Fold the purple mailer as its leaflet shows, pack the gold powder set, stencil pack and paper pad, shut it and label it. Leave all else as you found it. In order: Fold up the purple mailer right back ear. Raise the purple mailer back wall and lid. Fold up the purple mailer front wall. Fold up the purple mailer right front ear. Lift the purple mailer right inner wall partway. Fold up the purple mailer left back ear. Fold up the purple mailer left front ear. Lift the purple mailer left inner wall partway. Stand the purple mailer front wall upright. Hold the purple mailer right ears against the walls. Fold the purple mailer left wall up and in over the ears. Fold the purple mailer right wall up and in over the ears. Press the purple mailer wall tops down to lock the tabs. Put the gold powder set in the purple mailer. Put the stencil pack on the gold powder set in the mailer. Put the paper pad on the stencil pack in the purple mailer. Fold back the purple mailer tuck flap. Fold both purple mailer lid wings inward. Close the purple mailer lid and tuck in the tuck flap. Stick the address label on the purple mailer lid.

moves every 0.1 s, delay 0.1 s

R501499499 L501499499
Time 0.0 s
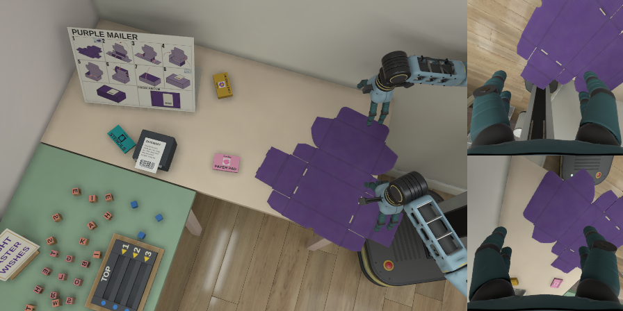C572 R607799389500600500512500401112t519434631i519566631m481566631r481434631e682761391 L604800307500600500488500599112t519566631i519434631m481434631r481566631e641737240

B500501499
B501504495
B502509489
B503514482
B504518476
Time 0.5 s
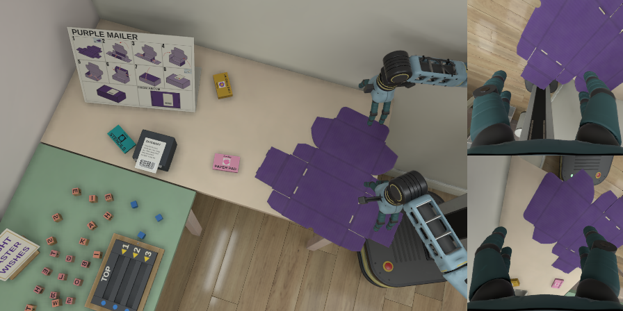C572 R608799389500600500510500401112t519434631i519566631m481566631r481434631e683761390 L604800307500600500490500599112t519566631i519434631m481434631r481566631e640737239

B506522471
B507526466
B508531461
L501500499 B509535455
B511538450
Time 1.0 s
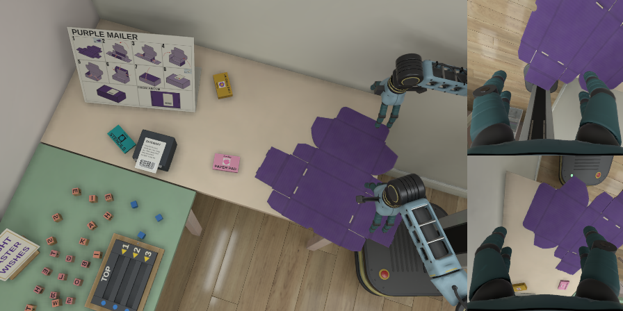C572 R617799386500600500498500400112t519434631i519566631m481566631r481434631e690761379 L602800305500600500502500600112t519566631i519434631m481434631r481566631e631737234

B512542445
B513545441
B513549437
B515552433
B516555429
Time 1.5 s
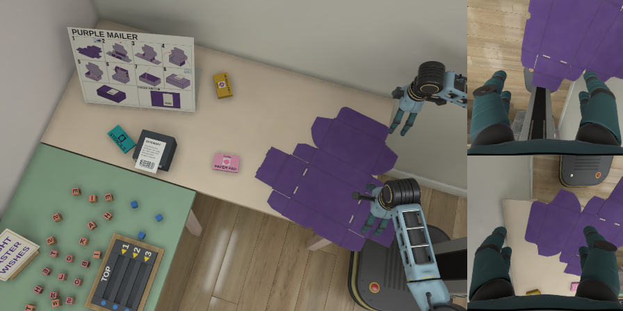C572 R630799380500600500477500403112t519434631i519566631m481566631r481434631e700761359 L599800304500600500523500597112t519566631i519434631m481434631r481566631e613737229

B517557425
B518559422
B519561419
B519563417
B519565415
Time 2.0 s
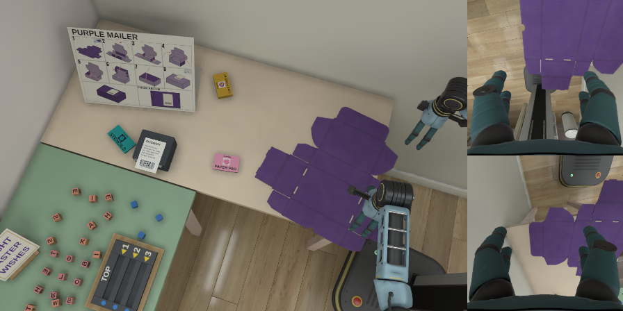C572 R646799367500600500451500413112t519434631i519566631m481566631r481434631e707761328 L595800303500600500549500587112t519566631i519434631m481434631r481566631e587737227

B520566413
B521567411
B521568411
B521568410
B522568410
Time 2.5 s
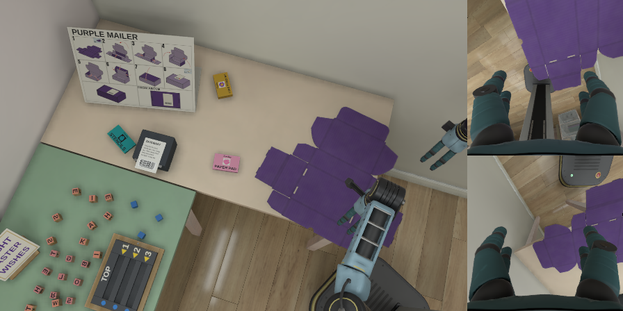C572 R658799348500600500426500433112t519434631i519566631m481566631r481434631e704761292 L590800303500600500574500567112t519566631i519434631m481434631r481566631e559737233

B522568410
B521568411
B520567412
B520566413
B520565415
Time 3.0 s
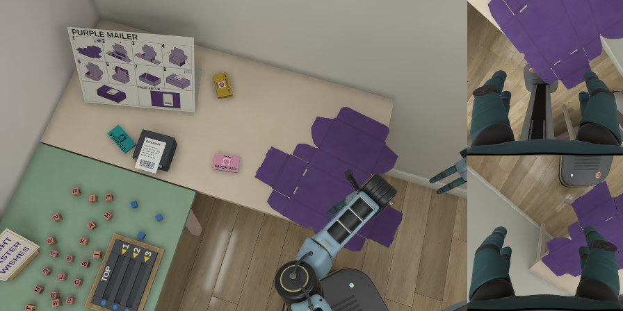C572 R664799326500600500408500460112t519434631i519566631m481566631r481434631e690761258 L585800305500600500592500540112t519566631i519434631m481434631r481566631e534737249

B519564417
B519562419
B518559422
B517557425
B516554429
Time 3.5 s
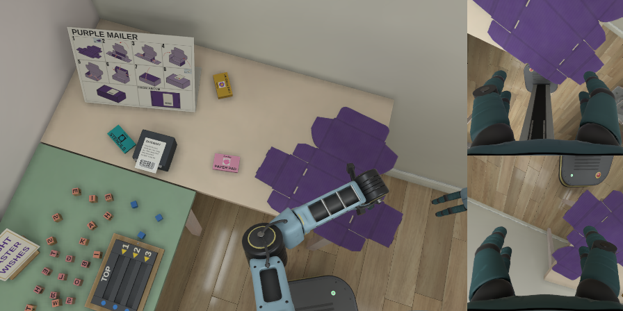C572 R663799305500600500401500488112t519434631i519566631m481566631r481434631e668761232 L581800308500600500599500512112t519566631i519434631m481434631r481566631e516737270

B515552432
B514548436
B513545441
B512542446
B510539450
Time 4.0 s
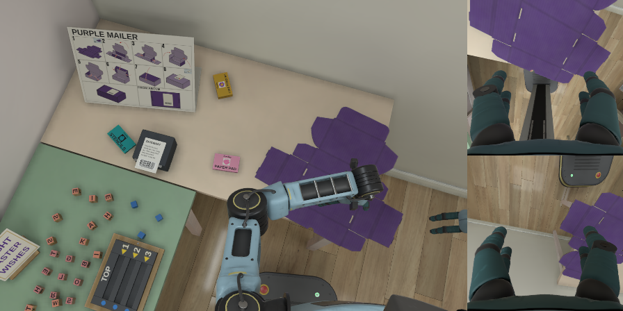C572 R658799289500600500401500512112t519434631i519566631m481566631r481434631e645761217 L579800311500600500599500488112t519566631i519434631m481434631r481566631e506737290

B509534455
B508530460
B507526466
B505522471
B504518477
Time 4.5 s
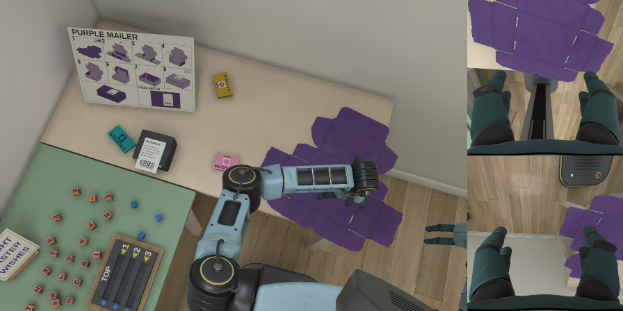C572 R653799281500600500403500525112t519434631i519566631m481566631r481434631e628761210 L578800314500600500597500475112t519566631i519434631m481434631r481566631e503737304

B503514483
B502509489
B501504494
hold
hold
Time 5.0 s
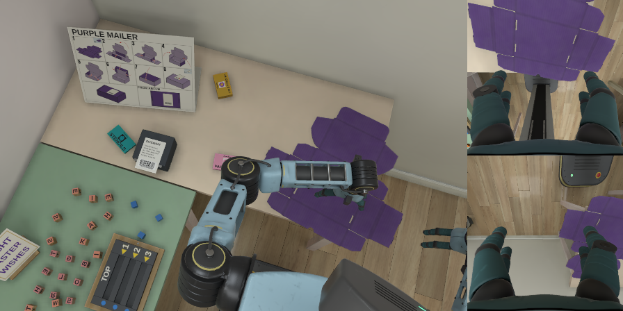C572 R651799277500600500405500531112t519434631i519566631m481566631r481434631e622761208 L578800314500600500595500469112t519566631i519434631m481434631r481566631e502737309

hold
hold
hold
hold
L500500498499500499500
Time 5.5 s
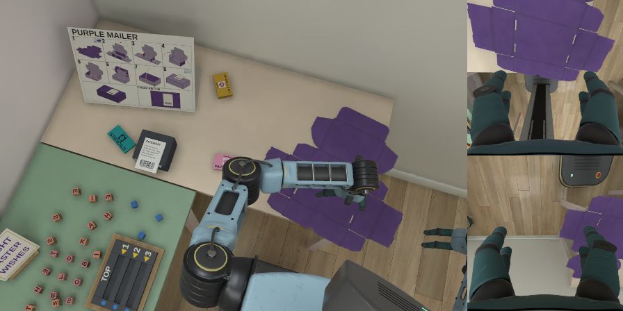C572 R652799277500600500405500531112t519434631i519566631m481566631r481434631e622761208 L578800314500600500595500469112t519566631i519434631m481434631r481566631e502737309

L504501492496499497500
L510503483491498494500e500503498
L517504472484496489500e499504497
L525502462476494484500e498506496
L535497453469490478500e497508494
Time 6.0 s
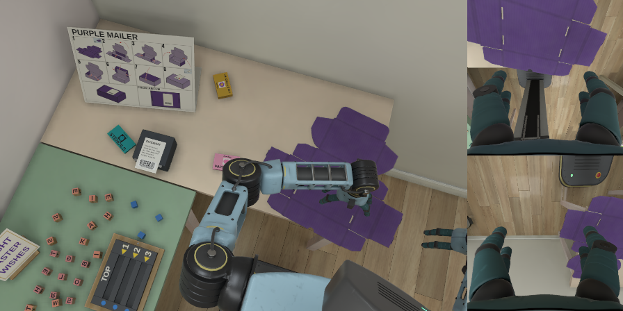C572 R652799277500600500405500531112t519434631i519566631m481566631r481434631e622761208 L582801309507599489596490472112t519566631i519434631m481434631r481566631e502738308

L545489449463485473500e496511492
L554478451458478469500e495513490
L560465462453469467500e495515489
L564454481450460466500e493517487
L562450508447450468500e492518485
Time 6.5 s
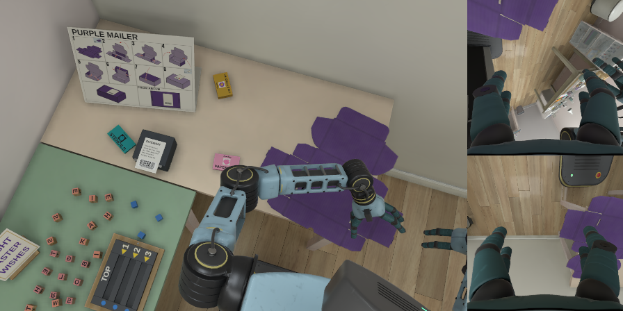C572 R651799277500600500405500531112t519434631i519566631m481566631r481434631e622761208 L602794289548572450586451513112t519566631i519434631m481434631r481566631e501742306

L555454539446441472500e492519484
L541468571445432478500e491519482
L521483603446426484500e491518483
L497493631450422489500e489514486
L470502646455421496500e488510491
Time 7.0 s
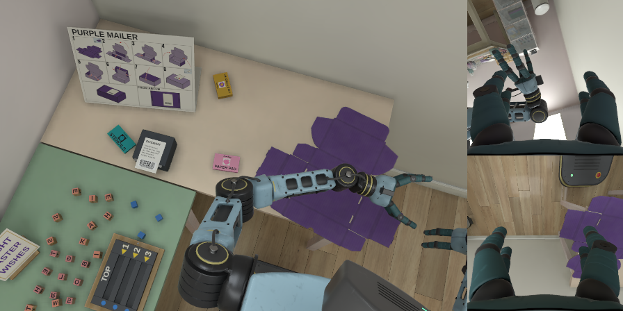C572 R651799277500600500405500531112t519434631i519566631m481566631r481434631e622761208 L623778311597517484520473594112t519566631i519434631m481434631r481566631e498748300

L444517642457425506500e487507494
L424532620456433514500e487505497
L411541592456444521500e485502500
L408538563459459527500e484498505
L412526538462474528500e483494509
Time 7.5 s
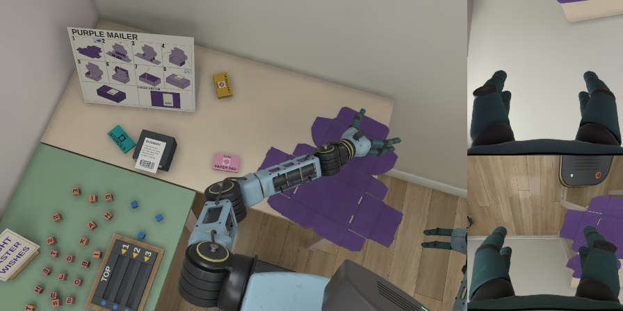C572 R651799277500600500405500531112t519434631i519566631m481566631r481434631e622761208 L600787363572542555433521572112t519566631i519434631m481434631r481566631e493750299

L422513516465488526500e483491512
L435502499467498522500e484489513
L448494487470505517500e486489512
L459488481474509512500e488490511
L469485480478511508500e491491509
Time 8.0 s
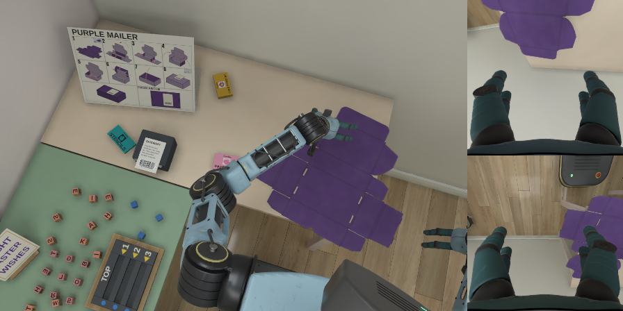C572 R651799277500600500405500531112t519434631i519566631m481566631r481434631e622761208 L573792368546580538417523551112t519566631i519434631m481434631r481566631e485748302

L477486483484510505500e494493507
L486488488489508503500
L492493493
L496496496
hold
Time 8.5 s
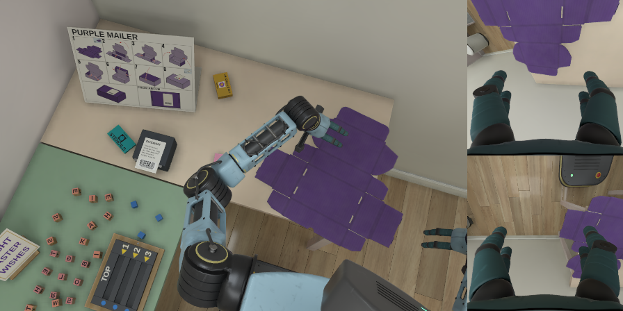C572 R651799277500600500405500531112t519434631i519566631m481566631r481434631e622761208 L564788362543589514422529555112t519566631i519434631m481434631r481566631e482745305

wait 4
L499499499
L498499498
hold
hold
L499499499
hold
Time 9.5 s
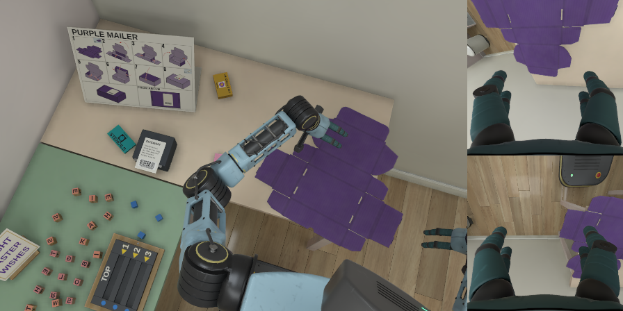C572 R651799277500600500405500531112t519434631i519566631m481566631r481434631e622761208 L564788361543589514422529556112t519566631i519434631m481434631r481566631e481745305

hold
R498499502500504501500t500511500i500490500m500490500r500510500 Lt500495500i500505500m500505500r500495500
R496498505499510503500t500512500i500488500m500488500r500512500
R494496510498519506500t500511500i500489500m500489500r500511500 Lt500495500i500505500m500505500r500495500
R492494515498527509500t500510499i500490499m500490499r500510499 Lt500496500i500504500m500504500r500496500
R490493518497532511500t500511500i500489500m500489500r500511500 Lt500491502i500513503m500513503r500487503
R488493520497535512500t500506500i500494500m500494500r500506500e493504532 Lt500498500i500502500m500502500r500498500
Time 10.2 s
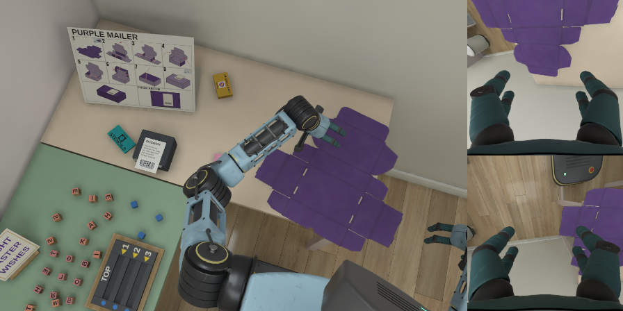C572 R650798280495600499411496546089t519448631i519553631m481553631r481447631e621762213 L564788361543589514422529556104t519560631i519440631m481440631r481560631e482745305

R487493520497536513500t500509500i500486500m500486500r500514500e501500525 Lt500488501i500518502m500518502r500482502
R488493520497537513500t500503500i500497500m500497500r500503500e506498519 Lt500503499i500497499m500497499r500503499
R488493520497537513500t500507500i500490500m500490500r500510500e506497516 Li500495498m500495498r500505498
R489493520497538513500t500499500i500501500m500501500r500499500e501498516 Li500491498m500491498r500509498
R488493520497537513500e496499517
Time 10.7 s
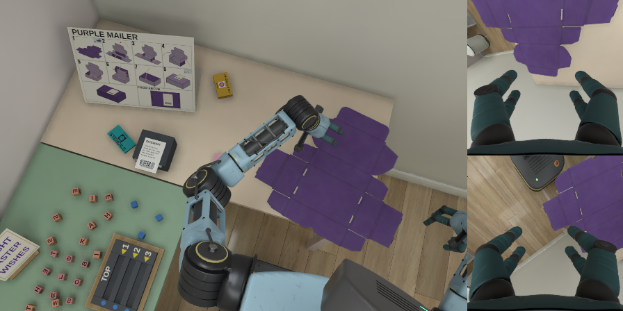C572 R645796288477597502446486583067t519458631i519542631m481542631r481458631e620762223 L564788361543589514422529556092t519555632i519447633m481447633r481553633e482745305

R488492520496537513500e496500515
R488493520495537513500e502498511
R488493521494537513500e508497506
R488493520493536514500e512495503
R488493520492535515500e514494501
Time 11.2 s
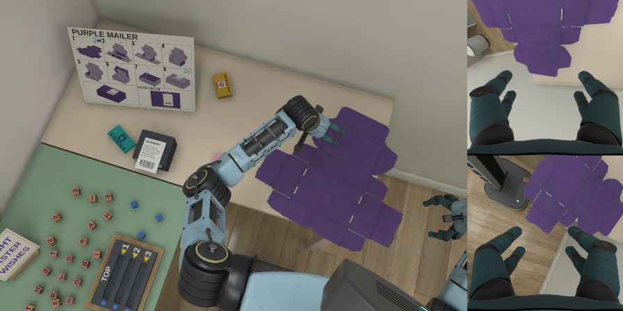C572 R641793297464592511496486599069t519457631i519542632m481542632r481458632e620762228 L564788361543589513422529556099t519558631i519442631m481442631r481558631e482745305

R489493519491535516500e516493501
R489493519490535517500e517493501
R489493519489534517500e518492501
R488493519488533518500e518491501
R488493519487532519500e513492504
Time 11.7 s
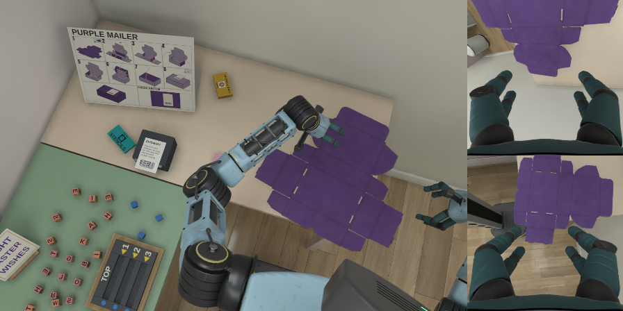C572 R636791305452585520544503590069t519457631i519542632m481542632r481458632e626759228 L564788361543589513422529556099t519558631i519442631m481442631r481558631e481745305

R489494519486531520500e504496509
R489494518486531520500
R489494518486531521500
R488493519486531521500
R488494518485530520500
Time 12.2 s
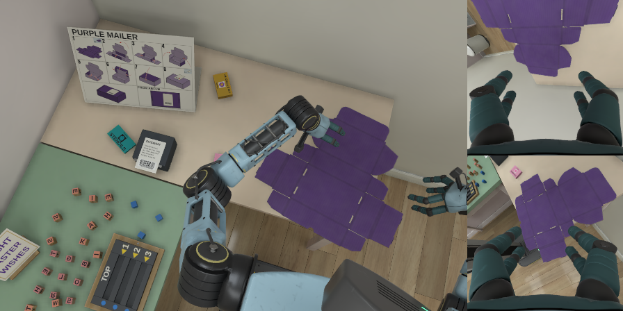C572 R632788313441575528572534561069t519457631i519542632m481542632r481458632e628758231 L564788361543589514422529556099t519558631i519442631m481442631r481558631e481745305

R488494518485530520500
R488494518485530520500
R488494518486530520500
R488494517486529519500
R490495514489524516500
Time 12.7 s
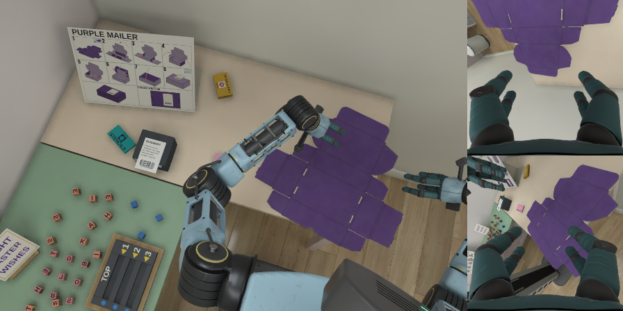C572 R627786321435565540575564519069t519457631i519542632m481542632r481458632e621760236 L564788361543589514422529556099t519558631i519442631m481442631r481558631e481745305

R492496510492518512500
R495498506495511507500
L499499499500501500500
R499499500
hold
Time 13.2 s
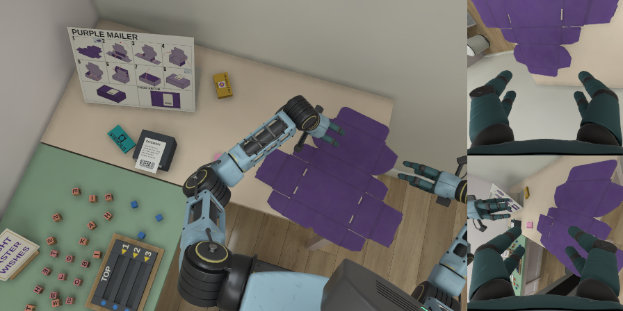C572 R625785326436559549565576494069t519457631i519542632m481542632r481458632e615761237 L564788361543589513422529556099t519558631i519442631m481442631r481558631e481745305

hold
hold
hold
R499499498
R499498498
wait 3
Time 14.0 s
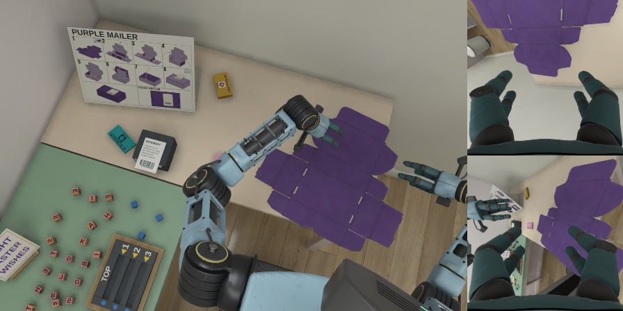C572 R625784326436559549565576493069t519457631i519542632m481542632r481458632e615761237 L564788361543589513422529556099t519558631i519442631m481442631r481558631e481745305

R499500499
R499502499 L499503499
R499507499e500508502 L499508499e501508500
R499514499e500515502 L499515499e501515500
R499522499e500523502 L500521499e501523500
R499528499e500526501 L500527499e501527500
R499533499e500528501 L500532499e502529499
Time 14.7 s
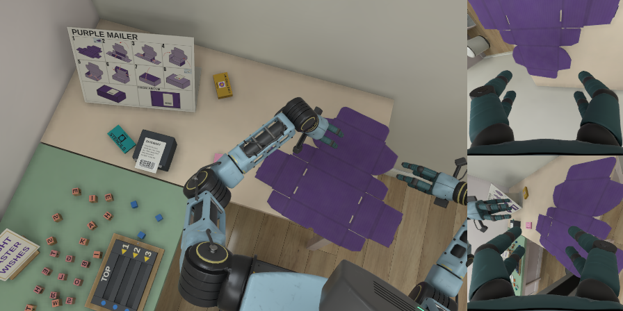C572 R625788326436559549565576494069t519457631i519542632m481542632r481458632e615765237 L564792361543589513422529556099t519558631i519442631m481442631r481558631e482749305

R499533499e500528501 L499533499e501529499
R499531499e500528501 L499531499e501529500
R499529499e501528501 L499529499e501528500
R499527499e501528501 L499527499e501528501
R500527499e501528502 L499527499e501528501
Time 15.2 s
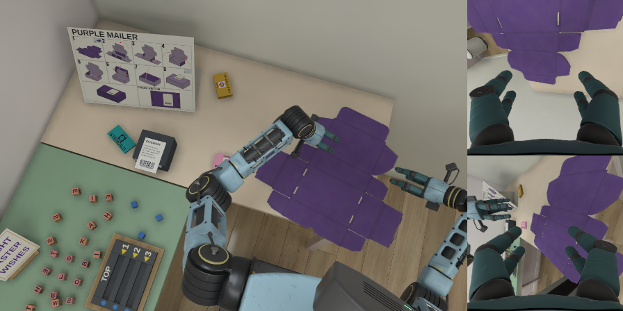C572 R625801326436559549565576494069t519457631i519542632m481542632r481458632e615776237 L564804361543589513422529556099t519558631i519442631m481442631r481558631e482760304

R500527499e501528502 L499527499e501528501
R500528499e500528502 L499528499e501528500
R499527499e501528501 L500527499e501528500
R499528499e501528501 L500528499e501528500
R499527499e501528501 L500528499e501528500
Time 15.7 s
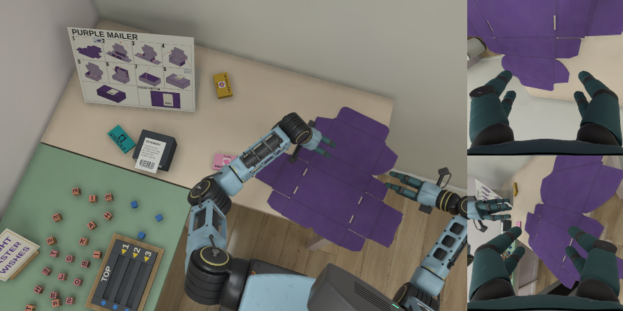C572 R625812326436559549565576494069t519457631i519542632m481542632r481458632e615788237 L564816361543589513422529556099t519558631i519442631m481442631r481558631e482772304

R499527499e500528502 L499527499e501528500
R500527499e500528502 L499527499e501528500
R499527499e501528502 L499527499e501528500
R499527499e501528501 L499527499e501528501
R499526499e501528501 L500526499e501528501
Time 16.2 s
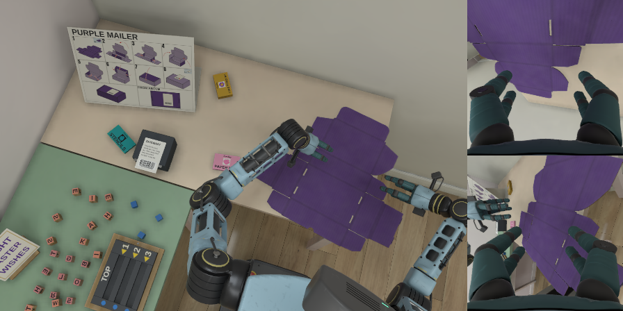C572 R625823326436559549565576494069t519457631i519542632m481542632r481458632e615799237 L564827361543589513422529556099t519558631i519442631m481442631r481558631e482783304

R500522499e501528502 L499522499e500527502
R500517499e501523502 L499517499e500522502
hold
R499504499
hold
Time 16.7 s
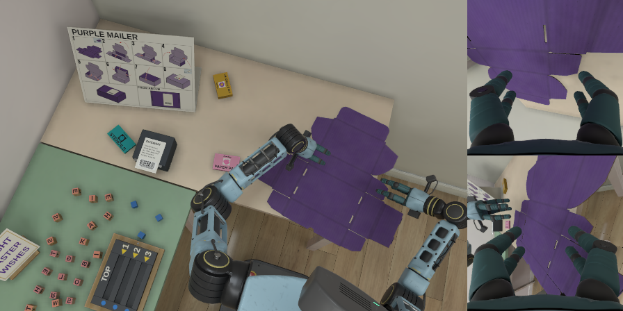C572 R625832326436559549565576493069t519457631i519542632m481542632r481458632e615809237 L564835361543589513422529556099t519558631i519442631m481442631r481558631e481793305

hold
R502508499 L499507501
R505516500 L497514503
R508525500 L495523506500499499500
R510529500501500500500 L494528507
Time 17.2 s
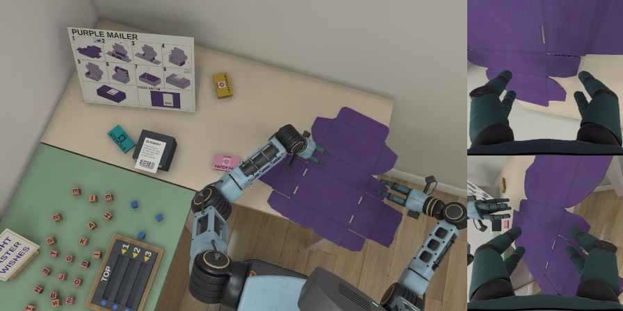C572 R626835326436559549565576494069t519457631i519542632m481542632r481458632e615809237 L563838362543589513423529556099t519558631i519442631m481442631r481558631e482793305

R507528499 L495527505
R503523498 L496522501
R497516495500500500500 L496515494
R491509490500499500500 L495508487500499500500
R482505481500496500500 L489504477500497500500
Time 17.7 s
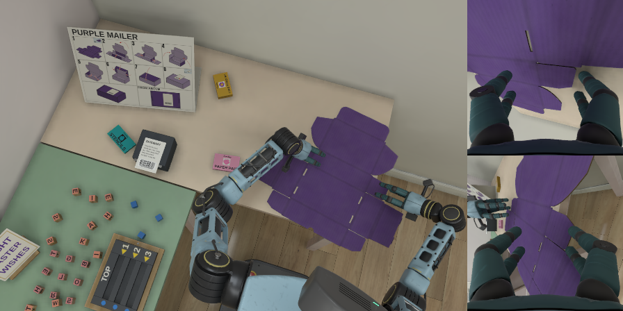C572 R627844325435558549564576494069t519457631i519542632m481542632r481458632e616809238 L562846363543589514422529556100t518558631i519442631m481442631r481558631e482795303

R475502474500492500500 L483504469499495500500
R469501467500489500500 L477503463499494500500
R466500465500487500500 L474503459499493499500t502499500
R469499468500488500500 L472503458499492499500
R475498475500490500500 L472503457498492499500
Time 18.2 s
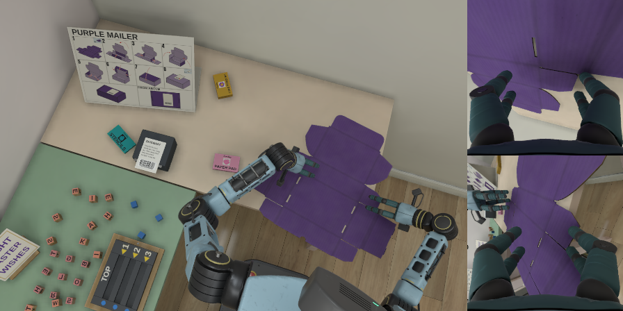C572 R618845314431559541565576502069t519457631i519542632m481544631r481458632e612812230 L555847352541589517419528551101t517560631i519442631m481442631r481558631e472799297

R485493485500493501500m500499500 L473503457498492499500t503497501
R494485496 L474502458498492499500
R504473505501498504500m500497500 L477502463498492499500t503496501
R511464510502499506500e521494511 L482502471
R517467509505498512500e529491511 L489497483498496499500
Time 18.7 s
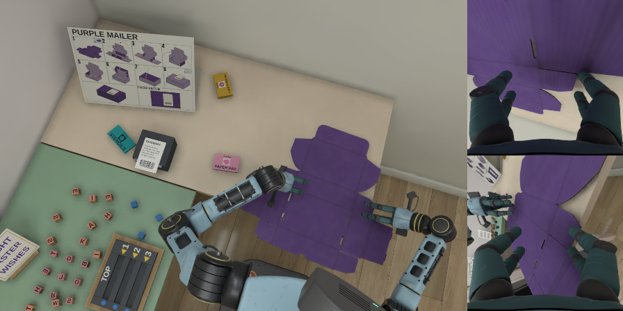C572 R614840311427558536564577507069t519457631i519542632m481544631r481458631e611813227 L545847337539589522414528542099t518557631i519442631m481442631r481558631e458800287

R520475508507497516500m500499500e532489510 L496491492
R523483505509497520500e530488511 L505486489496498503500
R523487504509497522500e529487513 L513484480494498507500t501501500
R523489504510497522500e528485515 L520490464492498512500t499502500
R523490504510498522500e526484518 L523498452491498516500
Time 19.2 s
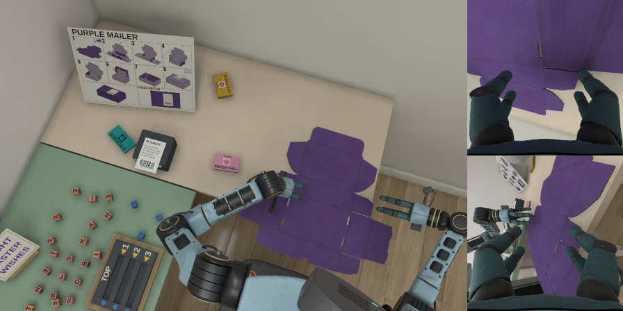C572 R621831314414535537544588518069t519457631i519542632m481543631r481457631e622809231 L545843331535592519411526538098t520556631i519442631m481442631r481558631e456800286

R520491503509498519500e521485519 L525503445490498518500t498501500
R516493502507499515500e517486518 L525506443489497518500
R510495501505499510500e511490512 L524507443489497518500
L522507446490498517500
L518505456492499514500
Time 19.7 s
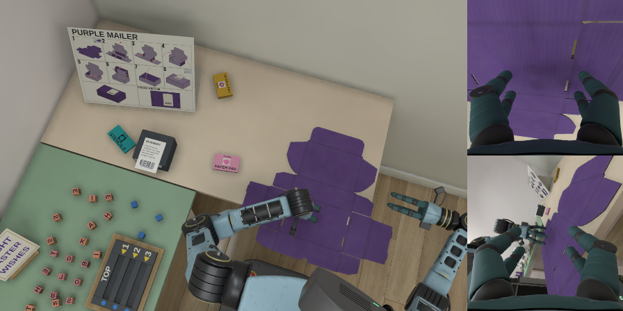C572 R628827315408511538522593528069t519457631i519542632m481543631r481458631e630803237 L554845309512599506406509532099t518558631i519442631m481442631r481558631e473806287

R499499499500500500500 L513504468494499510500
L507502481
hold
L500500496499500501500
hold
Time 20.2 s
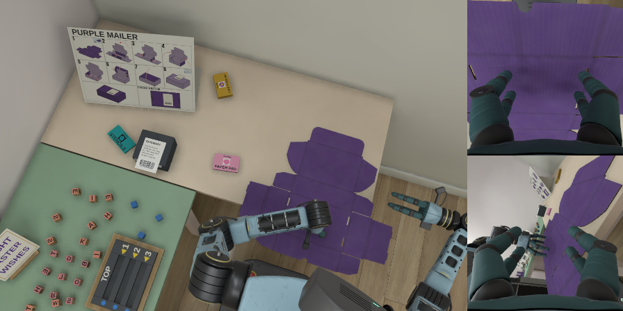C572 R628827315408510538522593528069t519457631i519542632m481543631r481458631e631803238 L558847299501600500405500531099t518558631i519442631m481442631r481558631e484808285

hold
hold
R498503499 L498506500
R496508499 L498512501500501500500
R494517498 L498517501
R493523498500501500500 L499518500502501499500
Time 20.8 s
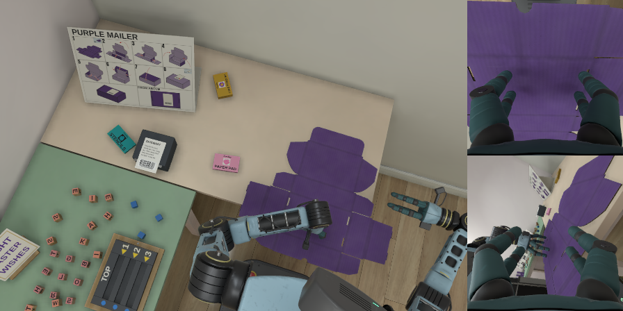C572 R628828315408510538522593528069t519457631i519542632m481543631r481458631e631803238 L558848299500600500405500531099t518558631i519442631m481442631r481558631e484808285

R494523498 L498514499507501497500
R495518498 L498509497513500495500
R496511499 L497506496518500494500
L497506496520500493500
L497505496519500493500
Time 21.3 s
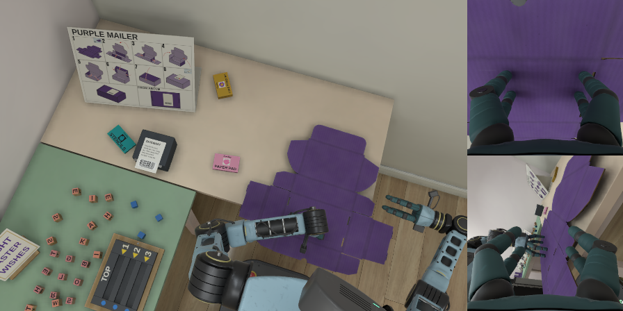C572 R626836314408509538521593528069t519457631i519542632m481543631r481458631e630802240 L558852299504599511405500532100t518558631i519442631m481442631r481558631e481808283

R498500501 L498505497516500494500
R492501503 L498504498510500496500
R484501506
R472503510
R463505514 Lt501500500
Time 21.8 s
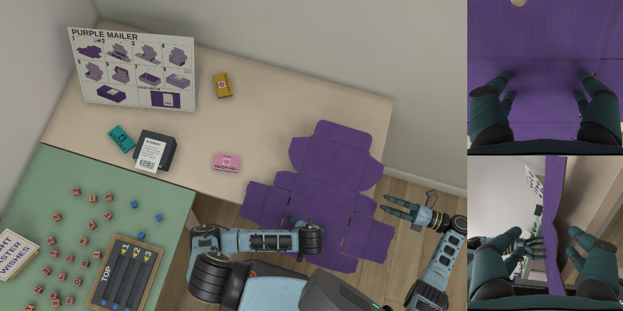C572 R624837315408510538522593528069t519457631i519542632m481543631r481458631e629803240 L558853298510595530405500532100t518558631i519442631m481442631r481558631e476809281

R457506517 L499502500500500499500
R455506518
R460505516 L499498500496500501500
R468504512 L499493502491500502500
R480502507 L503487512487500504500
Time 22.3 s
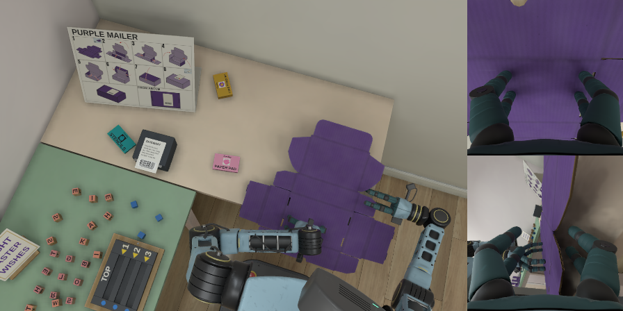C572 R609839322408510538522593528069t519457631i519542632m481543631r481458631e621807241 L558853298510595530405500532100t519558631i519442631m481442631r481558631e476809281

L507483524485500504500
L512484537486500504500
L514489544487500504500t499500500
Rm500501500 L512501535488500503500
L507512522490500503500
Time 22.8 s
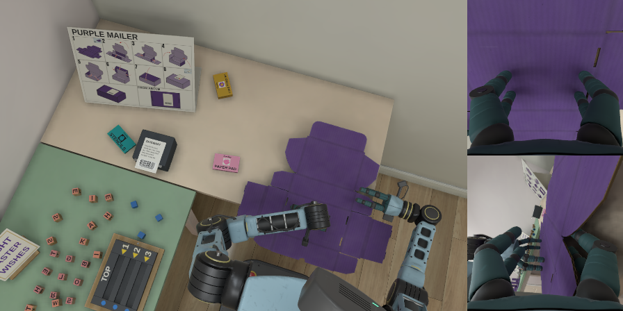C572 R604840324408510538522593528070t519457631i519543631m481543631r481458631e619807241 L561849307504599513405500532100t519558631i519442631m481442631r481558631e484807287

R497498497503498498500i500500499 L503519509492500502500
R495496495507495496500 L500521503494500502500
R494494493512491494500m500499500 L500516501
R492492493516488493500i500494500
R491492492518487492500i500493501m500494501 L498511500502500499500
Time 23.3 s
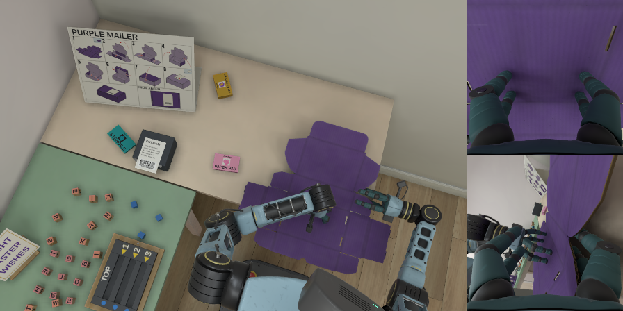C572 R604839322407511535524591534075t519457631i519548630m481548631r481458631e619807241 L563852313501600501405500532101t518559631i519442631m481442631r481559631e490805290

R489492492520486492500i500492501 L498511500504500499500
R490492490521486493500i500491501m500492501 L497511499506500498500t500498501r500497501
R491492488521486493500i500490501m500492500 L497510499507500498500t500497501m500498500
R492492486522487494500i500490501m500491500 L497510499509500497500i500498500
R493493484522488494500 L497510499510500497500m500499500
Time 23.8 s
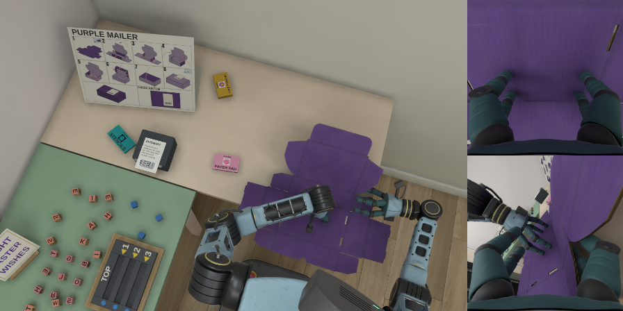C572 R601837318403514522525576560072t519457631i519546631m481546631r481458631e620806242 L563852313502600504405500532101t519560630i519443631m481442631r481559631e489805290

R493494483523489495500i500492500m500492500e505501490 L497510498510500496500t500496501r500500499
R494496483523489495500m500492500e508501487 L497510499510500496500r500501500
R494497483524491496500e507502485 L497510499510499496500m500501500
R494499482524492497500i500496500m500492500e508502483 L498510499510499496500t499496502
R495500482525493497500i500497500e508502481 L498510499510499496500
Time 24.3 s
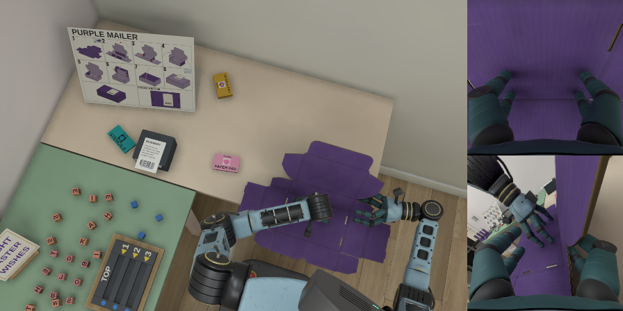C572 R599835312402517513520551583067t519457631i519540631m481543631r481458631e622807238 L563852312505599515405500533101t519559630i519442631m481441631r481558631e486806288

R495501481525493498500i500498500e506502481 L498510499510500496500i500499501
R495503480525494498500i500499500m500493501 L498511500509500497500t500495502
R493504479524495498500 L498511500508500497500
R494504480522497498500i500500501
R494504483518497498500i500501501 L498512501505500498500t500495502i500499501
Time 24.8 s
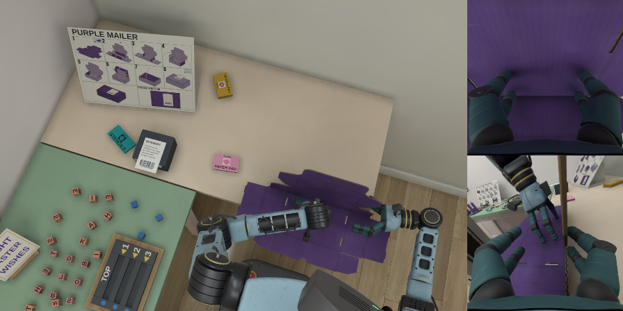C572 R598836304402518511515520597066t519457631i519539631m481544631r481458631e624808230 L563851312508597525405500532101t519559631i519442631m481442631r481558631e483807287

R496503489512498499500i500503500
R498501495506499500500 Lt500494502
R501500501498500501500m500490501
R503498505492502501500i500502500m500490500 Lt500496501i500501500m500502500r500499500
R507497510485504501500i500501500m500490500 Lt500493502i500509502m500509502r500491502
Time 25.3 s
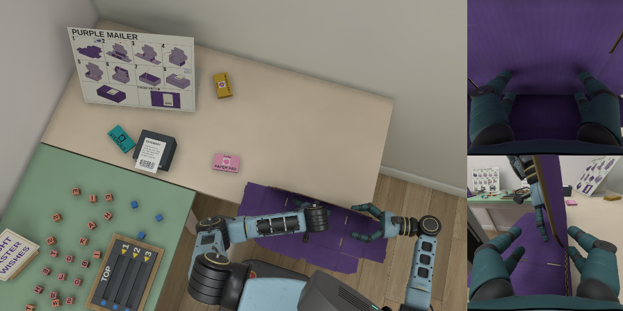C572 R597837300402518512513504599068t519457631i519542631m481545631r481458631e623809225 L563851312509596527405500532101t518559631i519442631m481442631r481558631e482807287

R510496514481505501500 Lt500489502i500517502m500517502r500483502
R513496516477506501500 L499513502498500500500t500488502i500519503m500516502r500483502
R514497517476507501500 L499514503492500502500t500490502i500515503m500508501r500491501
R516498515476509501500m500493499 L500515504486500504500t500492502i500511502m500498500r500501500
R517500513477512501500m500494499 L500515505482501506500t501494501i500508501m500493499r500507499
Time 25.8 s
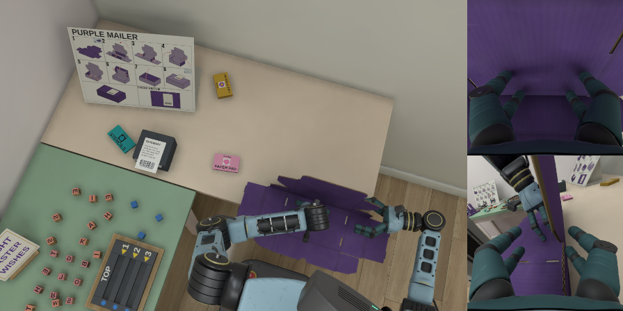C572 R600835305403519514519527594069t519457631i519543631m481541632r481458631e625808229 L563851312508597524405500532101t518559631i519442631m481458633r481543634e483807287

R518503509479514502500m500496499 L500515504482501506500t501495501i500506501m500491499r500508499
R519504507480515502500 L499514503484500505500t500496501i500505501m500492499r500508499
R518504503481516502500m500499500 L498513502490500503500i500503501m500494499r500506499
R513500499483515502500 Lm500493499r500507499
R499491491489511501500m500501500 Lt500501500i500499500m500492499
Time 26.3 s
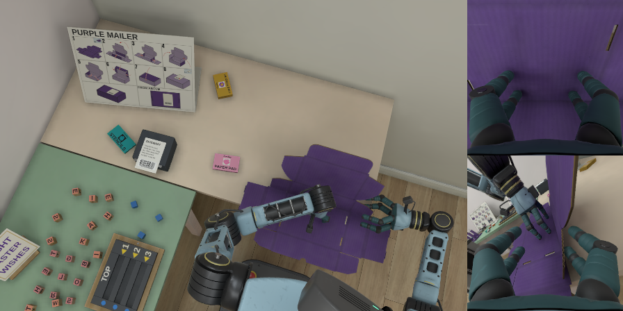C572 R607836309406522524533553578069t519457631i519543631m481539631r481458631e627807229 L563852313501600502405500532094t519556631i519446631m481453633r481548632e490805290

R482483485496506500500 Lt500501500r500507500
R466482490500502499500m500501500
R456486502503500499500 Li500499500m500491499r500508500
R455499518m500499500
R459511527502499500500 Li500499500
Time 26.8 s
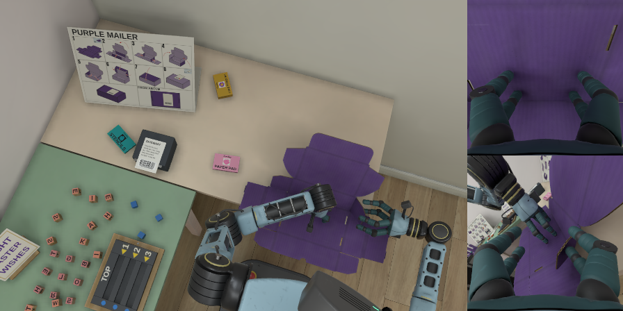C572 R601831306408524532540558571069t519457631i519543631m481542631r481458631e623809218 L563852313501600502405500532096t518557631i519445631m481453632r481549632e490805290

R470518529
R480519524
R489514516m500501501 Li500499500
hold
R498503504500500499500
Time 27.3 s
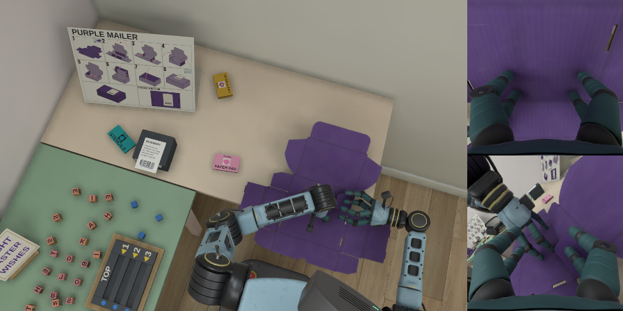C572 R589836314408523531539557572069t519457631i519543631m481541631r481458631e618811226 L563852313500600502405500532096t518557631i519444631m481450632r481549632e490805290

Rm500502500
Rm500503500
hold
hold
R500501502m500503500
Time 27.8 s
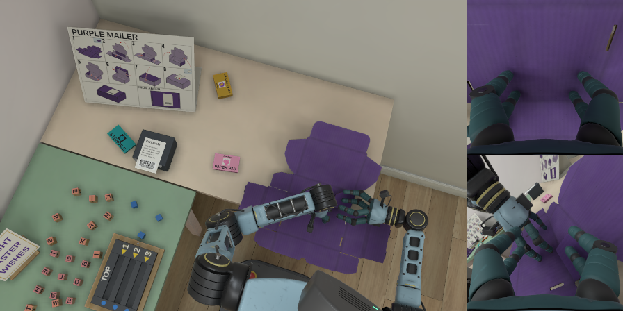C572 R589837315408524531539557572069t519457631i519543631m481541632r481458631e618811226 L563852313500600502405500532096t518557631i519444631m481450632r481549632e491805290

R500502503m500504499
R500502504
R500502504
hold
hold
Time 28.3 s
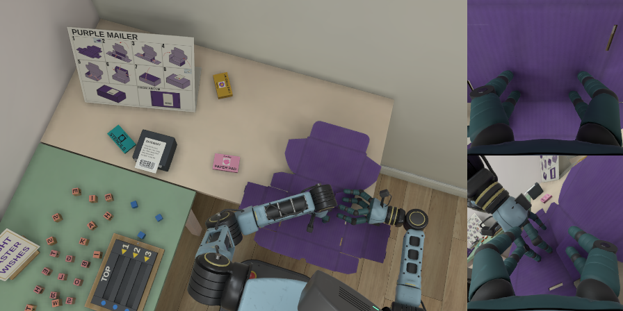C572 R589837316408524531539557572069t519457631i519543631m481543631r481458631e618811227 L563852313500600502405500532096t518557631i519444631m481450632r481549632e491805290

hold
hold
hold
R500500501
R505496498499500500500
R512491494
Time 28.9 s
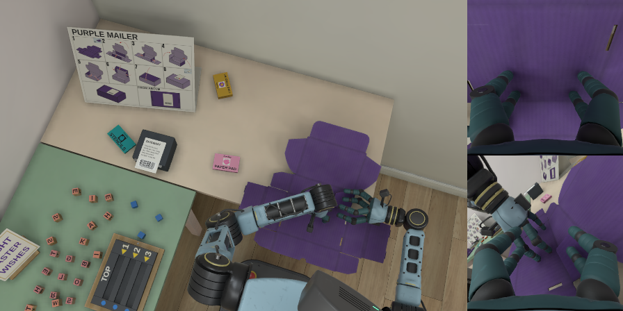C572 R589837316408524531539557572069t519457631i519543631m481544631r481458631e618811227 L563852313500600502405500532096t518557631i519444631m481450632r481549632e491805290

R526485487500500500500
R538482481503500499500m500501500
R543486476509499498500
R541493474515497497500m500499501
R529500472520497496500
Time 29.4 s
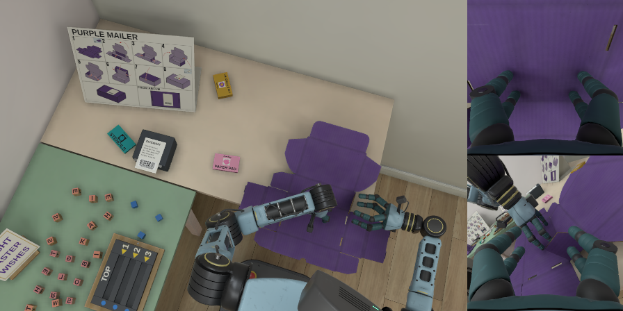C572 R601831309408524532540553575069t519457631i519543631m481545631r481457631e622810222 L563852313500600502405500532096t518557631i519444631m481450632r481549632e491805290

R518503471523497495500m500498500
R509505471524497495500
R506505471525497495500
R505505471525497496500
R504505472525497496500
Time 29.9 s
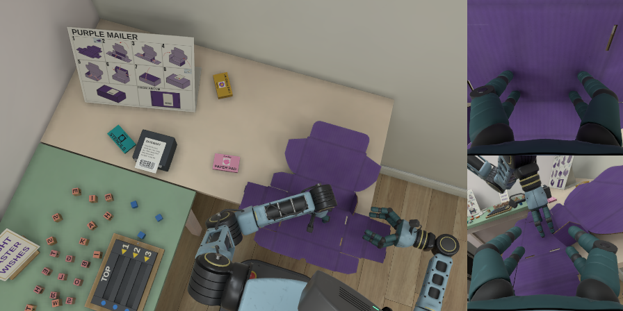C572 R608832298409520535540527588069t519457631i519543631m481543631r481458631e623809212 L563852313500600502405500532096t518557631i519444631m481450632r481549632e490805290

R504505472525498496500
R504506472525498496500
R504507471525498496500
R504508470525498496500
R503511469524500496500
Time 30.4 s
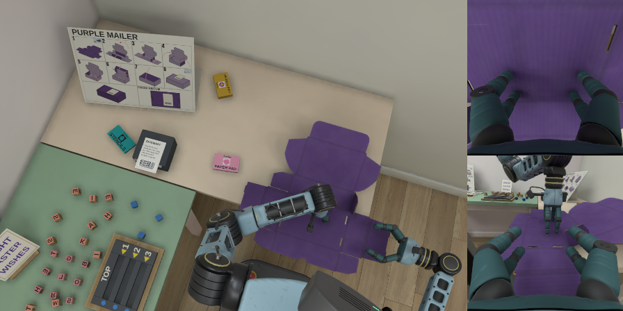C572 R610834286409512539538493592069t519457631i519543631m481543631r481458631e619809203 L563852313500600502405500532096t518557631i519444631m481450632r481549632e490805290

R503515468524502498500e491497481
R501521467524504499500e493496481
R501526466524506501500e492497485
R500531465523509502500e492499490
R499534466522510504500e496499495
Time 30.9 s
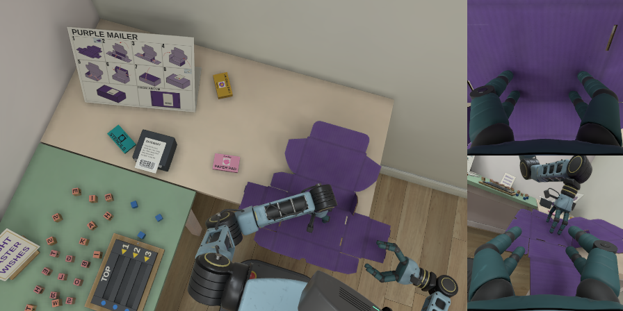C572 R611841271411499545541459581069t519457631i519543631m481543631r481458631e615808196 L563852313500600502405500532096t518557631i519444631m481449632r481549632e491804290

R498532471518510504500e499500500
R498526478514508503500e503500503
R499516486509505502500e503501503
Re503500502
hold
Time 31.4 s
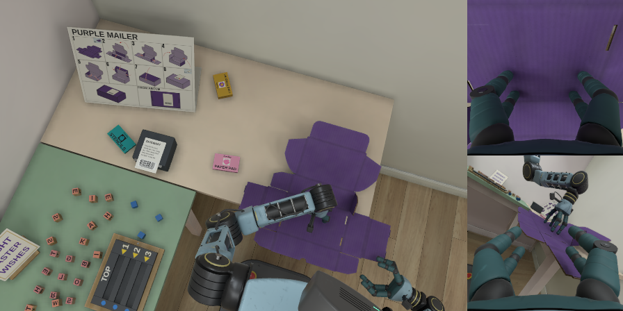C572 R611851261417484553552445565069t519457631i519543631m481543631r481458631e614808195 L564852313500600502405500532096t518557631i519444631m481448632r481549632e491804290

hold
hold
hold
R492501505
R483500508
R466500514
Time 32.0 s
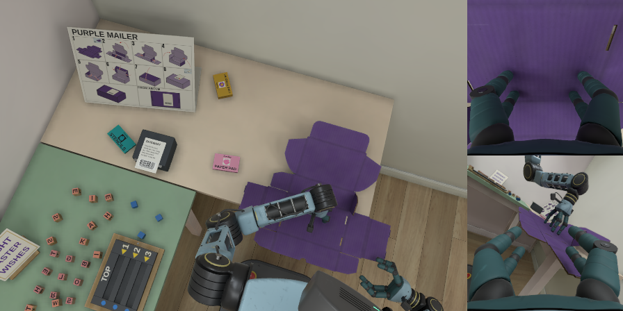C572 R610852261417484553552444565069t519457631i519543631m481543631r481458631e615808196 L564852313500600502405499532096t518557631i519444631m481448632r481549632e491804290

R452498519500499500500
R442496522
R441491522499499499500
R454479519496503494500
R471466515492507489500
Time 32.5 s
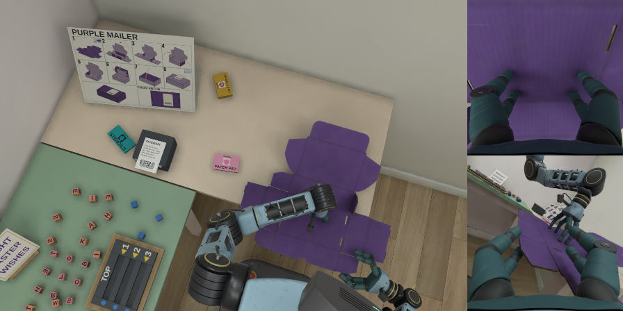C572 R591850268416484552551444565069t519457631i519543631m481543631r481458631e605809193 L564852313500600502405499532096t518557631i519444631m481447632r481549632e491804290

R487460516489508485500
R496459521488507483500
R499463530488503482500r500502500
R500469537488499482500r500505500
R501478538490497486500r500509501
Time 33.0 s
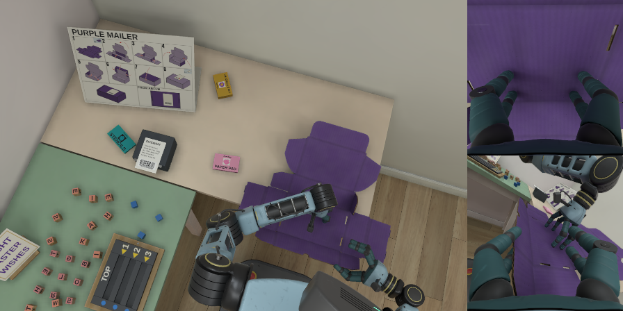C572 R587837275420511558543444571069t519457631i519543631m481543631r481449630e598803181 L564852313500600501405500532096t518557631i519445631m481444631r481550632e491804290

R501486534493496490500r500512501
R501493525496497494500r500515501
R500497514498498497500r500517501
R501501501499497500500r500518501
R505504489499494502500r500519501
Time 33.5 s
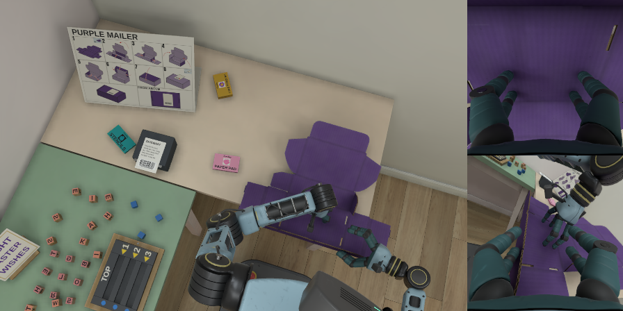C572 R588833284419526553533446577069t519457631i519543631m481543631r481450630e606805185 L564852313500600501405499532096t518557631i519444631m481444631r481549632e491804290

R514510479498487503500r500518501
R524514476498482503500r500516500
R527508487499481502500
R521497504500484501500
R500487520501489499500r500505500
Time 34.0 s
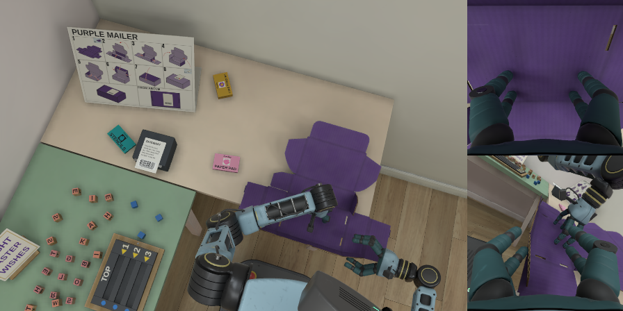C572 R594836277410524536520448583069t519457631i519543631m481543631r481464631e614804188 L564852313500600501405499532097t518557631i519444631m481444631r481549632e491804290

R478483526r500503500
R460491520502497499500r500501500
R451501510503498499500r500501500
R456510500503499499500r500500499
R466514495503500499500r500498500
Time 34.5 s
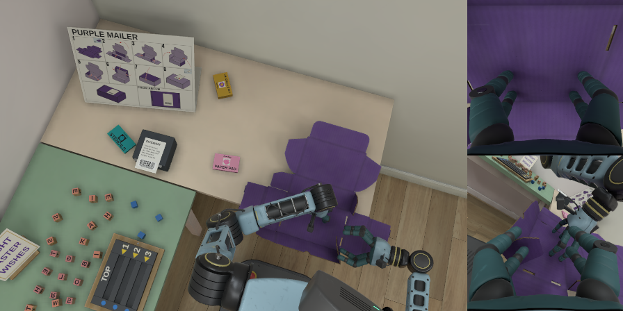C572 R584832283408524530512446583069t519457631i519543631m481543631r481464631e616807194 L564852313500600501405499532096t518557631i519444631m481444631r481549632e491804290

R480512495r500496500
R491507498r500495500
R502498501501499500500r500494500
R513491502503499499500r500494500
R529484500507498498500r500494500
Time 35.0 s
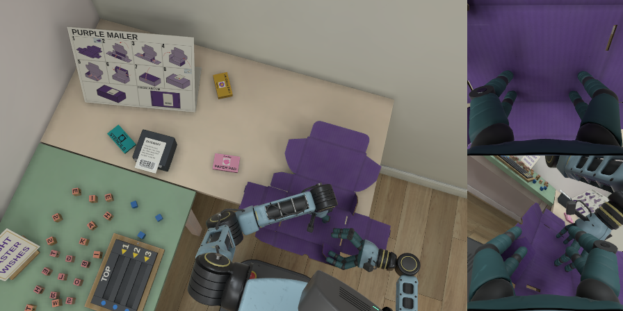C572 R578835281408524530512443581069t519457631i519543631m481543631r481461631e612807192 L564852313500600501405499532097t518557631i519444631m481444631r481549632e491804290

R541482495512497496500r500494500
R544486489517496494500
R540494483521495492500r500498500
R531504479523496491500r500501500
R523511478524497491500r500502500
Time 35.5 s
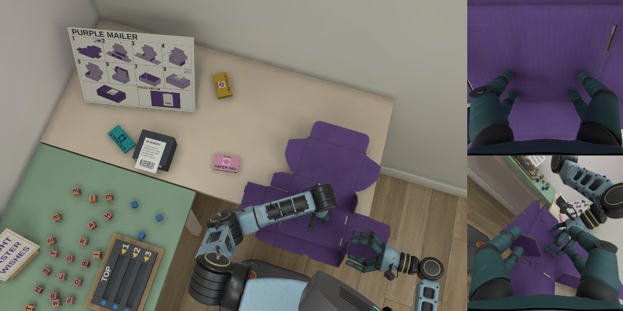C572 R593830277408525531504428569069t519457631i519543631m481543631r481455631e617805191 L564852313500600501405499532096t518557631i519444631m481444631r481549632e491804290

R516515478524497490500
R513517478524498490500
R512518478523498490500
R511518478523498490500
R511518478523498489500
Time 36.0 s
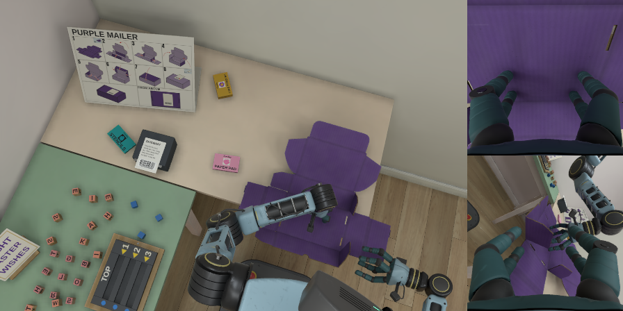C572 R600836268410526536491410542069t519457631i519543631m481543631r481457631e615802184 L564852313500600501405499532096t518557631i519444631m481444631r481549632e491804290

R511518479523498489500
R510516481521498490500
R508513485517498492500
R505509491511499495500
hold
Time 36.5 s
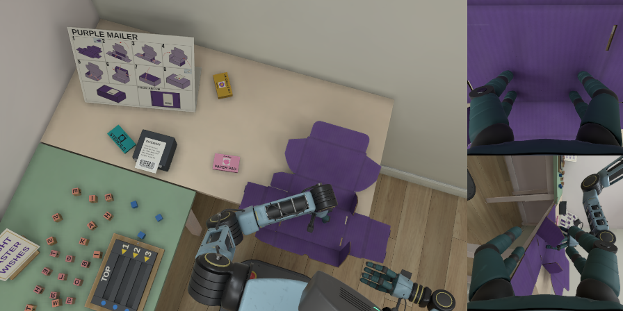C572 R604842260413526542478403514069t519457631i519543631m481543631r481457631e611800179 L564852313500600501405499532096t518557631i519444631m481444631r481549632e491804290

hold
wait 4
R499499502
hold
hold
R499500502
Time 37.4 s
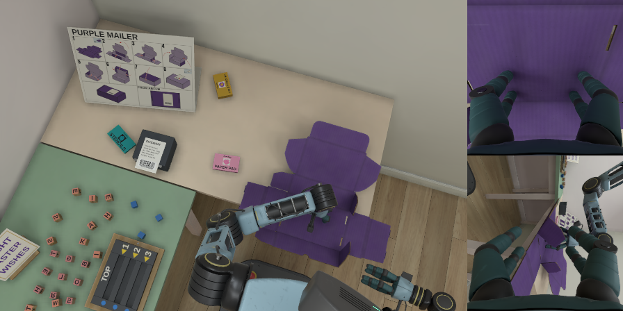C572 R605843259413526543477403511069t519457631i519543631m481543631r481457631e610800179 L564852313500600501405499532096t518557631i519444631m481444631r481549632e491804290

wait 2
R499508503
R501515506
R505522514
R510524522500500501500
R514517530501500503500
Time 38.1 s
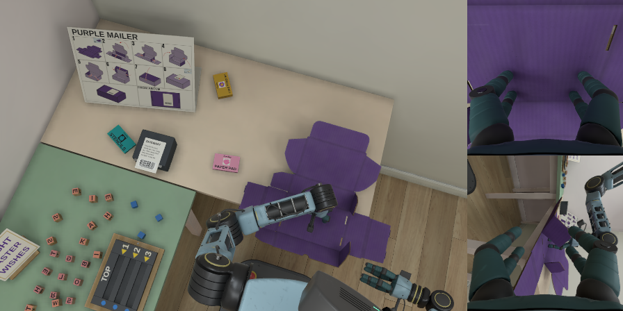C572 R605847261413525543477403511069t519457631i519543631m481543631r481457631e611801181 L564852313500600501405499532097t518557631i519444631m481444631r481549632e491804290

R516505534502500504500
R511484529
R505465520
R495452512499500499500
R487447509499500497500
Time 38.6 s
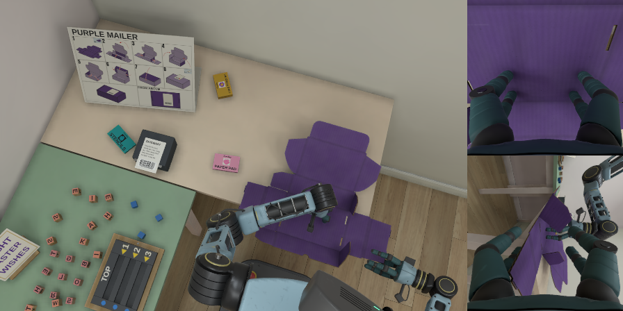C572 R610844271412521543481402509069t519457631i519543631m481543631r481456631e616805191 L564852313500600501405499532096t518557631i519444631m481444631r481549632e491804290

R478449509498500496500
R470452512498500496500
R462459514498500495500r500504500
R455466516498500495500
R450475517498500494500r500505500
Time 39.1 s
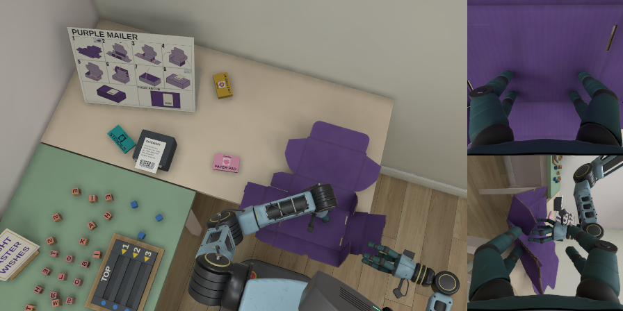C572 R600825275414528542474404512069t519457631i519543631m481543631r481454631e614803185 L564852313500600501405499532096t518557631i519444631m481444631r481549632e491804290

R449482518497500494500r500506500
R456489516497500494500r500506500
R466494513r500506500
R479498508499500497500
Rr500504500
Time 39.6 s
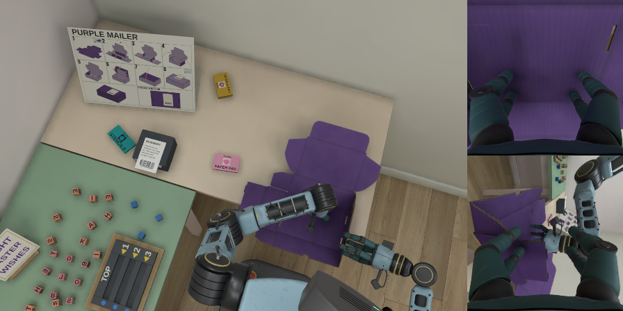C572 R583820281416537541467407516069t519457631i519543631m481543631r481457631e611803185 L564852313500600501405499532096t518557631i519444631m481444631r481549632e491804290

R495500503
hold
hold
Rr500502501
Rr500501501
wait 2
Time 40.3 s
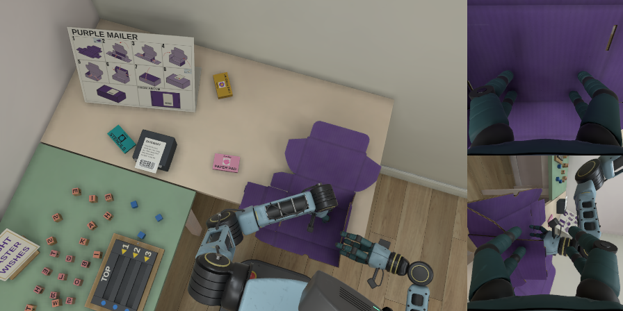C572 R582819281417537541466407516069t519457631i519543631m481543631r481459631e611804185 L564852313500600501405499532096t518557631i519444631m481444631r481549632e491804290

R499501502r500499500
R498502502
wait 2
Rr500498500
hold
Rr500497500
hold
R503498502t500488500i500512500m500512500r500484499
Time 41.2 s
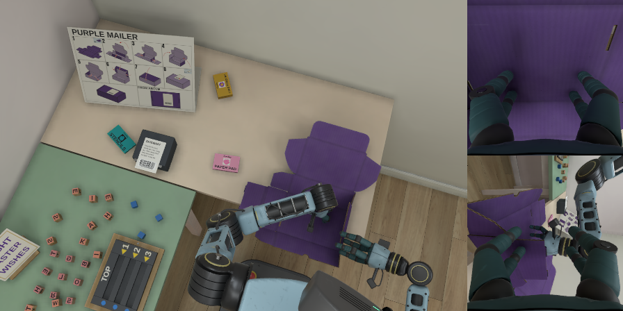C572 R581820281417537541466407516069t519457631i519543631m481543631r481458631e610804185 L564852313500600501405499532096t518557631i519444631m481444631r481549632e491804290

R511495501499500498500t500485500i500515500m500515500r500479498
R524488500498500496500r500478498
R539479499496500493500r500484497
R550469500495500491500r500490498
R556461501494500489500r500496499
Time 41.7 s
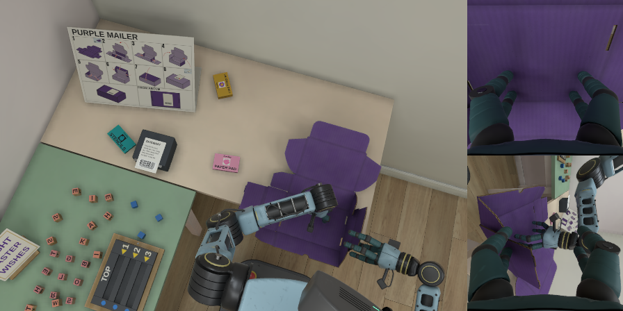C572 R588817280418541540463409517097t519443631i519556632m481556631r481436630e614803185 L564852313500600501405499532096t518557631i519444631m481444631r481549632e491804290

R551461503494500487500m500501500r500506502 L496508500
R538468507493499485500r500510502 L495500500
R519480512493497482500 L494484499498499499500
R499493516492495480500r500506501e539488533 L492463497
R485503518492494478500e536488538 L489445497498496497500t500501500i500499500m500499500r500505499
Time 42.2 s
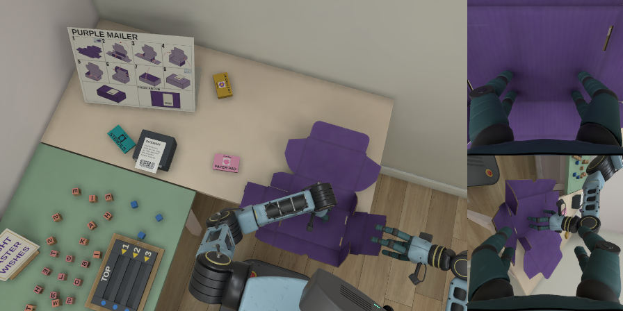C572 R606804282428561534445421525099t519442631i519557631m481558631r481440630e632799192 L563850313500600500405500532097t518557631i519443631m481443631r481555632e490805291

R478509518491493477500e533488545 L484441498497492496500r500503499e487491515
R474512518491494476500 L478450503494488493500e476488518
R472515519491494476500 L473465508491484491500m500499500e465486518
R469519520492496475500 L470479511489482489500e456486514
R464523520492497475500e501499565 L469488512489480489500e452487508
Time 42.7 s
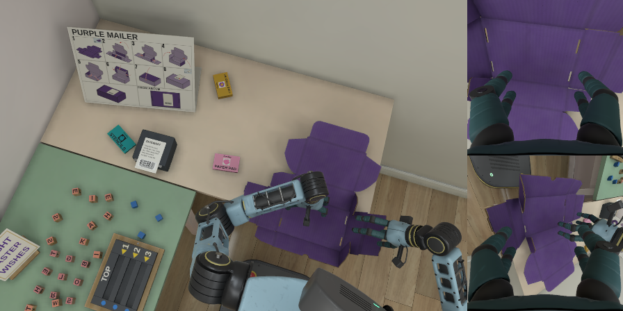C572 R598809290449584518421446528099t519442631i519557631m481558631r481442631e645795211 L556831314508599494402509519099t518558631i519442631m481442631r481558631e484801295

R460527518492498475500e491501567 L469492512488480488500e454491499
R457530518492499475500e484500569 L469494512488479488500
R455533517493499475500e478496571 L469495513488479488500
R454535517493499475500e474491572 L470495512489480488500
R459543515494499478500e473491561 L470496513489480488500
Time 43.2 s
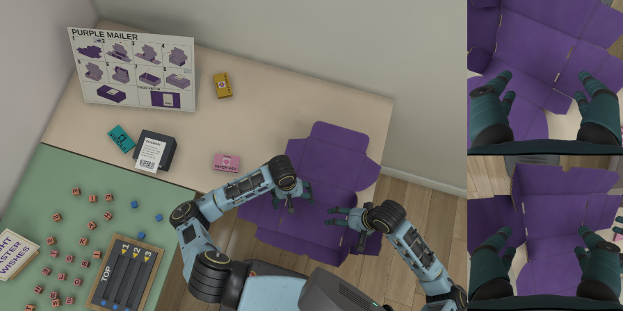C572 R583821297480598506407479531099t519442631i519557631m481558631r481442631e642795237 L545828319528595483404526488099t518558631i519442631m481442631r481558631e466798295

R468553512495500482500e472498541 L470496512489480488500
R479561508497500488500 L470496512489480488500
R489563503 L472496511488480489500
R495558499 L474497511488480489500
R498546498 L477499511486480490500
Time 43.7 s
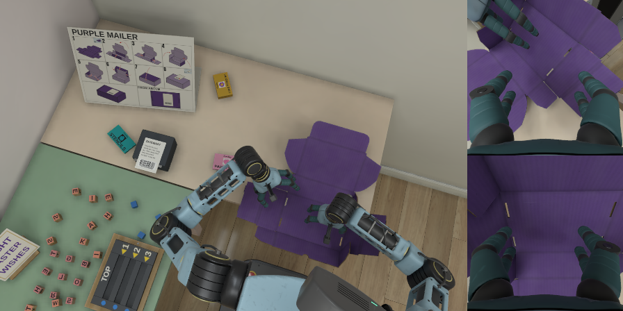C572 R573842302501600500405501531099t519442631i519557631m481558631r481442631e632794253 L533826324548585479417537458099t518558631i519442631m481442631r481558631e453798286

R499535498 L480500511485480491500
R500526498 L483502510484481493500
R500519499 L486503509483482494500
L490504508482483495500
Ri500501500 L492506509480483495500
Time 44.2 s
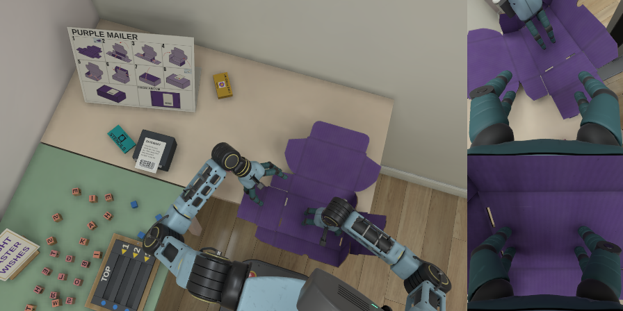C572 R573852302500600500405500531099t519442631i519557631m481558631r481442631e630797251 L527826328562575477434534433099t518558631i519442631m481442631r481558631e448798280

L494506509480484496500
Ri500502500 L494506509480484496500
Rm500501500 L495506509480484496500
Rr500502501 L495506509480484496500
L495506509480484496500
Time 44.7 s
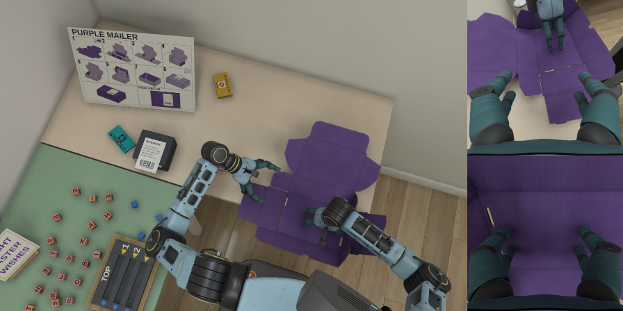C572 R573852302500600500405500531099t519441631i519557631m481557631r481441631e630797251 L524828331573563473455514412099t518558631i519442631m481442631r481558631e449800278

Rt500502501i500503500 L494506508481485496500
L495506507483487497500
Rr500503501 L497504505488490498500
Rm500502500 L499502503493494499500
Ri500504500
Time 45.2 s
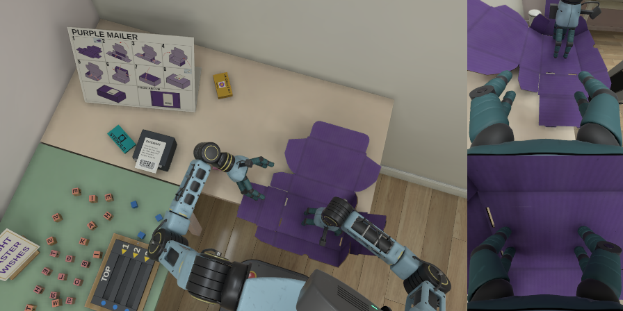C572 R573852302500600500405500531099t519441631i519557631m481558631r481441631e630797251 L522830334580553473472494404099t518558631i519442631m481442631r481558631e451801277

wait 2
Rr500503501
hold
Rt500502501i500504500 L501500502
L502501502
L502501502
hold
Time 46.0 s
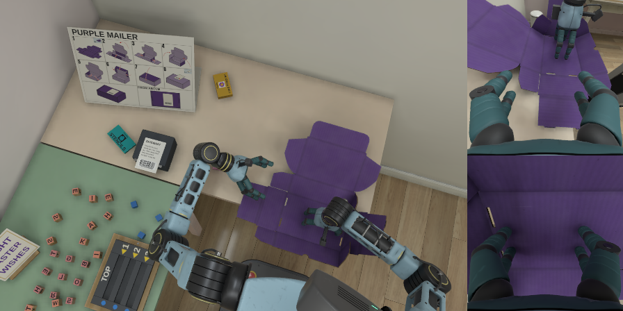C572 R573852302500600500405500531099t519442631i519558631m481558631r481442631e630797251 L522830334581553474474493404099t518558631i519442631m481442631r481558631e451801277

Rm500501500
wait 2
Ri500504499 L501503503496498499500t500491500i500509500m500509500r500490500
L501506506491497498500t500489500i500511500m500512500r500488500
L502510509485495497500t500489500i500511500m500512500r500488500
Ri500505499 L502513511481494496500t500498500i500504500m500505500r500495500
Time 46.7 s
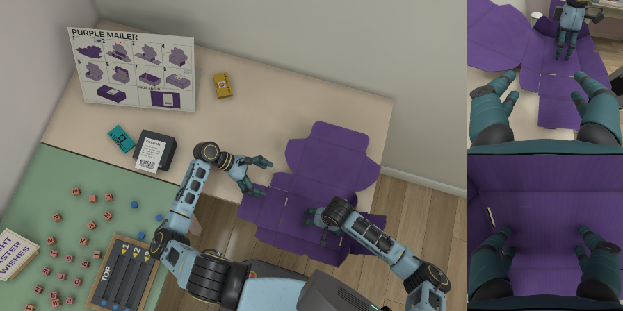C572 R573852302500600500405500531099t519442631i519558631m481558631r481442631e630797251 L522831335582551473475490404087t518551632i519448631m481448631r481552631e452802278

L503515512478493495500t500486499i500523499m500522499r500477499
Rr500503501 L502516513477492495500t500498500i500504500m500504500r500496500
L503516513477492495500t500483498i500524497m500525497r500476497
L503516513477492495500t500503500i500494500m500494500r500507500
Rm500501500 L503516513477492495500i500493500
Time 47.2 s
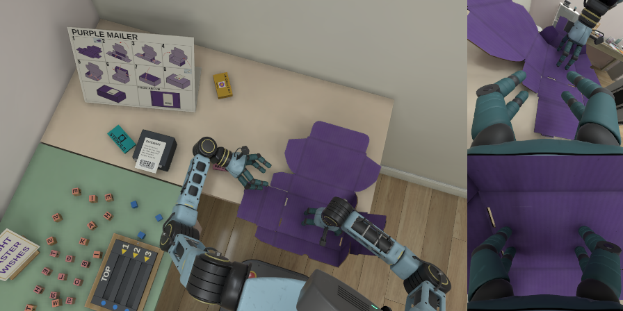C572 R573852302500600500405500531100t519442631i519558631m481558631r481442631e630797251 L523836340588536468483461410053t518536631i519468631m481468631r481532631e459803283

Rt500501500m500500501 L504516512477492495500
Rm500499500 L509515509479492496500
Rm500499500 L518513505482493497500
L529510498487495498500
Rt500501501 L537504491494498500500
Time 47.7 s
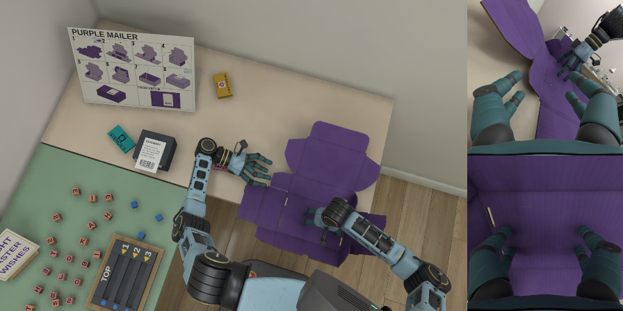C572 R573852302500600500405500531100t519442631i519558631m481558631r481442631e630797251 L527842343593520469488437423069t518543631i519457631m481458631r481543631e467802290

L531492481500499502500
L520479472505500504500
L512470462507501503500
L512467458507502501500
L523473462505502499500
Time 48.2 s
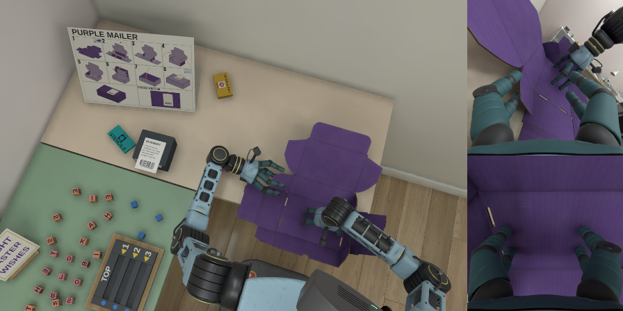C572 R573852302500600500405500531100t519442631i519558631m481558631r481442631e630797251 L536836334592524470491438422070t518543631i519457631m481455631r481543631e466807281

L537482471504502498500m500502500
L547497485
Rr500504502 L549510497502501498500m500502500
Ri500504500 L541517504m500503500
L530519507
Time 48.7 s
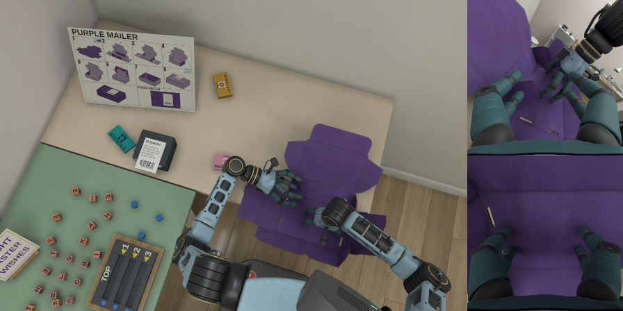C572 R573852302500600500405500531100t519442631i519558631m481558631r481442631e630797251 L551833325592524470488442419070t518543631i519457631m481457631r481543631e467810273

Rr500504501 L518514506
L507507504
L497499502m500499500
L486491502499500501500m500498500
L471485505500500500500
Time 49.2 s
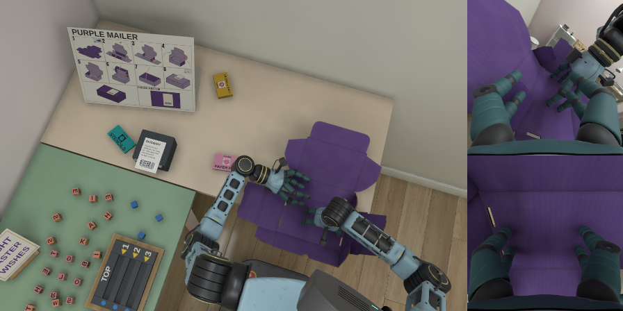C572 R573852302500600500405500531100t519442631i519558631m481558631r481442631e630797251 L556836327592524470488443419070t518543631i519457631m481459631r481543631e473810276

L457481507502500499500m500497500
Rm500499501 L450486507508502497500
L450493504514504495500
Ri500503499 L457500497519506494500
L466504490522506493500
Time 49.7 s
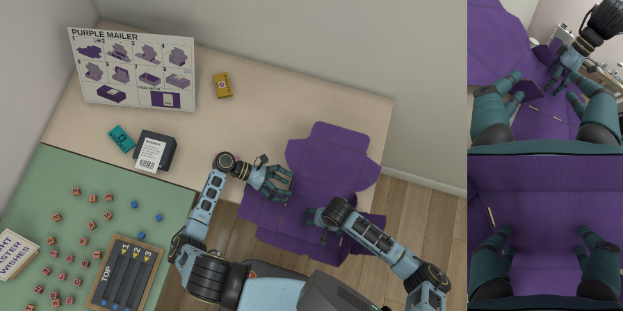C572 R573852302500600500405500531100t519442631i519558631m481558631r481442631e630797251 L539831329592524470485451414070t518543631i519457631m481457631r481543631e464808274

L473505485523506493500
L476505482523506492500
L477505481523507492500
Rt500501500 L478506481523507493500
Rr500504500 L478506481523507493500
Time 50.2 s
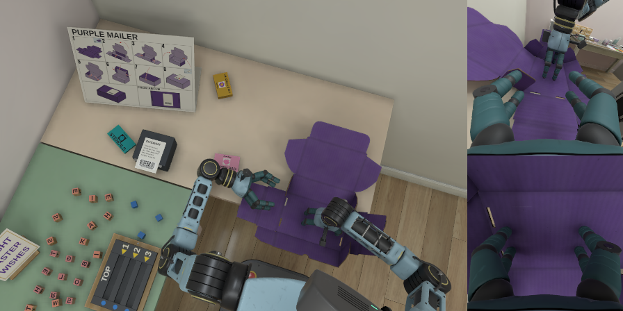C572 R573852302500600501405500531100t519442631i519558631m481558631r481442631e630797251 L528832322592524470474482405070t518543631i519457631m481457631r481543631e457807267

L478505481523506493500
L478505481523506492500
Rr500504501 L478505482523506492500
L477506482523507493500
L478506481523507493500
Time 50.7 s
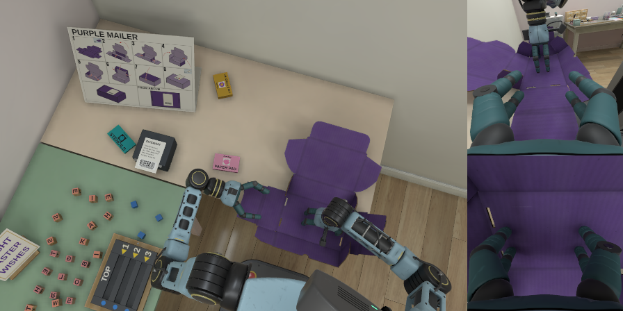C572 R573852302500600501405500531100t519442631i519558631m481558631r481442631e630797251 L519834314593524470466516407070t518543631i519457631m481457631r481543631e453806259

L478506481523507493500
L480508479522506493500
L488515473519506494500
L498523466515504495500
Rt499501501r500504502 L516525465510503497500
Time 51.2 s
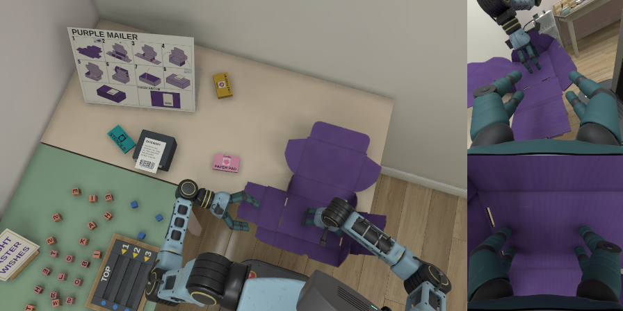C572 R573852302500600501405500531100t519442631i519558631m481558631r481442631e630797251 L511838306592524470462546420070t518543631i519457631m481457631r481543631e450804251

L530521470
L537505483
Rm500500499 L535488497
Rm500500499 L532473511
Rt500501501i500503500m500500499 L532466520
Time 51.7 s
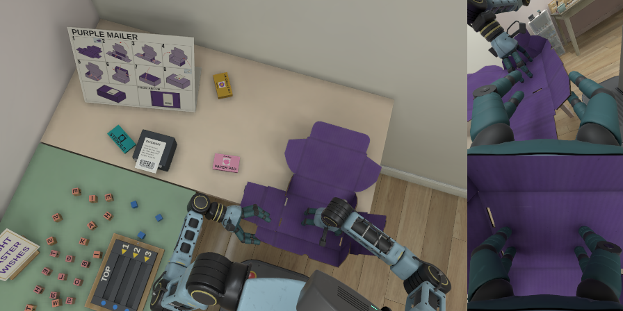C572 R573852302500600501405500531100t518442631i519558631m481558631r481442631e630797251 L521841297592524470461552424070t518543631i519457631m481457631r481543631e453805243

Rm500500501 L538467517501500499500
Rm500500501 L545475507502500499500r500498500
Rr500504501 L548489490502501498500
Rt500502501 L545503478503501498500
L534511474r500497500
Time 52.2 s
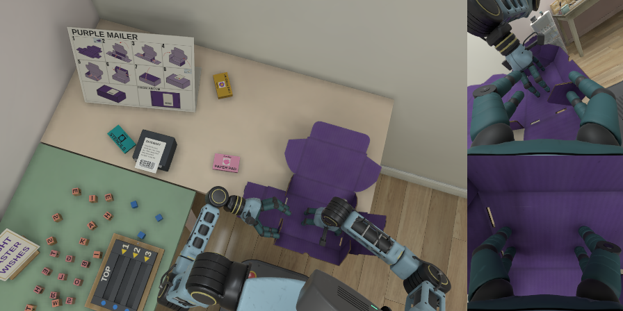C572 R573852302500600500405500531100t519442631i519558631m481558631r481442631e630797251 L537831299592524469461554425070t518543631i519457631m481457631r481544631e458808247

L522514477502500499500
L511511485
hold
Rt500502500
Lr500501500
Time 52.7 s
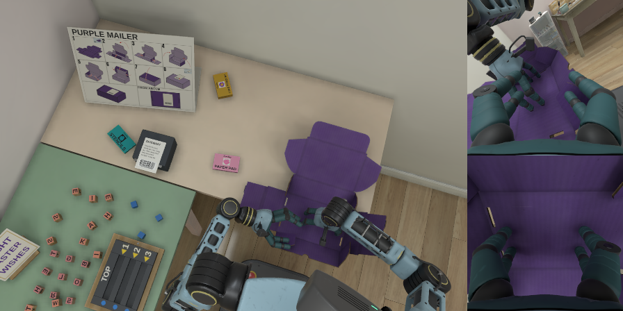C572 R573852302500600500405500531100t519442632i519558631m481558631r481442631e630797251 L544835292592524470462556426070t518543631i519457631m481457631r481541631e461809241

Rr500503501 Lr500502500
Ri500502500
Lr500503500
hold
Rt500501501 L498498504501500500500r500503500
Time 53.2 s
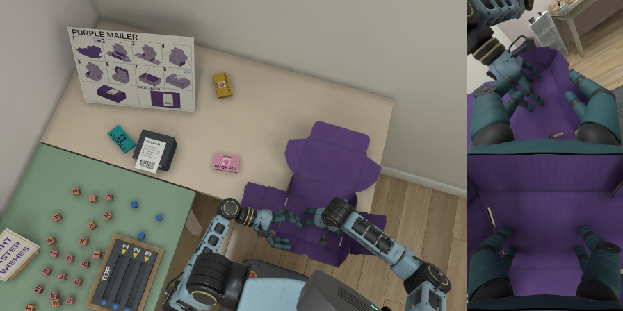C572 R573852302500600500405500531100t519442631i519559631m481559631r481442631e630797251 L544835292592524470462556426070t518543631i519457631m481457631r481541631e461808241

L493493508r500503500
L483487514505501498500r500503500
L469482519510503497500r500503500
Rm500499500r500502500 L459484519515504495500
L455490513520505494500
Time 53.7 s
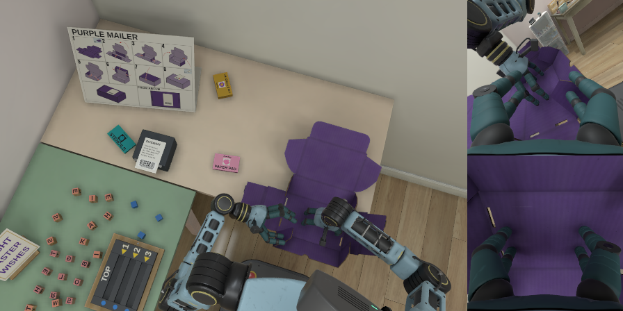C572 R573852302500600500405500531100t519442631i519558631m481558631r481442631e630797251 L538831296592524470462561431070t518543631i519457631m481457631r481544631e459808243

Rt500501500i500501500 L459499505523504494500r500499500
L465508498524504494500
L471513493525503494500
Rm500499501 L475517490525503494500
Rr500503501 L477518489525502494500
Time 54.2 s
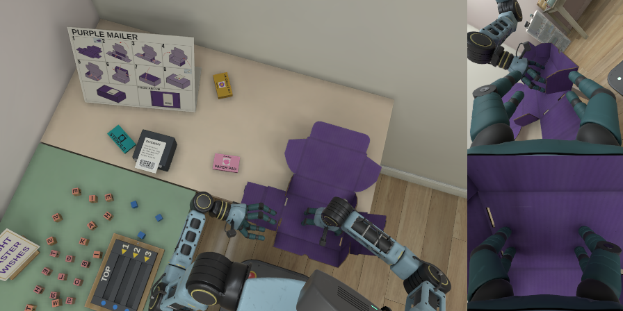C572 R573852302500600500405500531100t519442631i519558631m481558631r481442631e630797251 L523832297593525473465582456070t518543631i519457631m481457631r481544631e453804240

L477518489525502495500
Rt500502501 L477518489525502495500
L477518489526502495500
Rr500503502 L479517490524502495500
L482515491521501496500
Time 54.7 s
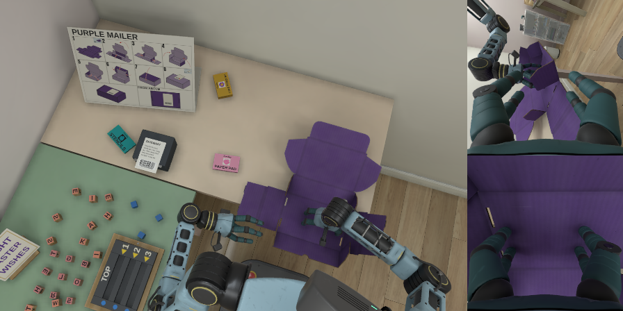C572 R573852302500600500405500531100t519441631i519558631m481558631r481442631e630797251 L513839292594526480472595488070t518543631i519457631m481457631r481544631e452801233

Ri500502500 L487511494515501497500
L493507497
hold
Rt500503501r500503501
Rm500499500 L500501501
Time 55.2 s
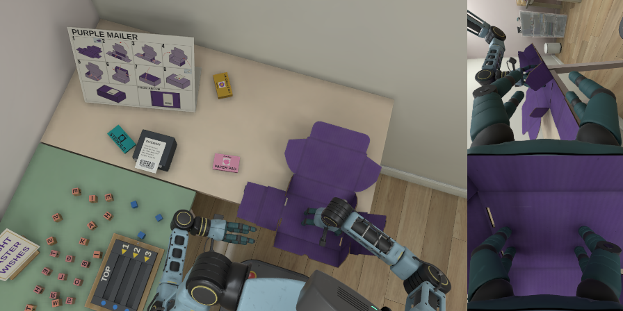C572 R573852302500600501405500531100t519442631i519558631m481558631r481442631e630797251 L509842290595525483475597504070t518543631i519457631m481457631r481544631e452800229

hold
L501502501
L501508502500500501500
L502515505
L503522514500500500500
L505524524500500498500
L506517533500500496500
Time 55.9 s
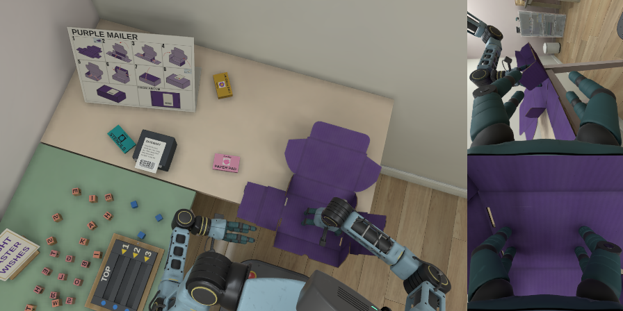C572 R573852302500600501405500531100t519442631i519558631m481558631r481442631e630797251 L509846291595526483475597504070t518543631i519457631m481457631r481544631e453802231

Ri500501500r500503500 L507505537499500496500
L506484530
L507465520
L510452508500499501500
L514448500501499502500
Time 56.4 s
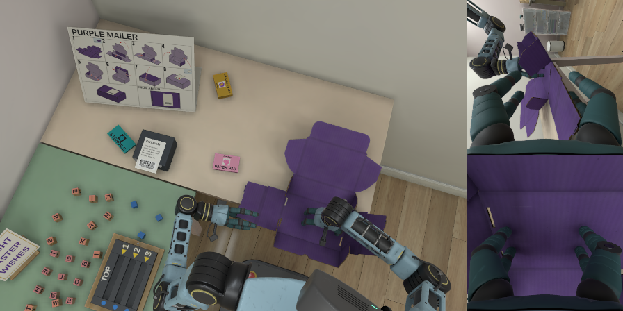C572 R573852302500600500405500531100t519442631i519558631m481558631r481442631e630797251 L512844303596522483479598504070t518543631i519457631m481457631r481544631e455806242

L522449495501499503500
Ri500501501 L531453492501500504500r500497500
L539459489501500505500r500496500
Rm500498501r500502501 L545466488501500506500r500495500e507501491
L549475486501500507500r500494500
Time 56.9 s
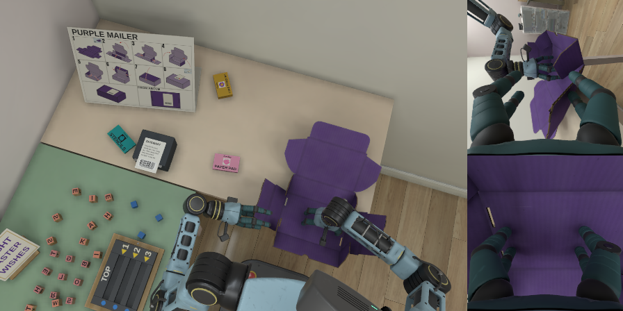C572 R573852302500600500405500531100t519442631i519558631m481558631r481442631e630797251 L522825300595528484473596505070t518543631i519457631m481457631r481546631e453803236

L550482486501500507500r500494500
L544489488501500506500r500494500
Ri500501500 L534494491501500505500r500494500
L522498495
hold
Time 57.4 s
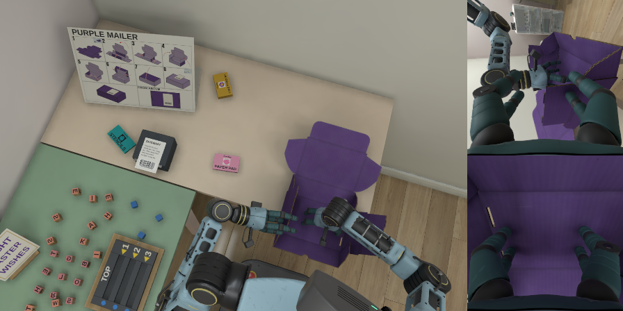C572 R573852302500600500405500531100t519442631i519558631m481558631r481442631e630797251 L539819295592537484464593506070t518543631i519457631m481457631r481542631e456805235

Rr500502502 L505500500r500497501
Rt500504501
hold
Lr500499500
Rr500503501
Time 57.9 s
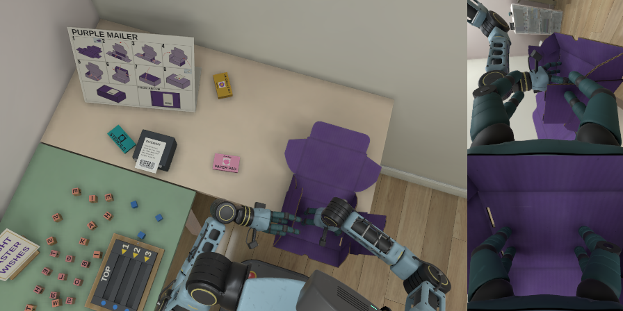C572 R573852302500600501405500531100t519442631i519558631m481558631r481442632e630797251 L541819294591537484463593507070t518543631i519457631m481457631r481541631e457805235

hold
Lr500501500
hold
Rr500502500
L501502501r500501500
Lr500502500
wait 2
Rt500503501 Lr500503500
hold
L498498504t500489500i500511500m500511500r500495500
L492495507500500502500t500497500i500505500m500506500
L480488514501500505500t500486498i500522497m500523497r500476497
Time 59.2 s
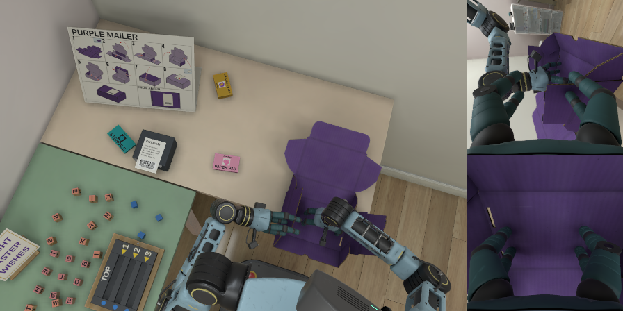C572 R573852302500600500405500531100t519442631i519558631m481558631r481442631e630797251 L540820294591537484463593507067t518541631i519458631m481458631r481543631e457805235

Ri500500501 L467481522501500508500t500474493i500540487m500540487r500457487
Rr500502501 L458474530502500511500t500463487i500550476m500550476r500448475e480497529
L454469534502500513500t500504502i500491502m500491502r500509502e478495538
Rt500502501i500499500 L463471533503501516500m500474508r500527508e479494545
Ri500499500 L480481527504503519500r500526508
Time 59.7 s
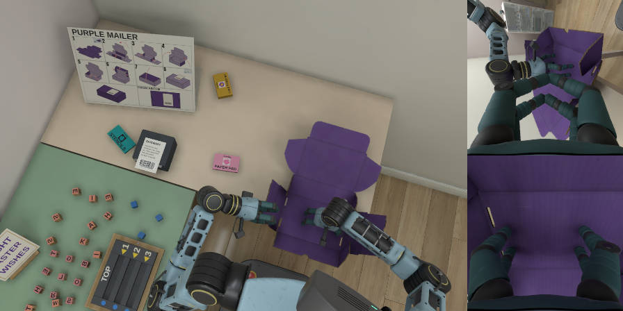C572 R573852302500600500405500531100t519442631i519558631m481558631r481442631e630797251 L530813301588546485455589508000t518510624i519499620m481495622r481505622e451804243

Ri500500499 L499494519504504522500t500509501
Ri500501500 L515504512505506523500
Ri500501500 L523510507505506524500
L527512505506506524500
L528514502507506525500
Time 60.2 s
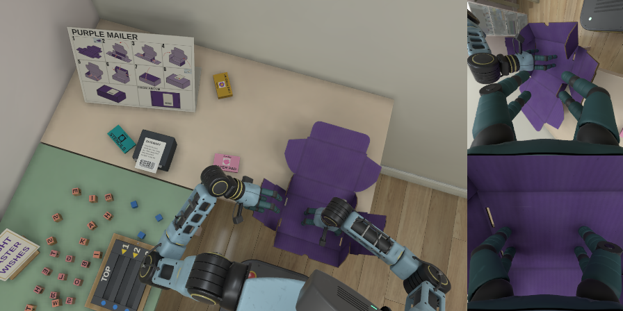C572 R573852302500600501405500531100t519442631i519558631m481558631r481441631e630797251 L526809310569571484431571517047t518532631i519469631m481468631r481532631e446801264

Rr500503501 L528516498507505525500e525500547
Rt500503502i500501501 L529518491507504525500e529500544
L530520485507503524500e529497542
L531522479507502524500e530493543
L531524474507501524500e536492542
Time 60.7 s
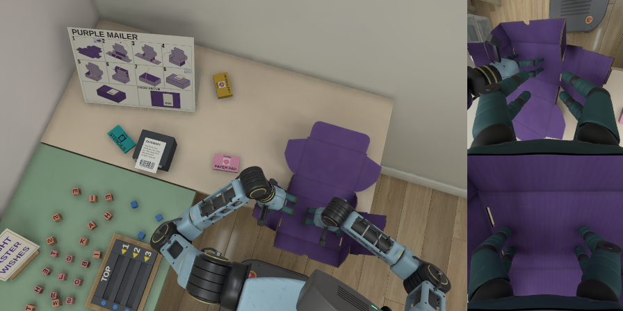C572 R573852302500600500405500531100t519442632i519558631m481558631r481442631e630797251 L536816308540591488413542527048t518532631i519468631m481468631r481532631e454800283

Rt500502501i500498501m500497501r500503501 L529526469508500524500e542492538
Rt500506501i500490502m500490502r500510502 L528528465508500523500e547493533
Rt500511501i500481502m500481502r500519502 L521529462510500519500e541493526
Rt500515502i500475502m500475502r500525502 L511529458510500513500e528493518
Ri500477502m500477502r500524502 L501529456511500507500e512496508
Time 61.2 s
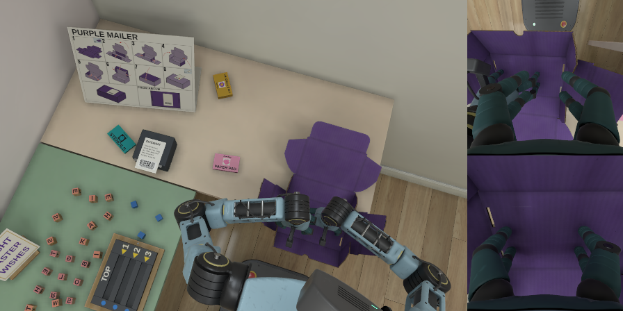C572 R573852302500600500405500531099t519442631i519558631m481557631r481442631e630797251 L547827296509600498405509530048t518532631i519468631m481468631r481532631e470797298

Rt500510501i500484502m500485502r500516502 L493528456510500501500e500502497
Rt500506501i500492502m500493502r500508502 L489528457510500498500
Rt500502500i500497501m500499501r500503501 L487528460509500497500
Rt500500501i500500501m500501501r500500501 L490529469507501497500
Rt500499500i500501500m500503500r500499500 L495530483
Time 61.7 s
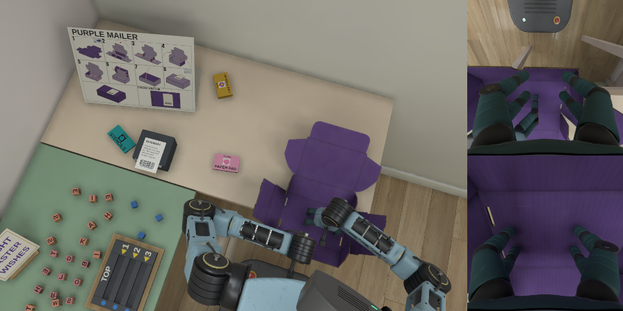C572 R572852302500600501405500531087t519447632i519551632m481549632r481449632e630797251 L545838279505599514405500530048t518532631i519468631m481468631r481532631e472798297

Rt500498500i500503500m500504500r500497500 L500527499
Rm500505500 L504521511500500500500
Rt500497500i500504500r500496500 L506509519497500501500
Rm500506499 L508495525494500502500
Ri500505499m500507499r500495499 L509485530491500503500
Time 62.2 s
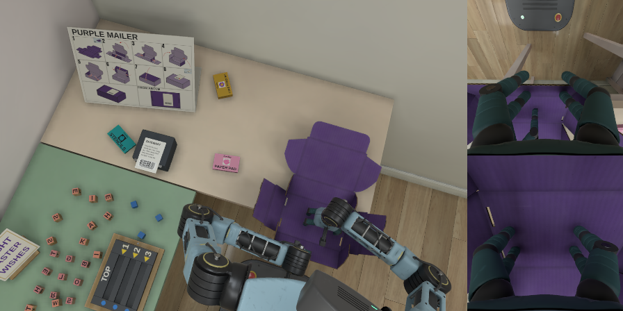C572 R572852302500600501405500531088t519447632i519551632m481549633r481449632e630797251 L544848278506598517405500531048t518532631i519468631m481468631r481532631e470800295

Rt500497499 L511482534489500503500
R502513498 L511490536489500503500
R502508498 L511502534490500503500
R502505499 L509516528492500503500
R502505500i500505500r500495500 L507527519t500500501
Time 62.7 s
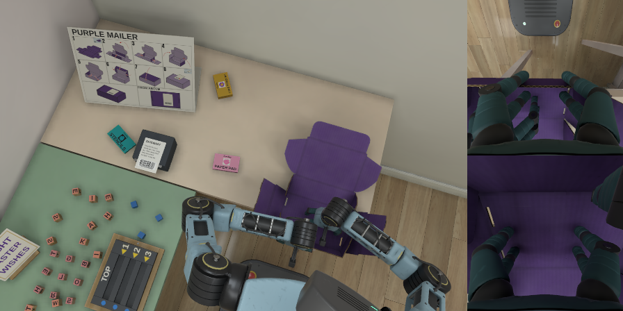C572 R573852302500600501405500531090t519445631i519552631m481555632r481448631e630797251 L548843289502600504405501531048t519532631i519468631m481468631r481532631e472796300

R503505506 L506526516
R506504516t500499500 L506520521
R509504526m500501500 L508512528
R511504533 L510508535t500498500
R509500529 L510510534
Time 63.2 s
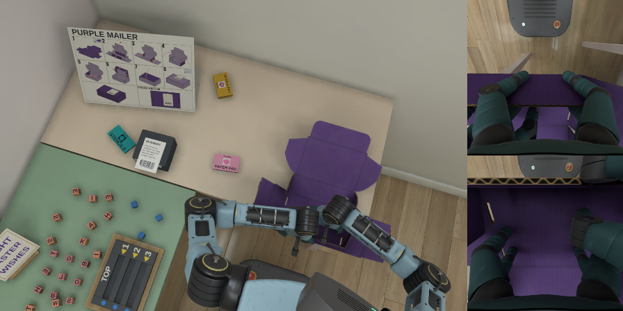C572 R574852304500600501405500531096t519443631i519556631m481556631r481444631e629796253 L550849295500600500405500531049t519533631i519468631m481468631r481532631e475796301

R506494519 L507515525
R503491510 L504517515t499498500
R501492503t500499500i500501500m500501500r500498500 L501514506
hold
Ri500501500
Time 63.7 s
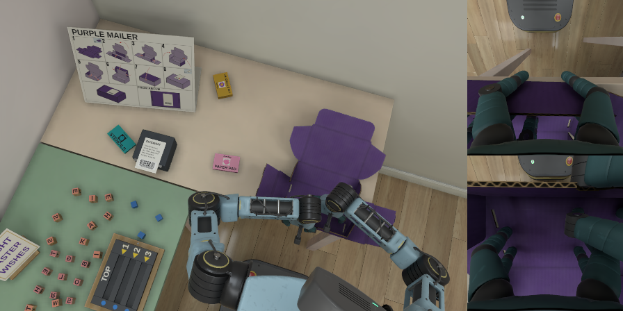C572 R576850312500600500405500531098t519443631i519557631m481557632r481443631e629794256 L553852303500600500405500531048t518532631i519468631m481469630r481532630e477795302

Lm500499501
hold
L499508499t501500500
Lr500500502
R500499499
R500499498 Lt500501500
Lm500498502
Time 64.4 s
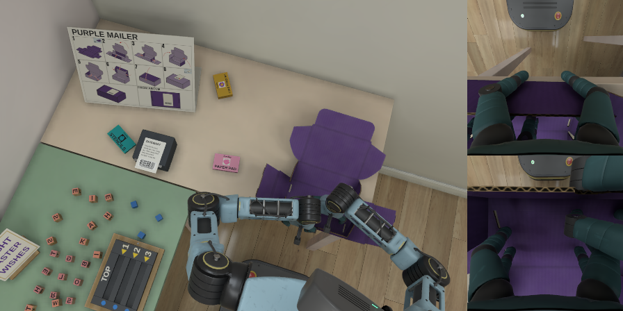C572 R576849311500600500405500531100t519442631i519558631m481557631r481442631e629794256 L553852303501600501405500531048t519531631i519468631m481469631r481532631e476795302

Li500501500
hold
Li500501499
Lm500497501
Rt500502500i500498500m500499500r500502500 Li500500499
R500497500t500512500i500488500m500489500r500511500
R500492500t500512500
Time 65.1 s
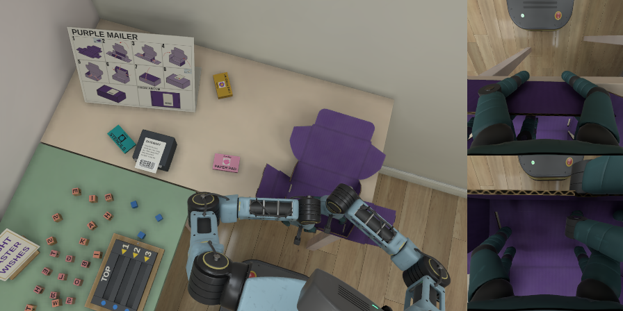C572 R576849311500600500405500531099t519442631i519558631m481557631r481442631e629794256 L553852303501600502405500531047t519532631i519469630m481469631r481532631e476795302

R500481500t500512500i500489500m500489500r500511500 Lm500497501
R501470500t500512500i500489500m500490500r500511500 Li500499501r500501502
R505460501t500512500i500489500m500489500r500511500 Lm500496501
R512455503t500512500i500489500m500489500r500511500
R523459507t500511500i500488500m500489500r500511500 L499508499497499501500
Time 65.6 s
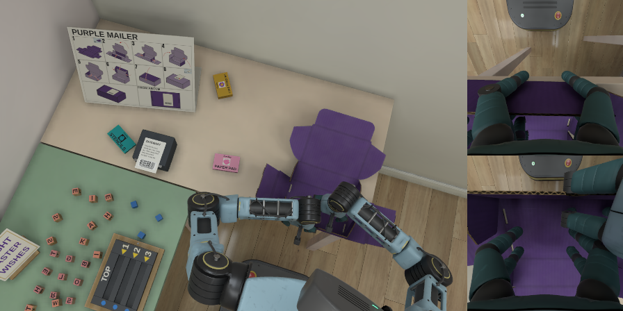C572 R576841311500600501405500531064t519461631i519541631m481542632r481457632e630793257 L553852303501600502405500531048t519532631i519468631m481469631r481532631e476795302

R535468511500501500500t500505500i500490500m500489500r500511500 L499508500495499501500r500501501
R544479514t500504500i500495500m500495500r500505500 L499508500493499502500t499500499
R549487515i500496500m500495500r500505500 L499508500492500502500
R548498515t500506499i500493499m500494499r500506499 L499508499493500502500
R543507515t500501500i500498500m500498500r500502500 L499508499
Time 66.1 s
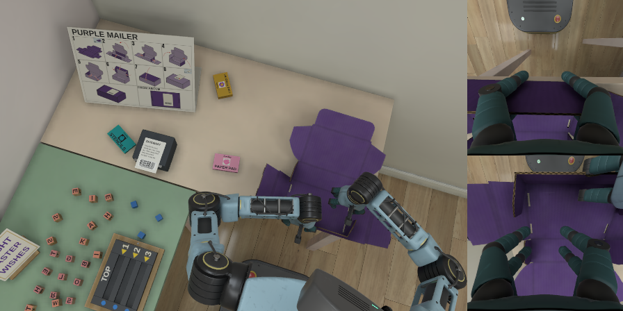C572 R590829315500600501405499532043t519471631i519530631m481531632r481469632e637787256 L553852303499600498405500531048t518532631i519468631m481469631r481532631e477795302

R532517513500501499500r500501500
R519525510m500501500 Lt501500501m500495501
R509526506i500501500 Lr500501501
R503523504
R501515503 Lr500502501
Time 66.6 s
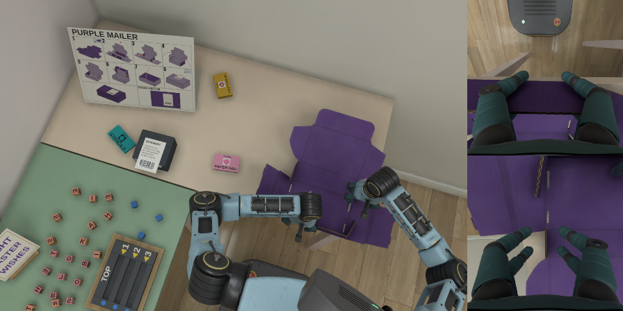C572 R602835319500600500405500532039t519472631i519528631m481528631r481472631e641786254 L553851303499600496405500531048t518532631i519468631m481469631r481532631e478795302

R500509501
hold
hold
hold
Rt500499500i500498500m500497500r500503500 Lm500494501
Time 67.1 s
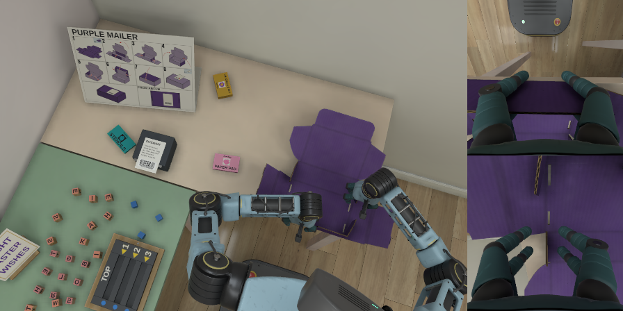C572 R602839320500600500405500533039t519472631i519528631m481528631r481472631e640787254 L553851303499600496405500531048t519532631i519468631m481469631r481532631e478795302

Ri500495500m500491502r500509502
Rm500487499r500513499
Rm500486498r500514498
Rm500485497r500515497
Rm500486497r500514497
Rm500489497r500511497 Lm500494501
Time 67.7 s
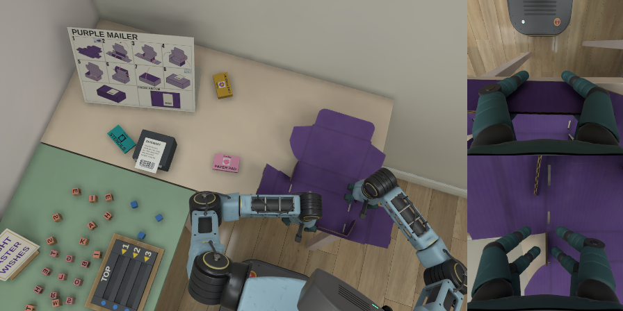C572 R602839320500600501405500533035t519472631i519523631m481514630r481486631e640787254 L553851303499600496405500531048t519532631i519468631m481468631r481532631e478795302

hold
Rm500490496r500510496 Li500500499
Rm500486494r500514494 Lr500503502
Rm500485493r500515493
Rm500484492r500516492 Lt499500500
Rm500483491r500517491 Lm500494501
hold
R499500497
R498500490 Li500499500m500493501
R497502482 Li500499501
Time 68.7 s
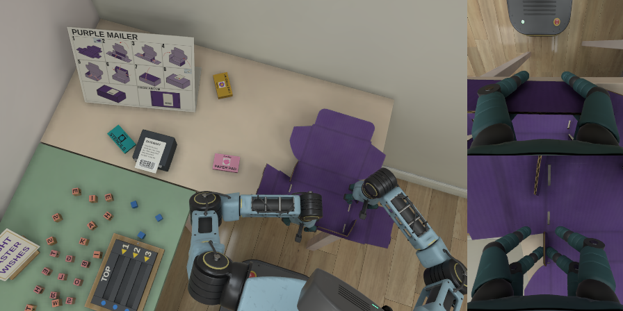C572 R602839320500600501405500532035t519472631i519523631m481507630r481493630e640787254 L553851303498600496405500531047t518532631i519468630m481468631r481531631e478795302

R496505475 Lt501500499r500504501
R494509471
R493514470
R493518473
R494519478 Lt500501501m500493502r500504502
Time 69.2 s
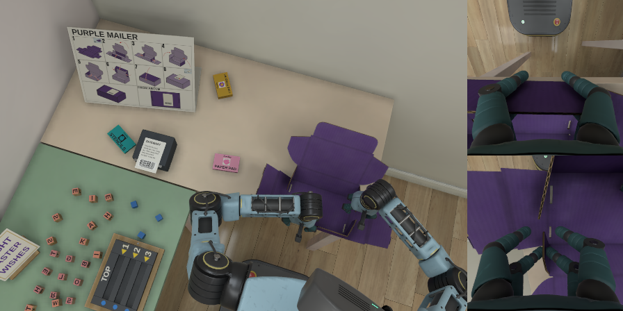C572 R600840312500600501405500532035t519472631i519523631m481507630r481493630e643789247 L553852303498600496405500531048t519532630i519467631m481468631r481532631e478795302

R495516484
R497510490
hold
Li500501500r500505501
Lt500499500
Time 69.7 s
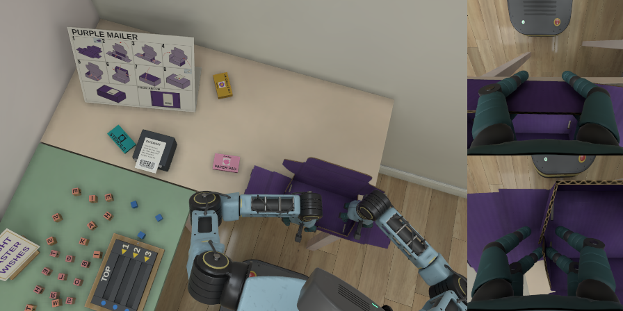C572 R598846306501600502405500532035t519472631i519523631m481507629r481493630e643790244 L553851303499600496405500531049t519533631i519467631m481468631r481532631e478795302

hold
hold
hold
Rt500512500i500490500m500494497r500506497 Lm500492502
Rt500520499i500487498m500490495r500510495
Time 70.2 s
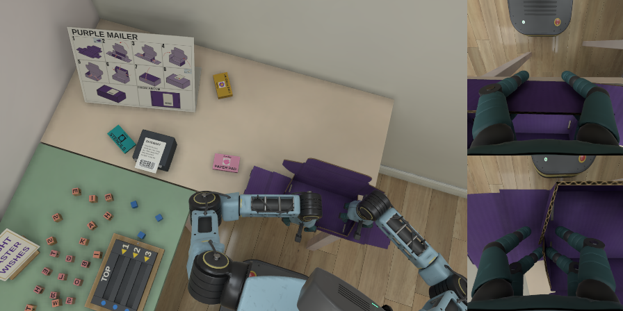C572 R598846306500600502405500532035t519472631i519523631m481507629r481493630e644790243 L553851303499600496405500531048t519532631i519468631m481469631r481532631e477795302

Rt500520499i500487498m500487494r500513493 Lm500491502
Rt500515498i500486497m500484492r500516491 Lm500491501
Rr500517491
Rt500505499i500492498m500483491
Rt500507497i500488496 Lr500505502
Li500500499m500491501
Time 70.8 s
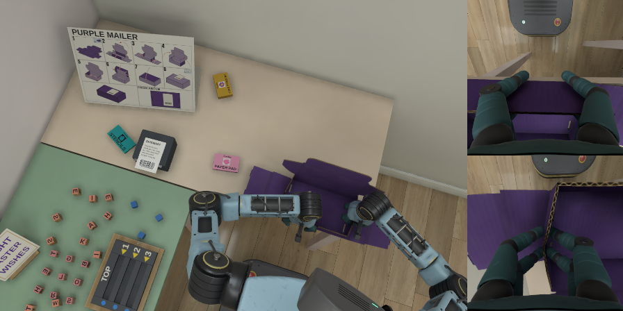C572 R598846306500600501405500533000t519493631i519508630m481507629r481494629e644790243 L553851303499600496405500531048t519532631i519468631m481469631r481532631e477795302

hold
Rt500505498i500492496m500492498r500506498 Lt499499499m500491501
Rt500508496i500489494m500488495r500509496 Li500499500
Rt500511494i500488493m500486494r500512495 Lm500491501
Rt500513492i500486492m500484492r500515492 Lt500501500
Rt500515491i500483491m500483491r500516491
Rt499516491i500483491r500517491
Lm500490501
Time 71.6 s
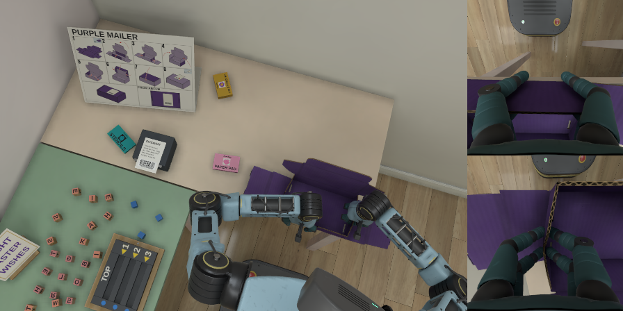C572 R598846306500600501405500533000t519494629i519508630m481507630r481493629e644790243 L553851303499600496405500531047t518531630i519468631m481468631r481532631e478795302

R498502498
R496502499 Lt501501501
R494502499 Li500499501r500506502
R493502500
R494502499
Lr500507501
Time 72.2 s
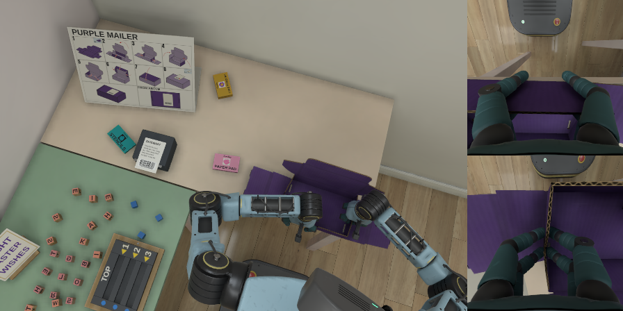C572 R597846306500600501405500533000t518495629i519508630m481507630r481494629e643791244 L553851303498600496405500531049t519533631i519467631m481468631r481532631e478795302

Lt500499500
hold
hold
R499504498 Lt500499499i500501499
R499505498 L499507499
L499501499m500489501
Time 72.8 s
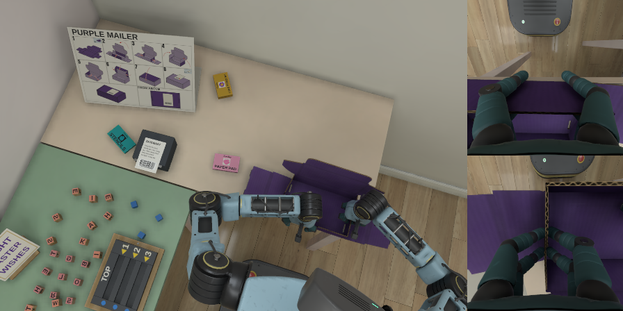C572 R596846306500600501406500533000t517495629i519508630m481507629r481494629e642791245 L553851303499600496405500531049t519532631i519467632m481468631r481532631e477795302

R499505498 L499492499498500500500t499500500
L498474500500500500500
L498455502502501499500m500497500r500504501
L496442505503501499500t500495499i500509499m500509499r500490498
L493442512504502499500t500485497i500524494m500527495r500473493
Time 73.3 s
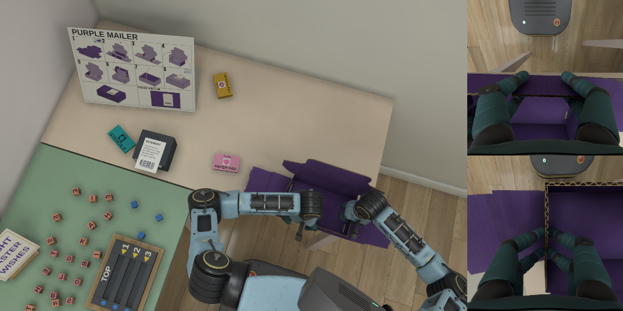C572 R596846306500600501405500533000t517495629i519508630m481507629r481494629e642791244 L553843304499600497405500532047t518532631i519468631m481459632r481538632e477794304

L487459528503501499500t500475492i500538485m500542486r500458484
L480480544i500531486m500537485
R499505498t502501500i500490496m500493497r500506497 L476502553t500514503i500481504m500487502r500516503
Rt503502501i500486495m500490496r500509496 L477517552r500528509
Rt504503501i500485494m500486494r500512494 L485530537
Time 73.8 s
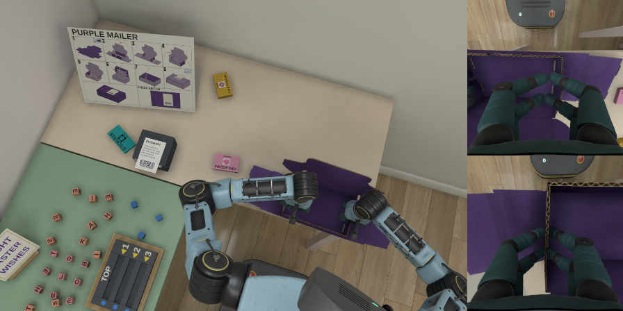C572 R596846306500600501405500533000t518494630i519508630m481507629r481493629e642791245 L547832318500600499406501533013t518519628i519490625m481486626r481512626e472788308

Rt504506499i500485493m500485493r500516492 L496537520m500488503
Rt503510496i500484491m500484492r500516491 L509531504i500494501
Rt500514493i500483491m500484491r500517491 L519520495
R498506498 L523509491
R497507498 L522503491
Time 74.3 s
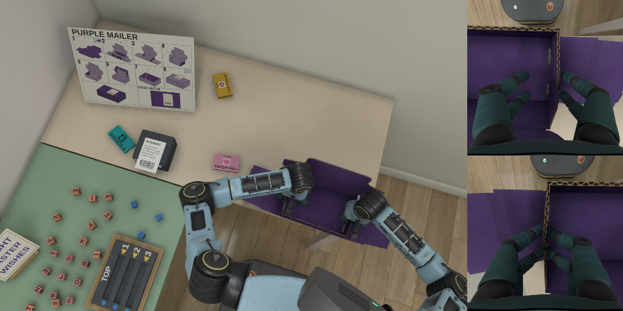C572 R596846306500600501405500532000t521492631i519506629m481507629r481493629e642791245 L548843324500600499406500533047t518532631i519468631m481468631r481532631e472789307

R496508499t497506497i500496498m500494498r500507498 L516501493
R496509499t496509494i500493496m500491496r500510496
R496510499t496512492i500490495m500487495r500514495
R496511500t498514490i500486493m500486494r500515493 L501499500
Rt499515491i500485493m500486494 L498494501r500497499
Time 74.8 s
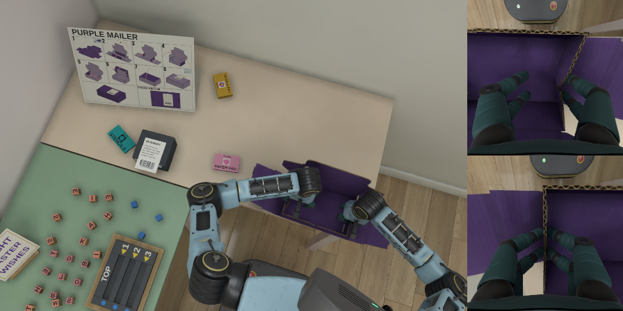C572 R595847306501600501406500533000t517494629i519507629m481506629r481492630e641791245 L552844322500600500405500533048t518532631i519468631m481468631r481535631e477790307

Rt501517491m500486494r500516492 L493486503
L483475506499500497500r500496499
L472469509498500494500r500496500
L462476513496500488500r500499500
L455489515494500484500
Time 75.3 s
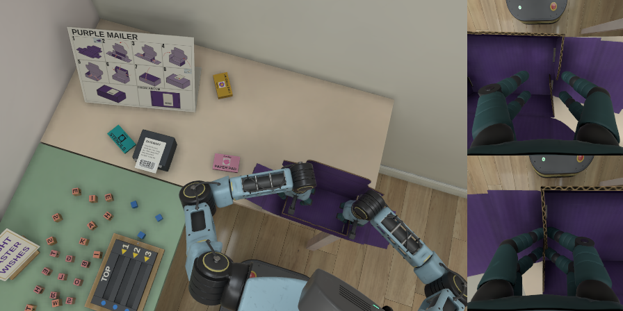C572 R595847306501600502406500533000t517495629i519508629m481505629r481491629e641791245 L547836324504600499406504533048t518532631i519468631m481468631r481531631e472788308

L452500517493500480500r500501500
L450506517492500478500e435481474
L450508517492500477500
L450508517492500477500
L451508517493500477500
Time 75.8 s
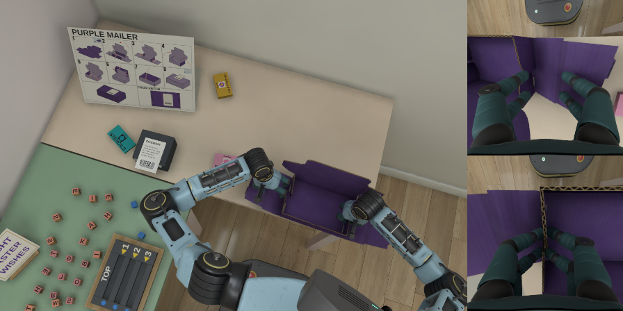C572 R595847307501600502406500533000t517495629i519508629m481504628r481491629e641792245 L529836330532594488411534531048t518532631i519468631m481468631r481531631e448782300

L452509518493500478500
L455515517494499479500
L461522515494499481500
L474525510496499486500
L488525505498500492500
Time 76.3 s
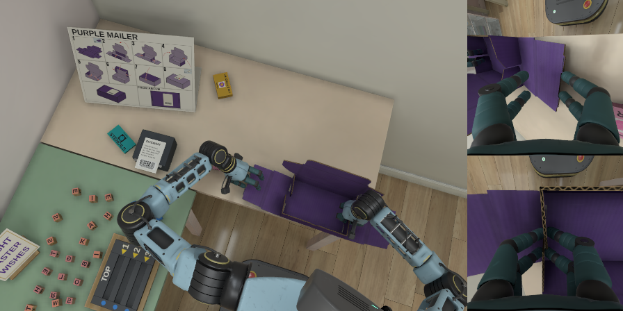C572 R595847307501600502406500533000t517495629i519508629m481504628r481491629e641792245 L512842336557580480425561526048t518532631i519468631m481468631r481531631e435776291

L497518501
hold
L500504499500500500500
hold
hold
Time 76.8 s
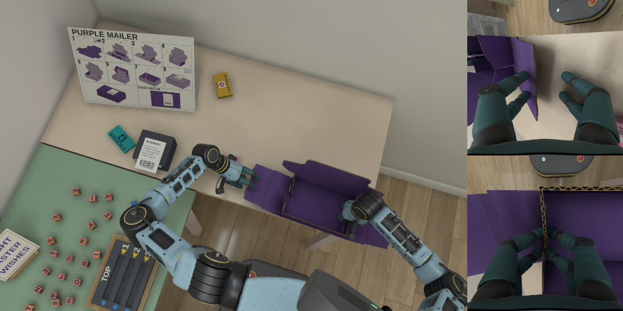C572 R595847307501600502406500533000t517495629i519508629m481504628r481491629e641792245 L510847337561576479428565525048t518532631i519468631m481468631r481531631e436779290

L501500500
hold
hold
L500499499
hold
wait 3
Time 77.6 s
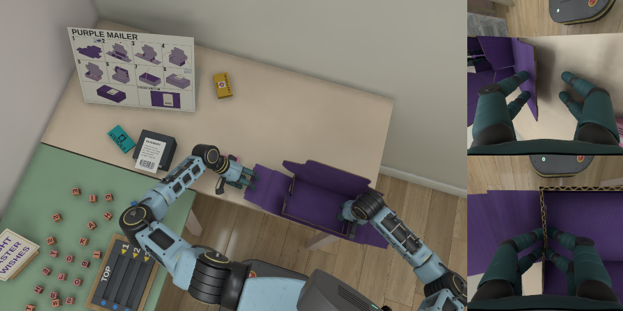C572 R595847307501600502406500533000t517495629i519508629m481504628r481491629e641792245 L510847336561576479428565525048t518532631i519468631m481468631r481531631e435779290

L507497499500501499500
L514493498499501498500
L522485496499501497500
L526479495498501496500
L526472494498501496500
L525468493498501496500
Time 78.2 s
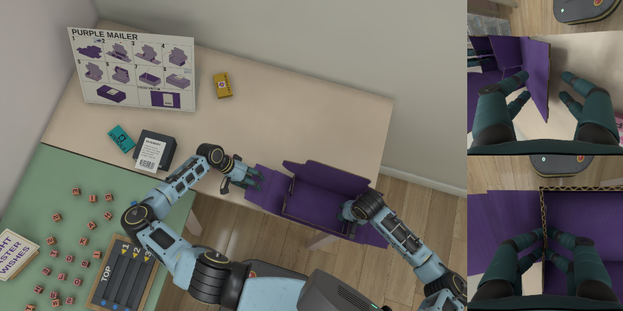C572 R595847307501600502406500533000t517495629i519508629m481504628r481491629e641792245 L515843335563575478430567525048t518532631i519468631m481468631r481531631e436779290

L525466492499500496500
L525466491499500496500
L528470490498500495500
L530474489498500495500
L529480490498500495500
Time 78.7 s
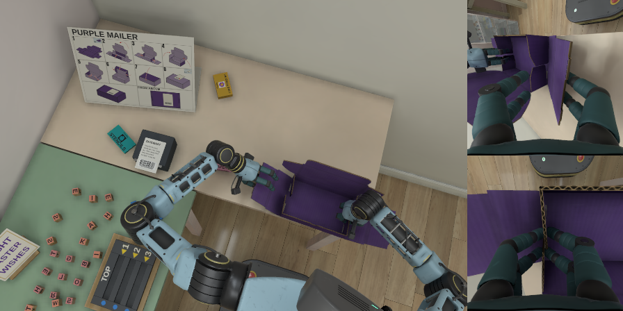C572 R595847306501600502406500533000t517495629i519508629m481504628r481491629e641792245 L526830332566571476433571524048t518532631i519468631m481468631r481532631e437778292

L524485492498500496500
L512491496
L498496501499500497500e497496500
R499507499 L481499507499500497500
R501505498 L467500512499500496500
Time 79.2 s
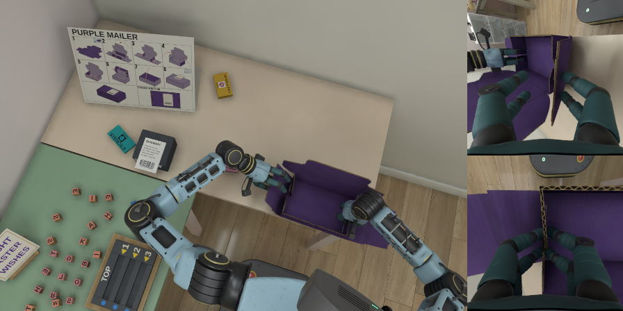C572 R595847307501600502406500533000t517495629i519508629m481504628r481491629e641792245 L533824329570567474437574523048t518532631i519468631m481468631r481532631e438779293

R502504498 L459497515499500495500
R503502497 L457493515499500495500
L465492512
L475493508499500498500
L486496504
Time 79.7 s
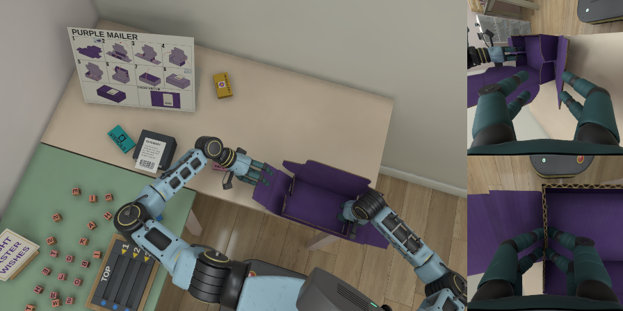C572 R595847306500600501405500533000t517495629i519508629m481505629r481491629e642791245 L519823335574562474442578521048t518532631i519468631m481468631r481532631e433774290

hold
hold
hold
L501499499
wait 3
L501499497
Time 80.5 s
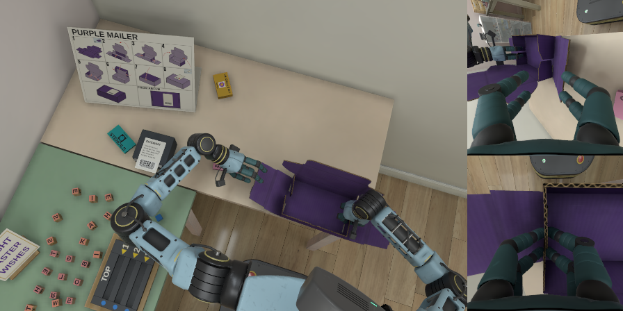C572 R595847306500600501405500533000t518495629i519508629m481505630r481492629e642791245 L515822336574561473442579521048t518532631i519468631m481468631r481532631e432773289

hold
hold
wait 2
L495505500501500503500
L488512501502500506500
L476523503504500512500
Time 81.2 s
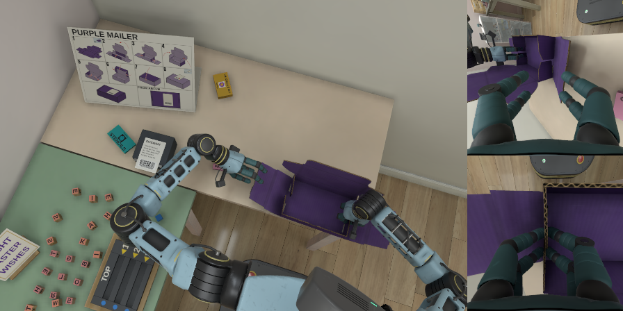C572 R595847306500600501405500533000t518495629i519508629m481505630r481492629e642791245 L515822336574562473442579521048t518532631i519468631m481468631r481532631e431772289

L467534505506500517500
L465544504507500520500
L473548502507500519500
L498540497505500513500
L523527494502500506500
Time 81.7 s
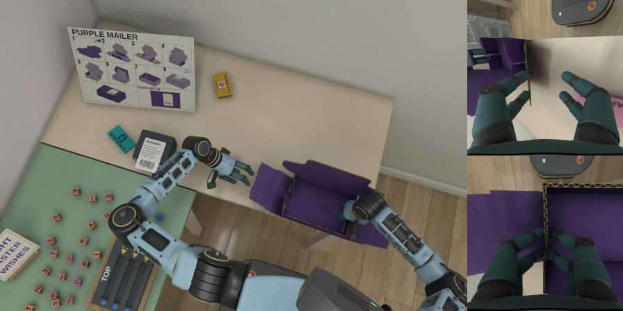C572 R595847306500600501405500533000t518495629i519508629m481505630r481492629e642791245 L503836338560577478428564526048t518532631i519468631m481468631r481532631e430771288

L536508493499500495500
L538492494495500487500
L536483494493500480500
R501503499 L535480493492500478500e510514501
R501502500 L538480489492500478500
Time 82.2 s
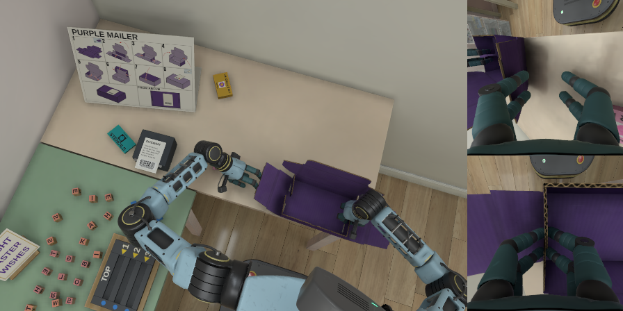C572 R595847306500600501405500533000t518495629i519508629m481506630r481492629e642791245 L514840336564573476431568525048t518532631i519468631m481468631r481532631e435778290

R502502501 L540481487493500480500
L541484485495500484500
R502502501 L539488486497500490500
L538492486
R501502501 L538496486500500500500m500499500
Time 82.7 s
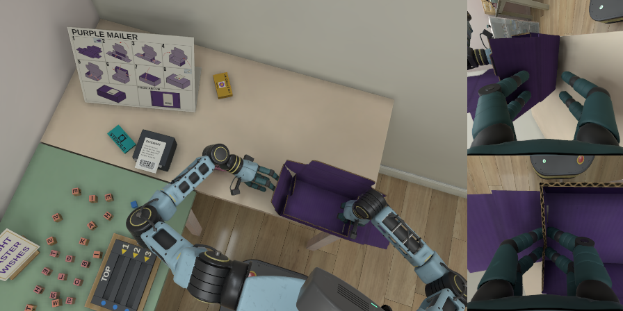C572 R596847306500600501405500533000t518495629i519508629m481505629r481492630e642791245 L528833332579554471450584518048t518532631i519468631m481469631r481532631e439784289

L538500486502500505500
L536504487504500511500m500498500
L529505491506500516500
L524508492507500521500i500498501
L524510494509500526500m500500501
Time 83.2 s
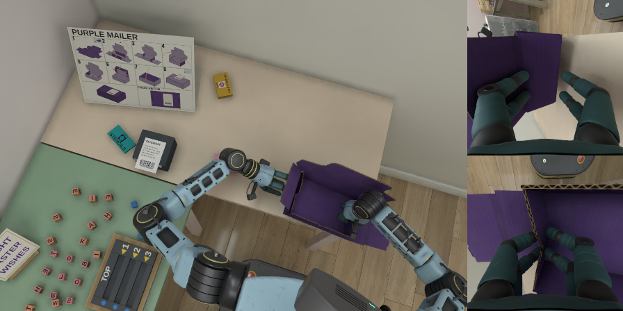C572 R595846306501600501405501533000t517494629i519508629m481503629r481490631e642791245 L541831327577557472446582520047t518532631i519468630m481467630r481532631e444787292

L522510495510500528500
L522513495510500529500m500495502
R504501500500500501500 L504500500499500498500i500490503m500491503 B500500500
L503499500499500498500i500485505m500485505
L501500500i500480505m500480505
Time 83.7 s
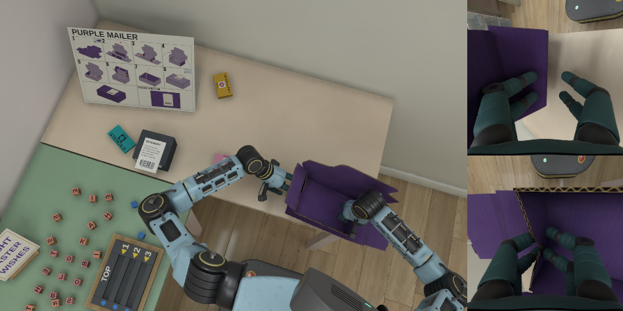C572 R595846306501600501406501533000t517494630i519508629m481502628r481489631e642791245 L543832327561576478428564527035t518532631i519481627m481481627r481532631e448785298

Li500480504m500480504
Li500481503m500481503
Li500481502m500482502
Lm500484501
Li500484501m500485501
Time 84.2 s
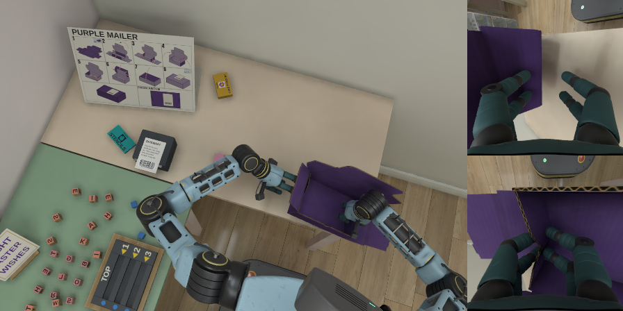C572 R596846306501600501406500533000t517494630i519508629m481502628r481489631e642791244 L542832328564573477431568525046t518532631i519470632m481469632r481532631e446784297

Lm500486500
hold
L505504498500500501500m500489500
R499502501500500500500 L500505499500500500500i500489500
R499502501501500500500 L494506501499500498500m500491500
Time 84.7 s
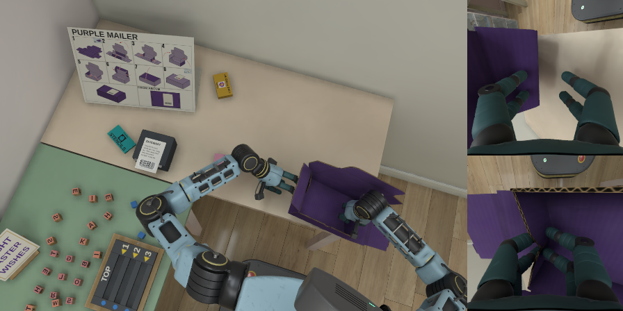C572 R596846306501600501406500533000t517494630i519507629m481502628r481488631e642791244 L542831328564573477432568525051t518532631i519465632m481464632r481532631e445784297

R499502500502500499500 L487507504499500496500i500492500m500493500
R499502500503499499500 L481507506498500494500i500495500m500496500
R499502500504499498500 L476506508498500493500i500499500m500500499
R499502500504500498500i500492498m500500498r500516492 L475505508498500493500i500502500m500503500
R500503500505500498500i500489497m500499497r500514494 L475505507498500493500i500503500m500506500
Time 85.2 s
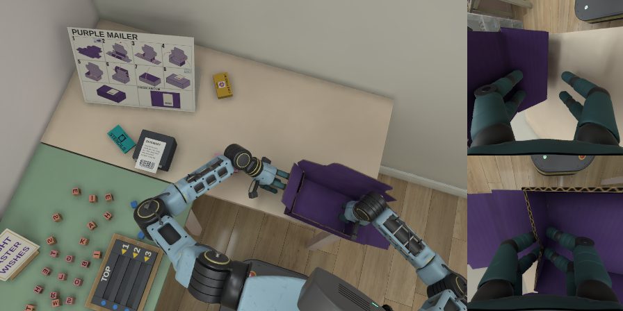C572 R596846306502600504406500533000t517494629i519508629m481503629r481490631e643791244 L539833329568569475436573524057t518532631i519458632m481458632r481532631e443784294

R500503500505500498500r500511495 L476505507497500493500i500504500m500508500
R500503500505500498500i500487496m500492495r500508497 L476505507497500492500i500505499
R500503500504500499500i500486495m500487494 L477505507497500492500i500504499m500505499
R500503500503500499500i500485494m500486494 L479504507498500493500i500504499
L482503506498500494500
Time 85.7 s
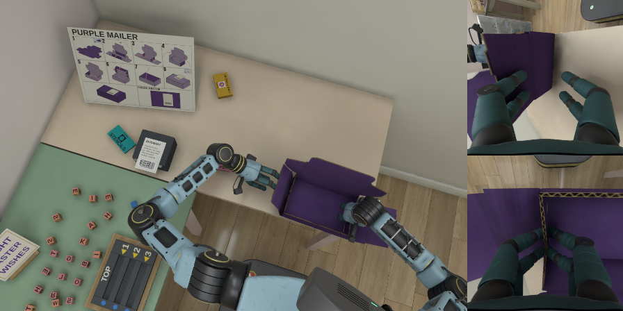C572 R596847307504599510406501533000t517496629i519509630m481507628r481493630e643791242 L528835333576559472445581521050t518532631i519465631m481466631r481532631e440783291

Li500502500
hold
R501502500501500500500 L499500500
hold
hold
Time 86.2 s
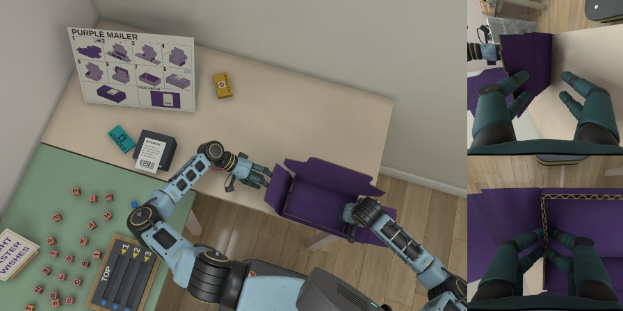C572 R596847307505599512406501533000t517496629i519509630m481506628r481492630e643791242 L523836335579554471449584519048t518532631i519468631m481468631r481532631e439784290

hold
hold
L500500499
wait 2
R501502499502500499500
R501503499504500498500 L501500499
R501503499506500498500 L505497496
R501503499506500498500 L511494493500500499500
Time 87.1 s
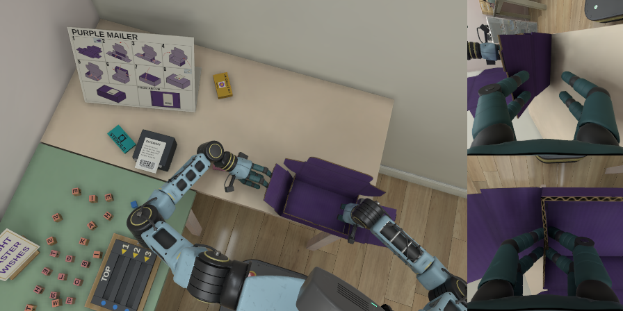C572 R596847307506599514406501533000t517496629i519509630m481506628r481491630e644791241 L523836335579555471449584519048t518532631i519468631m481468631r481532631e439784290

L519490489
L526489486499499498500
L530490486
L532492486m500499501
L529494488i500499500
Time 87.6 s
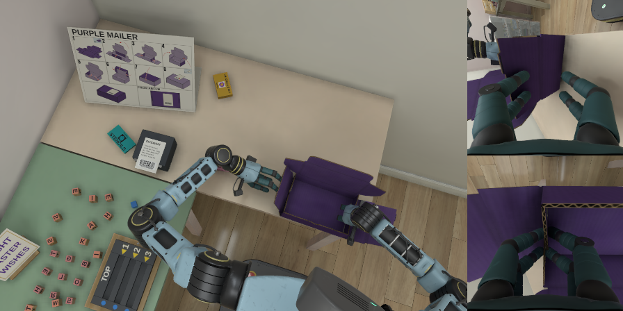C572 R596847307507598518406500533000t517496629i519509630m481506628r481491630e644791240 L531833331580553471450585518047t518532631i519469631m481468631r481532631e440785290

L525495490
R500502499 L516496493m500499500
hold
hold
hold
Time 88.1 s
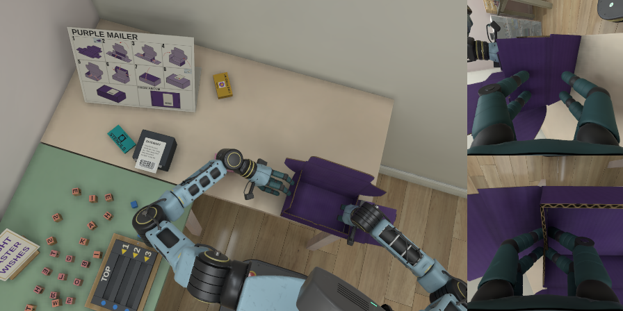C572 R596847307507598518406500533000t517496629i519509630m481506628r481491630e644791240 L539832328580553471450585518048t518532631i519468631m481469631r481532631e442787290

hold
L507502497501500503500
L513504495502500506500m500498500
L520506493504501510500
L522506492506501514500
L519505494507501518500
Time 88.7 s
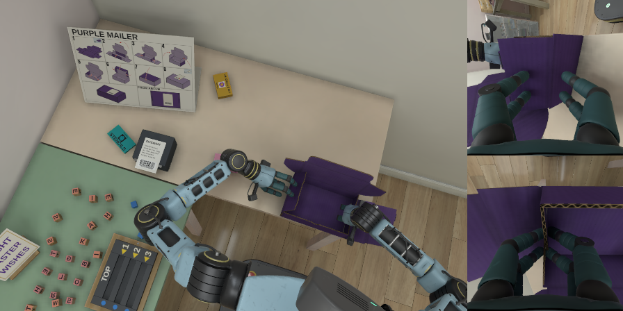C572 R596847307507598518406500533000t517496629i519509630m481506628r481491630e644791240 L542833327577557472446582519048t518532631i519468631m481469631r481532631e444787292

L515504496508500521500
L511504499508500523500
L509504500509500523500
L508505501509500523500
L507506501509500523500e525496521
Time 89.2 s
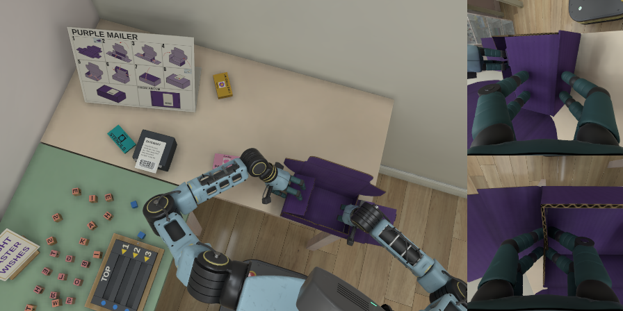C572 R596847307507598518406500533000t517496629i519509630m481506628r481491630e644791240 L547835326559578478427563527048t518532631i519468631m481467631r481532631e450786298

L507508502509499523500
L507510502509499523500
L506513503508499523500
L505515503508500524500
L505516504508500524500i500501501m500500501
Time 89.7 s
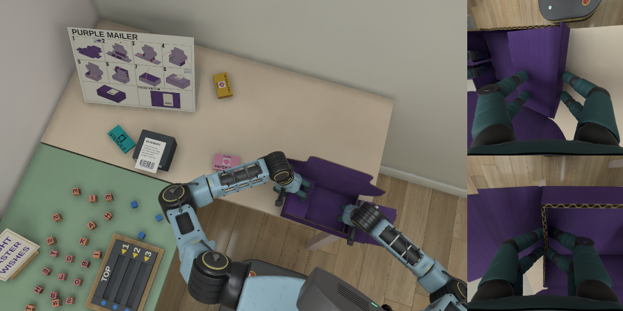C572 R596847307507598518406500533000t517496629i519509630m481506628r481491630e644791240 L549838326535593487413537532048t518532631i519467631m481467631r481532631e460785306

L504515503509500523500
L503513503508500520500
L501511502507500517500m500501500
L500508501
L500504500502500506500
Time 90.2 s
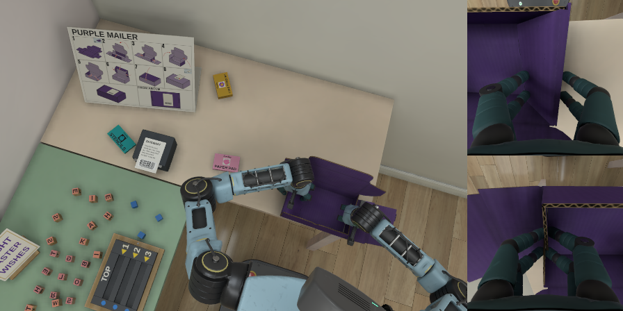C572 R596847307507598518406500533000t517496629i519509630m481506628r481491630e644791240 L550844328506600498406506535047t518532631i519469631m481467632r481532631e474786310

Li500499500
hold
hold
L499503499t500495500i500501500m500506500r500495500
L498505499i500501500m500501500
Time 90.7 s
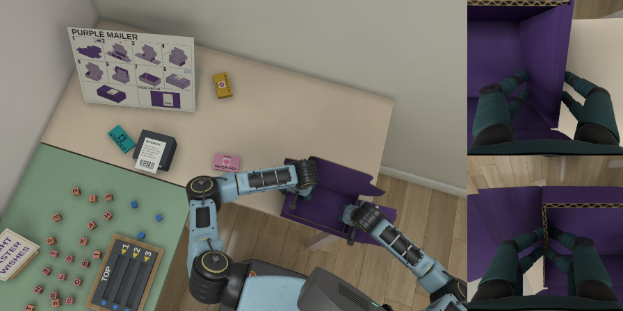C572 R596847307507598518406500533000t517496629i519509630m481506628r481491630e644791240 L550845329498600500406498535048t518532631i519468631m481468631r481532631e477786311

L496507499
L496508499t500495500r500495500
L496507499t500495500r500495500
L496507499t500495500
L495505500t500495500r500495500
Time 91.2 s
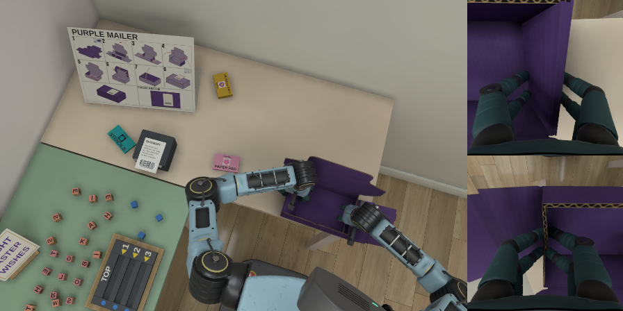C572 R596847307507598518406500533000t517496629i519509630m481506628r481491630e644791240 L549848329498600500406498535040t518525631i519469631m481469631r481525631e476786310

L495505500t500495500r500496500
L495504500t500495500r500496500
L495504500t500495500r500496500
L495504500t500495500r500496500
L496504500t500495500r500496500
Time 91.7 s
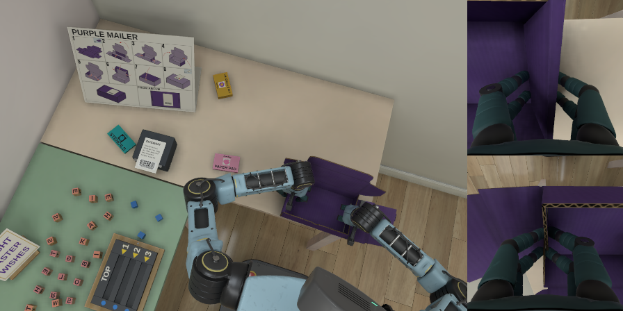C572 R596847307507598518406500533000t517496629i519509630m481506628r481491630e644791240 L547850329498600500406498535032t518517631i519469631m481469631r481519631e475787310

L497503500t500495500r500496500
Lt500495500r500496500
Lt500501500r500496500
Lr500496500
Lr500496500
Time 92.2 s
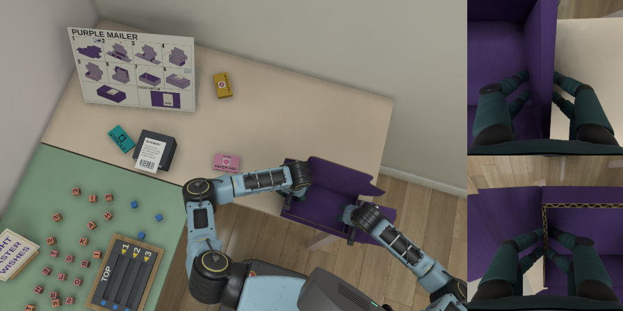C572 R596847307507598518406500533000t517496629i519509630m481506628r481491630e644791240 L546851329498600500406498535027t518512631i519469631m481469631r481514631e474787309

Lr500496500
Lt500493498i500511498m500511498r500491497
Lt500481491i500530490m500531490r500474485
Lt501472483i500545477m500545477r500461470
Lt501473482i500540477m500540477r500461467
Lt500480486i500530482m500531482r500467472
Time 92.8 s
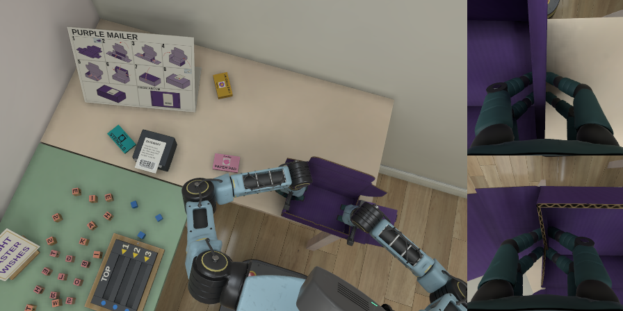C572 R596847306507598518406501533000t517496629i519509630m481506628r481491630e644791240 L546851330498600501406498534003t518504627i519485628m481484628r481504628e474787309

Lm500530482
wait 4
R501501500t500511494i500495498m500498499r500506497
R501500500t500503499i500499500m500499500r500502500
R501498500501500499500t500499500i500501500m500501500r500499500
R500497500t500496500i500503500m500502500r500496500
Rt500493500i500505500m500505500r500494500
Rt501478501i500519500m500521501r500480500
Rt501476501i500519500m500522501r500480500
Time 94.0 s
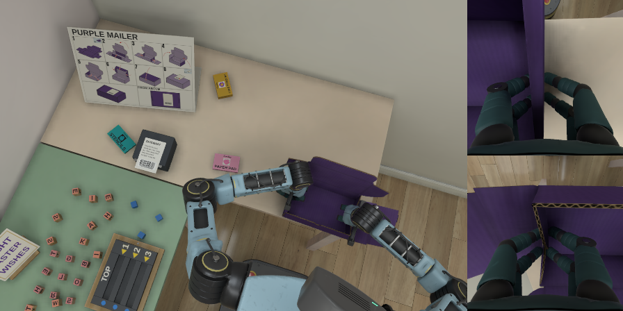C572 R596846306507598519406501533004t517492629i519513631m481508629r481488631e644791240 L547851329498600501406498534002t518503626i519485627m481485628r481503627e474787309

Rt501481501m500519501r500484500
Ri500508500m500510501 L499500499
Rm500505501
hold
R500499499
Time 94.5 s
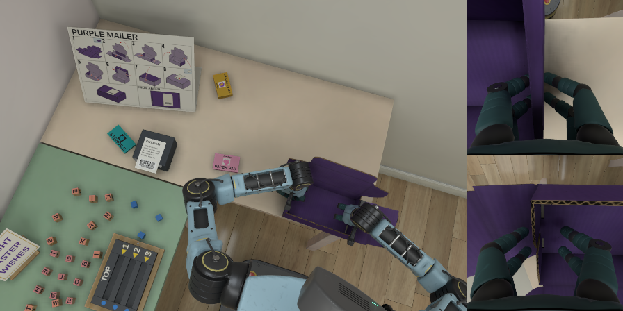C572 R596846307508598519406501533047t518468631i519532631m481531631r481468631e644791240 L547851329498600501406498534002t518503626i519485627m481485628r481503627e474787309

R501494498498500501500 L499500499t500481488m500531481r500468473
R502486497496501502500 L499502499
R506471496492501504500
R510457494487502506500
R519455491488501511500
R527462488493501517500 L500500499
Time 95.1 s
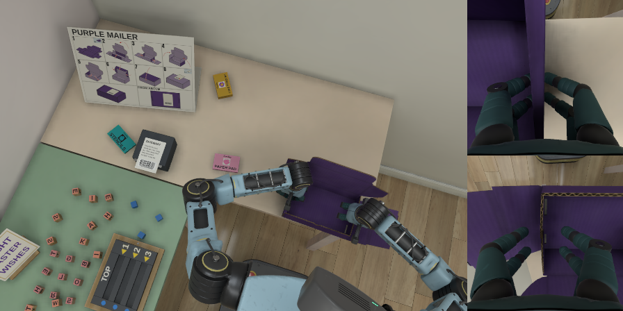C572 R598839306504599512406500534047t518468631i519532631m481532631r481468631e646789241 L546851329498600501406498534003t518504626i519485627m481485628r481503627e474787309

R534475486499500521500
R537485484504500523500
R538492484507499523500
R538495485508500524500
R538496486509500523500
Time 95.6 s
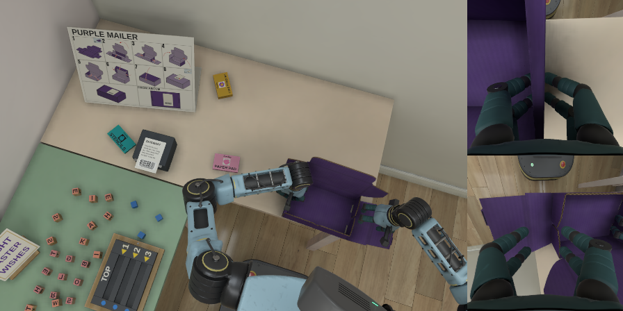C572 R609829300478597509409476534048t518468631i519532631m481532631r481468631e656780227 L546852329498600500406498535003t518504627i519485627m481485628r481503627e474787309

R538497486509500523500
R537500487509500523500
R536505487509500523500
R534512489509500523500
R533518489510500523500
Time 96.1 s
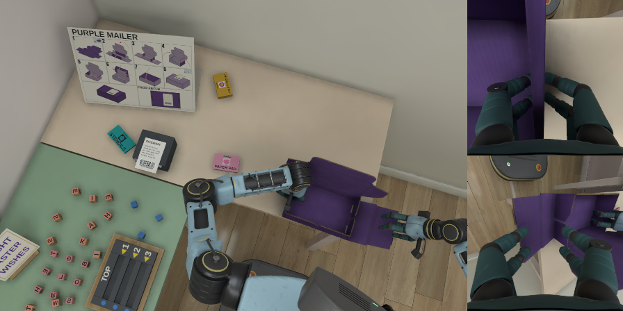C572 R624829295448583519422445529048t518468631i519532631m481532631r481468631e662766210 L547852329498600500406498535003t518504627i519485627m481485628r481503627e474787309

R531524490510500523500
R529529491509500523500
R527534491509500523500
R524538492509500522500
R510543495507500518500
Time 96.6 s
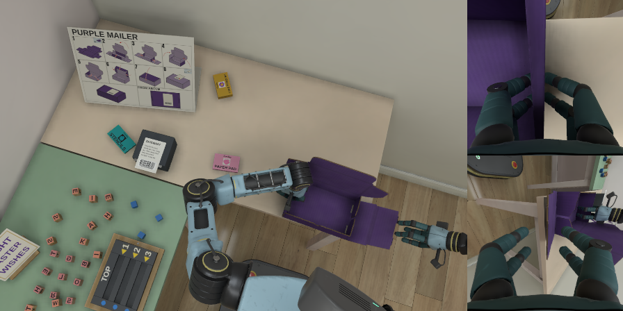C572 R636838292425559529444420520048t518468631i519532631m481532631r481468631e659773208 L547852329498600501406498535003t518504627i519485627m481485628r481503627e474787309

R493546501504500512500
R477532507
R469510510
R469487510500500499500e504494492
R471471508500500498500
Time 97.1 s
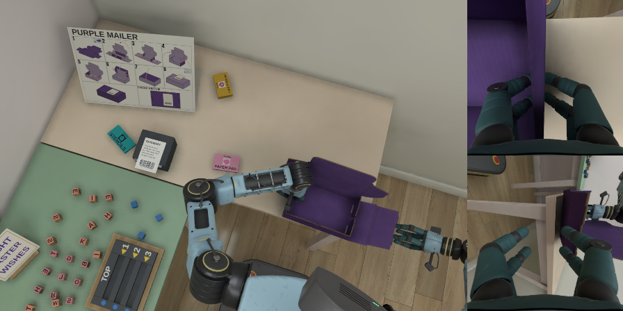C572 R635851292416544532459410515048t518468631i519532631m481532631r481468631e651788216 L547852329498600500406498535003t518504627i519485627m481485628r481503627e474787309

R471464509499500496500
R467462510498500495500
R462463512498500494500
R458467513498500495500
R456473514
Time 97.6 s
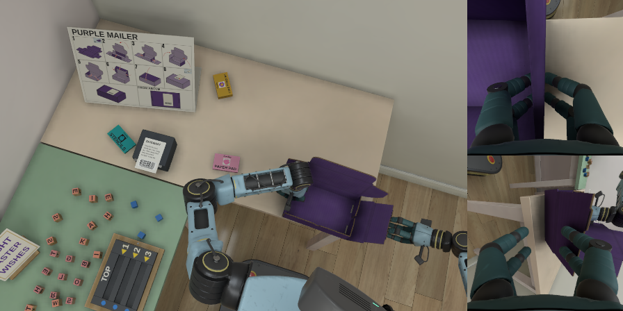C572 R623839297419549531454413517048t518468631i519532631m481532631r481468631e656781210 L547852329498600500406498535003t518504627i519485627m481485628r481503627e474787309

R457480515500500498500
R461486513
R467490511m500501500
R477494507
Lt500482488i500531481m500532480r500469474
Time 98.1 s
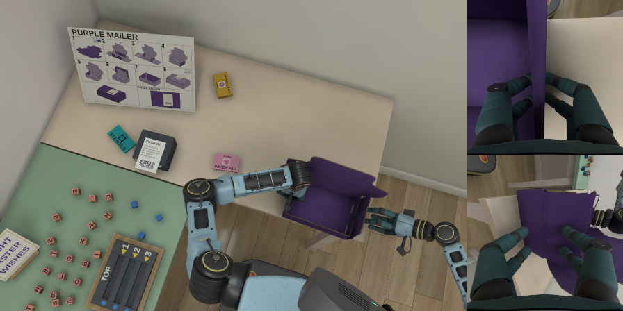C572 R607832302420552531451415518047t518468631i519532631m481531631r481468631e656781212 L547852329498600500406498535003t518504627i519485627m481485628r481503627e474787309

R494498501
hold
Rm500502500
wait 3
R498499499 L498499499
hold
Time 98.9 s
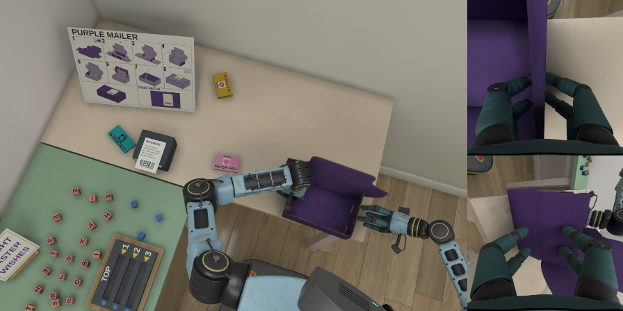C572 R604831304420552531451414517047t518468631i519532631m481532631r481468631e655782213 L547852329498600500406498535003t518504627i519485627m481485628r481503627e474787309

Rm500502500
hold
hold
R493501501499500498500
R486503503498500495500
R479505506496500490500
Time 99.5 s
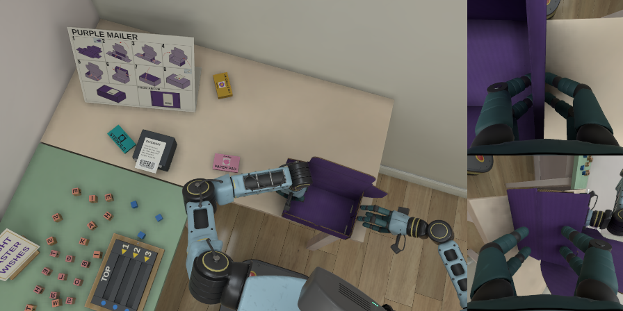C572 R604831303420552531451415518047t518468631i519532631m481532631r481468631e655782213 L546852329498600500406498535003t518504627i519485627m481485628r481503627e474787309

R477506507495500486500 L499499500
R480505507493501482500
R486504507493501479500
R491504506492501477500m500499500e501497526
R493504506492500477500
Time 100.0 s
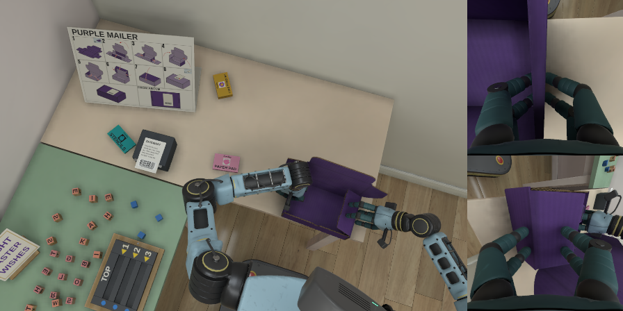C572 R596834306434570526434429525047t518468631i519531631m481533631r481468631e655782219 L546852329498600501406498535003t518504627i519485627m481485628r481503627e474787309

R494504506492500477500
R495505506492501477500
R496507506492501477500i500501500
R497510506491501476500
R498513506491501476500i500500501
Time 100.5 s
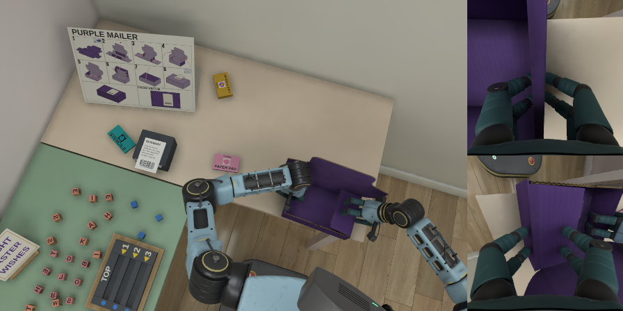C572 R595836308459589517416455531048t518468631i519533631m481533631r481468631e654783230 L546851329498600501406498535003t518504627i519485627m481485628r481503627e474787309

R498515506491501476500i500500501
R498515505492500477500
R499514505492500477500
R500512504493500480500
R500511503494500483500
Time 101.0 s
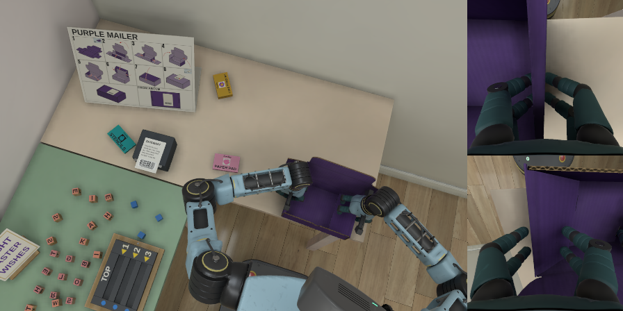C572 R595842311488599505407487535048t518468631i519532631m481532631r481468631e647786244 L546851329498600501406498535003t518504627i519485627m481485628r481503627e474787309

R500508501i500499500
hold
hold
hold
Ri500501500
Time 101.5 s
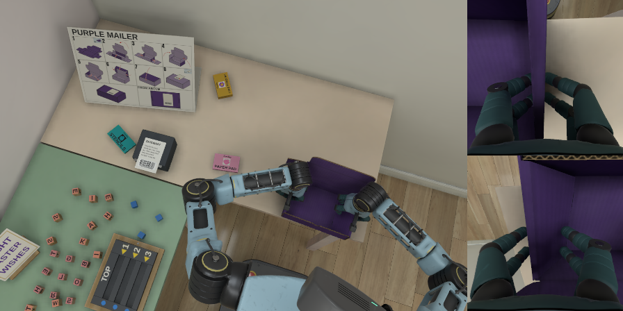C572 R596844311500600501407500536047t518468631i519531631m481532631r481468631e642787250 L546851329498600501406498535003t518504627i519485627m481485628r481503627e474787309

Lt501482489m500532479r500469475
R500502499t500505500i500499500m500495500r500505500
R501505498i500499500
R501507497i500499500m500501500
R502509497t500504500i500501500m500502500r500505500
R502508497t500504500i500501500m500502500r500505500
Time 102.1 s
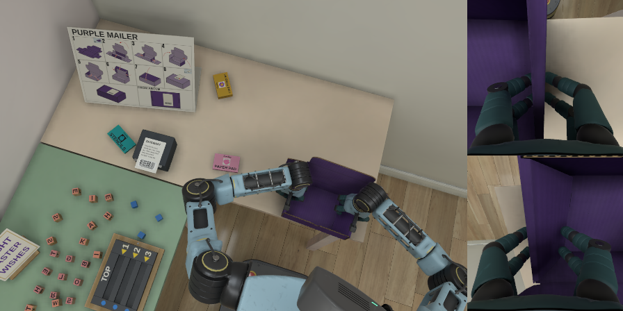C572 R596846311500600501407500536042t518472631i519531631m481530631r481472631e642787250 L546851329498600500406498535003t519504627i519485627m481485628r481503627e474787309

R502508497t500504500
R503507496t500504500r500505500
R503506496t500504500r500504500
R503505496t500504500r500504500
R503505497t500504500r500504500
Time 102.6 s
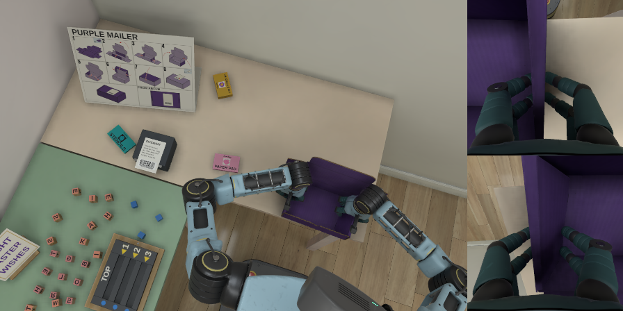C572 R597848310500600501407500536037t518479631i519532631m481532631r481479631e643788249 L546851329498600500406498535003t519504627i519485627m481485628r481503627e474787309

R503505497t500504500r500504500
R504505497t500504500r500504500
R503504497t500504500r500504500
Rt500504500r500504500
Rt500504500r500504500
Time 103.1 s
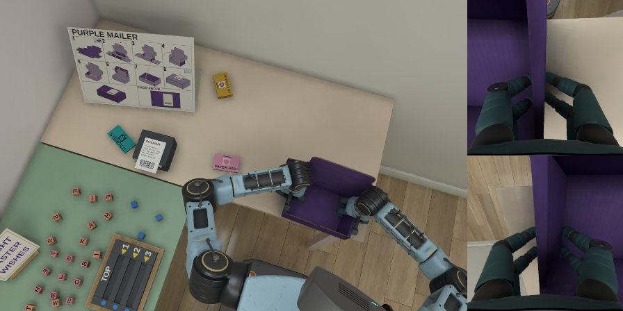C572 R599850310500600501407500536031t518485631i519532631m481532631r481484631e643788247 L546851329498600500406498535003t519504627i519485627m481485628r481503627e474787309

R500500498500500499500t500504500r500504500
Rt500502500r500504500
Rt501500500i500499500m500499500r500501500
Rt500511495i500479495m500479495r500517492
Rt500522487i500461485m500461485r500533479
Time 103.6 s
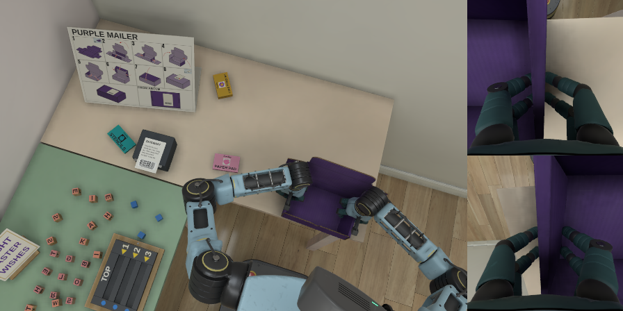C572 R599850309501600501407500536028t519487631i519532631m481532631r481487631e644788247 L546851329498600500406498535003t519504627i519485627m481485628r481503627e474787309

Rt500529480i500452474m500452474r500541466
Rt500528482i500456476m500456476
Rt500526483i500459478m500460478r500539468
R497499500t500522487i500470483m500470483r500535472
Ri500470482m500470482
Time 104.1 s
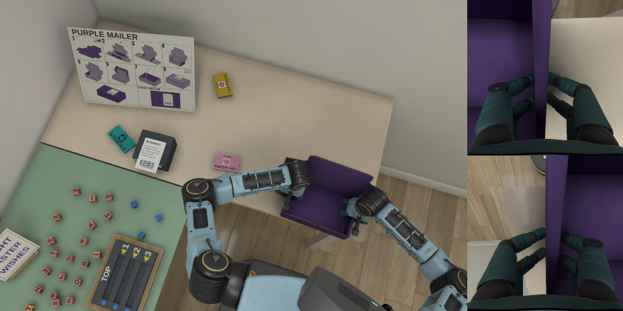C572 R599850309501600501407501536002t519496626i519515627m481515627r481496627e644788247 L545852329498600500406498535002t519505627i519486627m481485628r481504628e473787309

hold
hold
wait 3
R493499506 L498499503
R488499514 L493499509500499499500
R480499526500499501500 L485499521
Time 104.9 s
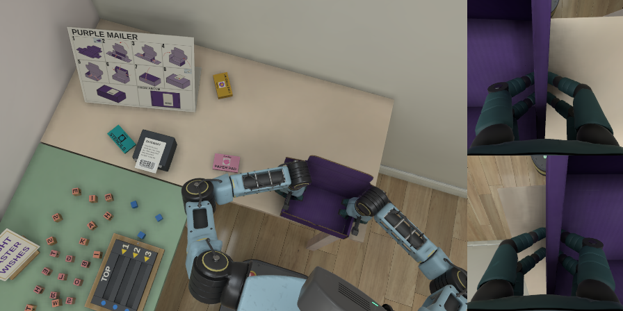C572 R599851310501600501407501536002t519497627i519515627m481515628r481497628e643788247 L545852330498600501406498535003t519505627i519486627m481485628r481504628e473787309

R473499536500498501500 L478499530500498499500
R469499544500497501500 L473498538501498500500
R466500547501497500500 L471498541501497500500
R466500548501497500500 L470498542
R467499546501497500500 L471498540501498499500
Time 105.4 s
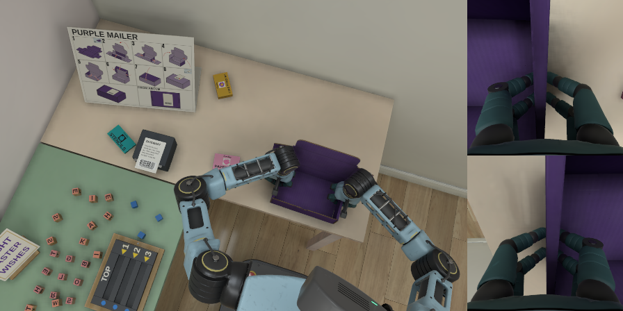C572 R590851325501600500406501533002t519497627i519515627m481515628r481497628e633789259 L535852343498600500405498532002t519505627i519486627m481485628r481504628e469784310

R471499538 L476498533500498499500
R477500529 L482498525
R485500518 L490498515
hold
R495499504501499501500
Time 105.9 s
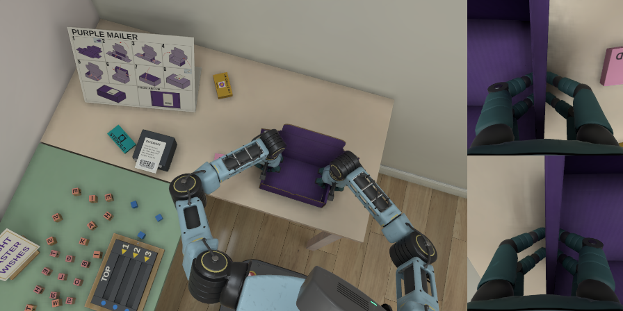C572 R582851337501600500405501532002t519497627i519515627m481515628r481497628e619786270 L527851355498600500405498530003t519504627i519486627m481485628r481504628e466782311

hold
hold
hold
R496500498504500499500t500517491i500475488m500475487r500529479 L503499497505501498500t499486492i501523487m501525485r501475482
R495501496509500497500t500513494i500481492m500480491r500524484 L503500496509501497500t499490495i501518491m501520489r501480487
R494501495515500495500t500511495i500485494m500484494r500521487 L502500494515502495500t499492497i501514494m501516492r501483490
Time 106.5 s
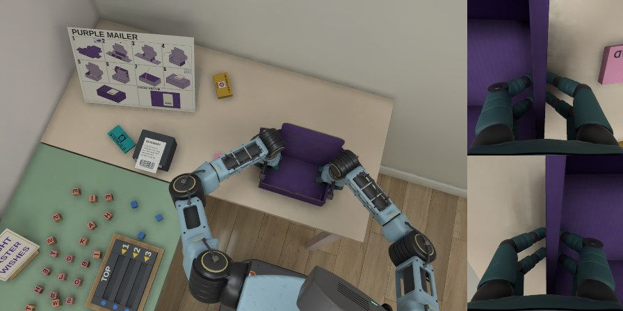C572 R581851338501600501405501531003t519497627i519515628m481515628r481497628e618786271 L526851355498600501404498529003t519505627i519486627m481485628r481504628e466782311

R494501494519500494500t500509496i500488496m500487495r500519489 L502499494519502494500t500494498i501510496m501513494r501485492
R494500494522500494500t500508497i500490497m500489496r500517490 L502498494522502493500t500495499i501508497m501511495r501486493e473499487
R494500494524500493500t500506498i500492498m500490496 L502498494524501492500t500496499i501506498m501509496r501486492e473499486
R494500494525499493500t500507497i500490497m500489495r500515491 L501498494525501491500i501505499m501507497r501486492
R495500494525499493500i500491497m500490495 L501498494525501491500i501503499m501506497r501486492
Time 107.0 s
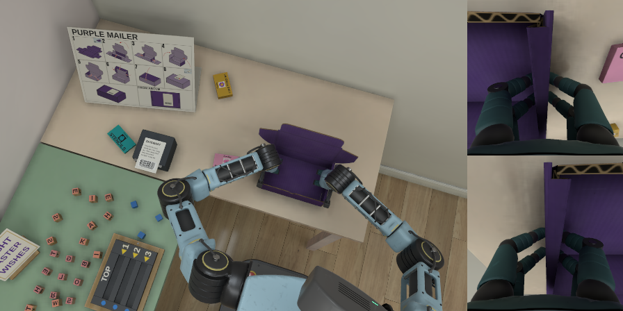C572 R581850337509597524405501532003t518496628i519516628m481517629r481496629e624789265 L526851355505597524405497531004t518506628i519486627m481486628r481507630e457781307

R495499495525499493500m500490496r500514491 L501498494525501491500i501503499m501506497r501486492
R495499495525499492500t501507497i500492497m500491496 L501498495525501491500t500496498i501502500m501505497r501487492
R495499496526500492500i500493498r500514491e505508488 L502497495525501492500i501502501m501505498r501487493
R496498496526500492500 L502496495525501492500t500496499i501501501m501505498r501487493
R496497496525499493500i500494499m500493497r500514492 L502496496525502492500i501501501m501505498r501487493
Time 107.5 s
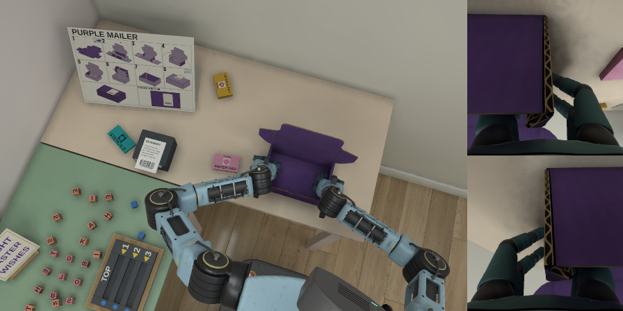C572 R580849336518583553405501531004t519495628i519516627m481516629r481495629e628792259 L526850354515583553405498530005t518507628i519486626m481485627r481507630e448783300

R496497497524499493500 L502496496524502492500i501501501m501504498r501487492
R496499498519499494500t500507498 L502498497519501494500i501500501m501504498r501487492
R497503499514499496500 L503502498514501495500i501500501m501504498r501486492
Lt500494497i500503500m500504499r500487492
hold
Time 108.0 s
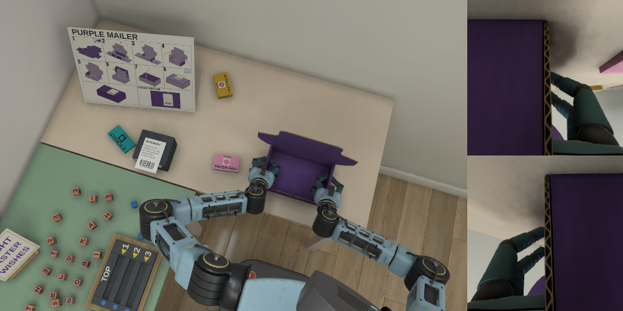C572 R580847335524564573405500531004t519495628i519515627m481516629r481495630e629794256 L526847353522566572405498531005t518507629i519486626m481486627r481507630e445785295

hold
hold
L503507501
hold
Rt500504498i500497499m500496498r500507496 Lt500497498i500501500m500502499r500493496
R498509502t500499500i500499500m500500501r500499500 L503508501t500499500i500499500m500499500r500499500
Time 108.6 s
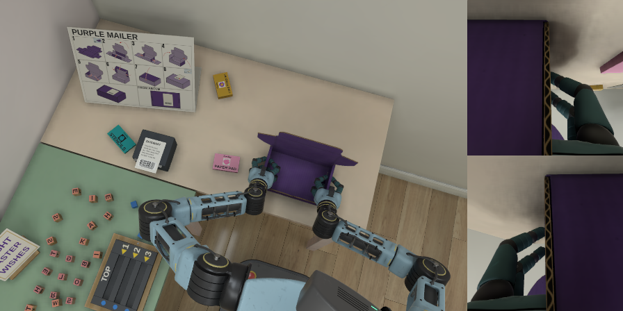C572 R580846335524564573405500531004t519495628i519515627m481516629r481494630e630794255 L526847353523565572405499531005t518507629i519487626m481486627r481508630e444785295

Rt500498500i500502500m500502500r500498500 Lt500502500i500498500m500498500r500502500
R499510502t500496500i500505501m500505500r500497500 L502509501t500504501i500495501m500496501r500504500
Rt500486501i500514502m500512501r500484500 Lt500514501i500487503m500489502r500515500
Rt500481502i500521504r500480500 Lt500517501i500481504r500517499
Ri500524504m500506502r500484500 Lt500514501i500477505m500493502r500513500
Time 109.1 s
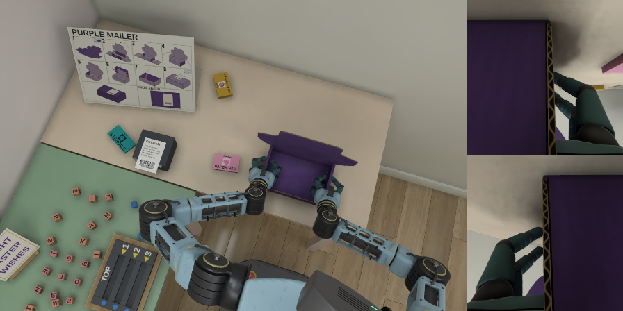C572 R579847335522564573405499530008t519491629i519515626m481518629r481490631e630794255 L526847353523565572405499532010t518511629i519485626m481484628r481512631e444785295

Rt500493501i500524503m500501501r500493500 Lt500506501i500477504m500497502r500506500
R500507501505502497500i500522502 L500507500i500479503m500498502
R500502500i500518501 L500502500i500481502m500499501
R499496500i500512501 L500497499
R499491500i500506501m500500501 L500492499
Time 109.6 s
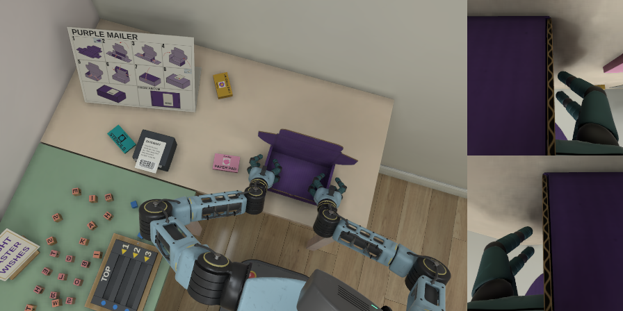C572 R580847336522565573405499530052t519474631i519542631m481526630r481474631e630794255 L527847353524565572405499532046t518526631i519465631m481474631r481526631e444785295

R499490499i500492501 L500490499i500493501
R499491499i500484500 Li500505500
Ri500481500 Li500515500
Ri500484499 Li500519499
L501499499
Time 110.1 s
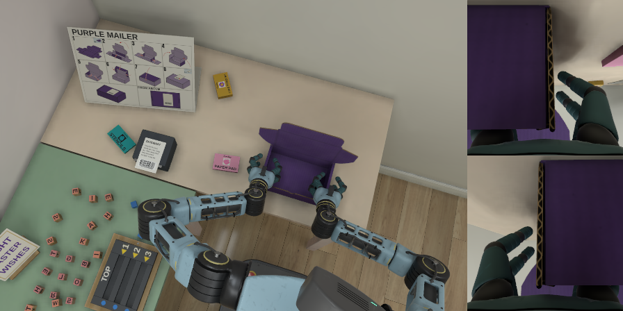C572 R579844336525561575405500531045t519474631i519536632m481526631r481474631e630795255 L526844353524562575405499531051t518526631i519459632m481474631r481526631e443785294

hold
Ri500498500 Li500504500
hold
R502500499 L501500499
hold
hold
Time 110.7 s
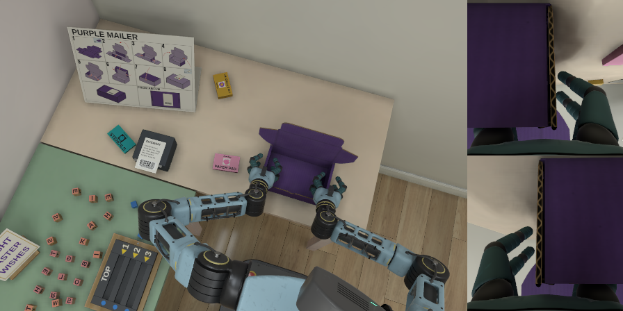C572 R579844336525561575405500531036t519474631i519526631m481526631r481474631e629795255 L527844353524561575405499531036t518526631i519474631m481474631r481526631e444785294

R501500499 L501500499
hold
hold
R500495498496500501500 L500495499496500502500t500512500i500488500m500487500r500512501
R500489498491500503500 L500489498491500503500
R499481498485500505500 L500481498486499505500m500489500r500510500
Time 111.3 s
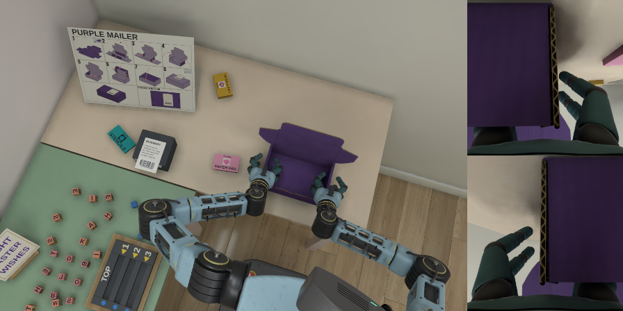C572 R580843336525562574405501531036t519474631i519526631m481526631r481474631e630794255 L527843353523563574405498531046t518532631i519470631m481470631r481531631e444785294

R499476498481500506500 L500475497481499506500
R498473498478500507500 L500472497478500507500
R498472497477500507500 L500472497476500507500
R499475497476500508500 L500474498476500508500
R500478498476500508500 L500478498476500508500
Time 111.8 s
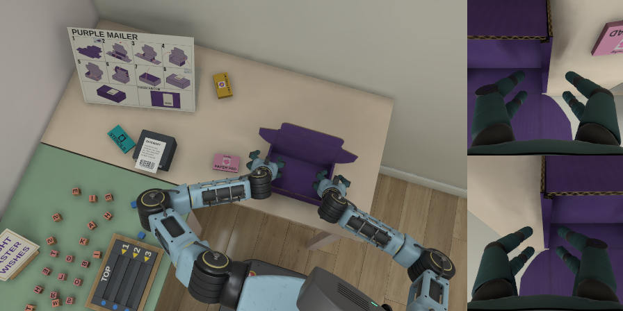C572 R579834335519581555405501531036t519474631i519526631m481526631r481474631e631790259 L526835352516582555405498531060t518538631i519462631m481462631r481538631e444779300

R502484498476500508500 L499483499476500508500e517488520
R504488499477500508500 L498487501476500508500
R505491499477500508500 L497491502476500508500
R505493499477500507500 L497493502476500507500
R504494499479500507500 L497494501479500506500
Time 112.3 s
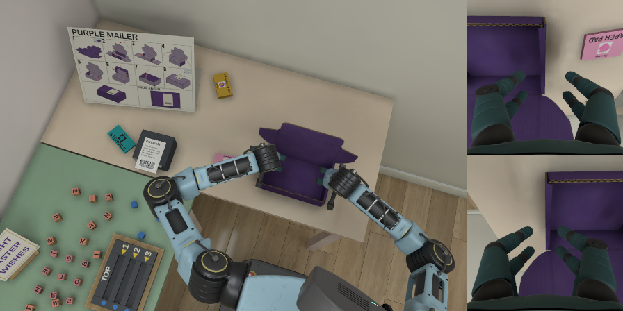C572 R580829334509596526405500531036t519474631i519526631m481526631r481474631e629785265 L525829352506596526405498531060t518538631i519462631m481462631r481538631e451775307

R504495499483500506500 L498495500483500505500
R502497499489500504500 L499496500489500503500
hold
hold
hold
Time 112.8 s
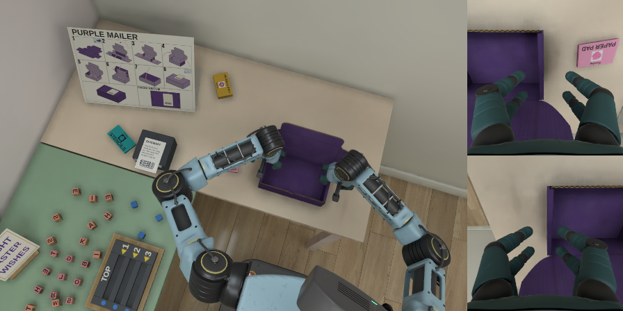C572 R581828334503600507405500531036t519474631i519526631m481526631r481474631e626783269 L524828352501600507405499531060t518538631i519462631m481462631r481538631e457774311

hold
R506503495497500501500 L494502499499499501500
R510508491495500502500 L488504499497499502500
R511513490494500502500 L481508500495499502500
R508517492 L479511500495500502500
R504517495 L483514500496500501500
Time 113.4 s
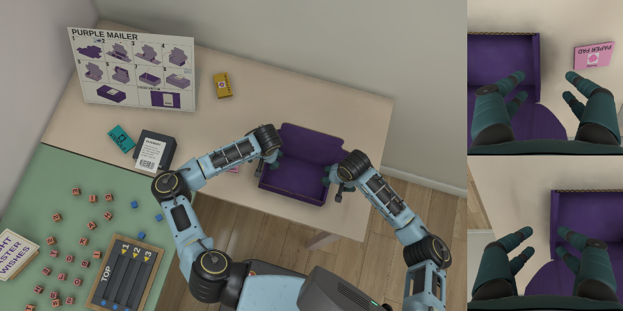C572 R583830332501600503405500531036t519474631i519526631m481526631r481474631e627783268 L521829352500600505405498531060t518538631i519462631m481462631r481538631e456774311

R502515497499500500500 L490514500
R501512498 L496513499
R501510499 L499511499
Rm500501500 L500510499
R502508499 L501509500
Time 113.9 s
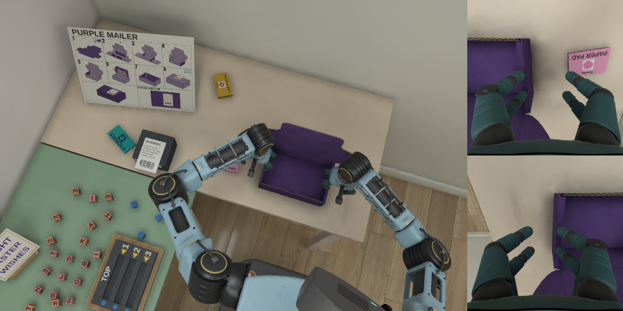C572 R583835331500600502405499531035t519474631i519525630m481525631r481474631e627785267 L517834352499600501405499531060t518538631i519462631m481462631r481538631e454775310

R502503499m500502500
R501497500 L500507500
R498488502500500498500i500502501 L500501500500500502500
R495481504503500498500i500501501 L501495500
R492478507505500498500 L507487499502500502500
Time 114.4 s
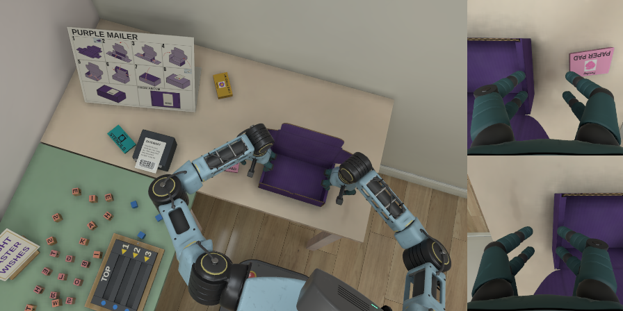C572 R584834331500600501405500531036t519474631i519526631m481526631r481474631e627785267 L517835352500600500405500531059t518538631i519462630m481462631r481538631e454775309

R491482507506500498500i500499500e498492508 L514480498505500501500
R493489504i500499500 L520479497506500499500
R496494501503500499500 L520483497506500499500
L515490498504500499500
hold
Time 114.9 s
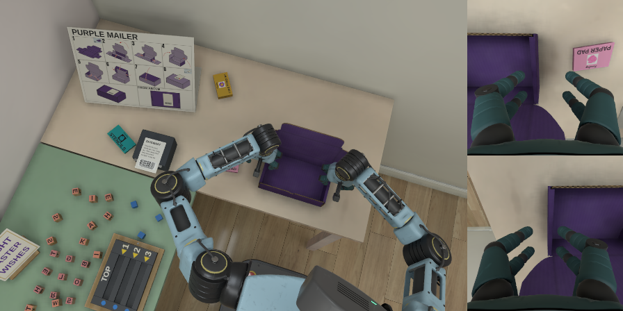C572 R581828334503600507405500531036t519474631i519526631m481526631r481474631e626782269 L522829352500600505405498531060t518538631i519462631m481462631r481538631e456774311

hold
hold
hold
R505499494i500499500 L494498500500498500500t500506500i500494500m500494500r500506500
R512498488501500501500m500499500 L485497503500495500500t500517500i500483500m500483500r500517500
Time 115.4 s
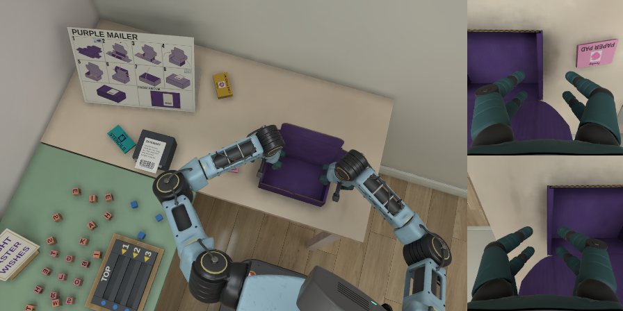C572 R581828334503600508405500531036t519474631i519526631m481526631r481474631e626782269 L524828352500600507405498531060t518538631i519462631m481462631r481538631e457774311

R523496478502500502500 L470495508500489500500r500517500
R533495468503499503500 L456493512499484500500
R541493461504499504500 L445491515499481500500
R545493456505499504500 L439489516499479500500
R547493454505499504500 L437489517499478500500
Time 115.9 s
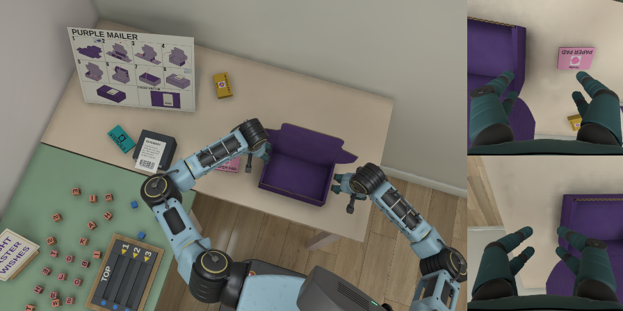C572 R591826324499599512405496530035t519474631i519525631m481526631r481474631e637784260 L510826357500600506401499514093t518555631i519445631m481445631r481555631e450772308

R548493453505499504500 L440490516499479500500e474483486
R548493453504499504500 L451492513499483500500
R549493454504499504500 L464494509499488500500
R547493455504499504500 L479496505500493500500
R545494457504499504500
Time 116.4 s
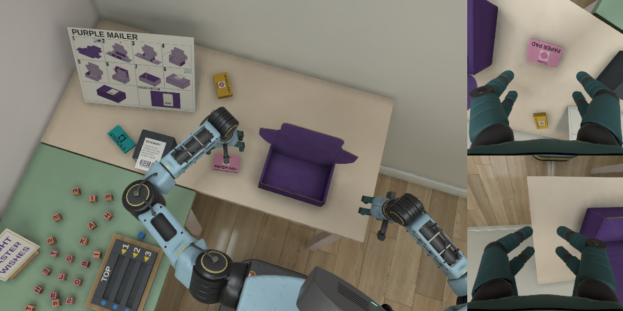C572 R610824306493598519405488529035t519474631i519525631m481525631r481474631e655779235 L490823363499600504401500490094t518555631i519445631m481445631r481555631e440766303

R536495465503499503500
R526496475
R515497485501500501500
hold
hold
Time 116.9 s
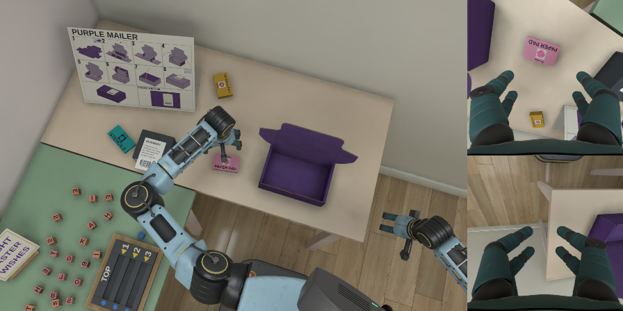C572 R622822295490597523405484527035t519474631i519525631m481525631r481474631e663764216 L488822363499600505401500488094t518555631i519445631m481445631r481555631e439765302

hold
L500499499
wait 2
B500501499
B503507491
B510518475
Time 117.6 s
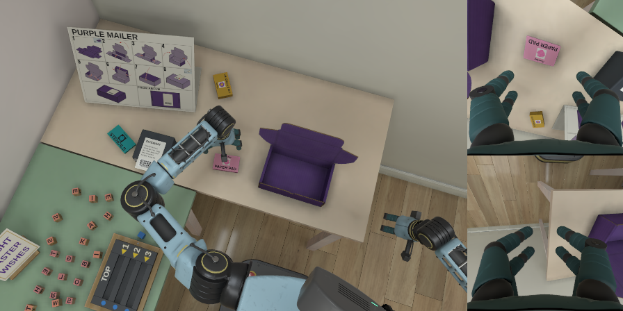C572 R622822294490597523405483528035t519474631i519525631m481525631r481474631e663763215 L488822363499600505401499488094t518555631i519445631m481445631r481555631e439765303

B517531457
B523542443
B527549435
B529551431
B528549434
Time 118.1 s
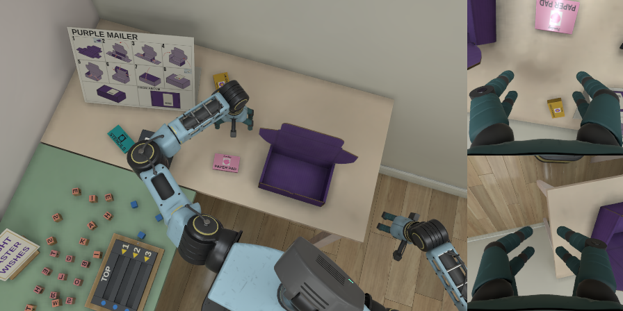C572 R619822294494597524412484544035t519474631i519525631m481525631r481474631e648764209 L500823386500600505400500506094t518555631i519445631m481445631r481555631e440765331

B524543441
B518534454
B512522470
B505509487
hold
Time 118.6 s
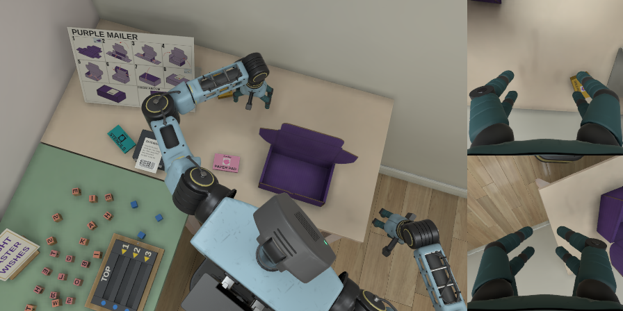C572 R617822295498597525421484559035t519474631i519525631m481525631r481474631e629763205 L515823406501600504403500523094t518555631i519445631m481445631r481555631e448765364

hold
hold
hold
hold
hold
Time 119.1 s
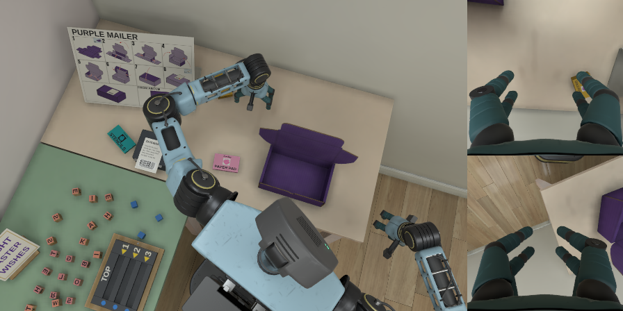C572 R617822294498597525421483559035t519474631i519525631m481525631r481474631e629763205 L516822405501600505403499523094t518555631i519445631m481445631r481555631e448765365

hold
hold
hold
hold
L498500500
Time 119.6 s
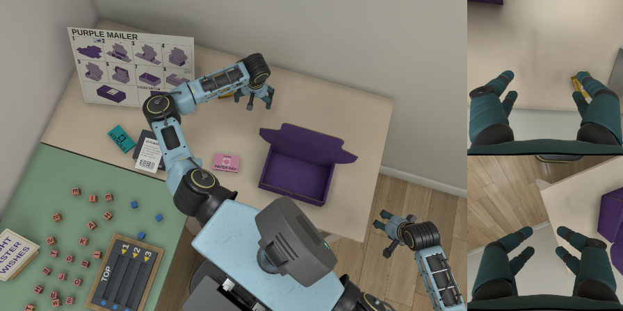C572 R617822294498597525421483559035t519474631i519525631m481525631r481474631e629763205 L516822405501600505403499523094t518555631i519445631m481445631r481555631e448765365

L494501505500498500500
L487503511500494500500
L476506523499489500500
L465509533498484500500
L456511542498480500500
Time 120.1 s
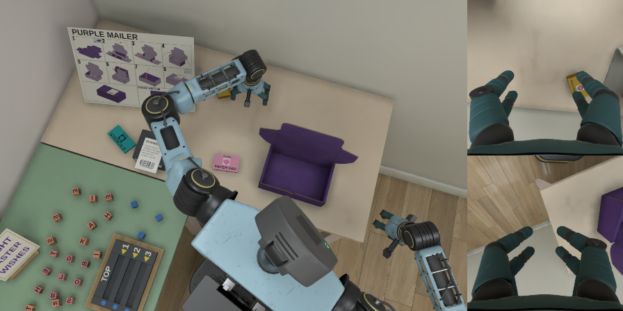C572 R617822294498597525421483559035t519474631i519525631m481525631r481474631e629763205 L511824409500600504401500516094t518555631i519445631m481445631r481555631e447765365

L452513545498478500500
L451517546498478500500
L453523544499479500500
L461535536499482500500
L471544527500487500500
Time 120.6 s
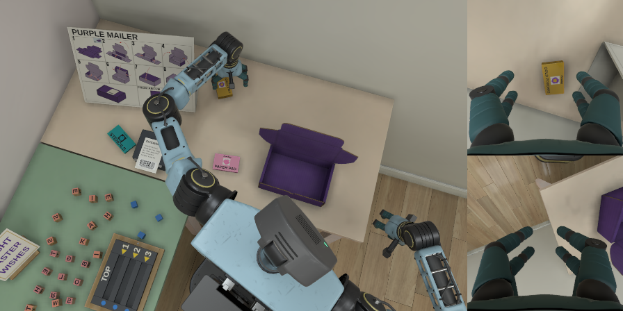C572 R617822294498597525421483559035t519474631i519525631m481525631r481474631e629763205 L495829426500600500400500490094t518555631i519445631m481445631r481555631e448766365

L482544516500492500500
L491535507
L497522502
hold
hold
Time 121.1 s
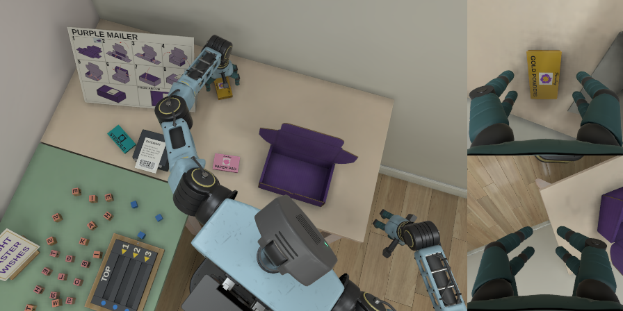C572 R617822294498597525421483559035t519474631i519525631m481525631r481474631e629763205 L487845433501600499402500478094t518555631i519445631m481445631r481555631e456771366

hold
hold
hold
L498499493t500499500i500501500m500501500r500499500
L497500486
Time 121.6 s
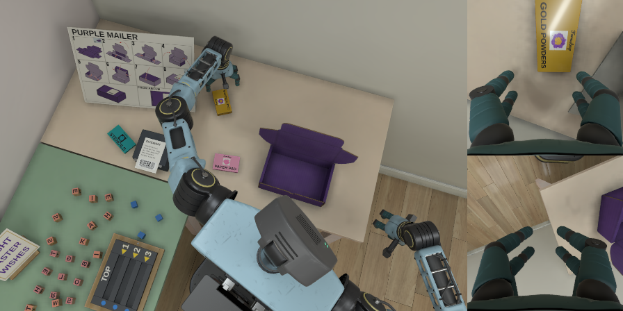C572 R617822294498597525421483559035t519474631i519525631m481525631r481474631e629763205 L487845433500600500402500478094t518555631i519445631m481445631r481555631e456771366

L496504479
L496510475
L496515480500500500500
L498517488
L499512495
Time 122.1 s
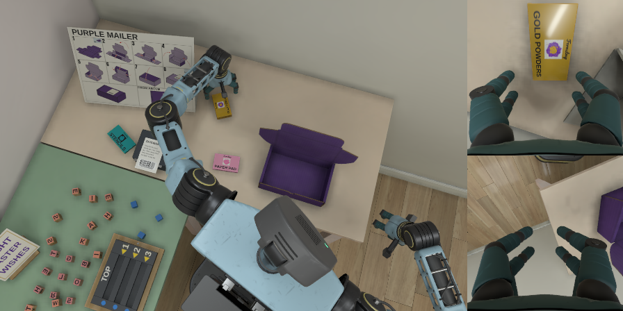C572 R617822294498597525421483559035t519474631i519525631m481525631r481474631e629763205 L486849426500600500402500478092t518554631i519446631m481446631r481554631e449771363

L500507498
hold
hold
hold
hold
hold
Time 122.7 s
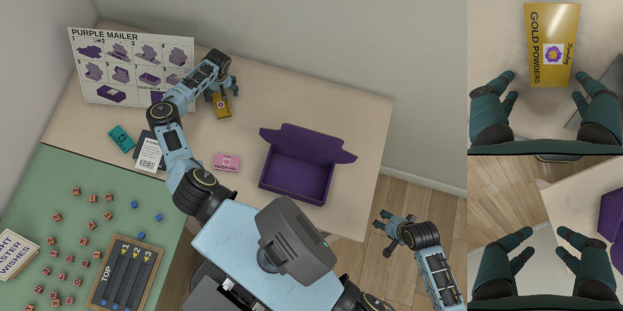C572 R617822294498597525421483559035t519474631i519525631m481525631r481474631e629763205 L486851425500600500402500478092t518554631i519446631m481446631r481554631e449773362

Lt500495500i500504500m500505500r500495500
hold
Lt500495500i500504500m500505500r500495500
Lt500495500i500504500m500505500r500495500
Lt500495500i500505500m500505500r500495500
Lt500495500m500505500r500495500
Lt500495500i500505500m500505500r500495500
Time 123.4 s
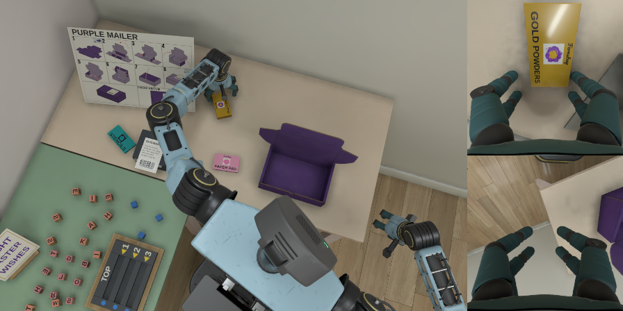C572 R617822294498597525421483559035t519474631i519525631m481525631r481474631e629763205 L486851425500600500402500478077t518546631i519452631m481453631r481547631e449773362

Lt500495500i500505500m500505500r500495500
Lt500495500i500505500m500505500r500495500
Lt500495500i500505500m500505500r500495500
Lt500495500i500505500m500505500r500495500
Lt500495500i500505500m500505500r500495500
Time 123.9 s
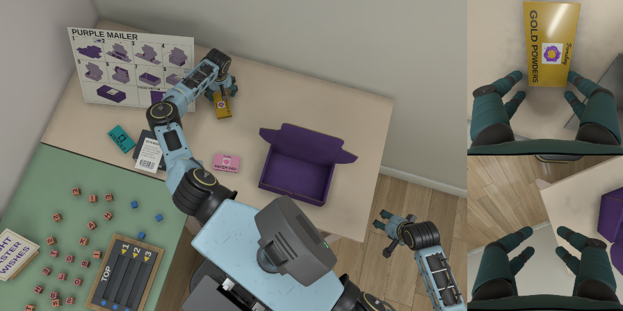C572 R617822294498597525421483559035t519474631i519525631m481525631r481474631e629763205 L486851425500600500402500478064t518539631i519458631m481460631r481540631e449773362

Lt500495500i500505500m500505500r500495500
Lt500495500i500505500m500505500r500495500
Lt500495500i500505500m500505500r500495500
Lt501500500i500505500m500505500r500495500
Lt500501500i500500499m500505500r500495500
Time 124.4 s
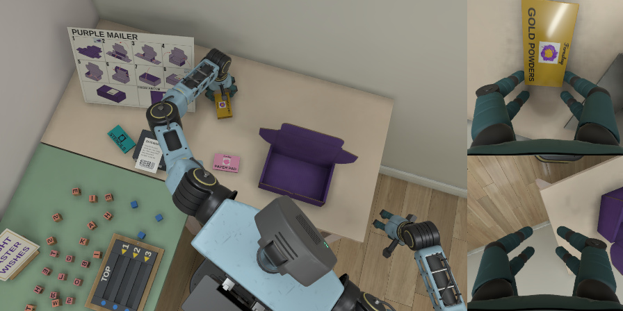C572 R617822294498597525421483559035t519474631i519525631m481525631r481474631e629763205 L486851425500600500402500478053t518533631i519463631m481467631r481534631e449773362

Lm500505500r500495500
Li500499500m500505500r500495500
Lm500505500r500495500
Lm500505500r500495500
Lm500505500r500495500
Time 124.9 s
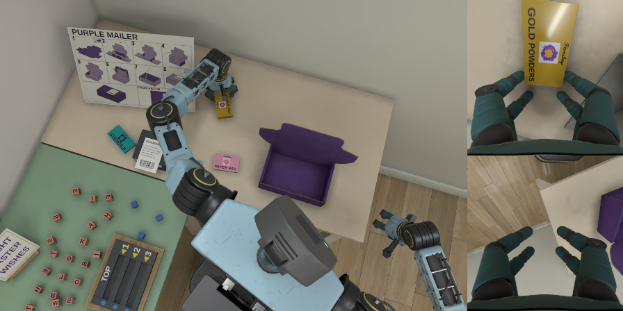C572 R617822294498597525421483559035t519474631i519525631m481525631r481474631e629763205 L486851425500600500402500478055t518534631i519463631m481473631r481527631e449773362

Lm500505500r500495500
Lm500505500r500495500
Lm500505500r500495500
Lm500505500r500495500
Lm500505500r500495500
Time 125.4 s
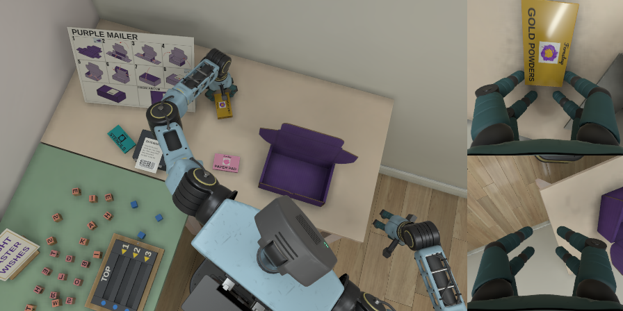C572 R617822294498597525421483559035t519474631i519525631m481525631r481474631e629763205 L486851425500600500402500478055t518534631i519463631m481480631r481520631e449773362

Lm500505500r500495500
Lm500505500r500495500
Lm500505500r500495500
Lm500505500r500495500
Lm500505500r500495500
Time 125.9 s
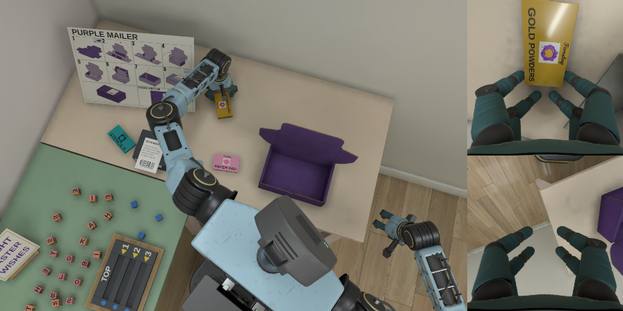C572 R617822294498597525421483559035t519474631i519525631m481525631r481474631e629763205 L486851425500600500402500478055t518534631i519463631m481487631r481513631e449773362

Lm500505500r500495500
Lm500505500r500495500
Lm500505500r500495500
Lt500498500i500503500m500502499r500498499
Lt500494499i500509499m500507497r500494497
Lt500495500i500505500m500503500r500497500
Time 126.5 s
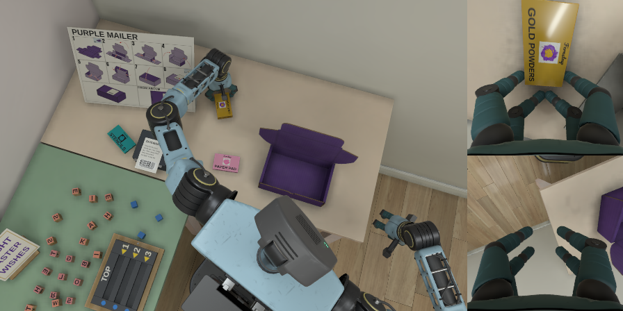C572 R617822294498597525421483559035t519474631i519525631m481525631r481474631e629763205 L486851425500600500402500478053t518533631i519464631m481493631r481507631e449773362

Lt500498500i500503500m500504499r500496499
Lt500495499i500508499m500508496r500492496
Lt500492498i500514498m500513493r500487493
Li500515498m500513493r500487493
Lt500491499i500515498m500514494r500486494
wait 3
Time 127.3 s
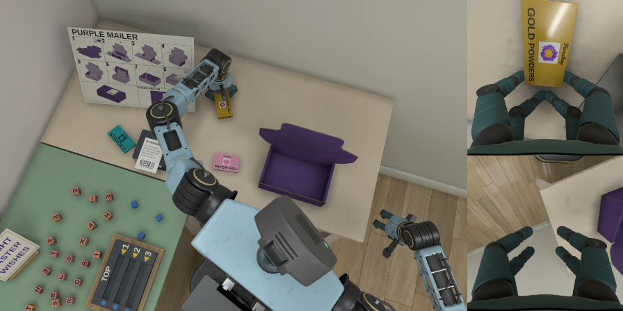C572 R617822294498597525421483559035t519474631i519525631m481525631r481474631e629763205 L486851425500600500402500478051t518532631i519465631m481495631r481506631e449773362

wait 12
L499498499
hold
hold
hold
L500495499t500493499i500511498m500510495r500490495
L500490499t500498500i500504500m500504499r500496499
L500481499t500501500i500499500m500499500r500501500
L500474499t500503500i500497500m500497500r500503500
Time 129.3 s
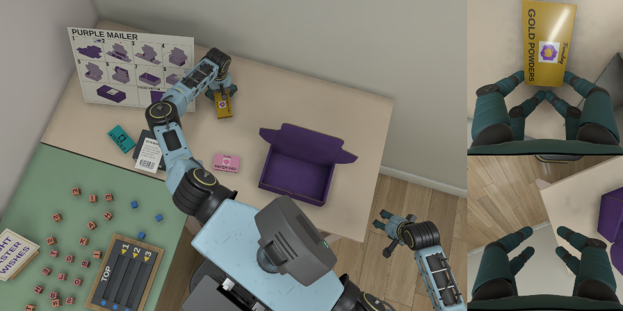C572 R617822294498597525421483559035t519474631i519525631m481525631r481474631e629763205 L486850425500600500402500478052t518533631i519464631m481494632r481506632e448772362

L499474498t500505500i500495500m500495500r500505500e492487502
L500479498t500517499i500483499m500473499r500527499
L499487498t500527500i500473500m500456500r500544500
Lt500521500i500478500m500459499r500541499
Lt500508499i500490499
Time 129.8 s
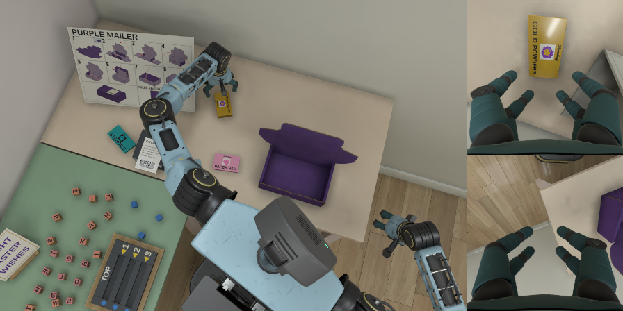C572 R617822294498597525421483559035t519474631i519525631m481525631r481474631e629763205 L486842425500600500402500478083t518549631i519450632m481473633r481527633e445768363

Lt500497499i500502499
Lt500495500i500507500
Li500506500
L501501496
L502504491500502500500
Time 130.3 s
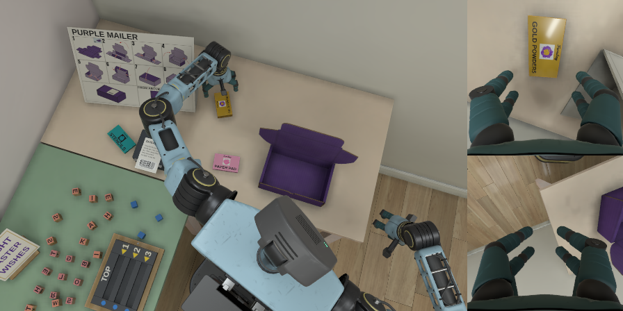C572 R617822294498597525421483559035t519474631i519525631m481525631r481474631e629763205 L486841425500600500402500478093t518554631i519445631m481446631r481554631e445768363

L504510485500504500500
L505518479500506500500
L505523480500506500500
L503523486
L501518493
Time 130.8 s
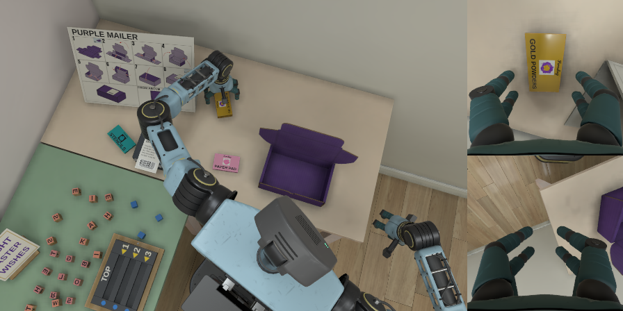C572 R617822294498597525421483559035t519474631i519525631m481525631r481474631e629763205 L487847419500600500401500484092t518554631i519446631m481446631r481554631e443768361

L500511497
hold
hold
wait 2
Lt500495500i500505500m500505500r500495500
hold
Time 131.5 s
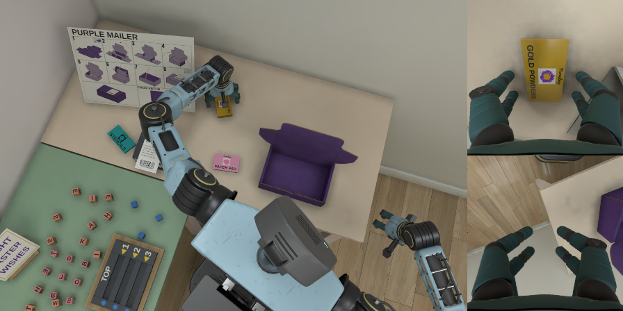C572 R617822294498597525421483559035t519474631i519525631m481525631r481474631e629763205 L488851418500600500401500485092t518554631i519446631m481446631r481554631e444770361

Lt500495500r500495500
Lt500495500i500505500m500505500r500495500
Lt500495500i500505500m500505500r500495500
Lt500495500i500505500m500505500r500495500
Lt500495500i500505500m500505500r500495500
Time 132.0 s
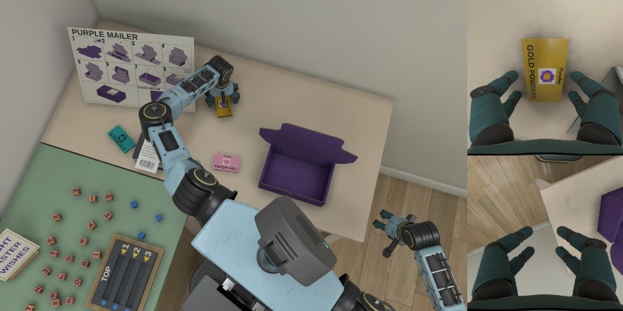C572 R617822294498597525421483559035t519474631i519525631m481525631r481474631e629763205 L488851418500600500401500485078t518546631i519452631m481453631r481547631e444770361

Lt500495500i500505500m500505500r500495500
Lt500495500i500505500m500505500r500495500
Lt500495500i500505500m500505500r500495500
Lt500495500i500505500m500505500r500495500
Lt500495500i500505500m500505500r500495500
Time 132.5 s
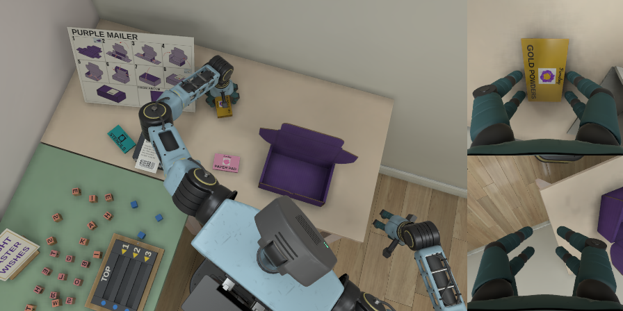C572 R617822294498597525421483559035t519474631i519525631m481525631r481474631e629763205 L488851418500600500401500485065t518540631i519458631m481459631r481541631e444770361

Lt500495500i500505500m500505500r500495500
Lt500495500i500505500m500505500r500495500
Lt500498500i500505500m500505500r500495500
Lt500501500i500501500m500500499r500495500
Lt500499500i500502500m500502500r500499500
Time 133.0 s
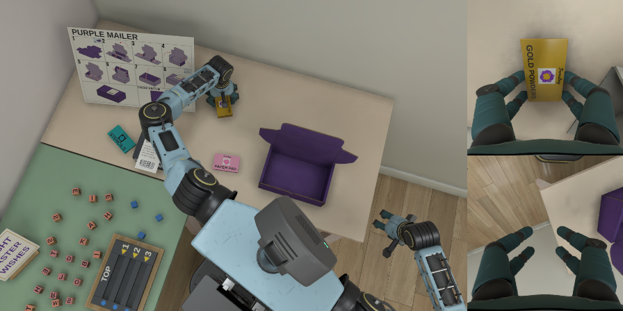C572 R617822294498597525421483559035t519474631i519525631m481525631r481474631e629763205 L488851418500600500401500485053t518534631i519464631m481465631r481535631e444770361

Lt500494499i500507499m500507499r500494499
Lt500491498i500512498m500513498r500489498
Lt500490498i500515498m500515498r500486498
hold
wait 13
L500492499
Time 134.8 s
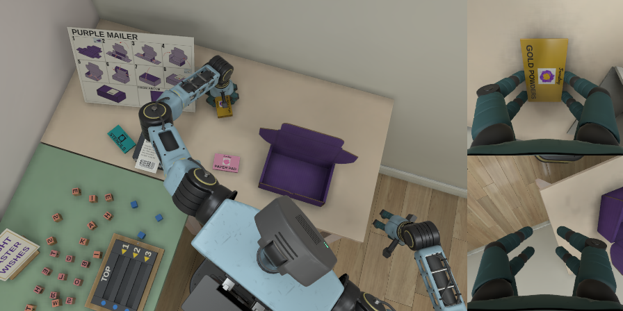C572 R617822294498597525421483559035t519474631i519525631m481525631r481474631e629763205 L488851418500600500401500485051t518532631i519465631m481466631r481533631e444770361

L501483498
L506468494500501500500
L513457487500503500500
L524453478500506500500
L534456469500509500500
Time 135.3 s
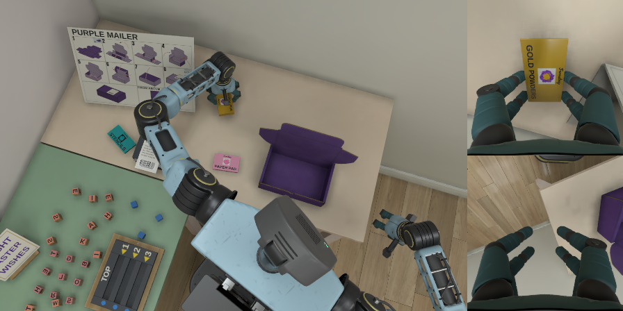C572 R617822294498597525421484559035t519474631i519525631m481525631r481474631e629763205 L490842417500600500401500487051t518532631i519465631m481466631r481533631e441767361

L542463463500511500500
L546468460499512500500
L547472459499512500500
L546474461499512500500
L538479467500510500500
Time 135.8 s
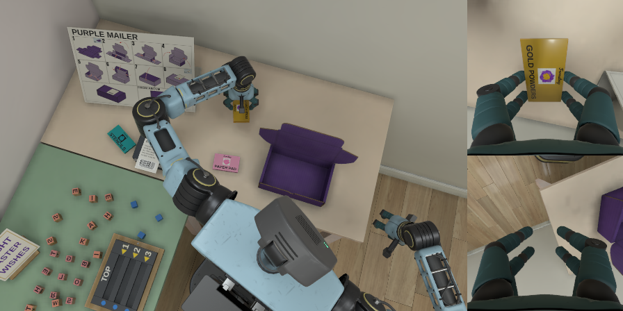C572 R617822294498597525421483559035t519474631i519525631m481525631r481474631e629763205 L506828402500600500400500501051t518532631i519465631m481466631r481533631e441765362

L528484476500508500500
L516490485
L507495492
hold
L500499498499500499500
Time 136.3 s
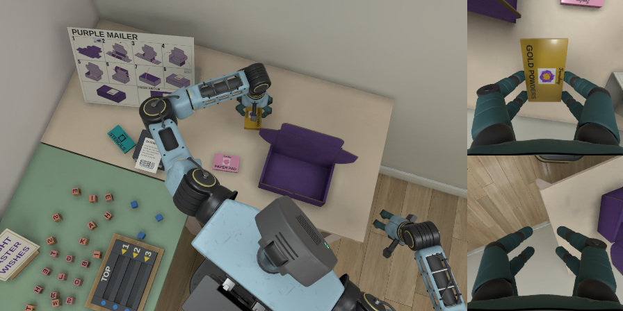C572 R617822294498597525421483559035t519474631i519525631m481525631r481474631e629763205 L515823395499600501400499510051t518532631i519465631m481466631r481533631e445766363

hold
hold
hold
B499499504
B496497516
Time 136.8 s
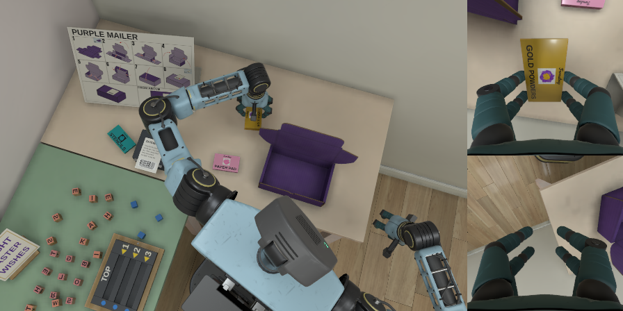C572 R617822294498597525421483559035t519474631i519525631m481525631r481474631e629763205 L515823395500600500400500510051t518532631i519465631m481466631r481533631e445766363

B493495534
B490492550
B487490562
B485489568
B486489568
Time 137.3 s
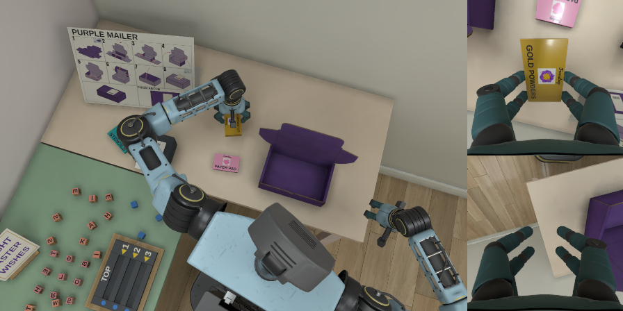C572 R610822305494597524412483545035t519474631i519525631m481525631r481474631e634763216 L493823388500600500400500494051t518532631i519465631m481466631r481533631e432766349

B487490562
B489492552
B492495537
B497497519
hold
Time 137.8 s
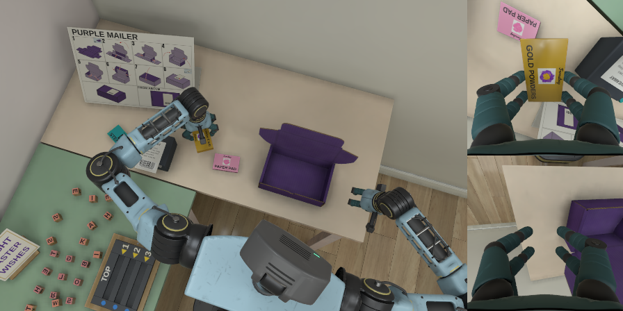C572 R599822315490597523406483528035t519474631i519525631m481525631r481474631e640764234 L469823375500600500403500476051t518532631i519465631m481466631r481533631e414766323

hold
hold
hold
hold
hold
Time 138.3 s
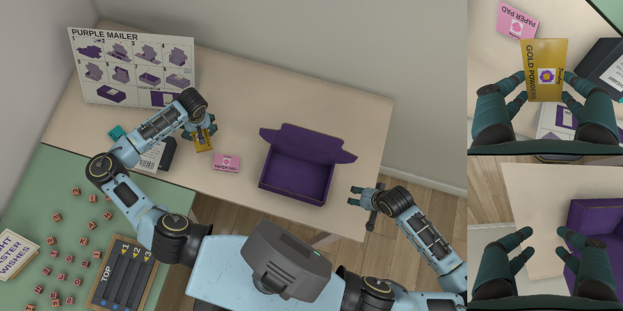C572 R599822315490597523406483528035t519474631i519525631m481525631r481474631e640763235 L469823375500600500403500475051t518532631i519465631m481466631r481533631e414766322

hold
L508500496500502500500
L517500490500506500500
L533502482500511500500
L547503475500516500500
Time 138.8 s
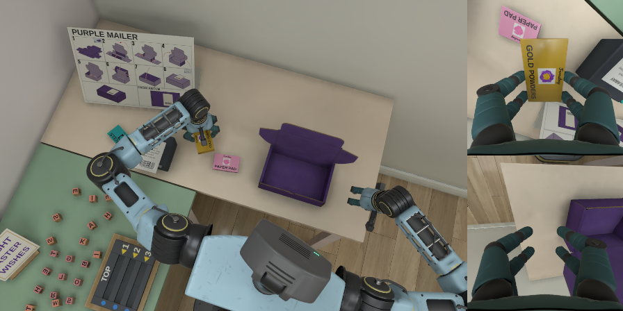C572 R599822315490597523406483528035t519474631i519525631m481525631r481474631e640763235 L472823374500600500402500479051t518532631i519465631m481466631r481533631e414767322

L558504469500519500500
L564504467500520500500
L565504466500521500500
L566505466500521500500
L567504468500519499500
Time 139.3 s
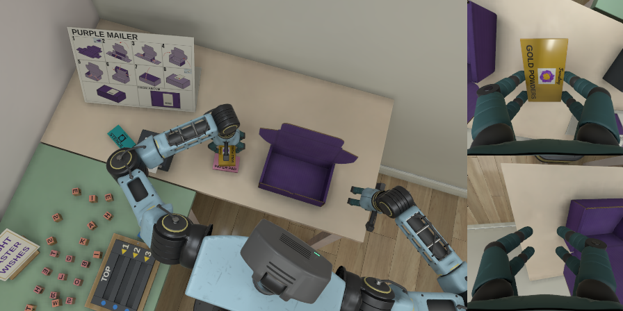C572 R599822315490597523406483528035t519474631i519525631m481525631r481474631e640763235 L495825362499600500400499504051t518532631i519465631m481466631r481533631e425774328

L568505471500516499500
L570504476500513499500
L571505479500510500500
L572505482500508499500
L572505484500506499500
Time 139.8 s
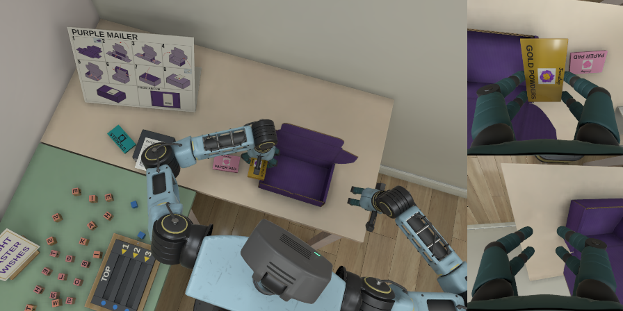C572 R599822315490597523406484528035t519474631i519525631m481525631r481474631e640763235 L523828352499600500403499524051t518532631i519465631m481466631r481533631e446781334

L571505486500505499500
L568504487500504499500
L556504489
L541502492501502499500
L523501495
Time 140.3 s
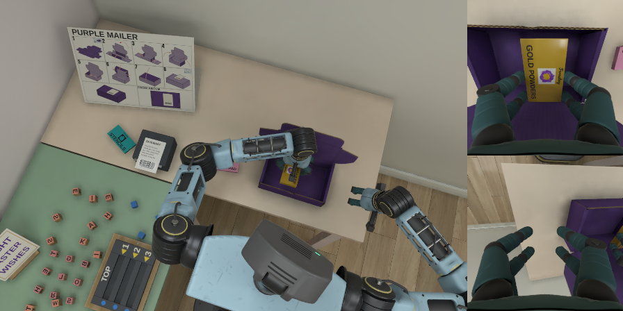C572 R599822315490597523406483528035t519474631i519525631m481525631r481474631e640763235 L549830347499600499405499530051t518532631i519465631m481466631r481533631e472782334

L510500498
hold
hold
hold
hold
hold
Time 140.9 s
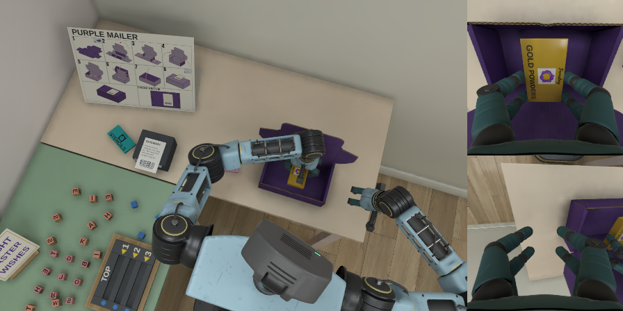C572 R599822315490597523406483528035t519474631i519525631m481525631r481474631e640763235 L554830346500600500405500531051t518532631i519465631m481466631r481533631e478781333

hold
L497499500
hold
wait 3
L499506499
L499514500
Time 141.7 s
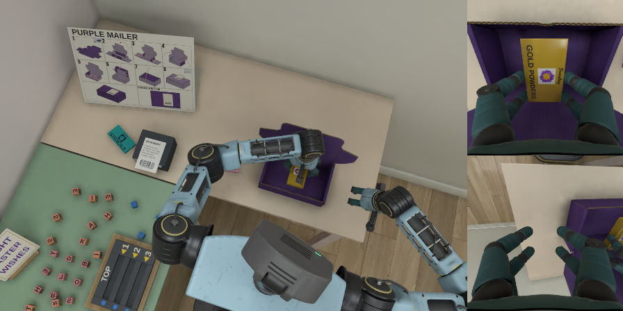C572 R599822315490597523406483528035t519474631i519525631m481525631r481474631e640763235 L553830346500600500405500531051t518532631i519465631m481466631r481533631e478781333

L499528501e501505496
L499539502
L499543501
L499540501
L499532500
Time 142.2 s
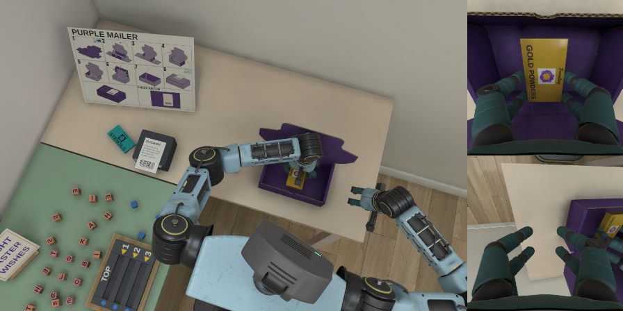C572 R599822315490597523406483528035t519474631i519525631m481525631r481474631e640763235 L553841347500600500405500531051t518532631i519465631m481466631r481533631e478784332

L498523500
L498513499
hold
hold
hold
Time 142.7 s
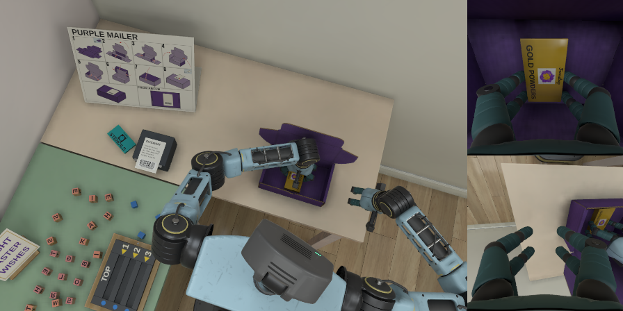C572 R599822315490597523406483528035t519474631i519525631m481525631r481474631e640763235 L553850347500600500405500531051t518532631i519465631m481466631r481533631e479786329

Lt500494499i500511498m500511498r500490498
Lt500498500i500504500m500504500r500497500
Lt500501500i500499500m500499500r500501500
Lt500503500i500497500m500497500r500503500
L499500500t500505500i500495500m500495500r500505500
Lt500518500i500483500m500483500r500518500
Lt500518500i500483500m500483500r500518500
Lt500513500i500488500m500487500r500514500
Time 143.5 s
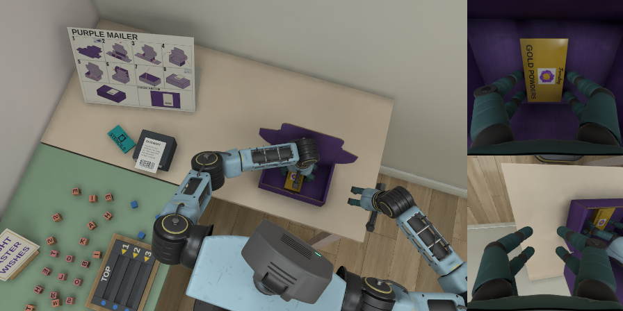C572 R599822315490597523406483528035t519474631i519525631m481525631r481474631e640763235 L553851347500600500405500531064t518540631i519459631m481460631r481539631e479786329

hold
hold
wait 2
L499498499
L499491499
L499480499
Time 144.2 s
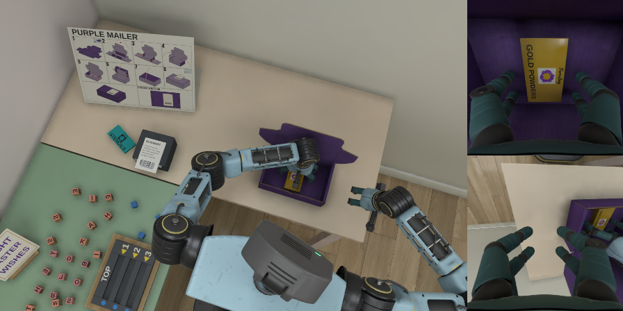C572 R599822315490597523406483528035t519474631i519525631m481525631r481474631e640763235 L553850347500600500405500531089t518553631i519448631m481447631r481553631e479786329

L498462499
L495449500500499500500
L480447503500496500500
L461455507500493500500
L443470510500490500500
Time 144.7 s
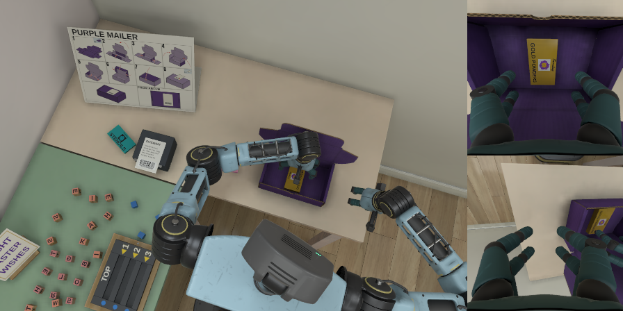C572 R599822315490597523406483528035t519474631i519525631m481525631r481474631e640763235 L551835347500600500404500529089t518553631i519447631m481447631r481553631e476783333

L432482512499488501500
L427491513499487501500e435497501
L425494513499486501500
L425495513500486501500
L424496512500486501500
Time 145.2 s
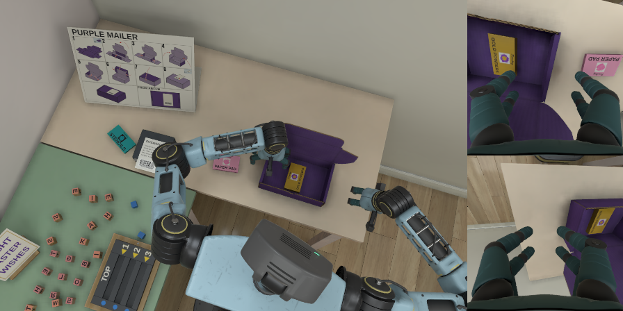C572 R599822315490597523406483528035t519474631i519525631m481525631r481474631e640763235 L528829352501600500401501515089t518553631i519447631m481447631r481553631e453782335

L424496512500486501500
L424496513499486501500
L424495513499485501500
L425495513500486501500
L425495513500486501500
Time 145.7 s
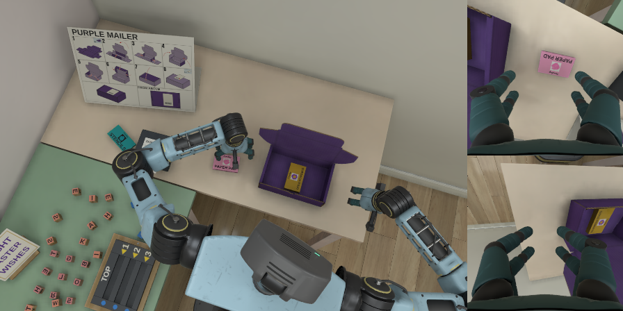C572 R599822315490597523406483528035t519474631i519525631m481525631r481474631e640763235 L496827358500600500400500494089t518553631i519447631m481447631r481553631e428777328

L425496512500486501500
L426495513500486501500
L426495513500486500500
L426495513500486500500
L426495513500486500500
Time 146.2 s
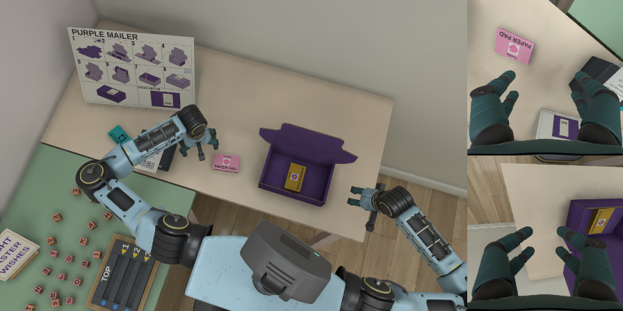C572 R599822315490597523406483528035t519474631i519525631m481525631r481474631e640763235 L466825364500600500403500475089t518553631i519447631m481447631r481553631e409765316

L426495513500486501500
L427495513500486501500
L427496514500487501500
L427498514500487501500
L427499515500487501500
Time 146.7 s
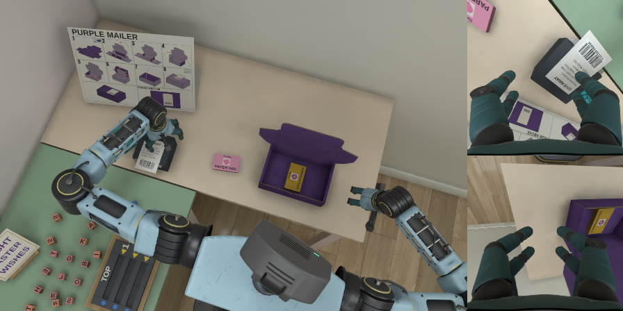C572 R599822315490597523406483528035t519474631i519525631m481525631r481474631e640763235 L437824370501600500410500457089t518553631i519447631m481447631r481553631e400751306

L427500516500486501500
L427501516501486501500
L428504516501486501500
L433514515501487501500
L441527513500488501500
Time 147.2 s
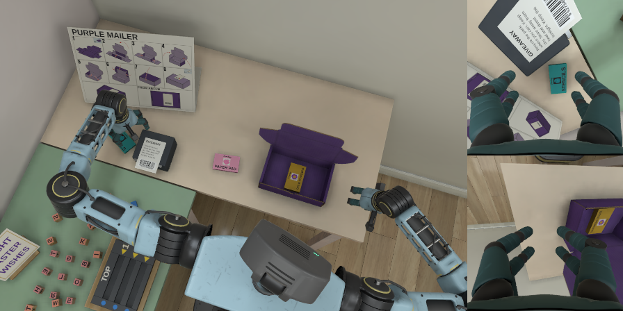C572 R599822315490597523406483528035t519474631i519525631m481525631r481474631e640763235 L408824377500600500419500441089t518553631i519447631m481447631r481553631e398747304

L457544509500491501500
L474555505500494501500
L488553502
L497543500
L500526499
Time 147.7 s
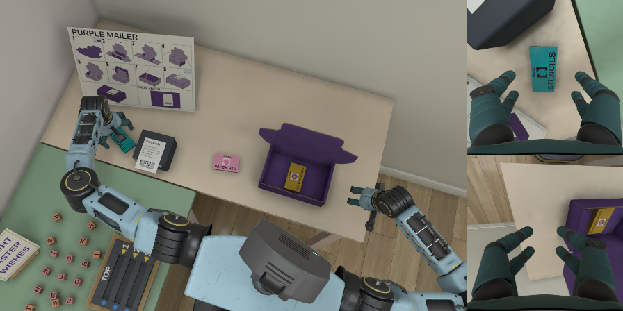C572 R599822315490597523405484528035t519474631i519525631m481525631r481474631e640763235 L394842380501600499426500433089t518553631i519447631m481447631r481553631e402758309

hold
hold
hold
hold
hold
hold
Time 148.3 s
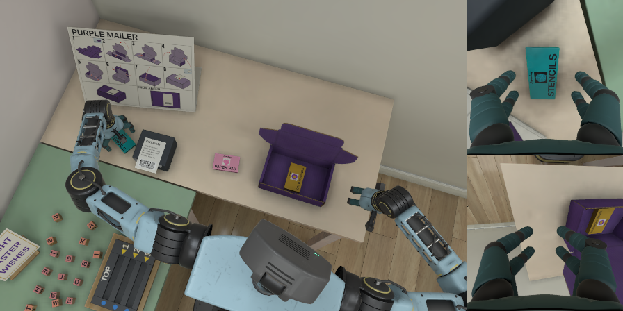C572 R599822315490597523405483528035t519474631i519525631m481525631r481474631e640763235 L394847380500600500426500433089t518553631i519447631m481447631r481553631e404761310

L501499499
L503499499
hold
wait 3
L501505499t500495500i500504500m500504500r500496500
L502511499e504503504
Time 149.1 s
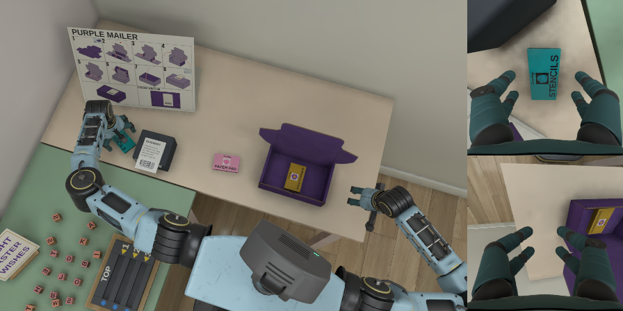C572 R599822315490597523405483528035t519474631i519525631m481525631r481474631e640763235 L395847380500600500426500433089t518553631i519447631m481447631r481553631e404761310

L503516499t500495500m500504500r500496500
L504516499t500495500i500504500m500504500r500496500
L503512499t500495500i500504500m500504500r500496500
Lt500495500i500504500m500504500r500496500
Lt500495500i500504500m500504500r500496500
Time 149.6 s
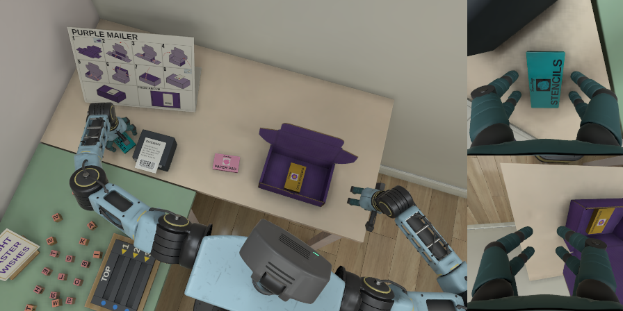C572 R599822315490597523405483528035t519474631i519525631m481525631r481474631e640763235 L395851380500600500426500433078t518546631i519452631m481451631r481548631e405763312

Lt500495500i500504500m500504500r500496500
Lt500495500i500504500m500504500r500496500
Lt500495500i500504500m500505500r500495500
Lt500495500i500505500m500505500
Lt500495500m500505500r500495500
Lt500495500i500505500m500505500r500495500
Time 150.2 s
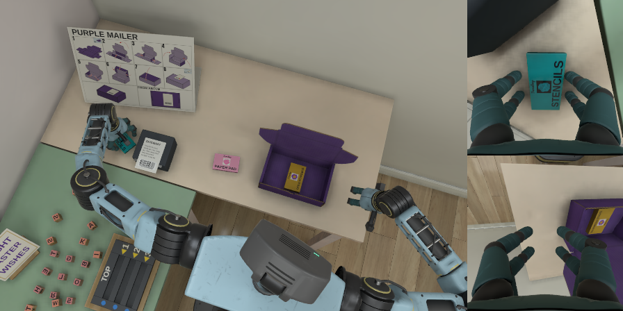C572 R599822315490597523406483528035t519474631i519525631m481525631r481474631e640763235 L396852380500600500426500433063t518537631i519457631m481458631r481541631e405764312

Lt500495500i500505500m500505500r500495500
Lt500495500i500505500m500505500r500495500
Lt500495500i500505500m500505500r500495500
Lt500495500i500505500m500505500r500495500
Lt501500500i500501500m500505500r500495500
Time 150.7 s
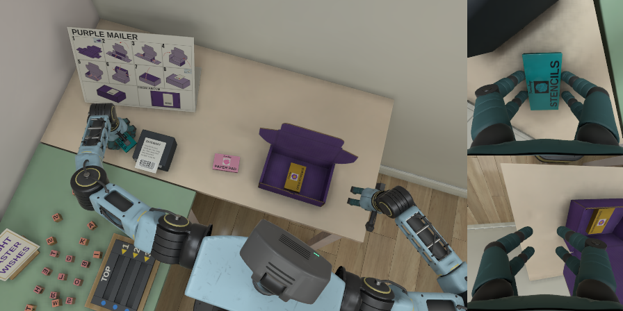C572 R599822315490597523406483528035t519474631i519525631m481525631r481474631e640763235 L396852380500600500426500433052t518531631i519463631m481463631r481535631e405764312

Lm500501500r500495500
Lr500495500
L500495499t500498500i500502500m500502500r500498500
L500487499t499494499i500508499m500508499r500493499
L500471499t499491498i500513498m500513498r500488497
L501453499t500491498i500515498m500515498r500486497
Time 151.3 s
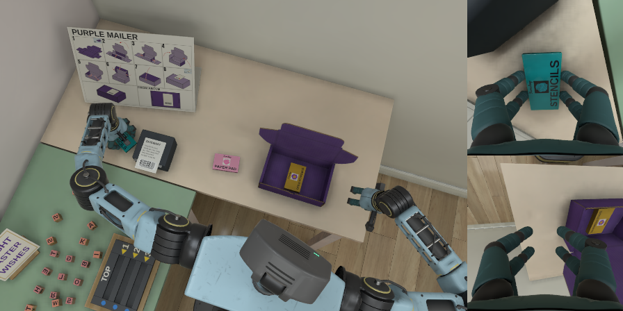C572 R599822315490597523406483528035t519474631i519525631m481525631r481474631e640763235 L396852380500600500426500433051t519530631i519463631m481465631r481532631e405763312

L503438498500501500500
L506430496500503500500
L518437493500506500500
L538454488500510500500
L556473484500512499500
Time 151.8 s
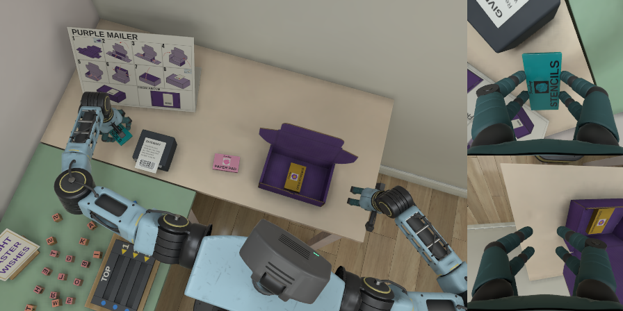C572 R599822315490597523405484528035t519474631i519525631m481525631r481474631e640763235 L397830380499600500424500435048t519529631i519465631m481466631r481530631e400751307

L568487482499513499500
L573495481499513499500
L574499480499513499500
L575501480500513499500
L575502480500513499500
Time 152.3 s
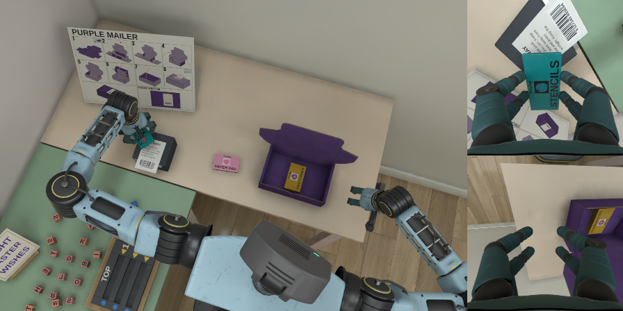C572 R599822315490597523405484528035t519474631i519525631m481525631r481474631e640763235 L422823373499600500414499448048t519529631i519465631m481466631r481530631e398746304

L575502481500513499500
L574503482500514499500
L574503482500514499500
L574503482500514499500
L574503482500514499500e526536528
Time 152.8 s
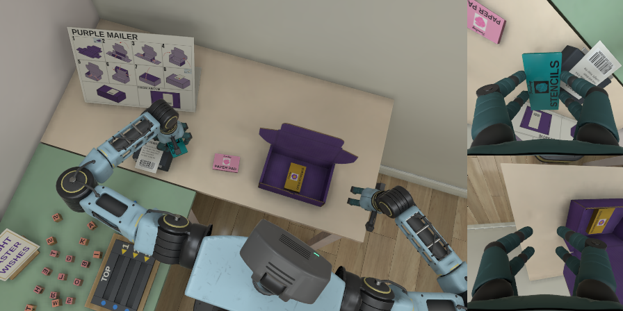C572 R599822315490597523405484528035t519474631i519525631m481525631r481474631e640763235 L451824366499600500406499465048t519529631i519465631m481466631r481530631e402755309

L574503482500514500500
L573504482500514500500
L573504482500514500500
L573504482500514499500
L573504481500514499500
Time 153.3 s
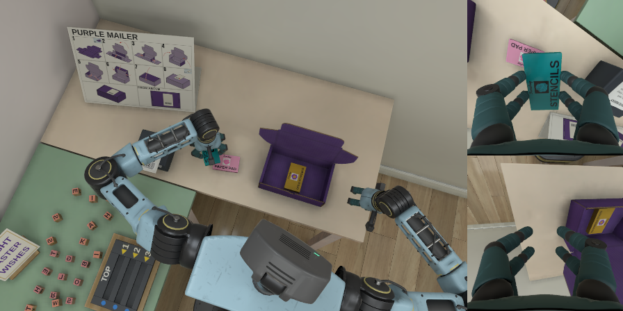C572 R599822315490597523405484528035t519474631i519525631m481525631r481474631e640764235 L480826359499600500401499483048t519529631i519465631m481466631r481530631e414770321

L573503482500514499500
L573503482500514499500
L573503482500514499500
L573503482500514499500
L573504481501514499500
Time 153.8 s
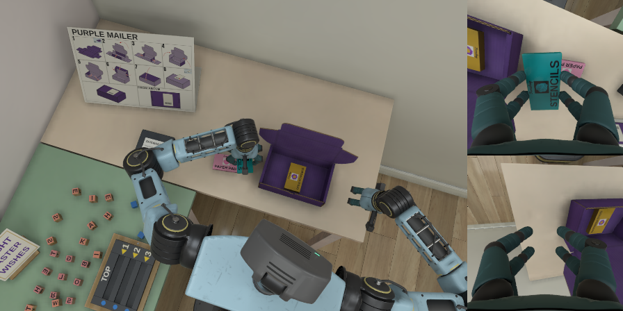C572 R599822315490597523406484528035t519474631i519525631m481525631r481474631e640764235 L509828352499600499400499503048t519529631i519465631m481466631r481530631e437781331

L573504482501515500500
L572503482501514499500
L571503482500514499500
L563503484500512499500
L550502487500510499500
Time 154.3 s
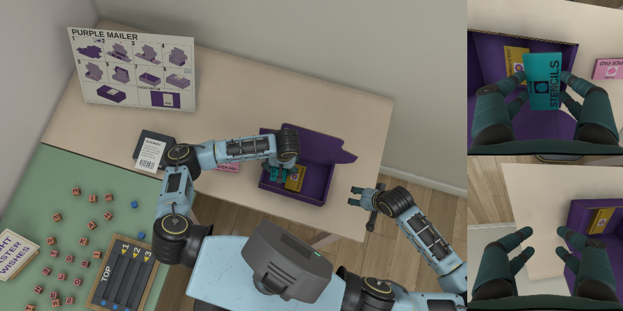C572 R599822315490597523406483528035t519474631i519525631m481525631r481474631e640764235 L538829345499600500402499522048t519529631i519465631m481466631r481530631e464784334

L533501491500507499500
hold
hold
hold
L499500500
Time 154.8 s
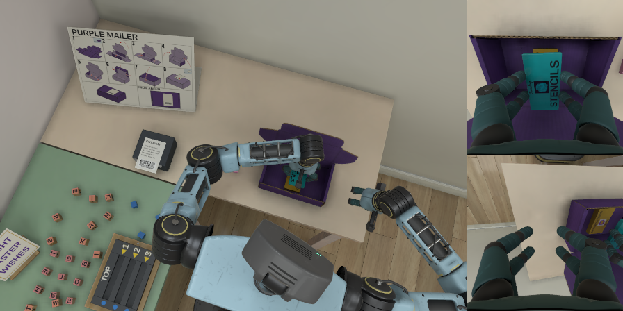C572 R599822315490597523406483528035t519474631i519525631m481525631r481474631e640764235 L552830342499600499405499531048t519529631i519465631m481466631r481530631e477783333

hold
L499501500
L499505499
L499511499
L498522500
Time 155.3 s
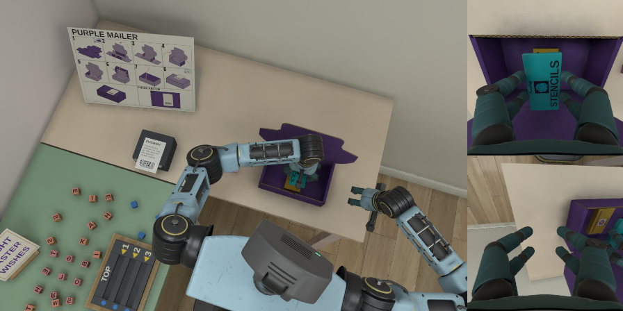C572 R599822315490597523406483528035t519474631i519525631m481525631r481474631e640763235 L553831342500600500405500531048t519529631i519465631m481466631r481530631e477783333

L498532500
L499535499
L499533499
L499526499
L499520499e500503497
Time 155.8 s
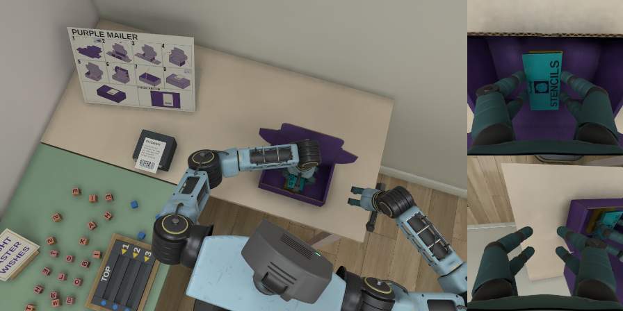C572 R599822315490597523406483528035t519474631i519525631m481525631r481474631e640763235 L553843342499600499405500531048t519529631i519465631m481466631r481530631e477786331

hold
hold
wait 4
L498501500
L497501500
hold
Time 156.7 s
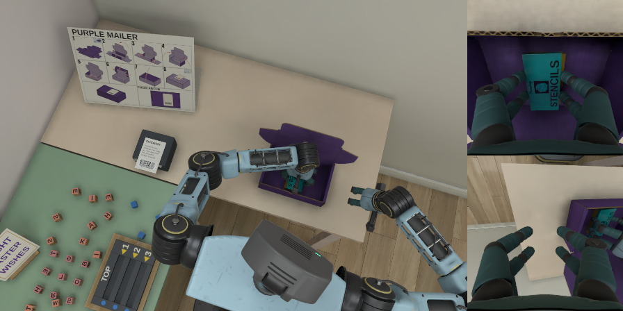C572 R599822315490597523406483528035t519474631i519525631m481525631r481474631e640763235 L553847342500600500405500531048t519529631i519465631m481466631r481530631e477787330

Li499514498m499514497r499487498
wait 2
Lt500496499i500507499m500507499r500494499
Lt500501500i500500501m500500501r500500499
Lt500502500i500498500m500498500r500502500
Lt500504500i500496500m500496500r500504500
Lt500513500i500490499m500490499r500511500
Lt500524500i500478499m500478499r500523500
Lt500520500i500484500m500483500r500520500
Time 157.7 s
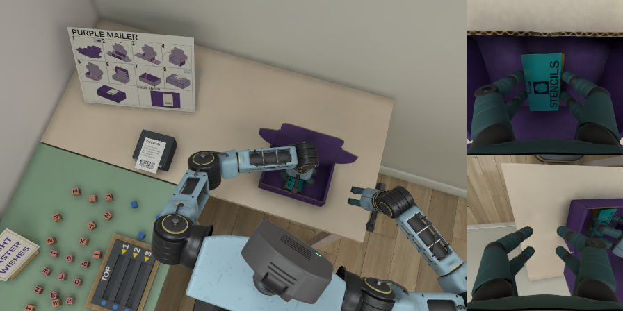C572 R599822315490597523406483528035t519474631i519525631m481525631r481474631e640764235 L552847342500600500405500531058t519534631i519460631m481462631r481534631e477787330

Li500492500m500490500
L499499499
Lr500502500
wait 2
L499495499
L499487499
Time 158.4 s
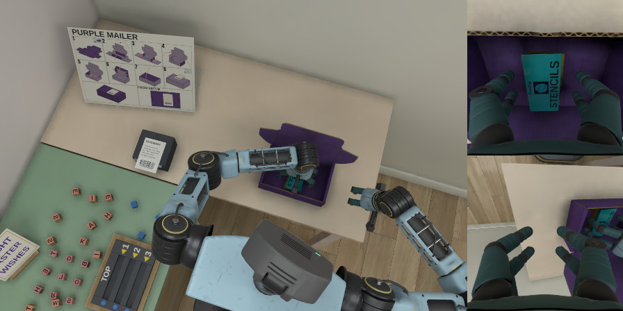C572 R599822315490597523406483528035t519474631i519525631m481525631r481474631e640763235 L552847342500600500405500531091t519554631i519446631m481446631r481554631e477787330

L497472500501498500500
L495457500500497500500
L489453502500492500500
L480462504500485500500
L473476505500479500500
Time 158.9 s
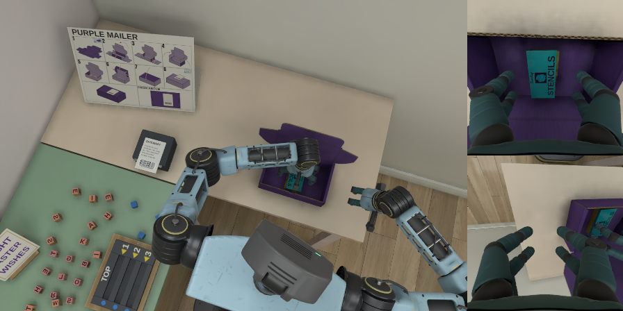C572 R599822315490597523406483528035t519474631i519525631m481525631r481474631e640763235 L551836342500600500404500528091t519554631i519446631m481446631r481554631e475784332

L468489506500475500500
L466495507500474500500
L466498507500474500500
L466500507500474501500
L466500507500474501500
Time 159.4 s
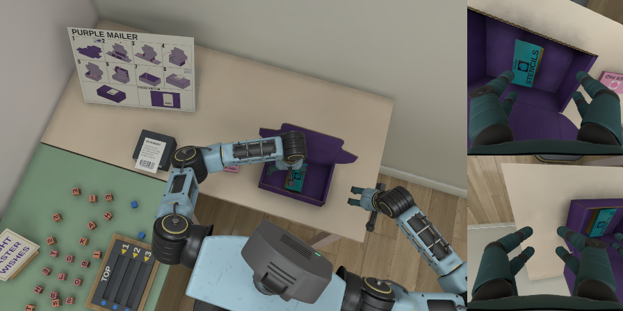C572 R599822315490597523406483528035t519474631i519525631m481525631r481474631e640763235 L540830345500600500400500497091t519554631i519446631m481446631r481554631e465786333

L466500507500474501500
L466499507500474500500
L466500507500474500500
L466500507500474500500
L466500507500474500500
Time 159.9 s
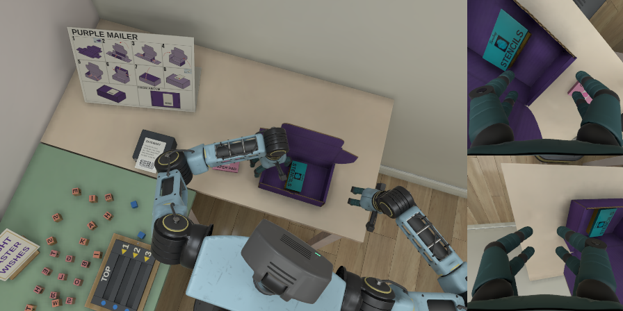C572 R599822315490597523406483528035t519474631i519525631m481525631r481474631e640763235 L527830348500600500408500462091t519554631i519446631m481446631r481554631e453788331

L466500506500474500500e472498493
L466500506500474500500
L466500507500474500500
L466499507500474500500
L466499507500474501500
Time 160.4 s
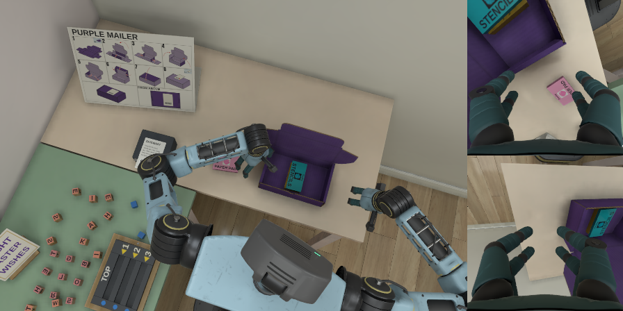C572 R599822315490597523406483528035t519474631i519525631m481525631r481474631e640763235 L515830351500600500425500434091t519554631i519446631m481446631r481554631e442788328

L467500506500473501500
L467500506500473501500
L467503506500474500500
L466507507500474500500
L469518507500476500500
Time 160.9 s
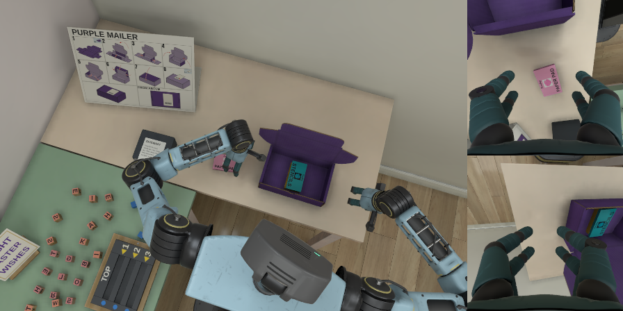C572 R599822315490597523406483528035t519474631i519525631m481525631r481474631e640763235 L501831354500600500457500410091t519554631i519446631m481446631r481554631e432787323

L473534506500479500500
L479542504500484500500
L487541501
L493530500
hold
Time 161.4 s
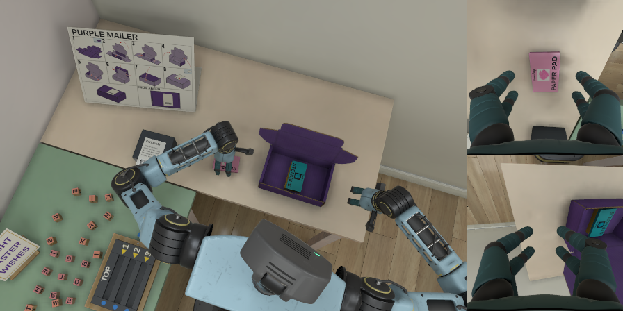C572 R599822315490597523406483528035t519474631i519525631m481525631r481474631e640763235 L491842357500600500482500402091t519554631i519446631m481446631r481554631e425788317

hold
hold
hold
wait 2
L501506499t500494500i500505500m500505500r500495500
L502511499500499500500
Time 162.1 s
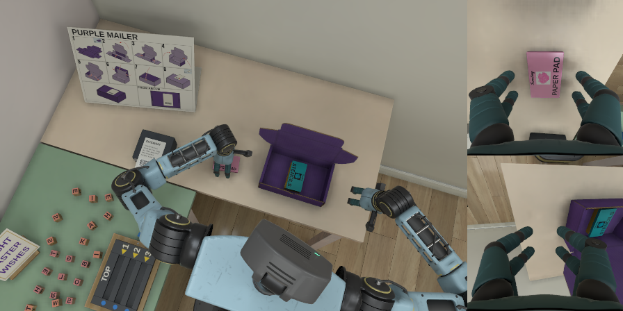C572 R599822315490597523406483528035t519474631i519525631m481525631r481474631e640763235 L490847357500600500483500401091t519554631i519446631m481446631r481554631e425788316

L503516499t500494500i500505500m500505500
L503517499t500494500i500505500m500505500r500495500
L502513499t500494500i500505500m500505500r500495500
L500507499t500494500i500505500m500505500r500495500
Lt500494500i500505500m500505500r500495500
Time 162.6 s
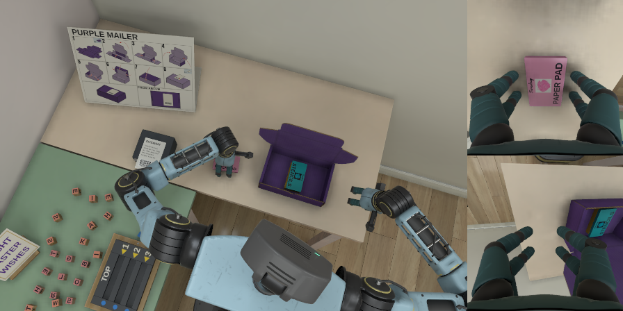C572 R599822315490597523406483528035t519474631i519525631m481525631r481474631e640763235 L491852357500600500484500401075t519545631i519453631m481453631r481548631e427790316

Lt500494500i500505500m500505500r500495500
Lt500495500i500505500m500505500r500495500
Lt500495500i500505500m500505500r500495500
Lt500495500i500505500m500505500r500495500
Lt500495500i500505500m500505500r500495500
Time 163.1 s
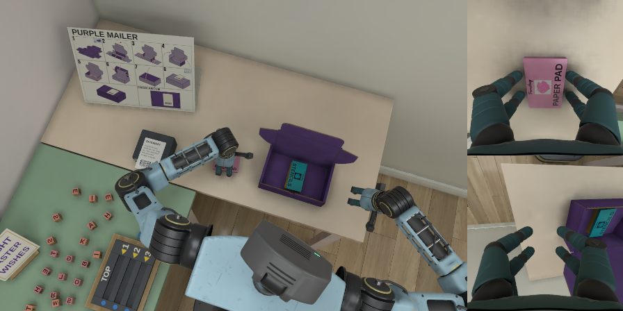C572 R599822315490597523406483528035t519474631i519525631m481525631r481474631e640763235 L491853356500600500484500401063t519537631i519459631m481458631r481542631e427791316

Lt500495500i500505500m500505500r500495500
Lt500495500i500505500m500505500r500495500
Lt499500500i500501500m500505500r500495500
Lt500501500m500501500r500495500
Lt500498500i500503500m500503500r500498500
Lt500493499i500509499m500508499r500493499
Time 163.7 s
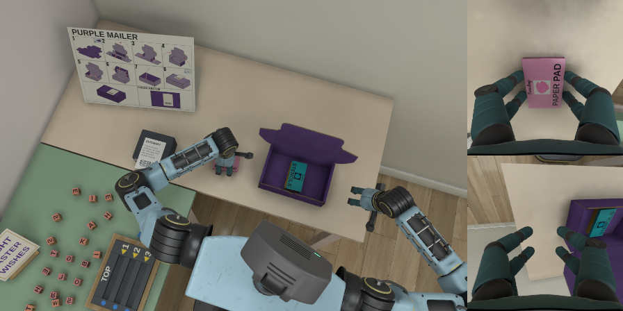C572 R599822315490597523406483528035t519474631i519525631m481525631r481474631e640763235 L491852356500600500484500401057t519535631i519462631m481463631r481536631e427791316

Lt500489499i500514499m500514499r500488499
Li500515498m500514498r500487498
R499498500499501501500 L500496500
R499495502497504504500 L500489500
R500490505494508509500 L500475500
R500485508490513515500 L501458499500502500500
R501480510487517519500 L507449497500506500500
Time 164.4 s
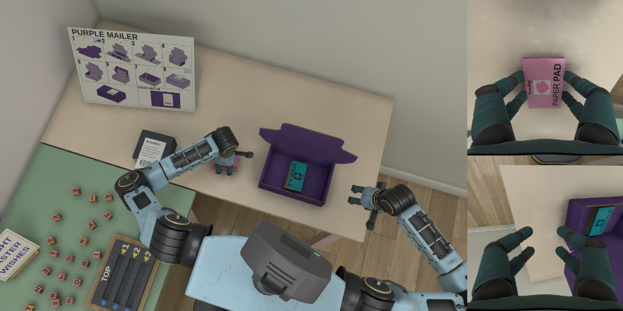C572 R599821316487597520407481532035t519474631i519525631m481525631r481474631e640764236 L492850357500600500484500401054t519533631i519463631m481464631r481534631e427790316

R501477511485520521500 L515448496500512500500
R501476512485521522500 L522458494500518500500
R500476512484521523500 L527471493500522501500
R500476512484521523500 L528483492500524501500
R500476512484521523500 L530491492500524500500
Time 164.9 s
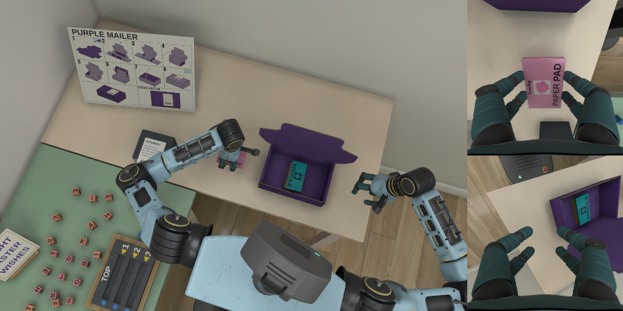C572 R599813320464593508427466559035t519474631i519525631m481525631r481474631e639767242 L497832355500600500468500405054t519533631i519463631m481464631r481534631e429787321

R501476512485521523500 L529496492500525500500
R501477512485521523500 L529499492500525500500
R500477511484521523500 L529500493500525500500
R500477511484521523500 L530499493500524499500
R500477512484521523500 L530499492499524499500
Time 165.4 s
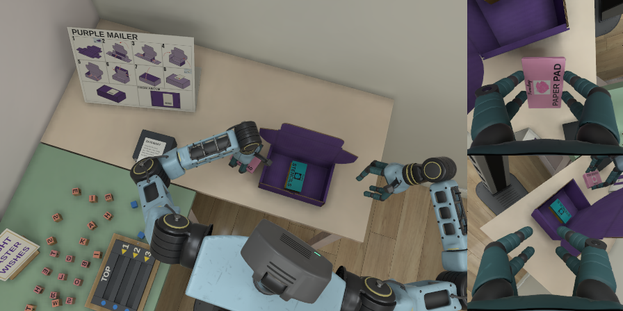C572 R599803325438578504460463584035t519474631i519525631m481525631r481474631e638769247 L509830352499600500438500421054t519533631i519463631m481464631r481534631e439788326

R500478512485522523500 L529499492500524499500
R499478515485522523500 L529499492500525500500
R497480519485522523500 L529500492500525500500
R494482526484521523500 L529499493500525500500
R491485535484521523500 L529500493500525499500
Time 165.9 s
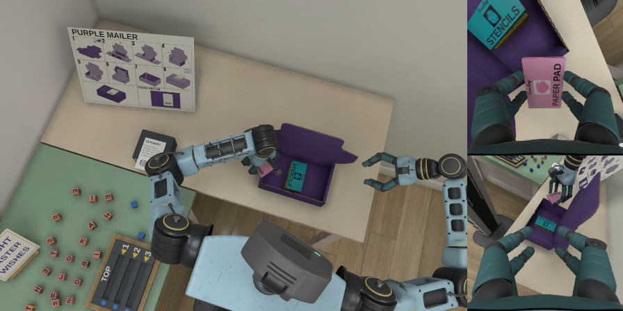C572 R599794331418556511497476597035t519474631i519525631m481525631r481474631e637772249 L521830350500600500416500446054t519533631i519463631m481464631r481534631e449788329

R486489542485520522500 L529499493500524499500
R481492546486519521500 L529499492500524499500
R477497541489516517500 L529499492500524499500
R476501529 L529499492500525500500
R479503515e494505509 L529499492500525500500
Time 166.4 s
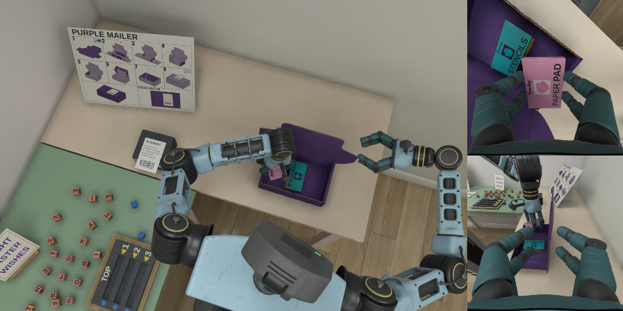C572 R594789347409534525526500596035t519474631i519525631m481525631r481474631e632777258 L533830347500600500403500478054t519533631i519463631m481464631r481534631e459787332

L529499492500525500500
R493501501 L529499492500524499500
L529499492500524499500
L527499493500523499500
L522499494501520499500
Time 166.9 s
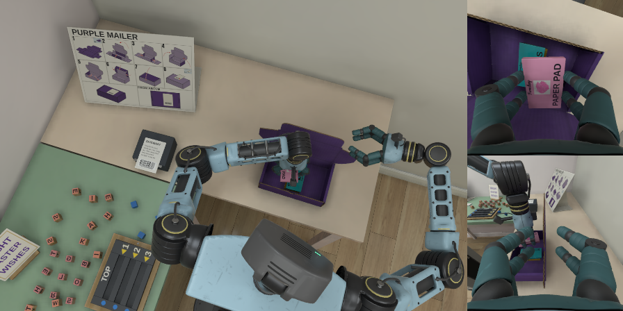C572 R589790351409531528531504595035t519474631i519525631m481525631r481474631e631778260 L545830344500600499401500511054t519533631i519463631m481464631r481534631e470784333

L516499495501514499500
hold
L503499498500504500500
hold
hold
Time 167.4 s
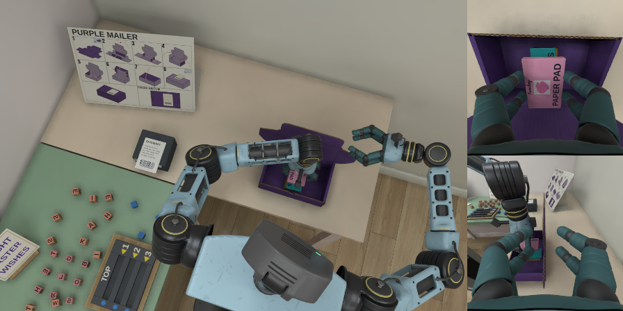C572 R589790351409531528531504595035t519474631i519525631m481525631r481474631e631778260 L552830342500600500405500530054t519533631i519463631m481464631r481534631e476783333

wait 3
R497499499
hold
R497499499
hold
hold
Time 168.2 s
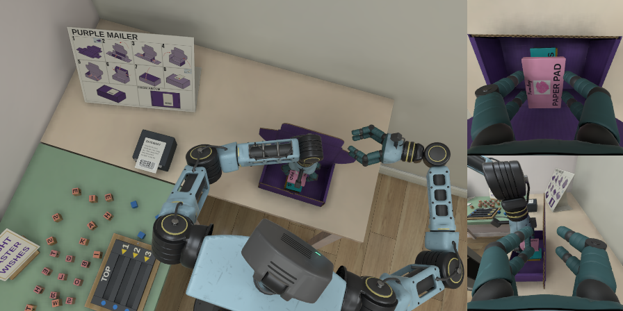C572 R588790352409531528531504595035t519474631i519525631m481525631r481474631e631779260 L552830342500600500405500531054t519533631i519463631m481464631r481534631e476782333

L499507499
L499516499
L498528498
L498535498
L498533497
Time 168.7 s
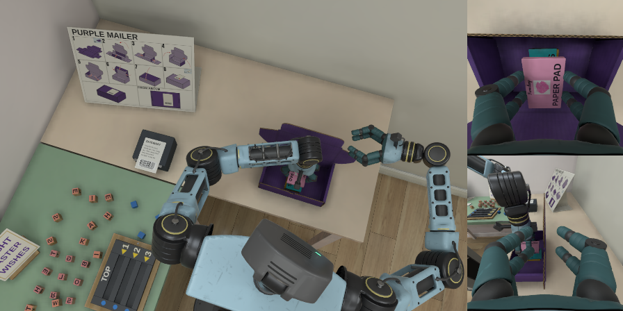C572 R588790351409531528531504595035t519474631i519525631m481525631r481474631e631779260 L552836342500600500405500531054t519533631i519463631m481464631r481534631e476784332

L498526498
L498516498
hold
hold
L499500500
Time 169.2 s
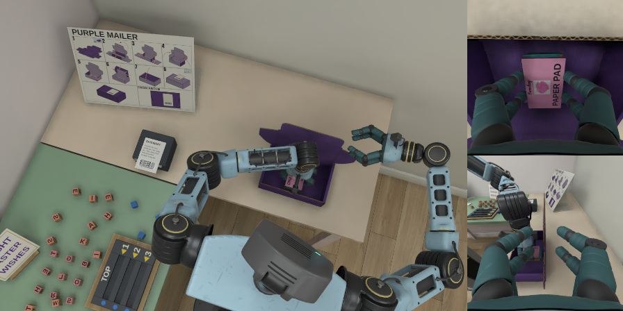C572 R588790351409531528531504595035t519474631i519525631m481525631r481474631e631779260 L552844342499600500405500531054t519533631i519463631m481464631r481534631e476787330

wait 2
R493500499t500504500i500495500m500496500r500504500 Lt500495499i500507499m500507499r500495499
R487502499501501500500 L499498500t499500500i500499500m500499500r500501500
R478505502t500504500i500495500m500496500r500504500 L499492500t500502500i500498500m500498500r500502500
R473508505t500504500i500495500m500496500r500504500 L498481500500501499500t500504500i500496500m500496500r500504500e499492507
R473508506t500504500i500495500m500496500r500504500 L496464500501503498500t500508500i500494500m500494500r500507500
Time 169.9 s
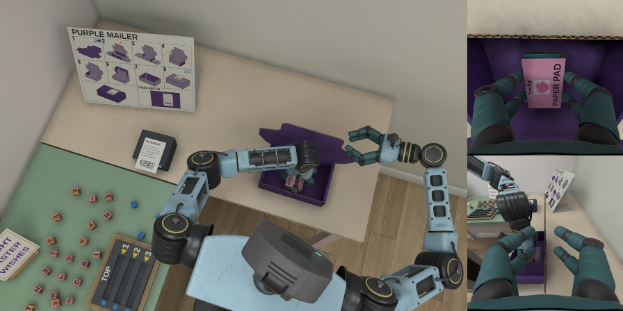C572 R585791352409531529531503595027t519478631i519521631m481522631r481477631e630779259 L552844342500600500405500531057t518534631i519461631m481462631r481536631e476787330

R477506505t500504500i500495500m500496500r500504500 L491451502502506496500t500508500r500506500
R485504503t500504500i500495500m500496500r500504500 L480450506504514492500t500505500i500499500m500498500
Rt500504500i500495500m500496500r500504500 L469457510506521488500t500501500
Rt500504500i500495500m500496500r500504500 L461467513508527484500
R497499499t500504500i500495500m500496500r500504500 L457473514508530483500
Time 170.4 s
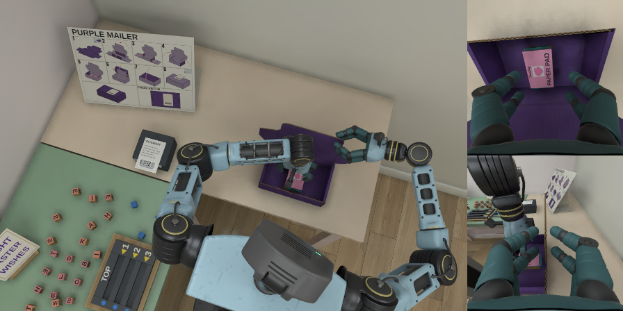C572 R578793354409531529531503595014t519484631i519514631m481517631r481483631e628782261 L548828344507600503410505542069t518542631i519457631m481458631r481542631e467782335

Rt500504500i500495500m500496500r500504500 L456476514509531482500
R498499499501500499500t500504500i500495500m500496500r500504500 L456477515509531482500
R498500498504500498500t500504500i500495500m500499500r500499500 L456478515509531482500
R498500496509500497500t500504500i500495500m500502500 L456478515509531482500
R497500492518500494500t500504500i500499499 L457478515509531482500
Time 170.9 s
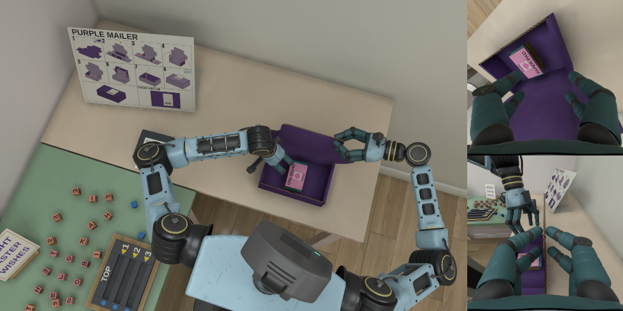C572 R577793354410531529531502595002t519490631i519508631m481512631r481488631e628782261 L532818350534594506438518576068t518542631i519458631m481458631r481542631e438778333

R496501489526500491500t500505497i500490495m500491496r500510496 L457478516509531482500
R496503487533500489500t500517490i500473482m500472485r500528485 L458478516509531481500
R495504487536500488500t500526482i500460466m500460471r500540471e502508471 L459479518509531481500
R496506487538500488500t500526481i500457461m500466472r500539469e500509470 L464481522509531481500
R497507488538500488500t500525483m500469475 L472483527510531482500
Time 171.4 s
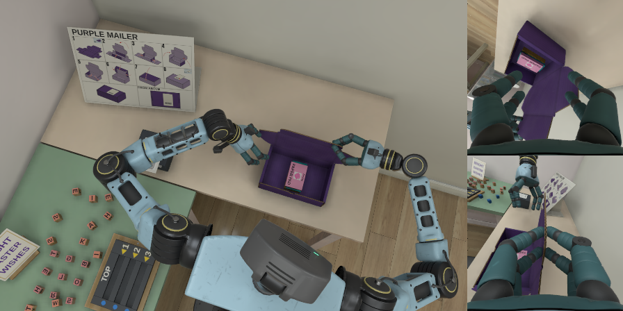C572 R576794350413529540530467590000t519494629i519507631m481503627r481490629e629784252 L515809356557582496480518596068t518542631i519458631m481458631r481542631e416769323

R497510489539500488500r500539469 L487488537509530482500
R498511490539500487500i500459463 L501494544509529482500
R498513491539500487500 L510499542507524485500
R499514492539500487500i500458462m500469474 L513502533506517489500
R499516493539500487500 L511502519504510494500
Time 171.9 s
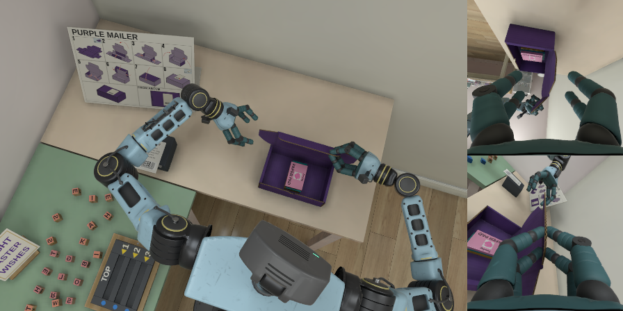C572 R575796346417519553520422560000t519494629i519506631m481503627r481491629e627790241 L510805370571567479523507597068t518542631i519458631m481458631r481542631e420772325

R499516493538500487500 L507501509
R499517495538500487500
R500517497538500488500t499524484m500467473r500537471e469525496 L501500500
R500517499537500488500
R501517500535500489500
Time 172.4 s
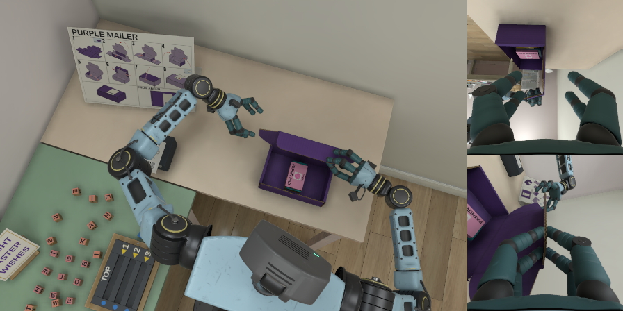C572 R574801344419504559504401512000t519494629i519506631m481504627r481492629e616800235 L513805375572564474531502595068t518542631i519458631m481458631r481542631e426774329

R501514500529500490500
R501511500521500493500
R501507500513500496500
R501505500506500498500i500458461m500466471
hold
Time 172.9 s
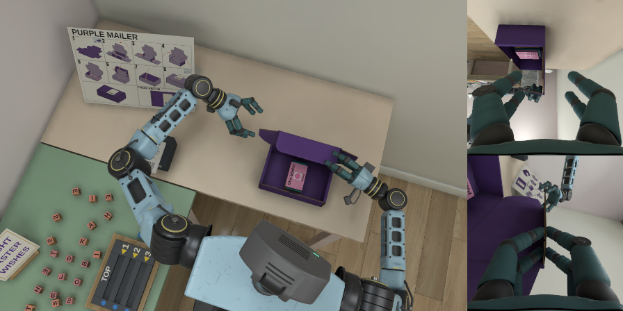C572 R574805344419491558492404474000t519494629i519506630m481504628r481492629e607806237 L513805375572564475531502595068t518542631i519458631m481458631r481542631e426774329

hold
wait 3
L501499499
L502499499
hold
hold
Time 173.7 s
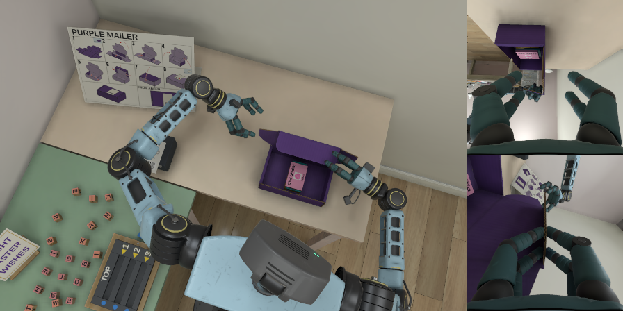C572 R574806345419491558491404472000t519494629i519506630m481504628r481492629e606806237 L513805375572564475531502595068t518542631i519458631m481458631r481542631e426774329

hold
hold
R500500499495500502500t500513493i500475484m500480487r500521488 Lt500488500i500512500m500512500r500488500
R501499499490500503500t500501500i500501500m500501500r500501500
R501496499484500505500t500498500i500502500m500502500r500498500 Lt500488500i500512500m500512500r500488500
R500494499479500506500t500496500i500504500m500504500r500496500 Lt500496499i500507499m500507499r500493499
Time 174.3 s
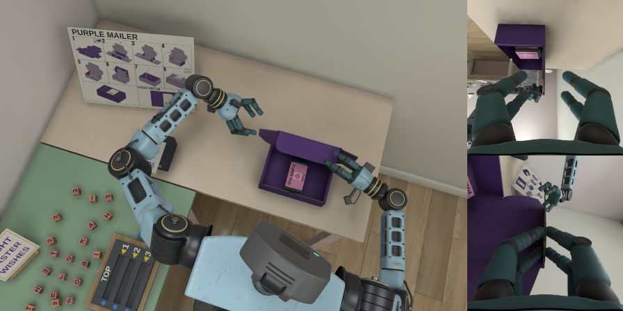C572 R574805345419492558493403477000t519493629i519508631m481506628r481491630e607806237 L513805375572564475531502595049t518532631i519467631m481467631r481533631e426774329

R500492499477500507500t500488501i500512500m500510501r500488501 Lt500485496i500523494m500523494r500477494
R500491499476500508500t500481502i500521499m500521502r500482501e522485498 Lt500494499i500509499m500509499r500492499
R500491499476500508500i500522498m500523502r500485501 Lt500485497i500521494m500521494r500479494
R501491498476500508500i500517498m500513502 Lt500507502i500490503m500490503r500509503
R507490494477500508500t500496500
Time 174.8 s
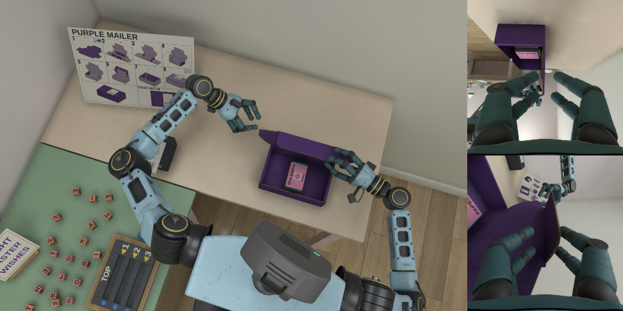C572 R574803345420503559502400508039t519475631i519530631m481527631r481475631e614801235 L513805375572564475531502595016t518518629i519486628m481486628r481515628e426774329

R515490489481499506500i500498500
R529490485491497501500i500494501m500499500 Li500493501m500493501
R541492483502493495500i500493501 Lr500503500
R545495486514490488500
R545498491524487483500e508494516
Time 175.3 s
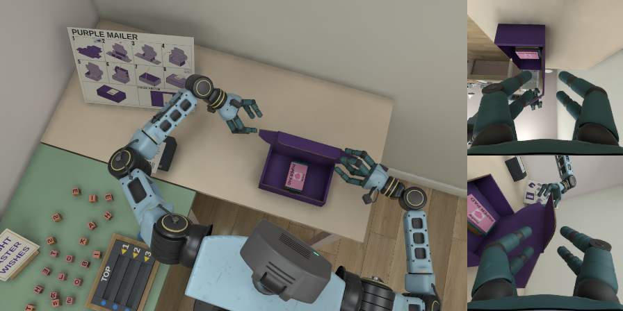C572 R584799340417510555504403524041t519472631i519530631m481528631r481473631e621795233 L513805375572564475531502595039t518528631i519472631m481472631r481527631e426774329

R542499495530485480500
R540500497532484478500
R535500499532483477500
R528501501532482476500
R517502504531481476500
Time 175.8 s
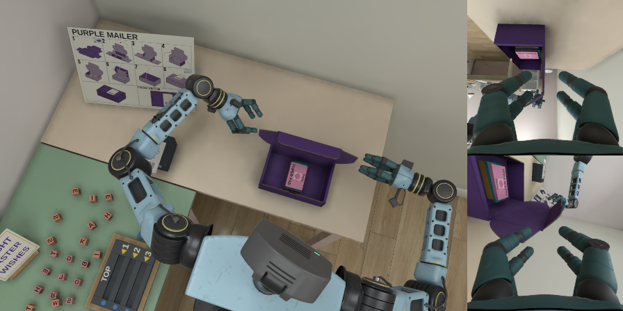C572 R599799338411515544478403489039t519472631i519528631m481528631r481473631e624793241 L513805375572564475531502595039t518528631i519472631m481472631r481528631e426774329

R508503506529481475500
R502503507528481474500
R499504507527481474500
R499504508527481474500
R499504508527481474500
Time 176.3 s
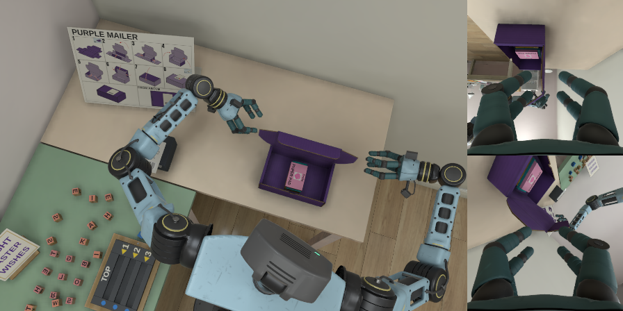C572 R603801340410533528457431441039t519472631i519528631m481528631r481473631e625790252 L513805375572565475531502595039t518528631i519472631m481472631r481528631e426774329

R499504508527481474500
R498503507527481474500e504489513
R498503507527481474500
R498503506526482475500
R499503505522485480500
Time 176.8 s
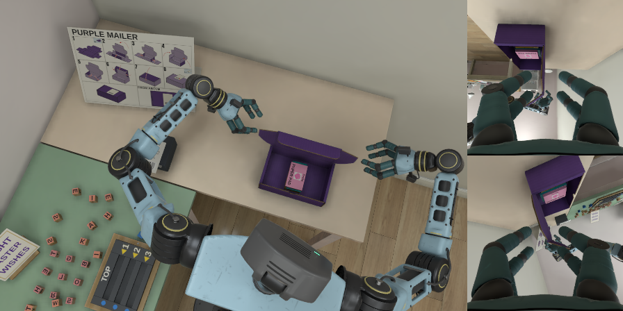C572 R603804344419555522459475412039t519472631i519528631m481528631r481473631e626786259 L513805375572564475531502595039t518528631i519472631m481472631r481528631e426774329

R499502503516489485500
R499501502509494491500
hold
R499500499502499498500
hold
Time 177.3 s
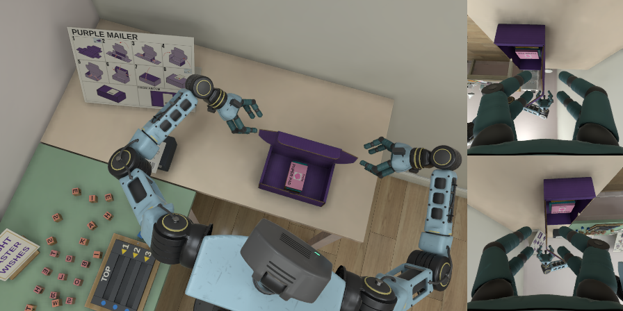C572 R603805345427564522468497405039t519472631i519528631m481528631r481473631e627785259 L513805375572564475531502595039t518528631i519472631m481472631r481528631e426774329

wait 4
R500499499
L499499498
hold
R500500499
L499500499
hold
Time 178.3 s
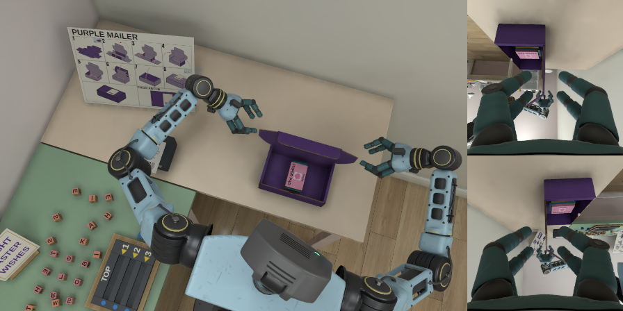C572 R603805345427564523469498405039t519472631i519528631m481528631r481473631e627785259 L513805375572564475531502595039t518528631i519472631m481472631r481528631e426774328

hold
Re502497501
Re506492499
Rt500501500i500499500m500499500e509488498 Lt500499500i500501500m500501500r500499500
R497502499t500505500i500496500m500495500r500504500 L502502496500498499500t500495500i500505500m500505500r500495500
R492507500501501501500 L507507492500496498500
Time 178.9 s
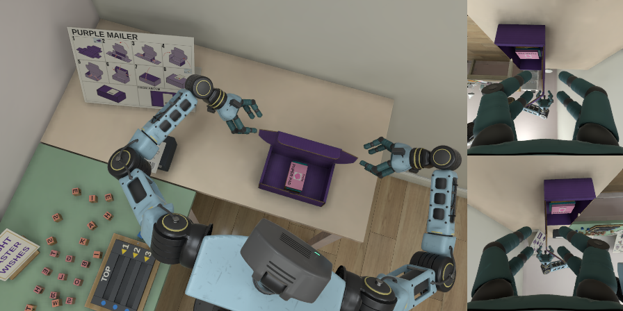C572 R603805345427564523469498405039t519473631i519528631m481528631r481473631e628783259 L513805375572564475531502595039t518528631i519472631m481472631r481527631e426774328

R483515502502502502500t500505500i500496500m500495500 L514515489500495498500t500495500i500505500m500505500
R475521505t500505500i500496500m500495500r500504500 L521521488500495498500t500495500i500505500m500505500r500495500e503509497
R473523506t500505500i500496500m500495500r500504500 L525523488t500496500i500505500m500505500
R475521507t500505500i500496500m500495500r500504500 L524521491t500495500i500505500m500505500r500496500
R482515505t500505500i500496500m500495500r500504500 L518515493t500496500i500505500m500505500r500496500
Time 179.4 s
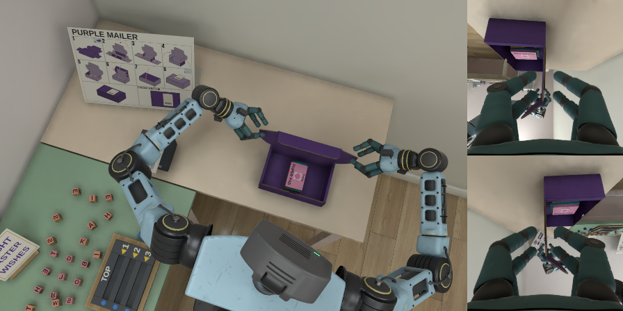C572 R595812347426563525467499406025t519481631i519522631m481520631r481479631e627785258 L520812372575563479526502597024t518520631i519480631m481480631r481521631e426777327

Rt500505500i500496500m500495500r500504500 Lt500496500i500505500m500505500r500496500
Rt500505500i500496500m500495500r500504500 L504503497t500496500i500505500m500505500r500496500
Rt500505500i500496500m500495500r500504500 Lt500496500i500505500m500505500r500496500
Rt500505500i500496500m500495500r500504500 Lt500496500i500505500m500505500r500496500
Rt500505500i500496500m500495500r500504500 Lt500496500i500505500m500505500r500496500
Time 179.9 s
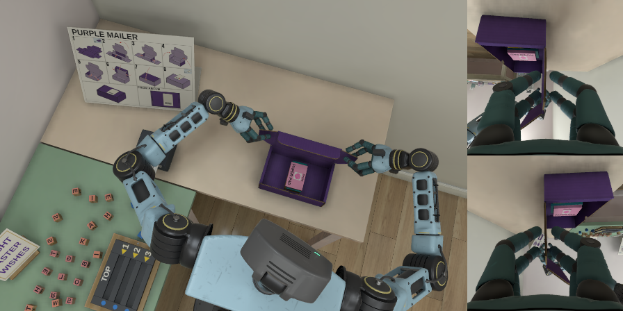C572 R592815348426563525467499406012t519488631i519516631m481514631r481484631e625787258 L523815370575563479526502597010t518514631i519487631m481487631r481515631e428779327

R499500498500503500500t500505500i500501500m500495500r500504500 L500499498501497500500t500496500i500505500m500505500r500496500
R498499496500507500500t500505500m500495500r500504500 L499499496501493500500t500495500i500505500m500505500r500496500
R497500493500514500500t500499500m500495500r500504500 L499500493501487500500t500495500i500505500m500502500r500496500
R495499491501519500500t500506497i500490497m500490496r500508497 L498500490501482500500t500499500i500501500r500499500
R494499489501523500500t500518489i500472486m500474483r500524486 L498500488501478500500t500488493i500519489m500520489r500482490
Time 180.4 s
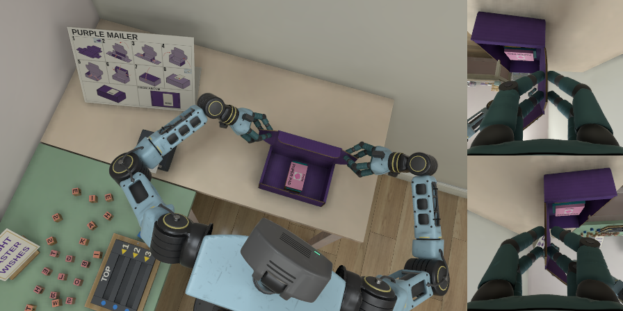C572 R592815348429563531459499409008t519492631i519516631m481508632r481490631e626788255 L523815370576563486517501598000t518509632i519493631m481491631r481510631e426778326

R494500489501524499500t500529480i500460472m500462469r500536472 L499500487501476500500t500477485i500534475m500535475r500467477
R494499489501525500500t500529479i500464472m500460464r500536470 L499500487501475499500t500470478i500540464m500541464r500461467
R493499489502525500500t500528480i500466473r500535471 L499499487501475499500t500471480i500538466m500539466r500463469
R492500489502526500500r500534472 L500500486502475499500
R491500489503526500500 L501500486502475498500
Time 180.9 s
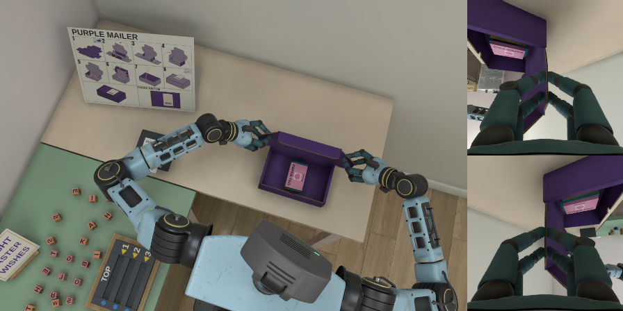C572 R589815344444563554431501427000t519495629i519507628m481506630r481494628e628787240 L523815366577563512485499599000t518507630i519495630m481494630r481506629e416775319

R491500489503525500500 L502500486502475498500
R490500490503525501500e492507476 L503500486502475498500
R490500491504525501500e484516478 L504500487503475498500
R489501492504525501500 L504501487504475497500
R489501492505526501500 L505501487504474496500e513534482
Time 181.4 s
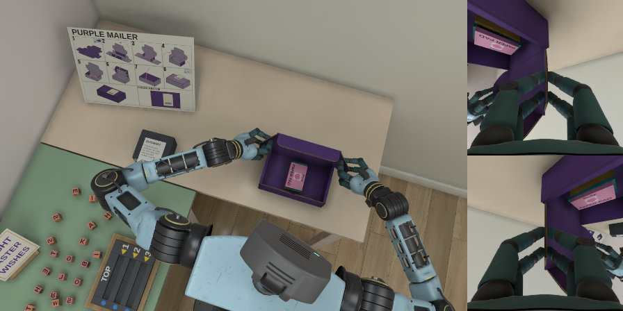C572 R586815341466560572411504455000t519495629i519507628m481506630r481494628e627788229 L524816361569561539453497588000t518507630i519495630m481494630r481507629e414778314

R488502493505526501500e461533484 L506501488504474496500e519538480
R488502493505526501500e453535485 L506501488504474496500
R488502494506525501500 L506502489504474496500
R488502494506525502500 L507502489505475495500
R488503494507525502500 L507503489505475495500
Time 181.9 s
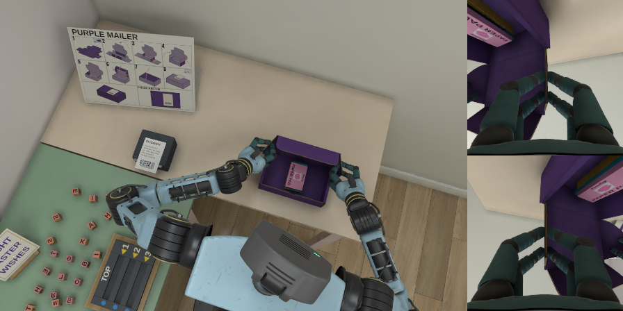C572 R582816339492555583401505487000t519495629i519507628m481506630r481494628e612800222 L526816357554555563426496567000t518507630i519495630m481494630r481506629e420792306

R487503495507525503500 L507503489505475494500
R487504496508525502500 L507504489505475494500
R487504496508525502500 L507504489506475494500
R487505495509524502500 L507505489507476493500
R489507493513520501500 L505507488511481492500
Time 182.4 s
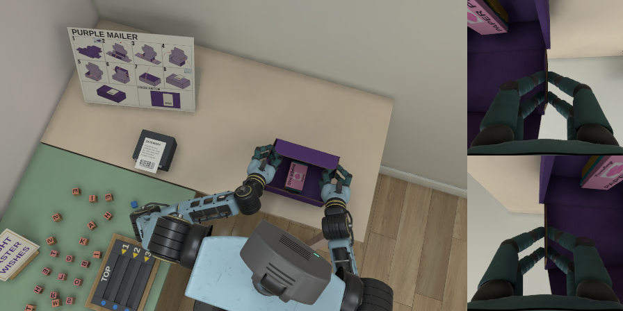C572 R578817337520546586402502521000t519495629i519507628m481506630r481494628e586810217 L528818354534546582408498539000t518507630i519495630m481494630r481506629e434806295

R491511489518513498500 L501511486516488492500
R493514486522507495500 L498515485520494492500
R494517484524503493500e463481470 L496518484523498492500
R494521484523500493500t500527481m500460464r500533473e483487479 L496520484524500492500
R493523486523498493500e515497491 L495521486524500492500
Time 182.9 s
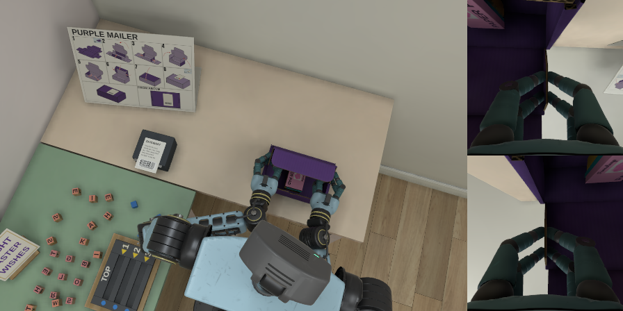C572 R576821333536522591407498537000t519495629i519507628m481507630r481495628e565806208 L528822349525523594403502526000t518507630i519495630m481494630r481506629e439810287

R493522489522498494500e539505502 L496520488522501493500
R495518491520498495500 L497517490519501494500
R497513494515498496500 L499512494514501495500
L499507497508500497500
hold
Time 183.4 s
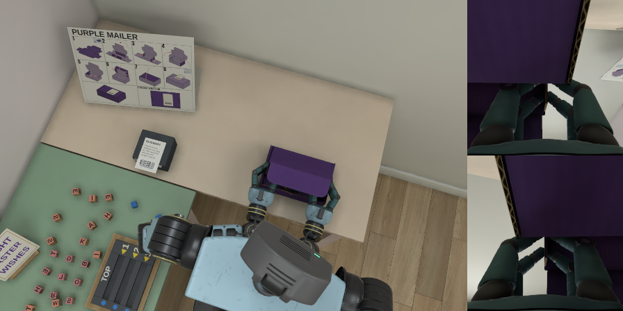C572 R574827329535495594406496535000t519495629i519507628m481506630r481494628e574806208 L527828344527495596404503527000t518507630i519495630m481494630r481506629e438810285

R499501499
L500500500
hold
Rt500520488i500474483m500469478r500525483
Rt500506497i500492496m500490495r500508496
Rt500499500i500501500m500501500r500499500
Rt500497500i500503500m500504500r500497500
Rt500494500i500505500m500507500r500495500
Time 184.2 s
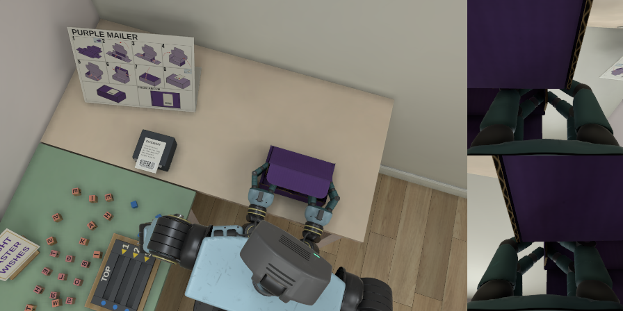C572 R574828329534493594406496534000t519493630i519509628m481508630r481492629e577807208 L527828344527493596404504527000t518507630i519495630m481494630r481506629e439810285

Rt500479500i500522502m500521500r500480501
Rt500465500i500533503m500530501r500463501
Rt500458496i500531502m500530500r500464500
Rt500479499i500519500m500520500r500479500
Rt500495501i500508500r500493500
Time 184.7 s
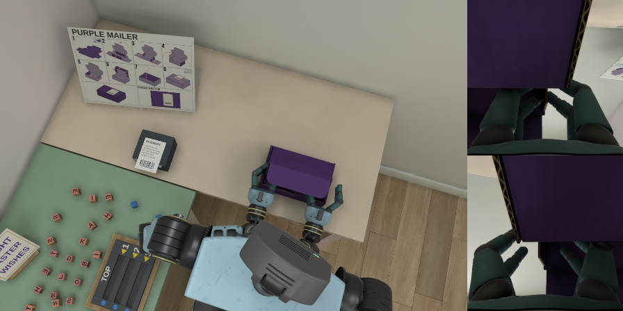C572 R574828329534493594406496534069t519454629i519539631m481537631r481458631e577807208 L527828344527493596404503527000t518507630i519495630m481494630r481506629e439810285

Rt500505503
Rt500504502i500501500
Re504501502
Rt500501500e521502508
Re540502517
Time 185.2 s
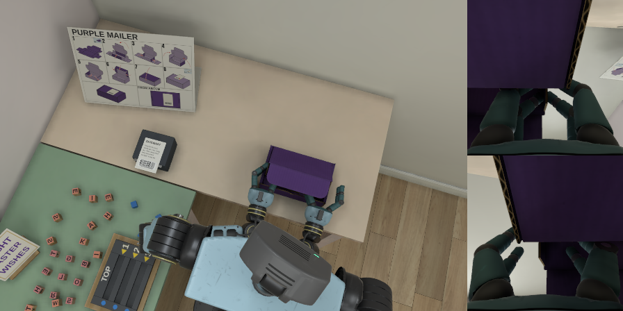C572 R574828329534493594406496534072t519455631i519544631m481543631r481455631e577807208 L527828344527493596404503527000t518507630i519495630m481494630r481506629e439810285

R500500500e554501526
R500500500500500500500e559499534
Re558496540
Re554493544
Re548490547
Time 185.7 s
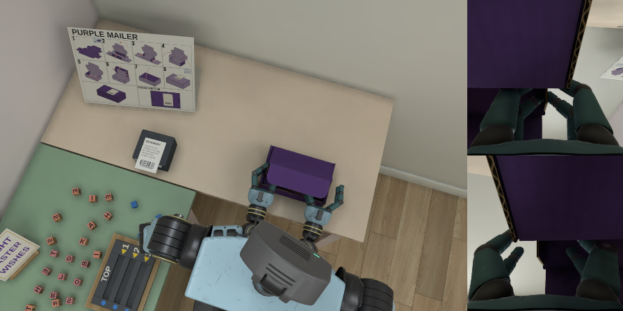C572 R573828329534493594406496534072t519456631i519544631m481543631r481456631e596807218 L527828344527493596404503527000t518507630i519495630m481494630r481506629e439810285

R502501499e542488549
Re536486550
Re530484552
Re525482553 Lt501472480i500537467r500464470
Re519481554
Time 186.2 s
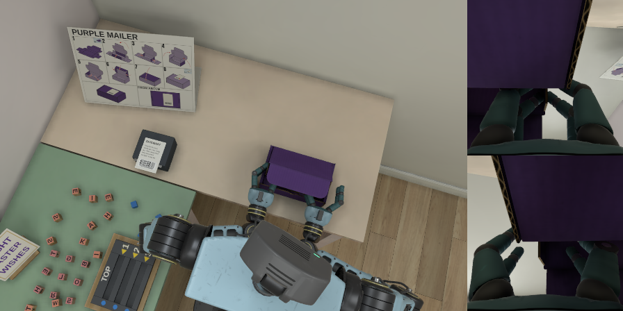C572 R574828329534493594406496534072t519456631i519544631m481544631r481456631e613803237 L527828344527493596404503527000t518507630i519495630m481494630r481506629e439810285

Re514480555
R499499497e510481549
R497498490499499499500e506486531
R496497478498499499500
R498494463497498499500
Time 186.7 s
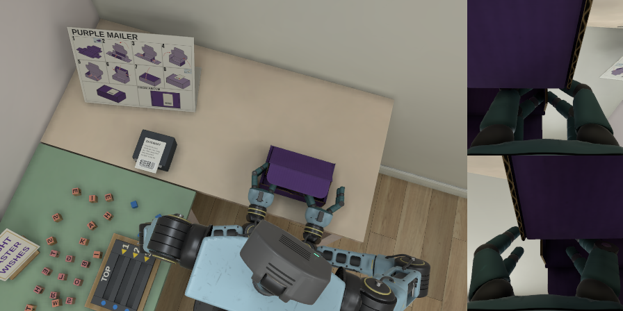C572 R574828327534493594406497534072t519456631i519544631m481544631r481456631e619795256 L527828344527493596404503527000t519507630i519495630m481494630r481506629e439810285

R508491455496499500500
R528487458495502504500
R542483470493508508500e531470472
R545478488490514514500
R538474505487519519500
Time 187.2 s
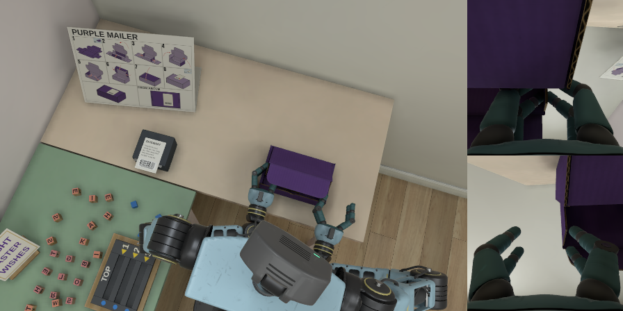C572 R580825313535500594406497535072t519456631i519544631m481544631r481456631e627789248 L527828344527493596404503527000t519507630i519495630m481494630r481506629e439810285

R526473518485522522500
R517473525483523523500
R512473528483523523500
R510473529482523523500
R508474528482522523500
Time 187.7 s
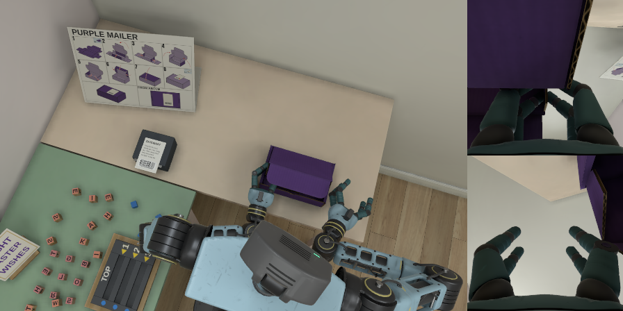C572 R593815320557534575426481565072t519456631i519544631m481544631r481456631e631782249 L527828344527493596404503527000t519507630i519495630m481494630r481506629e439810285

R505477526483521523500e492494540
R498481522485518521500e498472551
R496484517487517519500e503450556
R492486513487517517500e501448552
R487488511485519518500e495453546
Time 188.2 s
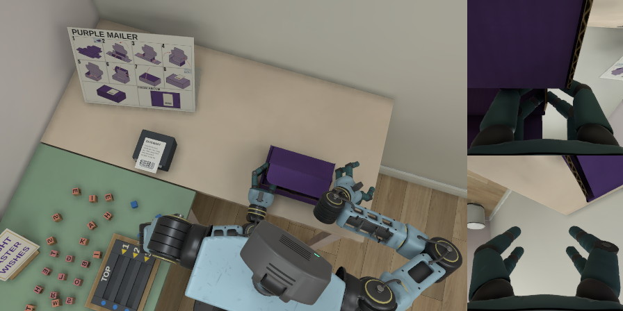C572 R594807329559565549452479585072t519456631i519544631m481544631r481456631e629776266 L527828344527493596404503527000t519507630i519495630m481494630r481506629e439810285

R479489510483521521500e488464541
R472490509482522523500e482473538
R467492508482523524500e480481533
R464493507482523524500e480483529
R464493507482523524500e481484525
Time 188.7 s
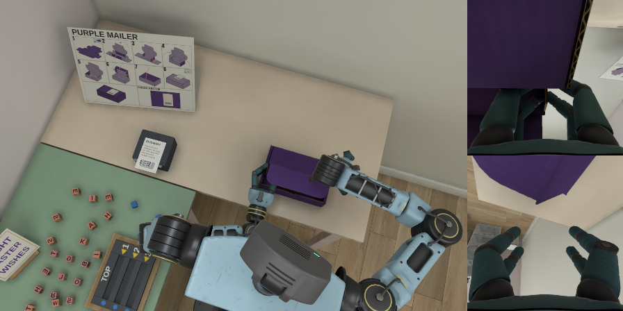C572 R585804333546587516484490598072t519456631i519544631m481544631r481456631e625762283 L527828344527493596404503527000t519507630i519495630m481494630r481506629e439810285

R464493507482523524500e483481522
R465493507482523524500e485482518
R465494507482523525500e487481515
R464496507483522524500e487485513
R460502506484521523500e485492513
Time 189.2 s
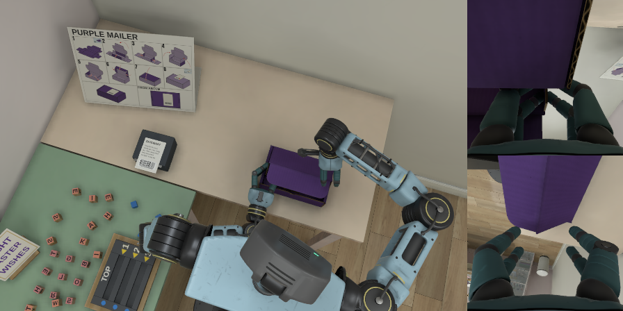C572 R570802335515597483515515598072t519456631i519544631m481544631r481456631e618755292 L527828344527493596404503527000t519507630i519495630m481494630r481506629e439810285

R457511505486518520500
R455523502491513513500
R459531499
R470531496
R483526494
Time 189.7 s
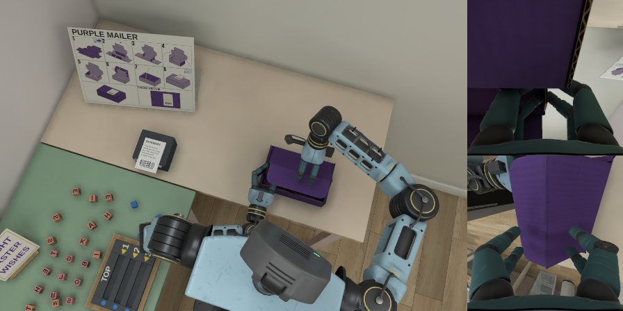C572 R553808336491594468529534590072t519456631i519544631m481544631r481456631e610756297 L527828344527493596404503527000t519507630i519495630m481494630r481506629e439810285

R493516495
R498508496500500501500
hold
R500501499
hold
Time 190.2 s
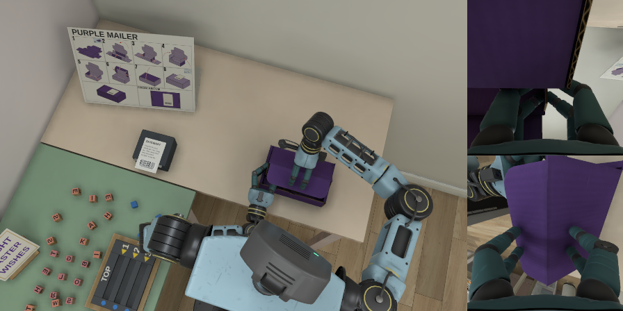C572 R550813335490594468529534589072t519456631i519544631m481544631r481456631e608760298 L527828344527493596404503527000t519507630i519495630m481494630r481506629e439810285

hold
hold
hold
R501500500
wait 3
Lt500474483i500535472m500536470r500467475
Lt500488494i500518490m500519490r500483491
Lt500501500i500499500m500499500r500501500
Lt500503500i500497500m500497500r500503500
Lt500504500i500496500m500496500r500504500
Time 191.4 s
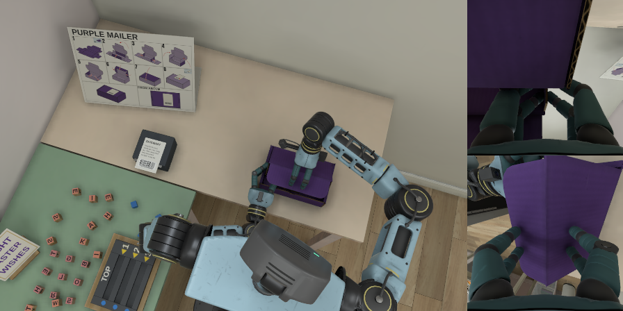C572 R550814335490594468529534590072t519456631i519544631m481544631r481456631e608760298 L527828344527493596404503527000t519509630i519495630m481493630r481507630e439810285

Lt500513500i500484500m500485500r500513500
Lt500526500i500474501m500475500r500527500
Lt500522501m500478501r500522501
Lt500512500r500514500
Lt500502500i500494500m500494500r500504500
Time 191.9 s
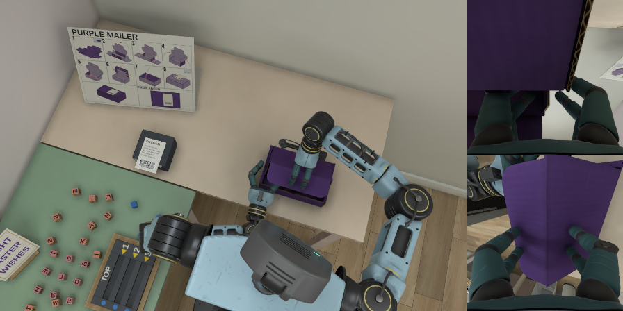C572 R550814336490594468529534589072t519456631i519544631m481544631r481455631e608760298 L527828345527493596404503527042t518531631i519473631m481473631r481529630e439811285

Lt500499500r500501501
L498499494i500499500
L495498487500501501500
Rt500500499 L488496474499503503500
L479494464498504504500
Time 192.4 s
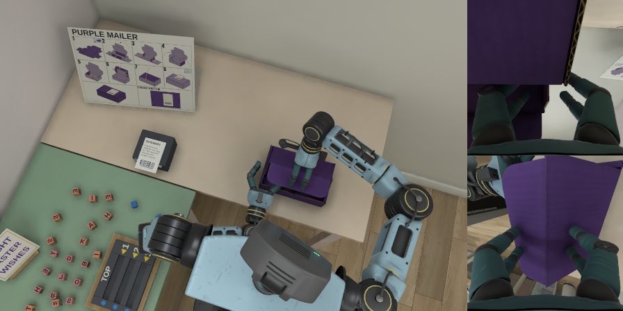C572 R550814336489594468529534589072t519456631i519544631m481544631r481455631e609760298 L526828343527494596404503527050t518533631i519467631m481467631r481533631e438810285

L465491470493505503500
L451487489488505502500e442464506
Rt500500501 L449485511480507502500
L458484525474508502500
L476485532470509502500
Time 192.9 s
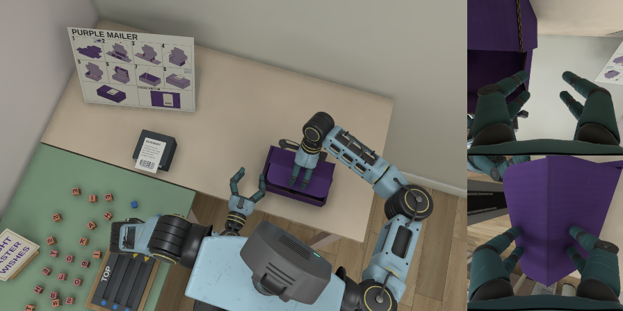C572 R550813335490594468529534590072t519456631i519544631m481544631r481455631e608760298 L511825337535510593406504535050t518533631i519467631m481467631r481533631e421801284

L494486534468510501500
L505487535467510501500
L511488535466511501500
L512488535465511502500
L512489535465511502500
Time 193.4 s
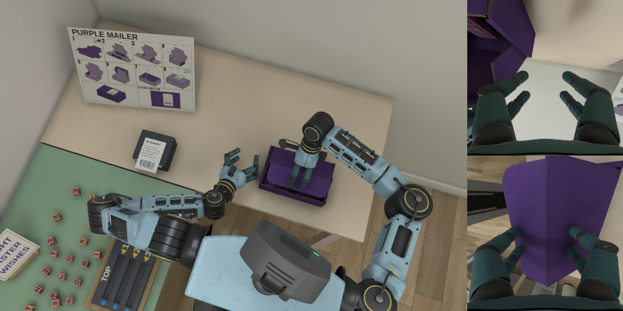C572 R550814336490594468529534589072t519456631i519544631m481544631r481455631e608759298 L509821352545549575411518542050t518533631i519467631m481467631r481533631e409785298

Rt500501499 L511489536465510502500
L512489536465510501500
L515489536465510501500
L520490533465510500500
L530494529465511500500
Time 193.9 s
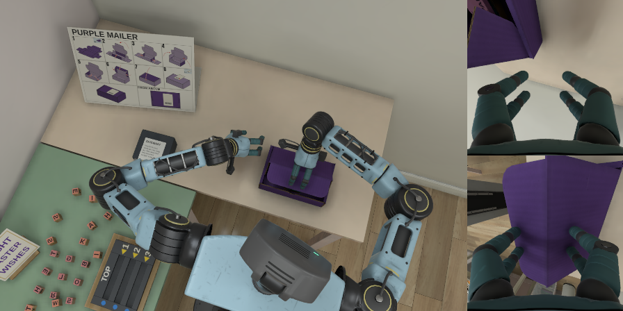C572 R550814336490594468529534590071t519456630i519544631m481544631r481455631e608759298 L513819366550577538416535541050t518533631i519467631m481467631r481533631e413777315

Rt500500501 L542498523465511500500
L554504515467511501500
L564508508469510501500
L567513503473509501500
L567516500475508501500
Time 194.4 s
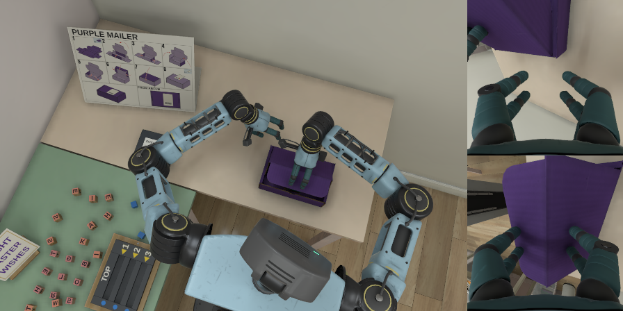C572 R550814336490594468529534589072t519456631i519544631m481544631r481455631e609759298 L532820374552585493420551533050t518533631i519467631m481467631r481533631e438781331

L559524496480506501500
L549532494485504501500
L536541492491502501500
L523546491
L514547490
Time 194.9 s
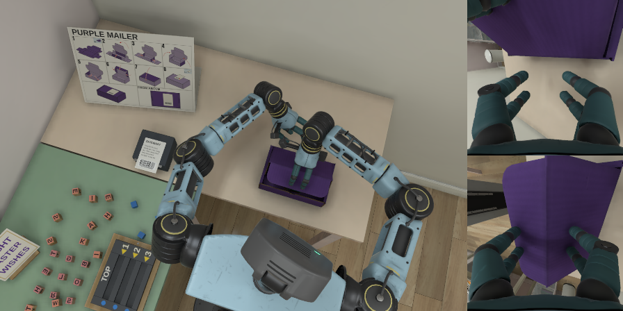C572 R550814336490594468529534589072t519456631i519544631m481544631r481455631e609759298 L553831372549581468422558526050t518533631i519467631m481467631r481533631e469780336

L509545490
Rt500500499 L505534489
L501521488
L498509490
hold
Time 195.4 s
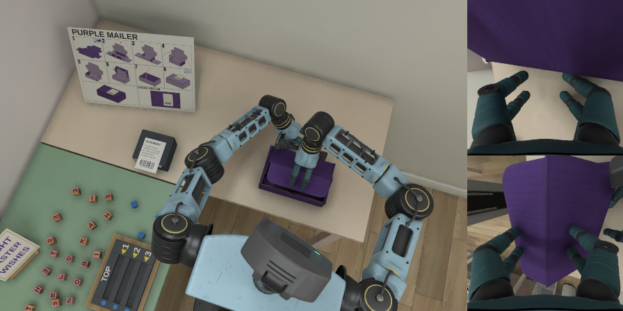C572 R550814336490594468529534589072t519456631i519544631m481544631r481455631e609759298 L556845368549581468422557525050t518533631i519467631m481467631r481533631e477784332

Rt500500501
hold
hold
hold
R499503498504500499500
R499506497508500497500
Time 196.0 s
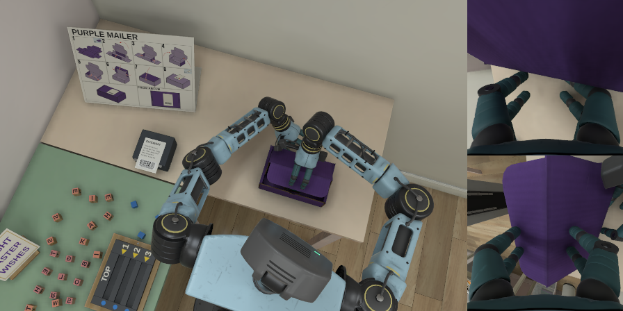C572 R550814336490594468529534590072t519456631i519544631m481544631r481455631e609759298 L556845367549581468422557525050t518533631i519467631m481467631r481533631e475785332

R499511496514500495500
R499515496518500494500
R499519497519500494500t500500499
R500521500519500495500
R501522503517499495500
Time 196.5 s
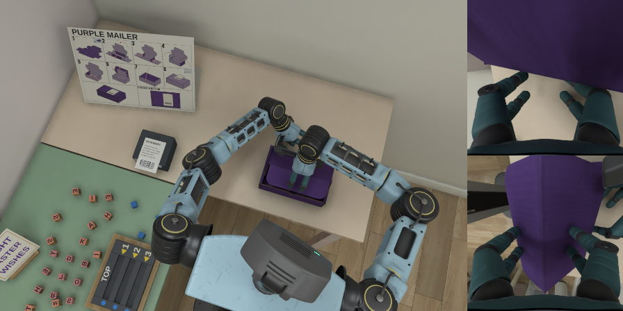C572 R550819335496599487531514594071t519456631i519544631m481544631r481455631e612760295 L556845367549581468422557525050t518533631i519467631m481467631r481533631e475785332

R501523504515499496500i500501500m500501500r500501500
R501522505513500496500
R502520505511500497500
R501514503t500501501
R501508502r500503501
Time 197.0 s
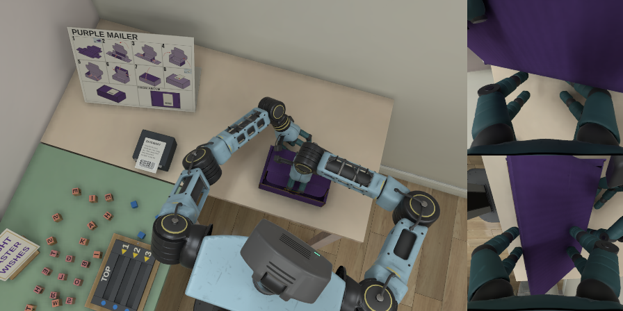C572 R551827337502600505530495595073t519455630i519544631m481544631r481454631e614762294 L556845367549581468422557525050t518533631i519467631m481467631r481533631e475785332

R501504501502500499500t500502501
Rt500503501
hold
Rr500504500
Rt500503500
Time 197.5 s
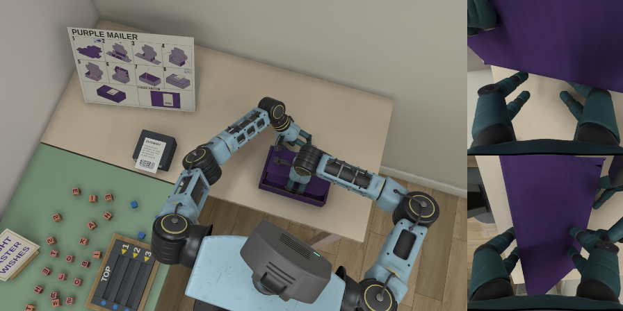C572 R551828338502600507530492595073t519455631i519544631m481544631r481455631e614763293 L555845367549581468422557525050t518533631i519467631m481467631r481533631e475785332

R500503499503500499500t500504500i500493500m500493500r500507500
R499507498507500498500t500508500i500486500m500486500r500513500
R499511496511500496500t500510499i500482499m500482499r500516499e502502498
R498514493514500496500t500503500i500492500m500492500r500506500e501503498
R497513489
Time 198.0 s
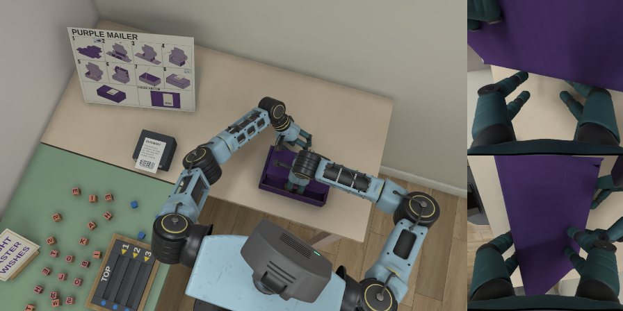C572 R551830338505599515530484594061t519462631i519539631m481539631r481462631e614763293 L556845367549581468422557525050t518533631i519467631m481467631r481533631e475785332

R495509485503500499500t500497500i500498500m500498500r500498500
R495505483495500502500t500497500i500498500m500498500r500498500
R495504482489500503500i500497500m500497500r500498500
R495506484484500505500t500498500i500494500m500494500
R497508489479500506500i500492501m500492501
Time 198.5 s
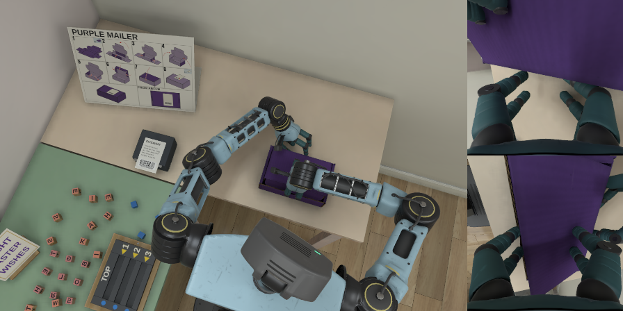C572 R550832334505598517530482594076t519457631i519550630m481550630r481457631e615764292 L556845368549581468422557525050t518533631i519467631m481467631r481533631e475785332

R498509492478500507500t500502500i500488501m500488501r500504500
R498509495479500507500t500499500i500493501m500493501r500498500
R499506497484500505500i500493501m500493501r500498500
Ri500492501m500492501
Ri500490501m500490501
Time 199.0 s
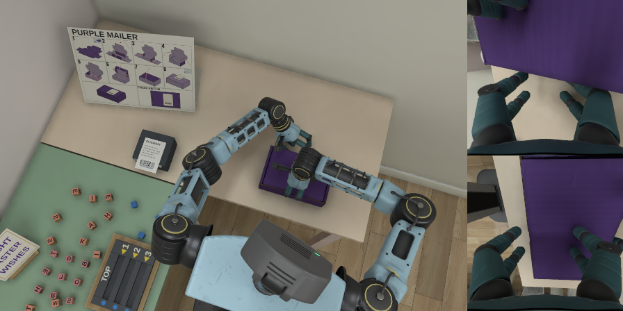C572 R549834331498600494530506595076t519456631i519548630m481549630r481457631e613766293 L556845367549581468422557525050t518533631i519467631m481467631r481533631e475785332

Rm500491501
Ri500491501m500490501
hold
Ri500491501m500490501
Rm500490501
R499503497t500507500i500489500m500489500r500507500 L499498499t500493500i500505500m500507500r500495499
R499495497t500512500i500487500m500486500r500512500 L498491500t500490500m500510500
R499485497497499501500t500512500i500488500 L496480502t500495500i500505500m500505500r500495500
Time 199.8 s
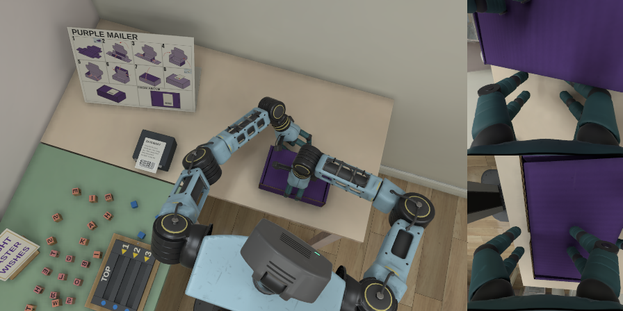C572 R549834331497600493530508595072t519456631i519544631m481545631r481457631e612766293 L556845367549581468422557525050t518533631i519467631m481467631r481533631e475785332

R500468499497496502500t500512500i500488500m500488500r500512500 L493462506t500495500i500505500m500505500r500495500
R501457500498492502500t500505499i500493499m500493499r500507499e505479503 L488449507i500505500m500503500r500496500e480485513
R502460502499486503500t500516496i500476494m500476494r500524494 L477443505501496499500t500499500i500502500m500501500r500498500
R504472502499481504500t500505499i500492499m500492499r500508499 L465447499502492497500t500492498i500513497m500514497r500487497
R504485503499477504500t500517496i500476493m500477493r500524492 L450464489503486494500t500499500i500501500m500501500r500499500
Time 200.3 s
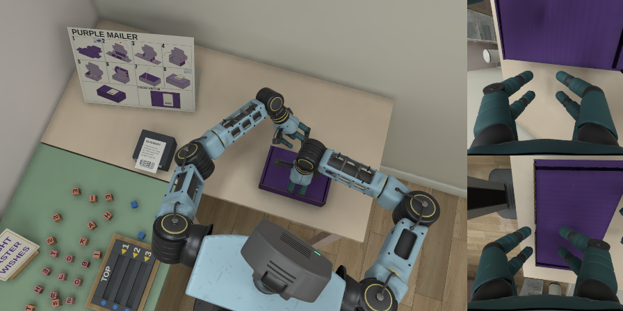C572 R549823331496599490523511597035t519474630i519526630m481526630r481474630e614761294 L552831370550581469422557525033t518524631i519475631m481476631r481526631e468782335

R504492504499475505500t500495502i500508502m500508502r500492502 L439481481504482492500t500491498i500514496m500514496r500487496
R504496504499475505500m500509503 L432495474505479491500t500503501i500497501m500495501r500503501
R504497504500475505500i500514504r500486504 L430500471506478491500
R505498503500475505500m500507502 L431503469506478491500
R505498503500474505500 L432503469506477491500
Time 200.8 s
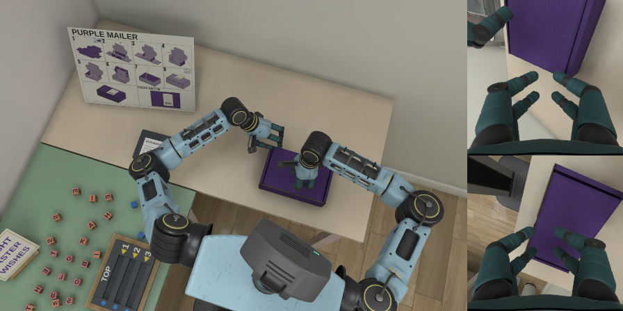C572 R551819333493599487490513599031t519476631i519523630m481523631r481477630e615760293 L530823365563577488423564510024t518521630i519481630m481481630r481520630e434785326

R505498504500474505500 L432504469506477491500
R505497504500475505500 L432503469506478491500
R505497504500475505500 L433503470506478491500
R505497503499476505500 L437503471506479492500
R504498503500480504500e498500501 L451502476505483494500e484415489
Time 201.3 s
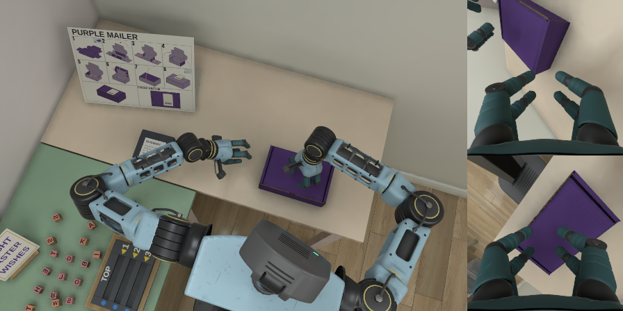C572 R552818335491598484456511589035t519474631i519526631m481525631r481474631e615760293 L503824354571569516432573492029t518523631i519477631m481477631r481523631e402765305

R504499502500485503500e498497502 L464500481504489495500e492448488
R503499501500489502500 L474499485503492496500e493478481
R502499500500491501500 L477500487502493496500e491494474
R501499500500492501500 L479501487502493497500e490502470
R502499500500492501500 L478502487502492497500
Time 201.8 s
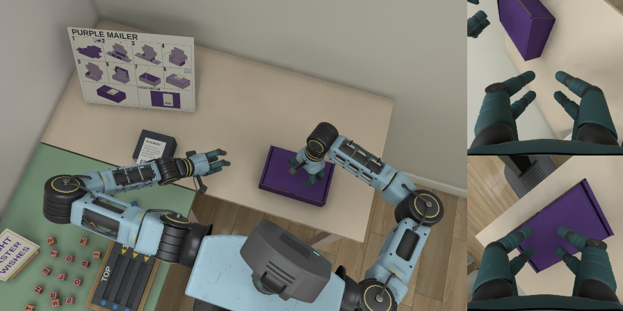C572 R554818336491598481437509577035t519474631i519526631m481525631r481474631e614759294 L486824348571562533439578485029t518523631i519477631m481477631r481523631e397742299

R503499501500488503500 L469503484503489496500
R504498502500484504500 L458503479503484494500e492506434
R505498503500479504500 L448504474505481492500
R505497503500477505500 L442504471505479491500
R505497503500475505500 L439504470506478490500
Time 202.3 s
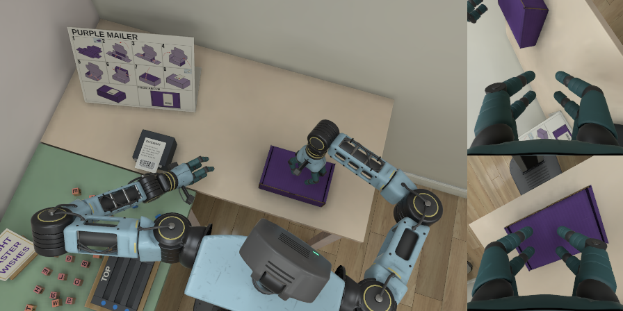C572 R554818337491597479424507565035t519474631i519526631m481525631r481474631e614759294 L472825343568556548447582479029t518523631i519477631m481477631r481523631e393743277

R505497504500475505500 L437504471506477491500
R504498504500477504500 L436504472507477491500
R504498503500480504500 L437505474507477491500e513494461
R503498502500486503500 L439505479507477491500e507495482
L443506486506477491500e494489521
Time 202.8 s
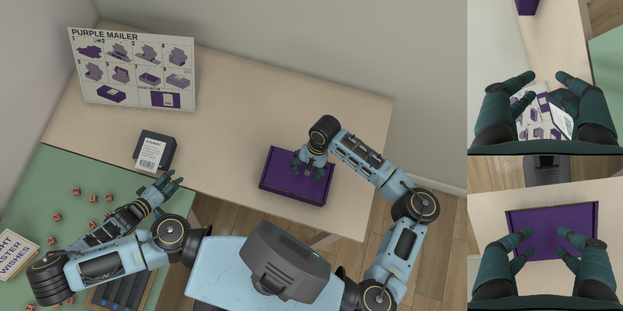C572 R556817338492597476408502539035t519474631i519526631m481525631r481474631e612759295 L449826334557544569464589473029t518523631i519477631m481477631r481523631e397741253

L446507496506477491500e485490557
L449510505506476492500e483497579
L455511510506478494500e488506574
L465511511505481495500e494514559
L478507508504486497500e497513536
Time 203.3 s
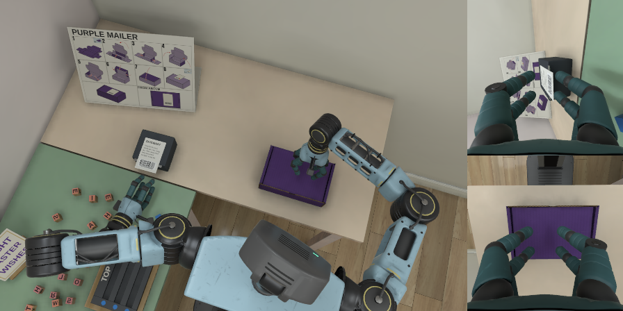C572 R556816339492597475405500530035t519474631i519526631m481525631r481474631e612759296 L425829331536530588487595473029t518523631i519477631m481477631r481523631e394738270

L489504504e499510520
Le500505510
hold
hold
hold
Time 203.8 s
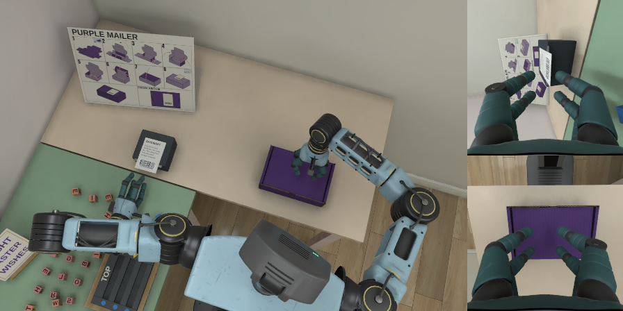C572 R556816339492597475405500531035t519474631i519526631m481525631r481474631e612759295 L418831334526526593493597475029t518523631i519477631m481477631r481523631e393741280

hold
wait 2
R501500498 L502499499
L503499499
hold
R501499498
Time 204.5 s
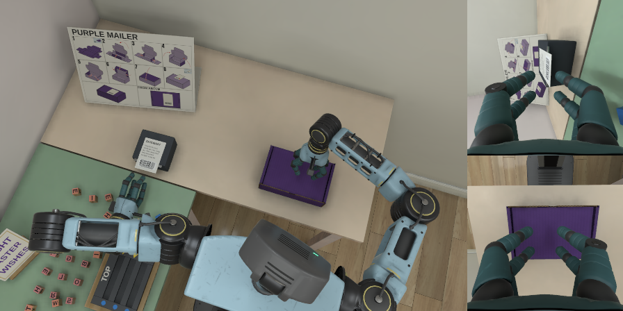C572 R556816339492597475405500531035t519474631i519526631m481525631r481474631e612759295 L419831334526526593493597475029t518523631i519477631m481477631r481523631e393741280

hold
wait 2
L503504505e500504510
L506509511e501509520
L509513520e503515529
L510514525e503516529
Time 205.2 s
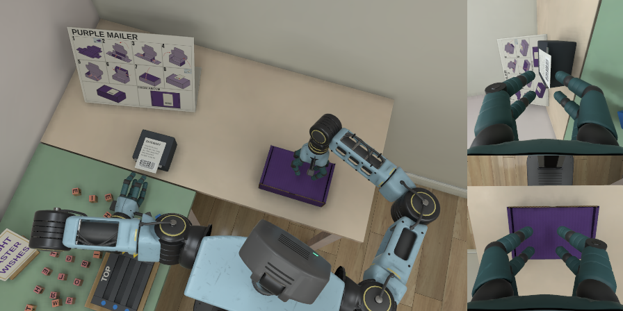C572 R557816339492597475405500531035t519474631i519526631m481525631r481474631e612759295 L420832335526526593493597475029t518523631i519477631m481477631r481523631e393742282

L510512526e503514526
L509508523500500500500e503511520
L506505515e502505513
hold
L501500502
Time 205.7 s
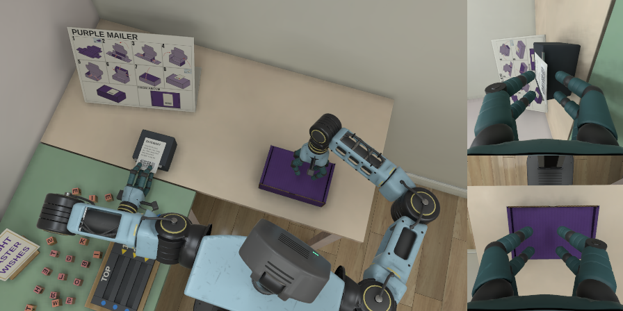C572 R557816339492597475405500531035t519474631i519526631m481525631r481474631e612759295 L423837345526526593493597475029t518523631i519477631m481477631r481523631e394747292

hold
hold
hold
Lt500495500i500504500m500505500r500496500
hold
Li500504500r500496500
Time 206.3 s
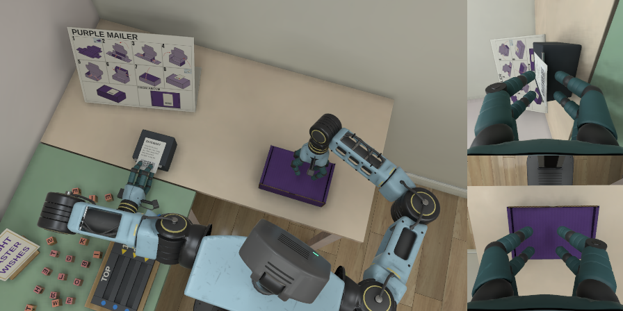C572 R557816339492597475405500531035t519474631i519526631m481525631r481474631e612759295 L423837346526526593493597475026t518521631i519479631m481479631r481521631e395747292

Lt500495500i500504500m500505500r500496500
Lt500495500i500504500m500505500r500496500
Li500504500r500496500
Lt500495500i500504500m500505500r500496500
Lt500495500i500504500m500505500r500496500
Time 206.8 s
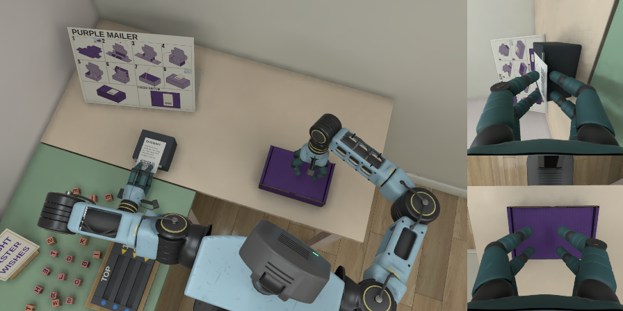C572 R557816339492597475405500531035t519474631i519526631m481525631r481474631e612759295 L423837346526526593493597475013t518514631i519484631m481485631r481516631e395747292

Li500504500r500496500
Lt500495500i500504500m500505500r500496500
Lt500495500i500504500m500505500r500496500
Lt500495500i500504500m500505500r500496500
Li500499500m500505500r500501500
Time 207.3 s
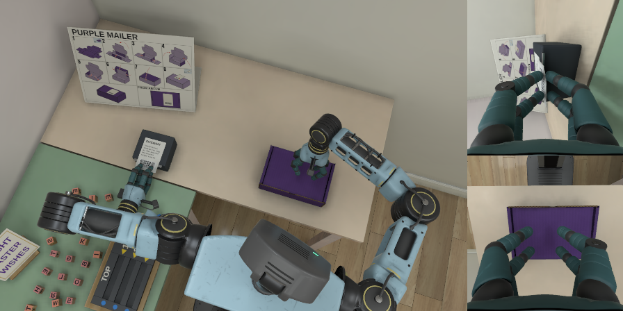C572 R557816339492597475405500531035t519474631i519526631m481525631r481474631e612759295 L423837346526526593493597475001t518507631i519489631m481491631r481511631e395747292

Lt500489494i500517492m500517491r500484492
Lt500479486i500532478m500532477r500469479
Lt500471478i500542465m500540463r500460467
Li500539467r500464469
Lt500473480i500537469m500539465r500465470
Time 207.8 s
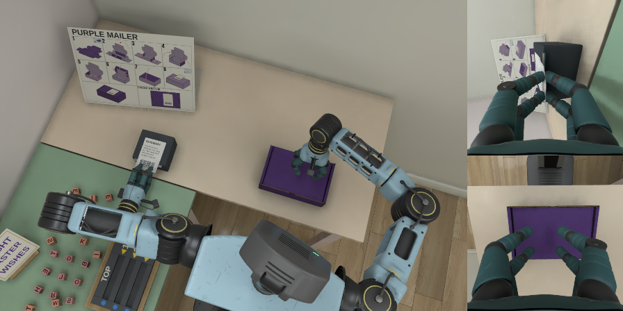C572 R557816339492597475405500531035t519474631i519526631m481525631r481474631e612759295 L423837346526526593493597475000t519504630i519494629m481495630r481505629e395747292

hold
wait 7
L500497497
L500492496
L500486494
Re499500501 L499479492e498480486
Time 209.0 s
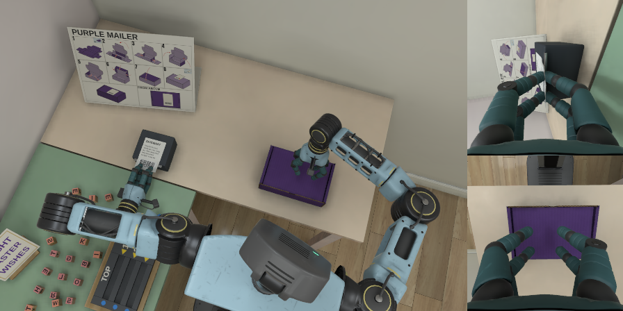C572 R557816339492597475405500531035t519474631i519526631m481525631r481474631e612759295 L423836346526526593493597475000t519504630i519494629m481495630r481505629e394747292

L498472490e499474485
L498466489e500467481
L498466490e501466479
L499469490
L499478492
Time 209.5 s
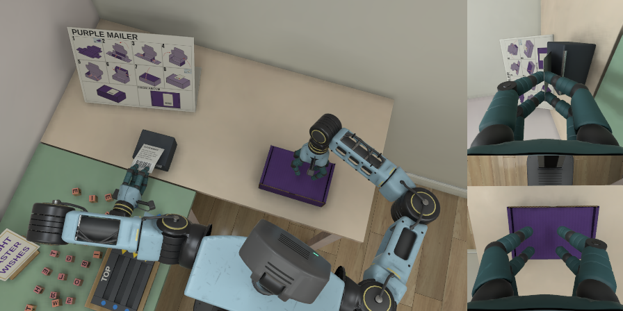C572 R557816339492597475405500531035t519474631i519526631m481525631r481474631e612759295 L422826343526527593493596474000t519503629i519494629m481495630r481505629e394736284

L500486495
hold
hold
hold
Lt500475482r500464469
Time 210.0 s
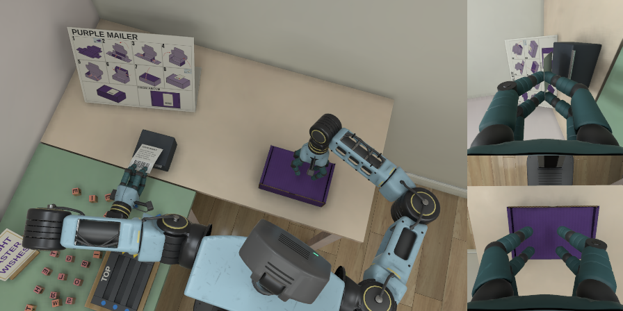C572 R557816339492597475405500531035t519474631i519526631m481525631r481474631e612759295 L422820341526526593493597475000t519503629i519494629m481495630r481505629e395731281

R501500500
R502500503 L508500498
R504500508 L518500497
R507499517 L536500496
R510499524 L552500495500501500500
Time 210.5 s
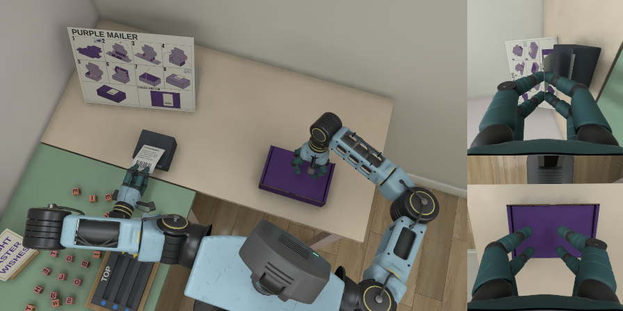C572 R557816340492597475405500531035t519474631i519526631m481525631r481474631e612759296 L425820341526526593493597475000t519503629i519494629m481495630r481505628e394731281

R510499524 L564500495
R508500519 L570500494
R505500511 L572500493
L572500493
L573500493500501500500
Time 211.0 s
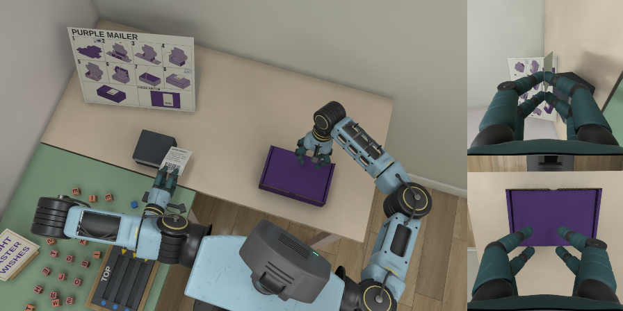C572 R560816348492596475405500531035t519474631i519526631m481525631r481474631e608758298 L450821339526526593493597475000t519503629i519494629m481495630r481505628e394741288

L573500493
L573500493
L573501493500502500500
L573501493
L573500492
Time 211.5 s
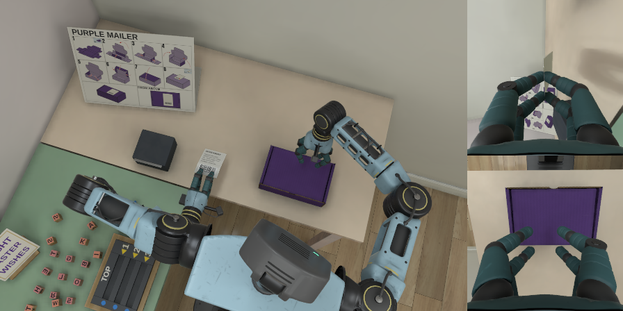C572 R560816349492597475405500531035t519474631i519526631m481525631r481474631e607758299 L479821337527526593493597475000t519503629i519494629m481495630r481505628e402763307

L573500492
L574500492
L574500493499501500500
L574500493e559550498
L573499493e557547489
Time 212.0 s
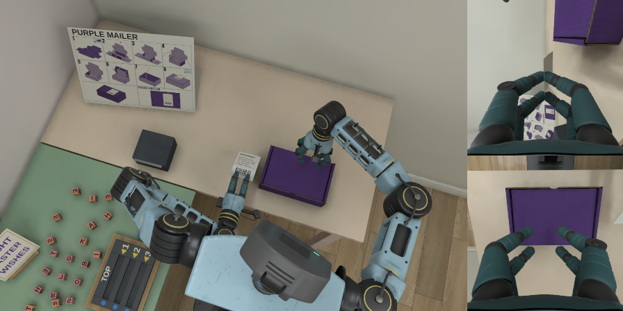C572 R560816349492597475405500531035t519474631i519526631m481525631r481474631e607758299 L507822334528526593492597476000t519503629i519494629m481495630r481505628e425787318

L573500492e556544480
L572500493e558537479
L572500493500502499500
L571500494
L567501494500502500500
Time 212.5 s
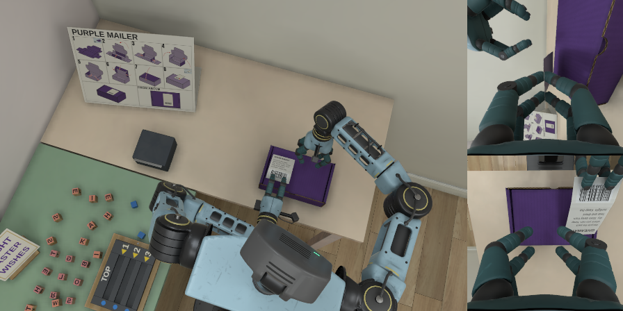C572 R560816349492597475405500531035t519474631i519526631m481525631r481474631e607758299 L536822332528526592492597475000t519503629i519494629m481495630r481505628e449804312

L554504495
L538507496
L521506497
hold
Lt500475483m500539464r500464468
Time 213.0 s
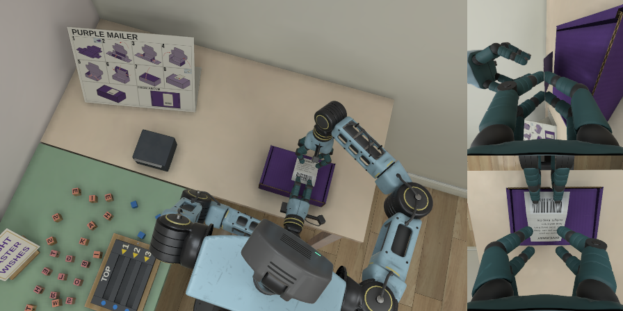C572 R561816349492597475405500531035t519474631i519526631m481525631r481474631e607758299 L554824330529526592491597475000t519503629i519494629m481495630r481505628e467807307

hold
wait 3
R499499500 L499500499
R498499500 L498500500e500498504
hold
hold
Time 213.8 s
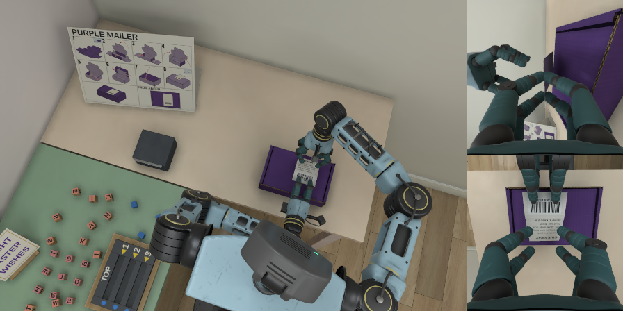C572 R560816349492597475405500531035t519474631i519526631m481525631r481474631e607758299 L555824330529526592492596475000t519503629i519494629m481495630r481505628e467807307

hold
hold
R499507498 L498505499
R498516496 L497511498
R497531494e497512499 L497517496
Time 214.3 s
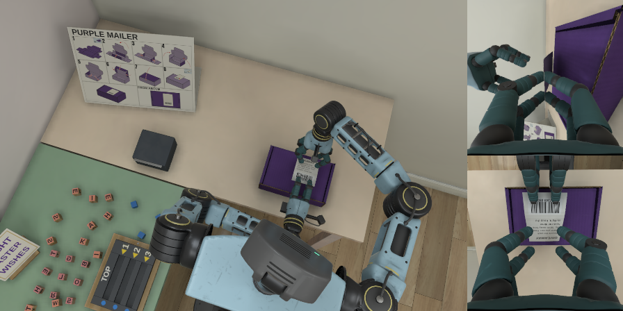C572 R560817349492597475405500531035t519474631i519526631m481525631r481474631e607758299 L554824330529526592492597475000t519503629i519494629m481495630r481505628e467807308

R496540492e496515499 L497518495
R496540493 L498517494
R498532495 L498514494
R498523497
R499516498
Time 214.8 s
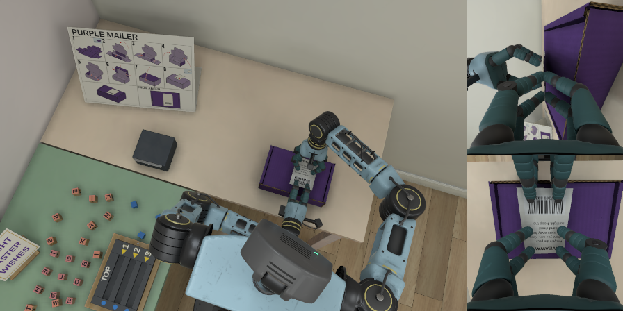C572 R559830347492597475405500531035t519474631i519526631m481525631r481474631e606764298 L553831329529526592492597475000t519503629i519494629m481495630r481505628e467808306

L499501499
hold
R500505499m500501500
Rr500499501
hold
hold
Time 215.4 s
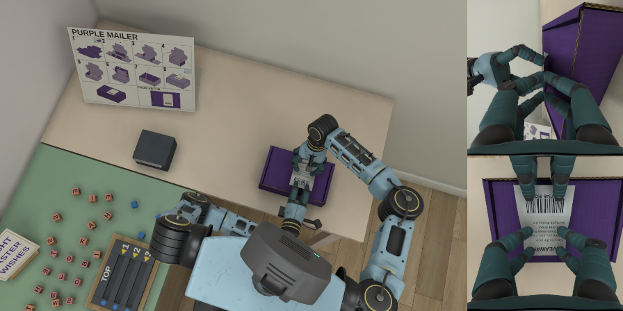C572 R559833346492597476405500531035t519474631i519526631m481526631r481475630e605765298 L553832329529526592492596475000t519503629i519494629m481495630r481505628e467808305

Lt500487493i500521488m500524485r500479487
Rm500501501 L499499499t500499500i500499500m500501500r500501500
Rr500498502 L499498499t500502500i500498500m500498500r500502500
L499497500t500504500i500496500m500496500r500504500
L499496500t500513500i500490500m500488500r500511501
L499495500t500523500i500482501m500481500r500523501
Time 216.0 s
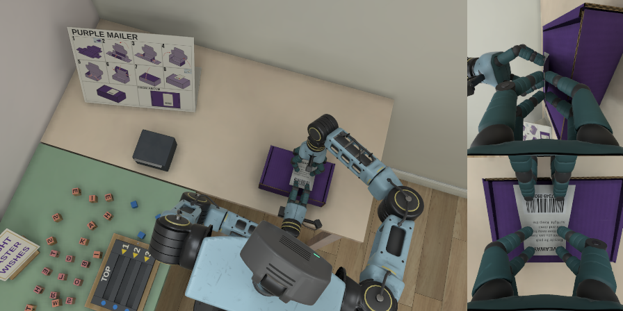C572 R559833346492597476405500531035t519474631i519526631m481526631r481475631e605765298 L553831328529526592492596475000t519507630i519490630m481492630r481508629e466808305

Rm500502501 Lt500524500i500485501r500525501
Rr500497502 L499498499t500523500m500490500r500524501
L499500499t500519500r500519500
Lt500518500r500514500
L499503499t500510501i500502500m500502500r500507501
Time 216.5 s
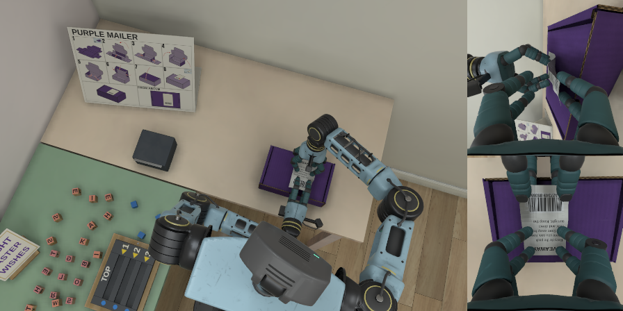C572 R559833346493597476405500531035t519474631i519526631m481526631r481475631e605765298 L553829329529526592493596475035t519526629i519475631m481475631r481531629e466808306

Lt500494500i500515496m500514496r500487499
Rr500496501 Lt500481496i500530488m500530488r500468492
Lt500472488i500541476m500541476r500455479
Lt500481492i500526485m500526485r500468485
Lt500489497i500509497m500509497r500483493
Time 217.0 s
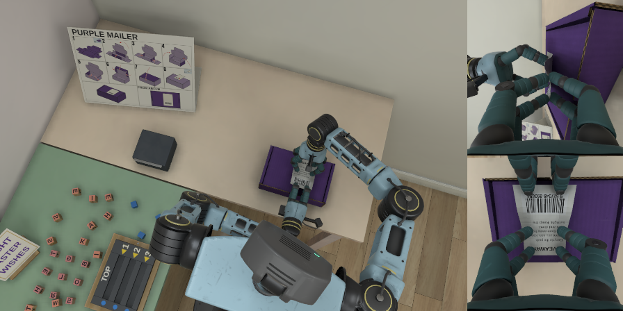C572 R559833347492597476405500531035t519474631i519526631m481525631r481474631e605765298 L553830329529526592492596475000t519511626i519500622m481501621r481512627e466808306

Rm500503501 Lt500496501i500498504m500499504r500494499
Lt500499502i500494505m500495505r500500501
Lt500502502i500493505m500493505r500504502
Lt500503502i500493504m500493504r500506502
Lt500505502i500493503m500492503r500507502
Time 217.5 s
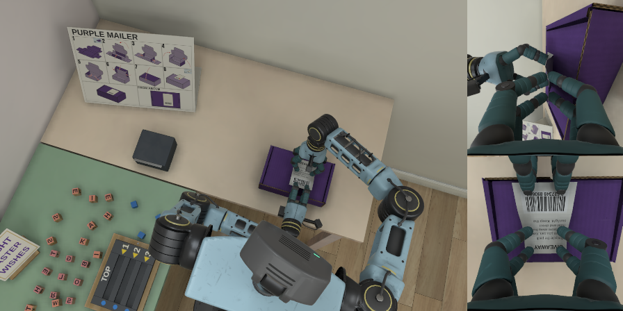C572 R559833347492597476405500531035t519474631i519526631m481526631r481473631e605765298 L553829328529526592492597475001t519511628i519494627m481495627r481513628e466808306

Rr500499501 Li500494502m500493503r500506502
Lt500504501i500495501m500494502r500505501
Li500496501m500495501
L501501501i500497501r500503501
Li500497501m500497501
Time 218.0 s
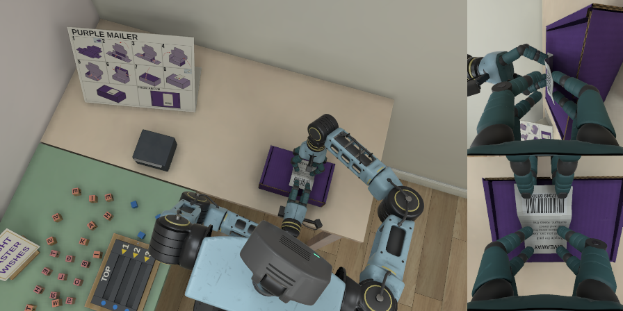C572 R559833347492597476405500531035t519474631i519526631m481527631r481473631e605765298 L553829328529526592492597475014t519517630i519487630m481487630r481520631e466808306

Rm500501500r500500501 Lt500501500r500502500
hold
Lt500501500
Rm500501501 Lm500499500
hold
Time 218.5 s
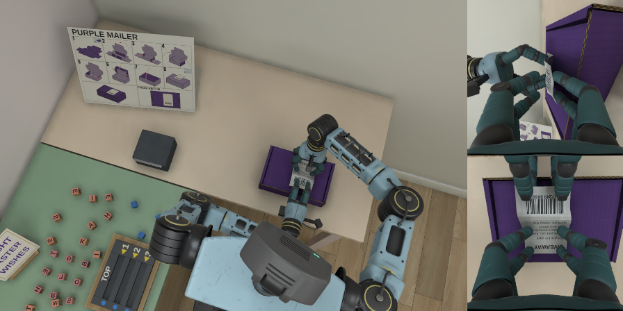C572 R559833347493597476405500531035t519474631i519526631m481527631r481473631e605765298 L553830329529526592492597475017t519517630i519484630m481484631r481522631e466808306

Rr500500501 L499500497i500499500r500501500
Rm500500501 L497499491
Rr500501501 L489497483
L478493477e483505490
R500505499501500499500 L465489479t500505500i500493500m500494500r500502500e469504490
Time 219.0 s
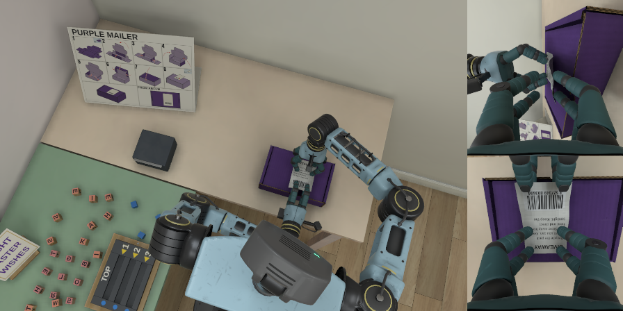C572 R559833347492597476405500531035t519474631i519526631m481527631r481473631e605765298 L552829326529526592492596475019t519519631i519484631m481484631r481523631e466808305

R499506498504500498500r500501501 L454486491t500508500i500490500m500490500r500503500
R499507498509500497500 L453486501
R499508497514500496500 L460488506
R500508497516500495500r500502500 L472492505
R500508497515500496500
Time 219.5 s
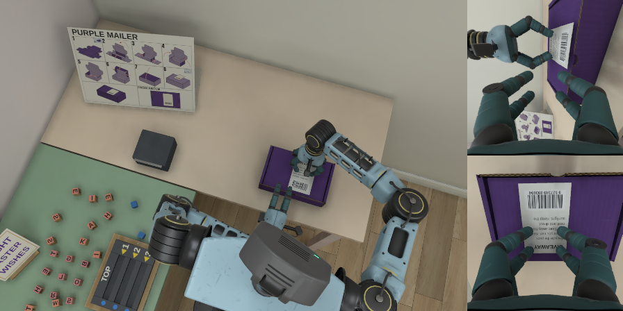C572 R559834346497599487405501531035t519474631i519526631m481526631r481473632e608764296 L536824323530527592492596475036t519526631i519474631m481474631r481526631e451808304

R500504497511500497500
R500498495r500503500
R497494487m500501500
R492494473m500500499
R488496464r500500499e511498492
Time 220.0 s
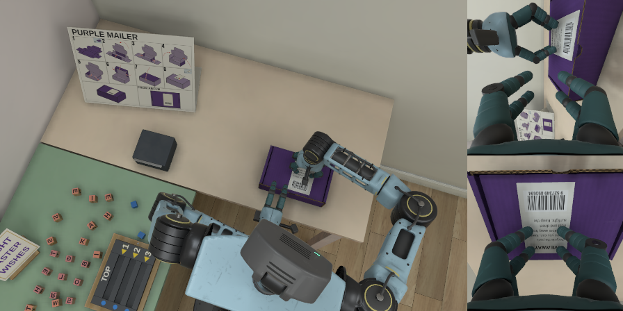C572 R558834344500600500405500531035t519474631i519526631m481527632r481475632e613764294 L533824324529526592492596475036t519526631i519474631m481474631r481526631e448807305

R489501465500500500500r500499499e509500493
R492505475
R496508486
R498508493r500499500
hold
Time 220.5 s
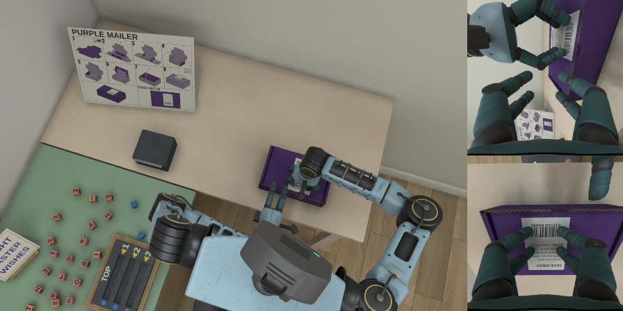C572 R555835334500600500405500531035t519474631i519526631m481526631r481475631e616764291 L533824323529526592492596475036t519526631i519474631m481474631r481526631e448807304

R499500498
R499494498m500500501
R500483499
R500468501
R500457502
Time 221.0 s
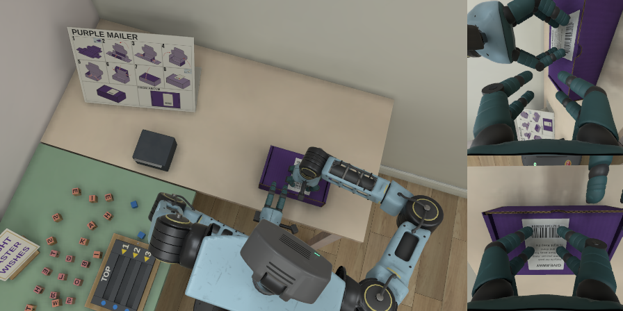C572 R555832334500600500405500531035t519474631i519526631m481526631r481474631e616764291 L533824323529526592492596475036t519526631i519474631m481474631r481526631e448807305

R500451502
R500455502
R500464501
R500477500
R500488500
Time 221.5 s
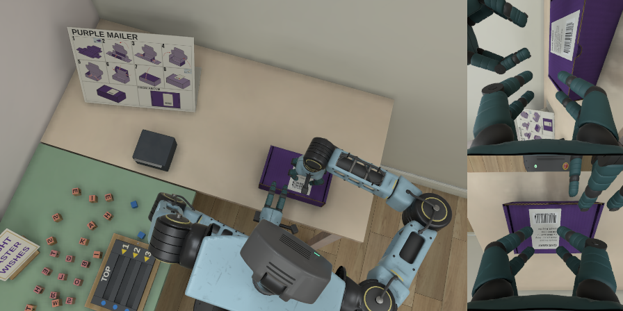C572 R555816335500600500405500531035t519474631i519526631m481526631r481474631e618757291 L533824323529526592492597475036t519526631i519474631m481474631r481526631e448807304

hold
R500498499
R500499499
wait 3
L499499499
L499499498
hold
hold
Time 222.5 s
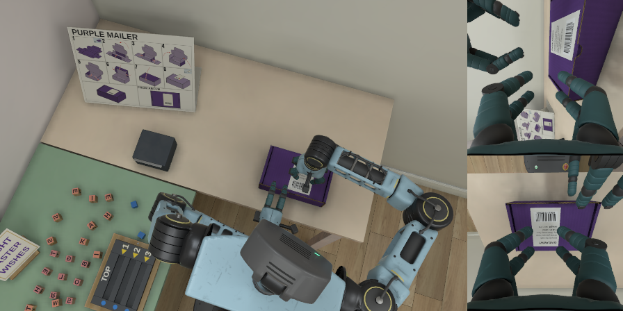C572 R555814335500600500405500531035t519474631i519526631m481526631r481474631e618756292 L533824323529526592492596475036t519526631i519474631m481474631r481526631e448807304

hold
hold
hold
hold
hold
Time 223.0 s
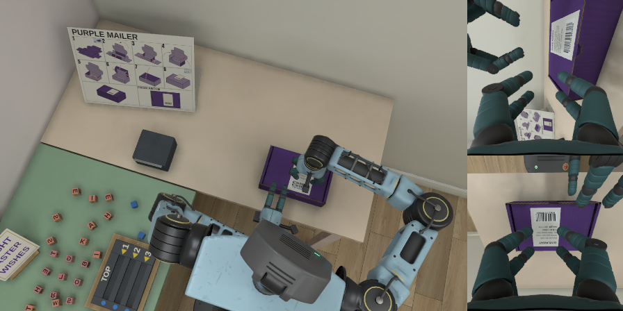C572 R555814335500600500405500531035t519474631i519526631m481526631r481474631e618756292 L533824323529526592492596475036t519526631i519474631m481474631r481526631e448807304

hold
hold
hold
hold
hold
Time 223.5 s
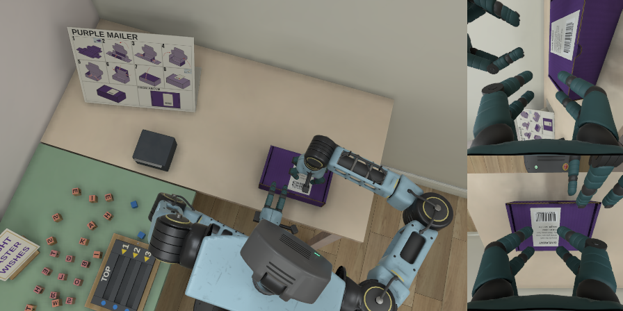C572 R555814335500600500405500531035t519474631i519526631m481526631r481474631e618756292 L533824323529526592492596475036t519526631i519474631m481474631r481526631e448807304

done
